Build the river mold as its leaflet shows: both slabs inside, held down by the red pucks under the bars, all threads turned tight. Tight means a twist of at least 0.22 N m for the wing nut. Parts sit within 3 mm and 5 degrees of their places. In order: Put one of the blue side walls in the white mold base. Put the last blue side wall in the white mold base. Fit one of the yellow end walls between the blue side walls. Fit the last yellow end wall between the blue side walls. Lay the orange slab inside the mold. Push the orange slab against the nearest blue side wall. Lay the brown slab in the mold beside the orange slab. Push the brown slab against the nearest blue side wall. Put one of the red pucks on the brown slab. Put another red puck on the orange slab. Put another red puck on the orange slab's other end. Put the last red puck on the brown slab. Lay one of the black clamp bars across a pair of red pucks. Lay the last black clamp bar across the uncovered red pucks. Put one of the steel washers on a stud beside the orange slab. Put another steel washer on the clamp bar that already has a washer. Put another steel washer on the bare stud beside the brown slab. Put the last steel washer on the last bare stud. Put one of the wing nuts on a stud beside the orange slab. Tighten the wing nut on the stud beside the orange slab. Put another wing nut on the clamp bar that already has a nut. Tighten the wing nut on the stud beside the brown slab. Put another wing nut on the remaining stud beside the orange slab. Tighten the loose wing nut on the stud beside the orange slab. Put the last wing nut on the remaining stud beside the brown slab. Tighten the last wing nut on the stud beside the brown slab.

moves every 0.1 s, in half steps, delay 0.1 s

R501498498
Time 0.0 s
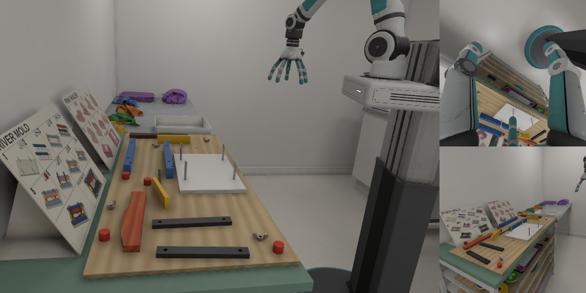C517 R586534641500600500488500401158t500410647i585472647m553573647r447573647l415472647e633410574

Ri502499499l498499499
Ri510497495l490497495
Ri519494489l481494489
Ri518494489l482494489
Ri516495489l484495489
Ri512496491l488496491
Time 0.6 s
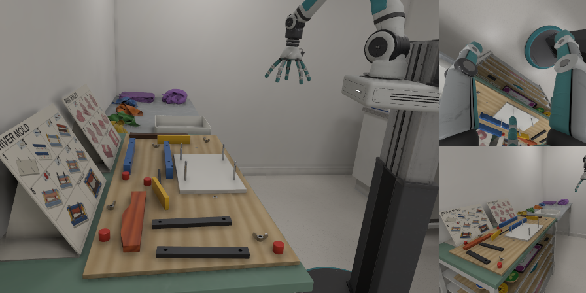C517 R586534641500600500488500401158t500410647i601467638m553573647r447573647l399467638e633410574

hold
hold
hold
R503504499
R503516499e500516500
R502530501e501534498
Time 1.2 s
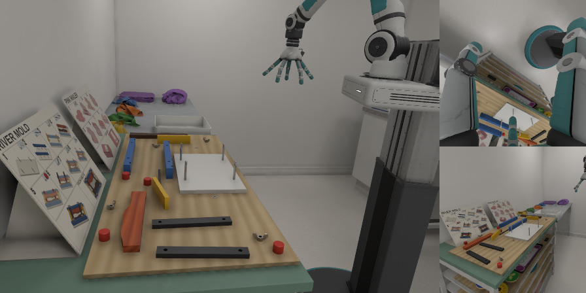C517 R586534641500600500488500401158t500410647i613463629m553573647r447573647l387463629e633410574

R500542500e500544500
R501550498e498544503
R501548498e498542503
R501542498e499540502
R503536499e500540500
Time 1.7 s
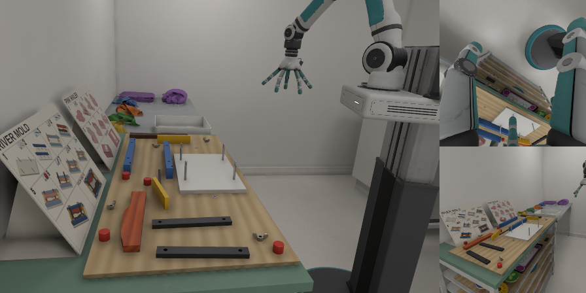C517 R586546641500600500488500401158t500410647i613463629m553573647r447573647l387463629e632421575

R503538499e500540500
R501538498e500540500
R501538498e500540500
R500538500e501540498
R502530501e503540495
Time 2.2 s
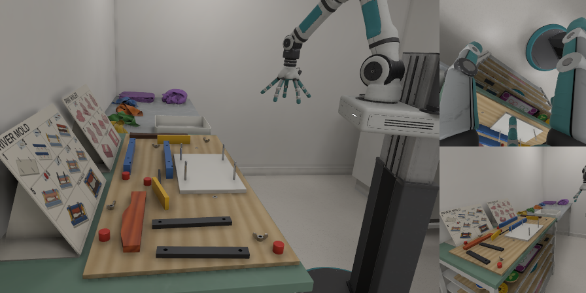C517 R586557641500600500488500401158t500410647i613463629m553573647r447573647l387463629e632432575

R503516499e504528493
hold
hold
hold
hold
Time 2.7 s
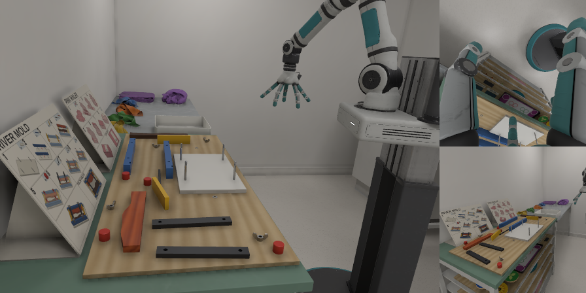C517 R586561641500600500488500401158t500410647i613463629m553573647r447573647l387463629e633438574

hold
R487500494500508500500t500504500m498497500r502497500
R470502487500520500500t500507500m496494500r504494500
R448506478500536500500t500510500m494492500r506492500
R427510469500550500500t500510500m494492500r506492500
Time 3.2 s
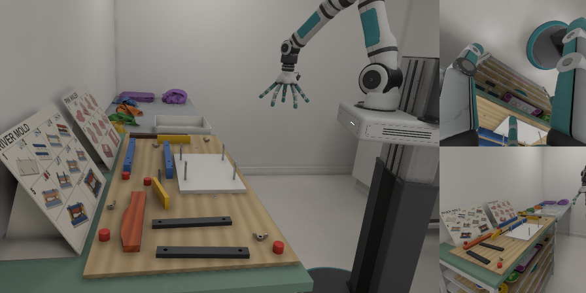C517 R583562640500600500481500402156t500414647i613463629m551569647r449569647l387463629e632438574

R410514462500560500500t500509500m494492500r506492500
R402518460500566500500t500507500m494492500r506492500
R400524458501568503500t500505500m494491500r506491500
R402528460501568503500t500505500m494491500r506491500
R404532461499568502500t500506500m494491500r506491500
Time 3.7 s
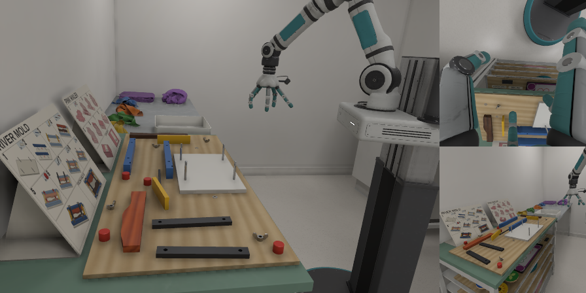C517 R558566630500600500432501427126t500428647i613463629m541557647r459557647l387463629e620443576

R405536462499566502500t500507500m493491500r507491500
R407540463500564500500t500508500m493491500r507491500
R410542462502564501500t500508500m493491500r507491500
R418542465501560503500t500508500m493491500r507491500
R429540470501550503500t500508500m493491500r507491500
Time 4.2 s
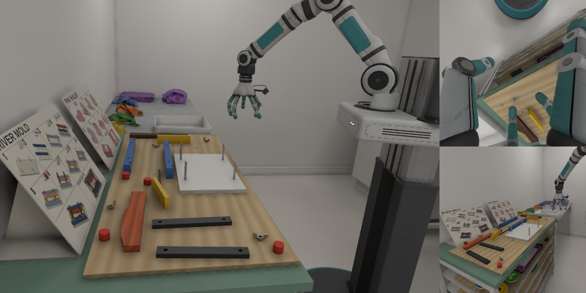C517 R532577619501600500402501481097t500438647i613463629m531543647r469543647l387463629e602453578

R449530479499536502500t500508500m493490500r507490500
R470518487499524502500t500509500m493490500r507490500
R487506494t500510500m493490500r507490500
Rt500511500m493490500r507490500
Rt500511499m496495499r504495499
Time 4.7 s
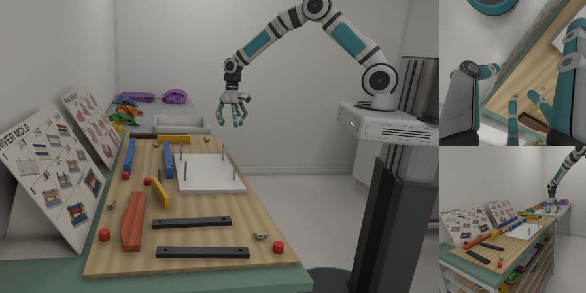C517 R519584614501600500401501511065t500452647i613463629m521529647r479529647l387463629e592461578

Rt500511499m497496499r503496499
Rt500511500
Rt500504500
R504498501500502500500t500505498i499501501m496494498r504494498l501501501
Rt500501500i500501500m500499500r500499500l500501500
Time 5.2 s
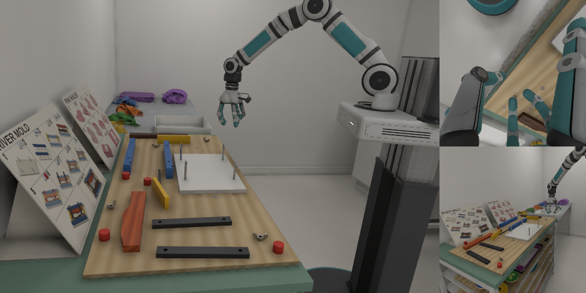C517 R519584614500600500401500511044t500468647i613463629m517523646r483523646l387463629e593461578

Rt500504501i500500499l500500499
Ri501499499l499499499
Rt500502499i500499500m499499500r501499500l500499500
Rt500502500m500501501r500501501
Rt500501500i499500500l501500500 B502500502
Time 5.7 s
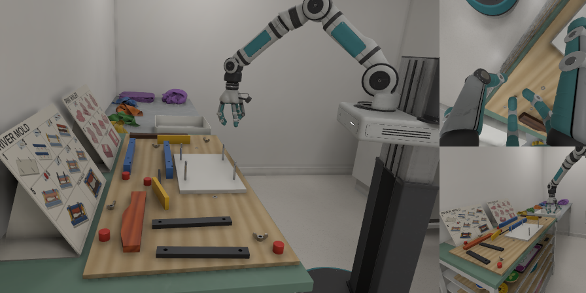C517 R519584614500600500401500512039t500472647i613463629m516521646r484521646l387463629e593461578

B508502508
B517504516
B526507524
Ri500500501l500500501 B534509530
B540510536
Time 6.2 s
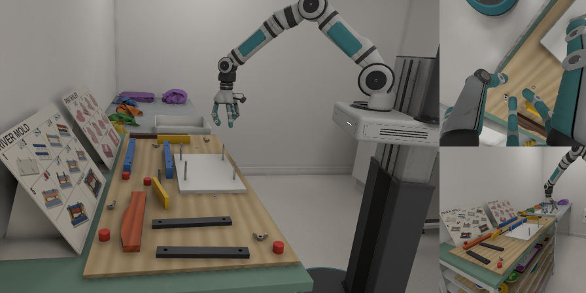C517 R510584607500600500400500507039t500472647i612463629m516522647r484522647l388463629e584461574

Ri500500501l500500501 B543511540
B545512542
B545512542
Ri501500499l499500499 B543511540
B540510537
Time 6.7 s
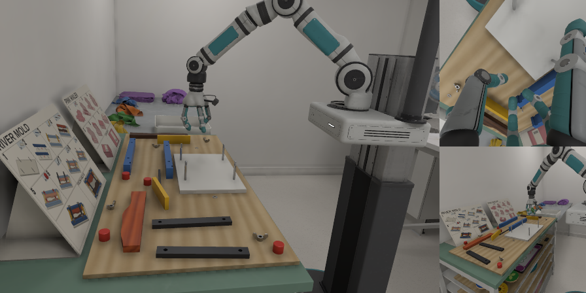C517 R478584578500600500400500492039t500472647i612463630m516522647r484522647l388463630e557461557

B535509532
B528507526
B519505519
B511503511
hold
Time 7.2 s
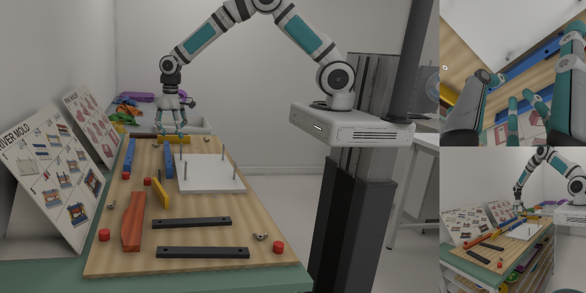C517 R458584554500600500402501481039t500472647i611464631m516522647r484522647l389464631e540460542

hold
hold
hold
hold
R500498500
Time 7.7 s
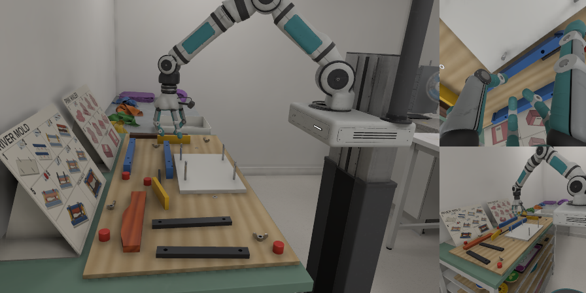C517 R458584553500600500402500481039t500472647i611464631m516522647r484522647l389464631e539461541

hold
hold
hold
R502510501
R501526503
R502546504
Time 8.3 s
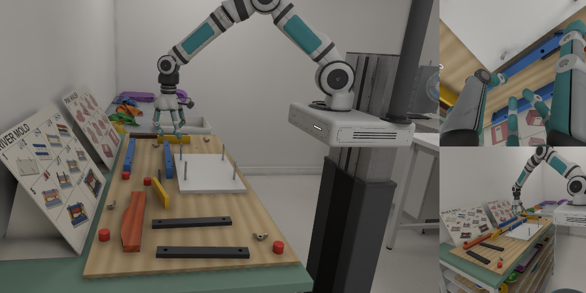C517 R458585553500600500402500481039t500472647i611464631m516522647r484522647l389464631e538461541

R503556507
R504550505
R503532502
R502514501
hold
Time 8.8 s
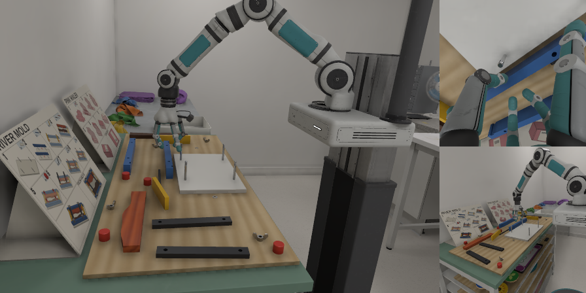C517 R458598554500600500402500481039t500472647i611464631m516522647r484522647l389464631e533467542

hold
R503508499
R503520499
R502532501501502503500
R500538500
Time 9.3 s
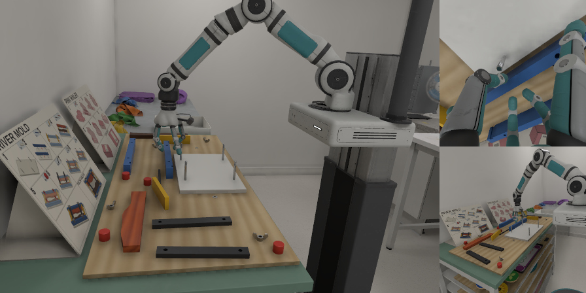C517 R458600554500600500402500481039t500472647i611464631m516522647r484522647l389464631e532469543

R503530499500500500500
R502516501
hold
hold
hold
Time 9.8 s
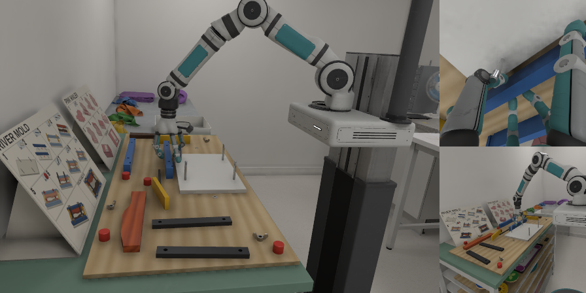C517 R458607554500600500402500481039t500472647i611464631m516522647r484522647l389464631e529473543

Rt500504500m498496500r502496500
Rt500505500m497495500r503495500
Rt500505500m496495500r504495500
Rt500505500m496495499r504495499
Rt500505500m496495499r504495499
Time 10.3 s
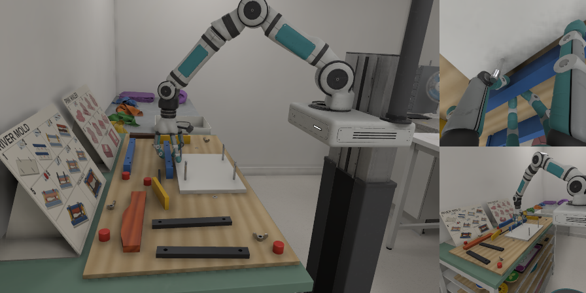C517 R458607554500600500402500481029t500478647i611464631m513518647r487518647l389464631e529472543

Rt500505500m496495500r502497500
Rt500505497i501500499m497496497r503496497l499500499
Rt500514491i499501501m493489492r508489492l501501501
Rt500522485i496501504m489483487r512483487l504501504
Rt500523485i494502505m489483488r511483488l506502505
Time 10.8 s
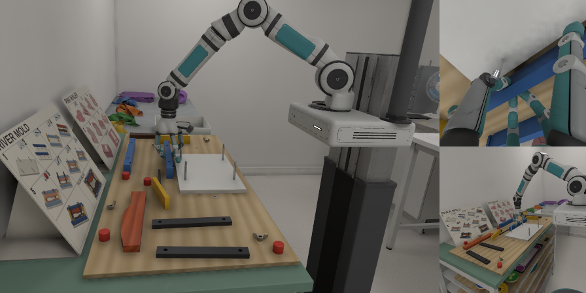C517 R458607554500600500402500481022t500480646i609465633m510515646r490515646l391465633e529473543

R502492501i494502505r510483489l506502505
R503484499i494502504m490482488l506502504
R503470499i495502504l505502504
R501454498i496501503r509482489l504501503
R500440500i495501503m491482488r508482489l505501503
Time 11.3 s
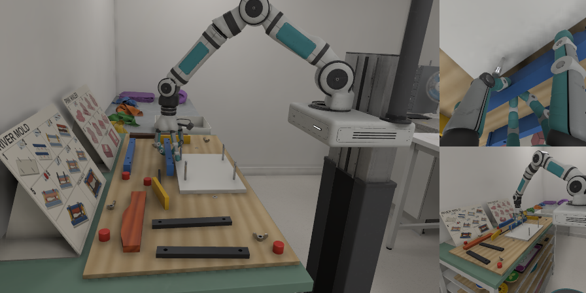C517 R458603554500600500402500481020t500481646i601467639m509515646r491515645l399467639e531471543

R502430501i499500501l501500501
R506428494
R514434483i499501500l501501501
R525444466i499501500m492482489l501501501
R537456450i498501501r508482489l500500499
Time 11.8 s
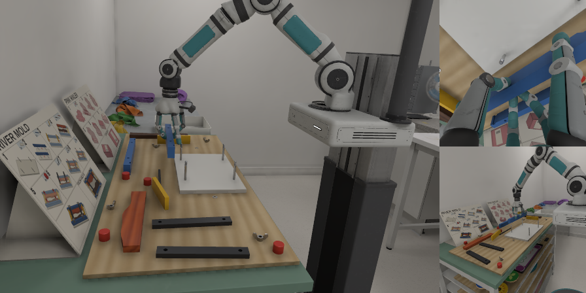C517 R459586551499600500402499481020t500481646i598468641m509515646r491515646l401468641e538461541

R547470435i496501502
R554484425i494502503
R553496427
R543504438i496501502r507482489
R531508456i497501502m493481488
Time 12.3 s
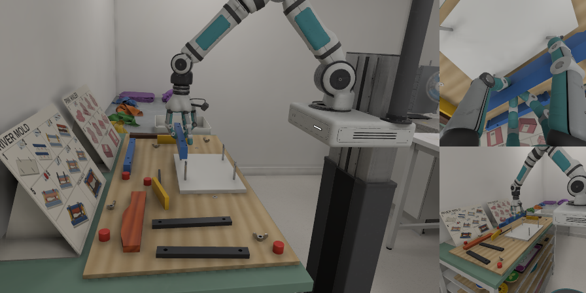C517 R472582533499600501402499481020t500481646i592470644m509515646r491515646l405469643e548451533

R521508475
R511504490
hold
hold
R502496501
Rt500523485i501500499r506481489
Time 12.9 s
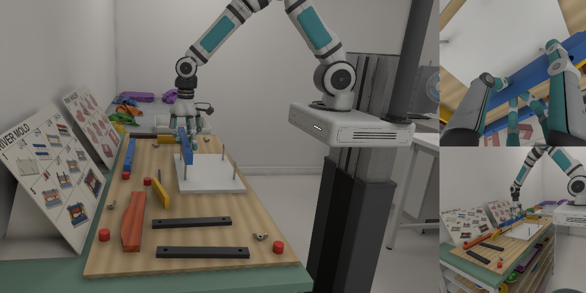C517 R476584528500600500402500481020t500481646i589471646m510515646r491515646l405469643e550450530

hold
R502498501
R499500502i499500500m494481489
R499502502501500498500
R499504502
R502508501
R503510502
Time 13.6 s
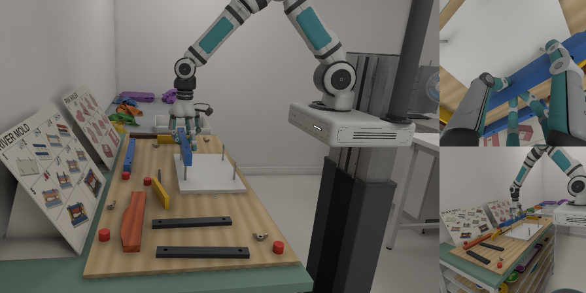C517 R475585528500600501402501481020t500481646i589471645m510515646r490515646l405469643e548451530

R502512501
R502518501m495480489r505481490
R502530501
R502542501
R502548501
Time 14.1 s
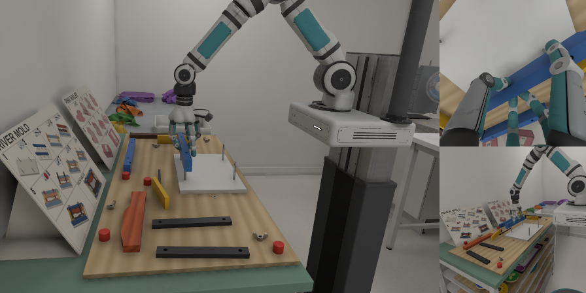C517 R475591528501600501402501481020t500481646i589471645m510514646r490514646l405469643e545454530

R502548501
R502540501
R502528501
R503514502
R502504501r504481490
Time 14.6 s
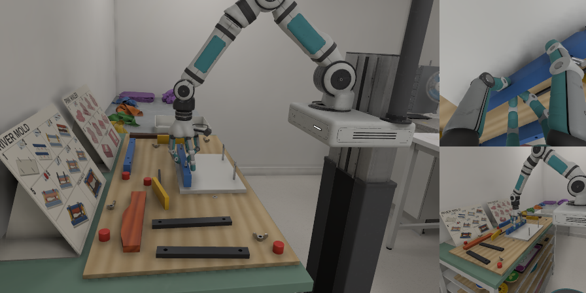C517 R475602528501600501402501481020t500481646i589471645m510514646r490514646l405469643e538460529

hold
R502498501
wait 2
R502500501t500513493m497491495r503491495l498499499
Rt500501500m500499500r501500500l499500500
Rt500499500m501500500r500501500
Rm501500500r499500500
Rt500500499m501500499r499500499
Rt500500499i502499499m501501500r498501500l498499499
Rt500495499i506498497m505505500r495505500l495498496
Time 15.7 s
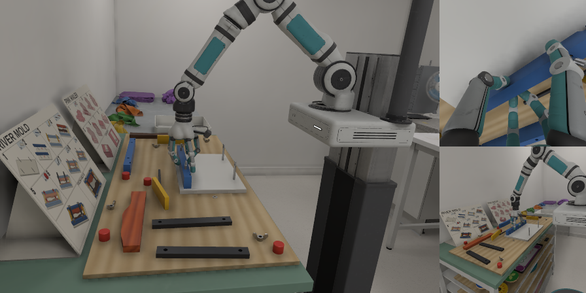C517 R475604528500600501402501481024t500478646i589471645m511516646r490516646l406470644e538461529

Rt500493500i513496493m506508501r493508501l490497493
Ri513496492m505506501r495505501l486495490
Rt500498501i513496491r498503501l487496490
Rt500501500i511496491
Ri508497494
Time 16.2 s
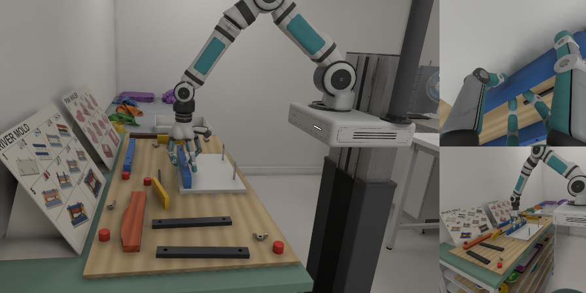C517 R475604528500600501402501481040t500471646i603467637m516522647r484522647l393465634e538461529

R502494501t500501500i505498496l496499496
R502486501i504499497
R503472502l497499497
R503456502l496499496
R495446504
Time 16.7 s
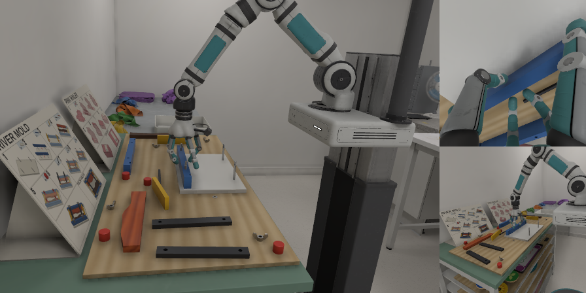C517 R475601528500600501402501481040t500473646i613463629m516523647r484523647l390465632e539459530

R483442511
R462450521l498499497
R440466533
R422484542
R409496548l498499498
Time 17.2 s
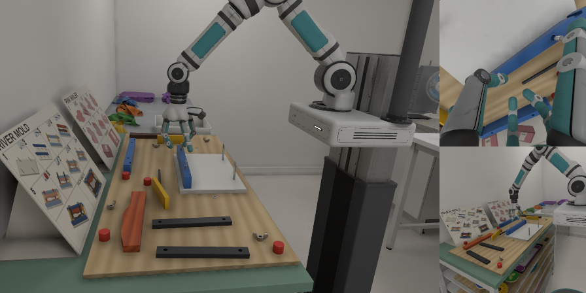C517 R467588532500600501402501481040t500473646i613463629m516523647r484523647l391465632e542457532

R404504552l498499498
R404510552499500502500
R407516551l496499496
R408522549
R413524545l497499498
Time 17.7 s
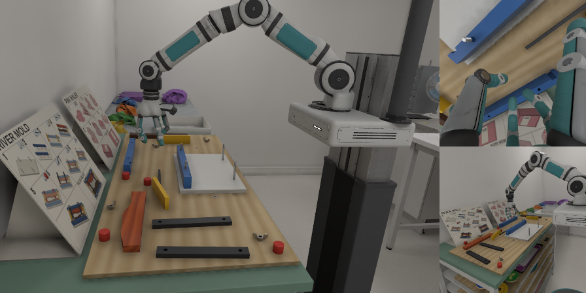C517 R444589544501600500402501481040t500473646i613463629m516523647r484523647l392465633e528474538

R424524539
R438520533l496499496
R456514524l497499497
R471508515
R488502507
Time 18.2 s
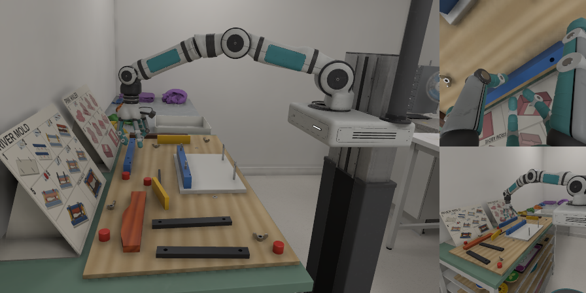C517 R422596555501600500402501481040t500473646i613463629m516523647r484523647l388464630e517500543

R499500502
hold
hold
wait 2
R501496498
hold
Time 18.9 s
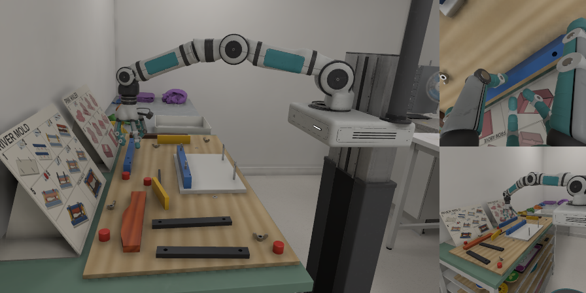C517 R420597556500600500402500481040t500473646i613463629m516523647r484523647l388464629e517504543

hold
R504510501
R504524501
R502536501
R502540501
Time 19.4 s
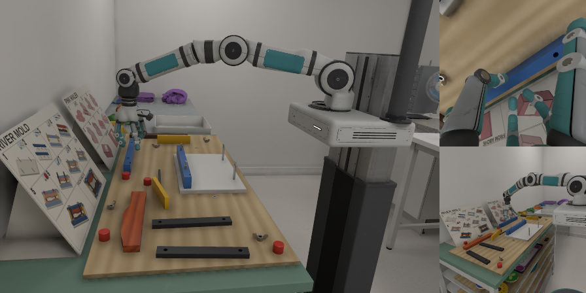C517 R420600556500600500402500481040t500473646i613463629m516523647r484523647l388464629e516505543

R504532501
R504518501
R503506499499500502500
hold
hold
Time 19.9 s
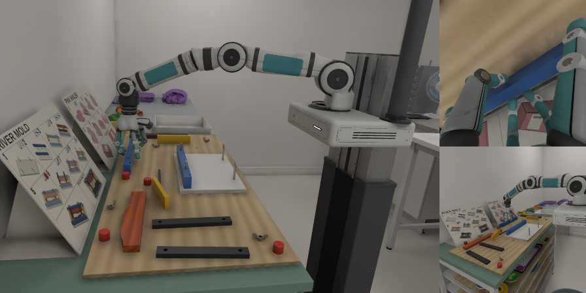C517 R420607556500600500402500481040t500473646i613463629m516523647r484523647l388464629e515510543

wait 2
Rt500501500m499498500r501498500
Rt500504500m497496500r503495500
Rt500504500m497496500
Rt500504500m497496500r503495500
Rt500504501m497496500r503495500
Rt500504501m497496500r504495500
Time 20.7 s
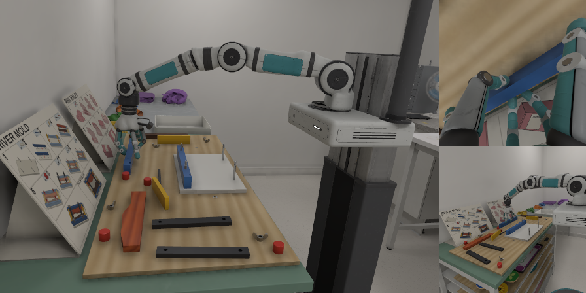C517 R420607556500600500402500481029t500477646i613463629m513518647r487517647l388464629e516510543

Rt500505500m496495500r504495500
Rt500501499m496495499r501499499
Rt500507496m497496497r504494496
Rt500517491i497501503m493490493r508488492l505501504
Rt500525485i494502505m489484488r512482487l506502505
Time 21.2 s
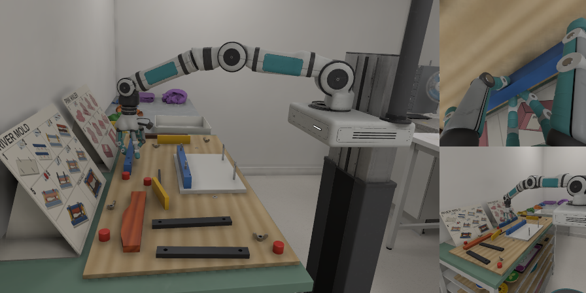C517 R420607556500600500402500481022t500479647i613463629m510515647r490515647l388464629e516510543

Rt500526484i493502506m489482487r512481486l506502505
Ri494502505l506502505
R504486501t500524485i494502505r511480487l506502505
R507474500500504500500i494502505r510480487l506502504
R516456498500512500500i494502504m491482488l506502504
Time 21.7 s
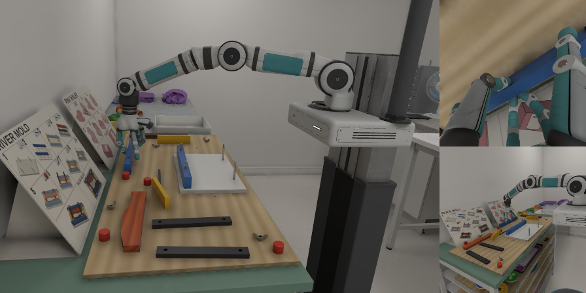C517 R420606556500600500402500482020t500481647i604466637m509515646r491515646l397466637e516509543

R528444494500522500500l506502504
R544440491500538500500l507502504
R561446487500552500500i496501502r509480487l507502504
R569454486500562500500i495502503l506502503
R574458486500566500500i495502503l505502503
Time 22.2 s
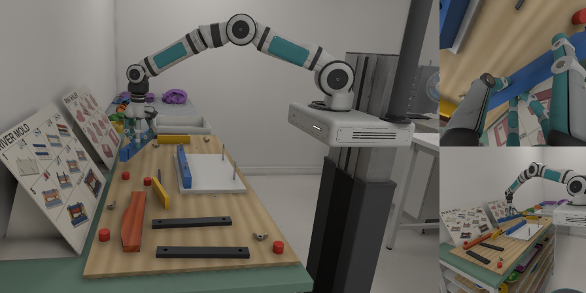C517 R431593553499600500401499516020t500481647i597468641m509515646r491515646l406469643e521488542

R576460486501568498500i495502502
R576462486499568497500
R575466485498568499500i497501501m492481488r508479487
R575470485500568500500
R576478486500568500500
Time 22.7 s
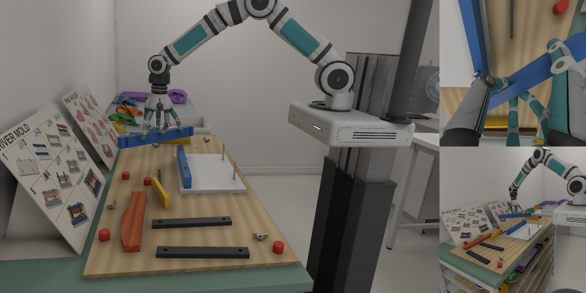C517 R451584549499600500431499572020t500481647i591471644m509514646r491514646l410471645e534465540

R576486486498568499500
R575492485498568499500
R575494485501568498500
R576496486501568498500
R575496487498568499500
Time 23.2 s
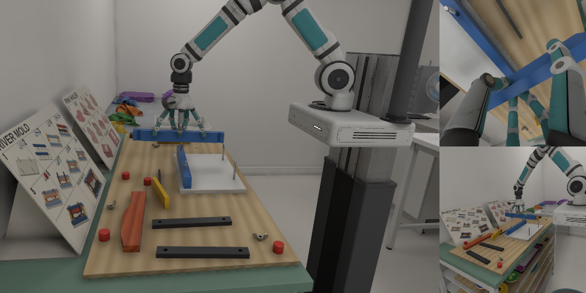C517 R472582545499600501488499599020t500481647i590471644m509514646r491514646l410471645e547452537

R575496487498568499500i499500501m493481488r507479487
R575496487500568500500
R575496485500568500500
R575496485500568500500
R576496486500568500500
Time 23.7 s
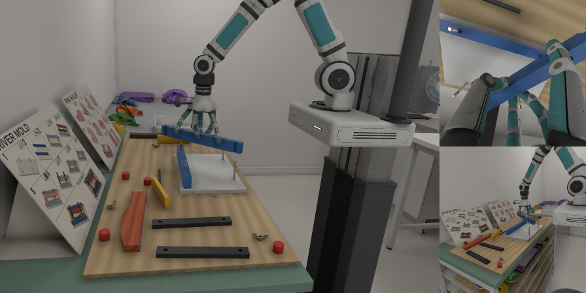C517 R492582541499600500551500586020t500481647i590471645m509514646r490514646l410471645e559444536

R575496487498568499500t500525484m494480488
R574496486498568499500
R574498486499566497500
R565502488501558498500
R553506492500548500500
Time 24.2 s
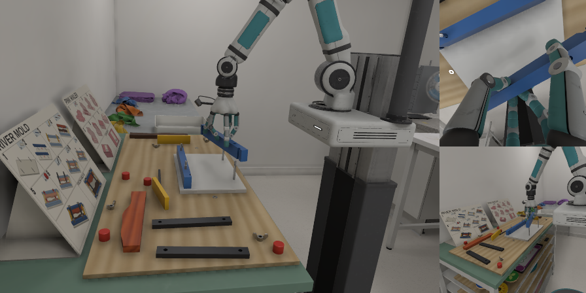C517 R512582537500600500592500539020t500481647i589471645m509514646r490514646l410471645e572438534

R535508494500532500500
R518508498500518500500m495480489r506478488
R507504500
hold
hold
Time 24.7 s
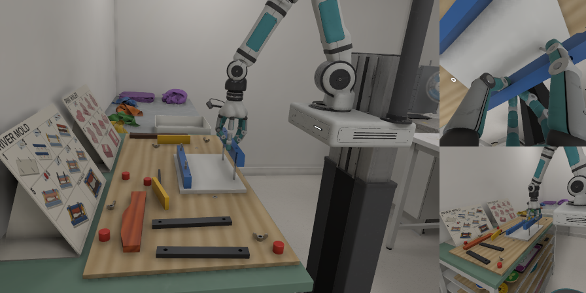C517 R518584536500600500598500519020t500480647i589471645m510514646r490514647l410471645e575437533

hold
hold
R502498504
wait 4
R502498501497502501500m496480489r505478487
R502500501
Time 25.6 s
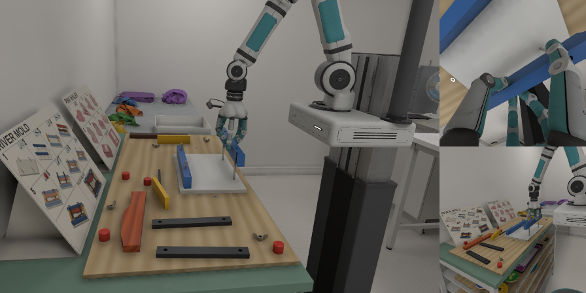C517 R519584536500600500598500519020t500480647i589471645m510514646r490514647l410471645e575437533

R501502503496500502500
R501504503
R501508503
R502510501
R502514501
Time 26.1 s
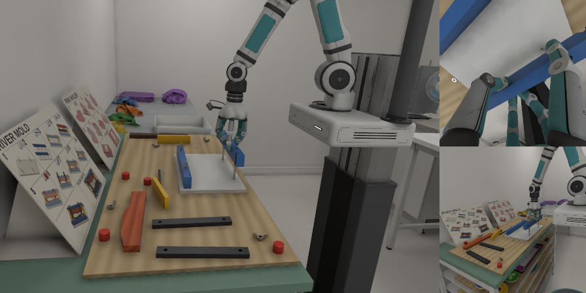C517 R518586536499600498598501519020t500480647i589471645m510514646r490514647l410471645e574437534

R503524502
R502536501
R502546501m497481490r504478488
R502550501
R502544501
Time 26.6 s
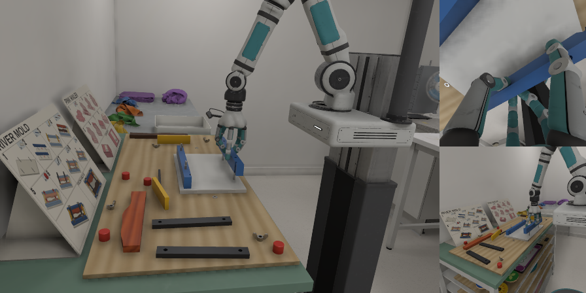C517 R518595536499600498598501519020t500480647i589471645m510514646r490514647l410471645e565441534

R502534501
R503522502
R503510502
R502502501
hold
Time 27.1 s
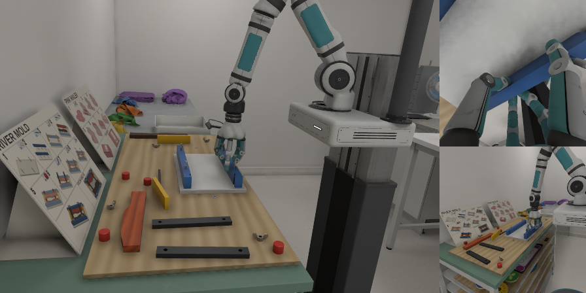C517 R518604536499600498598501518020t500480647i589471645m510514646r490514647l410471645e556446535

hold
R502500501t500514493m497491496r504490495
Rt500501500m500499500r500499500
Rt500499500m501500500r499500500
Rm501500500r499500500
Rt500500499m501500499r499500499
Rt500500499m501501499r499501499
Rt500499499m502502499r498501499
Rr498501500
hold
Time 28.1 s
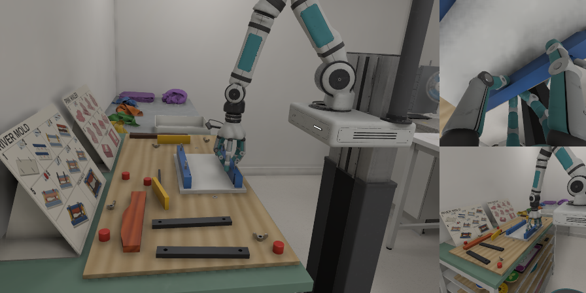C517 R518604536499600498598502518026t500477647i589471645m511516645r489516646l410471645e556446535

Rm500500501
R502494501
R502488501t500501500i523492484m501501501l477492484
R502476501i518494488r499501500l481494488
R503460502t500501500i514495490l485495490
R501448506500498500500i509497493r499501500l492498493
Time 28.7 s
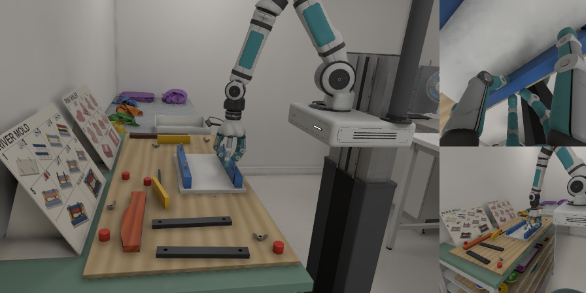C517 R518600536499600498598502519028t500477646i606465635m513518646r488517646l393465634e558445535

R494442513500494500500
R482448524500486500500
R471462541500478500500l496499496
R462476554500472500500
R453486565500466500500
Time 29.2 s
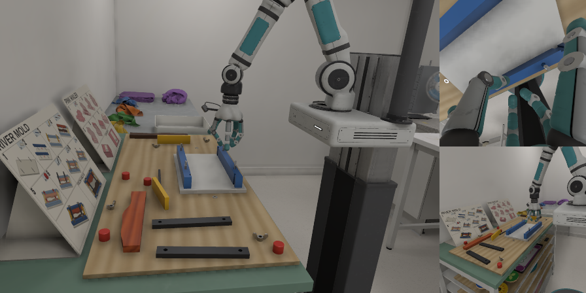C517 R514587543499600498595502531029t500478646i613463629m513518647r487518646l390465632e569439536

R451492568500464500500l497498496
R449494570502462501500
R449496570502462501500
R451498568502462501500
R451500568502462501500
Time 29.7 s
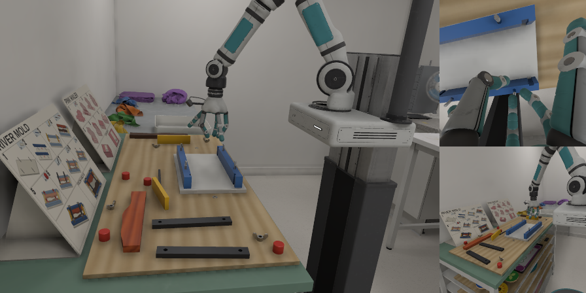C517 R499586561499600498579502562029t500478646i613463629m513518647r487518646l390464632e562443544

R452500569502462501500l496499496
R451502571502464501500
R451506568502464501500
R451508568502462501500
R451508568502462501500
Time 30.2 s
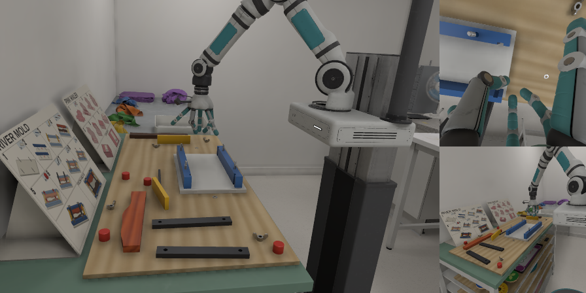C517 R485587580500600498552502586029t500478646i613463629m513518647r487518646l390464632e553451553

R451508568502462501500
R451512568502462501500
R452514566502464501500
R452516569502464501500
R451516568502462501500
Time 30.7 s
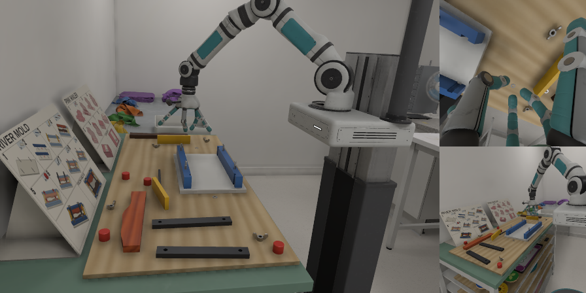C517 R471591599500600499518501598029t500478646i613463629m513518647r487518646l390464632e543463562

R452518566502462501500
R454520563501464503500
R457520558501468503500
R468514546502474501500
R480510530502482501500
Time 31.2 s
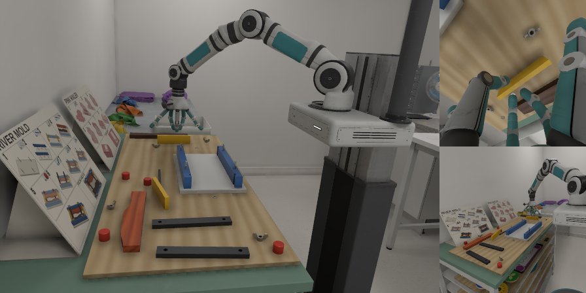C517 R458596617500600499485501599029t500478646i613463629m513518647r487518646l390464632e535481572

R490504515502492501500
R497500505
hold
hold
hold
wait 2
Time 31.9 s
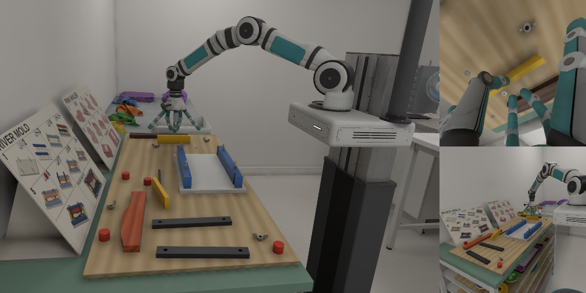C517 R456598620500600500479500598029t500478646i613463629m513518647r487518646l390464632e533487574

R502496497
hold
R502496497
R502496497500498500500
hold
R503500499
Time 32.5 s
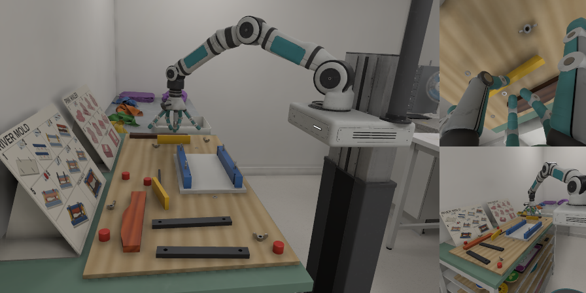C517 R455597620500600500479500598029t500478646i613463629m513518647r487518646l390464632e533486574

R503510499
R502520497
R502532497
R501538498
R501532498
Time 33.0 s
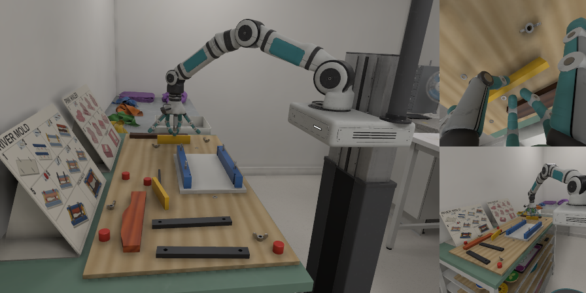C517 R456603619500600500479500598029t500478646i613463629m513518647r487518646l390464632e532489574

R501516498
hold
hold
R501498498
hold
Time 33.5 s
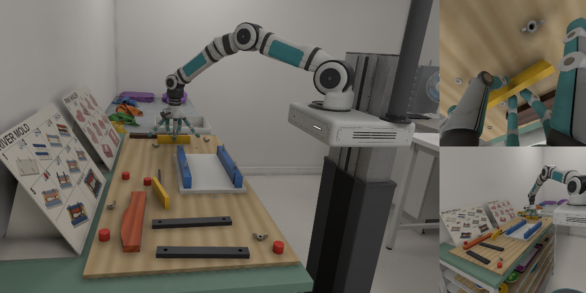C517 R455607619500600500479500598029t500478646i613463629m513518647r487518646l390464632e531492575

Rt500501500m499499500r501499500l497499497
Rt500504500m497496500r503496500
Rt500504500
Rt500504500m497496500r503496500
Rt500504500m497496500r503496500
Rt500504500m497496500r503496500
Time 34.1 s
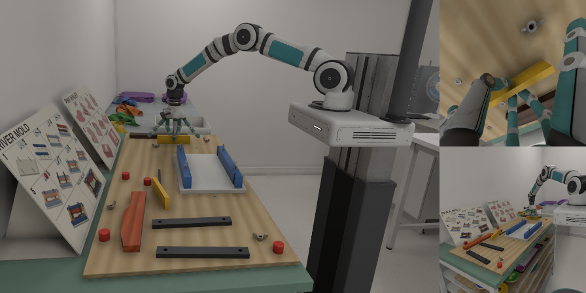C517 R455607619500600500479500598020t500482646i613463629m510515647r490514647l390464632e531492575

Rt500504500m497495500r503496500
Rt500505500m497495500r503495500
Rt500499500m497495499r501499499
Rt500507495i498501502m496494495r504494495l498500499
Rt500516490i495502505m492489491r508489491l501501501
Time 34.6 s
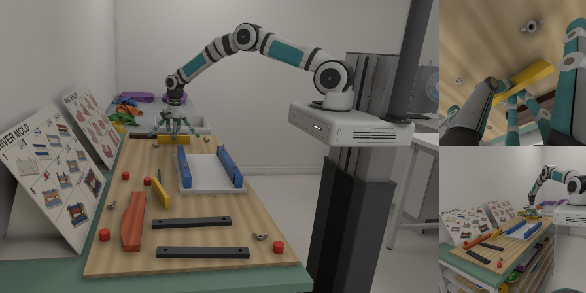C517 R455607619500600500479500598011t500485648i613463629m507510648r492510648l390464632e531492575

Rt500522485i494502505m489486487r511485488l505502504
R504494498t500521487i494502505m490486489r510486490l506502505
R505488496i494502505l506502505
R505478492i494502505l506502505
R510468473i494502505r509485489l506502504
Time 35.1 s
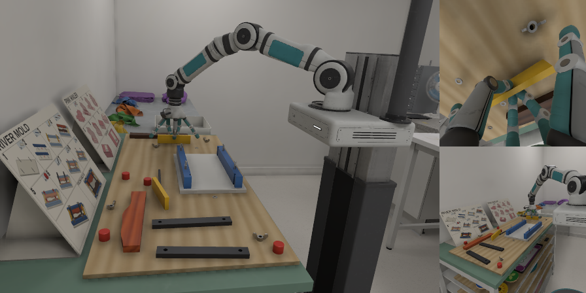C517 R456607619500600500479500598008t500487646i606466635m506509646r494509646l395466636e531491574

R519460453
R529458430
R537460414t500519487m491485489l505501503
R539462404l506502504
R540464402
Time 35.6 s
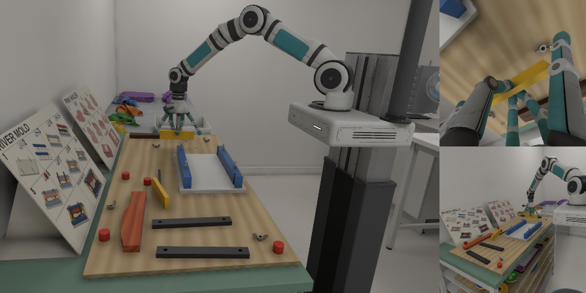C517 R461597605500600500478500598008t500487646i600468640m506509646r494509646l402468640e535475566

R540466402
R540466402
R540464402498502499500
R539464401
R539468401
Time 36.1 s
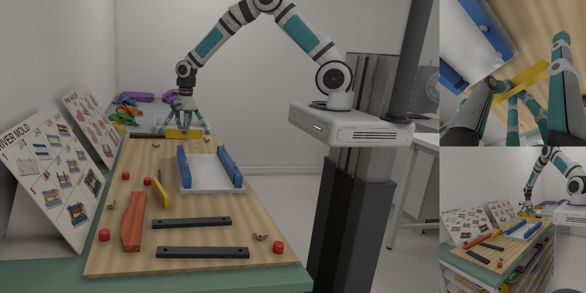C517 R472588578500600500479500598008t500487646i600468640m506509646r494509646l407470644e544458552

R540474402
R542482400
R542488400
R542494400500502500500
R543498399
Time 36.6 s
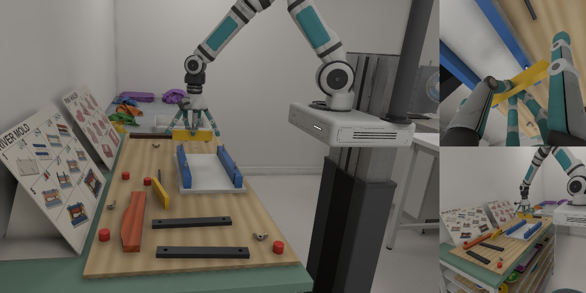C517 R483582550500600500479500598008t500487646i600468640m506509646r494509646l407470644e554447539

R541498398
R540498399r508485490l500500499
R542498400
R542498400
R540504402l503501501
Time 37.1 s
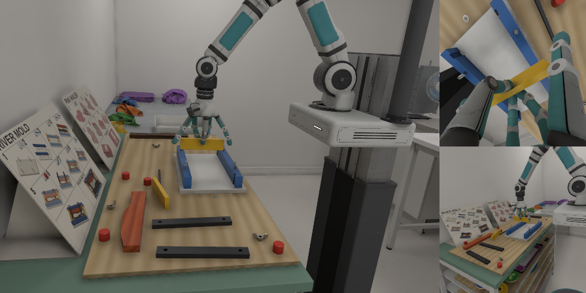C517 R494582522500600501480499598008t500487646i600468640m506509646r494509646l408470644e561443528

R537512407
R533524421
R527532437498502499500
R517530459
R512522479
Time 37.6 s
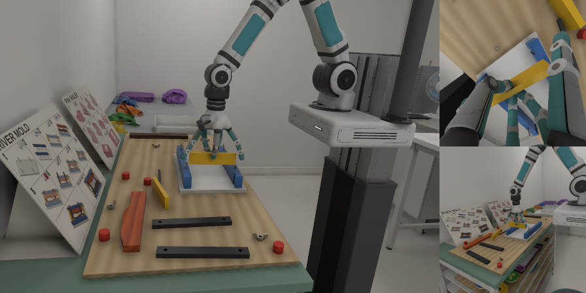C517 R503587498500600501481499598008t500487646i600468640m506509646r494509646l410471645e562444518

R506510494
Rm492484489r507485490
R501498503
hold
hold
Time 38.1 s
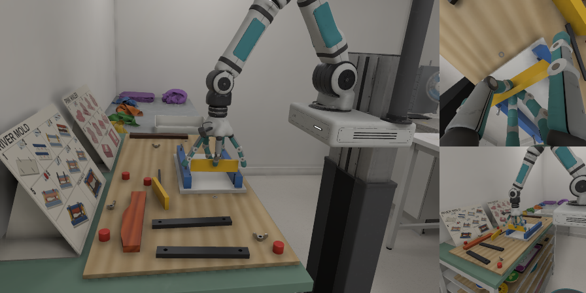C517 R504591495500600500481500598008t500487646i600468640m506509646r493509646l410471645e560445516

hold
R502498504
R501498506
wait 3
R501500503499500502500
hold
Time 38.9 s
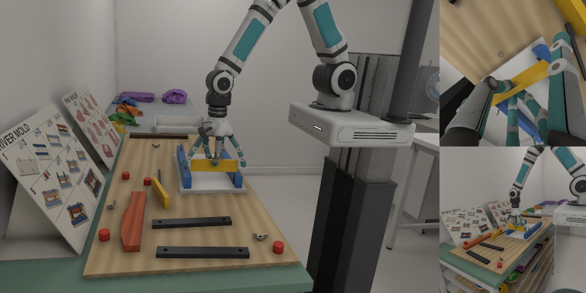C517 R504591495500600500481500598008t500487646i600468640m506509646r493509646l410471645e560445516

R501502503498498503500
R501504503497498505500
R501506503
R502508501499500502500
R503508502499500502500
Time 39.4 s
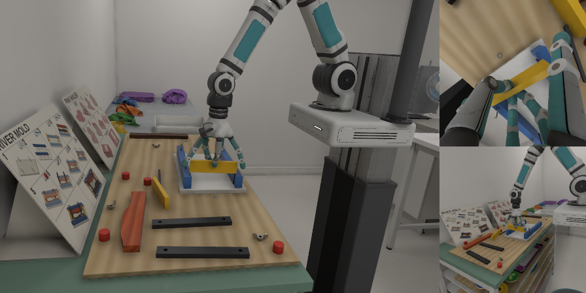C517 R504592496497600499480501598008t500487646i600468640m506509646r493509646l410471645e559445516

R505506503
R505504503501500498500
R503504502501500496500
R502508501500500493500
R499510502502500494500
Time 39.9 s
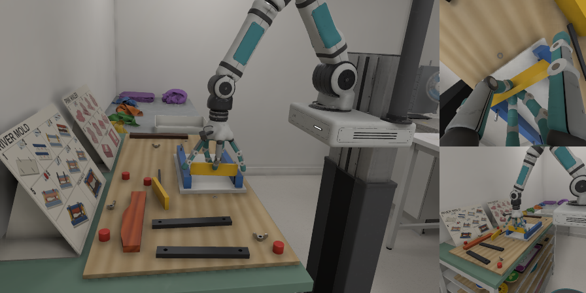C517 R504594495498600499480501598008t500487646i600468640m506509646r494509646l410471645e558446515

R498514503
R499518502
R501520503498500499500
R501522503
R501522503500500500500t500520486m493484489r506484490
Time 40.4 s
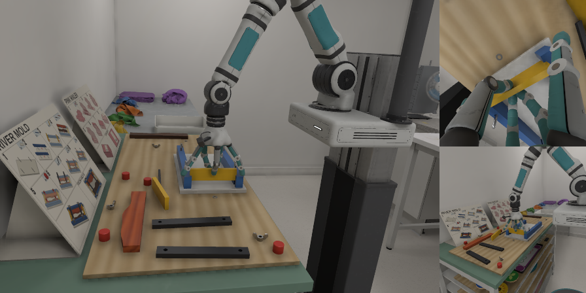C517 R504599495502600499480501598008t500487646i600468640m506509646r494509646l410471645e553450514

R502518501
R502512501
R501506503
hold
hold
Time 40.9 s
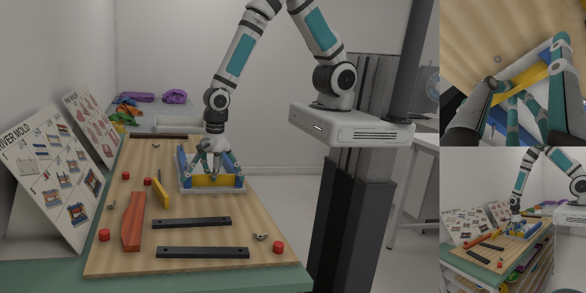C517 R504604495502600499480501598008t500487646i600468640m506509646r493509646l410471644e550452513

Rt500511494m496492495r503492496
Rt500501500m500499500r500499500
Rt500499500m500501500r500501500
Rm500501500r499501500
Rt500500499m501501499
Rt500499499r499501499
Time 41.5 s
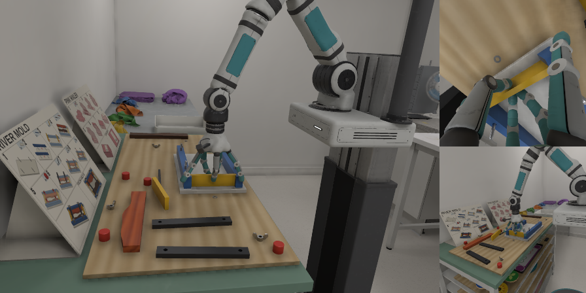C517 R504604495502600499481501598012t500485646i600468640m507511646r492511646l410470644e550452513

Rt500495499i501500499m503504499r497504499l498500499
Rt500493500i506498495m505507500r495507500l494498497
Ri505498496m505506501r496506501l487496492
Rt500498501i512496490m503503501r497503501l479494486
Rt500501501i510497491r499501501l484495489
Ri508498494l490497492
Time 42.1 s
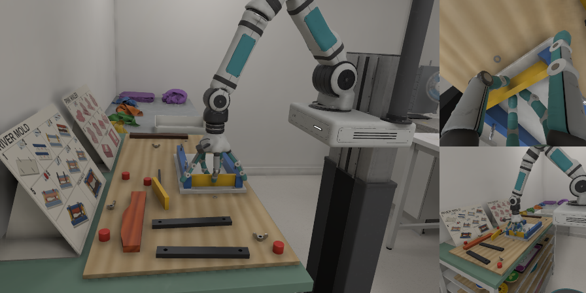C517 R504604496502600499481501598027t500478646i602467638m512517646r488517646l398467637e550453513

R502494501
R502488501l498499498
R500478500500498500500i505498495
R496464499500494500500
R487458494500482500500i503499497
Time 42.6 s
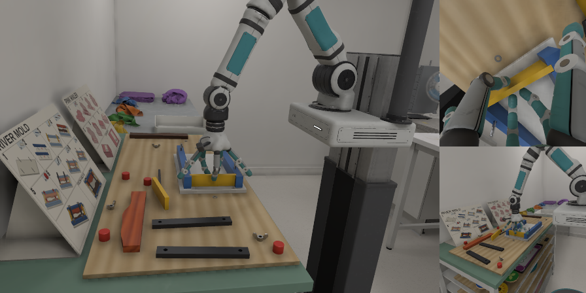C517 R504602495502600499480501598026t500479647i610465632m512517646r487517647l387463629e551451513

R476462489499466502500
R466472482499452502500
R456480476500440500500
R451484473500434500500
R448486473499432502500
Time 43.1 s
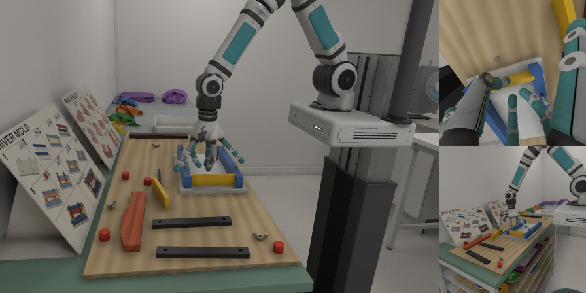C517 R496593491501600500447501585026t500479647i613464629m512517646r487517647l387463629e553450513

R450486474499432502500
R451486473499432502500
R449486471499432502500
R451488473499432502500
R450494474499432502500
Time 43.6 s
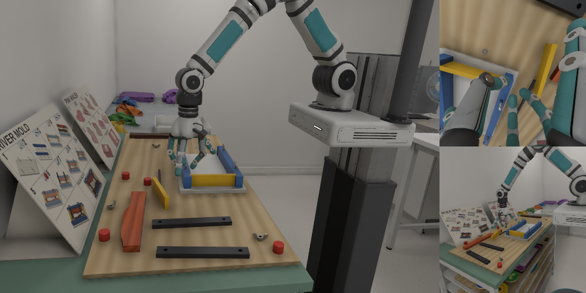C517 R481590483500600500406500535026t500479647i613464629m512517646r487517647l387463629e548455510

R448504473499432502500
R453518474499436502500
R458530477500442500500
R464532481499452502500
R476526489499466502500
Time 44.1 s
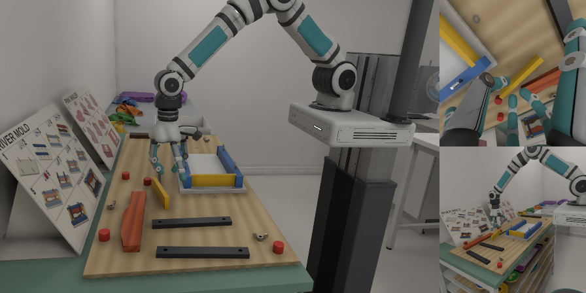C517 R468593475500600500403500474026t500479647i613464629m512517646r487517647l387463629e540465505

R489514495501482503500
hold
hold
hold
hold
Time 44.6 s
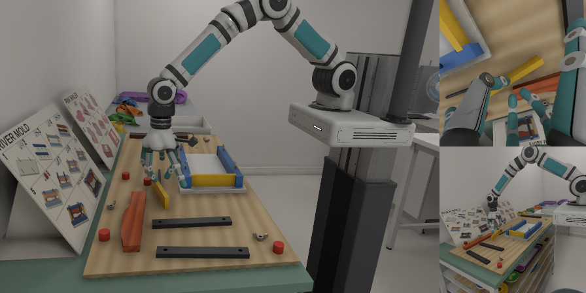C517 R464597473499600500409499459026t500479647i613464629m512517646r487517647l387463629e537469504

R501504503
R501512503498500499500
R502524501
R502532501
R503532502
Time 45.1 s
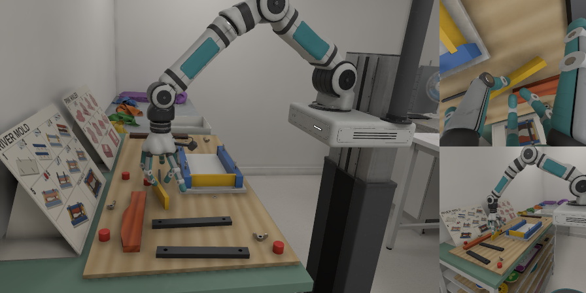C517 R464601473500600499409500459026t500479647i613464629m512517646r487517647l387463629e535471503

R502528504
R501518503
R502510504
hold
hold
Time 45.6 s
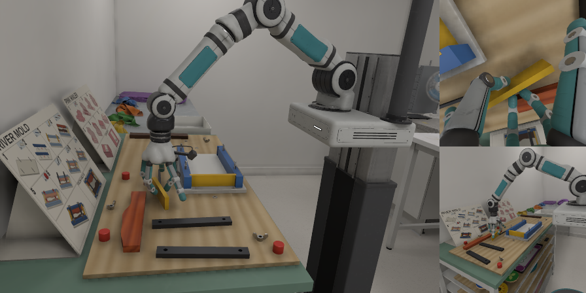C517 R464607473500600499409500459026t500479647i613464629m512517646r487517647l387463629e533475502

hold
R502498501t500504500m498498500r502497500
Rt500505500m497497500r503496500
Rt500505500m497496500r503495500
Rt500505500m497496500r504495500
Rt500505500m497496500r504495500
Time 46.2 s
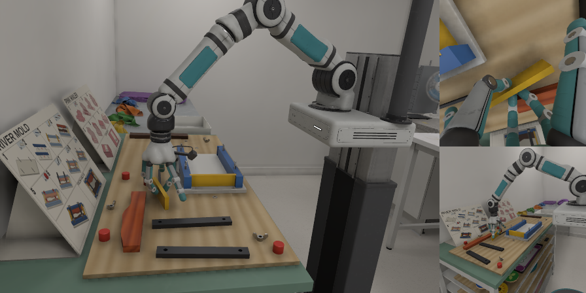C517 R464607473500600499409500459017t500484647i613464629m510514647r490513647l387463629e533475502

Rt500505500m497496500r504495499
Rt500500499m497496500r501499499
Rt500506496i499500501m498496497r503495496
Rt500514491i495501504m494491493r507489492l505502504
Rt500522487i494502505m491486489r511484489l506502505
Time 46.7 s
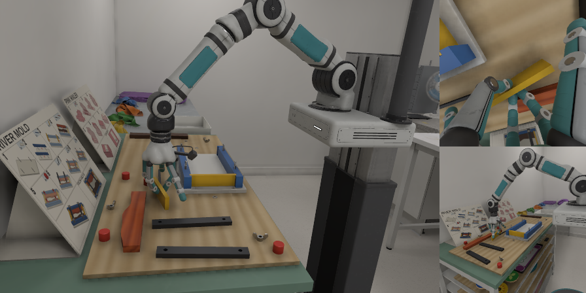C517 R464607473500600499409500459011t500486647i612464630m507511647r493511647l387463629e533475502

R501492503t500522486i494502505m490486489r511484488l506502505
R502482504500498500500i494502505l506502505
R505468515500494500500i494502505m491485489r510483488l506502505
R509454530500490500500i494502504l506502504
R513444549500482500500i494502504r509483488l506502504
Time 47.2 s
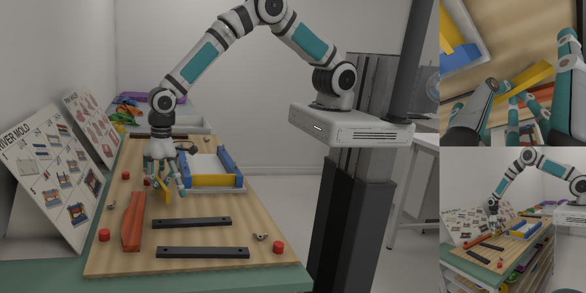C517 R465603475500600500410500456008t500488646i603466637m507510646r494510646l397466637e534472503

R520440568500474500500i494502504l506502504
R524438583500468500500i493502504l507502504
R524440590500464500500i493502504l507502504
R525450593501464498500i494502503l507502504
R525460593501464498500i495502502l505502503
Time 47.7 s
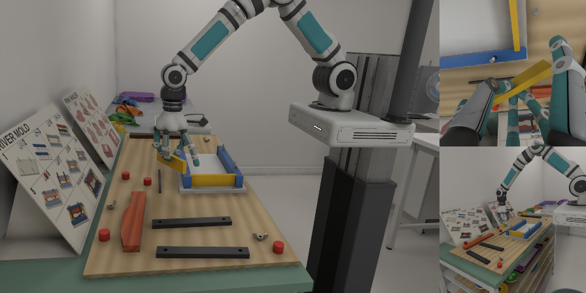C517 R470587495499600499426499433008t500488646i593469643m507510646r494510646l406469643e543458515

R527472594500462500500
R528484595500462500500
R527492597503462499500
R527496597503462499500
R527498597500462500500
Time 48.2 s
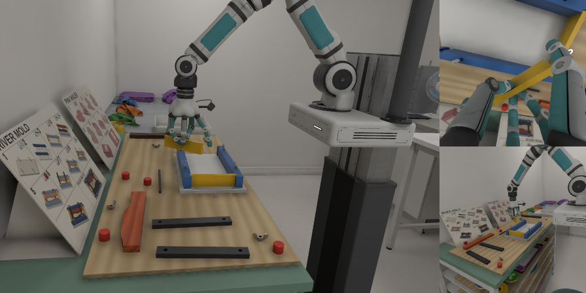C517 R477582521500600500454500411008t500488646i589471645m507510646r494510646l410471645e550450526

R527500597500460500500m492484489r508482489l501500500
R527498597502460501500
R528498595502462501500
R528502595501462498500
R527510594501462498500
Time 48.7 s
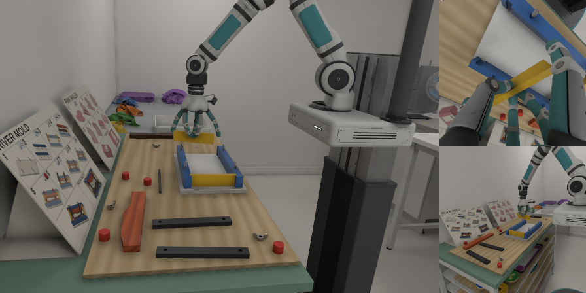C517 R484582547500600499489499401008t500488646i589471645m507510646r494510647l411471645e555447537

R524520587502466501500
R521530574502470501500
R519532555500476500500
R510526535500486500500
R507514519502494501500
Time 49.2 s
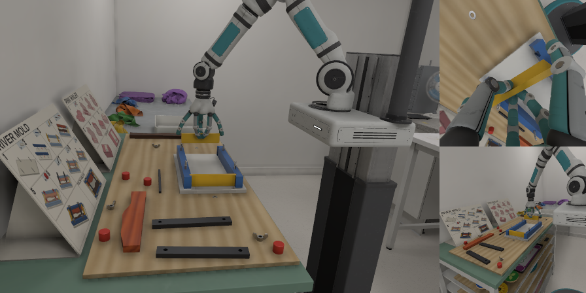C517 R489589567500600499517499401008t500488646i589471645m507510646r494510647l411471645e553449547

hold
hold
hold
Rr507482488
hold
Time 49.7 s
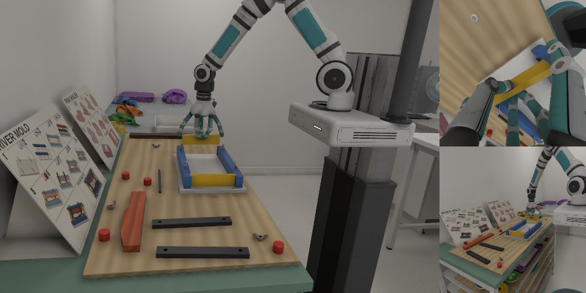C517 R490591569500600500519500402008t500488646i589471645m507510646r494510647l411471645e552450548

hold
R501498498
hold
hold
R503498499
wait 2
R503500499
R503502499501498503500
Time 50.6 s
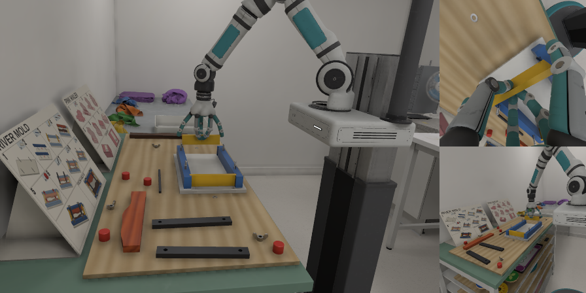C517 R490591568500600500518500402008t500488646i589471645m507510646r493510647l411471645e552450548

R503502502500498507500
R503504502501498510500m493484489r506482489
R503506502501498510500
R504508501
R504508501
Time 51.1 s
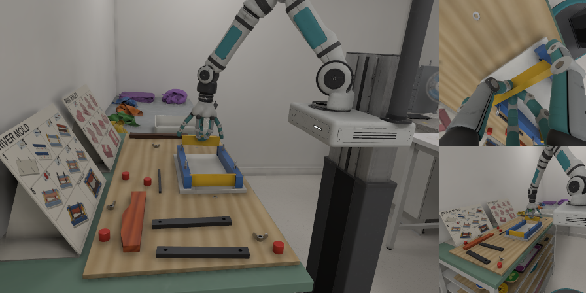C517 R490592568494600500520501402008t500488646i589471645m507510646r493510647l411471645e553449548

R504506501
R504504501
R504504501501500496500
R502506501502500494500
R497510501502500494500
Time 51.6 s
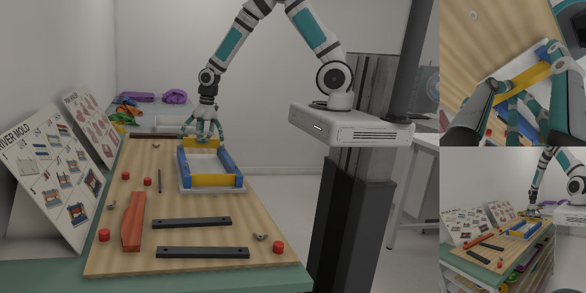C517 R491594568494600500520501402008t500488646i589471645m507510646r493510647l411471645e552450549

R498514499
R500518500
R500520500500500500500
R503522499
R503522499
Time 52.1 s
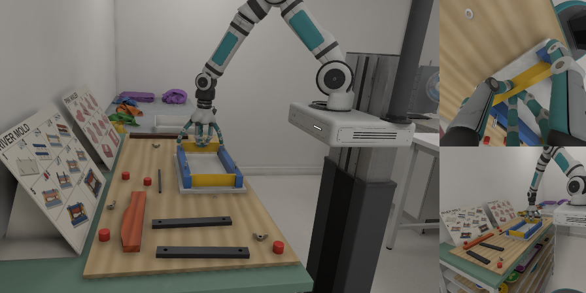C517 R490599569497600501520501402008t500488646i589471645m507510646r493510647l411471645e548454550

R503518499m494483489r505481489
R503512499
R503506499
R503502499
hold
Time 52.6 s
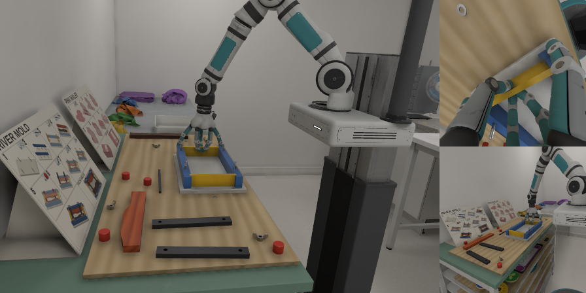C517 R490604568497600501520501402008t500488646i589471645m507510646r493510647l411470645e545456550

hold
Rt500511494m497491495r503490495
Rt500499500m500499500r500499500
Rm500501500r500501500
Rm501501500r499501500
Rt500500499
Rt500499499i502499499m501501499r499501499l498500499
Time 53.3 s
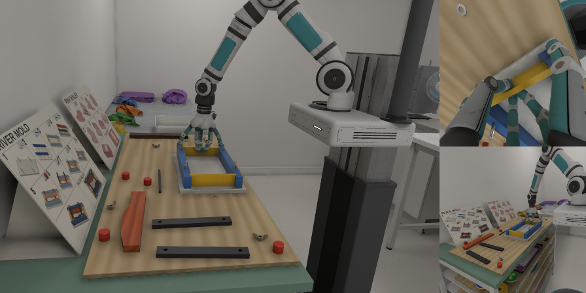C517 R490604568497600501520501402012t500486647i589471645m507511646r493511647l411470645e545456550

Rt500495499i503499499m503504499r496504499l497499498
Rt500491500i513496493m507508500r493508499l490497495
Rt500489500i516495490m508510501r492510500l484496491
Rt500489500i515495490m508510501r493510500l485496490
Rt500490500i511496492m507509501r494509501l488497491
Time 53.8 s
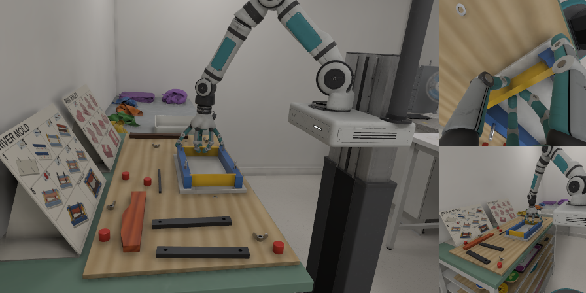C517 R490604568498600501520501402029t500477646i600468639m513518646r487518646l402467640e545456550

Rt500490501i507498494m507509501r494509501l491497493
Rt500489500i504499496m507510500r493509500
Rt500489500m507510500r493509500l497499497
Rt500492500i504499496m505507500r495507500
Ri504499496l498499498
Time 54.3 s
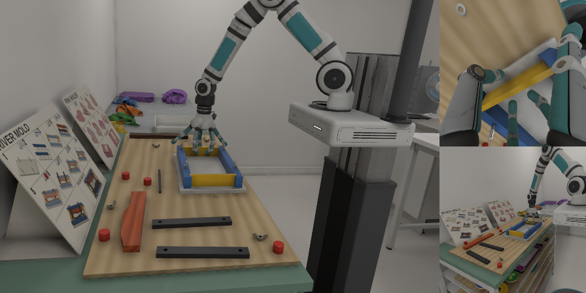C517 R490604568498600501520501402063t500460646i609465633m523532646r477531646l389464631e545456550

Rm501501500l496499496
Rl496499496
Rl498500498
Rl498499498
R502496501l497499497
R502488501l497499497
R499476497500498500500l499500499
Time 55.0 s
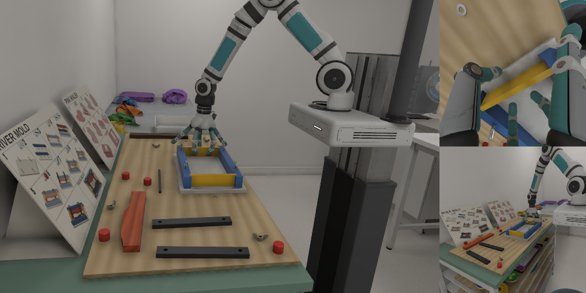C517 R490603568498600501520501402071t500456647i609465633m526536647r475535647l388464630e545456550

R499464490500496500500l499500499
R495458475500492500500
R489456455500486500500l498499498
R483460434500478500500
R478466416501470498500
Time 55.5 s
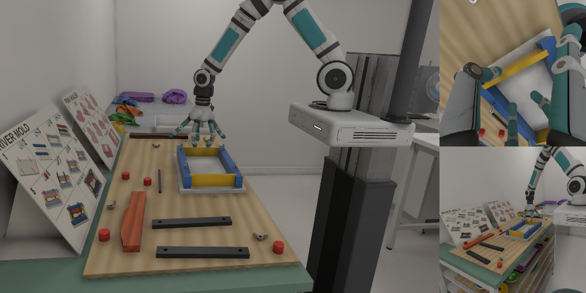C517 R488594561497600501528502404072t500456647i609465633m526536647r475535647l388464630e550451546

R475474407501468498500l499500499
R474478401500468500500
R475486400498466499500
R475492400498466499500
R474496401498466499500
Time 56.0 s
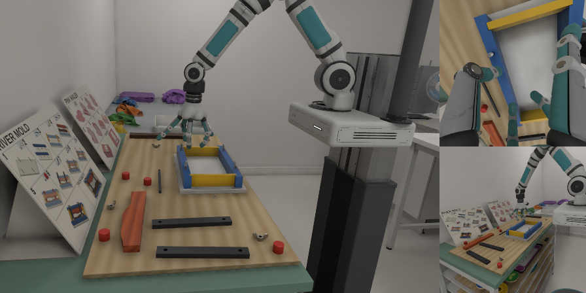C517 R481588534498600501557502418072t500456647i609465633m526536647r475535647l388464630e551449534

R474496401500466500500
R472496400500466500500
R474498401498466499500
R474502401497466501500
R474506401497466501500
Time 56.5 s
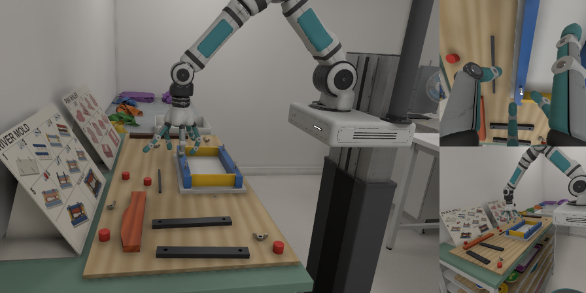C517 R473588507499600501580501440072t500456647i609465633m526536647r475535647l389464631e546454522

R474510401498466499500
R474514404500466500500
R474518404500466500500
R474520404498468499500
R473522403497468501500
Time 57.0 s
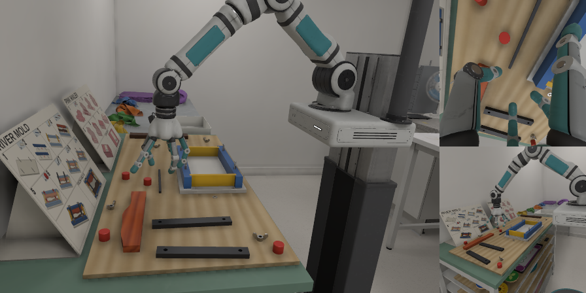C517 R465592479500600501595501469072t500456647i609465633m526536647r475535647l389464631e540463508

R474522404497466501500
R474520404497466501500
R474520404499468502500
R477520408500470500500
R478518416498472499500
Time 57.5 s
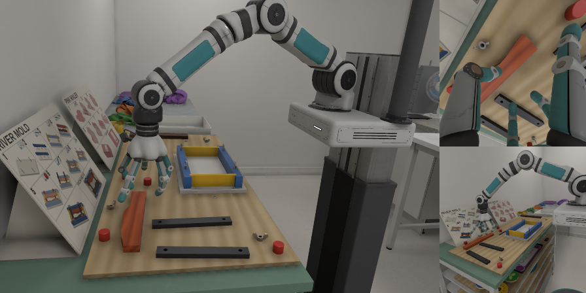C517 R458598452500600501600500500072t500456647i609465633m526536647r475535647l389464631e534479495

R482514436497476501500
R489508459499484502500
R495502478499492502500
hold
hold
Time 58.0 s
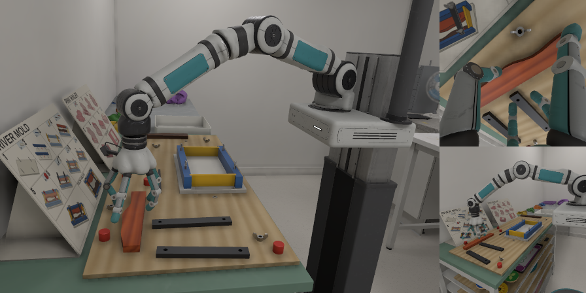C517 R454602438500600501599500516072t500456647i609465633m526536647r475535647l389464631e532493487

hold
R501498503
R501500503
R501508503
R499520502
R499534502
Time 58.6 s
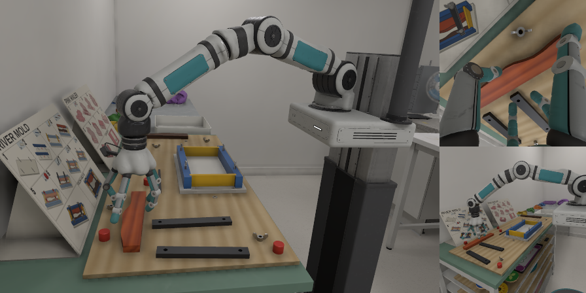C517 R454602438500600500599500516072t500456647i609465633m526536647r475535647l389464631e531493487

R499542504
R499532504
R501518503
hold
hold
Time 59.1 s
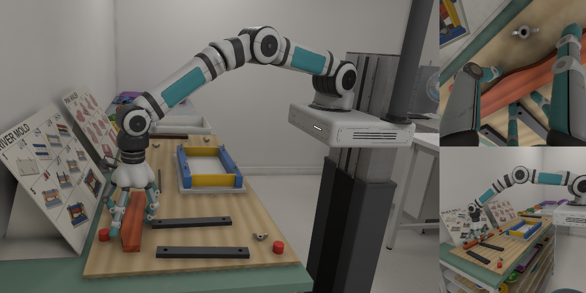C517 R453611438500600500599500516072t500456647i609465633m526536647r475535647l389464631e530500486

hold
hold
hold
R502498504
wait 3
Rt500504500i504498496m498497500r502497500
Rt500505500m497496500r503496500
Rt500505500m497496500r503496500
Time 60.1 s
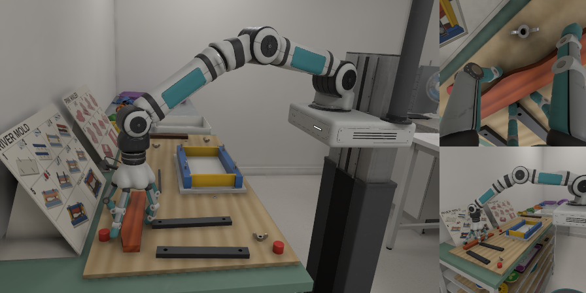C517 R454612438500600500599500516068t500458647i609465633m525534647r475534647l389464631e530500486

Rt500505500m497496500r503496500
Rt500505500m497496500r503496500
Rt500505500m497496500r503496500
Rt500505499m498497499r502497499
Rt500514495i500500499m493490496r507490496l501500501
Rt500523489i497501502m489484492r511483492l504501503
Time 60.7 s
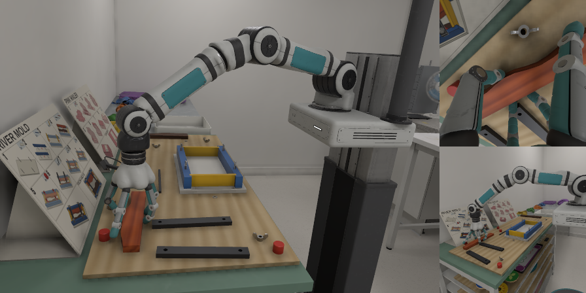C517 R454612438500600500599500516057t500464647i610464632m521530647r479530647l389464631e530500486

Rt500525487i495502504m488481490r512481490l507502506
R502492504t500526487i495502504m489480491r511480490l506502505
R502482504t500525488i497501502m491480492r510480491l506502505
R504470505498506499500i499500501r509480492l506502504
R510460507498514499500r508480491
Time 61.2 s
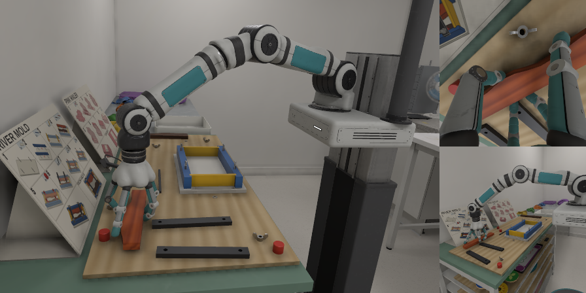C517 R454610439500600500599500516053t500466646i599468641m518529646r482529646l397466637e530498486

R516454513500528500500m492479491r508479491l503501502
R526458519500542500500i501500499m493479491l505502503
R532466524500554500500
R536472526500562500500
R538474525500566500500m493479491r507479491l504501502
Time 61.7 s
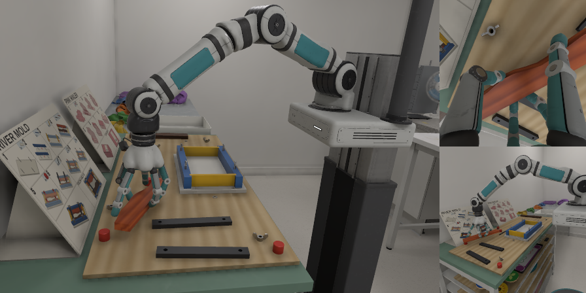C517 R460600443500600500598500478053t500465646i597469642m518529646r482529646l404469642e534486489

R540476526500566500500
R539478528501566498500m494478491r506478491l504501502
R539478528501566498500
R537480527500566500500
R537480527500568500500m495478491r505478491l503501501
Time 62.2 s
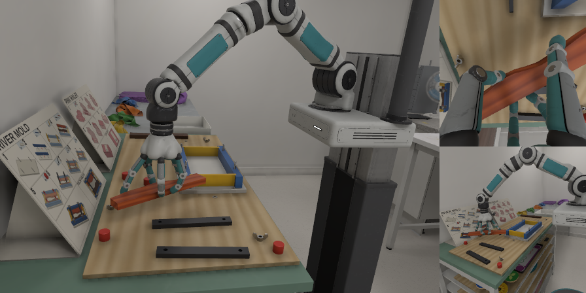C517 R470595450500600500566500425053t500465646i595469643m519529646r482529646l408470644e540472493

R539482528501568498500
R540482526501566498500
R540484526500566500500r504478491
R539484528500566500500
R537484527500566500500
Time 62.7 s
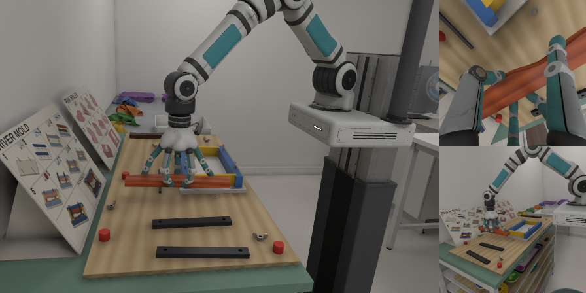C517 R480591456500600500508500400053t500465646i595469643m519528646r482529646l410470644e546462497

R537486527498566499500m496478492r503478492l501501501
R540486526498566499500
R539486528501566498500
R537486527501566498500r502478492
R537488527500568500500
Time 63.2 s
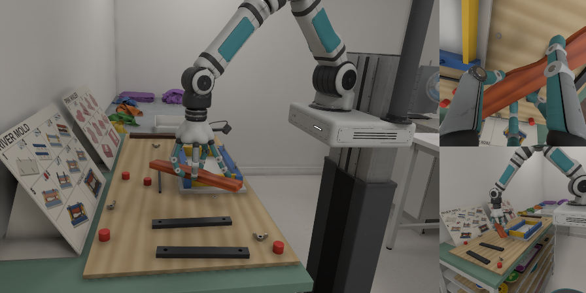C517 R490587463500600500448500415053t500465646i595469643m519528646r482528646l410470645e553454501

R537488527500568500500
R540490526501566498500m497479492r501477492
R538494525501562498500
R532500524500558500500
R526502519500546500500
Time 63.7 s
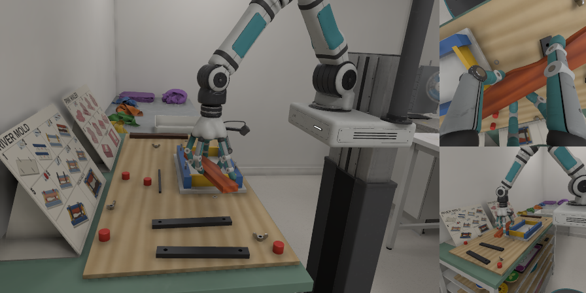C517 R500586470500600500408500461053t500464646i595469643m519528646r482528646l410470645e559448506

R520502513500530500500m498479492r500477492
R512500508500516500500
hold
R502498504498502499500
hold
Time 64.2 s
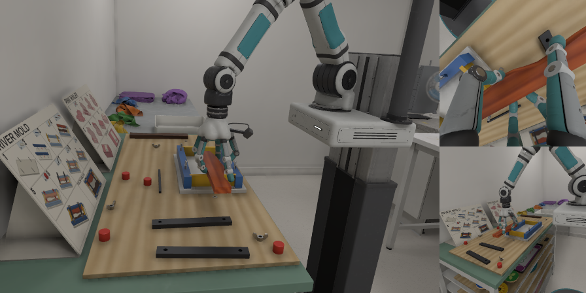C517 R504587472500600500402500481053t500464646i595469643m519528646r481528646l410469645e561447507

Rm499479492r499477492
B500497500
B500488500
B500475500
B500462500
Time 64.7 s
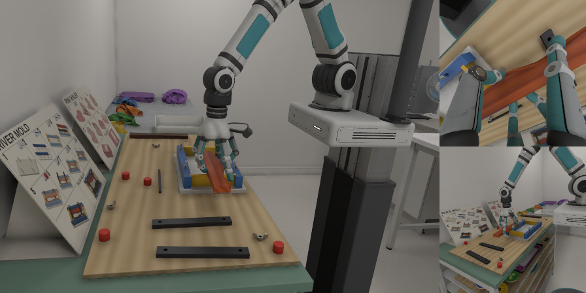C517 R503587475500600500402500481053t500464646i595469643m519528646r481528646l410469645e561447509

Rm500479492r498477492 B499451500
B499443500
B500439500
B500438500
Rt500527487m501479493r497477492 B500439500
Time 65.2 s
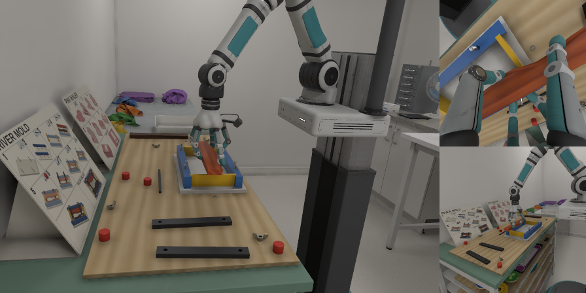C517 R498587505500600499402500481053t500464646i595469643m520528646r481528646l410469645e556447536

B499444500
B499451500
B500461499
B500472499
Rm502479493r496477492 B500485500
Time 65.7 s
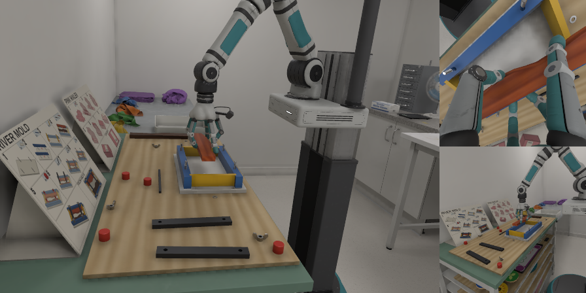C517 R493587532501600499402500481053t500464646i595469643m520528646r481528646l410469645e550447564

R502498497502500501500
hold
hold
hold
Rm503479493r495477492
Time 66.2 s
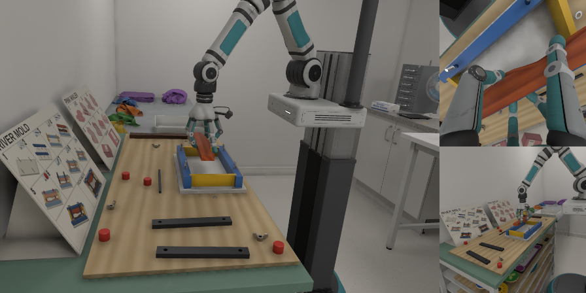C517 R492587532500600500402500481053t500464646i595469643m520527646r481528646l410469645e549447567

hold
hold
hold
R502506501
R502516501
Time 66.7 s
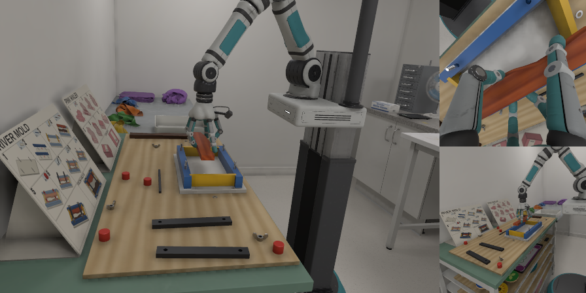C517 R492587533500600500402500481053t500464646i595469643m520527646r481527646l410469645e549447567

R501530498
R502540497
R502540497
R503536499
R502536501497500501500
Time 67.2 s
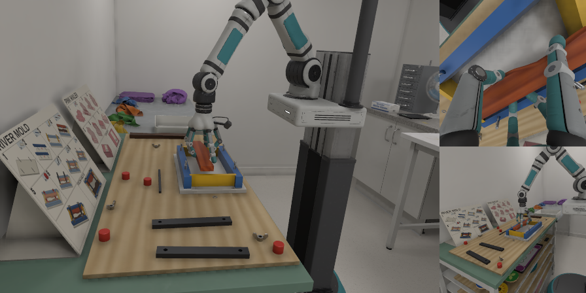C517 R492597532500600500402500481053t500464646i595469643m520527646r481527646l410469645e544451564

R502538501
R502538501
R503532502m504478493r494478493
R501520503
R501510503
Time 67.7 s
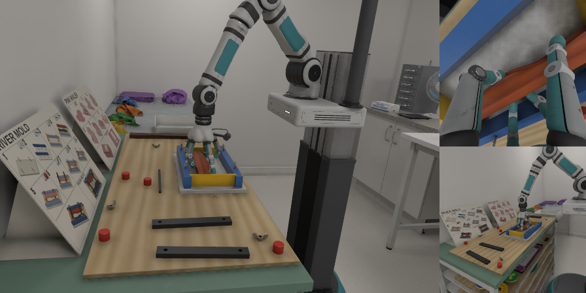C517 R492607532500600499402500481053t500464646i595469643m520527646r481527646l410469645e538457560

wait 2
R503500502t500521491i503499498m499485495r499484495
Rt500507498i501500499m500495499r500495499l500501500
Rt500499500i501500500m501500500r499500500l500499500
Rm501500500r499500500l501500500
Ri502499499m501501500r498500500l500501500
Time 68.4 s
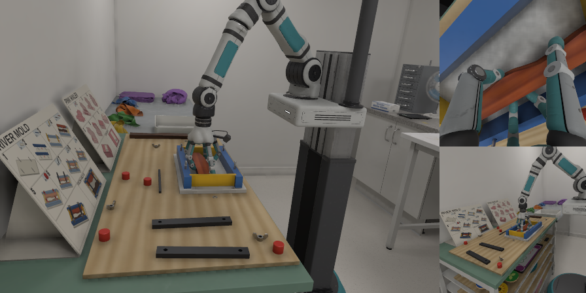C517 R492608532500600499402500481056t500462647i594470644m520528646r481529646l410469644e538458560

Rt500500499m501501500r498500500l500501500
Rt500499500i503499498m502502500r497502500l496500498
R501498503r497502500l496499498
Rm502502500l496499498
R501496503501500503500
R502494501500500507500
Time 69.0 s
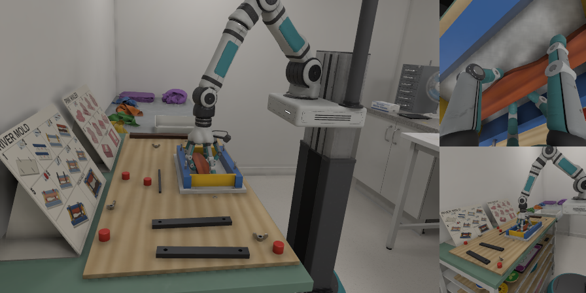C517 R492608532500600499402500481061t500460647i596469643m522530646r478530646l406468643e538458560

R503490502497500515500m500500499
R505486503497500519500m500499500
R505484503496500521500r501500500
R503486502496500521500t500501500i505498497l497499498
R503490502497500515500i506498495m500501500l492498495
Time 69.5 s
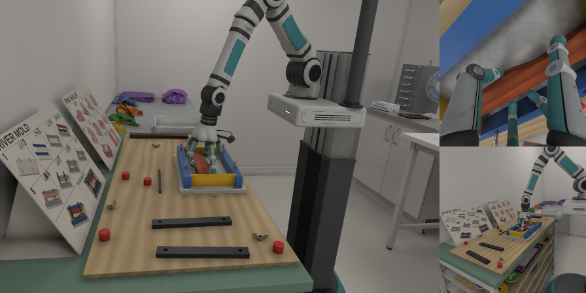C517 R492606532486599497403486482062t500460647i596469642m523530646r477531646l406468642e542454561

R503492502498500511500i507498495
Ri506498496
hold
Rr499500500
hold
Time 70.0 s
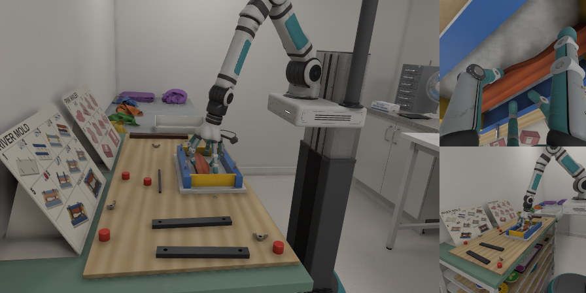C517 R492604532478597495404478482062t500461647i604466637m523531646r478531646l398466638e545452561

Ri505498496m496495501r503495501l494499495
hold
Rm496495501r504494501l493498494
Ri505499496m495493499r505493499l494498495
Ri504499496m494493498r506492498
Ri504499496m494492498r506492498
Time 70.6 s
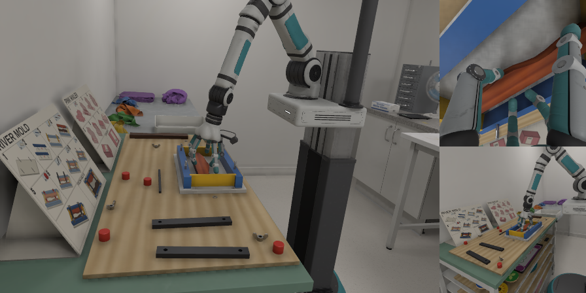C517 R493604532478597496404478482052t500461647i608465633m519525647r482525647l391465632e545452561

Ri504498496m494493498r506492498
Ri503499497m495493498r506492497
Ri502499498m495492498r506492497
Ri502499497m495492497r506492496
Ri501500499m494492496r506492496
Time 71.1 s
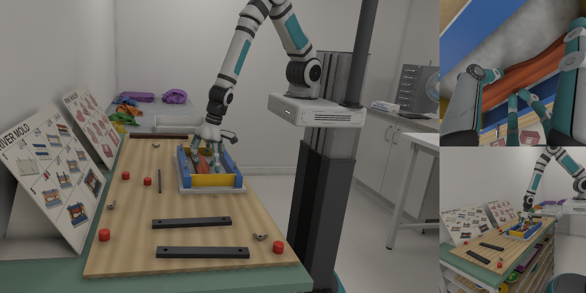C517 R493604532478597496404478482033t500461647i613463629m510514644r491513644l389464630e545452561

Ri499500500m494492496r506492496
Ri497501502m494493496r506493496
Rm493493495r506493495
Rm492493495r507493495
R499498502m492494494r508494494
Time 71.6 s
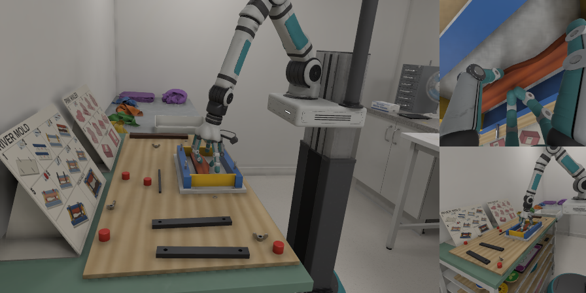C517 R493604532478597496404478482019t500461647i611464630m507504641r495503640l389464630e545452561

R497498501m491494494r509494494
R497498501m491495494r509495494
R494498501m490495494r510495494
R492498502m490495494r510496494
R492498502
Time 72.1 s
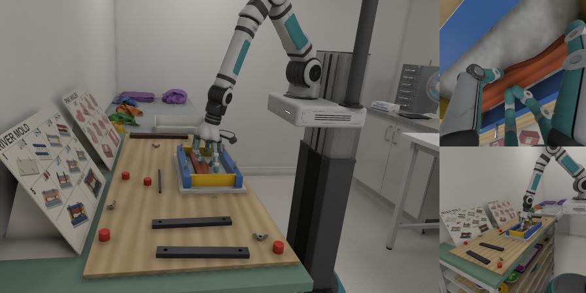C517 R491604531478597496404478482019t500461647i610464630m506498638r495496637l389464630e544453561

R490498501m489496493
R488500500
R488500500
R487498501m489497494
R487498501
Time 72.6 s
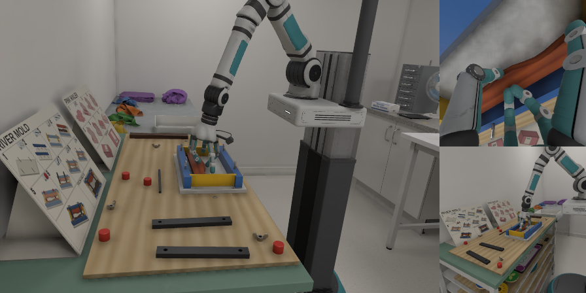C517 R488605531478597496404478482020t500460647i610464630m506496638r495495637l389464630e543454561

R488500500
R488500500
R493500500
R496498502
hold
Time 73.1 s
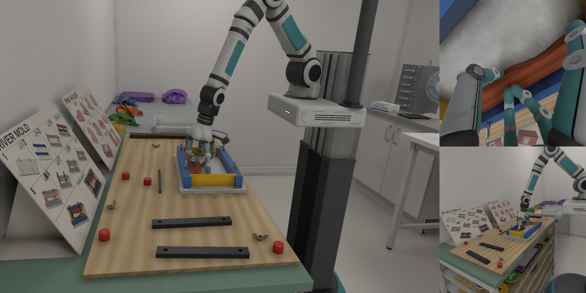C517 R485605531478597496404478482020t500460647i610464630m506496638r495495637l389464630e541455561

R502496501
R506496502
hold
R505498503
hold
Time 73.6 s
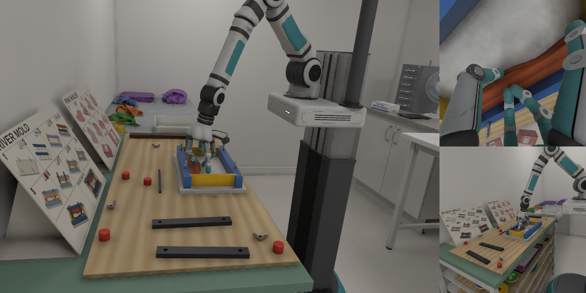C517 R485605531478597496404478482020t500461647i610464630m506496638r495495637l389464630e541455561

hold
hold
R501490503t500510500i500500501m512527509r485526510l499500499
R501480503t500506500m515529509r482529510
R500466507500498500500t500501499m514522506r486524507
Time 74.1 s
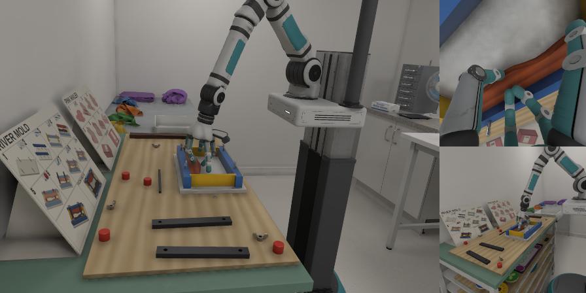C517 R485604531478597496404478482022t500465647i611464630m509507642r490505642l388464629e542454561

R496454514502496501500i502500499m510516503r492518503
R485450533503488499500t500497500m505510501
R475452553504480498500m502507501l500500501
R463460574507472497500
R457470587509464497500r500501500l500500501
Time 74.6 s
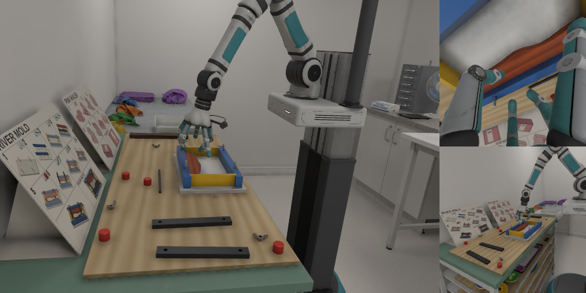C517 R481592539479598496407479470056t500463647i613463629m522529647r479528647l387463629e547448568

R454482592509462497500
R452490591508462496500
R454496592508462496500l499499499
R456500593508462496500l498499498
R456506593508462496500
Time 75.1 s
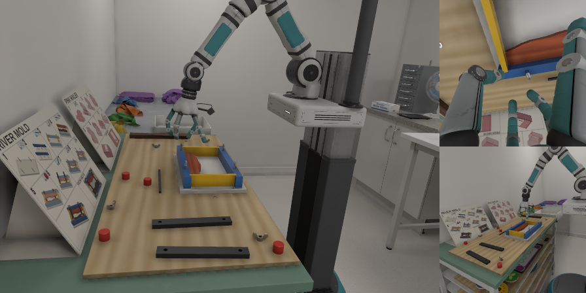C517 R468589564485599496423486438057t500463647i613464629m521529647r479529647l388464630e542448580

R454508592507462497500l499500499
R455510590507462497500
R455510590507462497500
R454512592507462497500
R454512592507464497500
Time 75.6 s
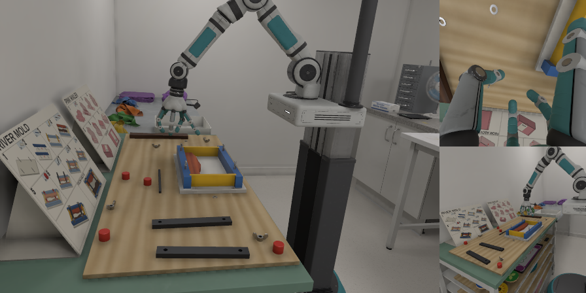C517 R455592589490599497449492414057t500463647i613464629m521529647r479529647l387463629e533454590

R455512590505464496500
R455510590505462496500
R455512590505462496500
R455514590504462498500
R455516590502462497500
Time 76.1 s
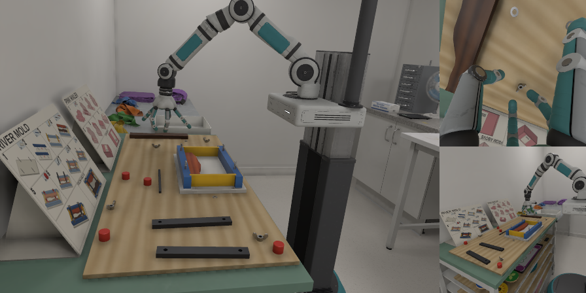C517 R442596614495600499482498402057t500463647i613464629m521529647r479529647l387463629e523465602

R456518588503464495500
R459518581502466497500
R464516572502470497500
R475512553503478499500
R484508532502486501500
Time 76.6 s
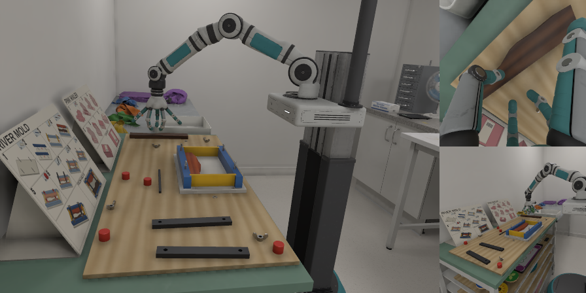C517 R431601636500600499514499401057t500463647i613464629m521529647r479529647l387463629e515481613

R495502516
R501498503500498500500
hold
hold
hold
hold
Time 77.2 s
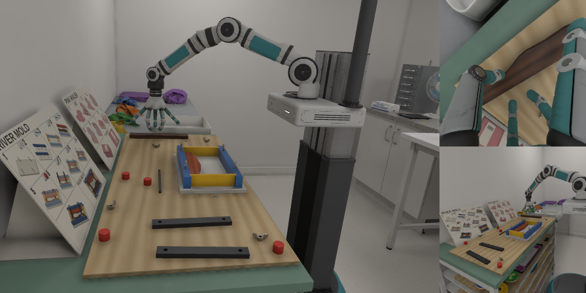C517 R430601639500600499519499402057t500463647i613464629m521529647r479529647l387463629e513485615

R501498498
R502498497
hold
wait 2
R500510500
R500522500
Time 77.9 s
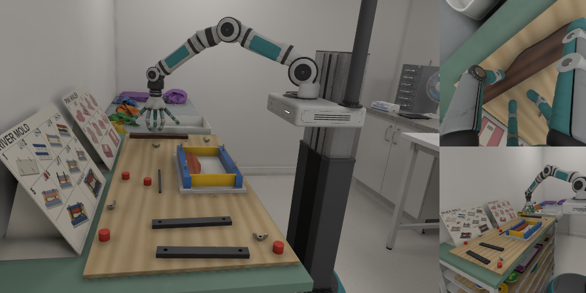C517 R430602638500600499519499402057t500463647i613464629m521529647r479529647l387463629e513485615

R503536499503500499500
R503540499
R501532498
R500518500
R502506501
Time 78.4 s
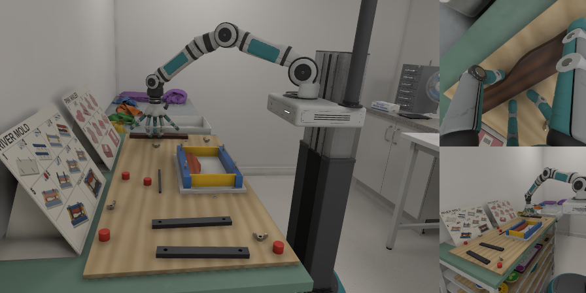C517 R429610638500600501519500402057t500463647i613464629m521529647r479529647l387463629e511491615

hold
hold
hold
Rt500504500m497497500r502497500
Rt500505500m497496500r503496500
Rt500505500m497495500r503496500
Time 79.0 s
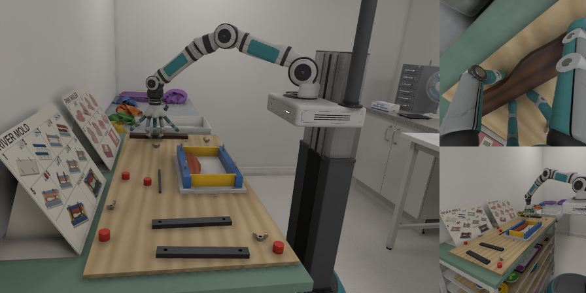C517 R429612638500600501519501402055t500464647i613464629m521529647r479529647l387463629e511492615

Rt500505500m497495500r503496500
Rt500505500m497495500r503496500
Rt500505500m496495500r503496500
Rt500501500m499499500r502498500
Rt500510495i498500501m495493496r505493496l502501502
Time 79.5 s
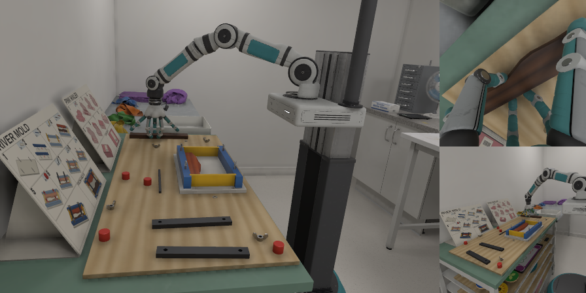C517 R429611638500600501519501402042t500471648i613464629m517523648r483523647l387463629e511492615

Rt500519490i496501504m490486491r509486492l506502505
Rt500526485i494502505m487481487r512481488
R503492499t500524486i494502505m489481489l506502505
R503482499t500524487i494502505m492481490r509482490l506502505
R507472493500496500500i494502505m493481491r508482491l506502505
R515462481500492500500i494502504m494481491r507481491l506502504
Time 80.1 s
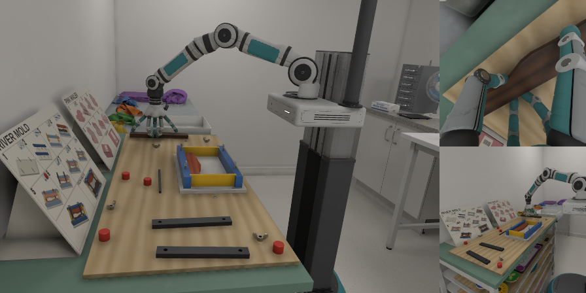C517 R429610638500600501519501402036t500473646i606466635m512522645r487522645l394466635e511491615

R525454462500486500500i494502504r506481491l506502504
R540456443500478500500i494502504l506502504
R550462428500470500500i493502504m493480490r505481491l506502504
R557468418500468500500m494480490r504480491l506503504
R559472414498466499500i494502503l506503504
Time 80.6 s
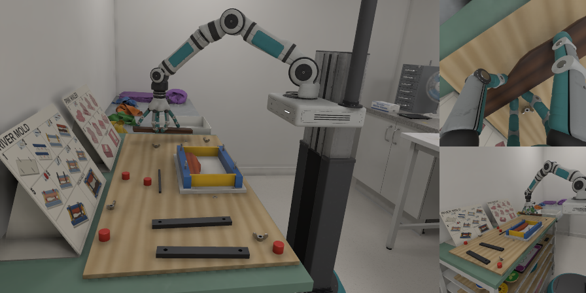C517 R437600626499600501535501406036t500473646i599468640m514522646r488522645l402467640e517475609

R560472415499466497500i494502503m494480490
R559472414501466498500
R559472414500466500500i494502503m494480490r502479491l502502501
R560472415498466499500
R559472417498464499500
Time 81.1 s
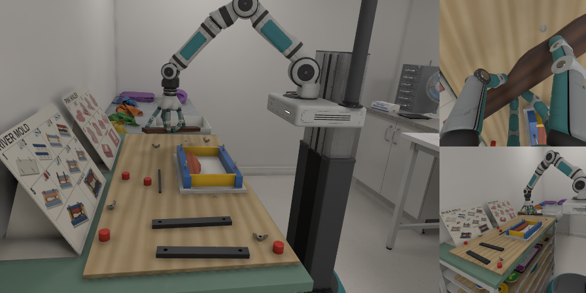C517 R453593602499600501563501423036t500472646i594469643m514521646r488522645l406468643e527460597

R558472416498464499500m495480490r501479491l503503502
R558472416498466499500
R560476415498466499500t500525486m496480490r500479491
R560480415501466498500
R559488414501466498500
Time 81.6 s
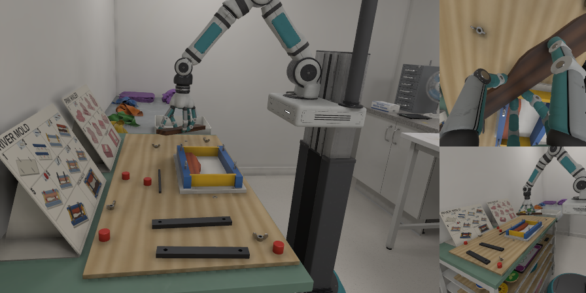C517 R469587579499600500585501448036t500472646i592470643m514521646r488522645l407468643e539450587

R559496414498466499500m497480491r499479492
R560502415498464499500
R560506415498464499500
R560508415498466499500r497479492
R558510416500466500500
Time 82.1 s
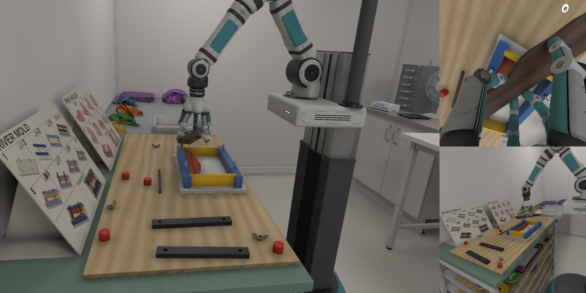C517 R486586555500600501598500479036t500472646i592470643m515521646r488522645l407468643e547446577

R559512417500466500500
R557514420498466499500m498480491r496478492
R549518432498470499500
R539522449498478499500
R525524466498486499500
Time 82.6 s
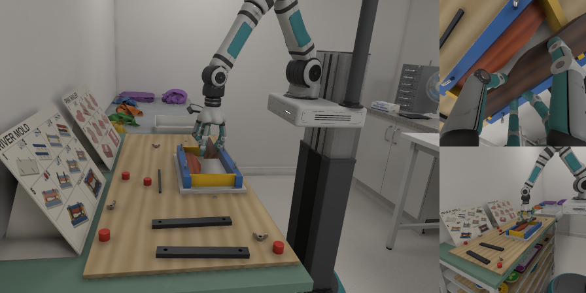C517 R501591532500600501599500511036t500472646i592470643m515521646r487522645l407468643e552446566

R512520486m499480491r495478492
R506512499
R502504501499500502500
Rm500480492r494478493
hold
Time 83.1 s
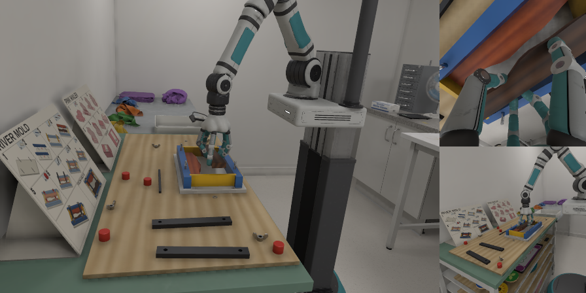C517 R504596527500600500598500517036t500472646i592470643m515521646r487521645l407468643e550449562

hold
hold
Rt501526485r493477492
R501496506
hold
hold
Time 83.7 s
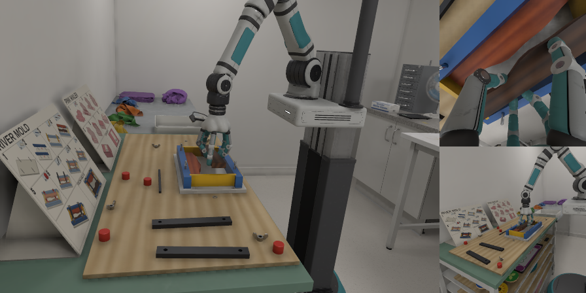C517 R504596528500600500598500517037t500472646i592470644m515521646r486521646l407468643e550449562

hold
R502498501502502501500m501480491r493478492
R502500501506502502500
R503502499509504504500
R503504499509506504500
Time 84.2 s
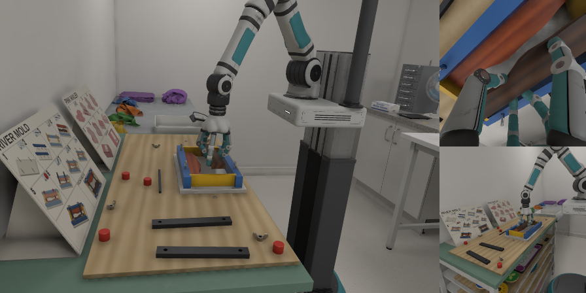C517 R504596528499600503599500516037t500472646i592470644m515521646r486521646l407468643e550449561

R503510499508504503500
R502518501505502503500
R502528501503500502500
R502536501t501526485m502480492r492478493
R502536501
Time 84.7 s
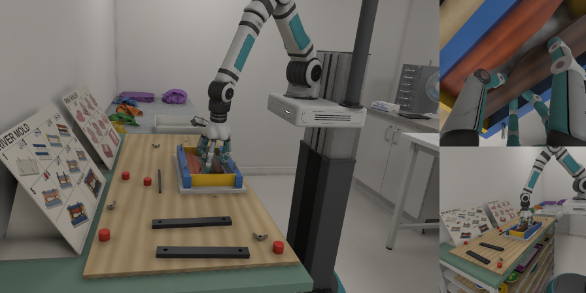C517 R504602527497600509599502513037t500472646i592470644m515521646r486521646l407468643e548452557

R502530501
R502518501
R501508503
hold
hold
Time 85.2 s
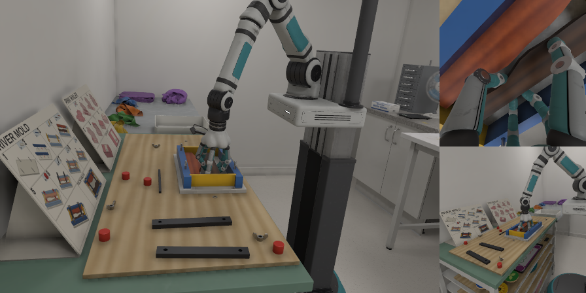C517 R504608527497600509599502514037t500472646i592470644m515520646r486521646l407468643e544457554

R503500502t500520490i498501501m498486494r497484495l501502501
Rt500507497i499500500m500495498r499495499l501501500
Rt500499500i500501500m501500500r499500500l501500500
Ri500501500m501501500r499500500l500501500
Ri500500501r498500500
Rt500500499m501501500r498500500l500501501
Ri499500500m501502500r498501500
Ri500500499m502502500
hold
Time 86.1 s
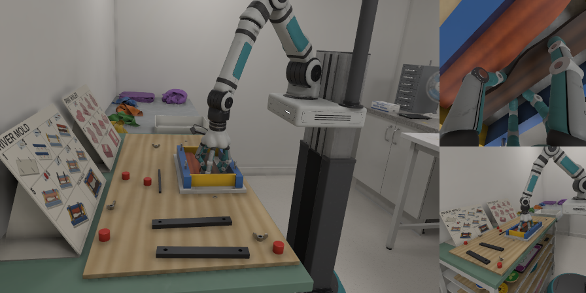C517 R504608527497600509599502514042t500469646i593469643m516522646r485523646l407468643e544457553

Ri499501501r498501500l499500499
R502498504498500499500
R502498504498500496500
R502496504498500492500m501502500l501500500
R499492504497502486500i498501501l501500500
R498488503494502480500m501502500
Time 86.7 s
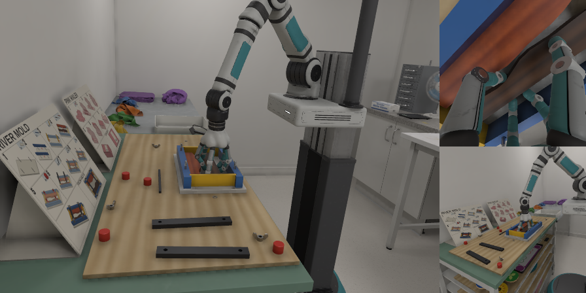C517 R504608527500600508599499514044t500469646i593470643m517522646r483524646l407468643e544457554

R496486502492502476500i497501501m500501500r501499499
R496488502492500476500m499500500
R499490502495500482500m499499500r501499500
R502494501496500488500t500501500
hold
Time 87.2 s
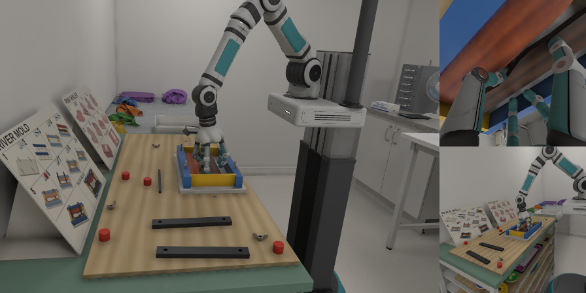C517 R504605527519598504597480513044t500469646i592470643m517524646r483524646l407468643e539459557

Ri497500502
hold
hold
R501500503i509497494m496495501r503495501l490499494
Ri510497493m495493499r505493499l489498493
Ri511496492m494493498r505492498l489498493
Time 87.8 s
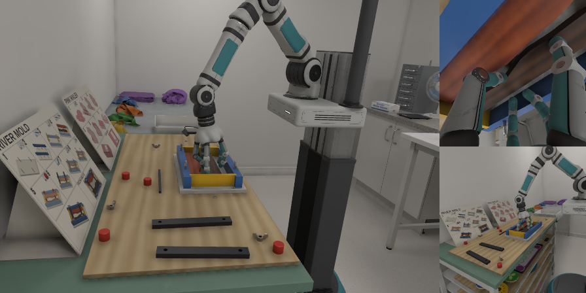C517 R504605527522598504597478513039t500470646i596469641m516521647r485522647l403467641e538459557

Ri511496492m493491496r506491496l491498493
Ri510497492m494492496r506491496l492498493
Rm494492496r506492496l493498494
Rm495492496r506492496
Rm495493496r506492495
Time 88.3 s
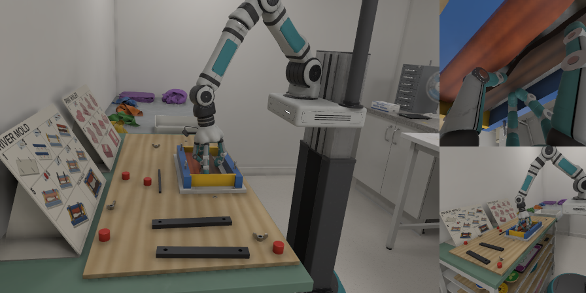C517 R504605527522598503597478513020t500470646i611465630m507509642r493509642l390464631e538459557

Rm494493496r506493495
Rm493494496r507493495
Rm493494495r507494495
Rm492494495r508494495
Rm491495494r509495494
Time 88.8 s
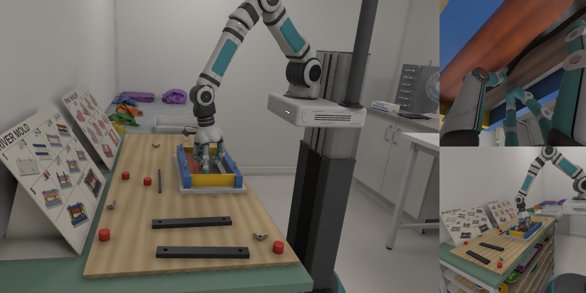C517 R504605527522598503597478513012t500470646i611464630m506501639r494501639l389464630e538459557

R503498502m491495494r509495494
Rm490495494r510495494
R505498503
R507498504m490496494r510496494
R509498504
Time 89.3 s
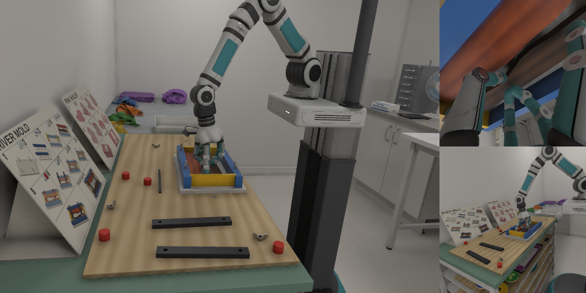C517 R504605527522598503597478513013t500470646i611464630m505496638r494496638l389464630e538459557

R511498502
R512500503
R514500504
R514500504
R517500504
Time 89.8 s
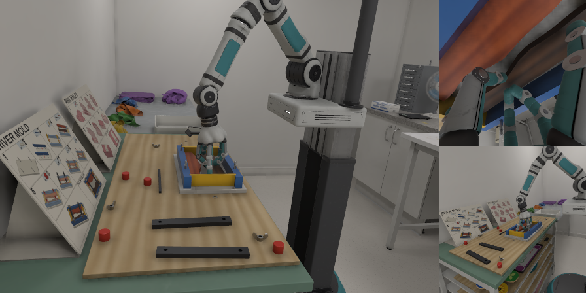C517 R507605527522598503597478513014t500470646i611464630m505496637r494495637l389464630e539458557

R517500504
R515500503
R514500504
R514500504
R512500503
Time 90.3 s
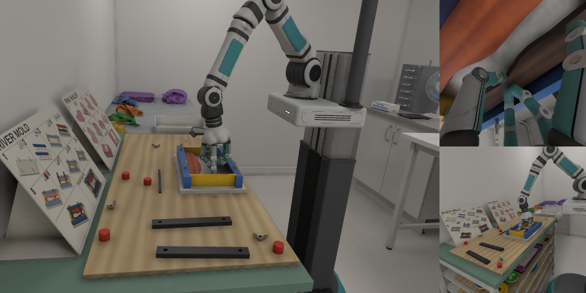C517 R511605528522598503597478513014t500469646i611464630m505496637r494495637l389464630e541457557

R508500503
Rl500501500
R501498503l501501501
R499496502
R496496502l500499500
hold
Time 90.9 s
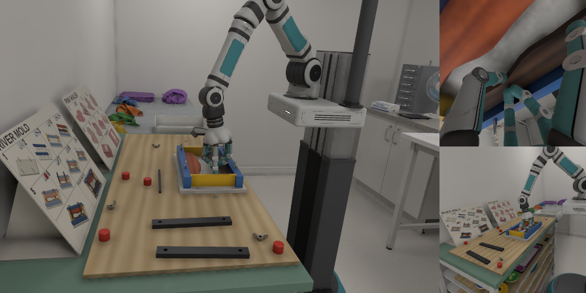C517 R512605528522598503597478513014t500470646i611464630m505495637r494495637l389464630e541457557

hold
hold
R502490501t500505500i499500501m509520508r492520508
R502480501500502500500r491520508
R505466503m508519507r492519507
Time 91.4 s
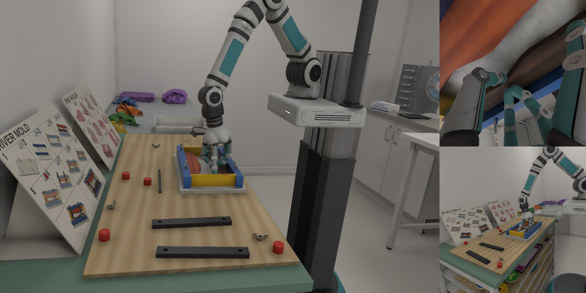C517 R511605528522598503597478513012t500471646i611464630m506498639r494498639l389463630e541457557

R508454505501504503500m506514504r494513504
R516450508502512508500m504511503
R522452510501520513500i501499500m502505501r499504501
R530458513502526516500m500501501
R536464514502530518500i502499499
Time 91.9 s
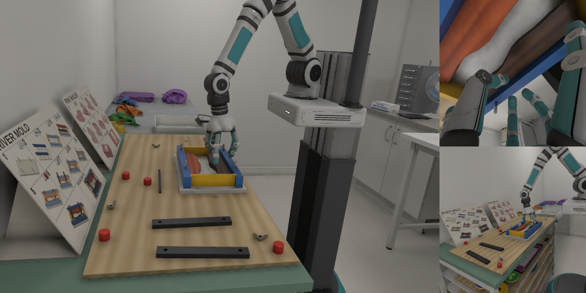C517 R514594529517599502599483504035t500475646i611464630m516521646r485520646l389463630e551448563

R536472514500530519500
R532480514499526516500
R523486513500518512500
R514492507500512507500
hold
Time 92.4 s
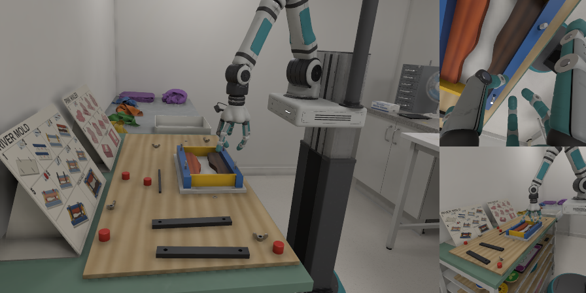C517 R522587532501600500598499480035t500475646i612464630m515521647r485520646l389463630e564440569

R503498502500502500500
R501498503
hold
hold
B500504500
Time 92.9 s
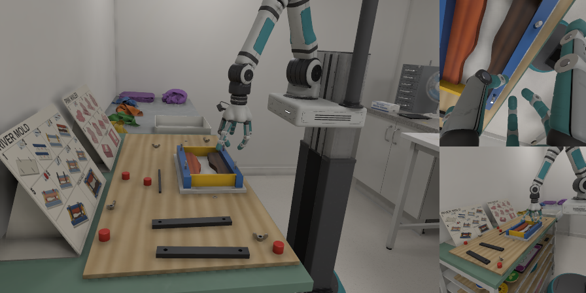C517 R522587532500600500597500477035t500475646i612464630m515521647r485520646l389463630e565439570

B500510500
B500517499
B500524499
B500530499
B500536499
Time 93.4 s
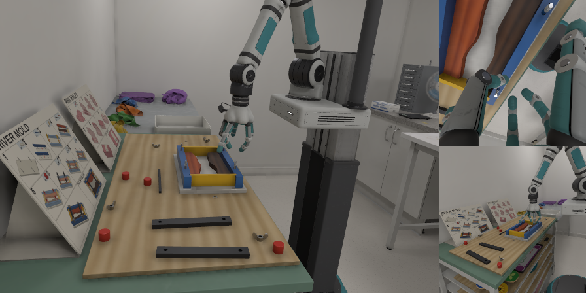C517 R524586525500600500597500477035t500475646i612464630m515521647r485520646l389463630e566439563

B500541499
B500546499
B500551499
B500555499
B501557499
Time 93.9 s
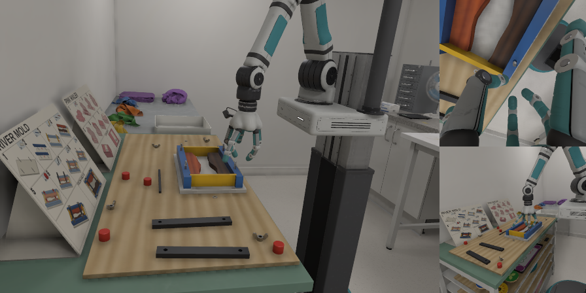C517 R528587500500600500597500476035t500475646i612464630m515521647r485520646l389463630e571439540

B501559498
B500561498
B500562498
B500562499
B500561499
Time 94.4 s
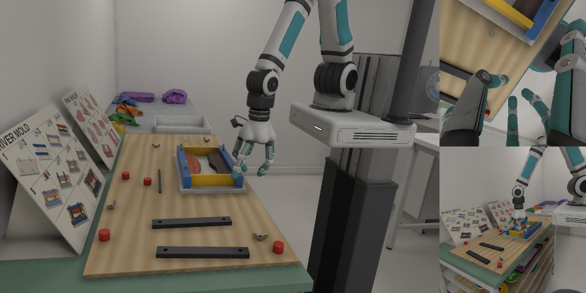C517 R534587468500600500597500476035t500475646i612464630m515521647r485520646l389463630e577439508

B500559498
B500556498
B500553499
B500549499
B501544499
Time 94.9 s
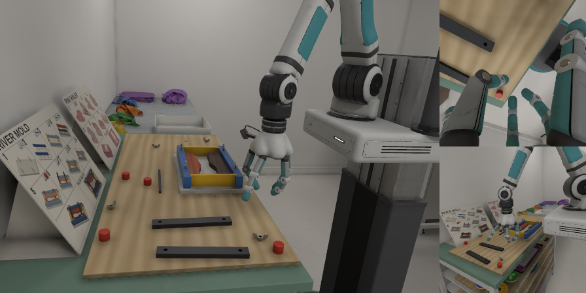C517 R539587438500600500597500475035t500475646i612464630m515521647r485520646l389463630e582439477

B501539499
B500534499
B500528499
B500521499
B500514500
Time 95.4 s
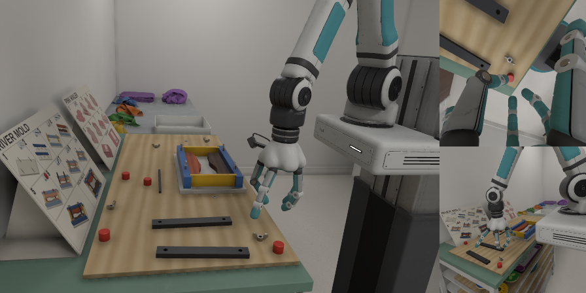C517 R542587419500600500597500475035t500475646i612464630m515521647r485520646l389463630e586439457

B500508500
hold
hold
hold
hold
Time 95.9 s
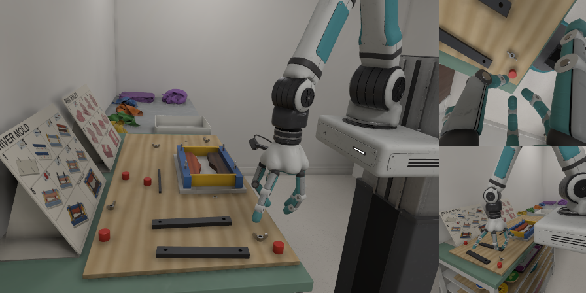C517 R542586417500600500597500475035t500475646i612464630m515521647r485520646l389463630e586439453

hold
R504512498
R507530497500498500500
R510552492
R510564488499498502500
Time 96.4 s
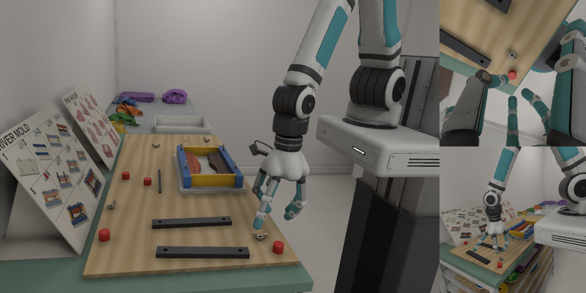C517 R543591416500600500597500475035t500475646i612464630m515521647r485520646l389463630e584441451

R510556488499498502500
R509538494500498500500
R506518499
hold
hold
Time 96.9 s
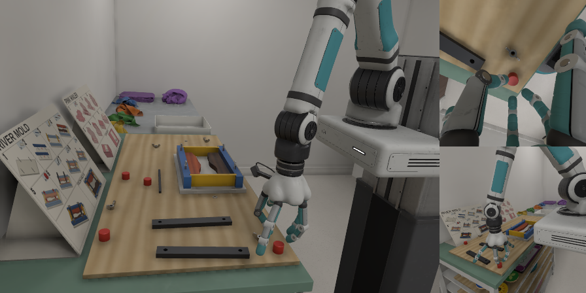C517 R545603413500600500597500477035t500475646i612464630m515521647r485520646l389463630e576447442

R501508503
R501520503
R501532503
R501536503
R501528503
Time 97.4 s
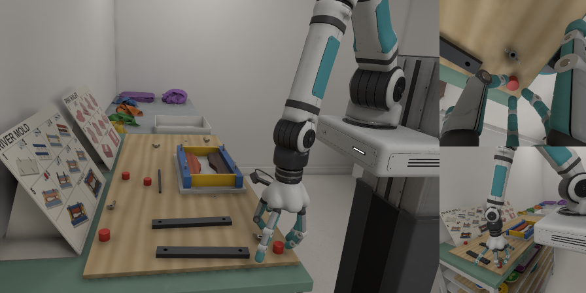C517 R545608413500600500597500477035t500475646i612464630m515521647r485520646l389463630e574450439

R501516503
hold
hold
hold
Rt500502501m497497500r502498501l498500499
Rt500504501m497495500r503497501
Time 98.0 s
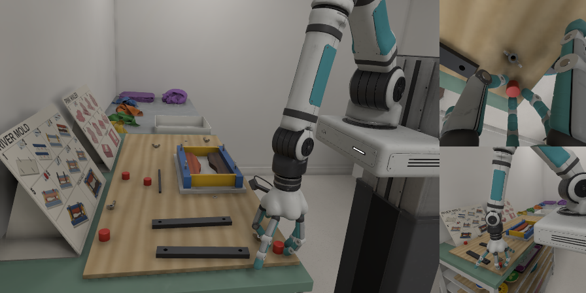C517 R545611414500600500597500477035t500475646i612464630m515521647r485520646l389463630e571453437

Rt500504500m497495500r503496500
Rt500506500m496495500r504495500
Rt500506500m496495500r504495500
Rt500501500m498497500r503495500
Rt500504497i501500499m497496497r502496497l501500501
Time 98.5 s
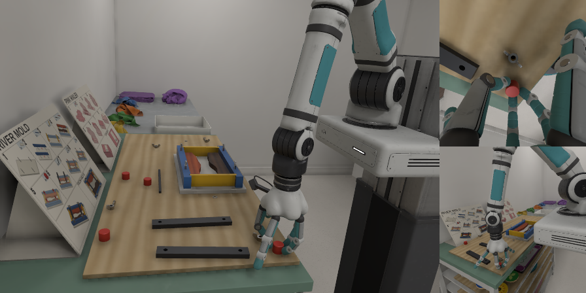C517 R545611413500600500597500477023t500480648i612464630m511515648r489516648l387463629e571453437

Rt500509495i498501502m495493495r505493495l505502504
Rt500515492i495502504m492490493r507491493l506502505
Ri493502506l506502505
R502494504i493502506l506502505
R501486506i495501503l506502505
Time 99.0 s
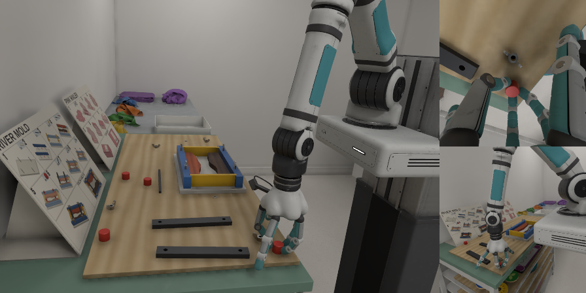C517 R545611413500600500597500477021t500481647i606466636m510514647r489514647l392465633e571453437

R497474515499504502500t500513493i496501503l506502504
R493460529499512502500i497501502m493490494l506502504
R488456547500520500500i496502503l506502504
R480458566500528500500i498501501l507502504
R477464578500534500500i498501501l507502504
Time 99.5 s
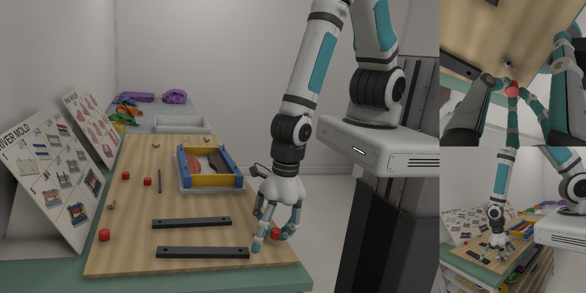C517 R543604419499600500595500469021t500481647i599468640m510514647r489515647l401468640e574447445

R476468584500536500500i498500501l507502504
R476472587500536500500i497501502l506502503
R476474587500536500500
R474474586503536499500
R474474586503538499500
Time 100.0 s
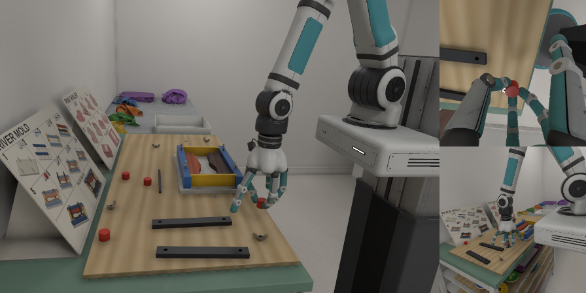C517 R536595442500600499579500439021t500481647i596469643m510514647r489515647l411471645e577441460

R474478586500538500500
R476480587500536500500
R474482586502536501500
R474482586502536501500
R474484586502538501500
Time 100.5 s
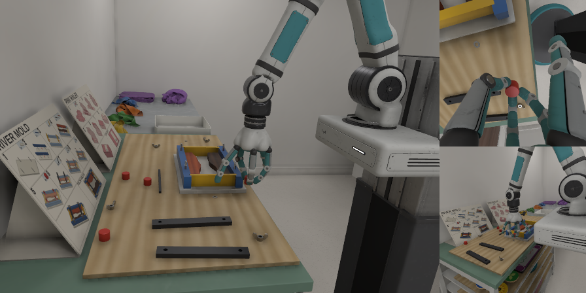C517 R529590465500600499553499415021t500481647i595469643m510514647r489515647l411471645e580439471

R474488586503538499500
R474492586501536498500
R474492586500536500500
R473494585502536501500
R476496584503538499500
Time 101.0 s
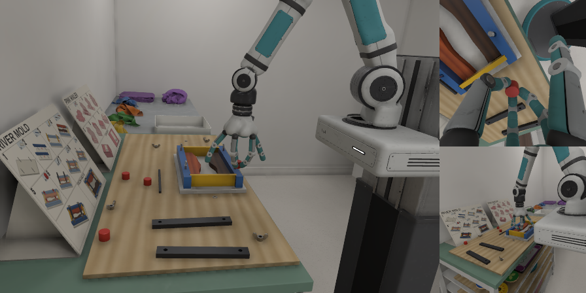C517 R521587489500600499520499402021t500481647i595469643m510514647r489515647l411471645e578440481

R477502578502534501500
R481514569502530501500
R486526551500522500500
R491536532500514500500
R496536517m494490494r508491494
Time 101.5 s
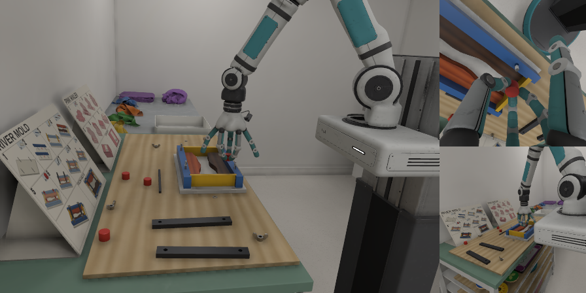C517 R515590508500600499491499400021t500481647i595469643m510514647r489515647l411471645e571444489

R501528506502502501500
R503516499
hold
hold
R502498501
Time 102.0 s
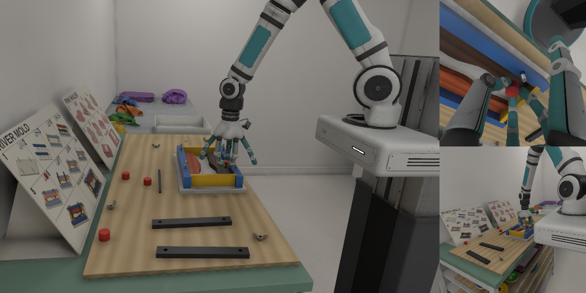C517 R515596510499600500488499401021t500481647i595469643m511514647r490515647l411471645e566447492

hold
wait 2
R503502499
R503504499501500498500
R501510498
R501518498
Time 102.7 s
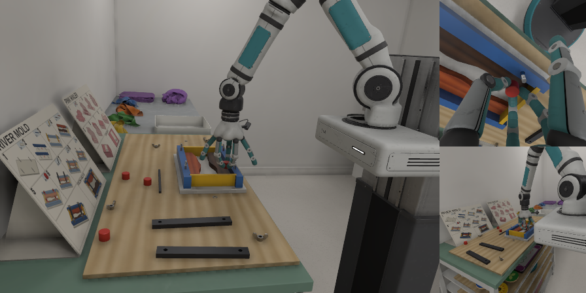C517 R515597510500600500488500401021t500481647i595469643m511514647r490515647l411471645e566448492

R503524499
R502524501
R502518501
R502510501
R503504499
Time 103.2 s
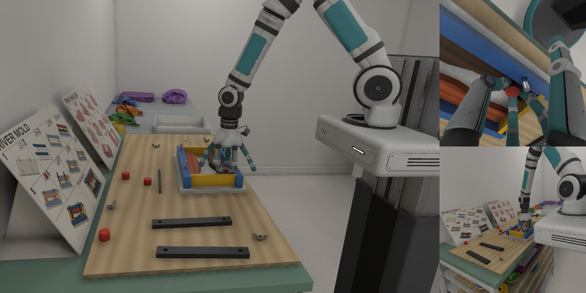C517 R515603510500600500488500401021t500481647i595469643m511514647r490515647l411471645e561451493

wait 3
Rt500507497m497495497r503495497
Rt500501500m500499500r500499500
Rt500499500m500501500r500501500
Rm500501500r500501500
Rt500499499m501501499
Rm501501500r499501500
Rt500495500i501500499m503504500r497504500l498499499
Rt500494500i509497494m503505500r496505499l488496494
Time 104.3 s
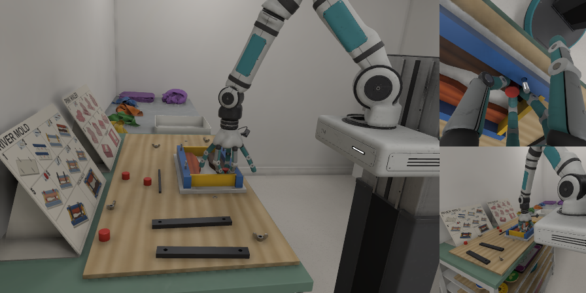C517 R515603510500600500488500401025t500478646i595469643m512516647r488517647l411471645e561452493

Rt500496500i511497493l487496492
Rt500499500i511496492r498502500l487496492
Rt500501500i507498494l488496491
Rm502503500l490497492
R503494499i504499496l492498493
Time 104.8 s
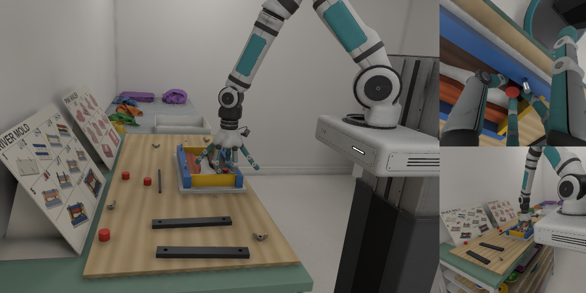C517 R515603510500600500488500401034t500474647i605466636m514519646r485521647l394465635e561452493

R503488499i504498496m502504501
R498474499l497499498
R488458500500496500500m500500501
R470448495500490500500m499499500
R449448490500486500500i505499496
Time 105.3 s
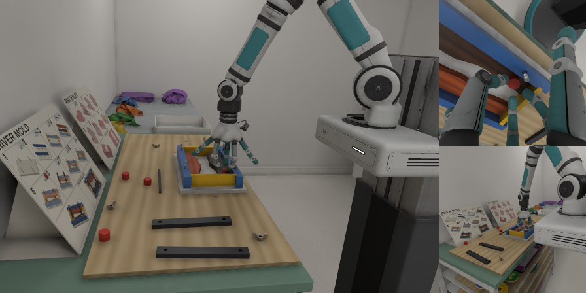C517 R513597510500600500490500401037t500475647i605466636m516522647r485521647l387463629e564449492

R425456487500480500500
R408468483500474500500
R398482481500470500500i504499497
R393492480499470502500i504499497
R393500480499470502500i504499496
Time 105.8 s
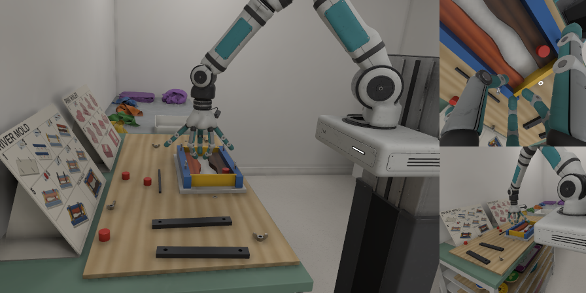C517 R489588505501600500513500401036t500474647i609465633m515521647r485521647l387464629e560451488

R395508481499470502500i503499497
R397518482499472502500i503499497
R399528482499472502500
R411538482502474501500
R426544485501478503500
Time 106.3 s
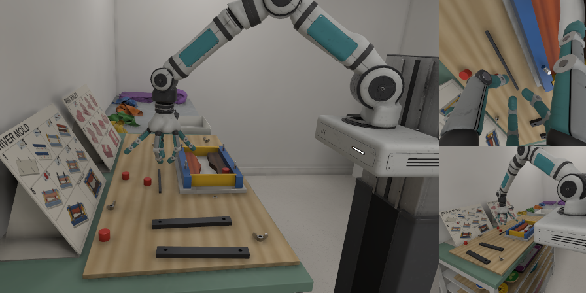C517 R460593499501600500539500408036t500474647i611464631m515521647r485521647l387464629e543468487

R449538490499486502500
R473528497499492502500
R488516500
R498506499
hold
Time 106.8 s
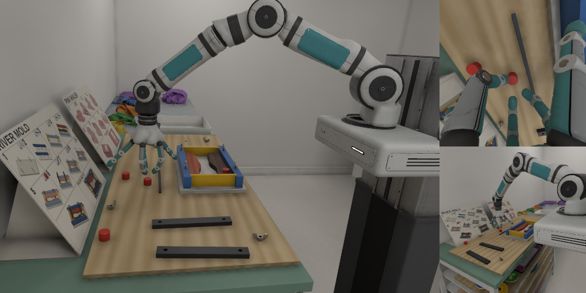C517 R450601498501600500548500412036t500474647i611464631m515521647r485521647l387464629e534482486

hold
hold
R503510502
R502522504
R501534503
R502540501
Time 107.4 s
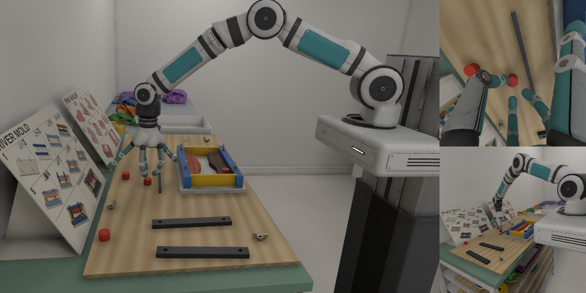C517 R450604498500600500548500412036t500474647i611464631m515521647r485521647l387464629e533483486

R503532499
R503518499
R502506501
hold
hold
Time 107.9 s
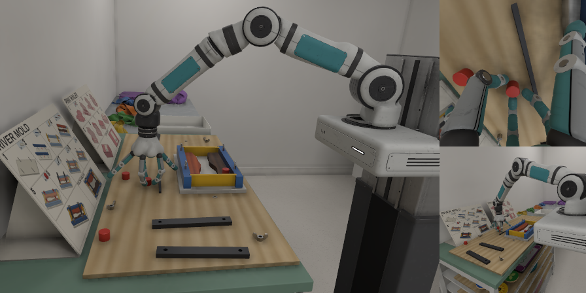C517 R450611498500600500548500412036t500474647i611464631m515521647r485521647l387464629e531488487

hold
hold
R503498499
R504498498
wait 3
Rt500503500i502499498m498497500r502497500
Rt500505500m497496500r503496500
Rt500505500m497496500r503496500
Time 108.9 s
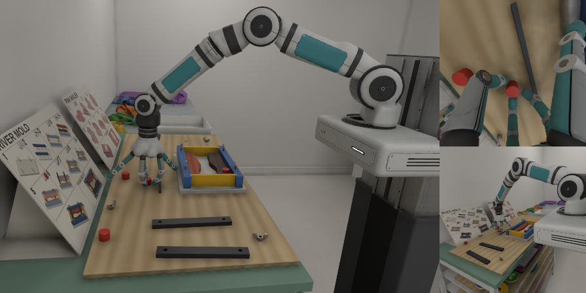C517 R450611498500600500548500412035t500475647i611464631m515521647r485521647l387464629e531488486

Rt500505500m497495500r503495500
Rt500505500m497495500r503495500
Rt500505500m497495500r503495500
Rt500503498m498498498r502497498
Rt500507495i498501502m495494495r505494495l502500502
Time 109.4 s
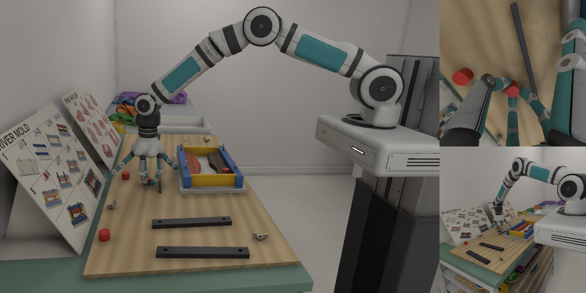C517 R450611498500600500548500412023t500481648i613463630m511516648r488516648l387464629e531488486

Rt500512492i495502504m493491493r507491493l505502505
Rt500513493i492502507m493491494r507490494l506502506
R502492501i492502506l507502506
R502482501i495501504l508502506
R503466499i496501503
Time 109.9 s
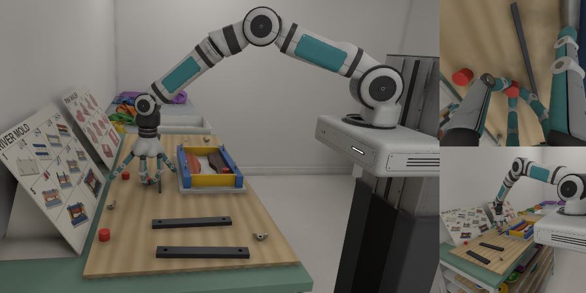C517 R450611498500600500548500412021t500482646i604466637m511515646r489515647l394466635e531487486

R503448499i496502503l504501503
R511436502i498501502l504502503
R526432505
R551436510r507490494l501501501
R575444513l501500500
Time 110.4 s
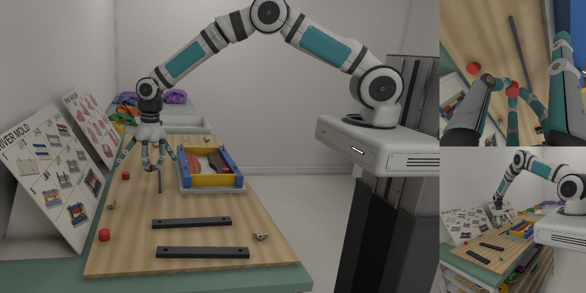C517 R452597498500600500548500412021t500482646i600468640m511515646r489515647l401468641e536477486

R592456517
R602468519
R602482519l503501502
R593498518l505502503
R575518513
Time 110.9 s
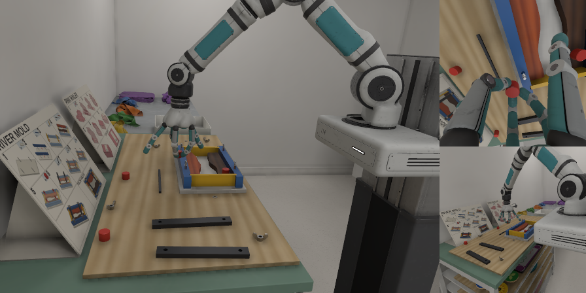C517 R474587502499600500548500412021t500482646i598468641m511515646r489515647l402468641e552457487

R549534509
R527538506
R511530502
R503518502
R502506501502500501500
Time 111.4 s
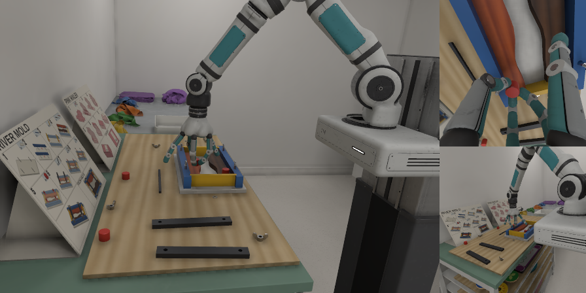C517 R488595505500600500548500412021t500482646i598468641m511515646r489515647l407470644e554456489

hold
hold
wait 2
R502500501
R502504501
R500508500
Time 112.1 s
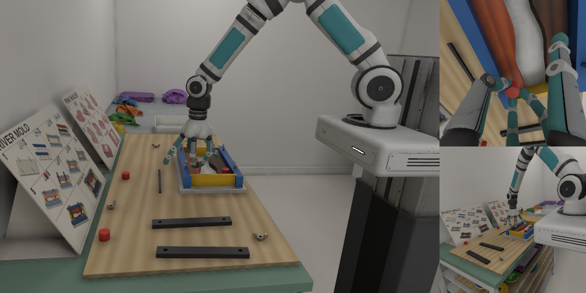C517 R488596505500600501548501412021t500482646i598468641m511515646r489515647l407470644e554456489

R501514498
R503522499
R502524501
R502522501
R502514501
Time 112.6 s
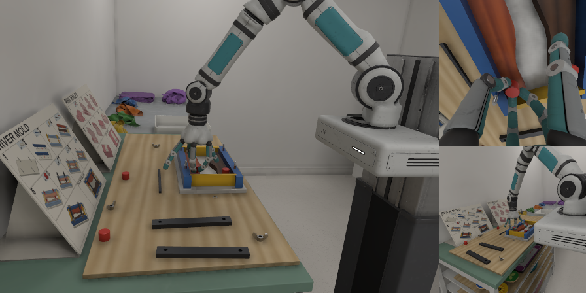C517 R488601505500600500548501412021t500482646i598468641m511515646r489515647l407470644e551459490

R502506501
R503502499
R503500499
hold
hold
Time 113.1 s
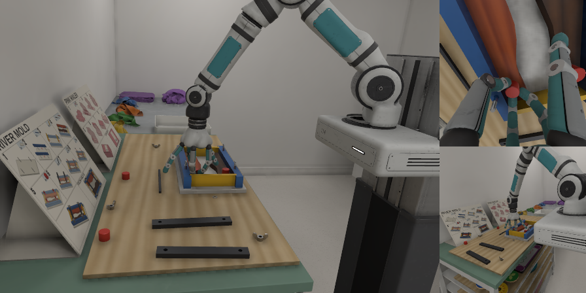C517 R488603505500600501548501412021t500482646i598468641m511515646r489515647l407470644e550460490

Rt500506497i501500499m497495498r504495497l501500500
Rt500500499i501500500m500499500r500499500l500501500
Rt500499500m500501500r500501500l499500500
Rm500501500r499501500l499500500
Rt500500499m500501500
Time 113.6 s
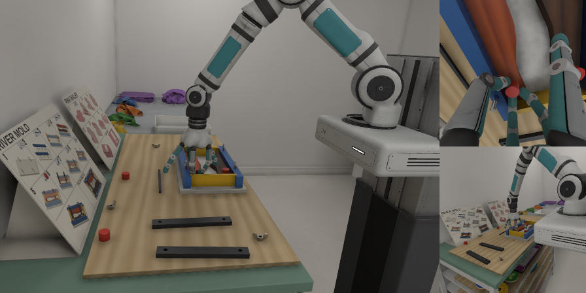C517 R488603505500600500548501412024t500480646i598468641m511515647r488516647l406470644e550460490

Rt500499500i499500501m501501500r499501500
Rt500495500i500500501m503505500r497504500l499499499
Rt500494500i507497495r497505499l491496494
Rt500496501r497505500l486495490
Rt500499500i511496491l485495489
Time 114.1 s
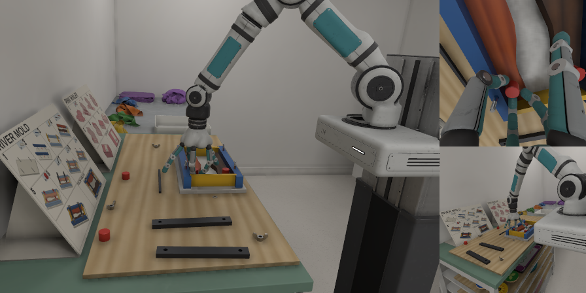C517 R488603505500600500548501412033t500475646i601467639m514520647r486519646l402468641e550460490

Rm501500500r498504501l490497492
Ri507498494r498504501l493498494
R501494498i504499496
R503488499r498503501
R501474498i502500498
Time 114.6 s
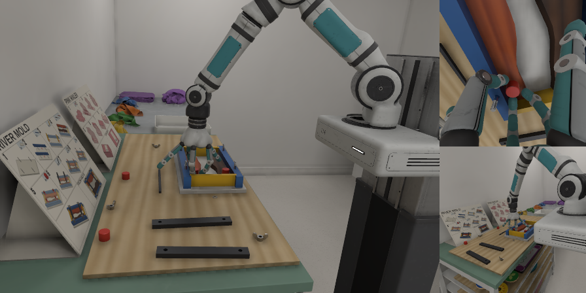C517 R488603505500600500548500412036t500475646i611464631m515520647r485522646l389464630e550460490

R499456497500502500500r500499500
R493444486500510500500i503499498r501498500l499500499
R486442470500520500500
R475454447500530500500i502499498
R463472428500542500500i502499498
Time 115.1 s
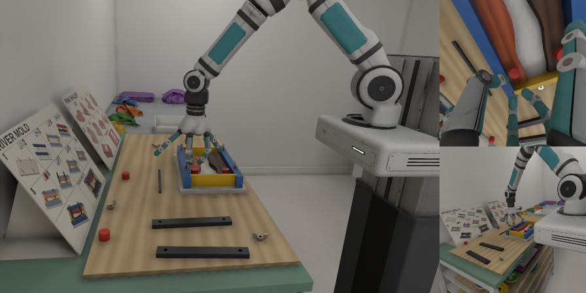C517 R486590500499600501538501408035t500475646i611464630m515520647r485521647l388464629e555455487

R456490414498552499500
R452502409498556499500
R452508406499558502500
R452510406499558502500
R453510407499558502500
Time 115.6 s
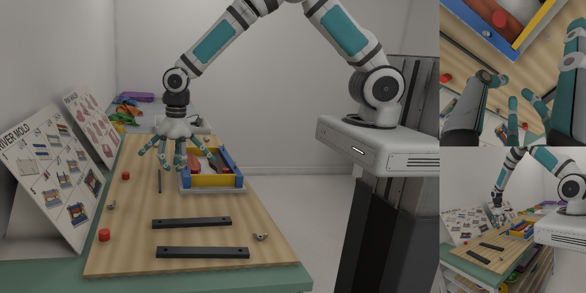C517 R473590475500600501489500401035t500475646i613463629m515520647r485521647l387464629e550458476

R453510407499558502500
R452510406499558502500
R452512406500558500500
R452514406500558500500
R452514406499558502500
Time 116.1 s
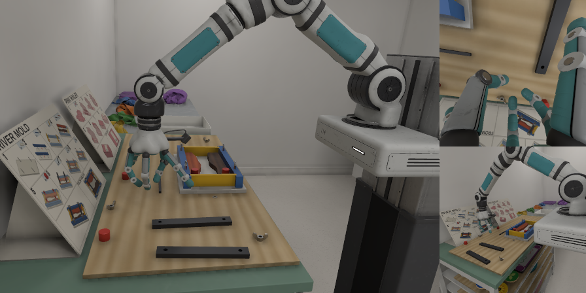C517 R459593449500600501438501421035t500475646i613463629m515520647r485521647l387464629e542469464

R452516409498558503500
R454520410499558502500
R456522414499556502500
R458520422499550502500
R466516439499540502500
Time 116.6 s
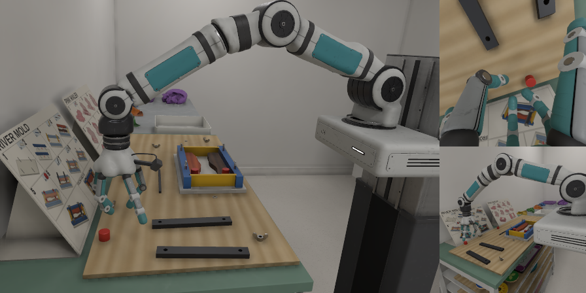C517 R446599424500600501407501464035t500475646i613463629m515520647r485521647l387464629e534488451

R479512460499526502500
R490504479499514502500
R497500493
R502498501
hold
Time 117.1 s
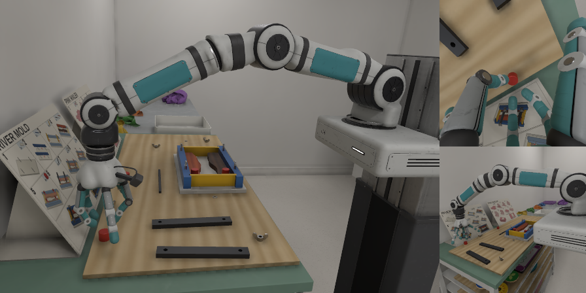C517 R442602415500600501402500481035t500475646i613463629m515520647r485521647l387464629e531500446

hold
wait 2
R501496506
hold
hold
R502498501
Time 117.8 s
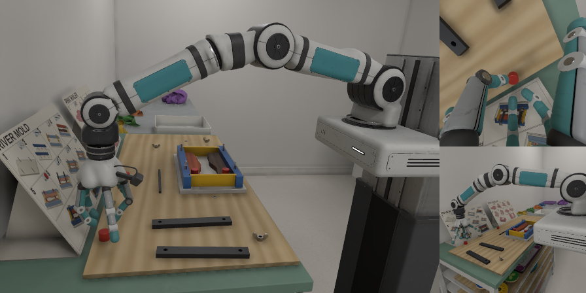C517 R442601416500600501402500481035t500475646i613463629m515520647r485521647l387464629e531500447

hold
R503500502
R503510502
R502520501497502501500
R502534501
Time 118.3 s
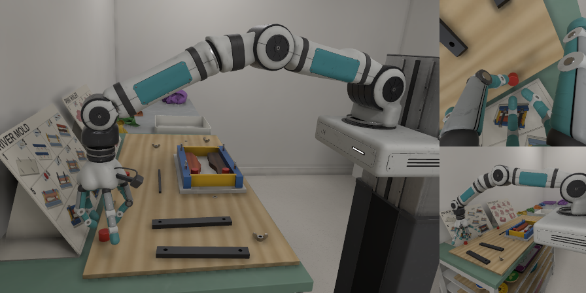C517 R442603416500600501402500481035t500475646i613463629m515520647r485521647l387464629e531501447

R502542501
R503534502
R502518501
hold
hold
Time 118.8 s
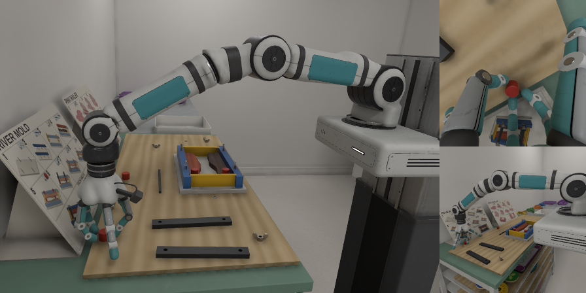C517 R442611415500600500402500482035t500475646i613463629m515520647r485521647l387464629e530507446

R503498502
hold
Rt500501501m498498500r501499500
Rt500504501m497496500r503496500
Rt500505500m497496500
Rt500506500m497495500r503496500
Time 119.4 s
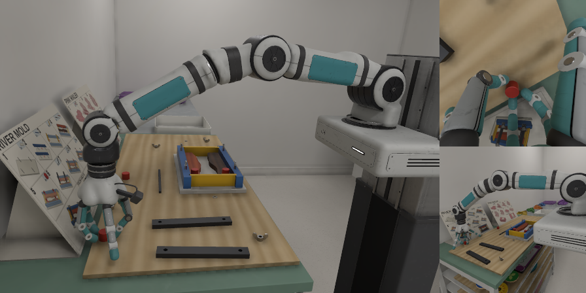C517 R442612415500600500402500482032t500476647i613463629m514519647r486520647l387464629e530507446

Rt500506500m496495500r503496500
Rt500505500m496495500r503496500
Rt500503498m498498498r502498498
Rt500508495i497501503m496494495r504494496l503501503
Rt500513492i494502505m493491493r507491493l506502505
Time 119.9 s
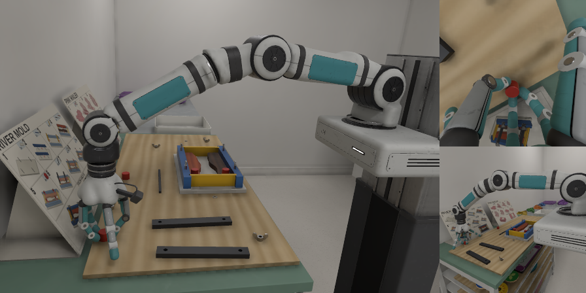C517 R442611415500600500402500482023t500481648i613463629m511515648r488516648l387464629e530506446

Rt500514492i494502505m493490493r507490493
R503494502t500513493i494502505r507490494l506502505
R502488504i494502505m493491494l506502505
R504480508500504500500i494502505l506502505
R510468521500510500500i494502504l506502504
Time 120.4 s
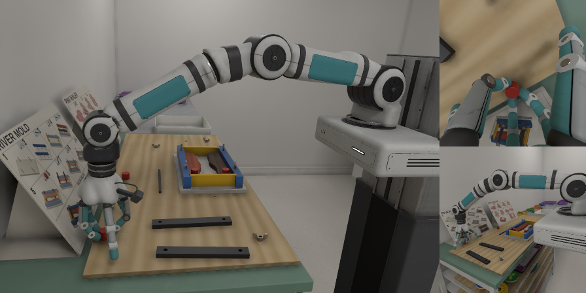C517 R442611415500600500402500482021t500482646i605466636m511514646r489516646l395466636e530506446

R516460537500518500500i494502504l507502504
R524460554500526500500i495502503l507502504
R531464566500534500500i494502503l507502504
R534466572498538499500i495502503l507502504
R534470572498538499500i495502503l506502503
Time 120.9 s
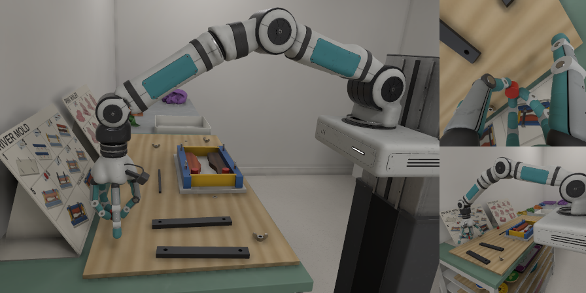C517 R446602426499600500400499502021t500482646i596469642m510514646r489516646l405469642e533490452

R534472575501538498500i495502502
R534472575501540498500
R534474572501540498500
R533476574500538500500
R534478575500538500500
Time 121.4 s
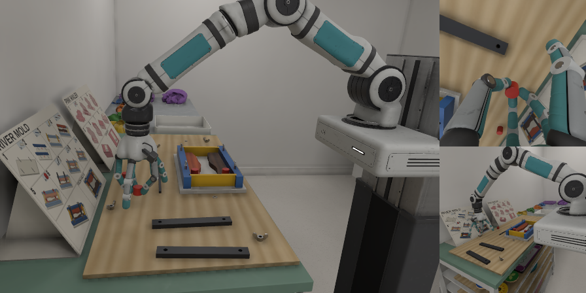C517 R455595446500600500408500538021t500482646i589471645m510514646r489516646l410471645e539474462

R534478575500538500500
R534480572501538498500
R534482572501538498500
R534484572500540500500
R533484574500540500500
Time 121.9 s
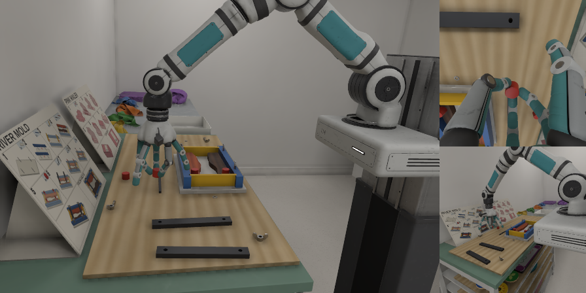C517 R464589466500600500428500569021t500482646i589471645m510514646r489516646l410471645e545464471

R533486574501538498500
R534488572501538498500
R534490572500538500500
R534490572500538500500
R535492574500538500500
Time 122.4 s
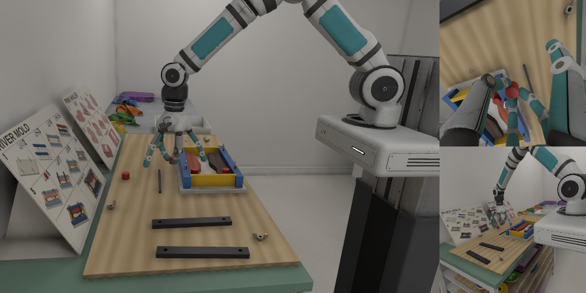C517 R473586486500600499458500591021t500482646i589471645m510514646r489516646l410471645e551458480

R534492572500538500500
R534494572501540498500
R534496572501538498500
R533498567501536498500
R528498559500532500500
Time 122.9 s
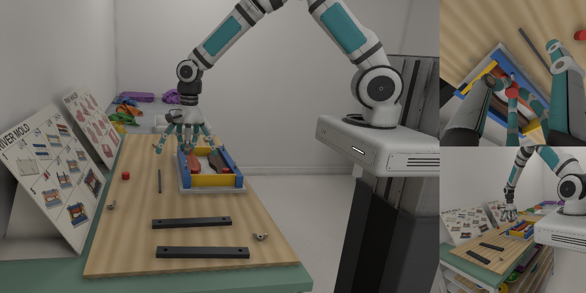C517 R482585506500600499494501600021t500482646i589471645m510514646r489516646l410471645e556454489

R520498542502522501500
R513498528502514501500
R507498512
hold
R502498501501500498500
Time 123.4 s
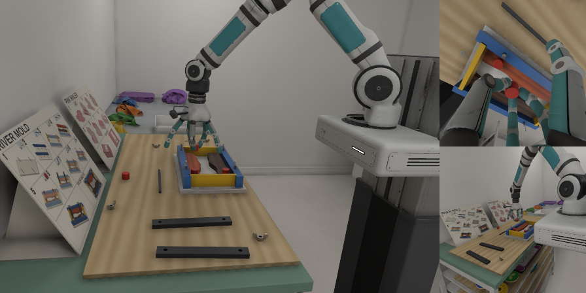C517 R486585516500600499513501599021t500482646i589471645m510514646r489516646l410471645e558454493

hold
hold
hold
hold
R502498497
hold
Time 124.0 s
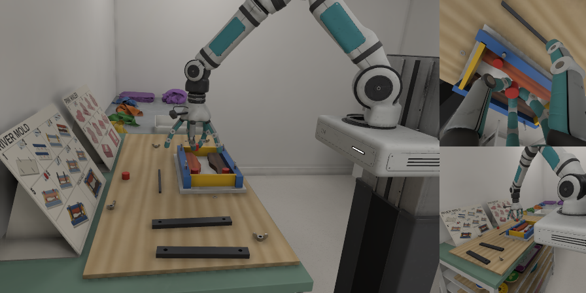C517 R486585516500600500513500599021t500482646i589471645m510514646r489516646l410471645e558454493

hold
hold
B500496500
B500485501
B499471502
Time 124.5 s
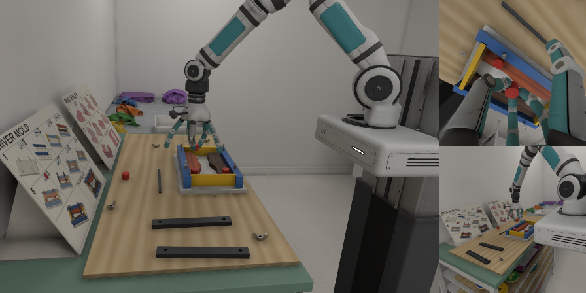C517 R486585517500600500513500599021t500482646i589471645m510514646r489516646l410471645e558454493

B499458502
B499449503
Rm494491495 B499446503
B499449503
B499457502
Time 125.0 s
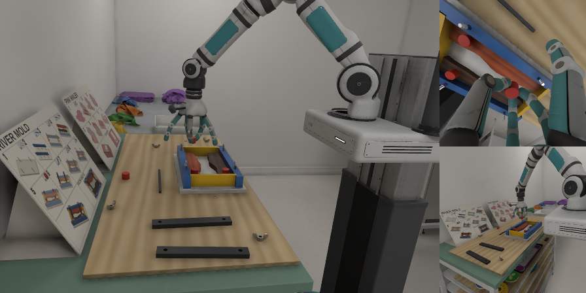C517 R482585541501600500512500599021t500482646i589471645m511514646r489516646l410471645e554454515

R503498495 B499468502
B500483501
hold
hold
hold
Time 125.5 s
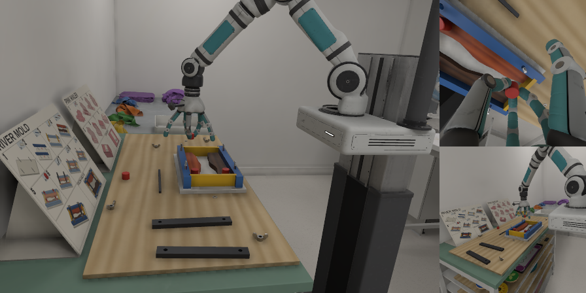C517 R480585551500600500511500599021t500482646i589471645m511514646r489516646l410471645e552454529

hold
hold
hold
hold
hold
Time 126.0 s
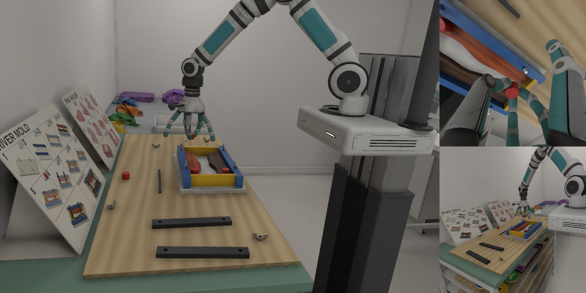C517 R480585551500600500511500599021t500482646i589471645m511514646r489516646l410471645e552454529

R502506501
R499518504
R499532509
R497544512500502500500
R498550511
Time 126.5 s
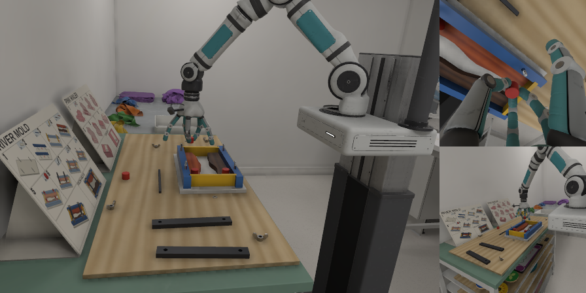C517 R479590552501600500511500599021t500482646i589471645m511514646r489516646l410471645e549456530

R497550508501502503500
R499542504
R502534501
R503522499
R503512499
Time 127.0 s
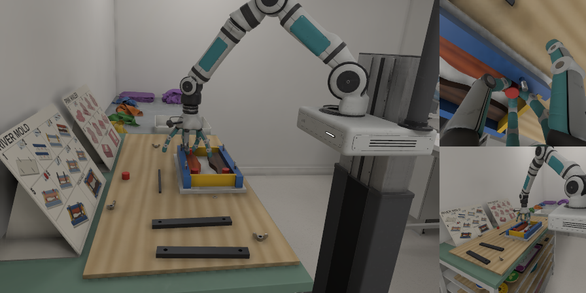C517 R478603554500600500513500599021t500482646i589471645m511514646r489516646l410471645e543463533

hold
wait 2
Rt500506497m497496498r503495498
Rt500499500m500499500r500499500
Rm500501500r500501500
Rm501501500r500501500
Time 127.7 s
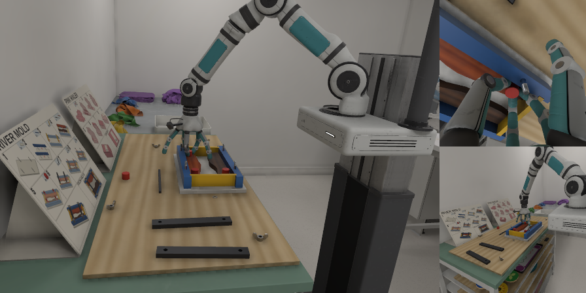C517 R478603554500600500513500599023t500481647i589471645m511515647r488516647l410471645e542464533

Rt500500499r500501499
Rt500499500i502499499m501501500r499501500l498499499
Rt500495500i503499499m504505500r497504500l497499499
Rt500494500i513496493m505506500r497504500l488496493
Rt500496500i516495490m505506500r498503500l485495491
Ri515495490m504505500r499500500l486495491
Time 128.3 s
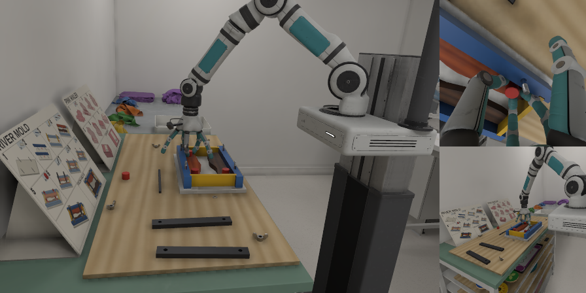C517 R479604554500600500513500599033t500475647i597469641m513519646r485521646l403469641e542464533

Ri511496492l488496491
Ri507497494m504504501
R502494501i504498496l495499496
R502488501l497499497
R500474500498498499500m502503502
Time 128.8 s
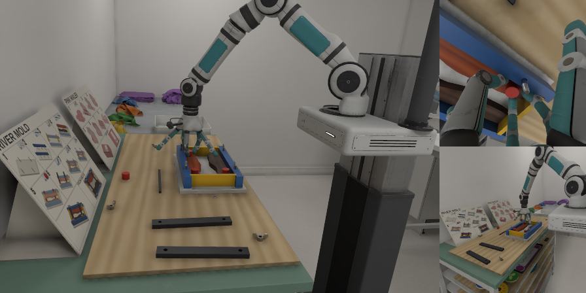C517 R479603554499600500513500599036t500474647i611463630m516522646r485520646l389464631e543463533

R499456497i501500499m500500501l498499498
R492446490500494500500m498498500
R483442482500486500500m497497499
R471452471500478500500
R461470460500470500500
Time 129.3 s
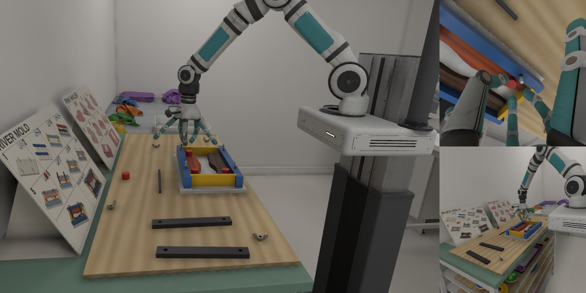C517 R475590551500600500505500600036t500474647i612463629m516522647r485520646l387463629e547458530

R454488453500464500500
R453498452500464500500
R450506453500462500500
R451512451500462500500
R451514451499462502500
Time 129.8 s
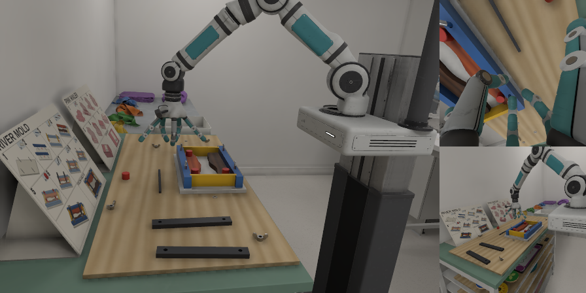C517 R462589538500600500471500596035t500474647i612463629m515521646r485520646l387463629e542462524

R451514451499462502500
R451516451500462500500
R450518453500462500500
R450516453499464502500
R451516451499464502500
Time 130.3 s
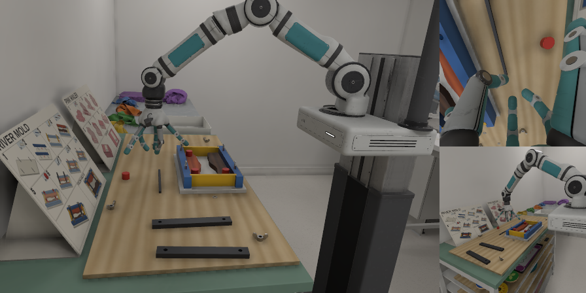C517 R448594524500600500439500579035t500474647i612463629m515521646r485520646l387463629e533473519

R451516451499462502500
R451518451500462500500
R451518454500464500500
R455518459499468502500
R467514466499474502500
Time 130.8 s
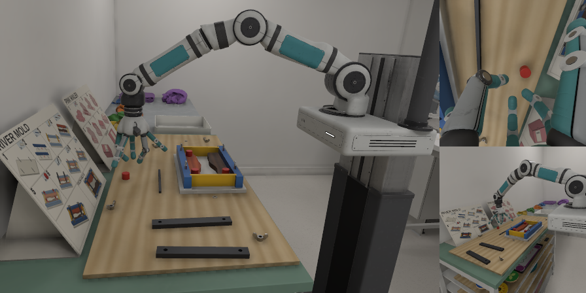C517 R434599511501600500415501553035t500474647i612463629m515521646r485520646l387463629e525487512

R478508479499482502500
R489502488501490503500
R498500496
hold
hold
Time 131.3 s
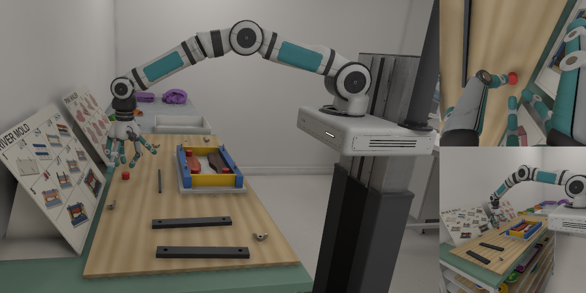C517 R429601506500600500410499543035t500474647i612463629m515521646r485520646l387463629e522495509

hold
R502504501
R502512501498500499500
R502524501
R502532501
R503534499
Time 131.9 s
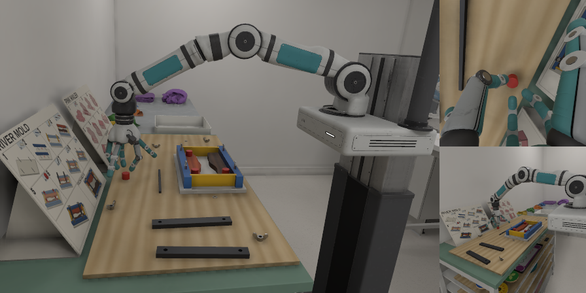C517 R429605507500600500410500543035t500474647i612463629m515521646r485520646l387463629e521497510

R503528499
R504518501
R502508501
hold
hold
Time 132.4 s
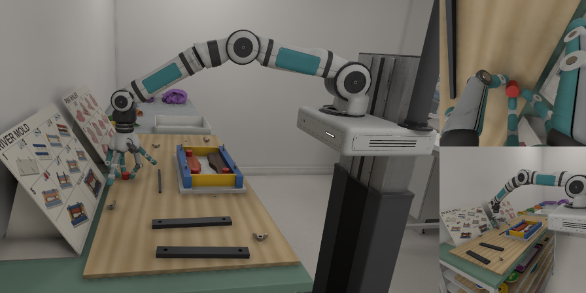C517 R429611506500600500410500543035t500474647i612463629m515521646r485520646l387463629e520502509

hold
Rt500504500m499498500r502498500
Rt500505500m498496500r503496500
Rt500505500
Rt500505500m497496500r503496500
Rt500505500m497496500r503496500
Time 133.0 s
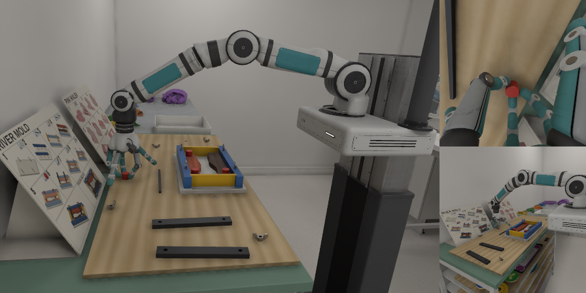C517 R429611506500600500410500543027t500480647i612463629m513518646r487517647l387463629e520502509

Rt500501500r501500500
Rm497496500
Rt500506497i499500501m498497498r503495497l501500501
Rt500511494i496502504m496494496r506491495l504501503
Rt500512495i494502505l507502506
R503494502i494502505l506502505
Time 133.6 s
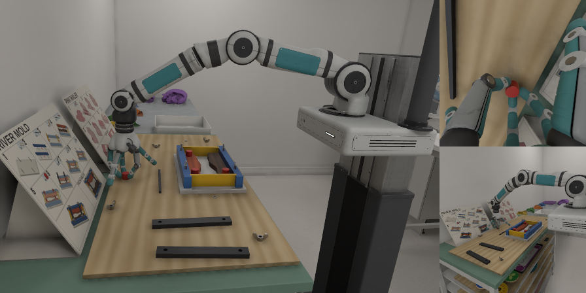C517 R429611506500600500410500543022t500482647i612464630m511515647r488516647l388464630e520502509

R505486503t500510495i494502505m496494496l506502505
R513474509500502500500i494502505l506502505
R528462519500506500500i494502504l506502505
R545454530500510500500i494502504l506502504
R561452542500514500500i494502504
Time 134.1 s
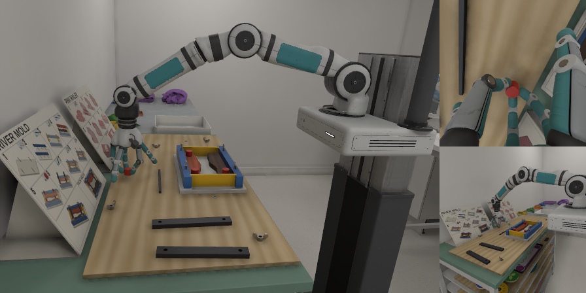C517 R432607508500600500411500545022t500482647i602467638m511515646r489516647l397466638e522495510

R572454550500518500500i493502504l502501501
R579458554500518500500i493502504r504491496l504501502
R582462557500518500500i494502503l505502503
R582468557499520497500i495502503
R584472558499520497500t500511494m495493496r506490495l504501502
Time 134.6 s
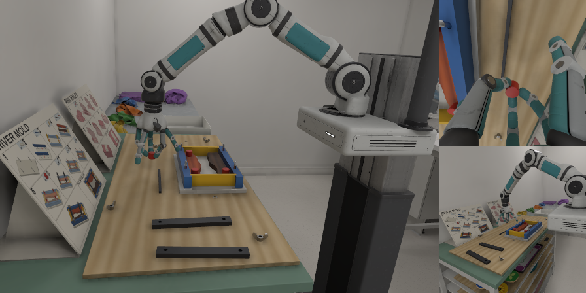C517 R451595522499600500419499558022t500482647i593470643m511515646r488516647l404469642e534471517

R584474558501520498500t500512493r506489494
R586476559501520498500t500509495m496494496r505491495l502501501
R586478559500520500500t500510495m495493496r506490495l502501501
R586482559500520500500t500509496m496494497r505491496l502501501
R587486557501520498500
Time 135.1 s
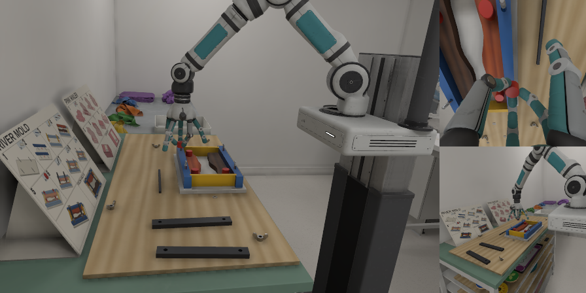C517 R474589538499600499431500573021t500482647i590471645m511515646r488516647l409470644e548456524

R587490557501520498500t500510495r505491495
R586492559501520498500l501500500
R581500556501518498500
R570512546500516500500
R553524535500512500500t500511494m496493496
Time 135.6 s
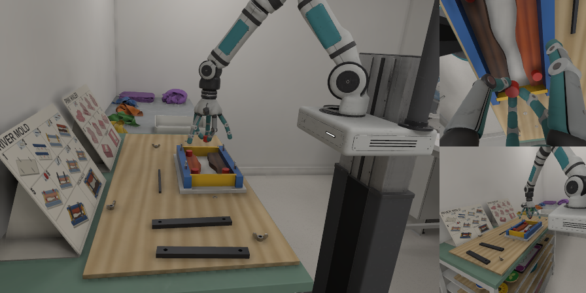C517 R497587553500600500446500584021t500482647i590471645m511515646r488516647l411471645e560448530

R533534522501508498500
R517536511
R507528504
R502516501500500500500t500510495m496494497
hold
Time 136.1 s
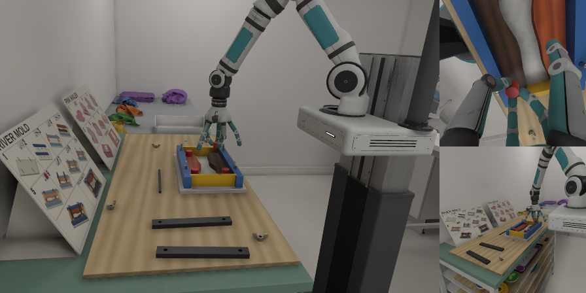C517 R505595559500600500452500588021t500482647i590471645m511515646r488516647l411471645e559450534

hold
hold
R503498499
R503500499
R501504498
R501508498
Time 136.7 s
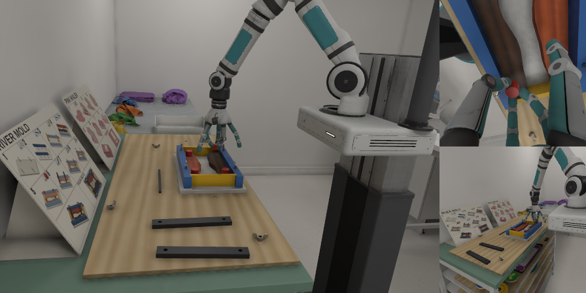C517 R505596559500600500452500588021t500482647i590471645m511515646r488516647l411471645e559450534

R500514500
R502520501
R503524499
R503522499501500503500
R503516499
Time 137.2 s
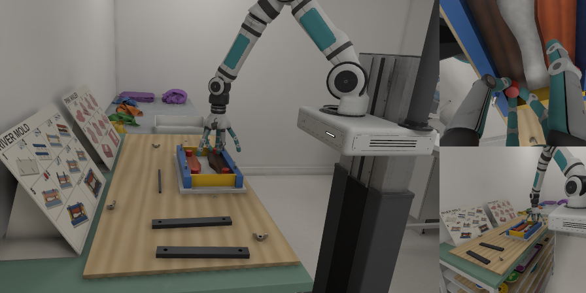C517 R505601559500600500452501588021t500482647i590471645m511515646r488516647l411471645e555453536

R503508499
hold
Rm496494496
Rt500511494m495493495r506490494
Rt500513494m495492495r507489494
Rt500510495m496493496r505491495
Rt500503499m499498499r502497499
Rt500499500m500501500r500501500
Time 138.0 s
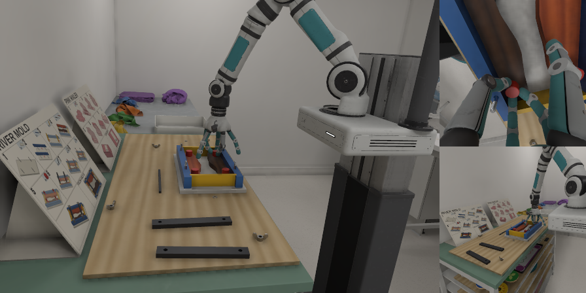C517 R505603559499600500452500588021t500482647i590471645m511515646r488516647l411471645e554454536

Rm500501500r499501500
Rt500499500m500501500
Rm501501500r499501500
Rt500497500m502503500r498502500
Rt500492499i508497496m504505500r496505500l492498496
Rt500491499i513496492m505507500r496506499l485495491
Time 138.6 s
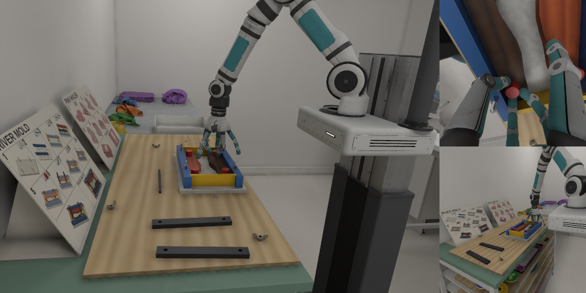C517 R505603559499600500452500588027t500480647i590471645m512517646r487518647l411471645e554454536

Ri516495489r497505500l484495490
Rt500497500i514495490l486495490
Ri511496491r498504501l490497493
Ri507498494l493498494
Rr498504501
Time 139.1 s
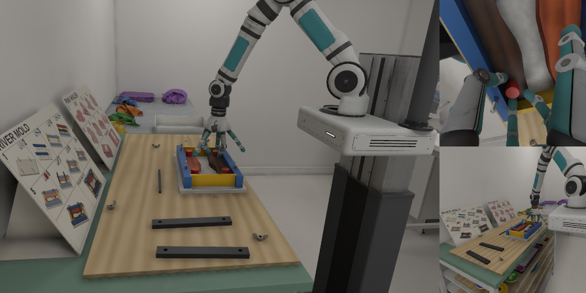C517 R505603558499600500452500588041t500471646i609465633m517524646r484522646l391464633e554454536

R502498501i502499498r498504501l498499498
R502492501l496499496
R502482501r498504501l496499496
R502464497r499501500l498499498
R503448488r500499500l497499497
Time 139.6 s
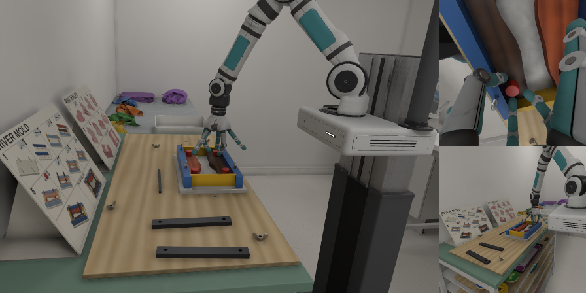C517 R505602559499600500452500588044t500471647i612463630m517524646r482525647l389464631e555453536

R502442468500504500500l498499498
R502448446r501498500
R498464422500506500500
R499480403498508499500
R498490394498508499500
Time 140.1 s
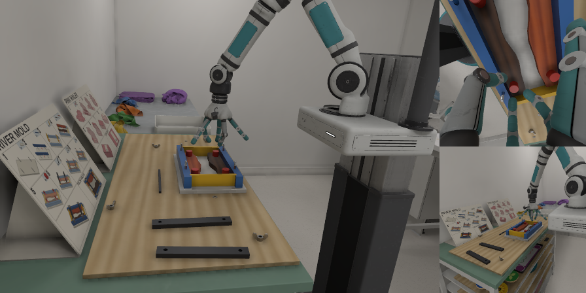C517 R505589547499600500455499589043t500471647i612463630m517524646r482524647l387463629e564445527

R499498392500508500500
R497500392500508500500
R499502392498508499500
R499502392497510501500
R498504394497510501500
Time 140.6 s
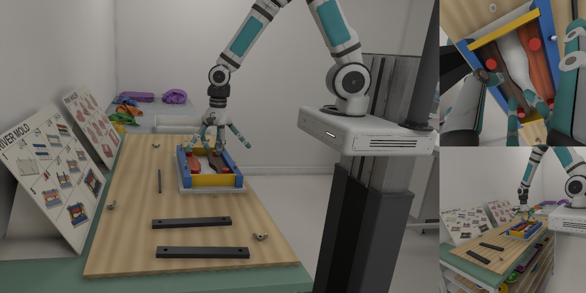C517 R504588517500600501462499592043t500471647i612463630m517524646r483523647l387463629e564443514

R498508394497508501500
R497510392500508500500
R498510394500508500500
R498512394497508501500
R498512394497508501500
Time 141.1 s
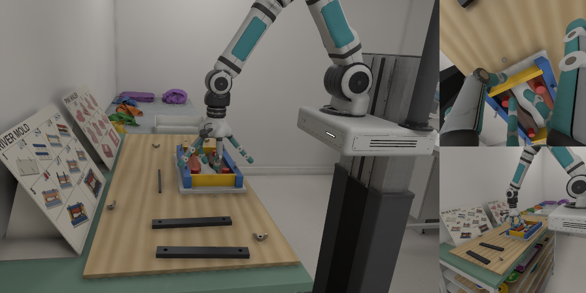C517 R503591487500600501470499595043t500471647i612463630m517524646r483523647l387463629e562446501

R498510394497508501500
R497510395497508501500
R497512395497508501500
R498512394498508499500
R498512394500508500500
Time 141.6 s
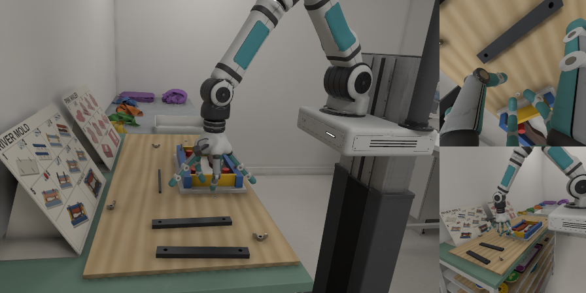C517 R502594457500600500478500597043t500471647i612463630m517524646r483523647l387463629e558451487

R497512395499508502500
R497512395497508501500
R499514396497510501500
R499516396499510502500
R499516403499508502500
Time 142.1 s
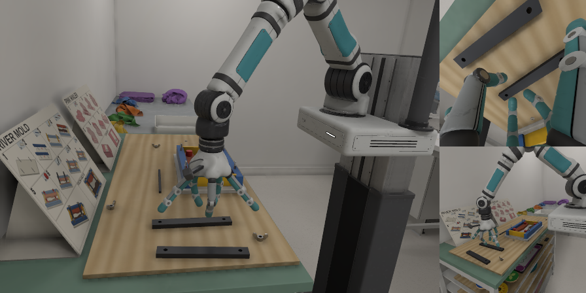C517 R501598427500600501486499599043t500471647i612463630m517524646r483523647l387463629e556461471

R497514417497506501500
R498510441498504499500
R500504464
R501500484
hold
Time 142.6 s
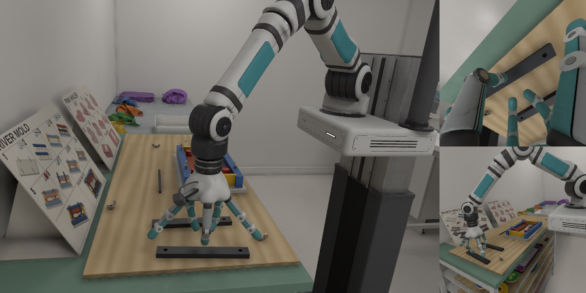C517 R501602407500600501491499600043t500471647i612463630m517524646r483523647l387463629e555471461

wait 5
R502498504
hold
hold
R501498503
hold
R501502503
R501508503499502502500
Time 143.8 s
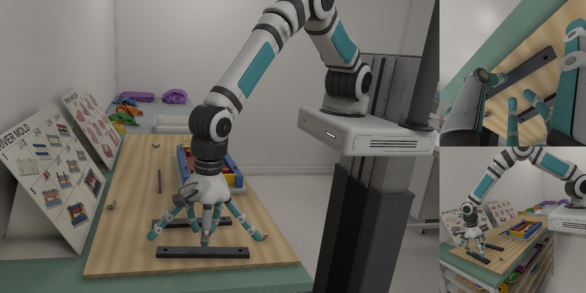C517 R501602407500600500491500600043t500471647i612463630m517524646r483523647l387463629e555471460

R502518501
R502528501
R502532501
R501530503
R501522503
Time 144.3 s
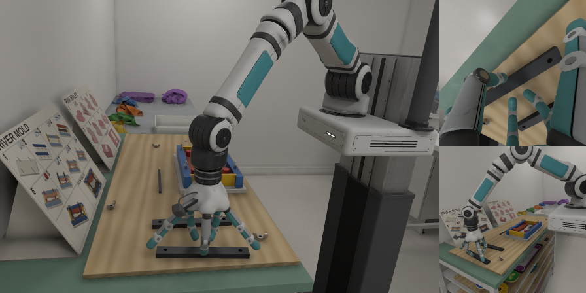C517 R501609407500600500492500600043t500471647i612463630m517524646r483523647l387463629e553475459

R502514504
R503506502
hold
hold
hold
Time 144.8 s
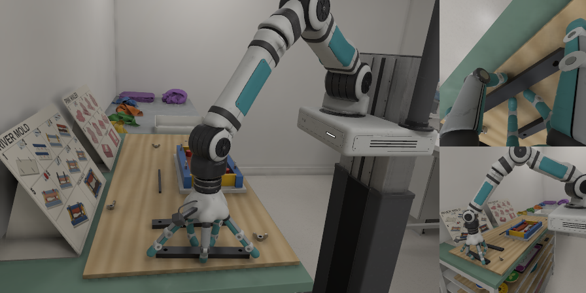C517 R501612407499600500492500600043t500471647i612463630m517524646r483524647l387463629e552477458

Rt500503500m499498500r502497500
Rt500505500m498496500r503495500
Rt500505500r504495500
Rt500505500m497496500r504495499
Rt500505500m497496500r504495499
Rt500505500r504495499
Rt500499500m497496500r500499500
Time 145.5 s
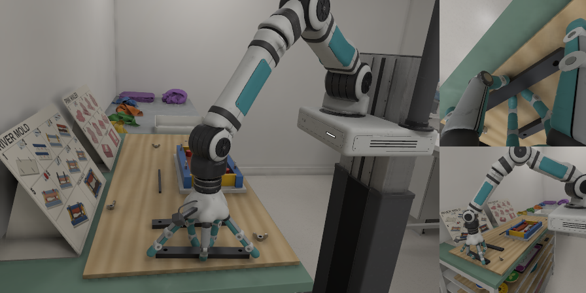C517 R501612407499600500492500600031t500477647i612463630m514519647r487519647l387463629e552477458

Rt500505497m498497498r503496497
Rt500514492i496502504m494491494r507490493l503501503
Rt500522488i494502505m491487491r511485490l506502505
R502494504t500522487i494502505m490486491r510484490l508503507
R501484506t500521488i494502505
R502474516i494502505m492486491l506502505
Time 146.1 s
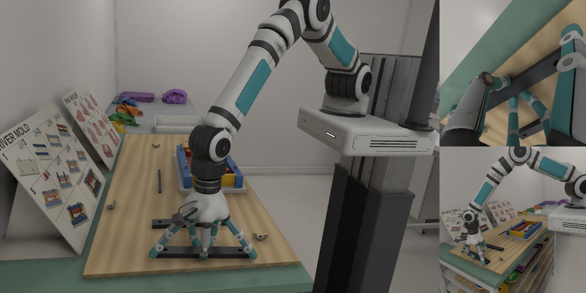C517 R501612407499600500492500600026t500479646i607465634m512517646r489518646l393465634e552477458

R501464532i494502504r508483490l506502505
R501458553500498500500i494502504l506502504
R501454575i494502504l503501502
R504458589500498500500i493502504m493486492l502500501
R504460596500498500500i493502504l503501502
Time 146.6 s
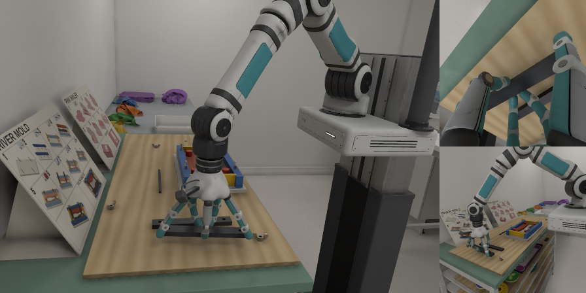C517 R501603418499600500491500600025t500479646i599468640m511517645r489517646l401468640e554467465

R502464599501496498500
R502468599i495502502m494485492r507483491
R503470600500498500500
R503472600500496500500
R502474602
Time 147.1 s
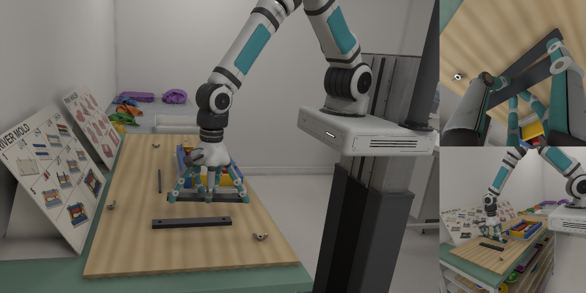C517 R501594444500600499488501599025t500479646i590471645m511517645r489517646l404469642e558454481

R502478602
R502480602503498499500
R504482603502496501500
R503484605500496500500m495485492r506482490
R503488605
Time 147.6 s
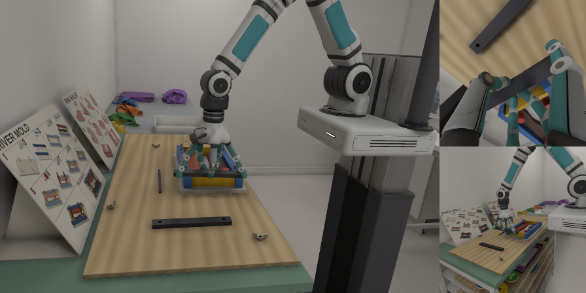C517 R501589472499600499485500599025t500479646i589471645m511517645r489517646l404469642e562447495

R503492605501496498500
R502494602
R503498593502498501500
R503504579502498501500
R502508559
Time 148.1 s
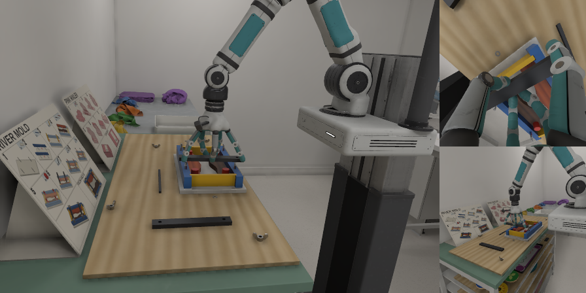C517 R502587499500600499483501598025t500479646i589471645m511517645r489517646l404469642e563444507

R501508534
R501506517
Rm496484492r506482490
R502498501
hold
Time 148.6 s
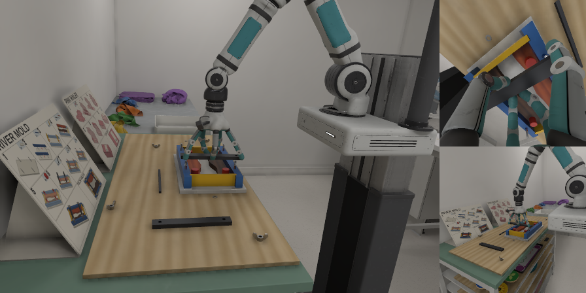C517 R502589508500600499482500598025t500479646i589471645m511517645r489517646l404469642e562445511

hold
Rr505481490
hold
hold
R502500501498498499500
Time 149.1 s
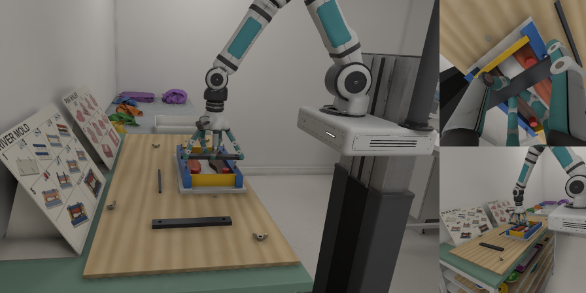C517 R502589508500600500482500598025t500479646i589471645m512517645r488517646l404469642e562445510

R500502500
R499504502498500499500
R501508503498500499500
R502510501498500499500
R502514501m497484492r504482490
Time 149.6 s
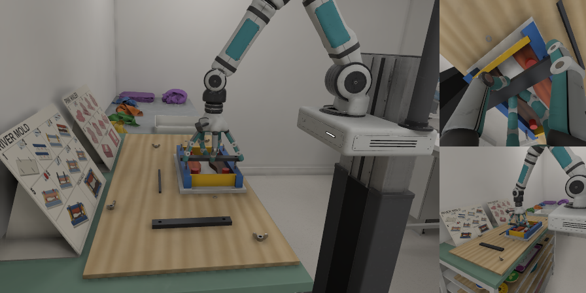C517 R501591508501600498481502598025t500479646i589471645m512517645r488517646l404469642e560446511

R502520501
R502526501
R502530501
R503522502
R502512501
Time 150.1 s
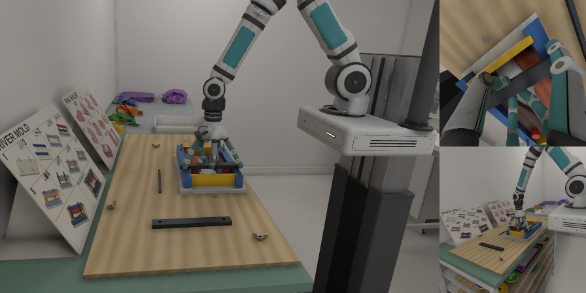C517 R501598508502600498481502598025t500479646i589471645m512516645r489516646l404469642e555449511

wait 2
Rt500517491m496490495r503486494
Rt500506497m499496498r501495498
Rt500499500m501500500r499500500
Rm501500500
Rm501500500r499500500
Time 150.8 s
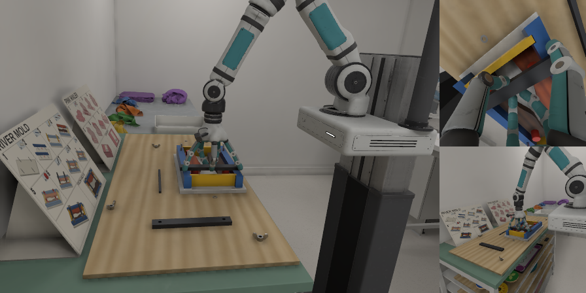C517 R501599508501600498481502598028t500477647i589471645m512518645r488518646l404469642e554450511

Rt500500499m501501500r499501500
Rt500497500i502499499m502502500r498503500l499500499
Rt500494500i509497496m505505500r495505500l494498496
Rt500494500i513496493m505505501r495505500l490497493
Rt500497500i513496492m503504501r497503500l489496492
Ri512496491l492497493
Ri511496491l493498494
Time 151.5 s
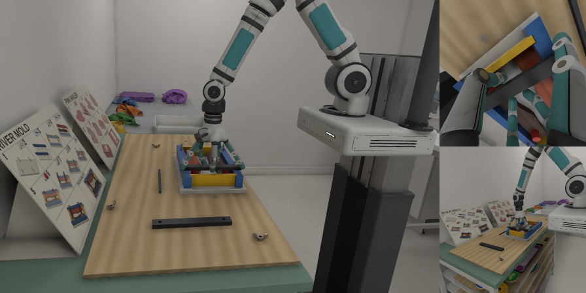C517 R501599508501600498481502598042t500470647i601467639m517523646r483523646l395466636e554450511

Ri508497493
R501492503i505498496l494498494
R502484501i503499498l496499496
R503472499l496499496
R502460494
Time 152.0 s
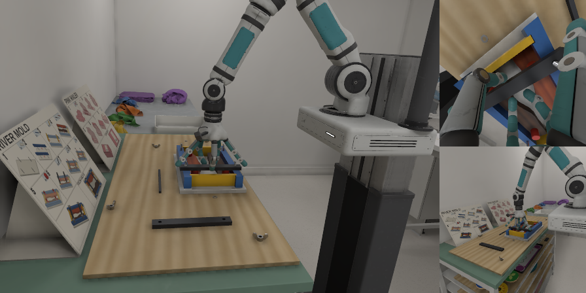C517 R501598508501600498481502598042t500470647i613463629m517524646r483523646l390465632e555449511

R498458477
R496464459
R492476435
R488488416
R489500407
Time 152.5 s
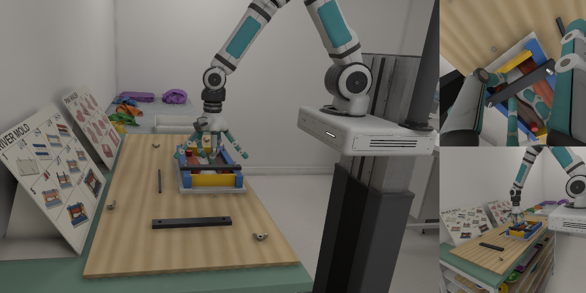C517 R500589499501600498481502598042t500470647i612463630m517524646r483523646l390465632e561445507

R489506404500498500500
R489512404
R489516404499500502500
R488520406501500503500
R487524407
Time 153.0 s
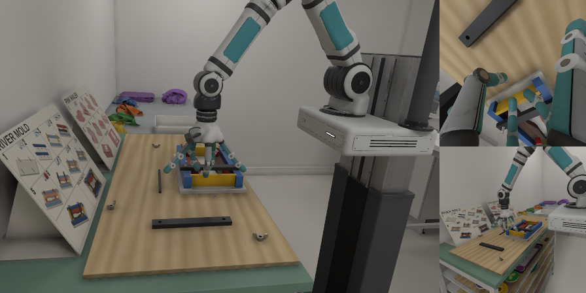C517 R497591472501600499481501598042t500470647i612463630m517524646r483523646l390465632e557450494

R488528409
R490530410
R491530420499498502500
R492526432
R495518453
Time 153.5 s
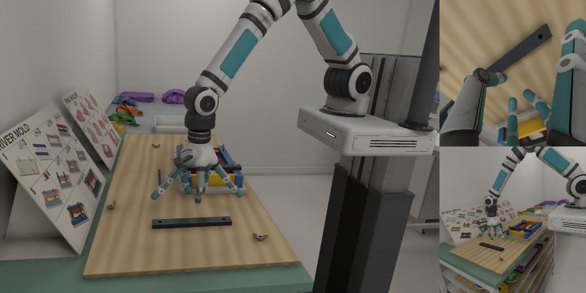C517 R493599447500600500480500598042t500470647i612463630m517524646r483523646l390465632e551460480

R497512472
R499504487
hold
hold
hold
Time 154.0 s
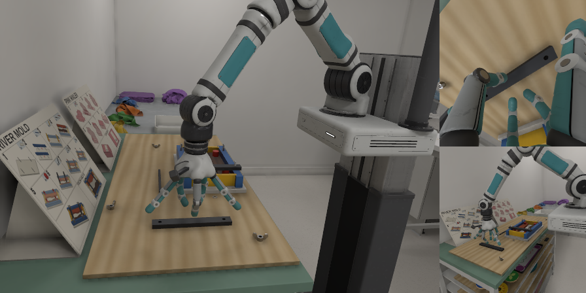C517 R492602439500600500480500598042t500470647i612463630m517524646r483523646l390465632e550464476

R501510503
R501522503
R502536504
R502542504
R502532501
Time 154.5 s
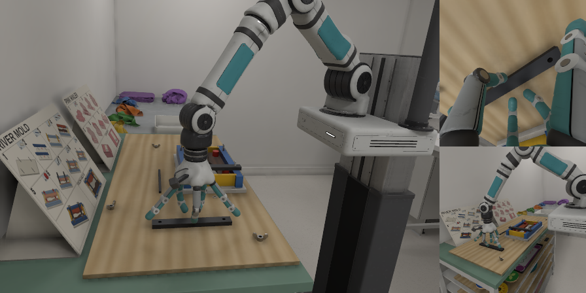C517 R492609439500600500480500598042t500470647i612463630m517524646r483523646l390465632e548467474

R502518501
hold
hold
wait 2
Rt500503500m498498500r501498500l497499497
Rt500505500m497496500r502497500
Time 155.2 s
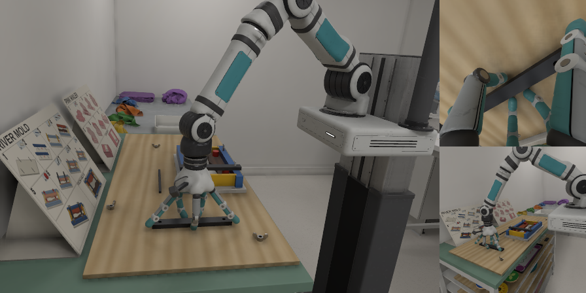C517 R492612439500600500480500598042t500471647i612463630m517524646r483523646l390465632e546470473

Rt500505500
Rt500505500m497496500r502497500
Rt500505500m497496500r502497500
Rt500505500m497496500r502497500
Rt500500499m501500500r503497501
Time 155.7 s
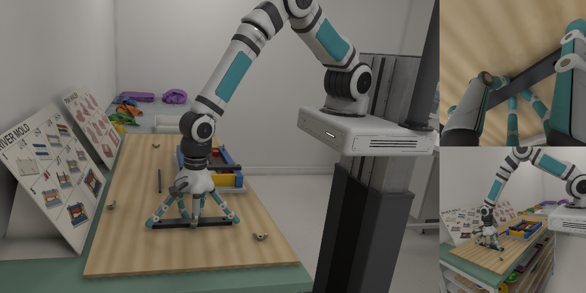C517 R492612439500600500480500598031t500477647i612463630m513519647r486519646l390465632e546470473

Rt500505498m498496498r502498499l498499498
Rt500513493i498501502m493490494r506492495l501500500
Rt500521488i495502504m489485490r509487490l503501503
R502494504t500521487i492503506m489484489r509485490l506502505
R501486506i493502506m490484490l505502504
R501474517i496501503m491484491r507486492l505501504
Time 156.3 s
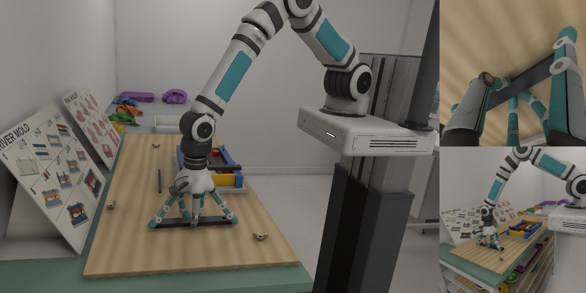C517 R492612439500600500480500598026t500480646i603467637m511518646r489518645l395466636e546470473

R502464537t500520489i498500501m492483491l505501504
R502458559
R502458580
R502460595
R502462602
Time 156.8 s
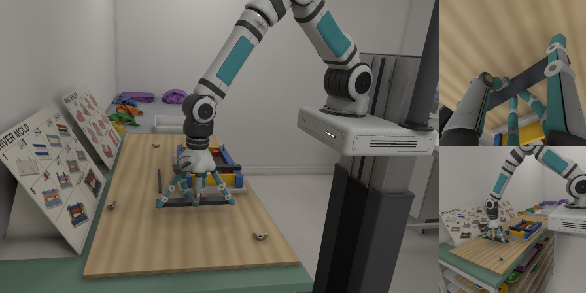C517 R492602453500600500480500598026t500479646i596468642m511518646r488518645l401468641e549461481

R501464604
R502464602
R502464602t500521488i504499498m493483490r506485492
R501464604500502500500
R501466604
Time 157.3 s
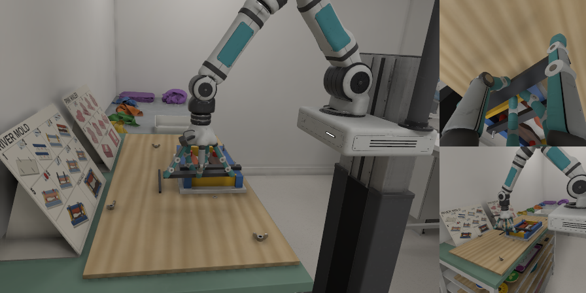C517 R492593481500600499480501598026t500479646i597468642m511518646r488517645l402468641e554452497

R501470604
R501478604i499501501m494483491r506485492
R502486606
R501492608
R501496608i501500499m494482491r505485492
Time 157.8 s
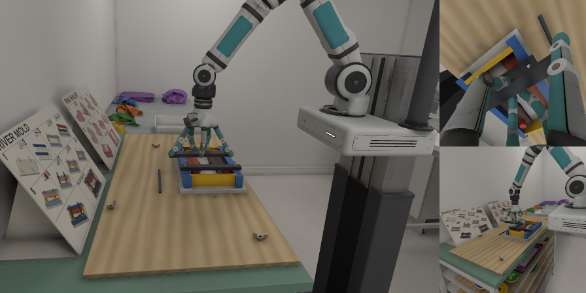C517 R492587510500600499480501598026t500479646i599468641m511517646r488517645l402468641e558447510

R502498606
R502498606
R502498606
R503500608503502499500
R502502599
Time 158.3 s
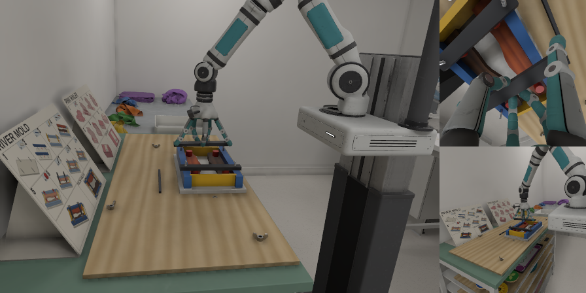C517 R492587539500600499480501598026t500479646i596469643m511517646r488517645l402468641e558448523

R502504585
R503506562m495482490
R502508537
R501506517
hold
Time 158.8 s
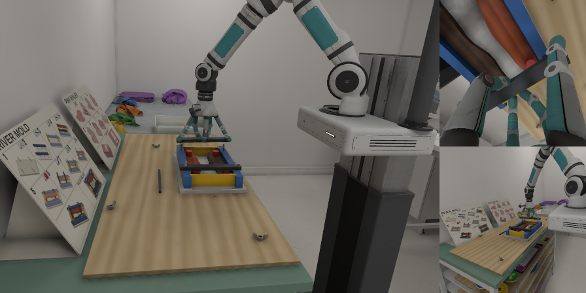C517 R492589557500600500481500598026t500479646i596469643m511517646r488517645l402468641e556451532

Rm495482490r504485492
hold
hold
hold
hold
R502498497
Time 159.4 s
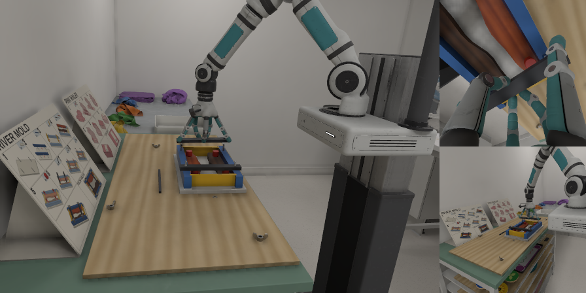C517 R492590557500600500481500598026t500479646i596469643m511517646r488517645l402468641e556451532

Rm496482490r503485492
hold
hold
R502498501497500501500
R502498501496500502500
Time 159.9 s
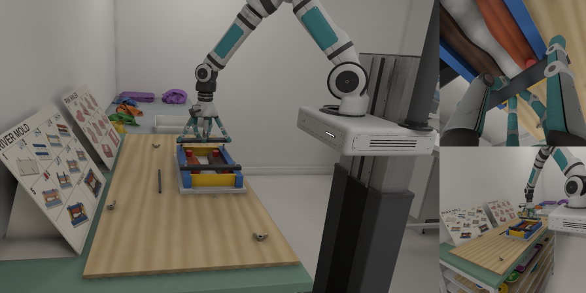C517 R492590557500600500481500598025t500478647i596469643m512516645r488516645l402468641e556451532

R503500502495500504500m497482491r502485493
R502504501495500504500
R502508501496500502500
R502510501
R502514501
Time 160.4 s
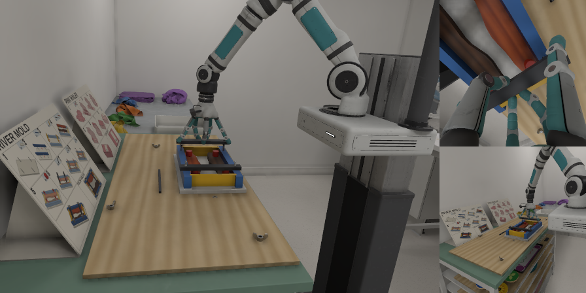C517 R492591557498600496481504598025t500478647i596469643m512516646r488516645l402468641e556452533

R503518499
R503526499t500523486r502486494
R503530499
R502522501
R502512501
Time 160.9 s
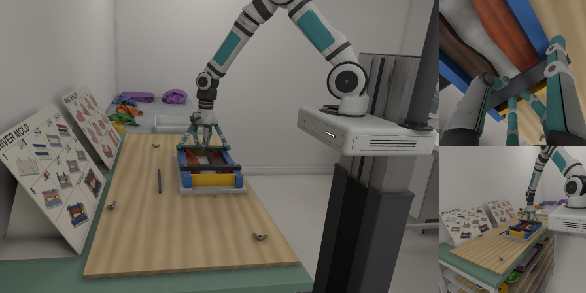C517 R492598557498600496481504598026t500479647i596469643m512516646r488517645l402468641e552455535

hold
hold
Rt500517490i503499498m498486494r503490496
Rt500506497i501500499m499495498r500496498l499500500
Rt500499500i501500500m500501500r499500500
Rr499500500
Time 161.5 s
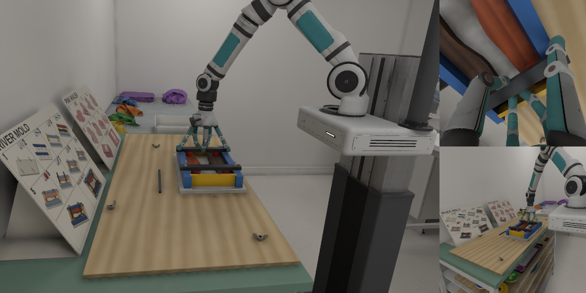C517 R492599557498600496481504598027t500477647i594470644m512517646r488517645l402468641e551456535

Ri502499499m501501500r499501500
Rt500500499l501500501
Rt500498500i503499498m502501500r498502500l498499499
Rm502501500r498502500
Rt500498500m502501500
Rt500499500i504499498r499500500l498499499
Ri506498496m501501500r500500501l494498495
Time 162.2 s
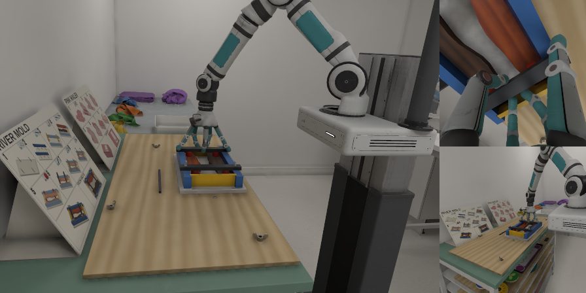C517 R492599557498600496481504598033t500475647i596469642m514519646r486520645l400467640e551456536

R501492498i511496492
R501484498i508497494r500501501l492498494
R503470499l492498493
R502458501i504499497l493498494
R502450501i504499496
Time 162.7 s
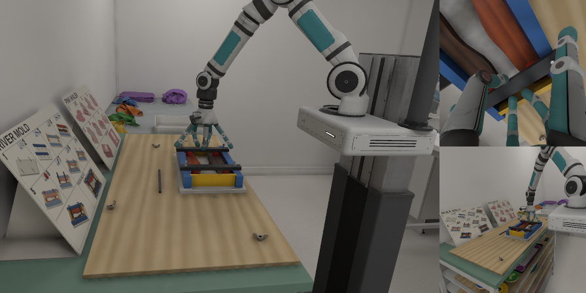C517 R492596557498600496481504598035t500474647i606466635m515520646r485520646l392465633e553454535

R503450499i504499496
R503460499i506498494
R502474501i506498494
R502486501
hold
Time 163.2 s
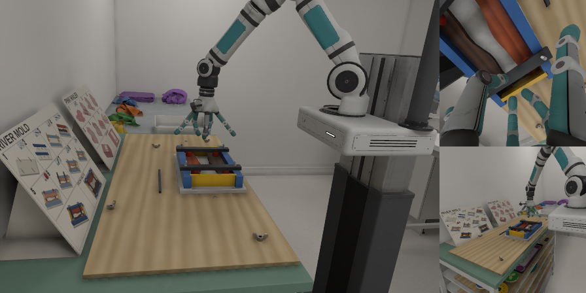C517 R492585557497600496481504598035t500474647i608465634m515520646r485520646l387463629e559449532

hold
Ri504498496m501501501
Rt500491503m506508503r494508503
Rt500471506m518525506r482525506
Rt500448503m527538504r472538504
Rt500448497m528539499r472539499
Rt500466494m523531494r477531494
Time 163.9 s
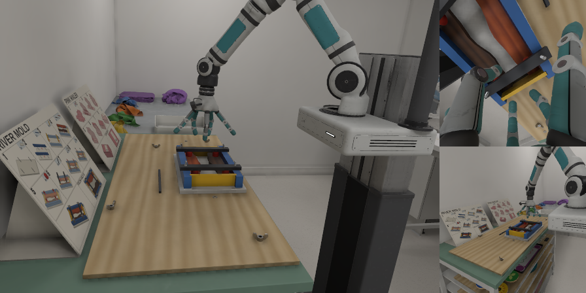C517 R492585557498600496481504598089t500445653i609464632m530542652r470542652l387463629e559449532

Rt500484495
hold
hold
Ri504499496
R502498501t500505500i503499497m499499500r501499500
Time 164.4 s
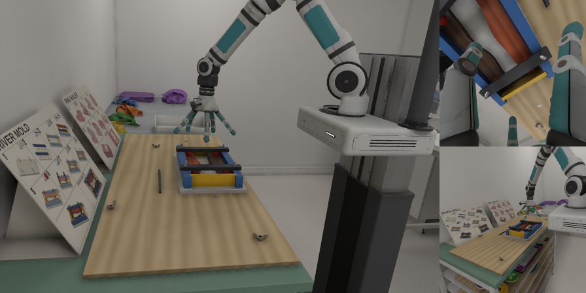C517 R492585557498600496481504598158t500410647i610464632m553572647r447572647l387463629e559449532

R499496509t500509500m497496500r503496500
R495496523t500511500m495493500r505493500
R489498546t500510500m494492500r506492500
R482500567500502500500t500508500m494492500r506492500
R474504586501504498500t500506500m494492500r506492500
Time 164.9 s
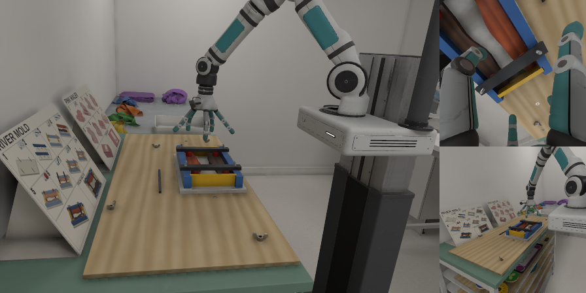C517 R490584562498600496481504598144t500422647i610464632m548565647r452565647l387463629e558451535

R470512597503504499500t500504500m493491500r506492500
R470518600503504499500t500504500m493491500r506491500
R472520601503506499500t500506500m493491500r506491500
R473524599t500507500m494491500r507491500
R472528597503504499500t500508500m493491500r507491500
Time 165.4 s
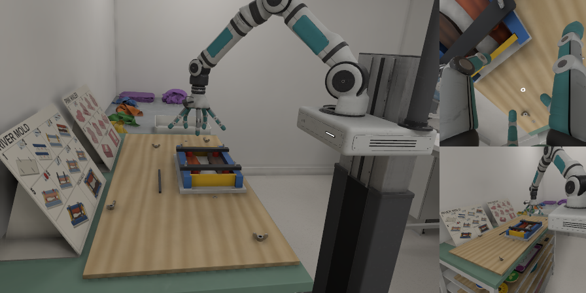C517 R482588588499600497485503599117t500430647i610464632m538552647r461553647l387463629e551462548

R471532596503504499500t500508500m493491500r507491500
R471536596502504501500t500508500m493491500r507491500
R472540594503504502500t500508499m493490498r507491499
R472542589504504501500t500508499m493490494r507491495
R475540582t500509499m493490490r507490491
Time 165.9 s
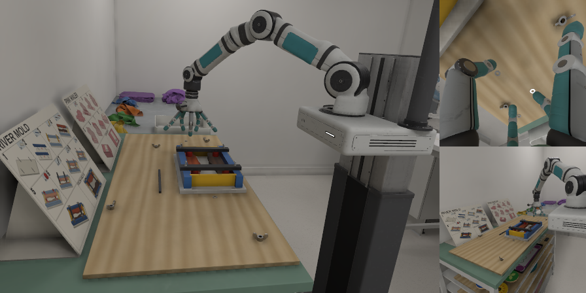C517 R474598615500600498489502599086t500443647i610464632m528539647r471539647l387463629e543484562

R480538571502504501500t500510500m494491489r506491489
R486526551t500510497m494492491r506492490
R492516531t500511493m494492495r506492494
R496504514t500511490m494492498r506491497
R499500502503500499500t500511489m497495499r504494499
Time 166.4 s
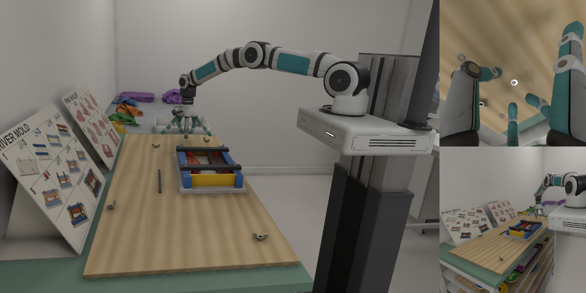C517 R468607632500600498491501600053t500459643i610464632m518524633r482525633l387463629e541509570

R501496498t500510493m497496500r503496500
Rt500509497m498497500r503497500
Rt500507499
Rt500506500
Rt500505500
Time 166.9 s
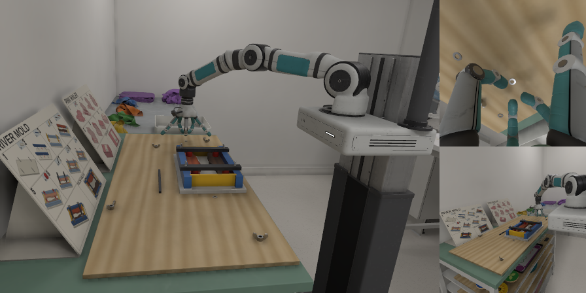C517 R468608633500600500491500600031t500474633i610464632m513518633r487518633l387463629e540510570

R502504497t500503499m499499499r501498499
R502514497t500501500m499500500r500499500
R503528499t500501500i504499496
R503538499
R504538498
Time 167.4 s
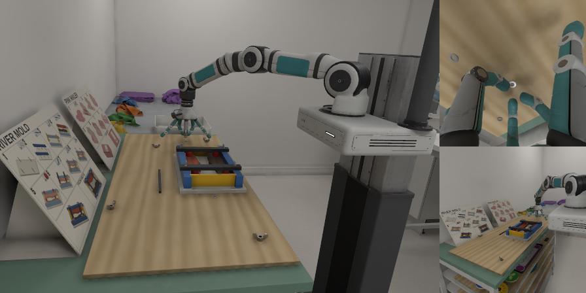C517 R468611633500600500491500600026t500479633i610464632m512517632r488516632l387463629e540513570

R503524499501500503500
R503512499i503499497
Rm501500501
Rr500501501
Rt500499501
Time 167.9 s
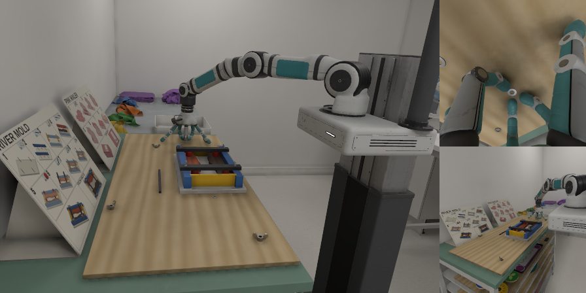C517 R468617633499600500492500600025t500480632i611464631m512517632r488516632l387463629e540517570

Rr500502501
Rt500503501i501500499m499498501r502499501
Rt500504501m498496501r503497501
hold
Rt500505500m497496500r503497500
Rt500505500m497496500r503497500
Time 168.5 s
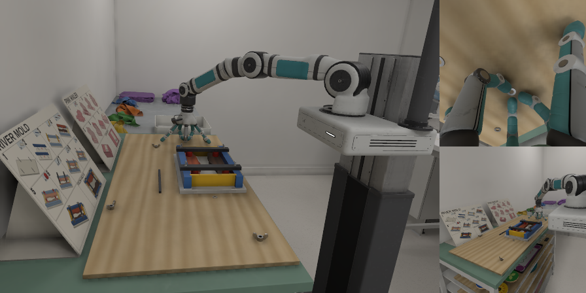C517 R468616633499600500492500600018t500483632i610464631m510514633r490513632l387463629e540517570

R503506495m497496500r503497500
Rt500504501r503497501
Rt500504501m497496501r503497501
Rt500501499m500499499r501500499
Rt500502497i500499500m498498497r502498497l502501502
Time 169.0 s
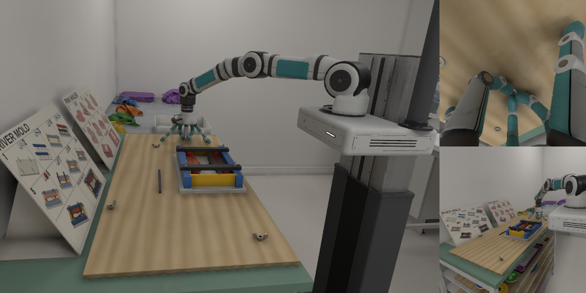C517 R468616633499600500492500600010t500488634i610464632m508511634r492511634l387463629e540517570

Ri497501503l506502505
R503502495i495502504l506502505
R503494495i494502505l506502505
R503484495i495502504l506502505
R504468493i494502505l506502505
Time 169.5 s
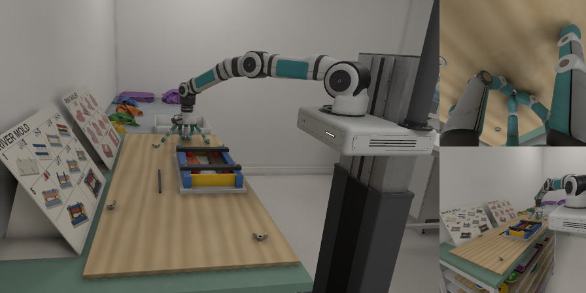C517 R468616633499600500492500600010t500487632i606466635m507511632r492511632l392465634e540517570

R504454483m499498499l506502505
R504448464i497501502l506502504
R504446440i499500500l504501502
R505448420
R506454403i498500501l503501501
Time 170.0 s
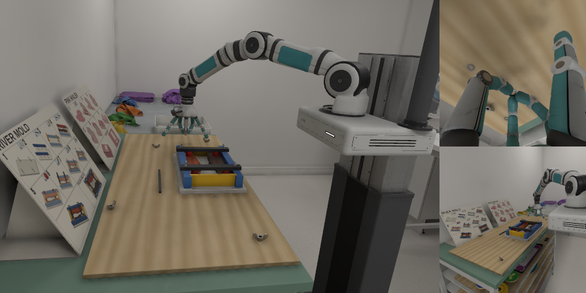C517 R468604623499600500491500600010t500487632i601468639m508511632r492511632l401468640e540499567

R508462397i495501503l505501503
R507466395498500499500
R507470392
R507474392i497501501r501497498l502501501
R507478392
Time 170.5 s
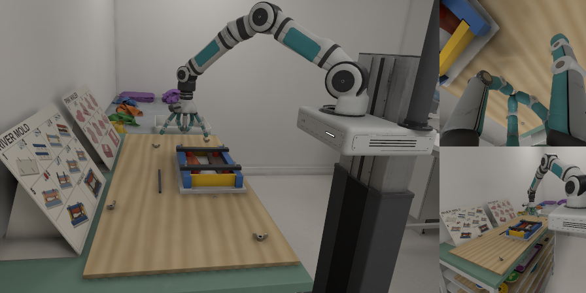C517 R470595595499600500491500600010t500487632i596468642m508511632r492511632l406469643e542476553

R506482389i498501501
R506488389
R506492389
R507498399498500499500
R507504413
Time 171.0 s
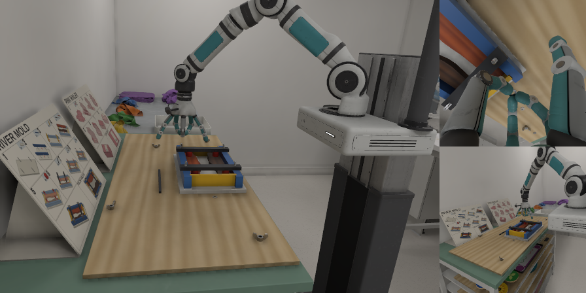C517 R471592565499600500492500600010t500487632i594469643m507511632r492511632l407470643e544464538

R504508436
R504510462
R502508482
hold
hold
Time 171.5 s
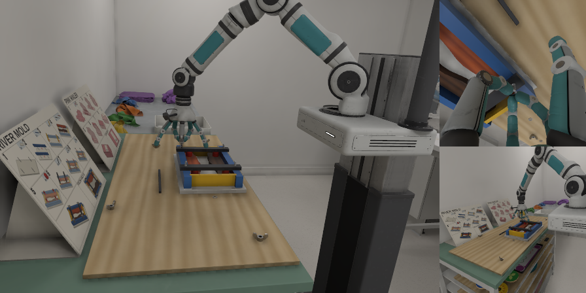C517 R471594552500600499492501600010t500487632i594469643m507511632r492511632l407470643e543462531

hold
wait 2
R502502501
R499506502
R498506503
R501504503
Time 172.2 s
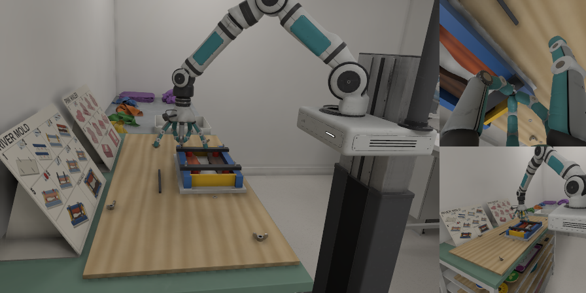C517 R471595552500600499492501600010t500487632i594469643m507511632r492511632l407470643e543463531

hold
R501500498
R502500497
hold
R504498501
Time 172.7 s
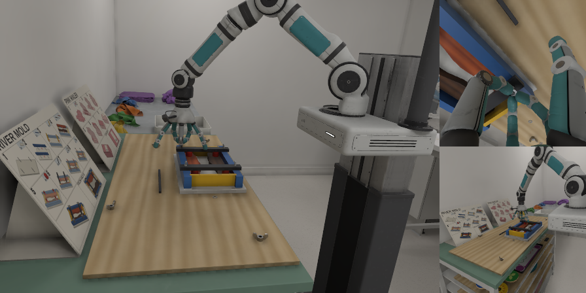C517 R471596552500600499492501600010t500487632i594469643m507510632r492511632l407470643e542463531

hold
R502500501
R502502501
R502506501
R503508499
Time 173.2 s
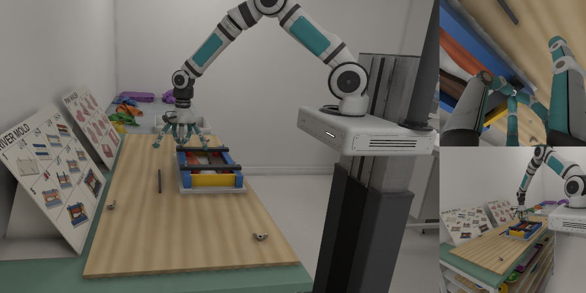C517 R471597553500600499492501600010t500487632i594469643m508510632r492511632l407470643e542464532

R503508499
R503508499
R502508501
R502508501
hold
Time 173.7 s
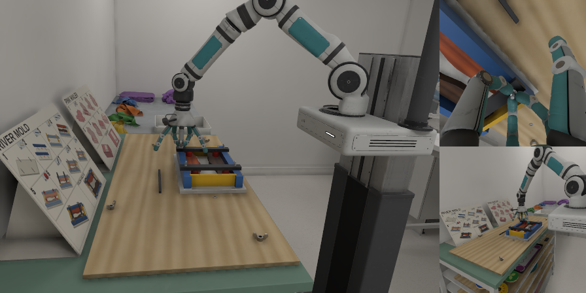C517 R471599553500600499492501600010t500487632i594469643m508510632r492511632l407470643e541465532

R501500498
hold
hold
Rt500502499r501498499
Rt500501500m500499500r501499500
Rt500499500m500501500r500501500
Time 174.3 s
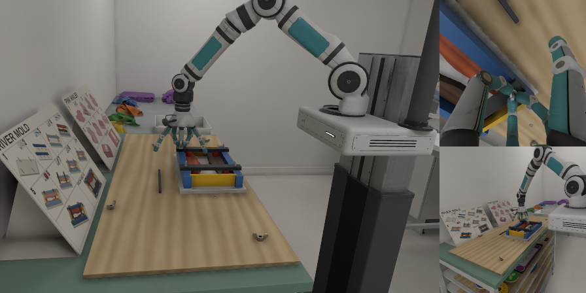C517 R471600552500600499492501600010t500487632i594469643m507510632r491511632l407470643e541465532

hold
Rt500498500m501501500r499501500
Rm501502500r499502500
Rt500496500m503503500r497503500
Rt500492500i505498497m504506500r496506500l494498497
Ri512496493m504505501r497505501l488496493
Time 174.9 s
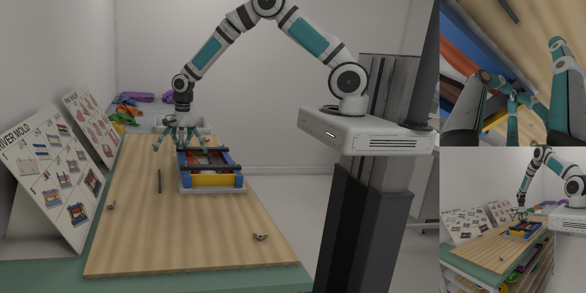C517 R471600552500600499492501600016t500484632i594469643m509513632r490513632l407470643e541465532

Rt500496501i514495490l486495491
Rt500500501i512496491r499502501l490497492
Ri505499496r499502501
R502498501l496499497
R502492501i504499496r499502501
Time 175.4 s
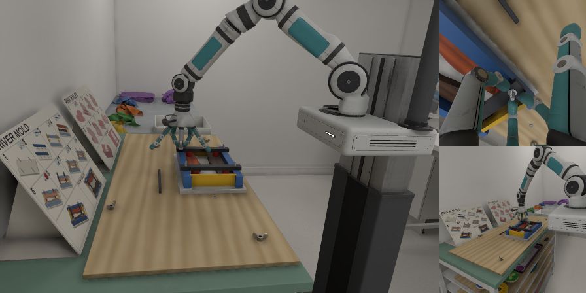C517 R471600552500600499492501600025t500479633i609465633m512517632r488517632l395466636e541465532

R502484501
R504474508i504499496r500500501
R508466517i502499498r501499500l496499496
R512468539501500498500
R516476563i503499497
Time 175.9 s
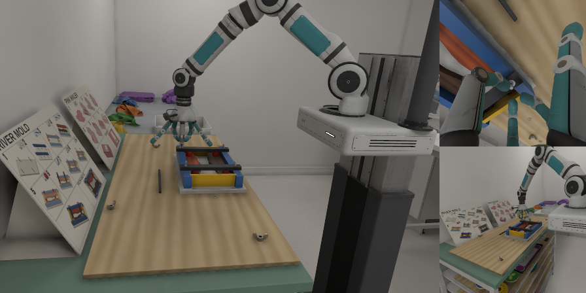C517 R472594555500600499492501600026t500479633i609465633m512517632r487518633l391465633e543463532

R519492584500500500500
R522506598
R526520603i504499496
R525526600
R524534597
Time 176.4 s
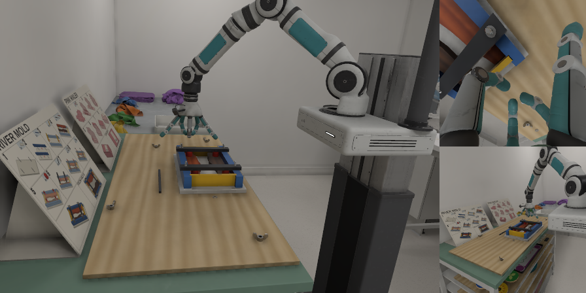C517 R477595580500600499491501600026t500479633i609465632m512517632r488517633l392465634e545465543

R524538595
R522540586
R519536577
R516528556
R511516534
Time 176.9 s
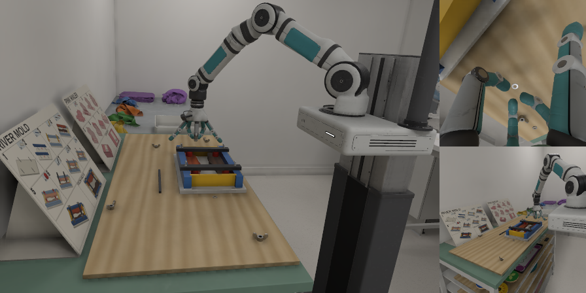C517 R483606604500600499491501600026t500479633i610465632m512517632r488517633l392465634e545476557

R506506516
hold
hold
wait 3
R502496497
hold
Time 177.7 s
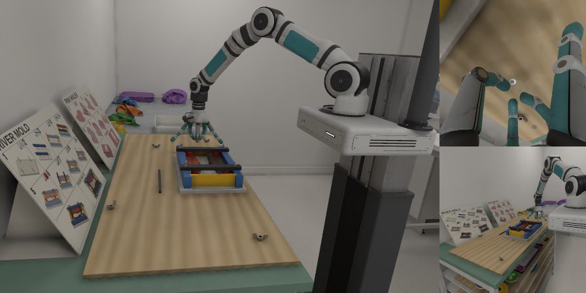C517 R483608607500600500491500600026t500479633i610465632m512517632r488517633l392465634e545479560

hold
hold
R501510498
R501522498
R502534497
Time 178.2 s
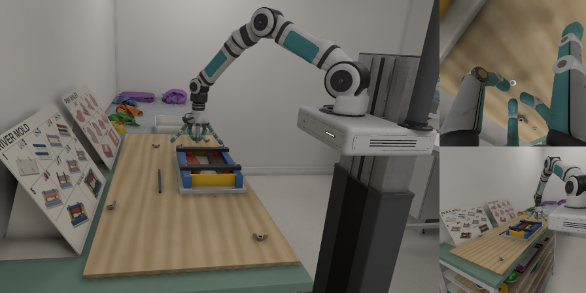C517 R483609607500600499491501600026t500479633i610465632m512517632r488517633l392465634e545480560

R504538498
R504532498
R503518499
hold
hold
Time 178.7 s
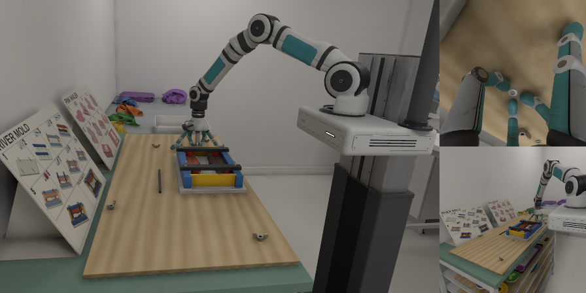C517 R483617607500600500491500600026t500479633i610465632m512517632r488517632l392465634e543485561

Rt500503500i503499497m498498500r502497500l495498495
Rt500505500m497496500r503496500
hold
Rt500504500m498496500r503496500
Rt500504500m498496500r503496500
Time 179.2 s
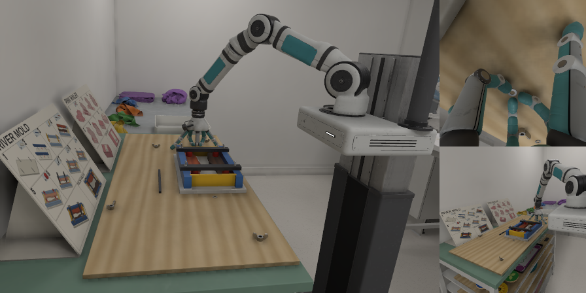C517 R483617607500600500491500600017t500484632i610465632m510514632r490514632l391465632e543485561

Rt500504501m498497501l497499497
Rt500504501m497497501r502496501
Rt500504501m497497501r502497501
Rt500501499m499499499r501499499
Rt500503496i500500499m498498496r502498496l499500499
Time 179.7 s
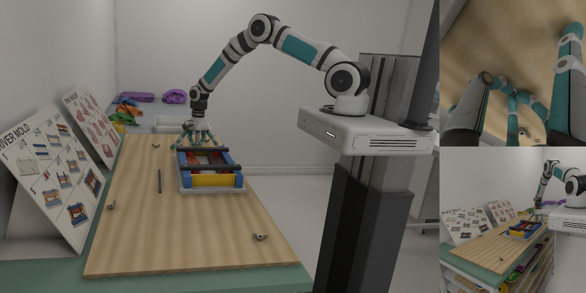C517 R483616607500600500491500600010t500488634i610465632m508511634r492511634l391465632e543485561

Ri497501502l503501502
R504500498i496501504m498498498r502498498l504501504
R504492498t500503498i495501504l504501504
R503482499
R504470493i496501503m499497498l504501503
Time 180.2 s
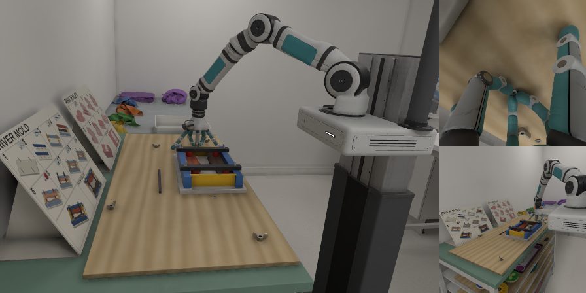C517 R483616607500600499491501600011t500488632i606466636m508511632r492511632l394466636e543484561

R511458483i496501503
R522450467500496500500
R535446451500492500500
R543446435500492500500
R551450423500490500500
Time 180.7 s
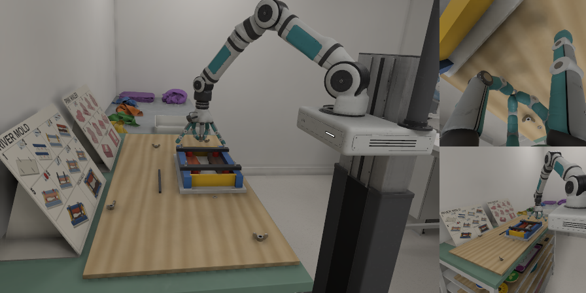C517 R489604599500600500488500599011t500488632i601467639m508511632r492511632l399467640e547472556

R555456416500490500500
R556460415500490500500
R555466412498488499500
R558474411498488499500
R554484418498490499500
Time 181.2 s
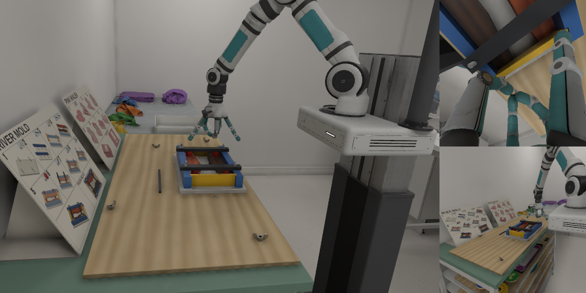C517 R503593576500600500478500597011t500488632i601467639m508511632r492511632l400467640e558454543

R547496428498490499500
R535504447
R524506468500496500500
R513504484
hold
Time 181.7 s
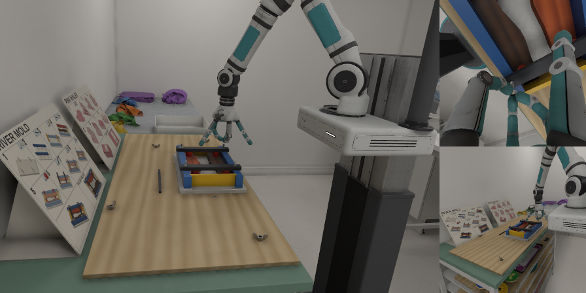C517 R513593561500600500471500596011t500488632i601467639m508511632r492511632l400467640e564447534

hold
hold
Rt500502499r503497497l499500499
R502500501
hold
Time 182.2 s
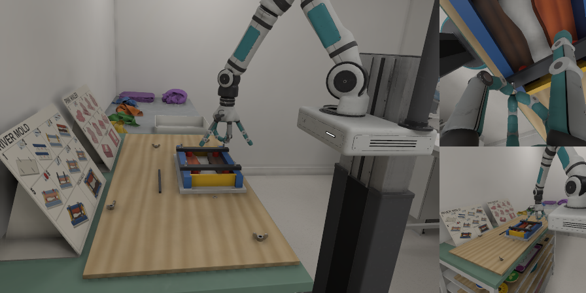C517 R513593561500600500471500596011t500488633i601467639m508511632r492511632l401468640e564447534

R502500501
hold
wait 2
R502500501
R502504501
R503506499
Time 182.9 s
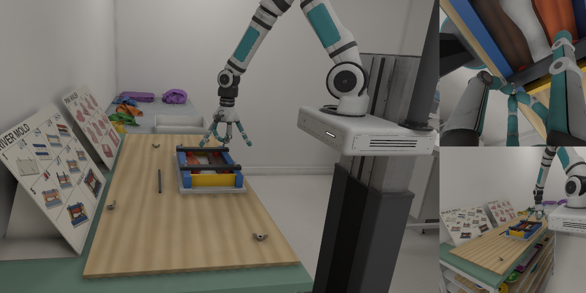C517 R513594561500600500471500596010t500487633i601467639m508511632r492511632l403469642e564447534

R501506498
R500506500
hold
R502502501t500503497r502498498
hold
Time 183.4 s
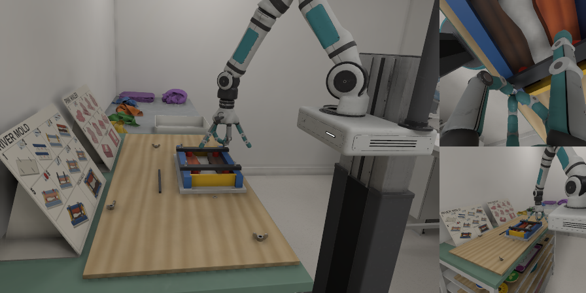C517 R513596561500600500471500596010t500487633i601467639m508511632r492510632l403469642e563448535

R501500498
R504500498
hold
R504500501
R502502501
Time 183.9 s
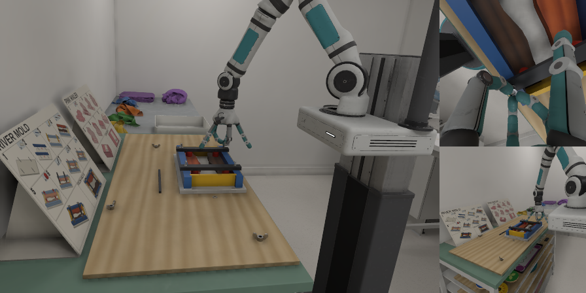C517 R513596560500600500471500596010t500487632i601467639m508511632r492511632l403469642e562448535

hold
R500504500
R502506501
R502508501
R503508499
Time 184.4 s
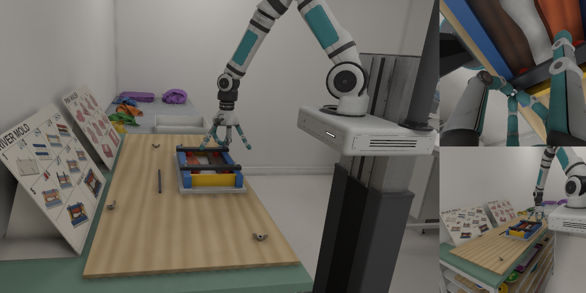C517 R513598561500600500471500596010t500487632i601467639m508511632r492511632l403469642e561449536

R503508499
R503508499
R502506501
hold
hold
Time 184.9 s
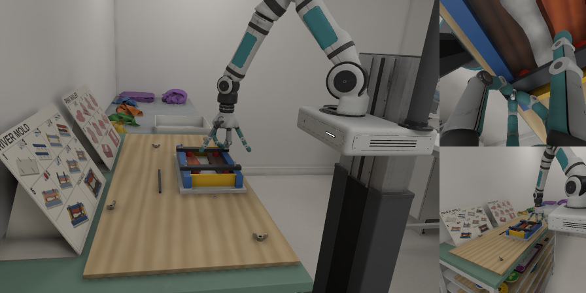C517 R513600561500600500471500596010t500487632i601467639m508511632r492511632l403469642e560450536

Rt500503498m499498499r501499499l496499497
Rt500501500m500499500l499500499
Rt500499500m500501500r500501500l499500500
Rr499501500
Rt500498500m501501500l498499499
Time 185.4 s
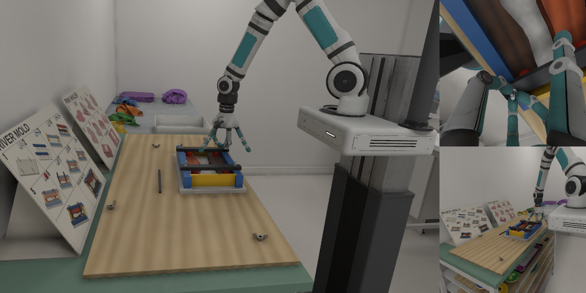C517 R513600561500600500471500596011t500487632i601467639m508511632r493511632l404469643e560450536

Rt500496500i504499497m502503500r498503500l494498496
Rt500494500m504505500r497505500l494498496
Rt500494500i507498494r496505500l494498495
Ri507498494r497503501l495498496
Ri507498494r498502501l490497492
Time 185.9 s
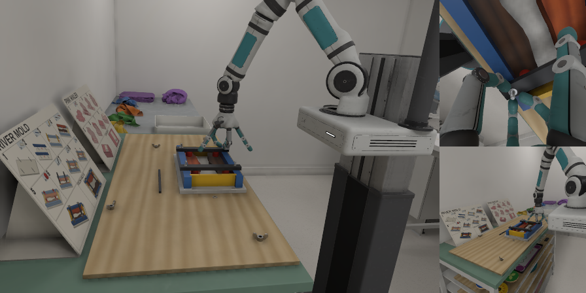C517 R513600561500600500471500596023t500480632i606466635m512516632r489516632l398467639e560450536

Ri505498495l490496491
Ri503499497l492497493
Rl494498494
R501492498l496499496
R502482501i501500499l496499496
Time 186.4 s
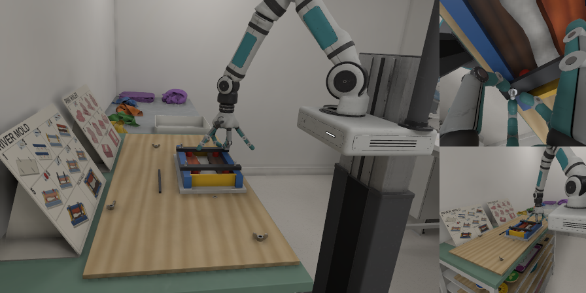C517 R513600561500600500471500596026t500479632i612464630m512516632r488517632l391464633e560450536

R501472510l498499498
R497464522
R490466544
R485474567l496499496
R479486589
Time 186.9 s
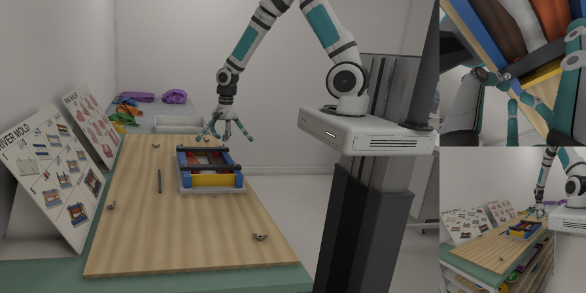C517 R511592568500600500471500596026t500479632i613463629m512516632r488517632l391464633e564447536

R478496603
R476502606
R476506606
R476508606
R476512606
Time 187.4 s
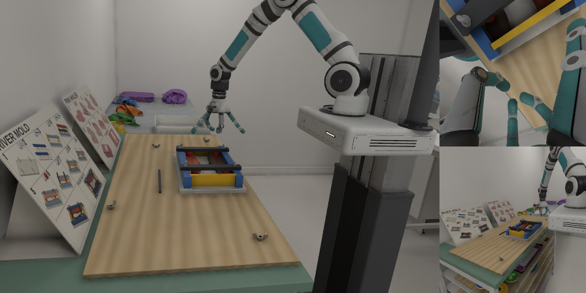C517 R504592596500600499471501596026t500479632i613463629m512516632r488517632l391465632e560455549

R475516603
R476520602
R478522603
R478526603
R477528600
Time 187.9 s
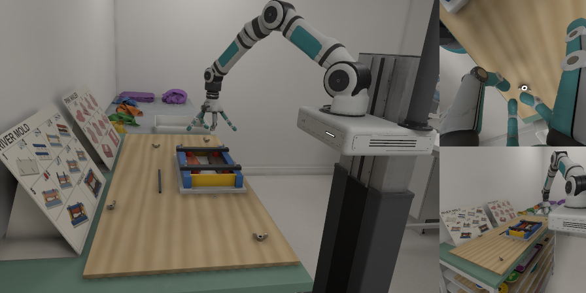C517 R497598625500600499471501596026t500479632i613463629m512516632r488517632l391465632e555472565

R477530597
R478530588
R482528579
R487520556
R493512536
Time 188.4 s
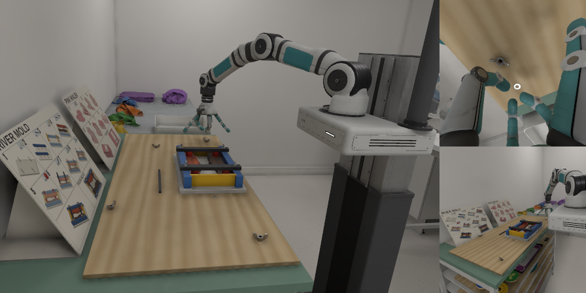C517 R491607649500600499471501596026t500479632i613463629m512516632r488517632l391465632e551499578

R498504518
hold
R501496498
hold
hold
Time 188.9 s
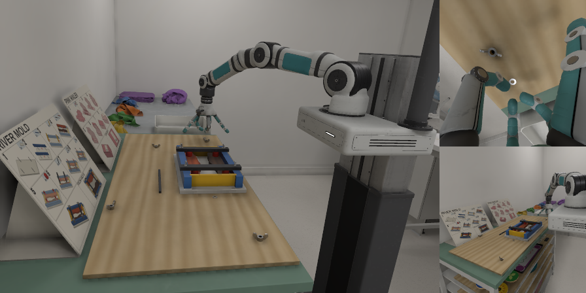C517 R490608653500600500471500596026t500479632i613463629m512516632r488517632l391465632e551507580

hold
R501496498
hold
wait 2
R502508497
R502520497
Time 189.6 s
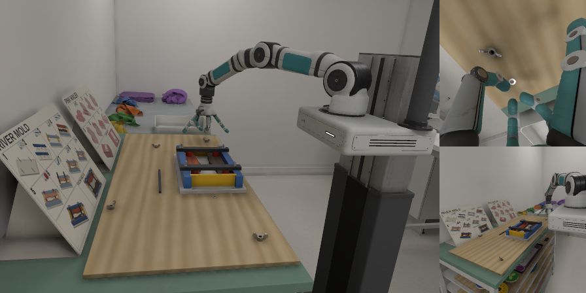C517 R490608653500600500471500596026t500479632i613463629m512516632r488517632l391465632e551507580

R502532497
R502538497
R504532498
R503516499
hold
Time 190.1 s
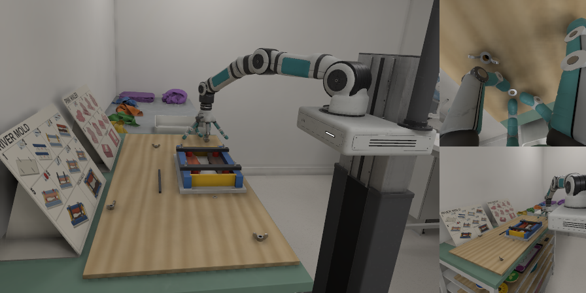C517 R490617652500600500471500596025t500479632i613463629m512516632r488517632l391465632e550513580

R502502497m500501501
Rt500500501
hold
Rt500501501m499500501r501499501
Rt500504501m497497501r503497501
Rr503496500
Rt500505500m497496500r503496500
Rt500505500m497496500r503496500
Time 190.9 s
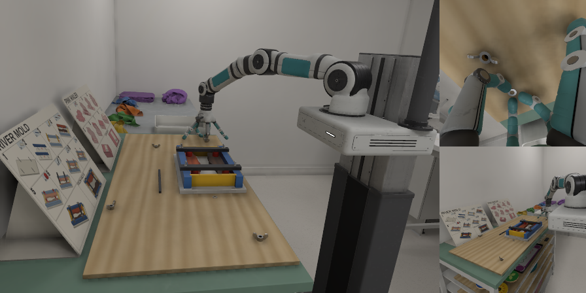C517 R490616653500600500471500596019t500483633i613463629m510514633r490514633l391465632e550514580

Rt500505500m497496500r503496500
Rt500505500m497496500r503496500
Rt500505500m497496500r503496500
Rt500501499m500499499r500499499
Rt500503497i498501502m498498497r502498497l498499498
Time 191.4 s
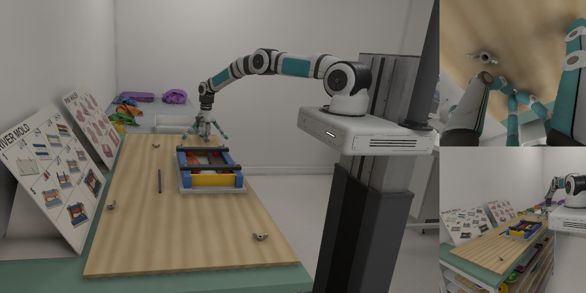C517 R490616653500600500471500596010t500488634i613463629m508511634r492511634l391465632e550514580

Ri495501504m498497496r502497496l502500501
R505500496i494502505m498497498r502497498l504501503
R505496496i494502505l504501503
R504486498i494502505l502501502
R503474495i494502505
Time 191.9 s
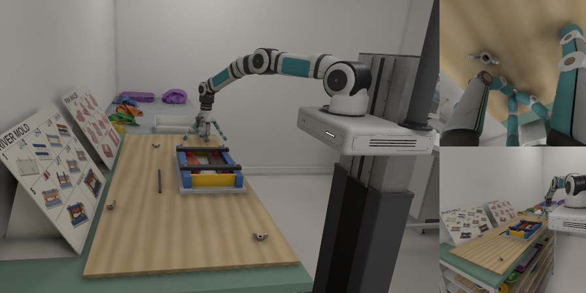C517 R490616652500600500471500596010t500488633i607465634m508511633r492511633l398467638e550513580

R505464484i494502504l499500499
R508458469i494502504
R515458445i494502504
R519460424i495502503l503501502
R523464407i495502503l504501503
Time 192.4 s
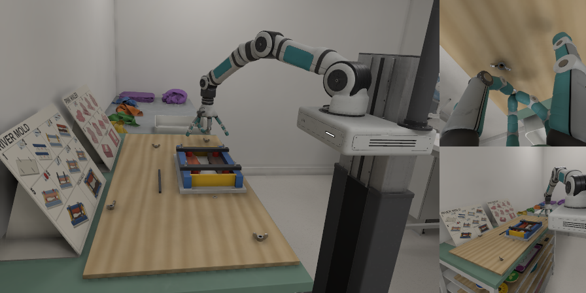C517 R492607644500600500471500596010t500488633i598468640m508511633r492511633l398467638e551498577

R524468398
R527472393
R527474393l499500499
R527476393
R527478393
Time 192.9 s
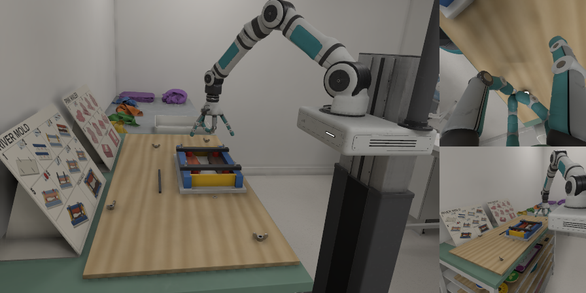C517 R499599616499600501471499596010t500488633i594470643m508511633r492511633l401468641e554472564

R527478393l502501501
R525478392
R525480392
R527480393l503501502
R527482393
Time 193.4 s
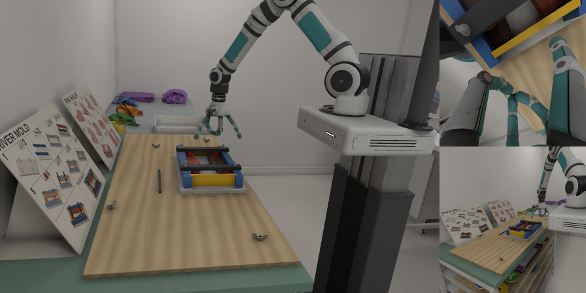C517 R505594587500600501471499596010t500488633i594470643m508511633r492511633l403469641e559456548

R527484393
R525490392
R525492392
R526494395
R527496393
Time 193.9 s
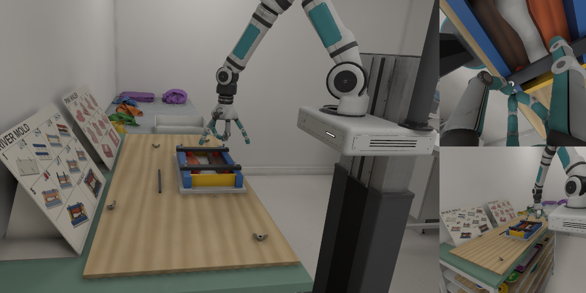C517 R512591557500600501471499596010t500488633i594470643m508511633r492511633l405469643e565446533

R527498393
R525498392
R524498394
R525500397
R524504406
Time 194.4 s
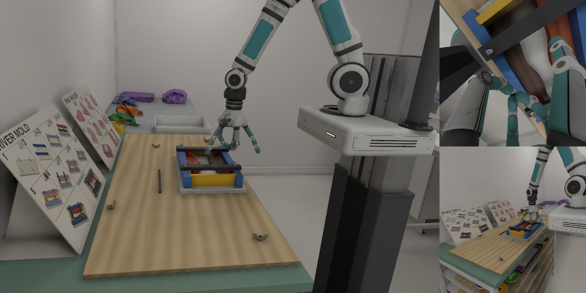C517 R519591527500600501471499596010t500488633i594470643m508511633r492511633l405469643e570441519

R521506421
R514508447
R508508469
R503504488
hold
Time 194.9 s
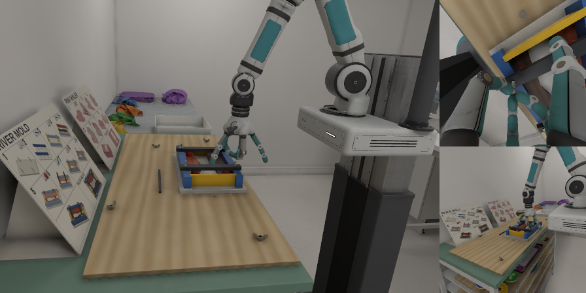C517 R523593511500600501471499596010t500488633i594470643m508511633r492511633l405469643e571440512

hold
hold
hold
R501500503
R499500504
hold
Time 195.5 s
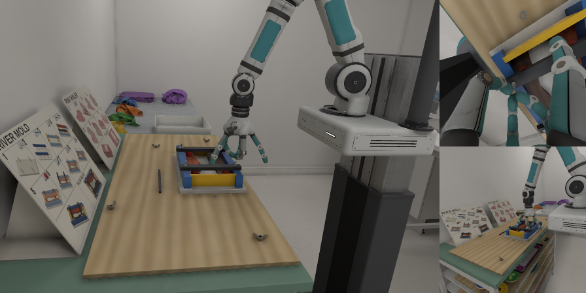C517 R523593511500600500471500596010t500488633i594470643m508511633r492511633l405469643e570440512

hold
hold
R502502501
R502506501
R502508501
R502508501
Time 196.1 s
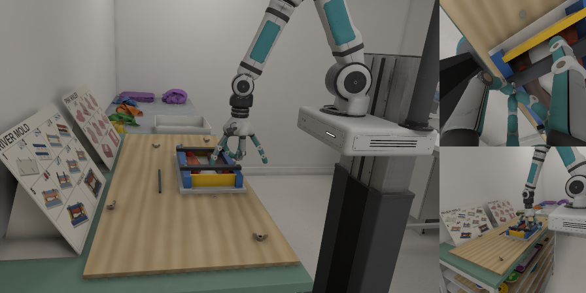C517 R523594511500600500471500596010t500488633i594470643m508511633r492511633l405469643e570441512

R501506503
R501504503
R501502503
R500500500
R500500500
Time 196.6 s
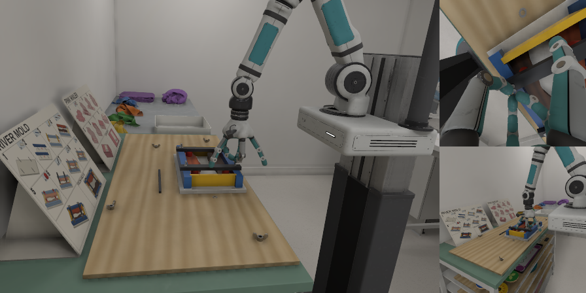C517 R522596512500600500471500596010t500488633i594470643m508511633r492511633l405469643e568442512

R503500499
R504500501
R503502502
hold
R501502503
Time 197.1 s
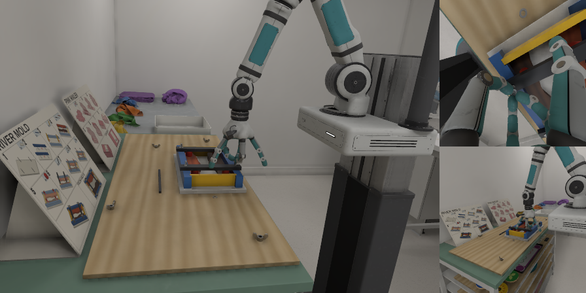C517 R523596511500600500471500596010t500488633i594470643m508511633r492511633l405469643e567442512

R502504501
R502506501
R502508501
R502508501
R502508501
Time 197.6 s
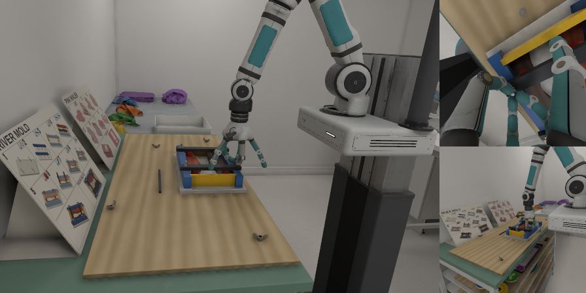C517 R522598511500600500471500596010t500488633i594470643m508511633r492511633l405469643e565443512

R502508501
R502506501
hold
R503500502
hold
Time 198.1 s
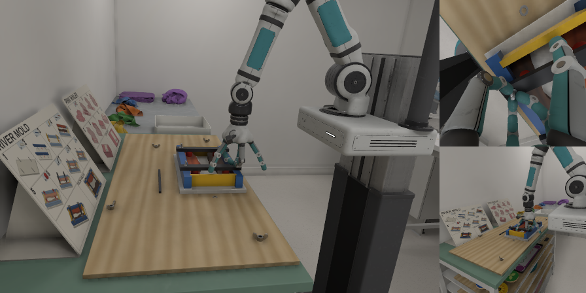C517 R522600511500600500471500596010t500488633i594470643m508511633r492511633l405469643e563444512

hold
hold
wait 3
Rt500502499m499498499r501498499
Rt500501500m500499500r500499500
Rt500499500m500501500r500501500
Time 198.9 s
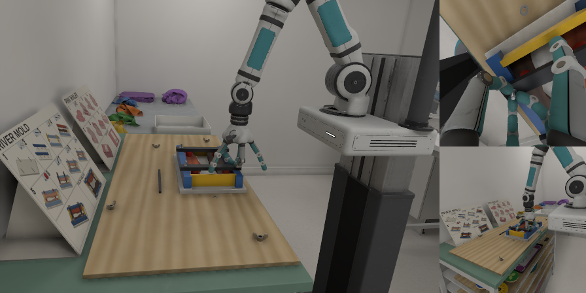C517 R523600511500600500471500596010t500488633i594470643m508511633r492511633l405469643e563444512

Rm501501500r499501500
Rt500498500m501502500r499502500
Rt500498500
Rt500495500m503504500r497504500
Rt500491500i509497494m505506500r495506500l491497494
Rt500489500i514495491m506508500r494508500l489496492
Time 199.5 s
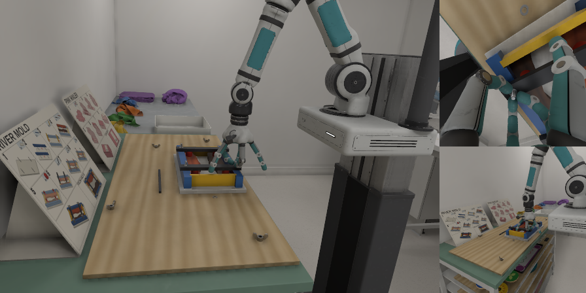C517 R523600511500600500471500596015t500485633i594470643m509513633r491513633l405469643e563444512

Rt500489500i515495490m507509500r493509500l489496492
Rt500489500i510496492m507510501r493510501l490497492
Rt500489504i505498495m507510505r493510505l492498494
Rt500489508i503499497m506509508r494509508l495498495
Rt500491511m505507510r495507510
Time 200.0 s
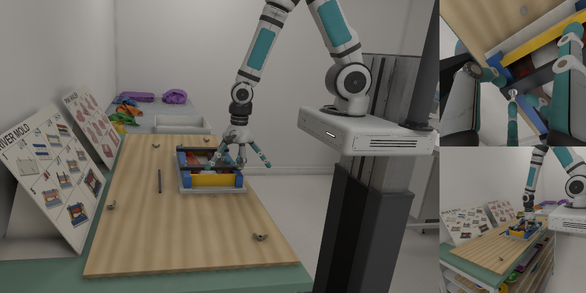C517 R523600511500600500471500596048t500468634i609464633m519525634r481525634l390464632e563444512

Rt500491509m507510509r493510509l498499498
Rt500492505m506508506r494508506
Rt500493503i503499497
Rt500494501i503499497l499500498
Rt500495501
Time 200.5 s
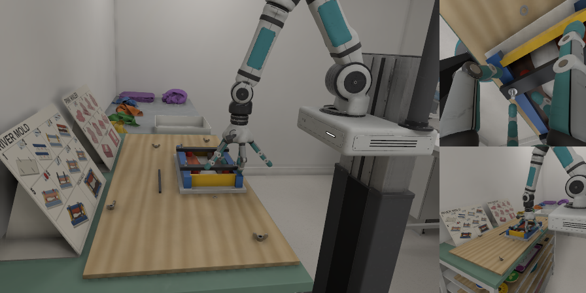C517 R522599511500600500471500596075t500457645i611464631m528538646r472538646l387463629e564444512

Rt500494501
Rt500494501
Rt500494501
R503498502t500494501l499500500
R503494502
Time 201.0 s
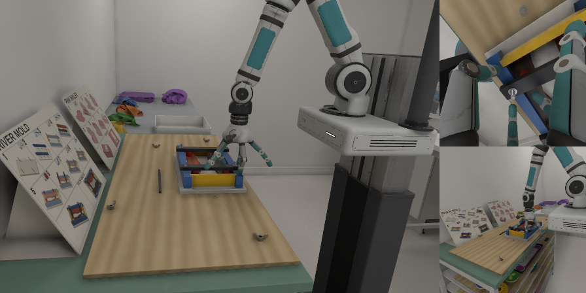C517 R522599511500600500471500596080t500452645i611464631m528539646r472539646l388464629e564444512

R501482498500498500500t500499501l500500501
R499466494t500503500
R494456484497498501500
R486456467494496501500t500503500
R476464446492494502500
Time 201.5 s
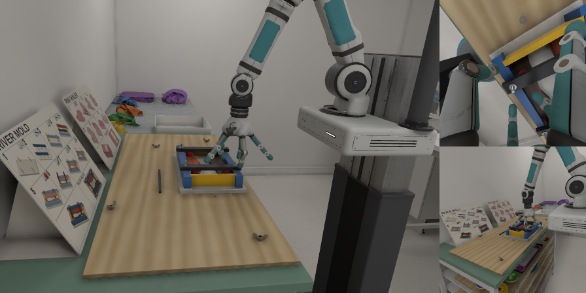C517 R521592508500600498470501595081t500451646i611464631m528539646r472539646l387463629e570441511

R468480429488494504500
R463496418486492503500
R462512415486492503500
R462524415485492505500
R465536419485492505500
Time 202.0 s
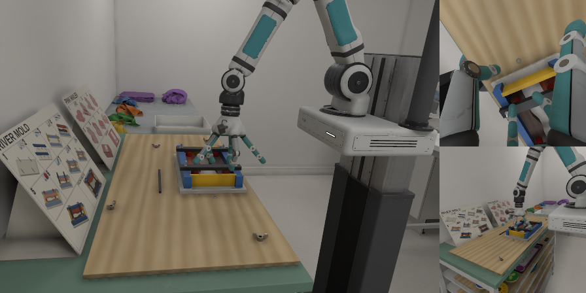C517 R512590487498599488463510592080t500452646i611464631m528539646r472539646l387464629e568441506

R470544430486492503500
R474548445488494504500
R483542465492496504500
R490530482
R497518493497500501500
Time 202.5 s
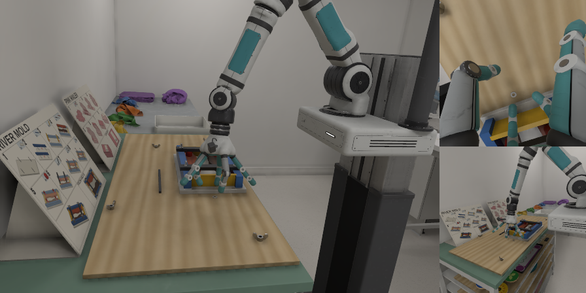C517 R505602471496598479457517589080t500452646i611464631m528539646r472539646l387464629e555450498

hold
hold
R502498501
hold
R502504501
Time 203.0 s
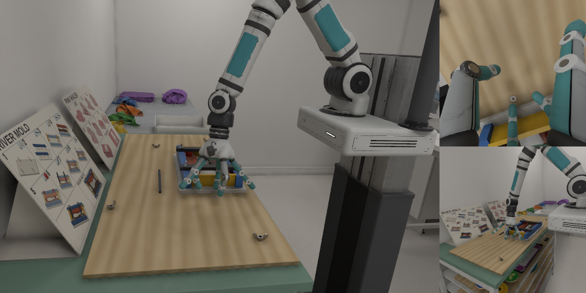C517 R505603470496597478458518589080t500452646i611464631m528539646r472539646l387464629e553452497

R501512503
R501522503
R502528501499500502500
R502526501
R502518501
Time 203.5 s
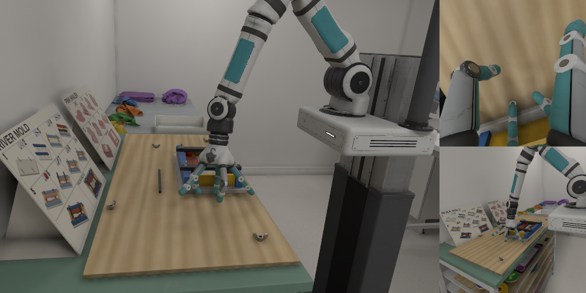C517 R504609470495597478458518589080t500452646i611464631m528539646r472539646l387464629e550455496

R501508498
R504504491
R505502484
R505502482r497504502
R506502480
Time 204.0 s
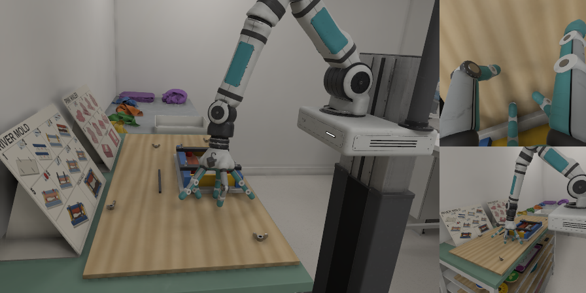C517 R505610468495597478458518589078t500452646i611464631m528539646r474536645l387464629e548457494

R506502480
R507502478r496505503
R507502478
R504502479r495506503
R504502479
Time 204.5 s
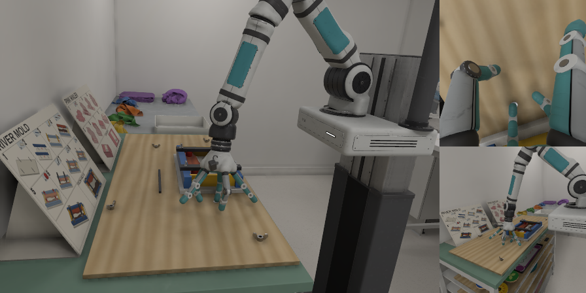C517 R506610462495598479457517589078t500452646i611464631m528539646r474537646l387464629e549457491

R504502483r494507502
R504502491
R503500495r494507502
R503492499
R502484501
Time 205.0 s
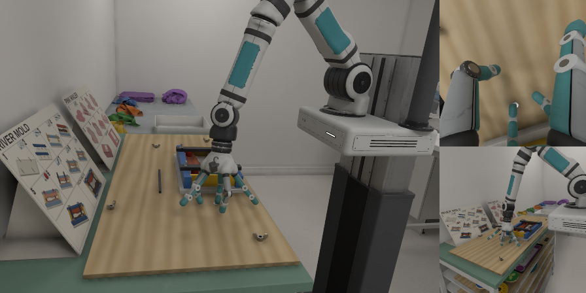C517 R506610458495598479457517589080t500452646i611464631m528539646r472539647l387464629e550457489

R502478504
R502480504r502498499
R502488501r503496499
Rr504496499
Rr502497499
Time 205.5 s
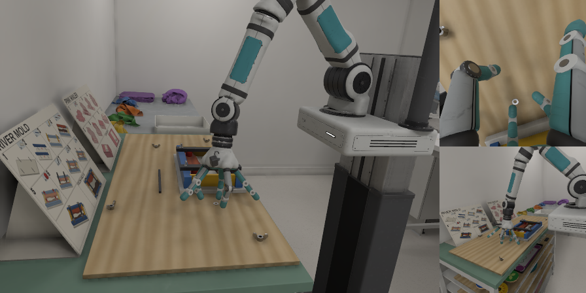C517 R507606458495597478458518589082t500452646i611464630m528539646r470541647l387464629e553454490

hold
R501498506t500503500i501500499m498498500r502497500
R502496508503500499500t500506497m496495497r504495498
R503494517508498498500t500509493m495492493r505493494
R504494527516494498500t500511490i502499498m494491490r506492491
R503498535521494497500t500511489m494491489r506492488
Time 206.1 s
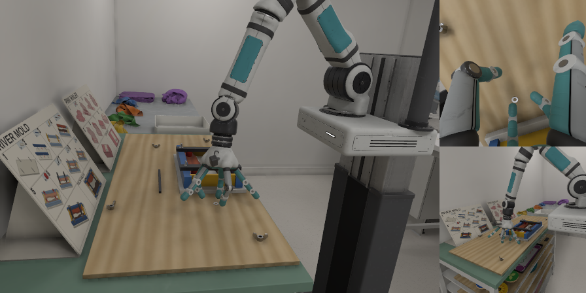C517 R507606460496598480457516589068t500458643i610464632m524534643r475534644l387464629e553454490

R502502540524494497500t500510493m494492493r506492492
R503506535521494497500t500508496m494492496r506491495
R502506526514496497500t500505499m494492499r507491499
R503504517508498498500m497495499r504495499
R502502508t500503500m497496500r503496500
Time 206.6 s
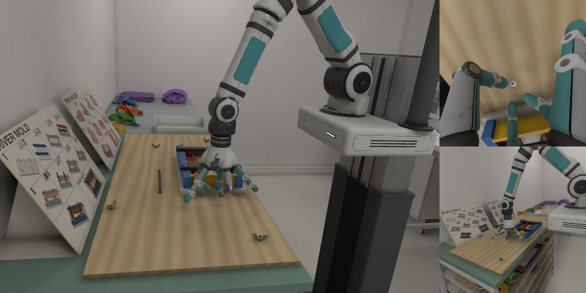C517 R507607469500600498453502588037t500473633i612463630m515521633r484521633l387464629e553455489

Rt500505500
Rt500503499m499500499r500499499
Rt500504498i499501501m498498498r502498498l502500502
R501502503t500502500i501500499m500499500r501499500l500500499
R502514501t500501500i501500499m499499500r501499500l501500500
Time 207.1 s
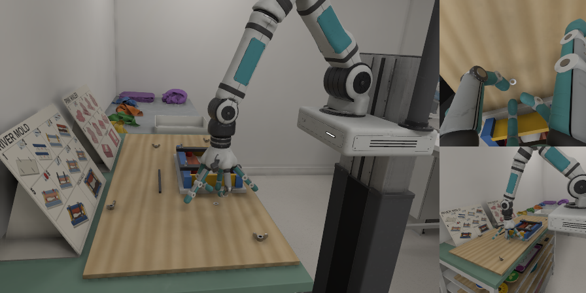C517 R507607470500600500452500588027t500478632i611464630m512517632r487517632l388464630e552455489

R502528501t500502499i499500501m499498499r501498499l503501503
R502538501t500500501i503499497m500500501r500500501l498500499
R502538504r499500501
R502526504t500499501i503499497r499501501
R502514501i503499497
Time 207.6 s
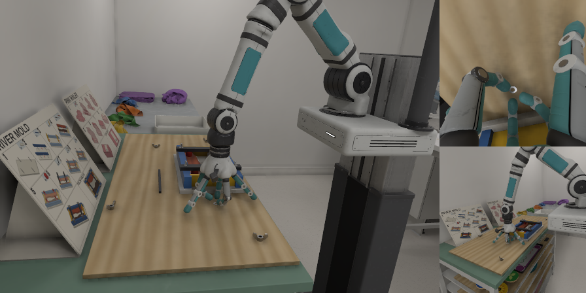C517 R507614470500600500452500588024t500480632i610464632m512516632r488516632l388464630e547460487

R502504501
hold
hold
Rt500503501i501500499m498498501r502498501
Rt500504500m497496500r503497500
Rt500504500
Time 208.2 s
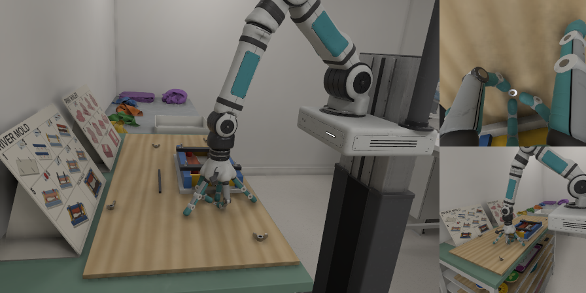C517 R507617470499600500452500588023t500481632i611464631m511516633r488516632l387464629e546461487

Rt500505500i502499498m497496500r503496500
Rm498496501
Rt500504501m498496501r502497501
Rt500504500m498496500r503497500
Rt500505500m497496500r503496500
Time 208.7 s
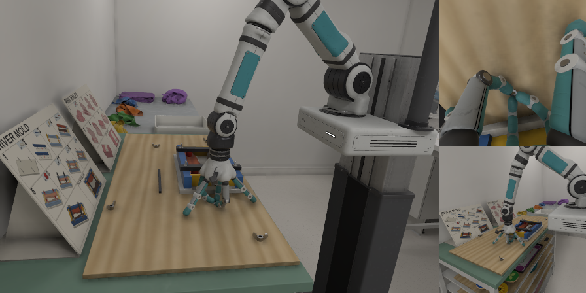C517 R507617470499600500452500588011t500487632i612464630m508511632r491512632l387464629e546461487

Rt500501500m500499500r501500500
Rt500502498i499500500m498498498r501498498l501500501
Rt500503497i496501504m498497497r502497497l505501504
Ri494502505l507502506
Ri495502504l506502505
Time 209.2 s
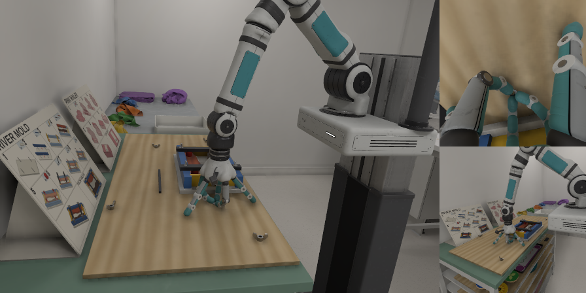C517 R507617470499600500452500588010t500488632i609464633m507510632r492511632l390464632e546461487

R503500502i495502504l506502505
R503494502i494502505l506502505
R503486502
R499474504500498500500i495502504l506502505
R495460511500494500500i498500501
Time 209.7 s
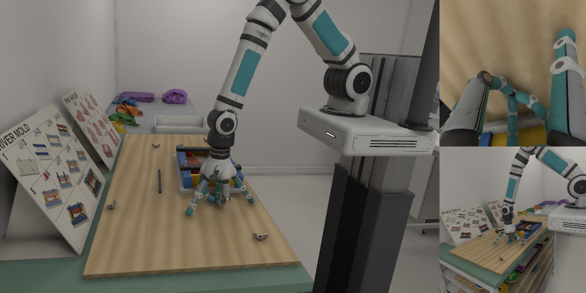C517 R507615470500600500452500588010t500488633i603467638m508510633r492511632l396467637e547460487

R487446520500490500500
R479436532500484500500i499500500l500499500
R469434544500478500500i497501502l499500499
R458440556500472500500i496502503
R452452562500468500500
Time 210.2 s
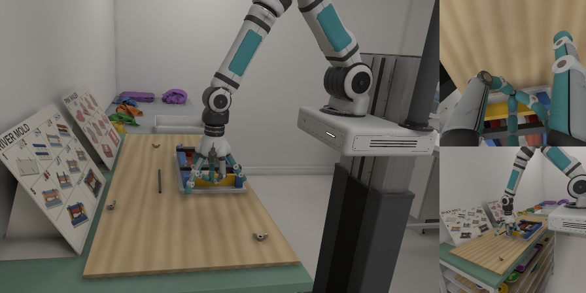C517 R501599478500600499439500580010t500488633i600467640m508510633r492511632l399467639e554452494

R450464565500464500500
R448476569502464501500
R448484569502464501500
R451492564500466500500
R459500555500472500500
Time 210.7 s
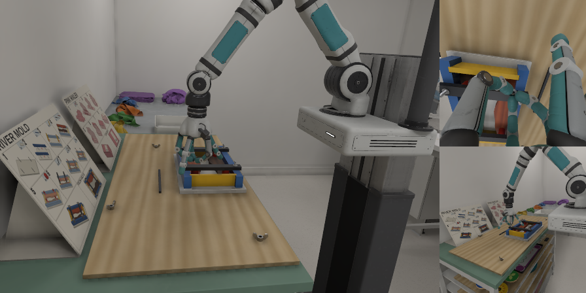C517 R487592496500600499417500555010t500488633i597469642m508510633r492511632l402469641e553451504

R471504541502478501500
R484506525502486501500
R492506512
hold
hold
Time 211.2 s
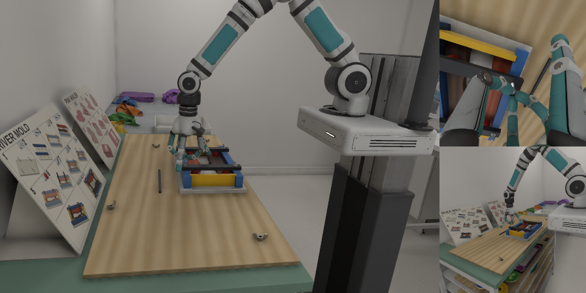C517 R481593503500600500410500543010t500488633i597469642m508510633r492511632l402469641e548454508

R502498501
hold
R502500501500498500500
R502504501
R502506501
R502506501
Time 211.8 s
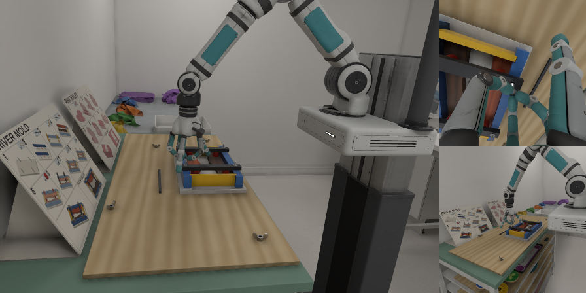C517 R481594503500600500409500542010t500488633i597469642m508510633r492511632l402469641e548455508

R502506501
hold
R501500503
R501500503
R502500501
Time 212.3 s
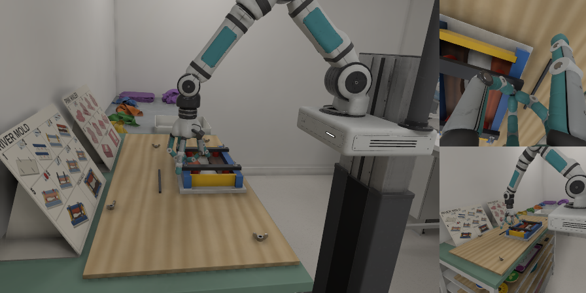C517 R480596503500600500409500542010t500488633i597469642m508510633r492511632l402469641e547456508

R503500499
hold
R503500502
R503500502
R502502501
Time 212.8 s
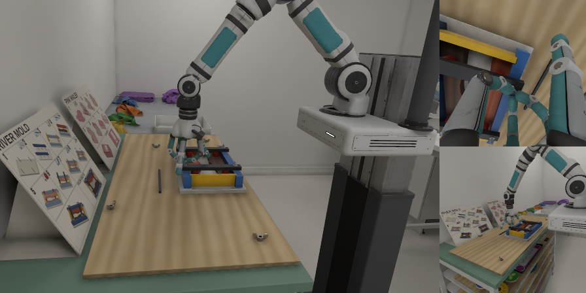C517 R481596503500600500409500542010t500488633i597469642m508510633r492511632l402469641e547456508

R502504501
R501506503
R501508503
R502508501
R502508501
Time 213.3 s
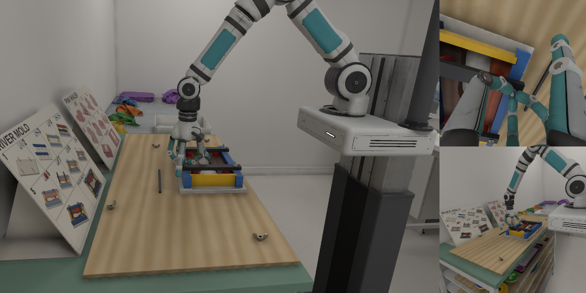C517 R480598503500600500409500542010t500488633i597469642m508510633r492511632l402469641e546457508

R502508501
R503506502
hold
R502500501
hold
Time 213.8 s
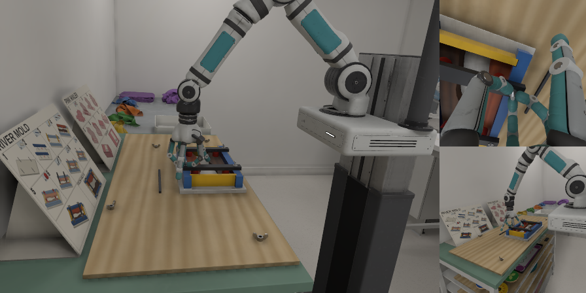C517 R481600503500600500409500542010t500488633i597469642m508510633r492511632l402469641e545458508

hold
Rt500502498m499499499r501499499l498499499
Rt500501500m499500500r500499500l499500500
Rt500499500m500501500r500501500
Rm501501500r499501500
Rt500498500
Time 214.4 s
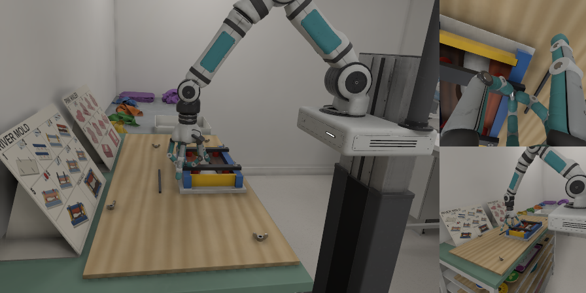C517 R481600503500600500409500542011t500487633i597469642m507510633r492511633l402469641e545458508

Rt500498500m502502500r499502500
Rt500496500i501500499m503503500r498503500
Rt500496500
Rm501502500
Rr500500501
Rt500499501
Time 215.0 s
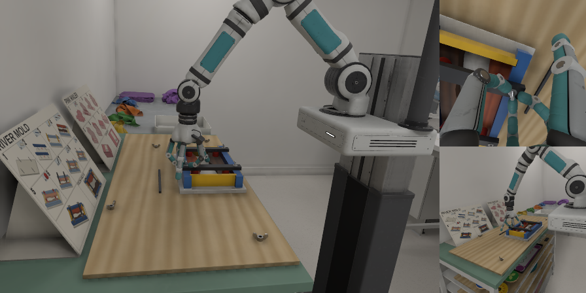C517 R481600503500600500409500542019t500482632i598469641m510514632r490514633l403469642e545458508

Rr501499500
R502496501t500500501
R502490501
R502478501t500501500i503499498l495498497
R503464502i509497494l491496493
R503452502i511496492l493497495
R501446503i510496492l490496492
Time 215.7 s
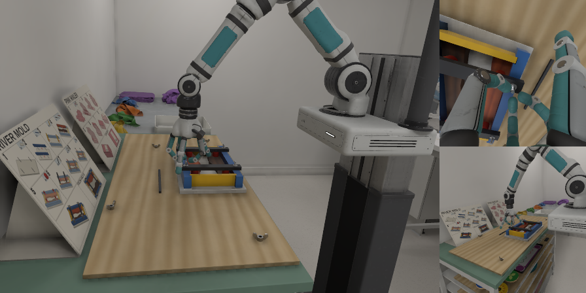C517 R481594503500600500409500542018t500483633i604467637m510514632r490514633l397467638e547455508

R502452501
R502464501i504499496l494498494
R502478501l496499496
R501490503i502499498l496499496
Ri504499496
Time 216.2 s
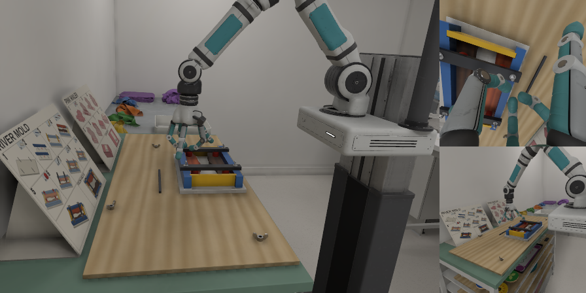C517 R481585503500600500409500542018t500483633i610465632m510514632r490514633l392465633e553450508

Ri504499496l496499496
hold
Rt500498501i503499497m501502502r499502502
Rt500484511m509513512r490513511
Rt500460517m525534518r475534518
Rt500443513m534547514r466546514
Rt500448504i502499498m533545503r467545503l494498494
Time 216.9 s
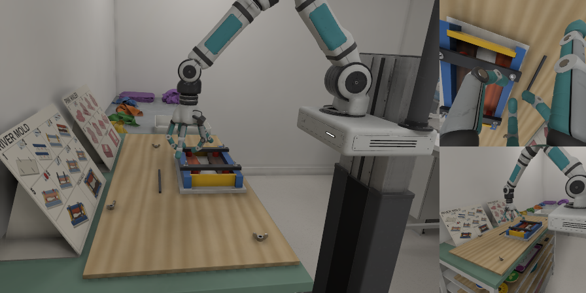C517 R481585503500600500409500542050t500466644i612464630m519527644r481526644l392465633e553450508

Rt500467497
Rt500483496i501499499m511514495r489515495l496499496
Rr496506498l496499496
Rm502503499
hold
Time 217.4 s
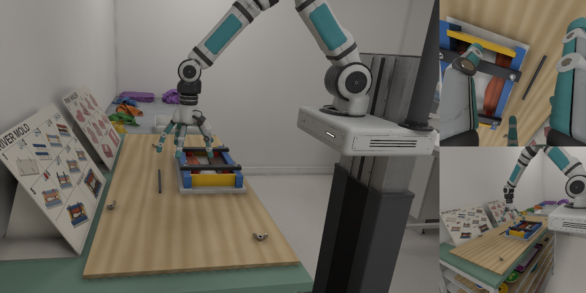C517 R481585503500600500409500542158t500411647i613463629m552571647r448572647l391465632e553450508

hold
R496494495t500507500m497497500r502497500l497499497
R488490485t500511500m495494500r504495500
R473486468t500512500m494492500r505493500
R459486454500498500500t500509500m494492500r506492500
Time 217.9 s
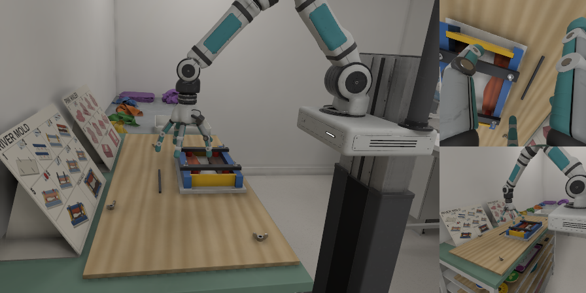C517 R479584502500600500409500542154t500417647i613463629m550570647r449570647l390465632e553451508

R444488439500496500500t500507500m494491499r506492499
R436490429500496500500m494491499r506492499
R432494424500496500500t500504500m494491500r506492500
R432498424t500505500m494492500r506492500
R434502426499496502500t500506500m493491500r506491500
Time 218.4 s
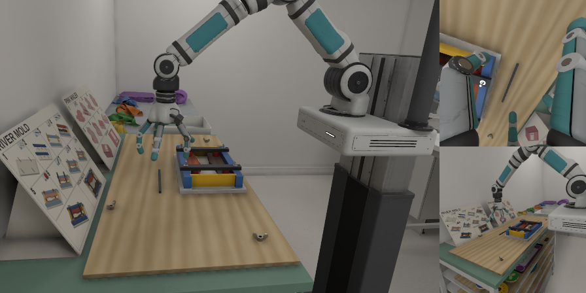C517 R464581484500600500408500539125t500428647i613463629m541556646r459557647l390465632e545459500

R433506427499496502500t500507500m493491500r507491500
R433512427499496502500t500508500m493490500r507490500
R435518428t500508500m493490500r507490500
R439526433499498502500t500508500m493490500r507490500
R446532440499496502500t500508500m493490500r507491500
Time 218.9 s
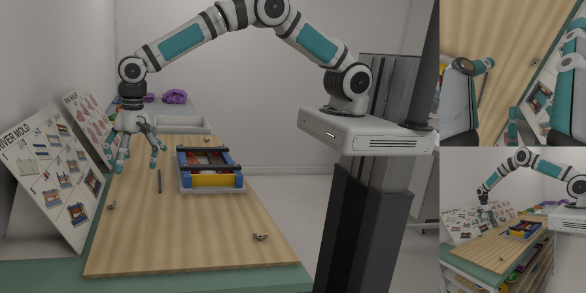C517 R445584463500600501407500537096t500439647i613463629m531542646r468544647l390465632e533477490

R459542456t500508500m493490500r507491500
R473550472t500509500m493491500r507490500
R486554488t500510500m493491500r507490500
R497552498t500511500m493491500r507490500
R502538501t500511500m493490500r507490500
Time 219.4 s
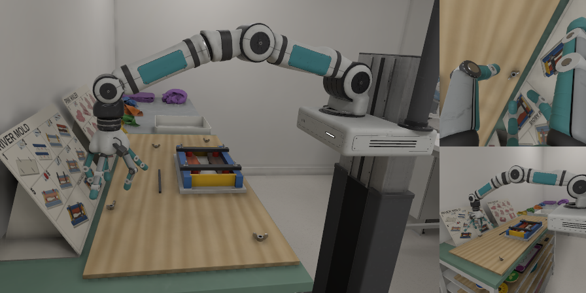C517 R435597452500600501406500535064t500452647i613463629m521529647r479530647l390465632e525499484

R502522501t500511500m493490500r507490500
R502510501t500511500m497495500r505493500
Rt500511500m497496500r504495500
Rt500512500m498497500r503496500
Rt500511500
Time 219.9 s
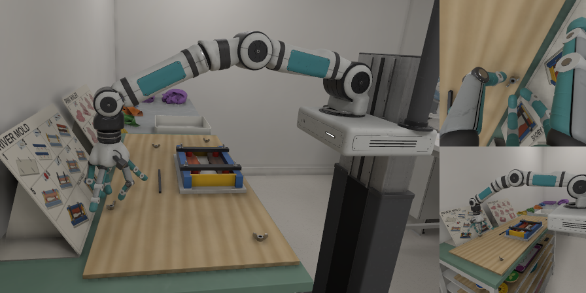C517 R434603452500600500406500535034t500470647i613463629m513518647r487518647l390465632e525503483

Rt500503498i499501501m497496498r503496498l498499498
Rt500501500i500501500m499499500r500500499l497499497
R502496504t500501500
R502494504t500504499i499500501m499498499r501499499l498499498
Rt500506497i494501505m497496497r503496498l501500501
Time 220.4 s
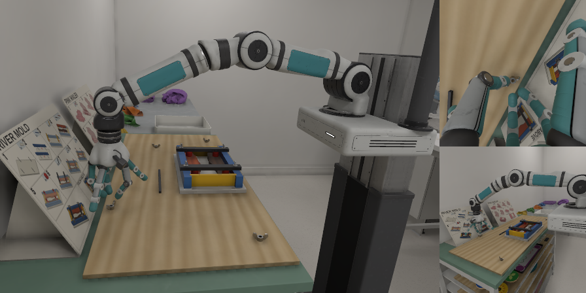C517 R434603452500600500406500535023t500478646i612464630m511515647r489515646l390465632e525503483

Rt500501500i500499500m501501500r500500501l497499497
Rt500501500i500500499m500499500r500499500l497499497
Rt500502499i498501502m499499499r501499499l501500500
R502502504t500499501i502500498m501502501r499502501l496499496
R502508504l496499496
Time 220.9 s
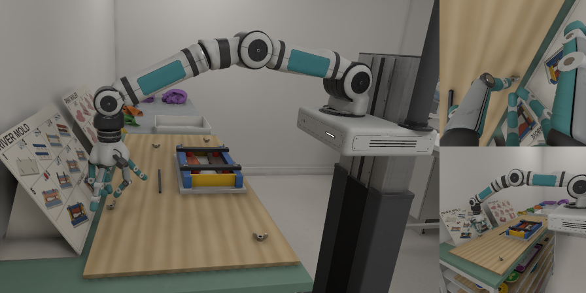C517 R434603452500600500406500535016t500483645i610464632m509513645r491513645l392465634e525503484

R503518502t500498502l496499497
R502528501l496499496
R502532501
R502532504
R502524504
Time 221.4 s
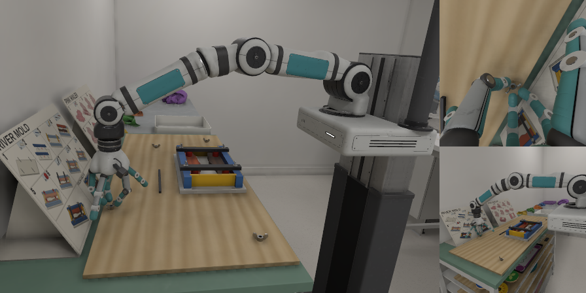C517 R434610452500600500406500535022t500481647i613464629m511515646r489515647l388464630e524507483

R502514504l499499499
R502504501
R503502502498500499500
hold
Rr499501500
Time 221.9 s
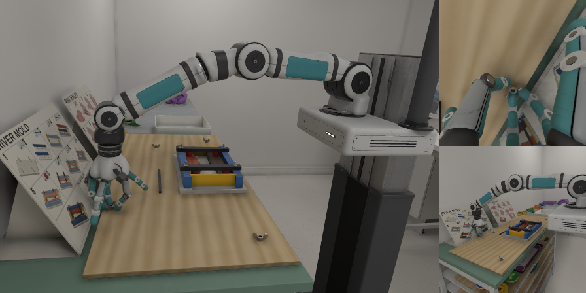C517 R434613452500600500406500535021t500481647i613464629m511515647r489515647l387463629e523510483

Rr499501500
Rt500504500m498497500r502497500
Rt500505500m497496500
Rt500505500r503496500
R503502502t500505500m497495500r503495500
Rm497495500r504495500
Rt500502499m499498499r502498499
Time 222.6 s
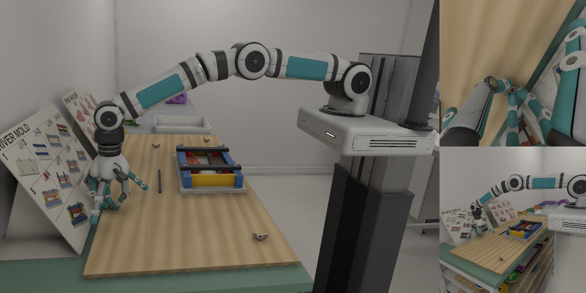C517 R434612452500600500406500535014t500486647i613464629m509512647r490513647l387463629e523510483

Rt500505496i498500502m497496496r503496496l503501503
Rt500509494i495502505m496495495r505494495l506502505
R506498502500498500500i494502505l506502505
R507490504i494502505l506502505
R512476510500490500500t500506497i494502505m497496498r503495497l506502505
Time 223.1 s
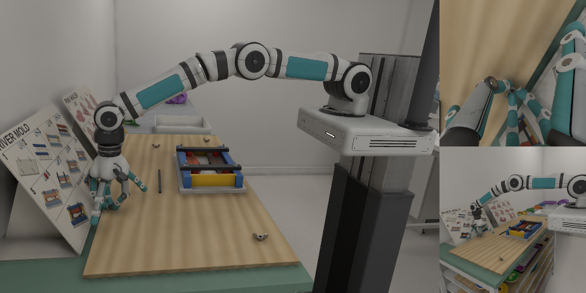C517 R434613452500600500406500534011t500487646i609465633m508511646r491512647l392465633e524510483

R521460523500480500500t500505497i494502505m498497498l506502505
R532452538498466499500i494502504l506502504
R545450551498452499500i495501504l506502504
R554454560500442500500t500506497i495501503m497496498l506502504
R558458565500436500500t500507497i495501503r503494497l507502504
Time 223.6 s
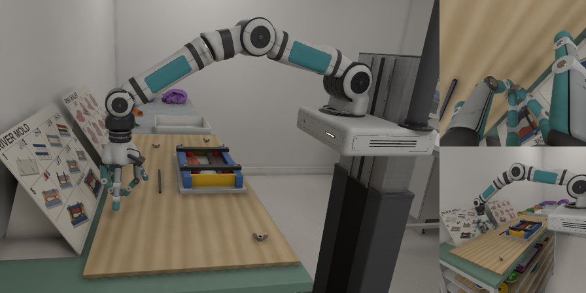C517 R441603460500600499400500510012t500487646i601468639m508511646r492512647l400467639e527491487

R560462566501434498500i499500500m496495497l506502503
R560464566501434498500t500507496
R560468566501436498500r504493496l504502502
R560472566500436500500l503501502
R560476566500434500500
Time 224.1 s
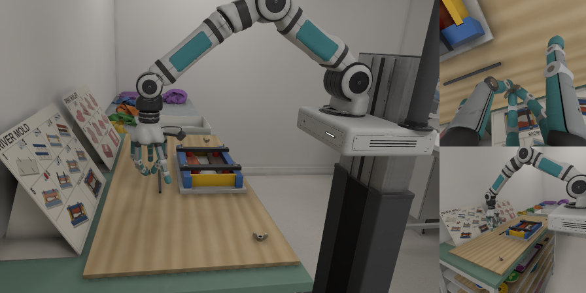C517 R457593477500600500413500451011t500487646i594469644m508511646r491512647l408470644e537469496

R560478566501434498500
R560482566501436498500
R558486565500436500500
R554492560500440500500
R545498551501448498500
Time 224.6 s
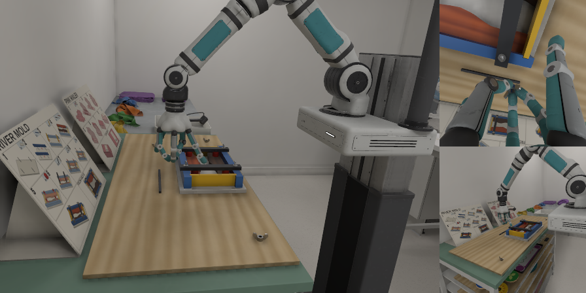C517 R473588495500600499458499409011t500487646i594469643m508511646r491512647l410471645e547456504

R532504538501462498500
R521506523500478500500
R511504512500490500500
Rt500505498m498497498r502495497
Ri506498496l498500499
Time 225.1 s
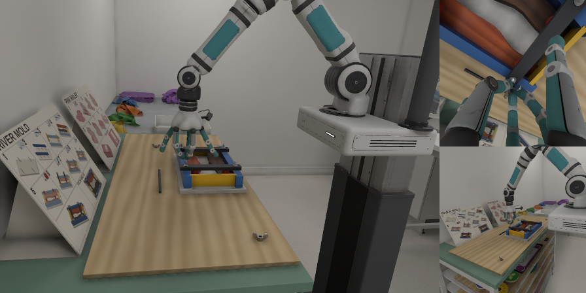C517 R481589503500600499487499401011t500487646i594469643m508511646r491512647l410471645e551453508

Ri507498495l497499498
hold
hold
hold
R502500501
hold
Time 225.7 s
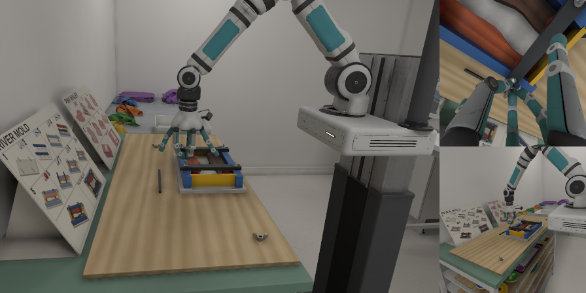C517 R481589503500600500487500401012t500486647i597468642m508511646r491512646l408470643e550453508

hold
hold
R503500502
R504504501
R504506501502498501500
R503506502
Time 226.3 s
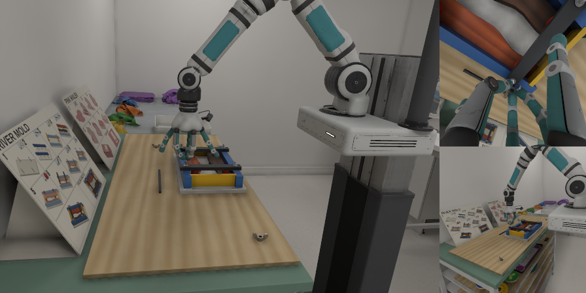C517 R481590503500600500487500401012t500486647i597468642m508511646r491512646l407470643e550453508

R503504502500500500500
R502502504
R501500503
R499500502
R500500500
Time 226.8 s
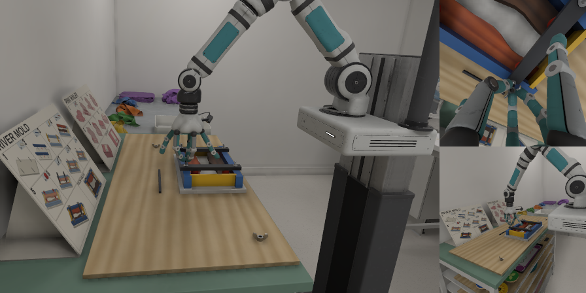C517 R481592504500600500488500401012t500486647i597468642m508511646r491512646l407470643e550453508

R503500499
hold
R503500502
hold
R502502501
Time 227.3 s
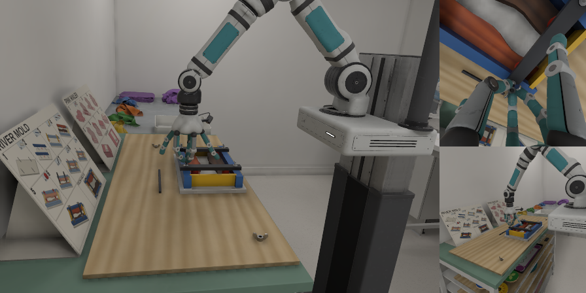C517 R481592503500600500488500401012t500486647i597468642m508511646r491512646l407470643e549454508

R502504501t500506497m499498499r502495498l499500499
R501506503
R501506503
R502508501
R502506501
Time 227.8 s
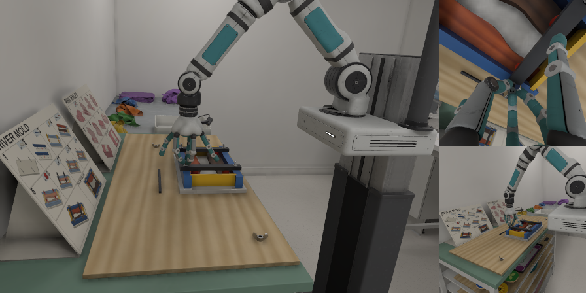C517 R481594503500600500488500401012t500487647i597468642m508511646r491512647l407470643e548454508

R502502501
Rm497497498r503494497l501500501
Rt500507496i504499497m497496497r503494496l502500501
Rt500508495r504493496l503501502
Rt500504498i502499499m499498499r502497498l501500501
Rt500500501i501500500m500500501r500500501l499500499
Rt500499500m501501500r499501500
Rt500499500m501501500
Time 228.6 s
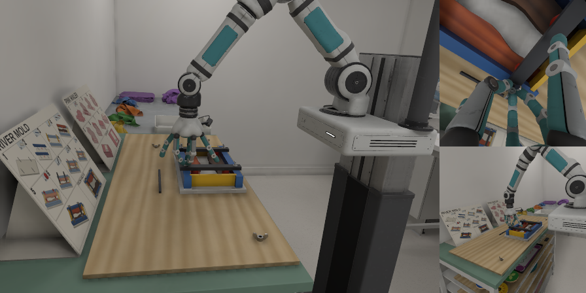C517 R481595503500600500488500401012t500487646i597468642m508511646r491512646l408470644e548455508

Rr499501500
Rt500498500i502499498m501501500r499501500l498499499
Rt500494500i504498497m503504500r497504500l496499498
Rt500491500i506498496m505507500r496506500l488496493
Rt500490500i512496491m507509500r494508500l487496492
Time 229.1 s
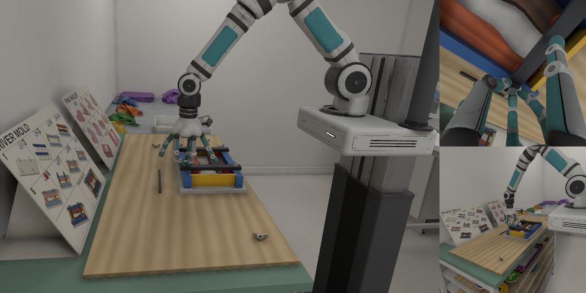C517 R481595503500600500488500401020t500481647i595469643m510514646r489515647l405469641e548455508

Rt500491500i510497493m506508501r495508500
Ri512496490l492497493
Rm502503500l493498494
hold
Ri507498494
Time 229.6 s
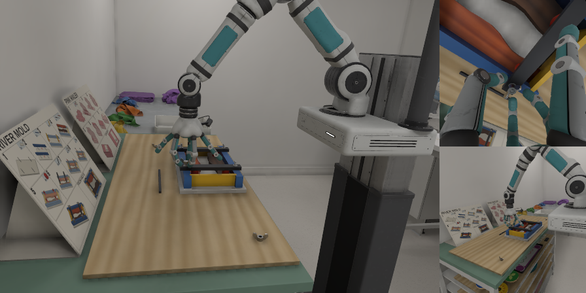C517 R481595503500600500488500401042t500471647i607465634m517523647r483523647l389464631e548455508

R502496501
R502494501i504499496
R502494501i503499497
R501494503
R501492503
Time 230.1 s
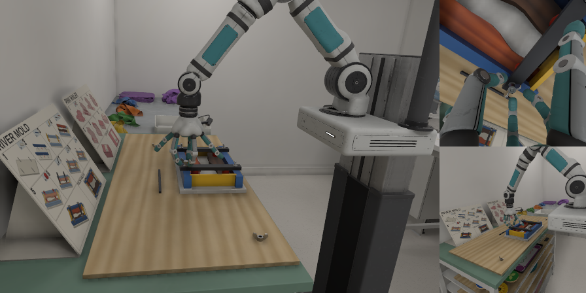C517 R481594503500600500488500401042t500471647i611464631m517523646r483524647l388464629e548455508

R501492503
R506494494
R513496484
R518498476
R522498474
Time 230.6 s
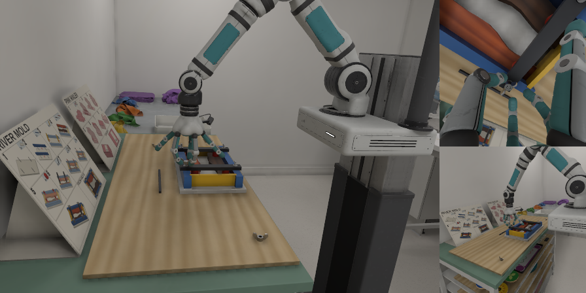C517 R482593501500600500488500401042t500471647i612464630m517523646r483524647l388464629e549454507

R517498470500498500500
R506498468500494500500
R495500468500492500500
R481500471500494500500t500503499
R472498481500494500500t500504498
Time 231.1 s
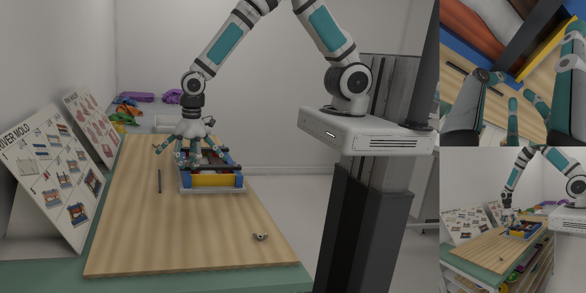C517 R484593493500600501492501400044t500468648i612464630m517523646r483524647l388464629e550453503

R466498497499492502500
R467498514499492502500t500504498
R474498528500492500500
R490500537500492500500t500500501
R505500539499492502500t500497502
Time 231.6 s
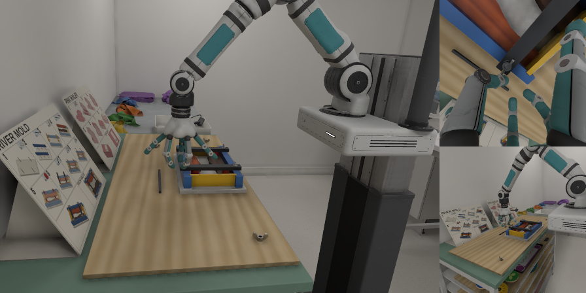C517 R476593494500600501499501400039t500476644i612464630m517523646r483524647l388464629e546457503

R519500536499492502500t500495502
R532500528500492500500t500494503
R539500514500492500500t500493503
R542500499500494500500t500494502
R540500483499494497500t500496501
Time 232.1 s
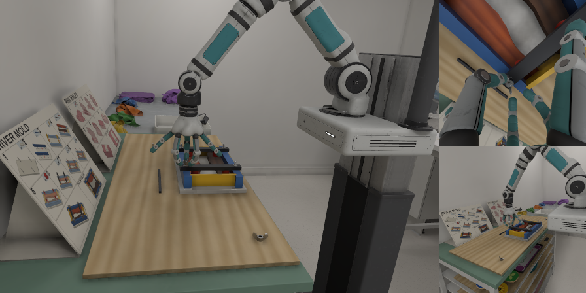C517 R482593501499600501506501400042t500470647i612464630m517523646r483524647l388464629e549454507

R527498470498492499500
R511498464500492500500t500501499
R497498465500494500500t500503499
R483500472500494500500t500505498
R470500483500492500500t500507498
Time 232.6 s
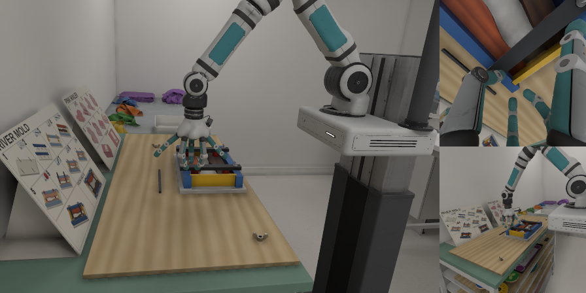C517 R486593493500600501512501401046t500465648i612464630m517523646r483524647l388464629e551453503

R465498499500492500500t500507498
R465496513499492502500t500505499
R474498528499492502500
R487498537500492500500
R504500541500492500500t500497501
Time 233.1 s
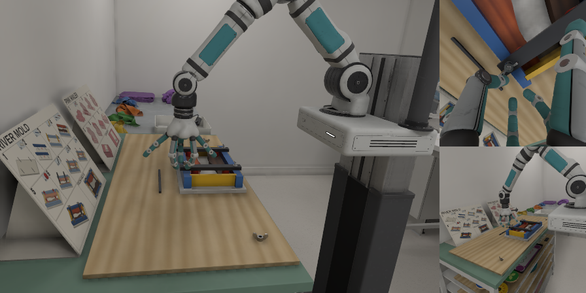C517 R478593494500600501520501402039t500476645i612464630m517523646r483524647l388464629e547456503

R518500538500492500500t500495501
R532500528500492500500t500494502
R541500515500494500500t500494502
R542500499500494500500t500495502
R537498484500492500500
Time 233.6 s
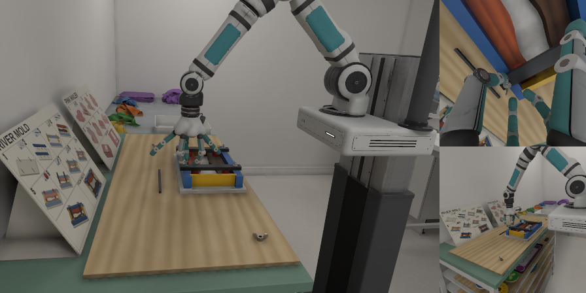C517 R484593501500600501527501404043t500470647i612464630m517523646r483524647l388464629e550453507

R528498473500492500500
R513498466498494499500t500502499
R496500466498494499500t500504499
R481500471500492500500t500505498
R472498481500492500500t500506498
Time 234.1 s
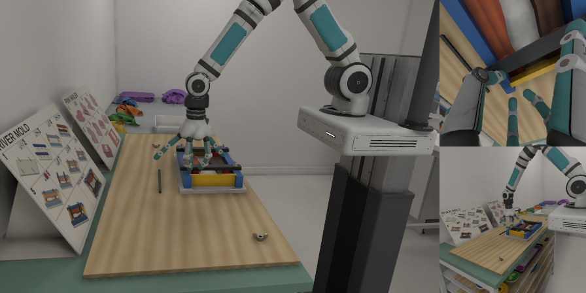C517 R487594493500600500533500406045t500467648i612464630m517523646r483524647l388464629e552452504

R464498496500492500500t500506498
R467498514499492502500
R473498530499492502500
R487500537500492500500t500498501
R502500540500492500500t500496502
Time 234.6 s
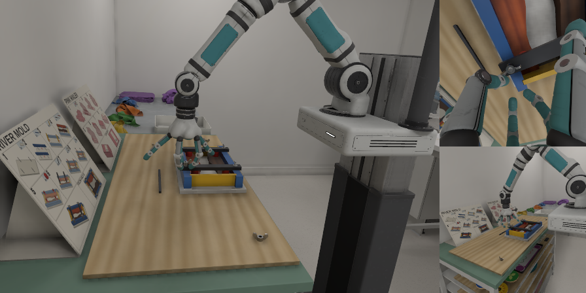C517 R479593495500600501540501409039t500476645i612464630m517523646r483524647l388464629e548455504

R518500538500492500500t500494502
R531498530500494500500t500493503
R539500516500494500500t500494502
R543500500500492500500t500496501
R537498484500492500500
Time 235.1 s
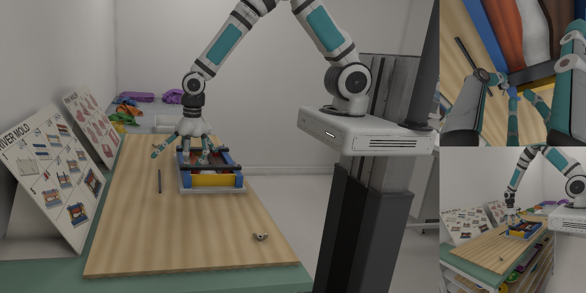C517 R485594502499600501547501412044t500469648i612464630m517523646r483524647l388464629e550453507

R526498472500494500500t500501500
R510498466500494500500t500503499
R496500466498492499500t500505499
R483500472498492499500t500507498
R470498483500492500500t500507498
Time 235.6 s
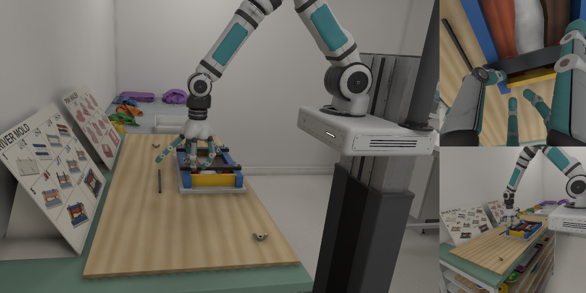C517 R489594494500600500553500415045t500467648i612464630m517523646r483524647l388464629e552452504

R464498496500492500500t500505498
R465498513499492502500
R474498528499492502500
R487500537500492500500t500497501
R502500540500494500500t500495502
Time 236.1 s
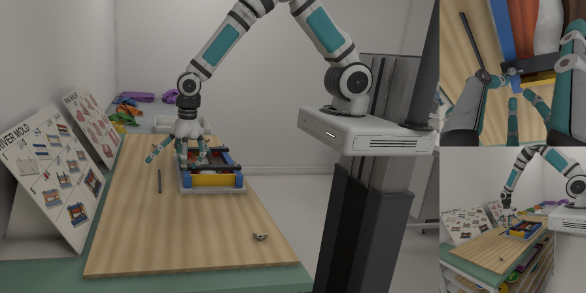C517 R481594496500600501559501419038t500476644i612464630m517523646r483524647l388464629e548455504

R518500538500494500500t500494503
R531498530500492500500t500493503
R539498516500492500500t500494502
R522498510500494500500
R488500511
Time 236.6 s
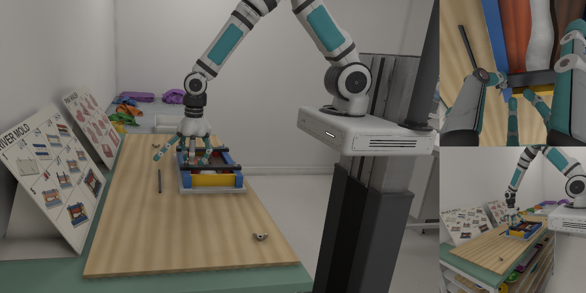C517 R486594502500600501565501424044t500468648i612464630m517523646r483524647l388464629e551452507

R469500511t500501499
R481500507t500503499
hold
hold
hold
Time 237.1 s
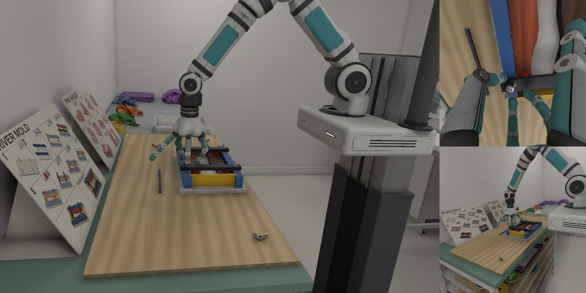C517 R482594504500600501565500424043t500470647i612464630m517523646r483524647l388464629e549454508

hold
Rt500502500i501500499m499499500r501498500
Rt500505500m497496500r503496500
Rt500505500m495493500r503495500
Rt500505500m497496500r503496500
Rt500505500m497496500r503496500
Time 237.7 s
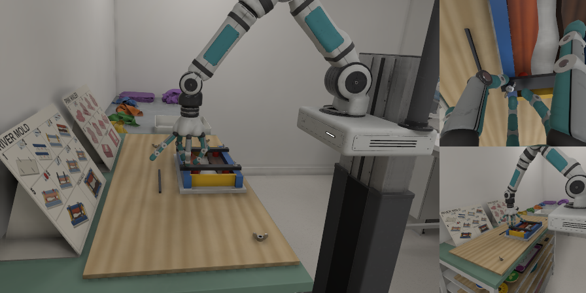C517 R482594504500600501565501424033t500475647i611464631m514519647r485520647l388464629e549454508

Rt500505500m498497500r503496500
Rt500503499i501499499m498497499r502497499l501500501
Rt500501500i502499498m499499500r501499500l499500500
Rt500502499m499499499r501498499
Rt500505498i499500500m498497498r503496498l503501503
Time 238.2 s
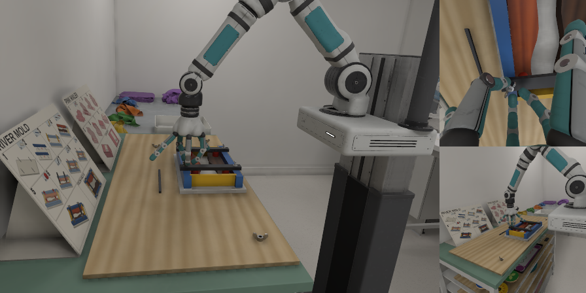C517 R482594504500600501565501424023t500480646i612464630m511516646r488516647l387464629e549454508

Rt500501500i501500499m500499500r501499500l501500500
Rt500502499i500501500m499498499r502498499l501500500
R502498501500502500500t500498501i503499497m501501501r499502501l497499497
R502498501500514500500t500498501i504499496r499501501l498499498
R502498501499528502500i504498496
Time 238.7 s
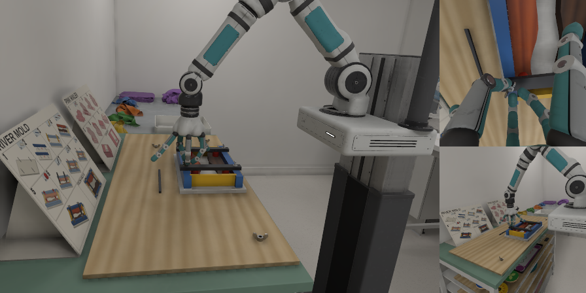C517 R482594504500600501563501423019t500483646i609465632m511514646r490514646l391465633e549454508

R503498499499544502500l496499496
R501498498500560500500
R501498496500578500500
R501498496500590500500
R501498498500594500500
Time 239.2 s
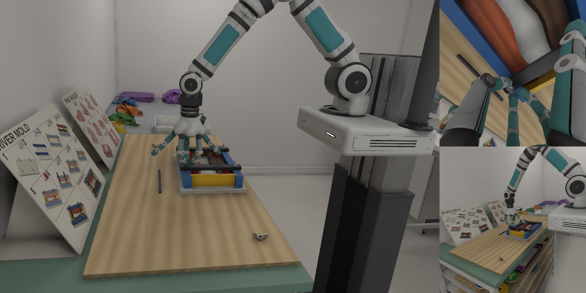C517 R482594503500600501513501401022t500480647i612463630m511515646r490516647l390465632e549454508

R499500497499596502500l496498496
R498500499499598502500t500501500r498499500
R498498499500598500500
R498498499500596500500l498499498
R497498501500596500500l499500499
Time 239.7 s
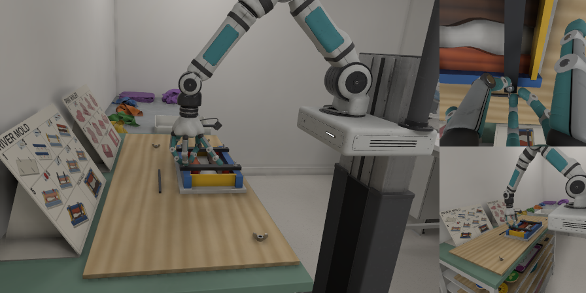C517 R481594502500600501429500429022t500480647i612463630m511515646r490516647l388463630e548454507

R497498501499596502500t500502500r498499500
R496500502499594502500t500502499
R498498503500580500500r497499500
R498498503500564500500
R499498502499556502500
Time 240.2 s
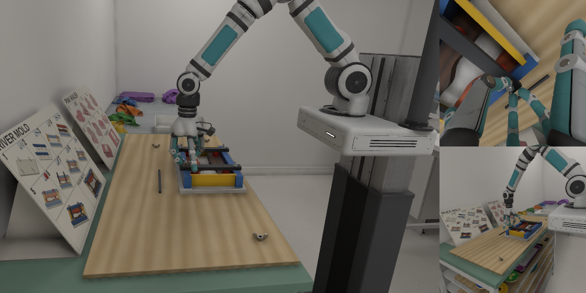C517 R480594502500600501400500504022t500481647i612463630m511515646r490516647l387463629e548455507

R501498503499554502500r497498500
R499498504500554500500
R499498504500556500500t500502499
R499498504500556500500
R499498504500554500500
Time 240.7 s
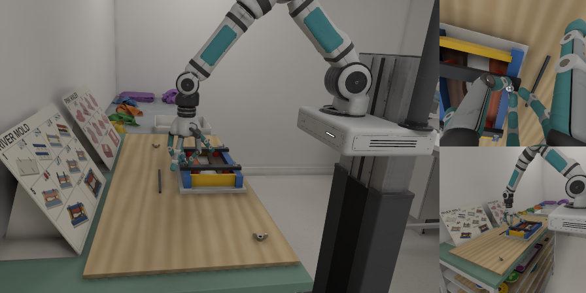C517 R480594502500600501416500554022t500481647i612463630m511515646r490516647l387463629e548455507

R499498504499554502500
R499498504499556502500
R501498503500556500500t500503498r495497500
R501498503500554500500t500504498
R499498504500554500500
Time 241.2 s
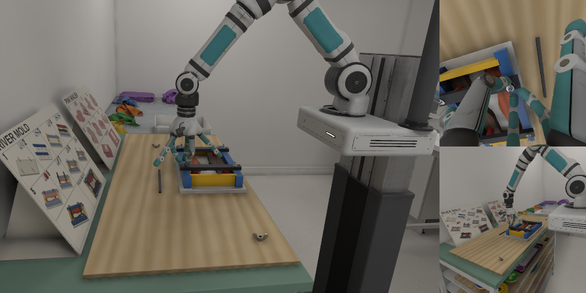C517 R479594503500600500453500588022t500480647i612463630m511515646r491516646l387463629e547455508

R501498506500556500500
R501498503501556503500t500505498r493496500
R501498503501556503500
R501498506500556500500r492495501
R501498506500554500500t500506497r491495500
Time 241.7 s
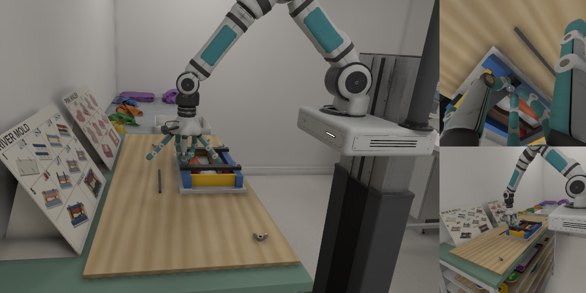C517 R480594504500600501503500600023t500480647i612463630m511515646r492517646l387463629e547455508

R499498504500542500500
R501498503499528502500t500507497r489495500
R502498501500496500500
R501498503
Rt500507497r488494501
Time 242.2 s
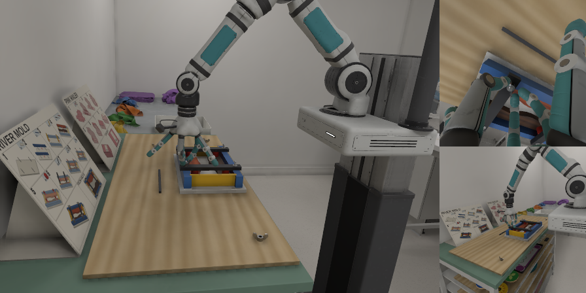C517 R480594504500600500522500598022t500480647i612463630m511515646r492517646l387463629e547455508

Rt500507497r487493501
Rt500508497
Rt500507497m501501501r486493500
R502498501500496500500r485493500
R502498501500486500500t500507496r484493499
R502500501500470500500
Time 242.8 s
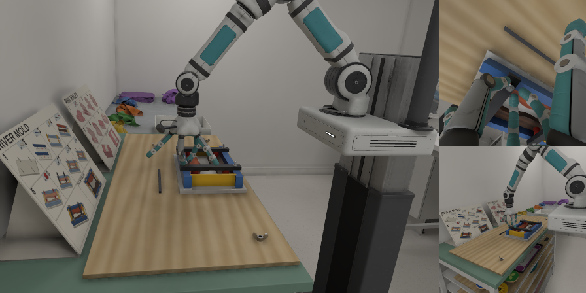C517 R480594504500600500518499598023t500480647i612463630m512516647r490516647l387463629e547455508

R503498499500456500500r485494499
R506498499500444500500
R506496499500438500500r489495500
R506490499498442499500r490496500
R507484497498450499500t500501499r492495500
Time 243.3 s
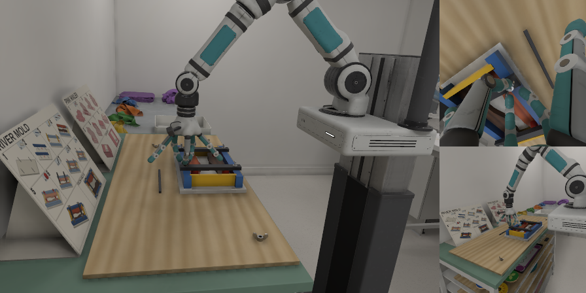C517 R479594504500600501470499595023t500485644i612463630m512516647r480513647l387463629e547455508

R507474493500460500500t500497501r497496499
R512466486500468500500t500495503r504500500
R521468471500464500500t500495503r510504501
R533476457500456500500r510504501
R542486444500446500500r509504500
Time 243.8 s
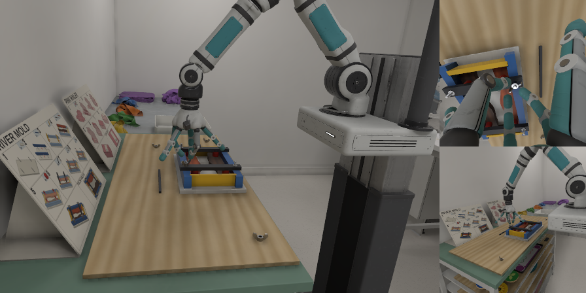C517 R483587498500600500436500577025t500481646i612463630m512516647r481513647l387463629e553451507

R548494434500438500500
R551500430498434499500
R551500430498432499500
R552504431500434500500
R552506431500434500500
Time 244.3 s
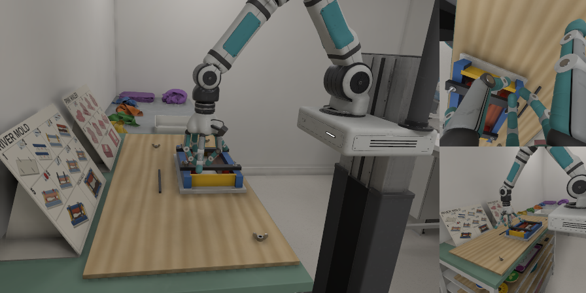C517 R496586480500600500404499527023t500480647i612463630m512516647r488516647l387463629e560447499

R552508431498434499500
R552510431498434499500
R549512432498434499500
R549514432498434499500
R551516433500434500500
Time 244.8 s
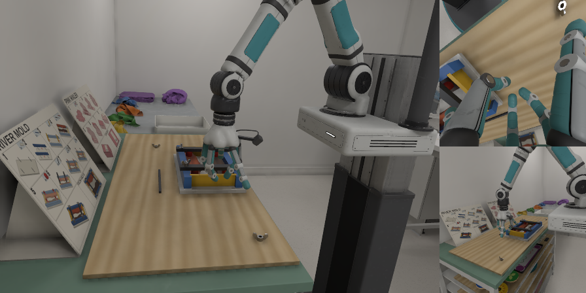C517 R510589460500600500407500464023t500480647i612463630m512516647r488516647l387463629e565446491

R552520431500434500500
R552522431498432499500
R551524430498432499500
R549526432498434499500
R549526432498436499500
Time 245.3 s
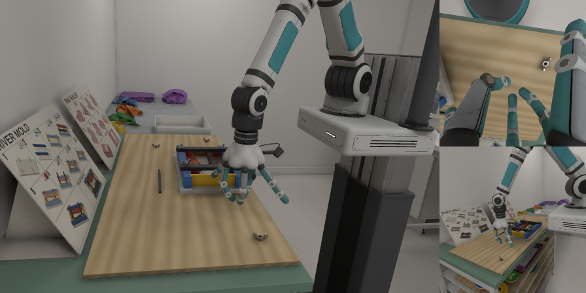C517 R524596440500600501447500415023t500480647i612463630m512516647r488516647l387463629e567449479

R548526438498440499500
R542524446499446502500
R531518460499460502500
R521512475498474499500
R511506490498488499500
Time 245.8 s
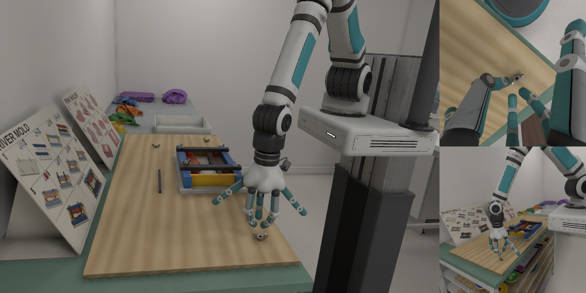C517 R534603425499600500492500400023t500480647i612463630m512516647r488516647l387463629e570453468

hold
hold
hold
hold
R502508501500500500500
R503522502500498500500
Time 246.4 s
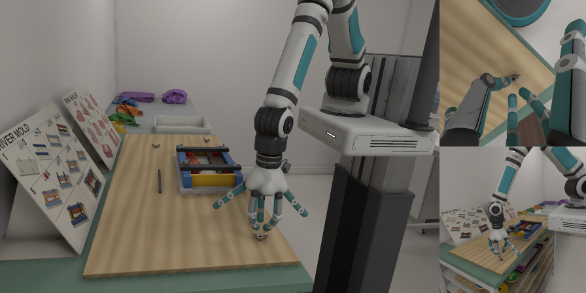C517 R535603425499600500496500400023t500480647i612463630m512516647r488516647l387463629e570454467

R505534503
R503540502
R503532502
R502518504
R502506504
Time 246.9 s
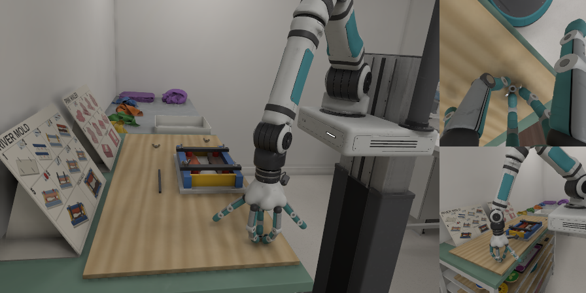C517 R536612425500600500497500400023t500480647i612463630m512516647r488516647l387463629e566460463

hold
hold
Rt500504500i501500499m498497500r503497500
Rt500505500m497496500r503496500
Rt500506500r504496500
Rt500506500m496495500r504495500
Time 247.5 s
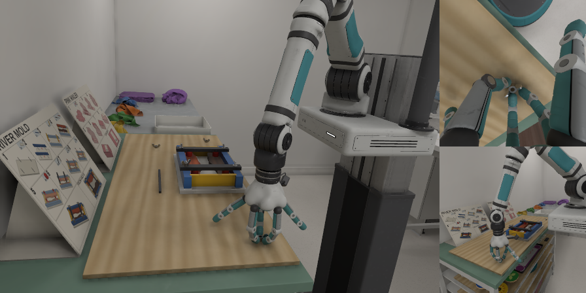C517 R536612424500600500497500400019t500483647i611464631m511515647r490514647l387463629e566460462

Rt500506499m496495499
Rt500500499m495494499r500499499
Rt500503498m497497498r502497498
Rt500506497i501500499m496495497r504495497l502501502
Rt500510495i498501502m494493495r506493496l506502505
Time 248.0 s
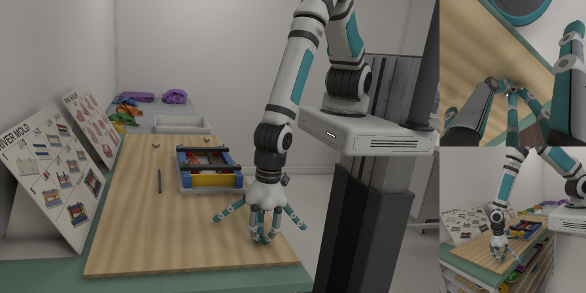C517 R536612424500600499497499400013t500486647i611464631m510513648r492511647l387463629e566460462

Ri494502505m494492495
R501498506i493502506r505493496l506502505
R500488507500498500500i493502505l506502505
R500470514500492500500i494502504l506502505
R500450526500486500500i495501503l506502504
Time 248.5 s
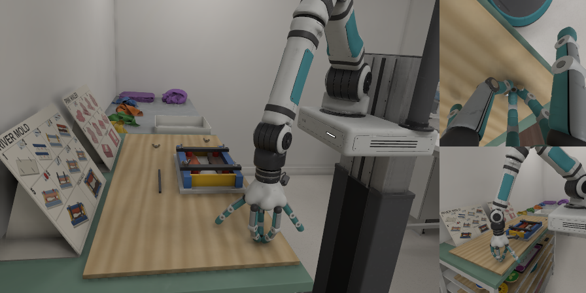C517 R536612425500600500497500400011t500488647i604466637m509512647r492511647l394466635e566459463

R500440540502478501500i494502504l506502504
R498436554502470501500i494502504l507502504
R499438564501464498500t500508496i495502503l507502504
R498442568501462498500l507502504
R498448565500464500500l506502503
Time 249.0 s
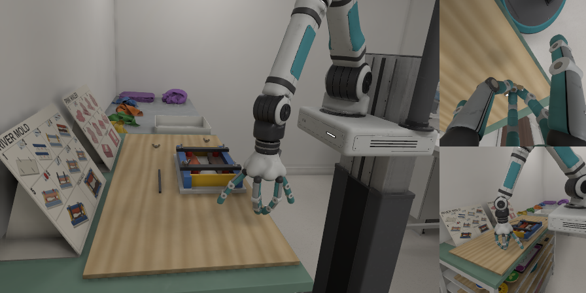C517 R535597437500600500521500402011t500488647i595469643m509512647r492511647l404469642e572448476

R496456560500466500500i498501501m496492496l505501502
R497466548500472500500
R500478533502482501500
R501488520502490501500
Ri498500501
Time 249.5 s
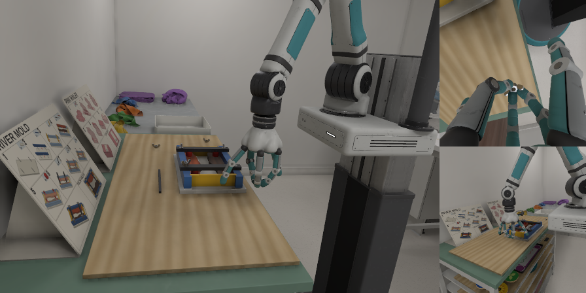C517 R534586451500600500547500412011t500487647i592470644m510512647r493510647l411471645e579440489

hold
hold
B500497500
B500488500
B500475500
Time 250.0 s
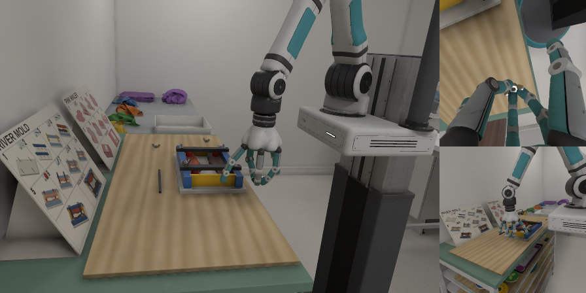C517 R534586452500600500548500412011t500487647i591470645m510512647r493510647l411471645e579440490

B500462500
B500452500
B500444500
B500440499
B500438499
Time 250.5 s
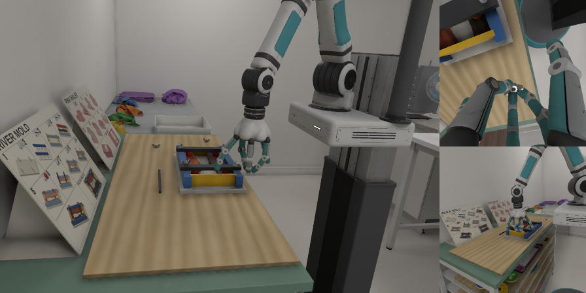C517 R529586476500600500548500412011t500487647i591470645m510512647r493510647l411471645e575440511

B500440500
B501444500
B501451500
B500460500
B499471500
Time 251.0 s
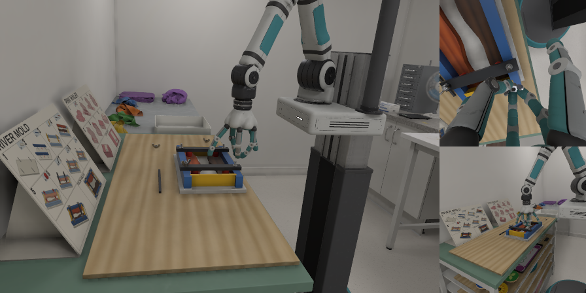C517 R524586504500600500548500412011t500487647i591470645m510512647r493510647l411471645e569440542

B500484499
hold
hold
Rm494493495r504493496
hold
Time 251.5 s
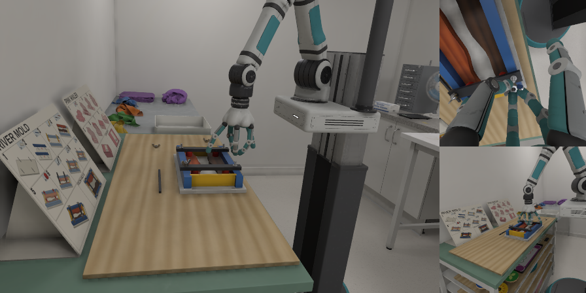C517 R522586512500600500548500412011t500487647i591470645m510512647r493510647l411471645e568440550

hold
hold
R501502503
R502506501
R502508501m496493496r506494496
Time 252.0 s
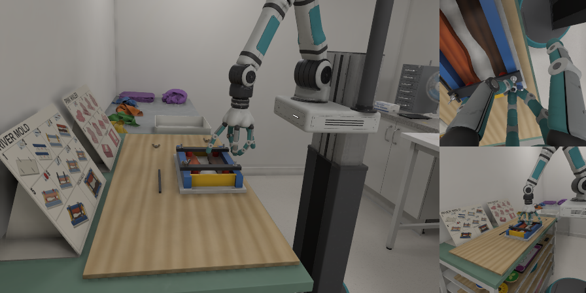C517 R522586512500600500548500412011t500487647i591470645m509512647r492510647l411471645e567440550

R502508501
R502508501
R502508501
R501508503
R501506503
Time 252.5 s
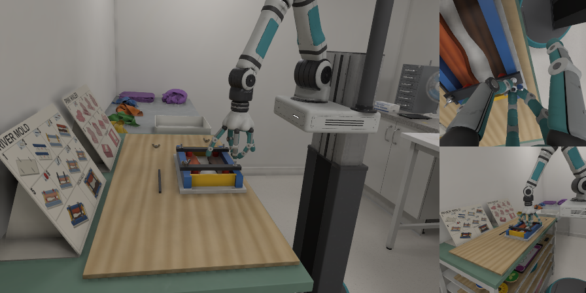C517 R522589512500600500548500412011t500487647i591470645m509512647r492510647l411471645e566441548

R501506503
R502508501
R501506503
hold
R501500503
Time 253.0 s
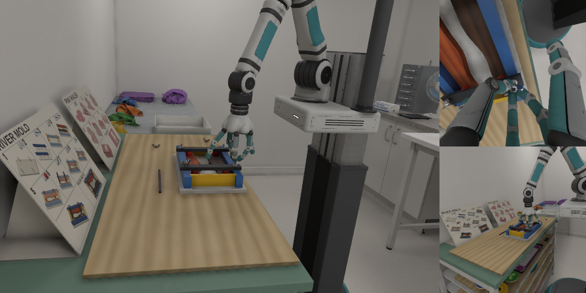C517 R522591512500600500548500412011t500487647i591470645m509512647r492510647l411471645e564442547

hold
R502500501
R503500499
R503500502
hold
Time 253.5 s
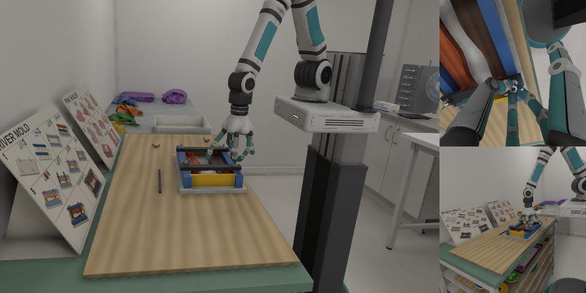C517 R522592512500600500548500412011t500487647i591470645m509512647r493510647l411471645e564442546

R502502504
R501504503
R501506503t500509495m497493496r505494496
R501510503
R502498501
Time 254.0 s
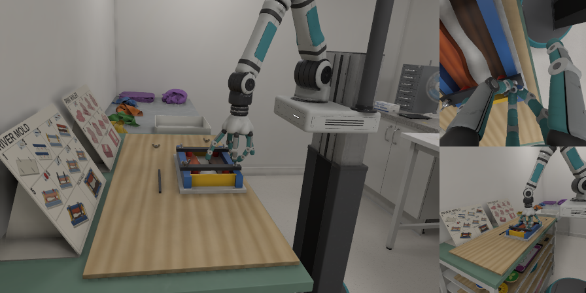C517 R522592512500600500548500412010t500487647i591470645m509511647r493509647l411471645e563443546

hold
hold
R501498503
hold
hold
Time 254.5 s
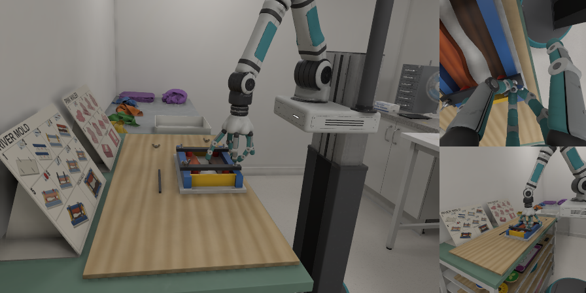C517 R522592512500600500548500412011t500487647i591470645m510511647r493510647l411471645e563443546

R502496501
R502492501
R501490503
R502490504
R502490504t500510495m495495497r503494497
R502490501
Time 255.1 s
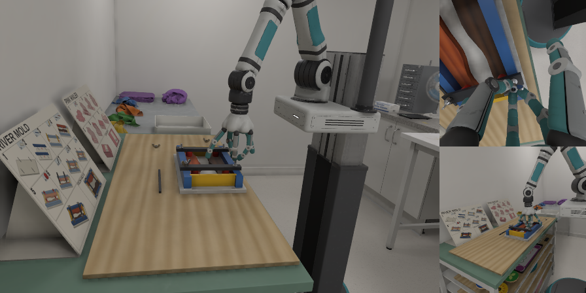C517 R522590512500600500548500412011t500487647i591470645m510511647r493510647l411471645e564442547

R502494501
hold
Rm496492496r505493495
hold
hold
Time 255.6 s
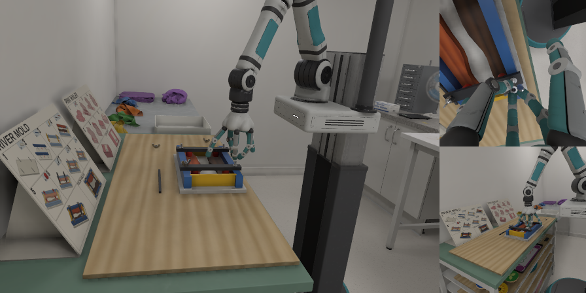C517 R522589512500600500548500412011t500488647i591470645m509512647r492510648l411471645e565441548

R501502503
R502506501498498499500
R502508501
R502508501
R502504504
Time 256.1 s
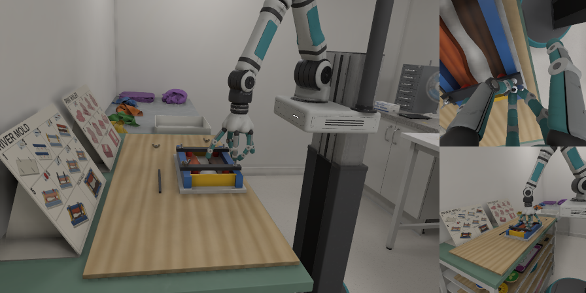C517 R522591511500600499549499413011t500488647i591470645m510512647r492510647l411471645e564442547

R502502504
R501500503
R500500500
hold
R502500501
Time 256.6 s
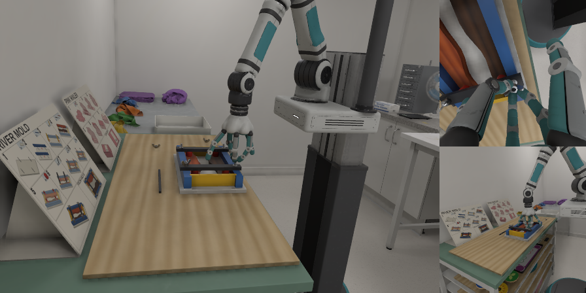C517 R522592511500600500549499413011t500488647i591470645m510512647r492510647l411471645e563443546

R503500502m496493496r505494496
hold
R502500504
R501502503
R501504503
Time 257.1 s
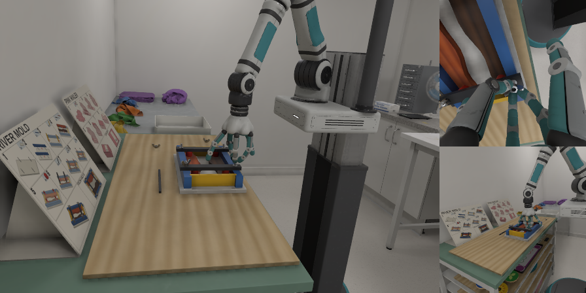C517 R522592511500600500549499413011t500488647i591470645m510512647r493510647l411471645e563443546

R501506503
R501508503
R501508503
hold
R502500504
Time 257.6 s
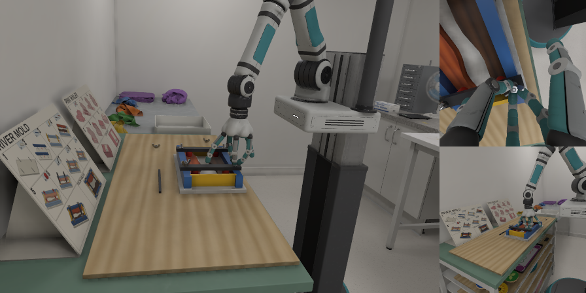C517 R522594511500600500549499413011t500488647i591470645m510512648r493511647l411471645e561444545

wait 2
Rt500504498m497496498r503497498
Rt500499500m500499500r500499500
Rm501500500r500501500
Rm501501500r500501500
Rt500499500r500501500
Rm501501500r499501500
Rt500494500i501500499m503504499r497504499l498500499
Rt500492500i511496493m504506499r494507499l489496494
Rt500490500i516495490m505508499r494508499l484495491
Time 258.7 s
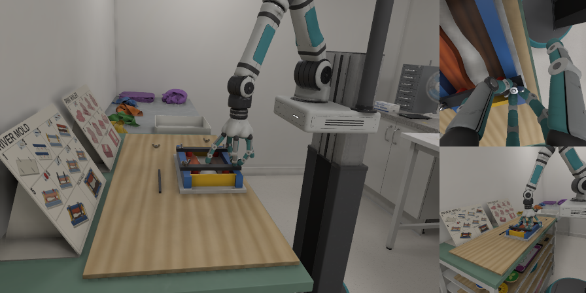C517 R522595511500600500549499413017t500485647i591470645m512515648r491513648l411471645e561444545

Rt500489500i515495490m505509500r493508500l486496492
Ri512497491m503506500l488496491
Ri508498493m501502500l491497493
hold
Rr500501500l496499496
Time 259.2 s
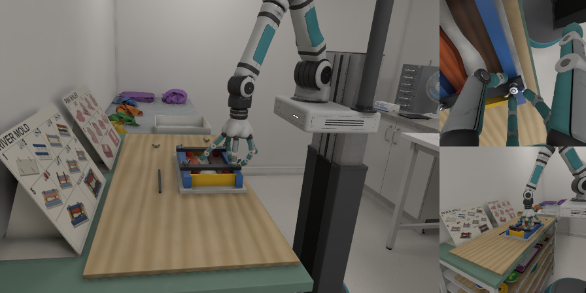C517 R522595511500600500549499413042t500471647i610464632m517524647r483523647l391465633e561444545

R502496501
hold
R503494502
R503492502
R503492502
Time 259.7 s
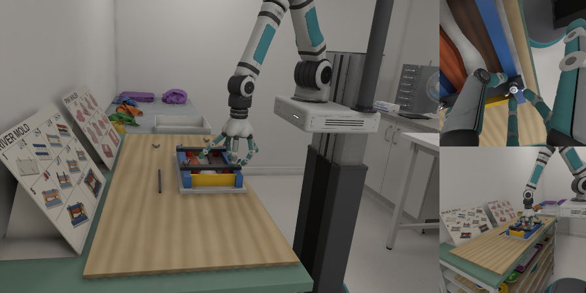C517 R522594511500600500549499413042t500471647i612464630m517524647r483524647l388464629e562444545

R505492503
R511494502
R521496497
R529498493
R533498490
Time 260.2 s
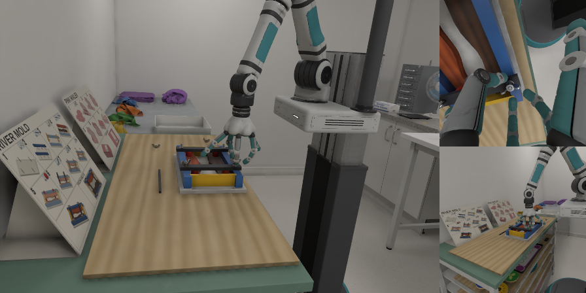C517 R524593511500600500549499413042t500471647i612464629m517523647r483524647l388463629e564443546

R532498485
R525498476
R514498468
R500500464500502500500t500502499
R483500467
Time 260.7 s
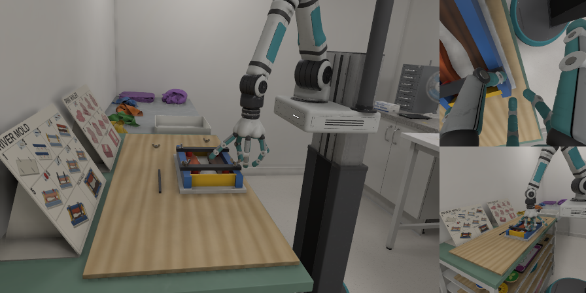C517 R531593505500600500549500413044t500468648i612464629m517523647r483524647l388463629e567442543

R469498477t500504498
R463498495
R462498511497502501500t500502499
R469498525
R481500536t500498501
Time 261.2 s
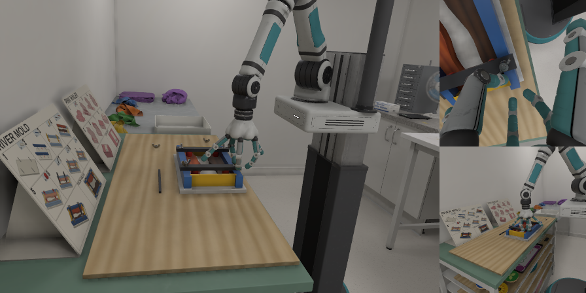C517 R524593501500600499547499412040t500474645i612464629m517523647r483524647l388463629e563445541

R500500540t500496502
R515500539500502500500t500495503
R529500529t500494503
R541500515t500495502
R542500499t500496501
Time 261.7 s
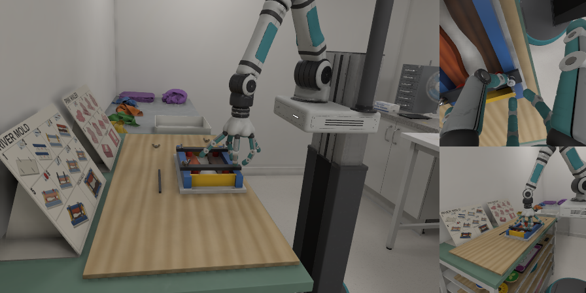C517 R524593509500600499546499411042t500472647i612464629m517523647r483524647l388463629e564443545

R535498483502502501500t500499500
R521498471
R507500464500502500500t500503499
R490500465498502499500t500505498
R475498472t500506498
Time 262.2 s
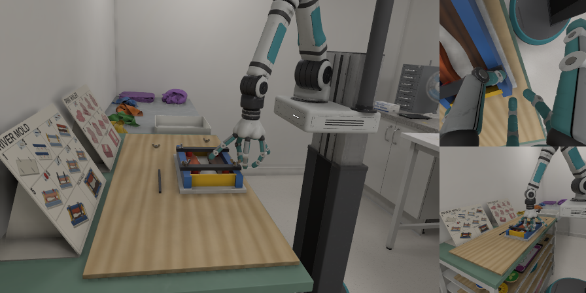C517 R531593504499600500545500411046t500466648i612464629m517523647r483524647l388463629e567443542

R466498487498502499500t500506498
R460498502t500504499
R464498519t500502499
R475498531t500499500
R491500539500502500500t500497501
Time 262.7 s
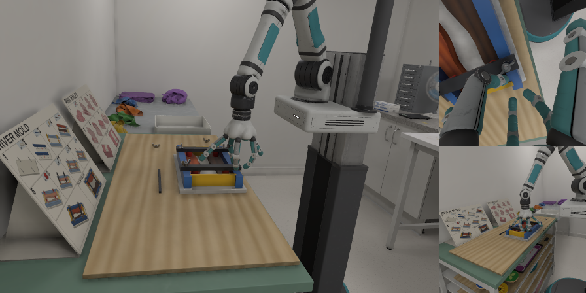C517 R522593501500600499544499410039t500475645i612464629m517523647r483524647l388463629e562445541

R509500542t500495502
R524500533t500494503
R536500521t500494503
R542500506500502500500t500495502
R540500490
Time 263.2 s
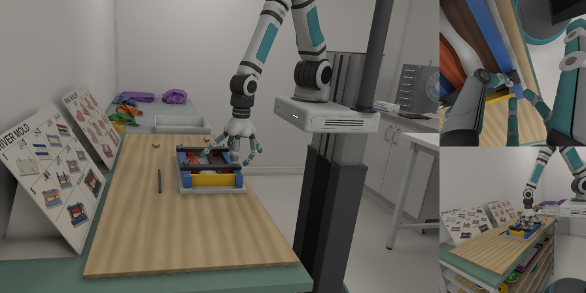C517 R525593509500600499543499410042t500471647i612464629m517523647r483524647l388463629e564443545

R528498475500502500500
R513498466t500502499
R497498465t500504498
R480498468500502500500t500506498
R468498479t500506498
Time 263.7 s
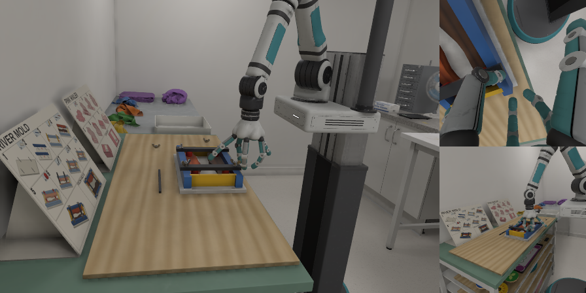C517 R530594503500600500542500409046t500466648i612464629m517523647r483524647l388463629e566443541

R461498494t500506498
R463498512
R471500526499502502500
R483500537t500498501
R500500540t500496502
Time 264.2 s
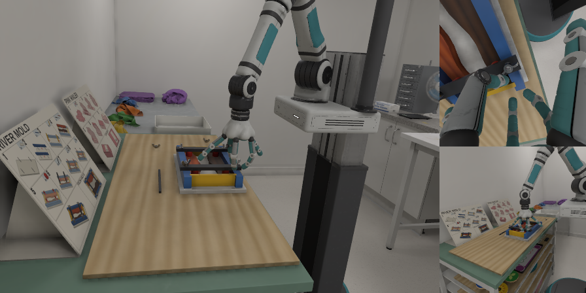C517 R522594502500600500540500408039t500476644i612464629m517523647r483524647l388463629e562445541

R518500538t500494502
R532500528500502500500t500493503
R539500514t500494502
R541500496
R533498479500502500500
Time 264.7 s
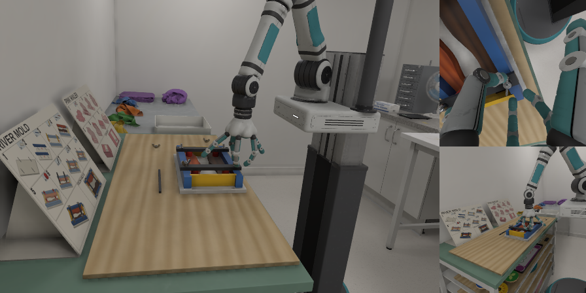C517 R526594509499600499539500408043t500469647i612464629m517523647r483524647l388463629e564443544

R521498468
R504498464t500503499
R489498466498502499500t500505499
R473498475t500506499
R463498487t500506498
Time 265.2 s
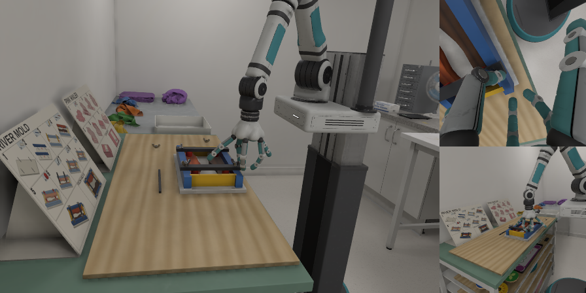C517 R529594501500600500538500407045t500467648i612464629m517523647r483524647l388463629e565444540

R460498502500502500500t500505499
R465500520t500502499
R478500533t500499500
R492500541t500496501
R510500540499502502500t500495502
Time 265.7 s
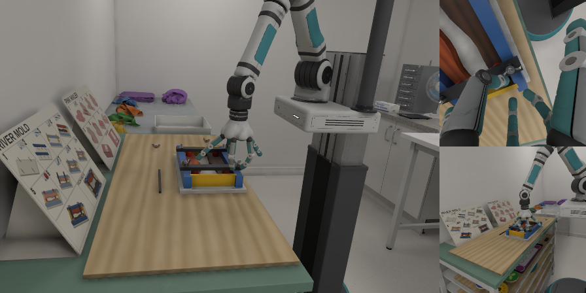C517 R521594503500600500537500407038t500477645i612464629m517523647r483524647l387463629e561445541

R526500534t500493502
R537500520t500494502
R541498503t500495502
R523498501
R492500516
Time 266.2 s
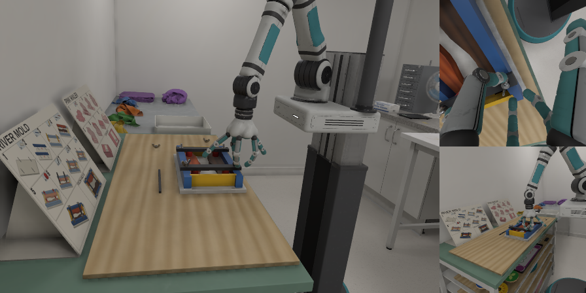C517 R526594509499600499536500407044t500469647i612464629m517523647r483524647l387463629e564443544

R476500522
R484500513t500502499
R497498505500502500500t500503499
hold
R502498501500500500500
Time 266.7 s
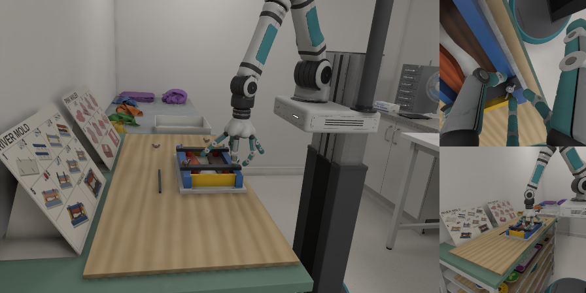C517 R524594512500600499535500406043t500470647i612464629m517523647r483524647l388463629e563443545

Rt500504500m498497500r502496500
Rt500506500m497496500r503495500
Rm497496500r503495500
Rt500506500m497495500r504495500
Rt500505500m497495500r504496500
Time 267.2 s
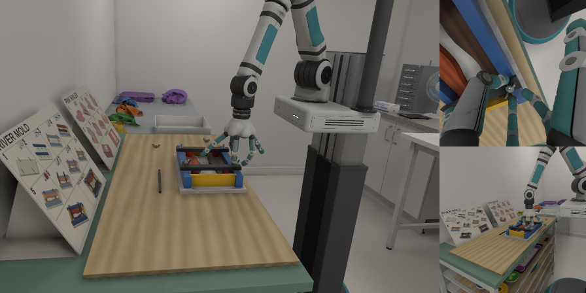C517 R524594511500600500535500406033t500476647i612464629m515520647r485520647l388463629e563443545

Rt500502499m499498499r502498499
Rt500505498i498500502m497496498r503495498l502500502
Rt500501500i501500500m499499500r501499500l499500500
Rt500504499i499500501m498497499r502497499l501500501
Rt500505498i497501503m497496498r503496498l506502505
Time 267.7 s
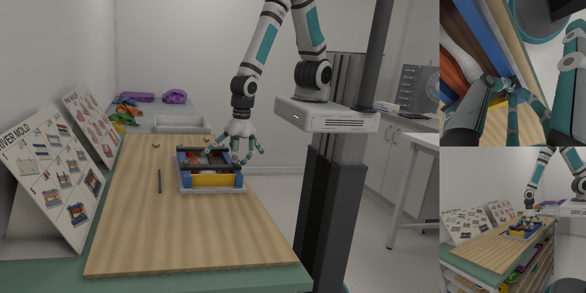C517 R524594511500600500535500406021t500482646i612464630m511515646r489514646l388463630e563443545

Rt500499500i501500499m500500501r499501500l500500499
Rt500497501i503499497l498499498
R501498503500508500500t500496502i503499497l496499497
R502498501500520500500i503499497r499501501
R502498501500536500500
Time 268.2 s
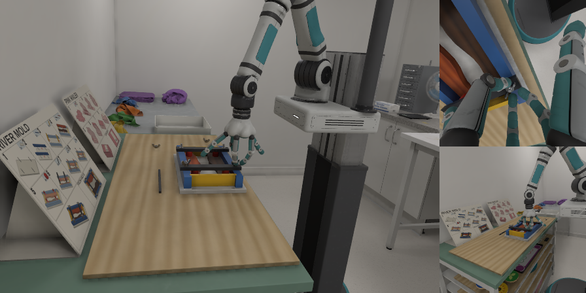C517 R524594511500600500533500406021t500482646i611464631m511515647r489515646l387463629e563443545

R500498500500552500500
R501498498500568500500
R501498498498584499500
R498498499498594499500
R498498499500596500500
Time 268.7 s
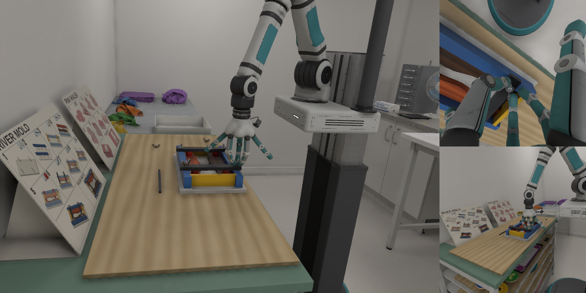C517 R524594511500600499479499402022t500481647i611464631m511515647r490516647l387463629e563443545

R498498499500596500500
R497498501500596500500
R496498502500598500500t500501500r498498500
R496498502500598500500t500502499
R496498502498586499500
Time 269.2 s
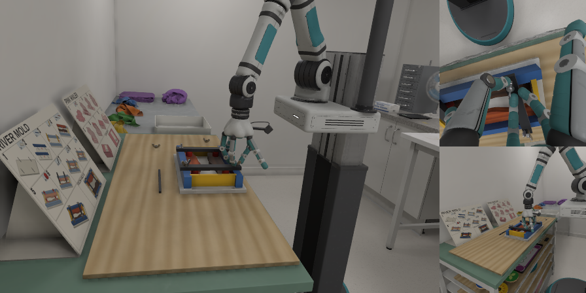C517 R523594510500600500410500457022t500480647i611464631m511515647r490516647l387463629e562444544

R498498503498568499500r497498500
R499498504500556500500
R499498504500550500500
R499498504500550500500t500503499r496497500
R499498504500550500500
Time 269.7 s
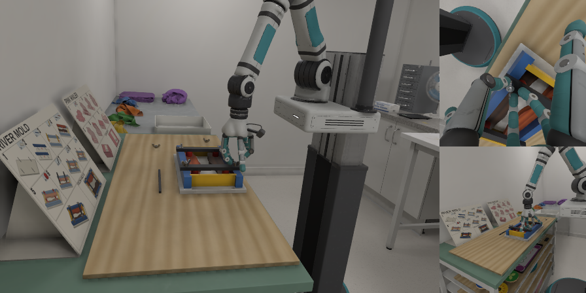C517 R522594510500600499402500520022t500480647i611464631m511515647r491516647l387463629e562444544

R499498504500550500500t500503498r495497499
R499498504500552500500
R499498504500552500500t500504498
R499498504500550500500r494497500
R499498504500550500500
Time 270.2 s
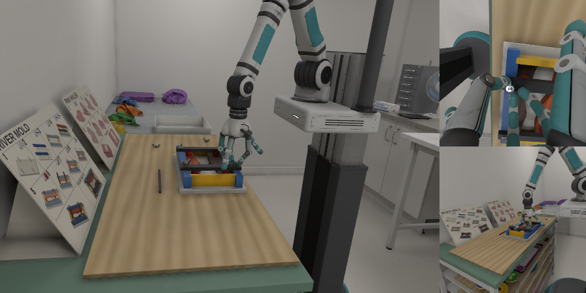C517 R521594511500600500423500563022t500480647i612464630m511515647r491516646l387463629e561444544

R501498506500552500500t500505498r493496501
R501498506500552500500
R501498506500552500500t500506498r492496501
R501498506500552500500
R499498504500552500500t500507497r490495500
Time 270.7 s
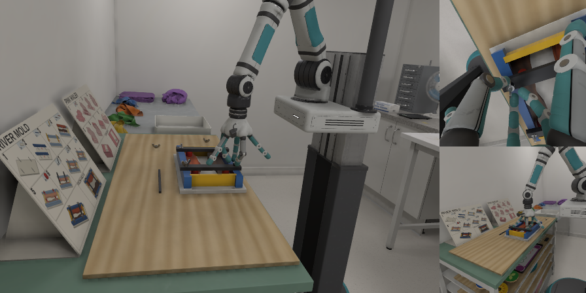C517 R521594511500600499461501592022t500479647i612464630m511515647r492516646l387463629e561444545

R499498504500544500500
R501498503499532502500t500508497r489495501
R501498503499522502500t500509496r488495501
R501500503500518500500r487495501
R501498503500494500500
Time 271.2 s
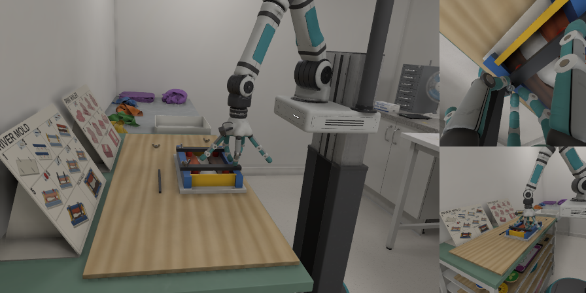C517 R521594512500600499494501600023t500479648i612464630m511515647r493517646l387463629e562444545

Rt500510495r486494501
Rt500510495r485494501
Rr485493501
Rt500510495
R501498503500498500500m501501499r484493500
R502498501500490500500t500510494m501501500r483493500
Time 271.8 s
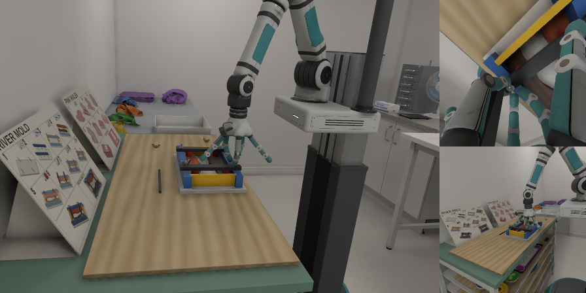C517 R521594512500600499490501599023t500479648i612464630m511515647r491517647l387463629e562444545

R502498501499476502500
R503498502499458502500r483493500
R504498501500446500500
R506498499500438500500
R506494502500438500500t500506497
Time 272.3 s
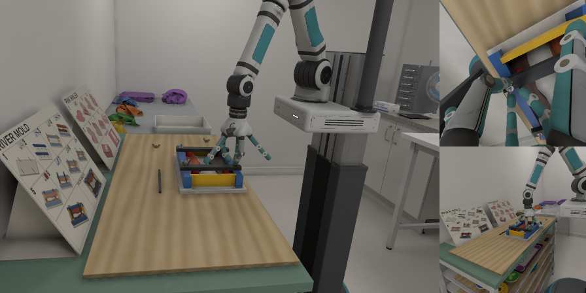C517 R521594511500600499460501592022t500483645i612464630m512516647r485514647l387463629e561444545

R506484502500446500500t500503498
R500474507500456500500t500501500r493496499
R490466515498466499500t500495503r501498499
R472468532498468499500t500493504r510503500
R454476551499462502500t500494503r512504500
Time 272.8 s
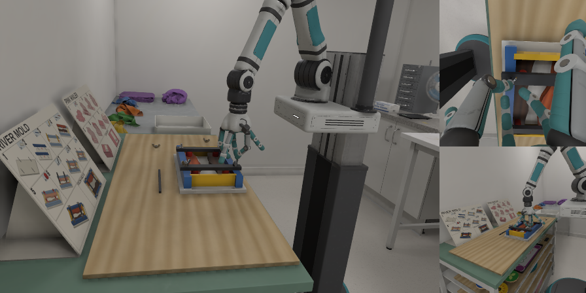C517 R521589512500600499423501563025t500487644i612464630m512516647r474510646l387463629e564442548

R442484567502454501500
R432492578502448501500r507503500
R427498581500444500500
R426502583500442500500
R425502582501442503500
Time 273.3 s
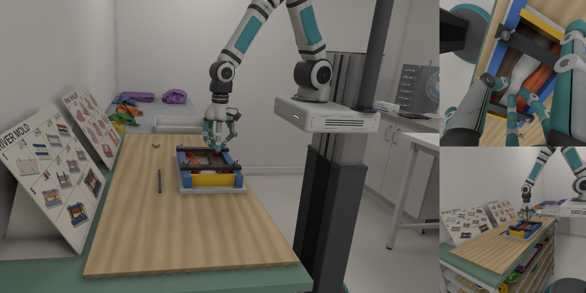C517 R504586530501600499403501524024t500481646i612464630m512516647r487516647l387463629e559442556

R426504583501442503500
R427504581502440501500
R427504581502440501500
R428506584501442503500
R429508583501442503500
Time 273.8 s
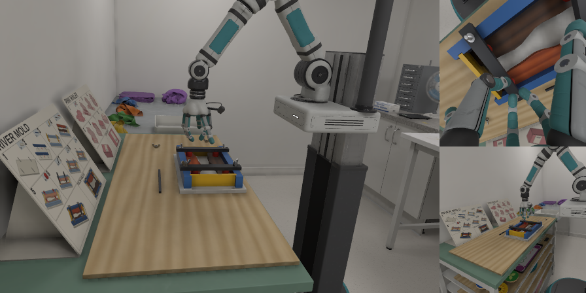C517 R483587552501600499405500469023t500481646i612464630m512516647r488516647l387463629e548447564

R428514580502444501500
R428520580502444501500
R430526581502444501500
R429530578501444503500
R431532576501444503500
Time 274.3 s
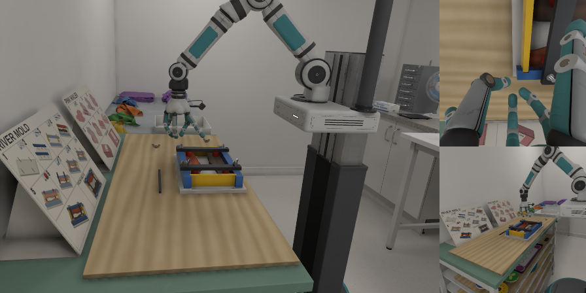C517 R463592574501600499434500424023t500481646i612464630m512516647r488516647l387463629e534457574

R431532576501444503500
R434530574502448501500
R441528569502452501500
R452522555501460503500
R469514537501472503500
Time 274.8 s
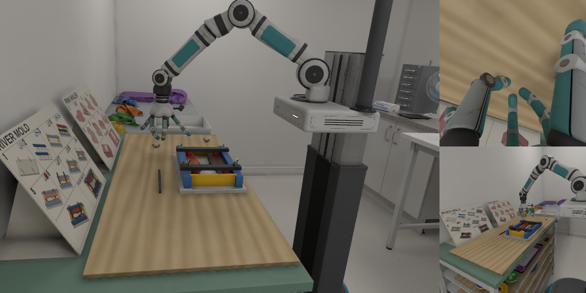C517 R444601594501600500479500402023t500481646i612464630m512516647r488516647l387463629e521473583

R482506520502486501500
hold
hold
R503498499499500502500
hold
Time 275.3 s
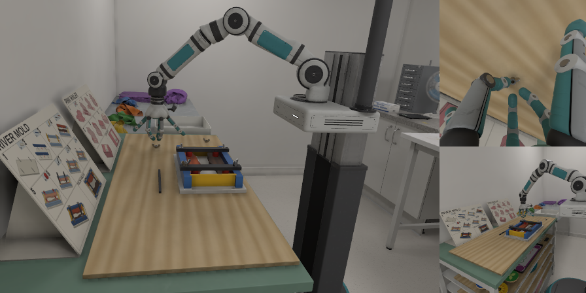C517 R439603600500600500493500400023t500481646i612464630m512516647r488516647l387463629e519478586

hold
R501510498
R498522496
R498534496
R498538496502498501500
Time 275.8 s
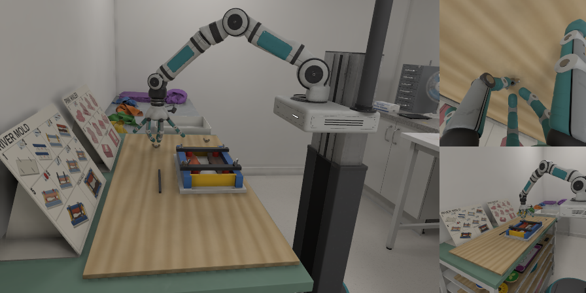C517 R439606599500600499493499400023t500481646i612464630m512516647r488516647l387463629e518480586

R501532498
R501516498
R503506499
hold
Rm500501500
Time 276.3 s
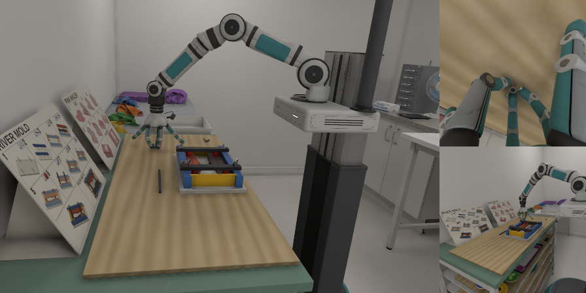C517 R438613599500600500494500400023t500481646i612464630m512515647r488516647l387463629e515484586

hold
Rt500501500i501500499m499499500r501499500
Rt500505500m497497500r503496500
hold
Rt500505500m497496500r503496500
Rt500505500i502499498m497496500r503495500
Rt500503500m498498500r504495499
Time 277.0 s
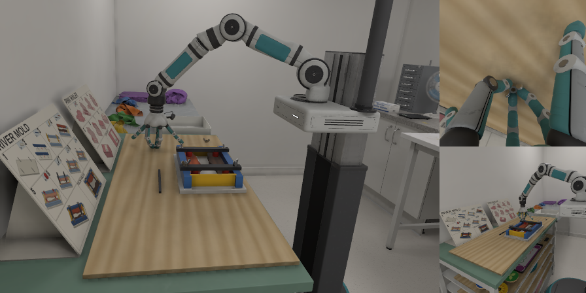C517 R438612598499600500494500400016t500486647i611464631m509513647r490514647l387463629e515484586

Rt500499499m500500499r504494499
Rt500502499m498498499r502497499
Rt500506497i500500499m497495497r503496497l501500501
Rt500510496i497501503m495493497r504494496l504501504
R505502503t500510495i494502506m495492496r505493495l507502506
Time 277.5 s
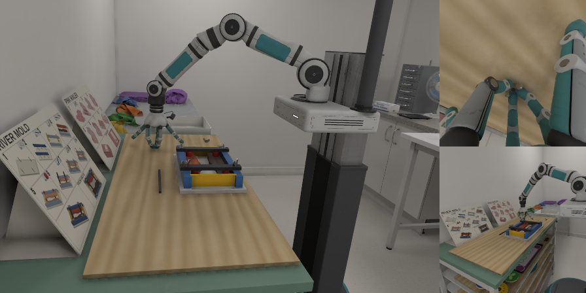C517 R438612598499600500494500400013t500487647i611464631m509512647r492512648l387464629e516484586

R506494502i493502506l507502506
R508484496t500508496i493502505l506502505
R514466483i494502504l506502505
R525454469500498500500i496501503l506502505
R537448450500494500500i494502504
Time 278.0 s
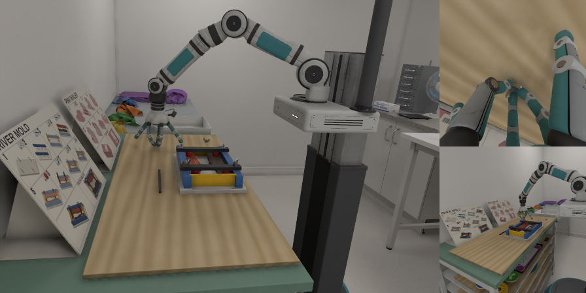C517 R440608596500600500494500400012t500487647i601467639m509512647r492512647l397466637e517481585

R547448435500494500500
R553450427498494499500i498501501
R557454425499492497500i499500501
R558460423501492498500i498501501
R557462420500492500500t500509495i498501501
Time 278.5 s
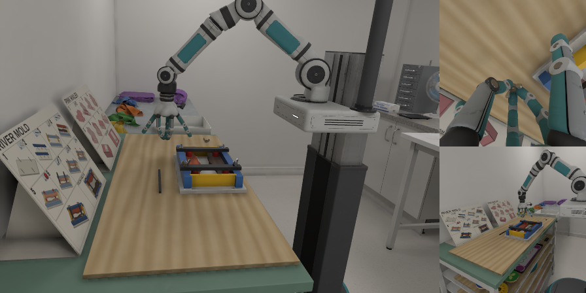C517 R453595578500600500500500400012t500487647i597468642m509512647r492512647l400467640e527464576

R560468420498492499500i501500499r504494497
R559474421498494499500i499500500
R552484431498494499500
R542494444498494499500i497501502m495492495
R529502464i497501502
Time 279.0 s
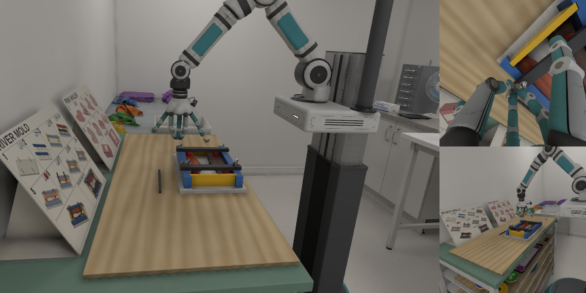C517 R468589557500600500507500400012t500487647i594469643m509512647r492512647l400467640e538453566

R518504480500498500500
R507502493i499500500
hold
R501498503498500499500
R502498504i498501500
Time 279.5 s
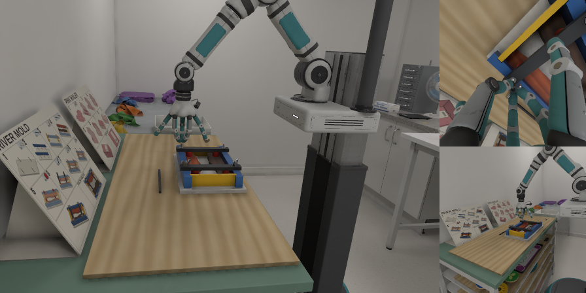C517 R471589552500600500508500400012t500487647i592470644m509511647r492512647l400467640e540452564

hold
hold
hold
R501500503
R499504502
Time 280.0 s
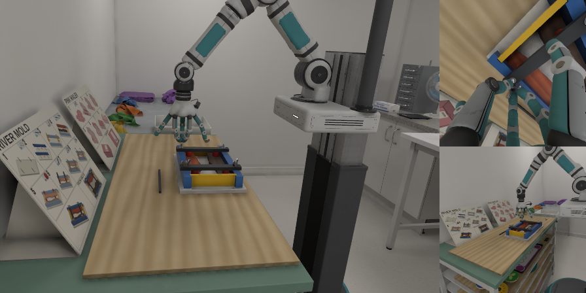C517 R471589552500600500508500400011t500487647i589471644m509511647r492512647l400467640e540452564

R499506502
R501506503t501506497m495496497r502495498
R502504504t501506497i502499500l499500499
R502502504t501506497i503499499r502495497
R501502503t501507497m496495497
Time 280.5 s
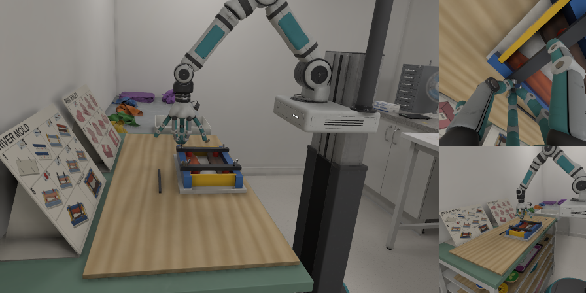C517 R471591553500600500508500400012t500487647i591470644m508512647r491512648l400468640e539453564

R500500500l502500501
R500500500
R503500499t501507496m496494497l503501502
Rr503495497l503501502
R503498502m496494496
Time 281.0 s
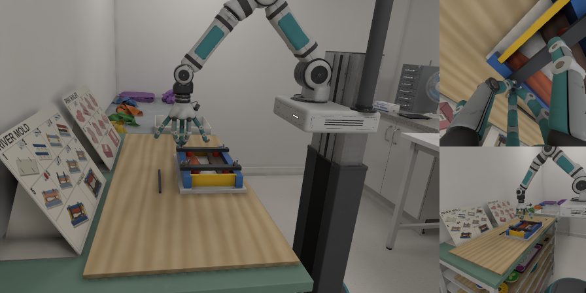C517 R471592552500600500508500400012t500487647i592470643m508512647r491512647l402468641e538453564

R502500504t501508496i499500501l502501501
R501502503t501508496
R502504501t501508496i498501501m496494496l502501501
R502506501m496493496r504495497l503501501
R502508501i498501501l503501502
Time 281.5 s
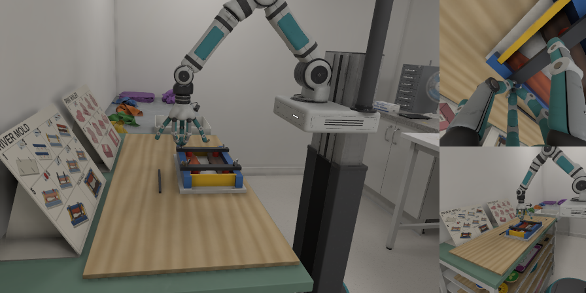C517 R471593553500600500508500400012t500487647i591470644m508512647r491512647l405469643e538454564

R501508503t501508495r504494497l503501502
Rm495494496l503501501
R502502501t501508495i499500500m494494496l501500500
Rt501509496l501500500
Rt501509496l501500500
Rt501509496
R502498501t501509495
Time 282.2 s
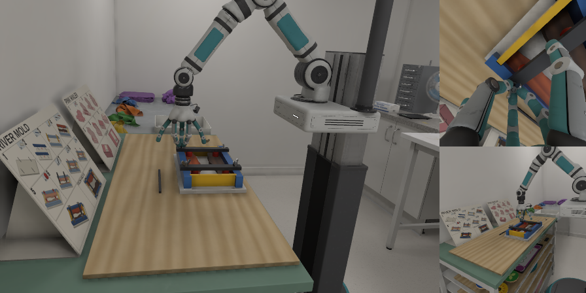C517 R471594553500600500508500400011t500488647i589471645m509511647r492511647l411471645e537455563

hold
hold
hold
R502498501
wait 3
Rt501506497m495495497r502496498
R502500501t500502499m499499499r501499499
Rt500499500m500501500r500501500
hold
Rt500499500m500501500r499501500
Rm501501500r499501500
Rt500497500m502503500r498503500
Rt500492499i509497495m504505500r496505500l491497495
Rt500490499i516495491m505507499r495507499l484495491
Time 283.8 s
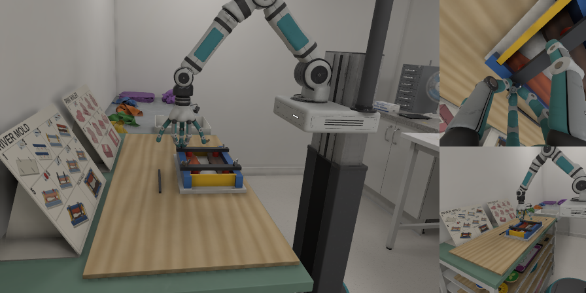C517 R471594553500600500508500400018t500484647i589471645m511514647r490514647l411471645e537455563

Rt500489499i516495490m506509499r494508499l484495490
Rt500492500i514495490r495507500l486496490
Ri509497492l491497493
Ri507498494r498502500l494498495
Rl497499497
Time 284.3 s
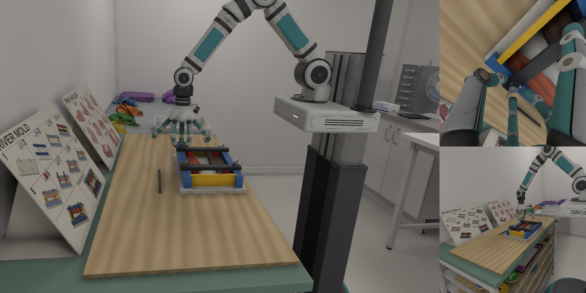C517 R471594553500600500508500400041t500471647i609465633m517523646r484523647l391465632e537455563

hold
Rl497499497
R502496501l498499498
R503494502
R503492502l497499497
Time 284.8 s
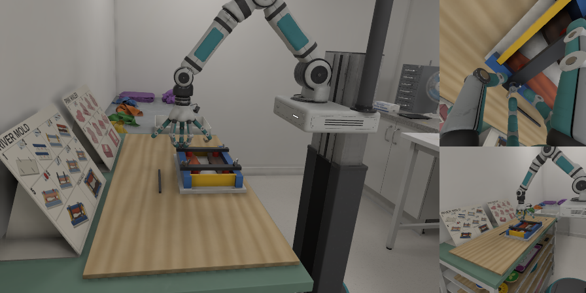C517 R471594552500600500508500400042t500471647i612464629m518524646r483523646l390464632e537455563

R503492502
R506492499
R513496492l497499497
R521498483
R526498479
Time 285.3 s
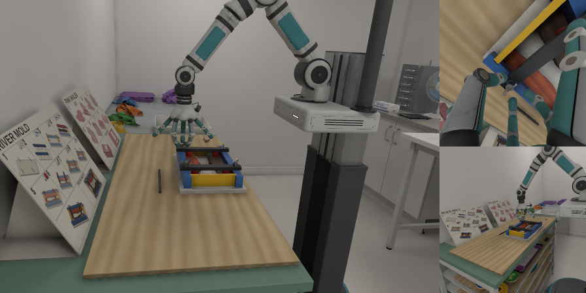C517 R473593551500600500508500400042t500471647i612464629m518524646r483523646l389464631e539453563

R523498477
R516498472500496500500
R508498467500492500500
R496500466500492500500t500503499
R482500473500492500500t500504498
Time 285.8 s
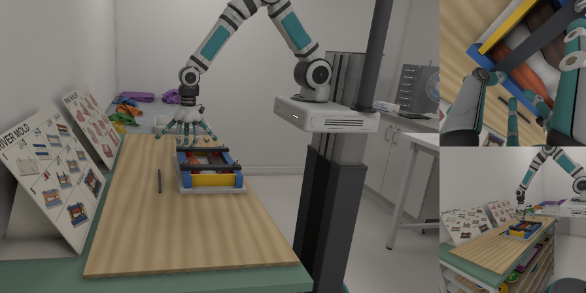C517 R477593543500600500512500401044t500468648i612464629m518524646r483523646l389464631e541452559

R471498486500490500500t500505498
R467498500499490502500
R468498515499490502500
R476500530498490499500
R489498538498492499500t500498501
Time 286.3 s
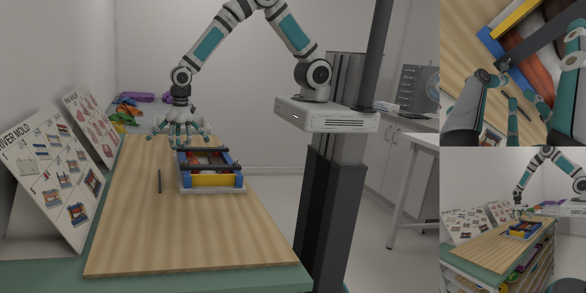C517 R469593542500600500521500402040t500475645i612464629m518524646r483523646l389464630e537455558

R507500540500492500500t500497502
R522500536499490502500t500495502
R532500528500490500500t500494503
R539500514500492500500t500494502
R542498499500492500500t500496502
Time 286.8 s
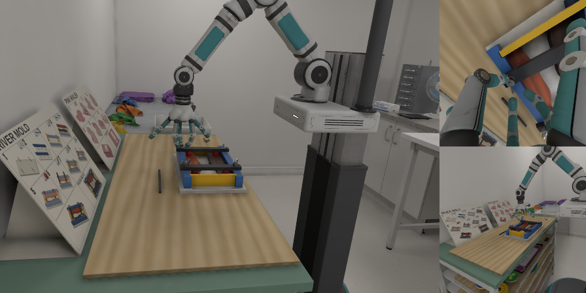C517 R472593550500600500529500404042t500471647i612464629m517524646r483523646l389464630e538454562

R537498484500492500500t500498501
R528500473500492500500
R513500466500492500500t500502499
R497498465500492500500t500504498
R482498473500490500500t500506498
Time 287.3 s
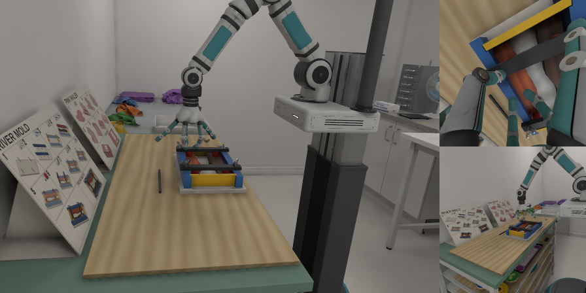C517 R479593544500600500537500407046t500466649i612464629m518524646r483523646l388464630e542451560

R470498483500490500500t500506498
R465498499500492500500t500505498
R467498514497490501500
R476500530497490501500
R487500537500490500500t500498501
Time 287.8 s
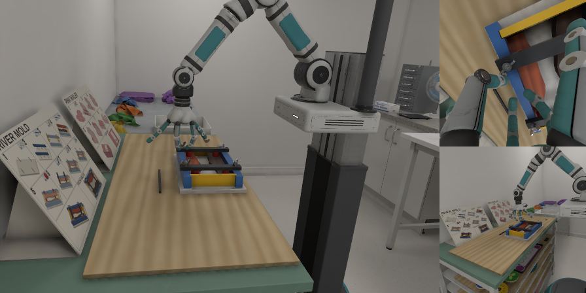C517 R471593542500600500545500411039t500475645i612464629m517524646r483523646l388464630e538455558

R502500540500492500500t500496502
R516500537500492500500t500494503
R531500530500490500500t500493503
R541498517500490500500
R545498501500492500500t500497501
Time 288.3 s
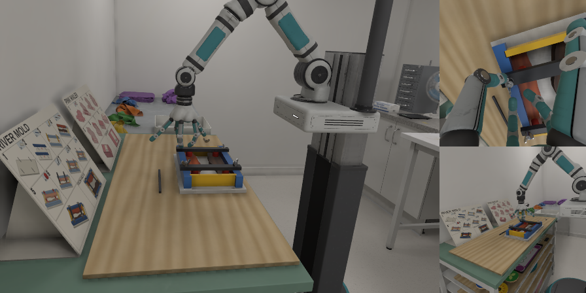C517 R474593551500600500553500415043t500470647i612464629m518524646r483523646l388464630e539453562

R539500488500492500500
R526500474500492500500
R512500467500492500500t500503499
R496498466500492500500t500504498
R484498470500490500500t500506498
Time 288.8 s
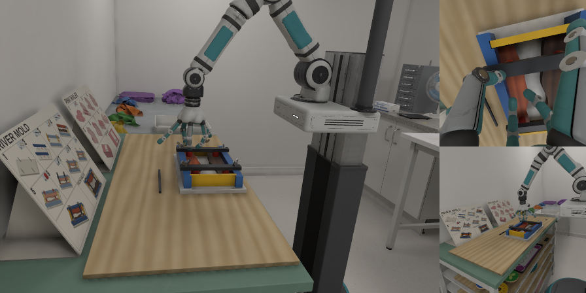C517 R481594545500600500559500419045t500466648i612464629m518524646r483523646l388464630e542451560

R473498482500490500500t500506498
R464498496500490500500t500504499
R465500513497492501500
R472500527497492501500
R487498537500490500500t500497501
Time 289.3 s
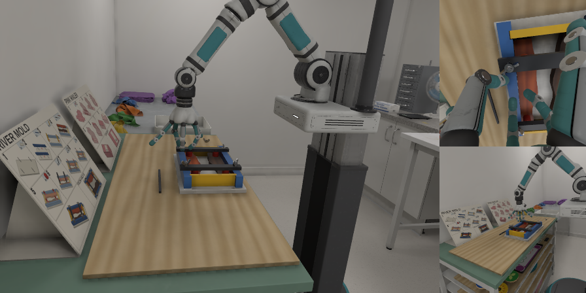C517 R473594543500600500566500424039t500476645i612464629m518524646r483523646l388463630e539454559

R501498542500490500500t500495501
R515500539500492500500t500494502
R529500533500492500500t500494502
R538498518500490500500t500496502
R543498504500492500500
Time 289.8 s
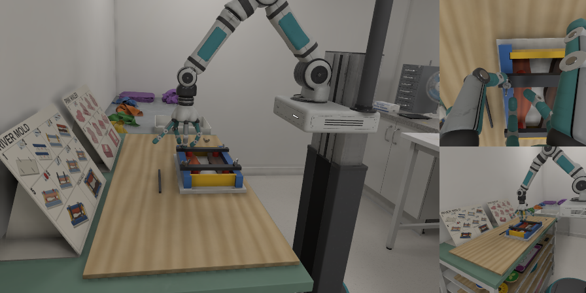C517 R475594552500600500572500431044t500469647i612464629m518524646r483523646l388463630e539453563

R539500488500492500500
R528500475500492500500t500502499
R514500468500492500500t500504499
R500498467500490500500t500505498
R484498470500490500500t500506498
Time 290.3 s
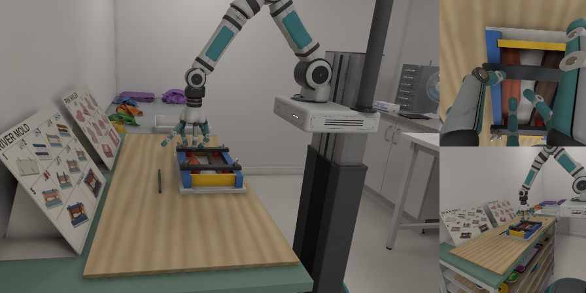C517 R482594547500600500577500437045t500467648i612464629m518524646r483523646l388463630e543450561

R472498481500492500500t500505498
R464498496500490500500t500503499
R465498510497490501500
R472500525497490501500t500498501
R483500537500492500500t500496502
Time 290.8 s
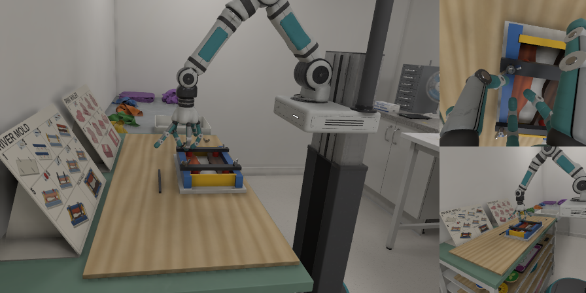C517 R475594544500600500583500444039t500476644i612464629m518524646r483523646l388463630e539453559

R497500541500492500500t500494502
R512500539500490500500t500493502
R529498533500490500500t500494502
R529498521500492500500
R501500510
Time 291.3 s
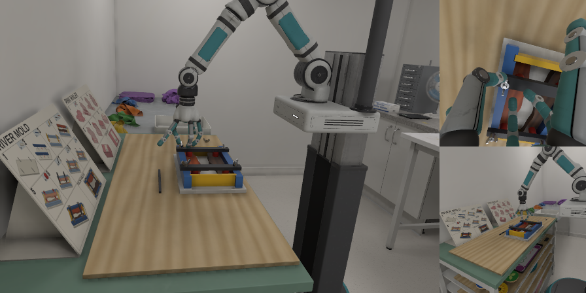C517 R476594553500600500588500452044t500468647i612464629m518524646r483523646l388463630e539453563

R471500500t500501500
R472500499t500502499
Rt500502499
Rt500502499
hold
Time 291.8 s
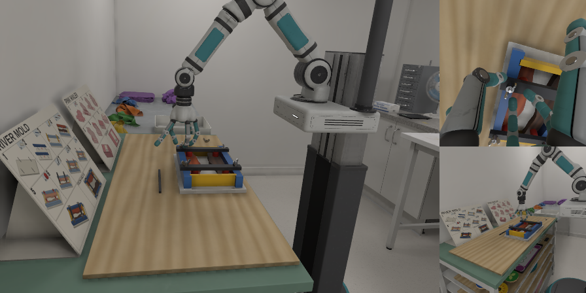C517 R472594554500600500588500452043t500470647i612464629m518524646r483523646l388463630e538454564

Rt500502500m499499500r501499500l499500499
Rt500505500m497496500r503496500
Rt500508500m495494500r505493500
Rt500505500r503496500
Rt500505500r503496500
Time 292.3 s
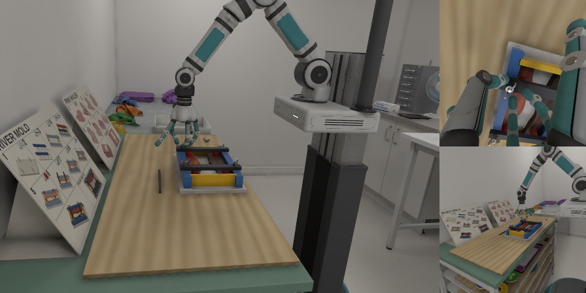C517 R472594553500600500588500452032t500476647i612464629m514520646r486519647l389464631e538454564

Rt500504500m497496500r502497500
Rt500503499i499500501m499498499r502497499l499500499
Rt500501500i501500500m500499500r501499500l498499498
Rt500501500m500499500r501499500
Rt500504498i498501502m498497499r502497498l499500499
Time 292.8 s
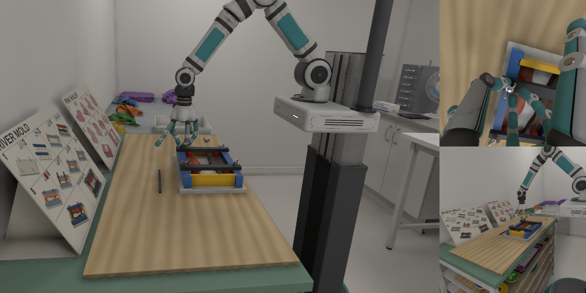C517 R472594553500600500588500452023t500481646i613463629m512516646r489516646l389464631e538454564

Rt500501500i499500500m499500500r500499500l498500498
Ri502499498m499500501
R502498501500504500500r499501501l497499497
R502498501500516500500
R502498501499528502500i501499499
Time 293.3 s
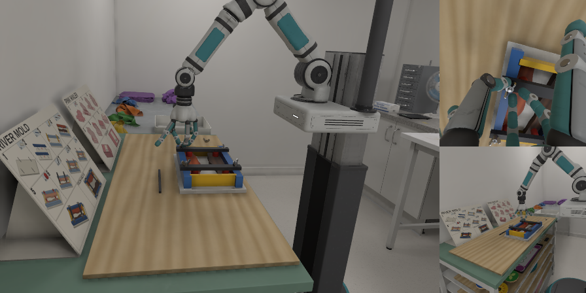C517 R472594553500600500587500450021t500482646i612464630m511516647r489515646l390464632e538454564

R503498499499546502500
R503498499500562500500l497499497
R504498498500578500500
R502498497500590500500
R502498497500596500500
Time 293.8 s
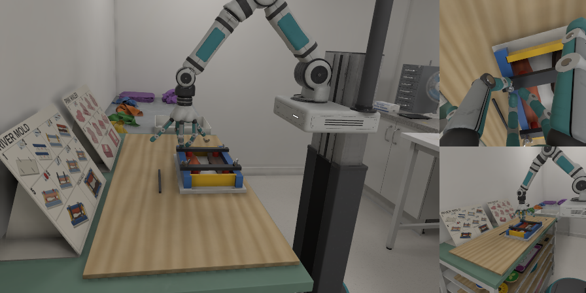C517 R473594553500600500546500411022t500481647i613463629m511515647r490516646l389464631e538454563

R501498498500596500500
R501498498500596500500
R499498497500596500500
R498498499500598500500
R498498499500594500500
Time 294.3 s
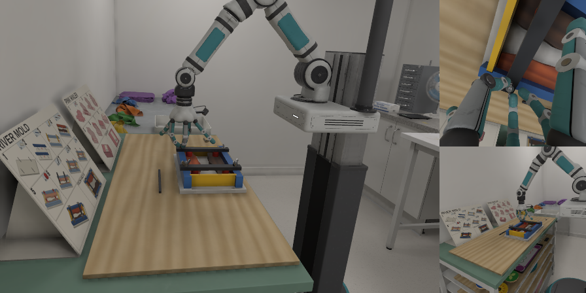C517 R472594551500600500458500409022t500481647i613463629m511515647r490516646l388464630e538454563

R500498500500576500500r498499501
R499498502500560500500
R499498502500554500500r498499500
R499498502499552502500r498498500
R499498502499550502500
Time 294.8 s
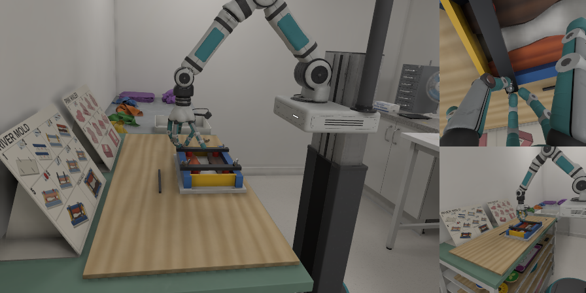C517 R471594551500600501412500453022t500481647i613463629m511515647r490516647l388464630e537454562

R499498502498552499500
R499498502498552499500
R501498503500552500500r498499499
R501498503500552500500
R501498503500552500500t500502499
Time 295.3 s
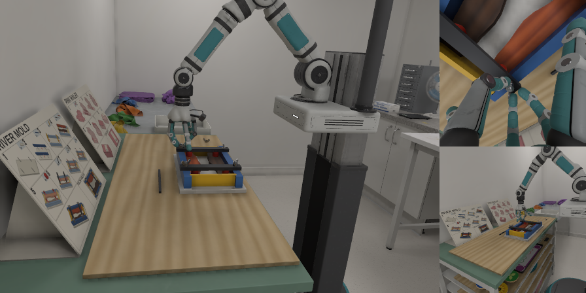C517 R471594551500600500400500501022t500481647i613463629m511515647r489516647l388464630e537455563

R499498504500552500500r497498500
R499498504500552500500
R499498504500552500500r497497500
R499498504500552500500
R499498504500552500500
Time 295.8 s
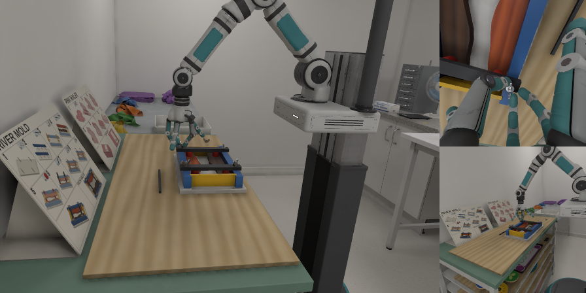C517 R470594552500600500412500548022t500481647i613463629m511515647r490516646l388464630e537455563

R499498504500552500500r496497500
R501498503500552500500
R501498503499550502500t500503499r495497500
R501498503499538502500
R501498503500524500500r494496500
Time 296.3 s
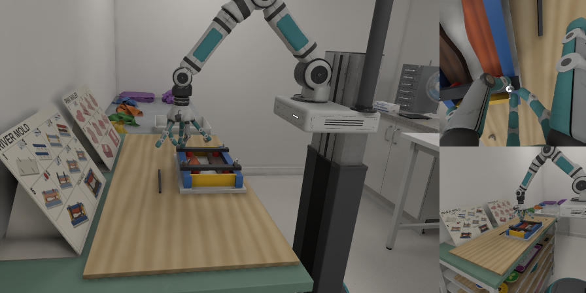C517 R470594552500600499444500583023t500480647i613463629m511515647r491516646l388464630e537455563

R501498503500518500500t500504499
R501498503502518501500r493495500
R501498503502518501500t500505498
R501498503500522500500r492495500
R501498503500536500500
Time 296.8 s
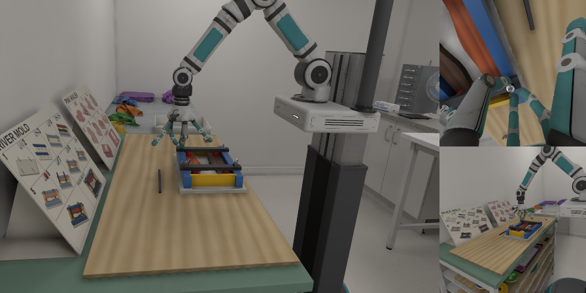C517 R470594552500600500459500591023t500480647i613463629m511515647r491516647l388464630e537455563

R501498506500548500500r491494499
R501498506500552500500t500506497
R502498504500550500500
R501498503500538500500r490494500
R501498503499526502500r489493500
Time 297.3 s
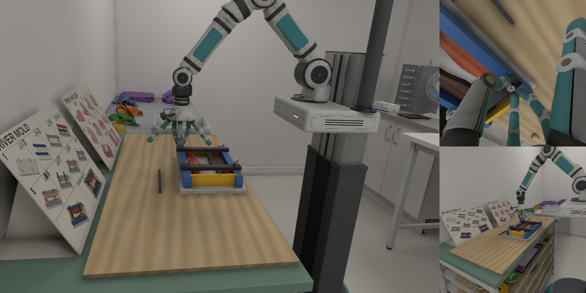C517 R470594553501600500499500600023t500480647i613463629m511515647r492517646l388464630e537455563

R502498501500492500500t500507496r488493500
Rr487493500
R502500501t500508496r487492500
hold
Rr487492501
R503498502500500500500t500507497m501501500r486493501
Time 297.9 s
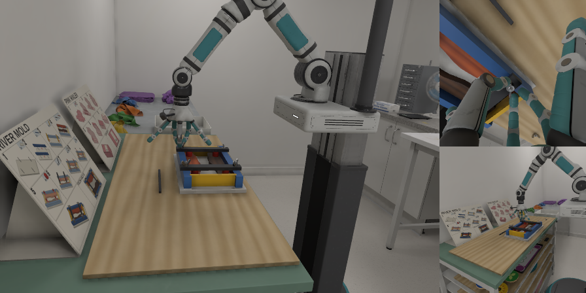C517 R470594553501600500497500600022t500480647i613463629m511515647r491516646l388464630e536455563

R502498501500492500500r485493500
R502500501499478502500
R503500499499460502500t500507496r485493500
R506498499498448499500
R506498499498438499500r488495500
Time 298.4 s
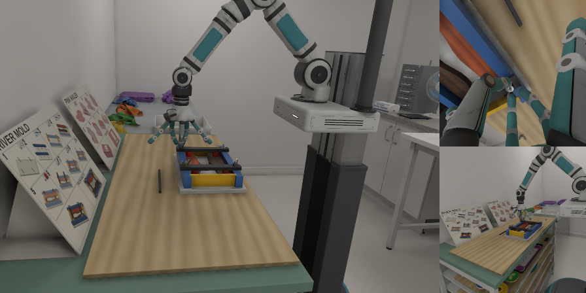C517 R470594553500600500474500596023t500482646i613463629m512516647r486514647l388464630e537455563

R507496500500438500500t500503498
R507486500500446500500r491496499
R507476504500456500500t500498501r494496499
R508466520500464500500t500495503r499497499
R511464541500466500500t500495503r507502500
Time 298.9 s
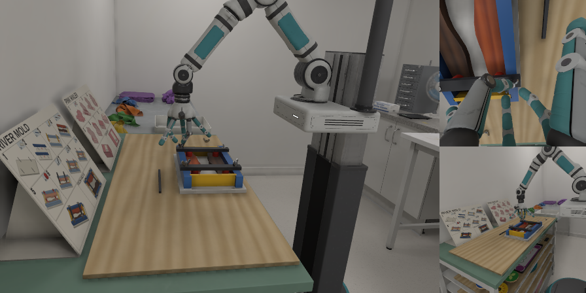C517 R471591553500600500430500572026t500485644i613463629m512516647r475510646l388464630e538453563

R519474565498456499500r510504501
R527486587498446499500r509504500
R529496601500440500500r507504500
R533504606502436501500
R532508607502434501500
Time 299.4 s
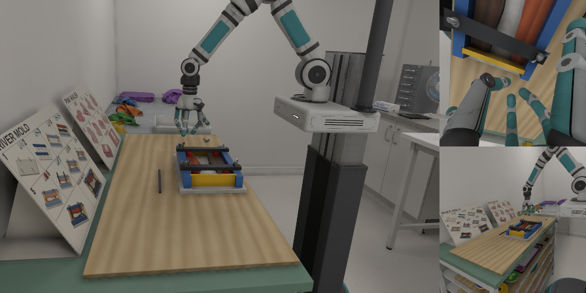C517 R477586574500600500405500532024t500481647i613463629m512516647r487515647l388464630e544448572

R533512606500432500500
R532518605500432500500
R532522605502434501500
R532526605502436501500
R533528603502436501500
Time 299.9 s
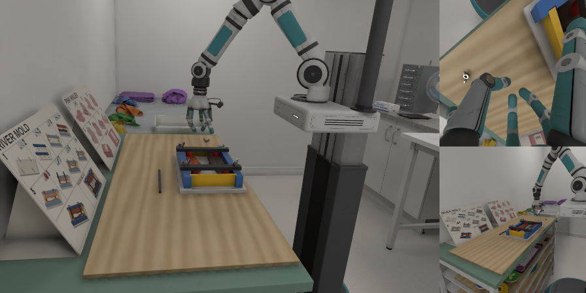C517 R485591603500600499405499470024t500481647i613463629m512516647r488516647l388464630e546448585

R532532600503436499500
R530534596503438499500
R526534589502442501500
R523530575502452501500
R516522551502468501500
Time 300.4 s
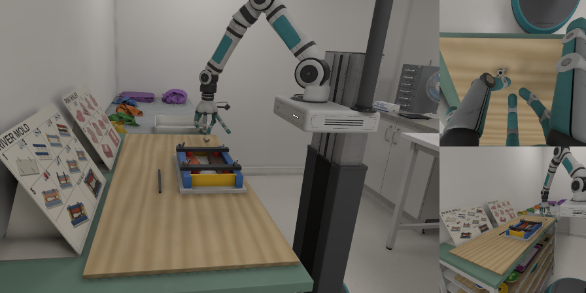C517 R493601629500600499436499423024t500481647i613463629m512516647r488516647l388464630e544454600

R512512529500480500500
hold
hold
hold
hold
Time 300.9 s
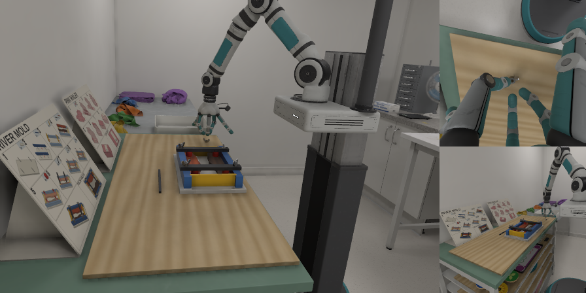C517 R494603634500600499446499416024t500481647i613463629m512516647r488516647l388464630e544456605

hold
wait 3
R501510498
R501522498503498499500
R498536499
R497540501
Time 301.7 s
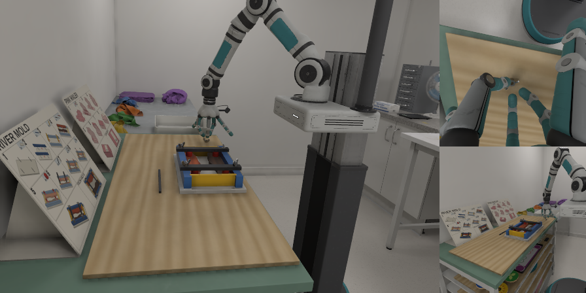C517 R494607634500600500447500415024t500481647i613463629m512516647r488516647l388464630e542458605

R500532500
R500518500
hold
R503502499
hold
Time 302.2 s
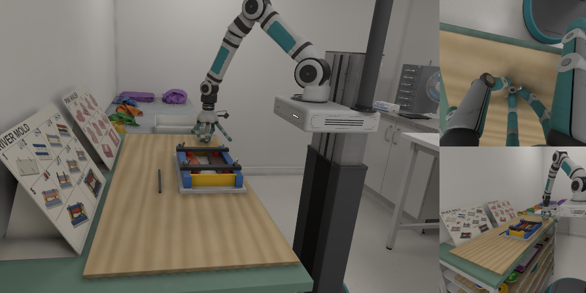C517 R494613634500600500447500415023t500481647i613463629m512516647r488516647l388464630e538462607

hold
Rt500503500m498497500r502498500l499499499
Rt500505500m497496500r503496500
hold
Rt500505500m496495500r503496500
Rt500505500m496495499r503496500
Rt500500499m496494499r501500500
Rt500499499m496494499
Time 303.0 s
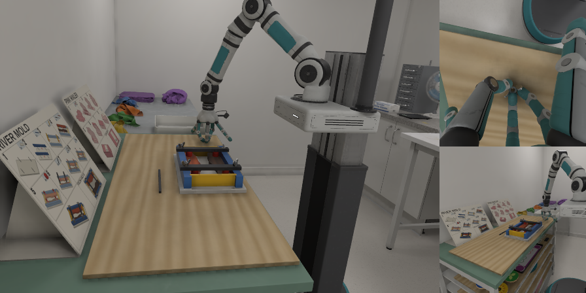C517 R494612634500600500447500415015t500486647i613463629m510514648r491512648l387463629e538462607

Rt500505498m498497498r502496498
Rt500509497i498501502m497496497r504493497l503501502
Rt500511496i494502506m496494496r505492496l506502506
R504500501i493503506m496494496
R504492498i493503506r503491496l506502505
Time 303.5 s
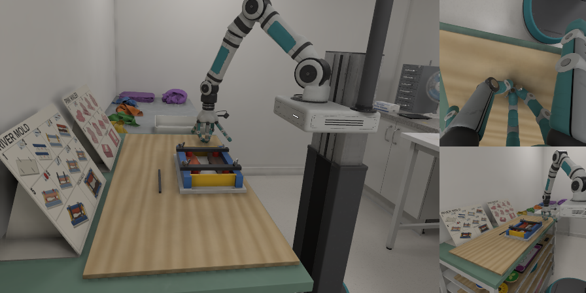C517 R493612634500600500447500415012t500487647i611464631m509512647r492512647l390464632e538462607

R506478487500498500500t500508495i494502505l506502505
R510464473i497501502r504491495l506502505
R515456455500496500500l506502504
R520452434500494500500
R522454419500492500500i497501502l503501502
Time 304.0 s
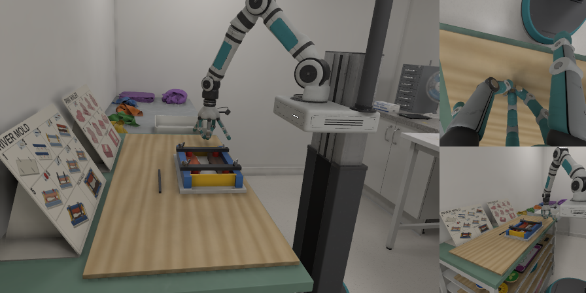C517 R495606629500600500448500414011t500487647i600468640m508512647r491511647l398467639e542457602

R524458413500492500500i496501503r505493496l505502503
R525462411500492500500
R526464409498492499500i499500501
R527468408498492499500i502499499m498494497l503501501
R527472405498492499500
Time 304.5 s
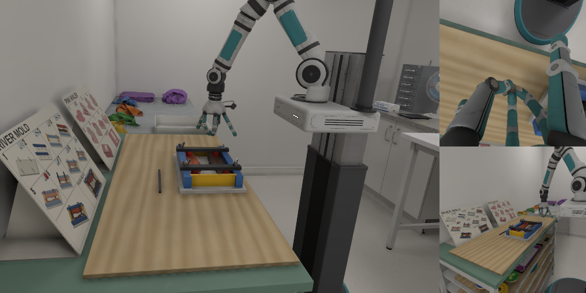C517 R501595605500600501455501411011t500487647i597468642m508512647r491511647l405469643e552445587

R527476405498492499500r506493495l503501501
R527480405498492499500l504501502
R525484407497492501500
R525488407497492501500
R524494413498492499500
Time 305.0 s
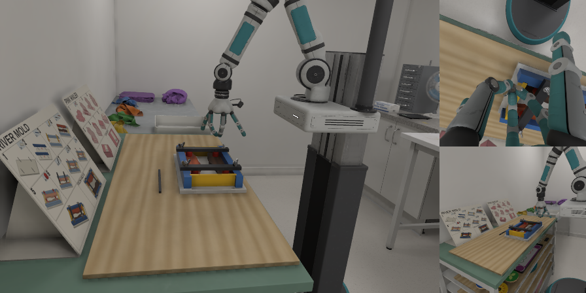C517 R508589579500600501462501408011t500487647i599467640m508511647r492511647l410471645e561439575

R521500425498494499500
R514504447497496501500
R510506471499496502500
R506504487t500508496i499501500m498495497r504494496
R502500497498500499500t500506497i500501500m498496498r503495497l498500499
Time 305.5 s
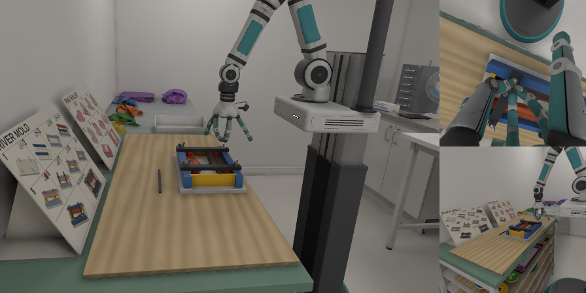C517 R513589561499600501467501406011t500487647i599467640m508511647r492511647l411471645e564438568

Rl497499498
Ri498501501
R502500501t499507496i498500501l497499499
hold
Ri498500501
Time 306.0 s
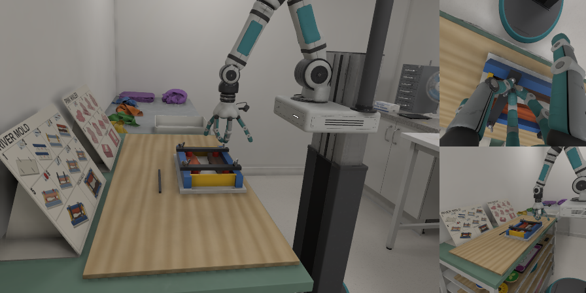C517 R513590560500600500467500406012t500487647i597469641m509512647r492511647l408470644e563438568

R501500503
hold
hold
hold
R502500504
R502502504
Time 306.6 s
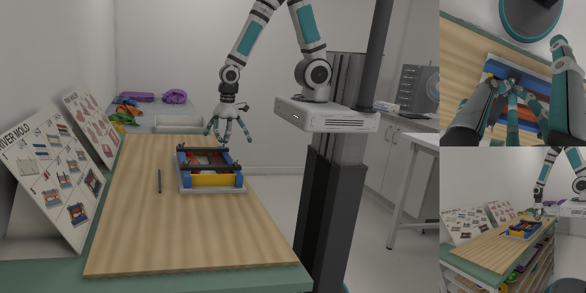C517 R513590560500600500467500406012t500487647i596469642m509512647r491511647l407470644e563439568

R501506503
R501506503
R501504503
R502502504
hold
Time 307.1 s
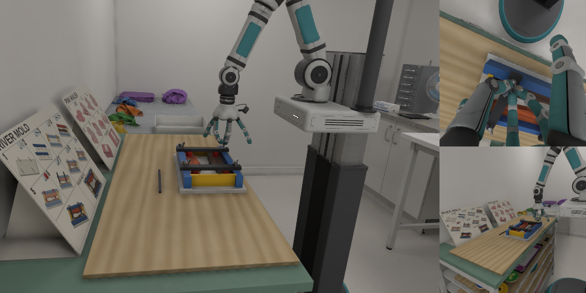C517 R513591561500600500467500406012t500487647i596469642m509512647r491511647l407470644e561439568

R502500501
R500500500
R503500499
hold
R503500502
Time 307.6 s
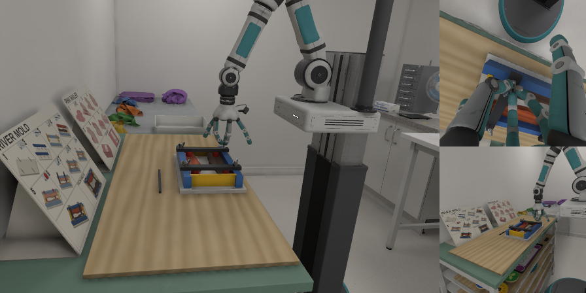C517 R513592560500600500467500406012t500487647i596469642m509512647r491511647l407470644e561439568

R502502504
R501502503
R501504503
R502506501
R502508501
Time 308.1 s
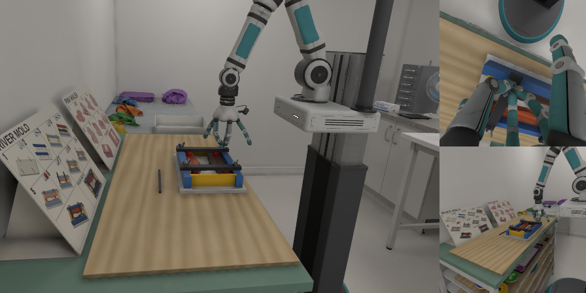C517 R513593561500600500467500406012t500487647i596469642m509512647r491511647l407470644e560440567

R501508503
R501506503
hold
Ri498501501m498495497r504493496
Rt499508496m497494497
Rt499508496i497501501r505492496l501500500
Rt500504498i499500500m498497499r502496498
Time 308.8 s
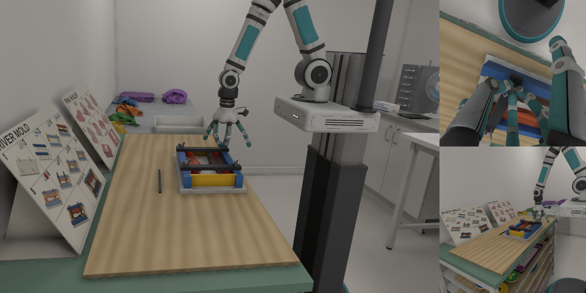C517 R513594561500600500467500406011t500488647i593470643m509511647r492511647l407470644e558441567

Rt500500499i502499499m500501500r500501500l499500500
Rt500499500l499500500
Rm501501500r499501500
Rt500499500
Rt500499500m501501500r499501500
Rt500494500i501500500m503504500r497504500l499500499
Rt500492500i509497494m505506500r496506500l490497493
Rt500489500i512496492m506508500r494508500l486495490
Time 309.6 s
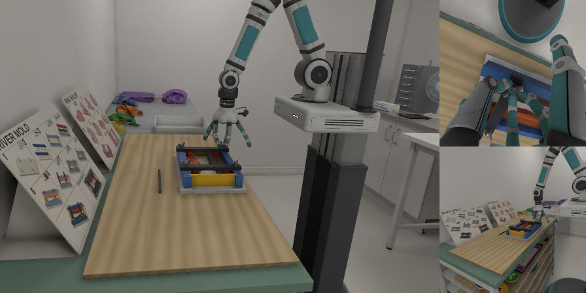C517 R513595561500600500467500406018t500484647i596469642m510514647r490514647l407470644e558441567

Rt500490500m506508500r494508500l487496491
Ri509497492m503505500l490497492
Ri506498494m502503500l493498494
hold
Ri503499497
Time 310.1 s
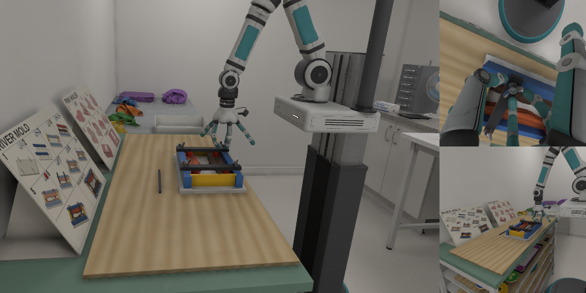C517 R513595561500600500467500406041t500471647i610464632m517523647r483523647l390464632e558441567

R502498501
R502496501
R502494501
R502494501
R502492501
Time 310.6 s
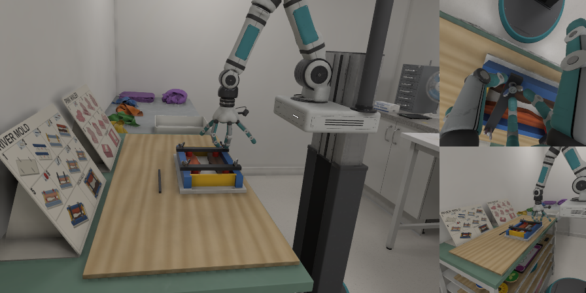C517 R513594561500600500467500406042t500471647i612463629m517523647r483524647l388464630e558440567

R502492501
R503494495
R508498484
R512498474
R514498471
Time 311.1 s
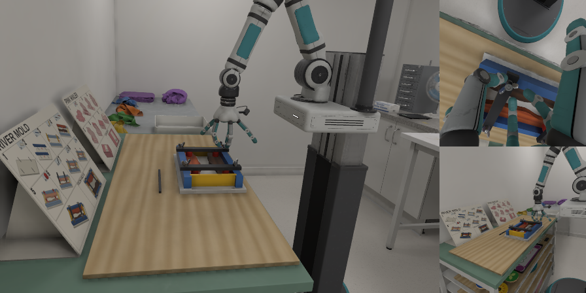C517 R514593558500600500467500406042t500471647i612463629m517523647r483524647l388464630e560440567

R509498468
R499500466
R484500470
R471500479
R462498492499502502500t500503499
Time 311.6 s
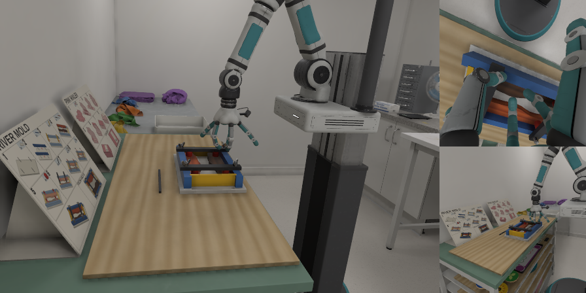C517 R513593549500600501467501406044t500469647i612463629m517523647r483524647l388464630e560440563

R463498509
R469498525t500504499
R480500537t500502499
R497500541500502500500
R515500539t500497501
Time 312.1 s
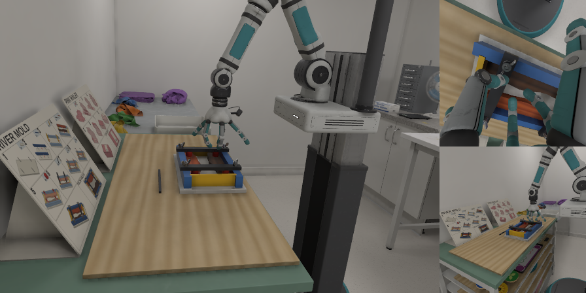C517 R505593554500600500466500406040t500475645i612463629m517523647r483524647l388464630e556442564

R529500529t500496502
R539500516t500494502
R540500500500502500500t500494502
R537500484t500495502
R524498470t500497501
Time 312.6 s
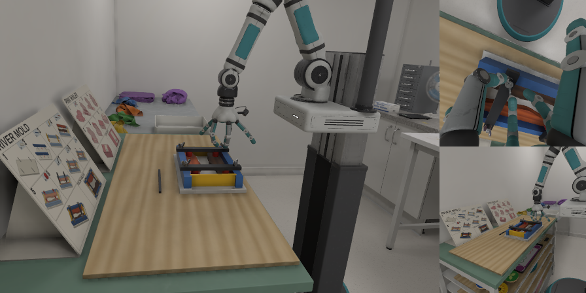C517 R513593557500600500464500407043t500470647i612463629m517523647r483524647l388464630e559440566

R510498463
R493500464498502499500
R475500472t500503499
R466498487t500505499
R461498501499502502500t500506498
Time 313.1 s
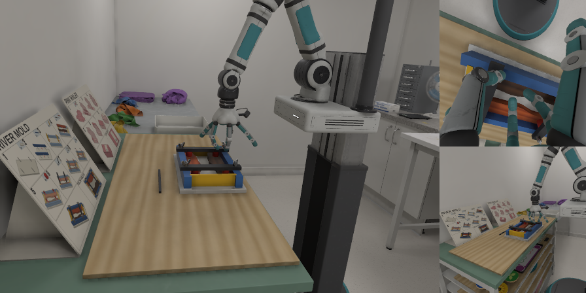C517 R512593549500600500464500407046t500466648i612463629m517523647r483524647l388464630e559441562

R465498517t500506498
R473498530t500505499
R489500538500500500500t500502500
R507500540
R523500534t500496501
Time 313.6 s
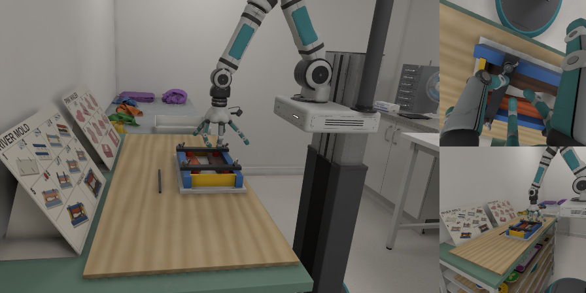C517 R506593555500600500462500407039t500476645i612463629m517523647r483524647l388464630e555442564

R535500523500502500500t500495502
R539500506t500493502
R540500490t500493502
R533500476500502500500t500494501
R516498465
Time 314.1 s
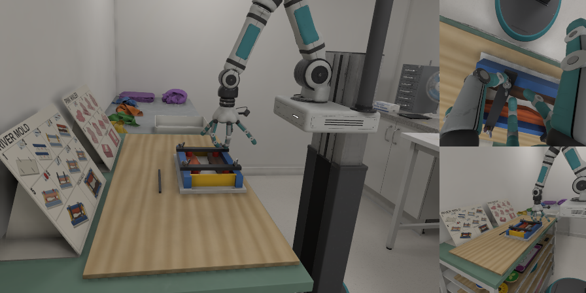C517 R514593557500600500461500408044t500469647i612463629m517523647r483524647l388464630e559440566

R500500464
R483500467t500503500
R470498480t500505499
R461498494499502502500t500506499
R463500509t500507498
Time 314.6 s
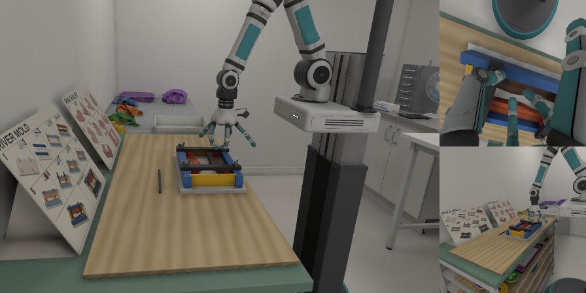C517 R511594549500600500461500408046t500466648i612463629m517523647r483524647l388464630e558441562

R469500525t500506498
R482498538500502500500
R499498542
R516500537t500498501
R532500528t500496502
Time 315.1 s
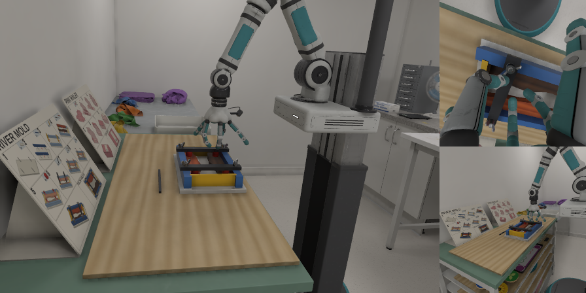C517 R506594556500600500459500409039t500476645i612463629m517523647r483524647l388464630e555442565

R539500514500500500500t500494502
R540500498500502500500
R535500483t500494502
R525500469
R507500464
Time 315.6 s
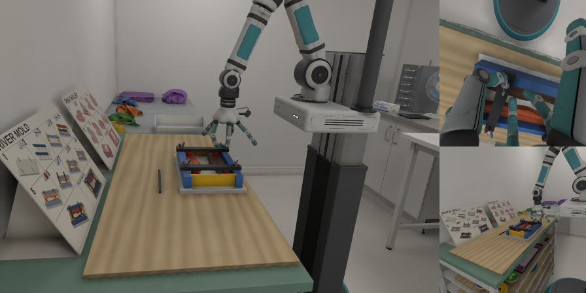C517 R514594556499600500458500409044t500469647i612463629m517523647r483524647l388464630e559440565

R490500465498502499500
R476498475t500503499
R466498487t500504499
R463500502499502502500t500506498
R464498519t500506498
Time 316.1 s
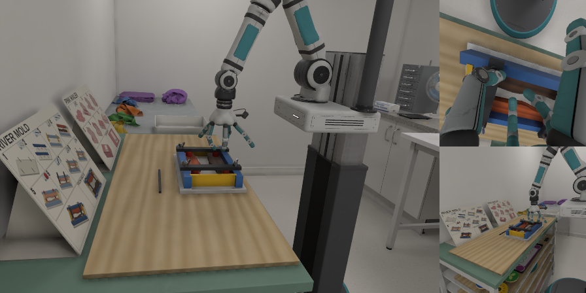C517 R509594549500600500457500410045t500467648i612463629m517523647r483524647l388464630e557442562

R474498533t500505498
R492500541500500500500
R510500540
R524500533500502500500t500497502
R535500520t500495502
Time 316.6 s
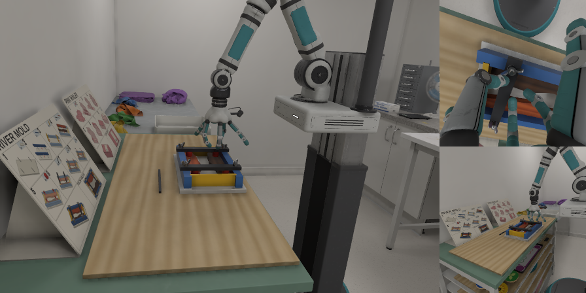C517 R506594557500600500456500410039t500476644i612463629m517523647r483524647l388464630e555442565

R542500506t500494503
R538500489t500493502
R531500475500502500500
R519500486t500497501
R504500519
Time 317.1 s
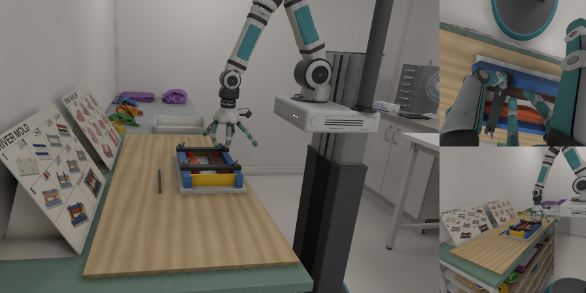C517 R514594555500600500455500411045t500468647i612463629m517523647r483524647l388464630e559440565

R497498534t500501500
R497498522t500503499
hold
hold
Rt500503500m498498500r502498500
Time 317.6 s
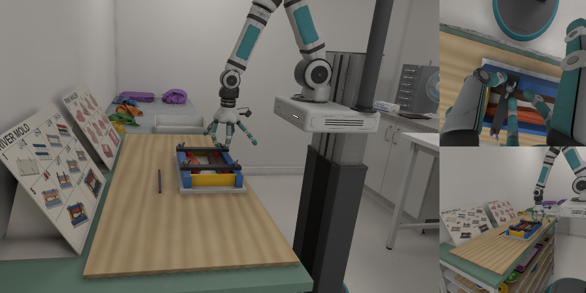C517 R514594559500600500455500411043t500470647i612463629m517523647r483524647l388464630e559440567

Rt500506500m496495500r504495500
hold
Rt500506500m496495500r504495500
Rt500506499m497495499r504495499
Rt500504498i500500501m498497498r503497498
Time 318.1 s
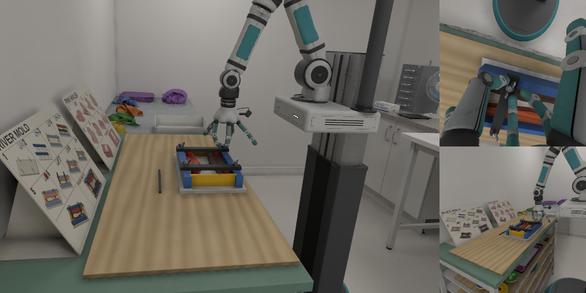C517 R514594559500600500455500411029t500478647i612463629m513518647r487518647l388464630e559440567

Rt500501500i501500500m499498500r501498500
Rt500501500m499499500r501498500
Rt500504499i497501503m498497499r502496499l502501502
Rt500501500i499500500m499499500r500499500l499500499
Rr500501500
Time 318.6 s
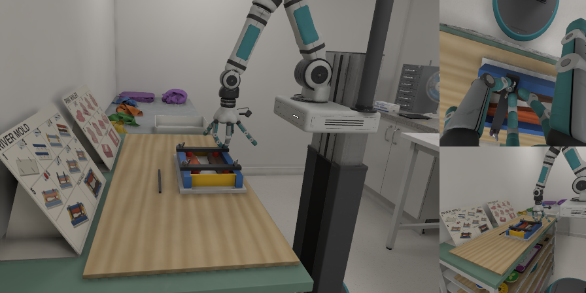C517 R514594559500600500455500411019t500482646i612464630m511514646r490514646l389464630e559440567

Ri502499498
Ri502499498
hold
R502498501500502500500i502500498
R502498501500514500500
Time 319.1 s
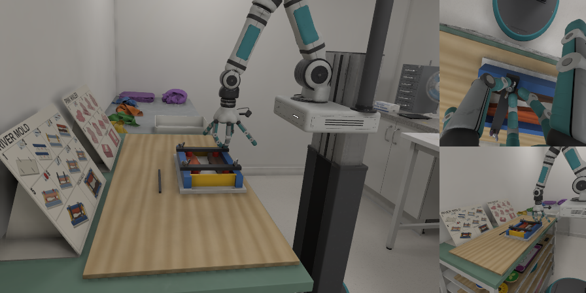C517 R514594559500600500455500411021t500481646i612463630m511515646r489515646l387464629e559440567

R501498503500528500500i501500499
R499500502500544500500
R500500500500560500500
R498498499500576500500
R497498501500590500500
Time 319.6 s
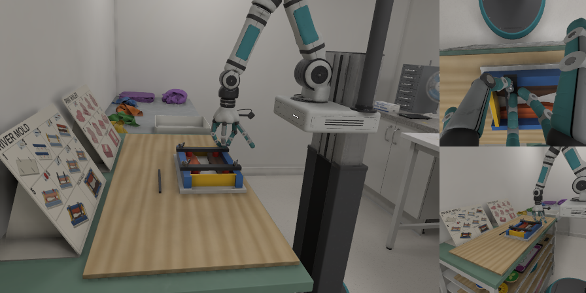C517 R514594559500600500423500436022t500481646i613464629m511515646r490516646l387464629e559441567

R496498502500596500500r499499500
R498498503499596502500t500501500
R498498503499596502500
R498498503500598500500
R498500503500598500500r498498500
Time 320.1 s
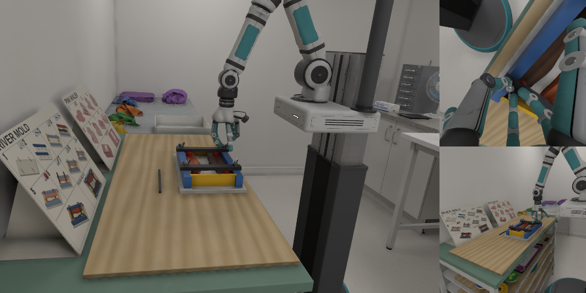C517 R512594559500600500402500520022t500480647i613464629m511515646r490516647l387464629e558441567

R499500504500596500500
R498498506500596500500r498498500
R498498506499594502500t500502499
R501498506499580502500
R501498506500564500500r498498500
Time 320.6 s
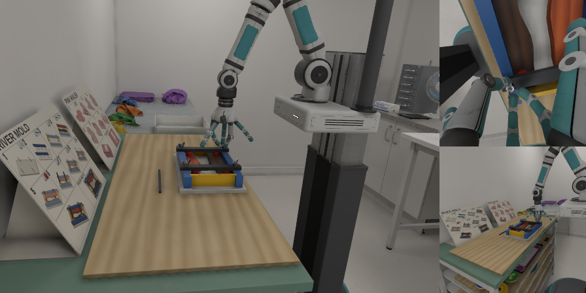C517 R512594560500600500454500589022t500481647i613464629m511515646r489516647l387464629e558441567

R501498506500556500500
R502498504500554500500r497497500
R502498504500554500500
R502500504500556500500
R502500504499556502500t500503499r496496500
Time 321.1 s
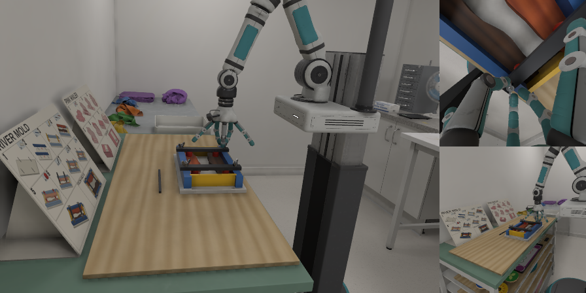C517 R512594561500600500506500600022t500480647i613464629m511515646r491516647l387464629e558441567

R502498504499554502500r495496500
R502498504500554500500r494496499
R502500504500556500500t500504498
R502500504500556500500t500505498r492495499
R502498504500556500500
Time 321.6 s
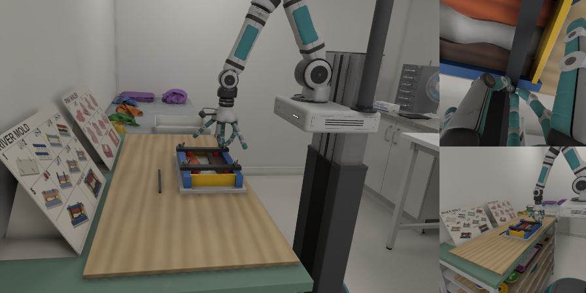C517 R512594561500600500554500584022t500480647i613464629m511515646r492517646l387464629e558441568

R502498504500558500500t500505498
R504500505500558500500
R503500507500556500500t500506497r490494501
R501498506500552500500t500507497r489494501
R501498506500534500500
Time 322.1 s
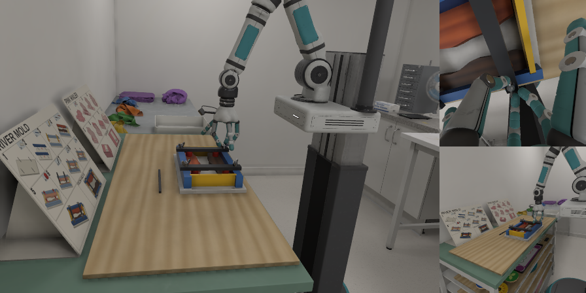C517 R513594561500600500589500546023t500479648i613464629m511515646r494518646l387464629e558441568

R501500506500514500500t500508496r488493501
R501498503500498500500r484491501
Rt500509496r483491501
Rt500509496r482490500
Rr482490500
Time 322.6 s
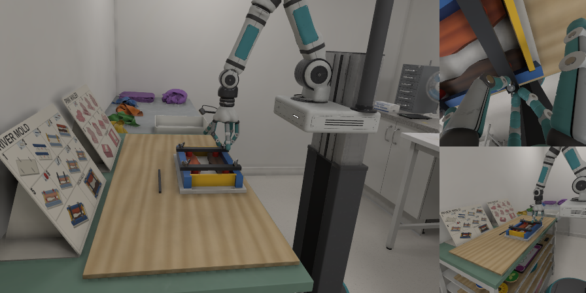C517 R513594561500600500591500541023t500479647i613464629m511515646r495518646l387464629e558440568

Rt500510495r481490500
Rr480489500
R501498503500498500500r479489500
R501498503500492500500t500511495r481490500
R501498503500484500500r480490500
R501498503499476502500t500511494r480489499
R502500501499470502500r479489499
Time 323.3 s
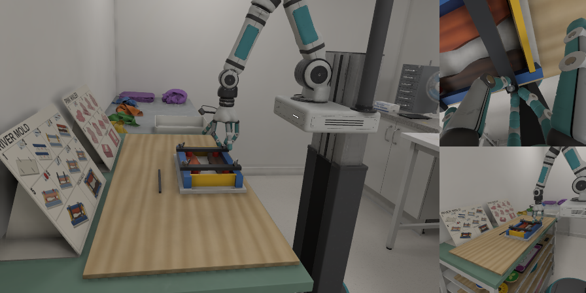C517 R513594561500600500588500548022t500480647i613464629m511515646r492517647l387464629e558441568

R500498500500468500500r480489498
R501498498500466500500t500510495r482489499
R502498497500464500500
R504498498500464500500
R504500498499464502500r487490498
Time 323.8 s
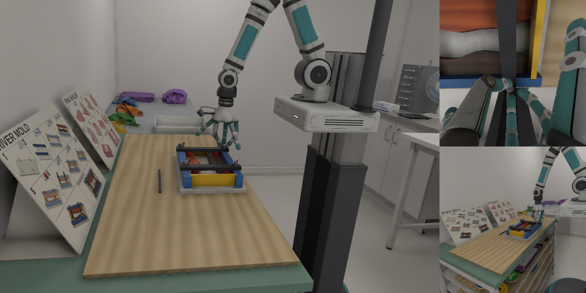C517 R512594562500600500567500574021t500484645i613464629m511515646r485515647l387464629e558441568

R505500496499462502500t500506497r488490498
R505498496500462500500t500504498r491492498
R504494498500466500500t500502499r492493499
R504488498500472500500t500501500r494494499
R504478498500480500500t500499500r497495498
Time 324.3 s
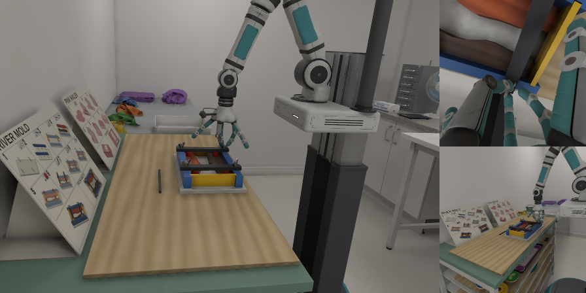C517 R512594561500600500538500593020t500487644i613464629m511515646r480511647l387464629e558441568

R501472498500486500500t500495502r500496498
R500474500t500494502r504499498
R502480501t500495502r510506500
Rr510507501
Rt500499501
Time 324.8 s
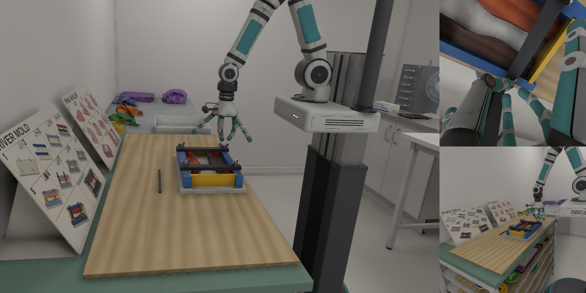C517 R512588561500600500527500596022t500482646i613464629m511515646r481509645l387464629e564438568

R501498503r504503501
hold
hold
hold
R502490501t500497500m502503500r498503500
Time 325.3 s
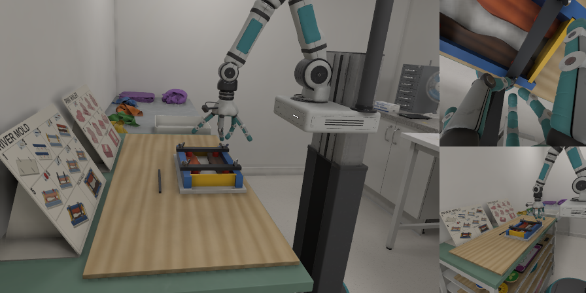C517 R512588561500600500528500596021t500481647i613464629m511515646r489515647l387464629e565438568

R502478501t500493500m504506500r496506500
R501458503t500490500m506508500r494508500
R499442502t500489500m507509500r493509500
R496426502t500489500m507510500r493509500
R493416500t500489500m507510500r493510500
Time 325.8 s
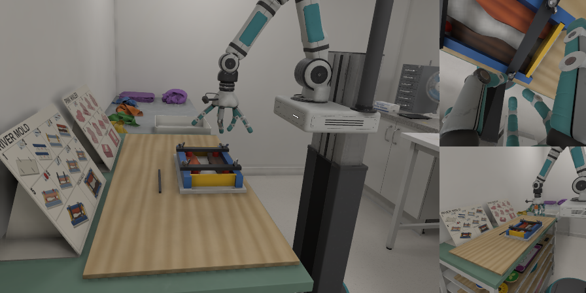C517 R511577561500600500528500596043t500470647i613464629m517523646r483524647l387464629e573435569

R493410500t500489500m507510500r493510500
R492412502
R492422502
R493434500
R494452501
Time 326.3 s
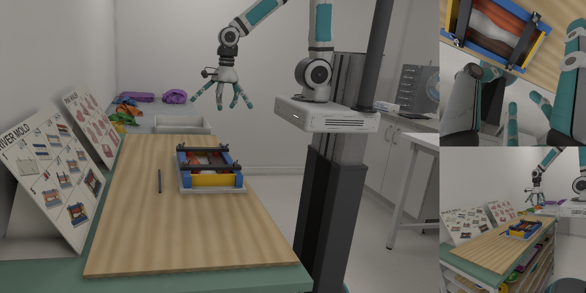C517 R509555561499600500528500596069t500457647i613464629m525534646r475534647l387464629e590433572

R496470502
R499486502
hold
hold
hold
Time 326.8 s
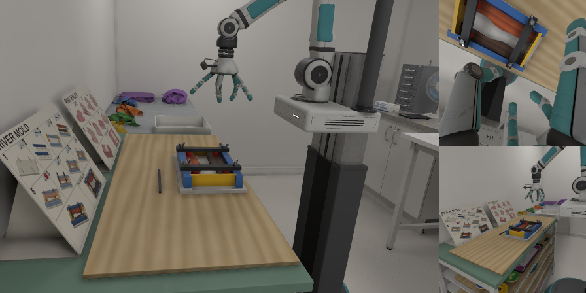C517 R509549560500600500528500596070t500457647i613464629m525535646r475535647l387464629e594432572

hold
hold
hold
hold
hold
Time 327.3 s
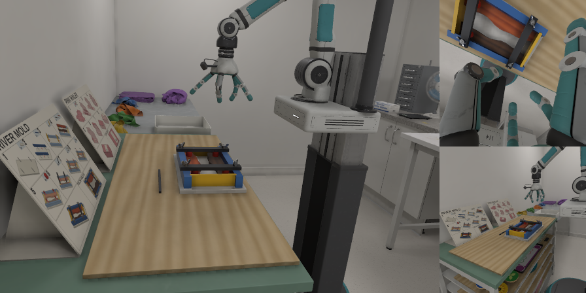C517 R509549560500600500528500596070t500457647i613464629m525535646r475535647l387464629e594432572

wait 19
R501498503
done
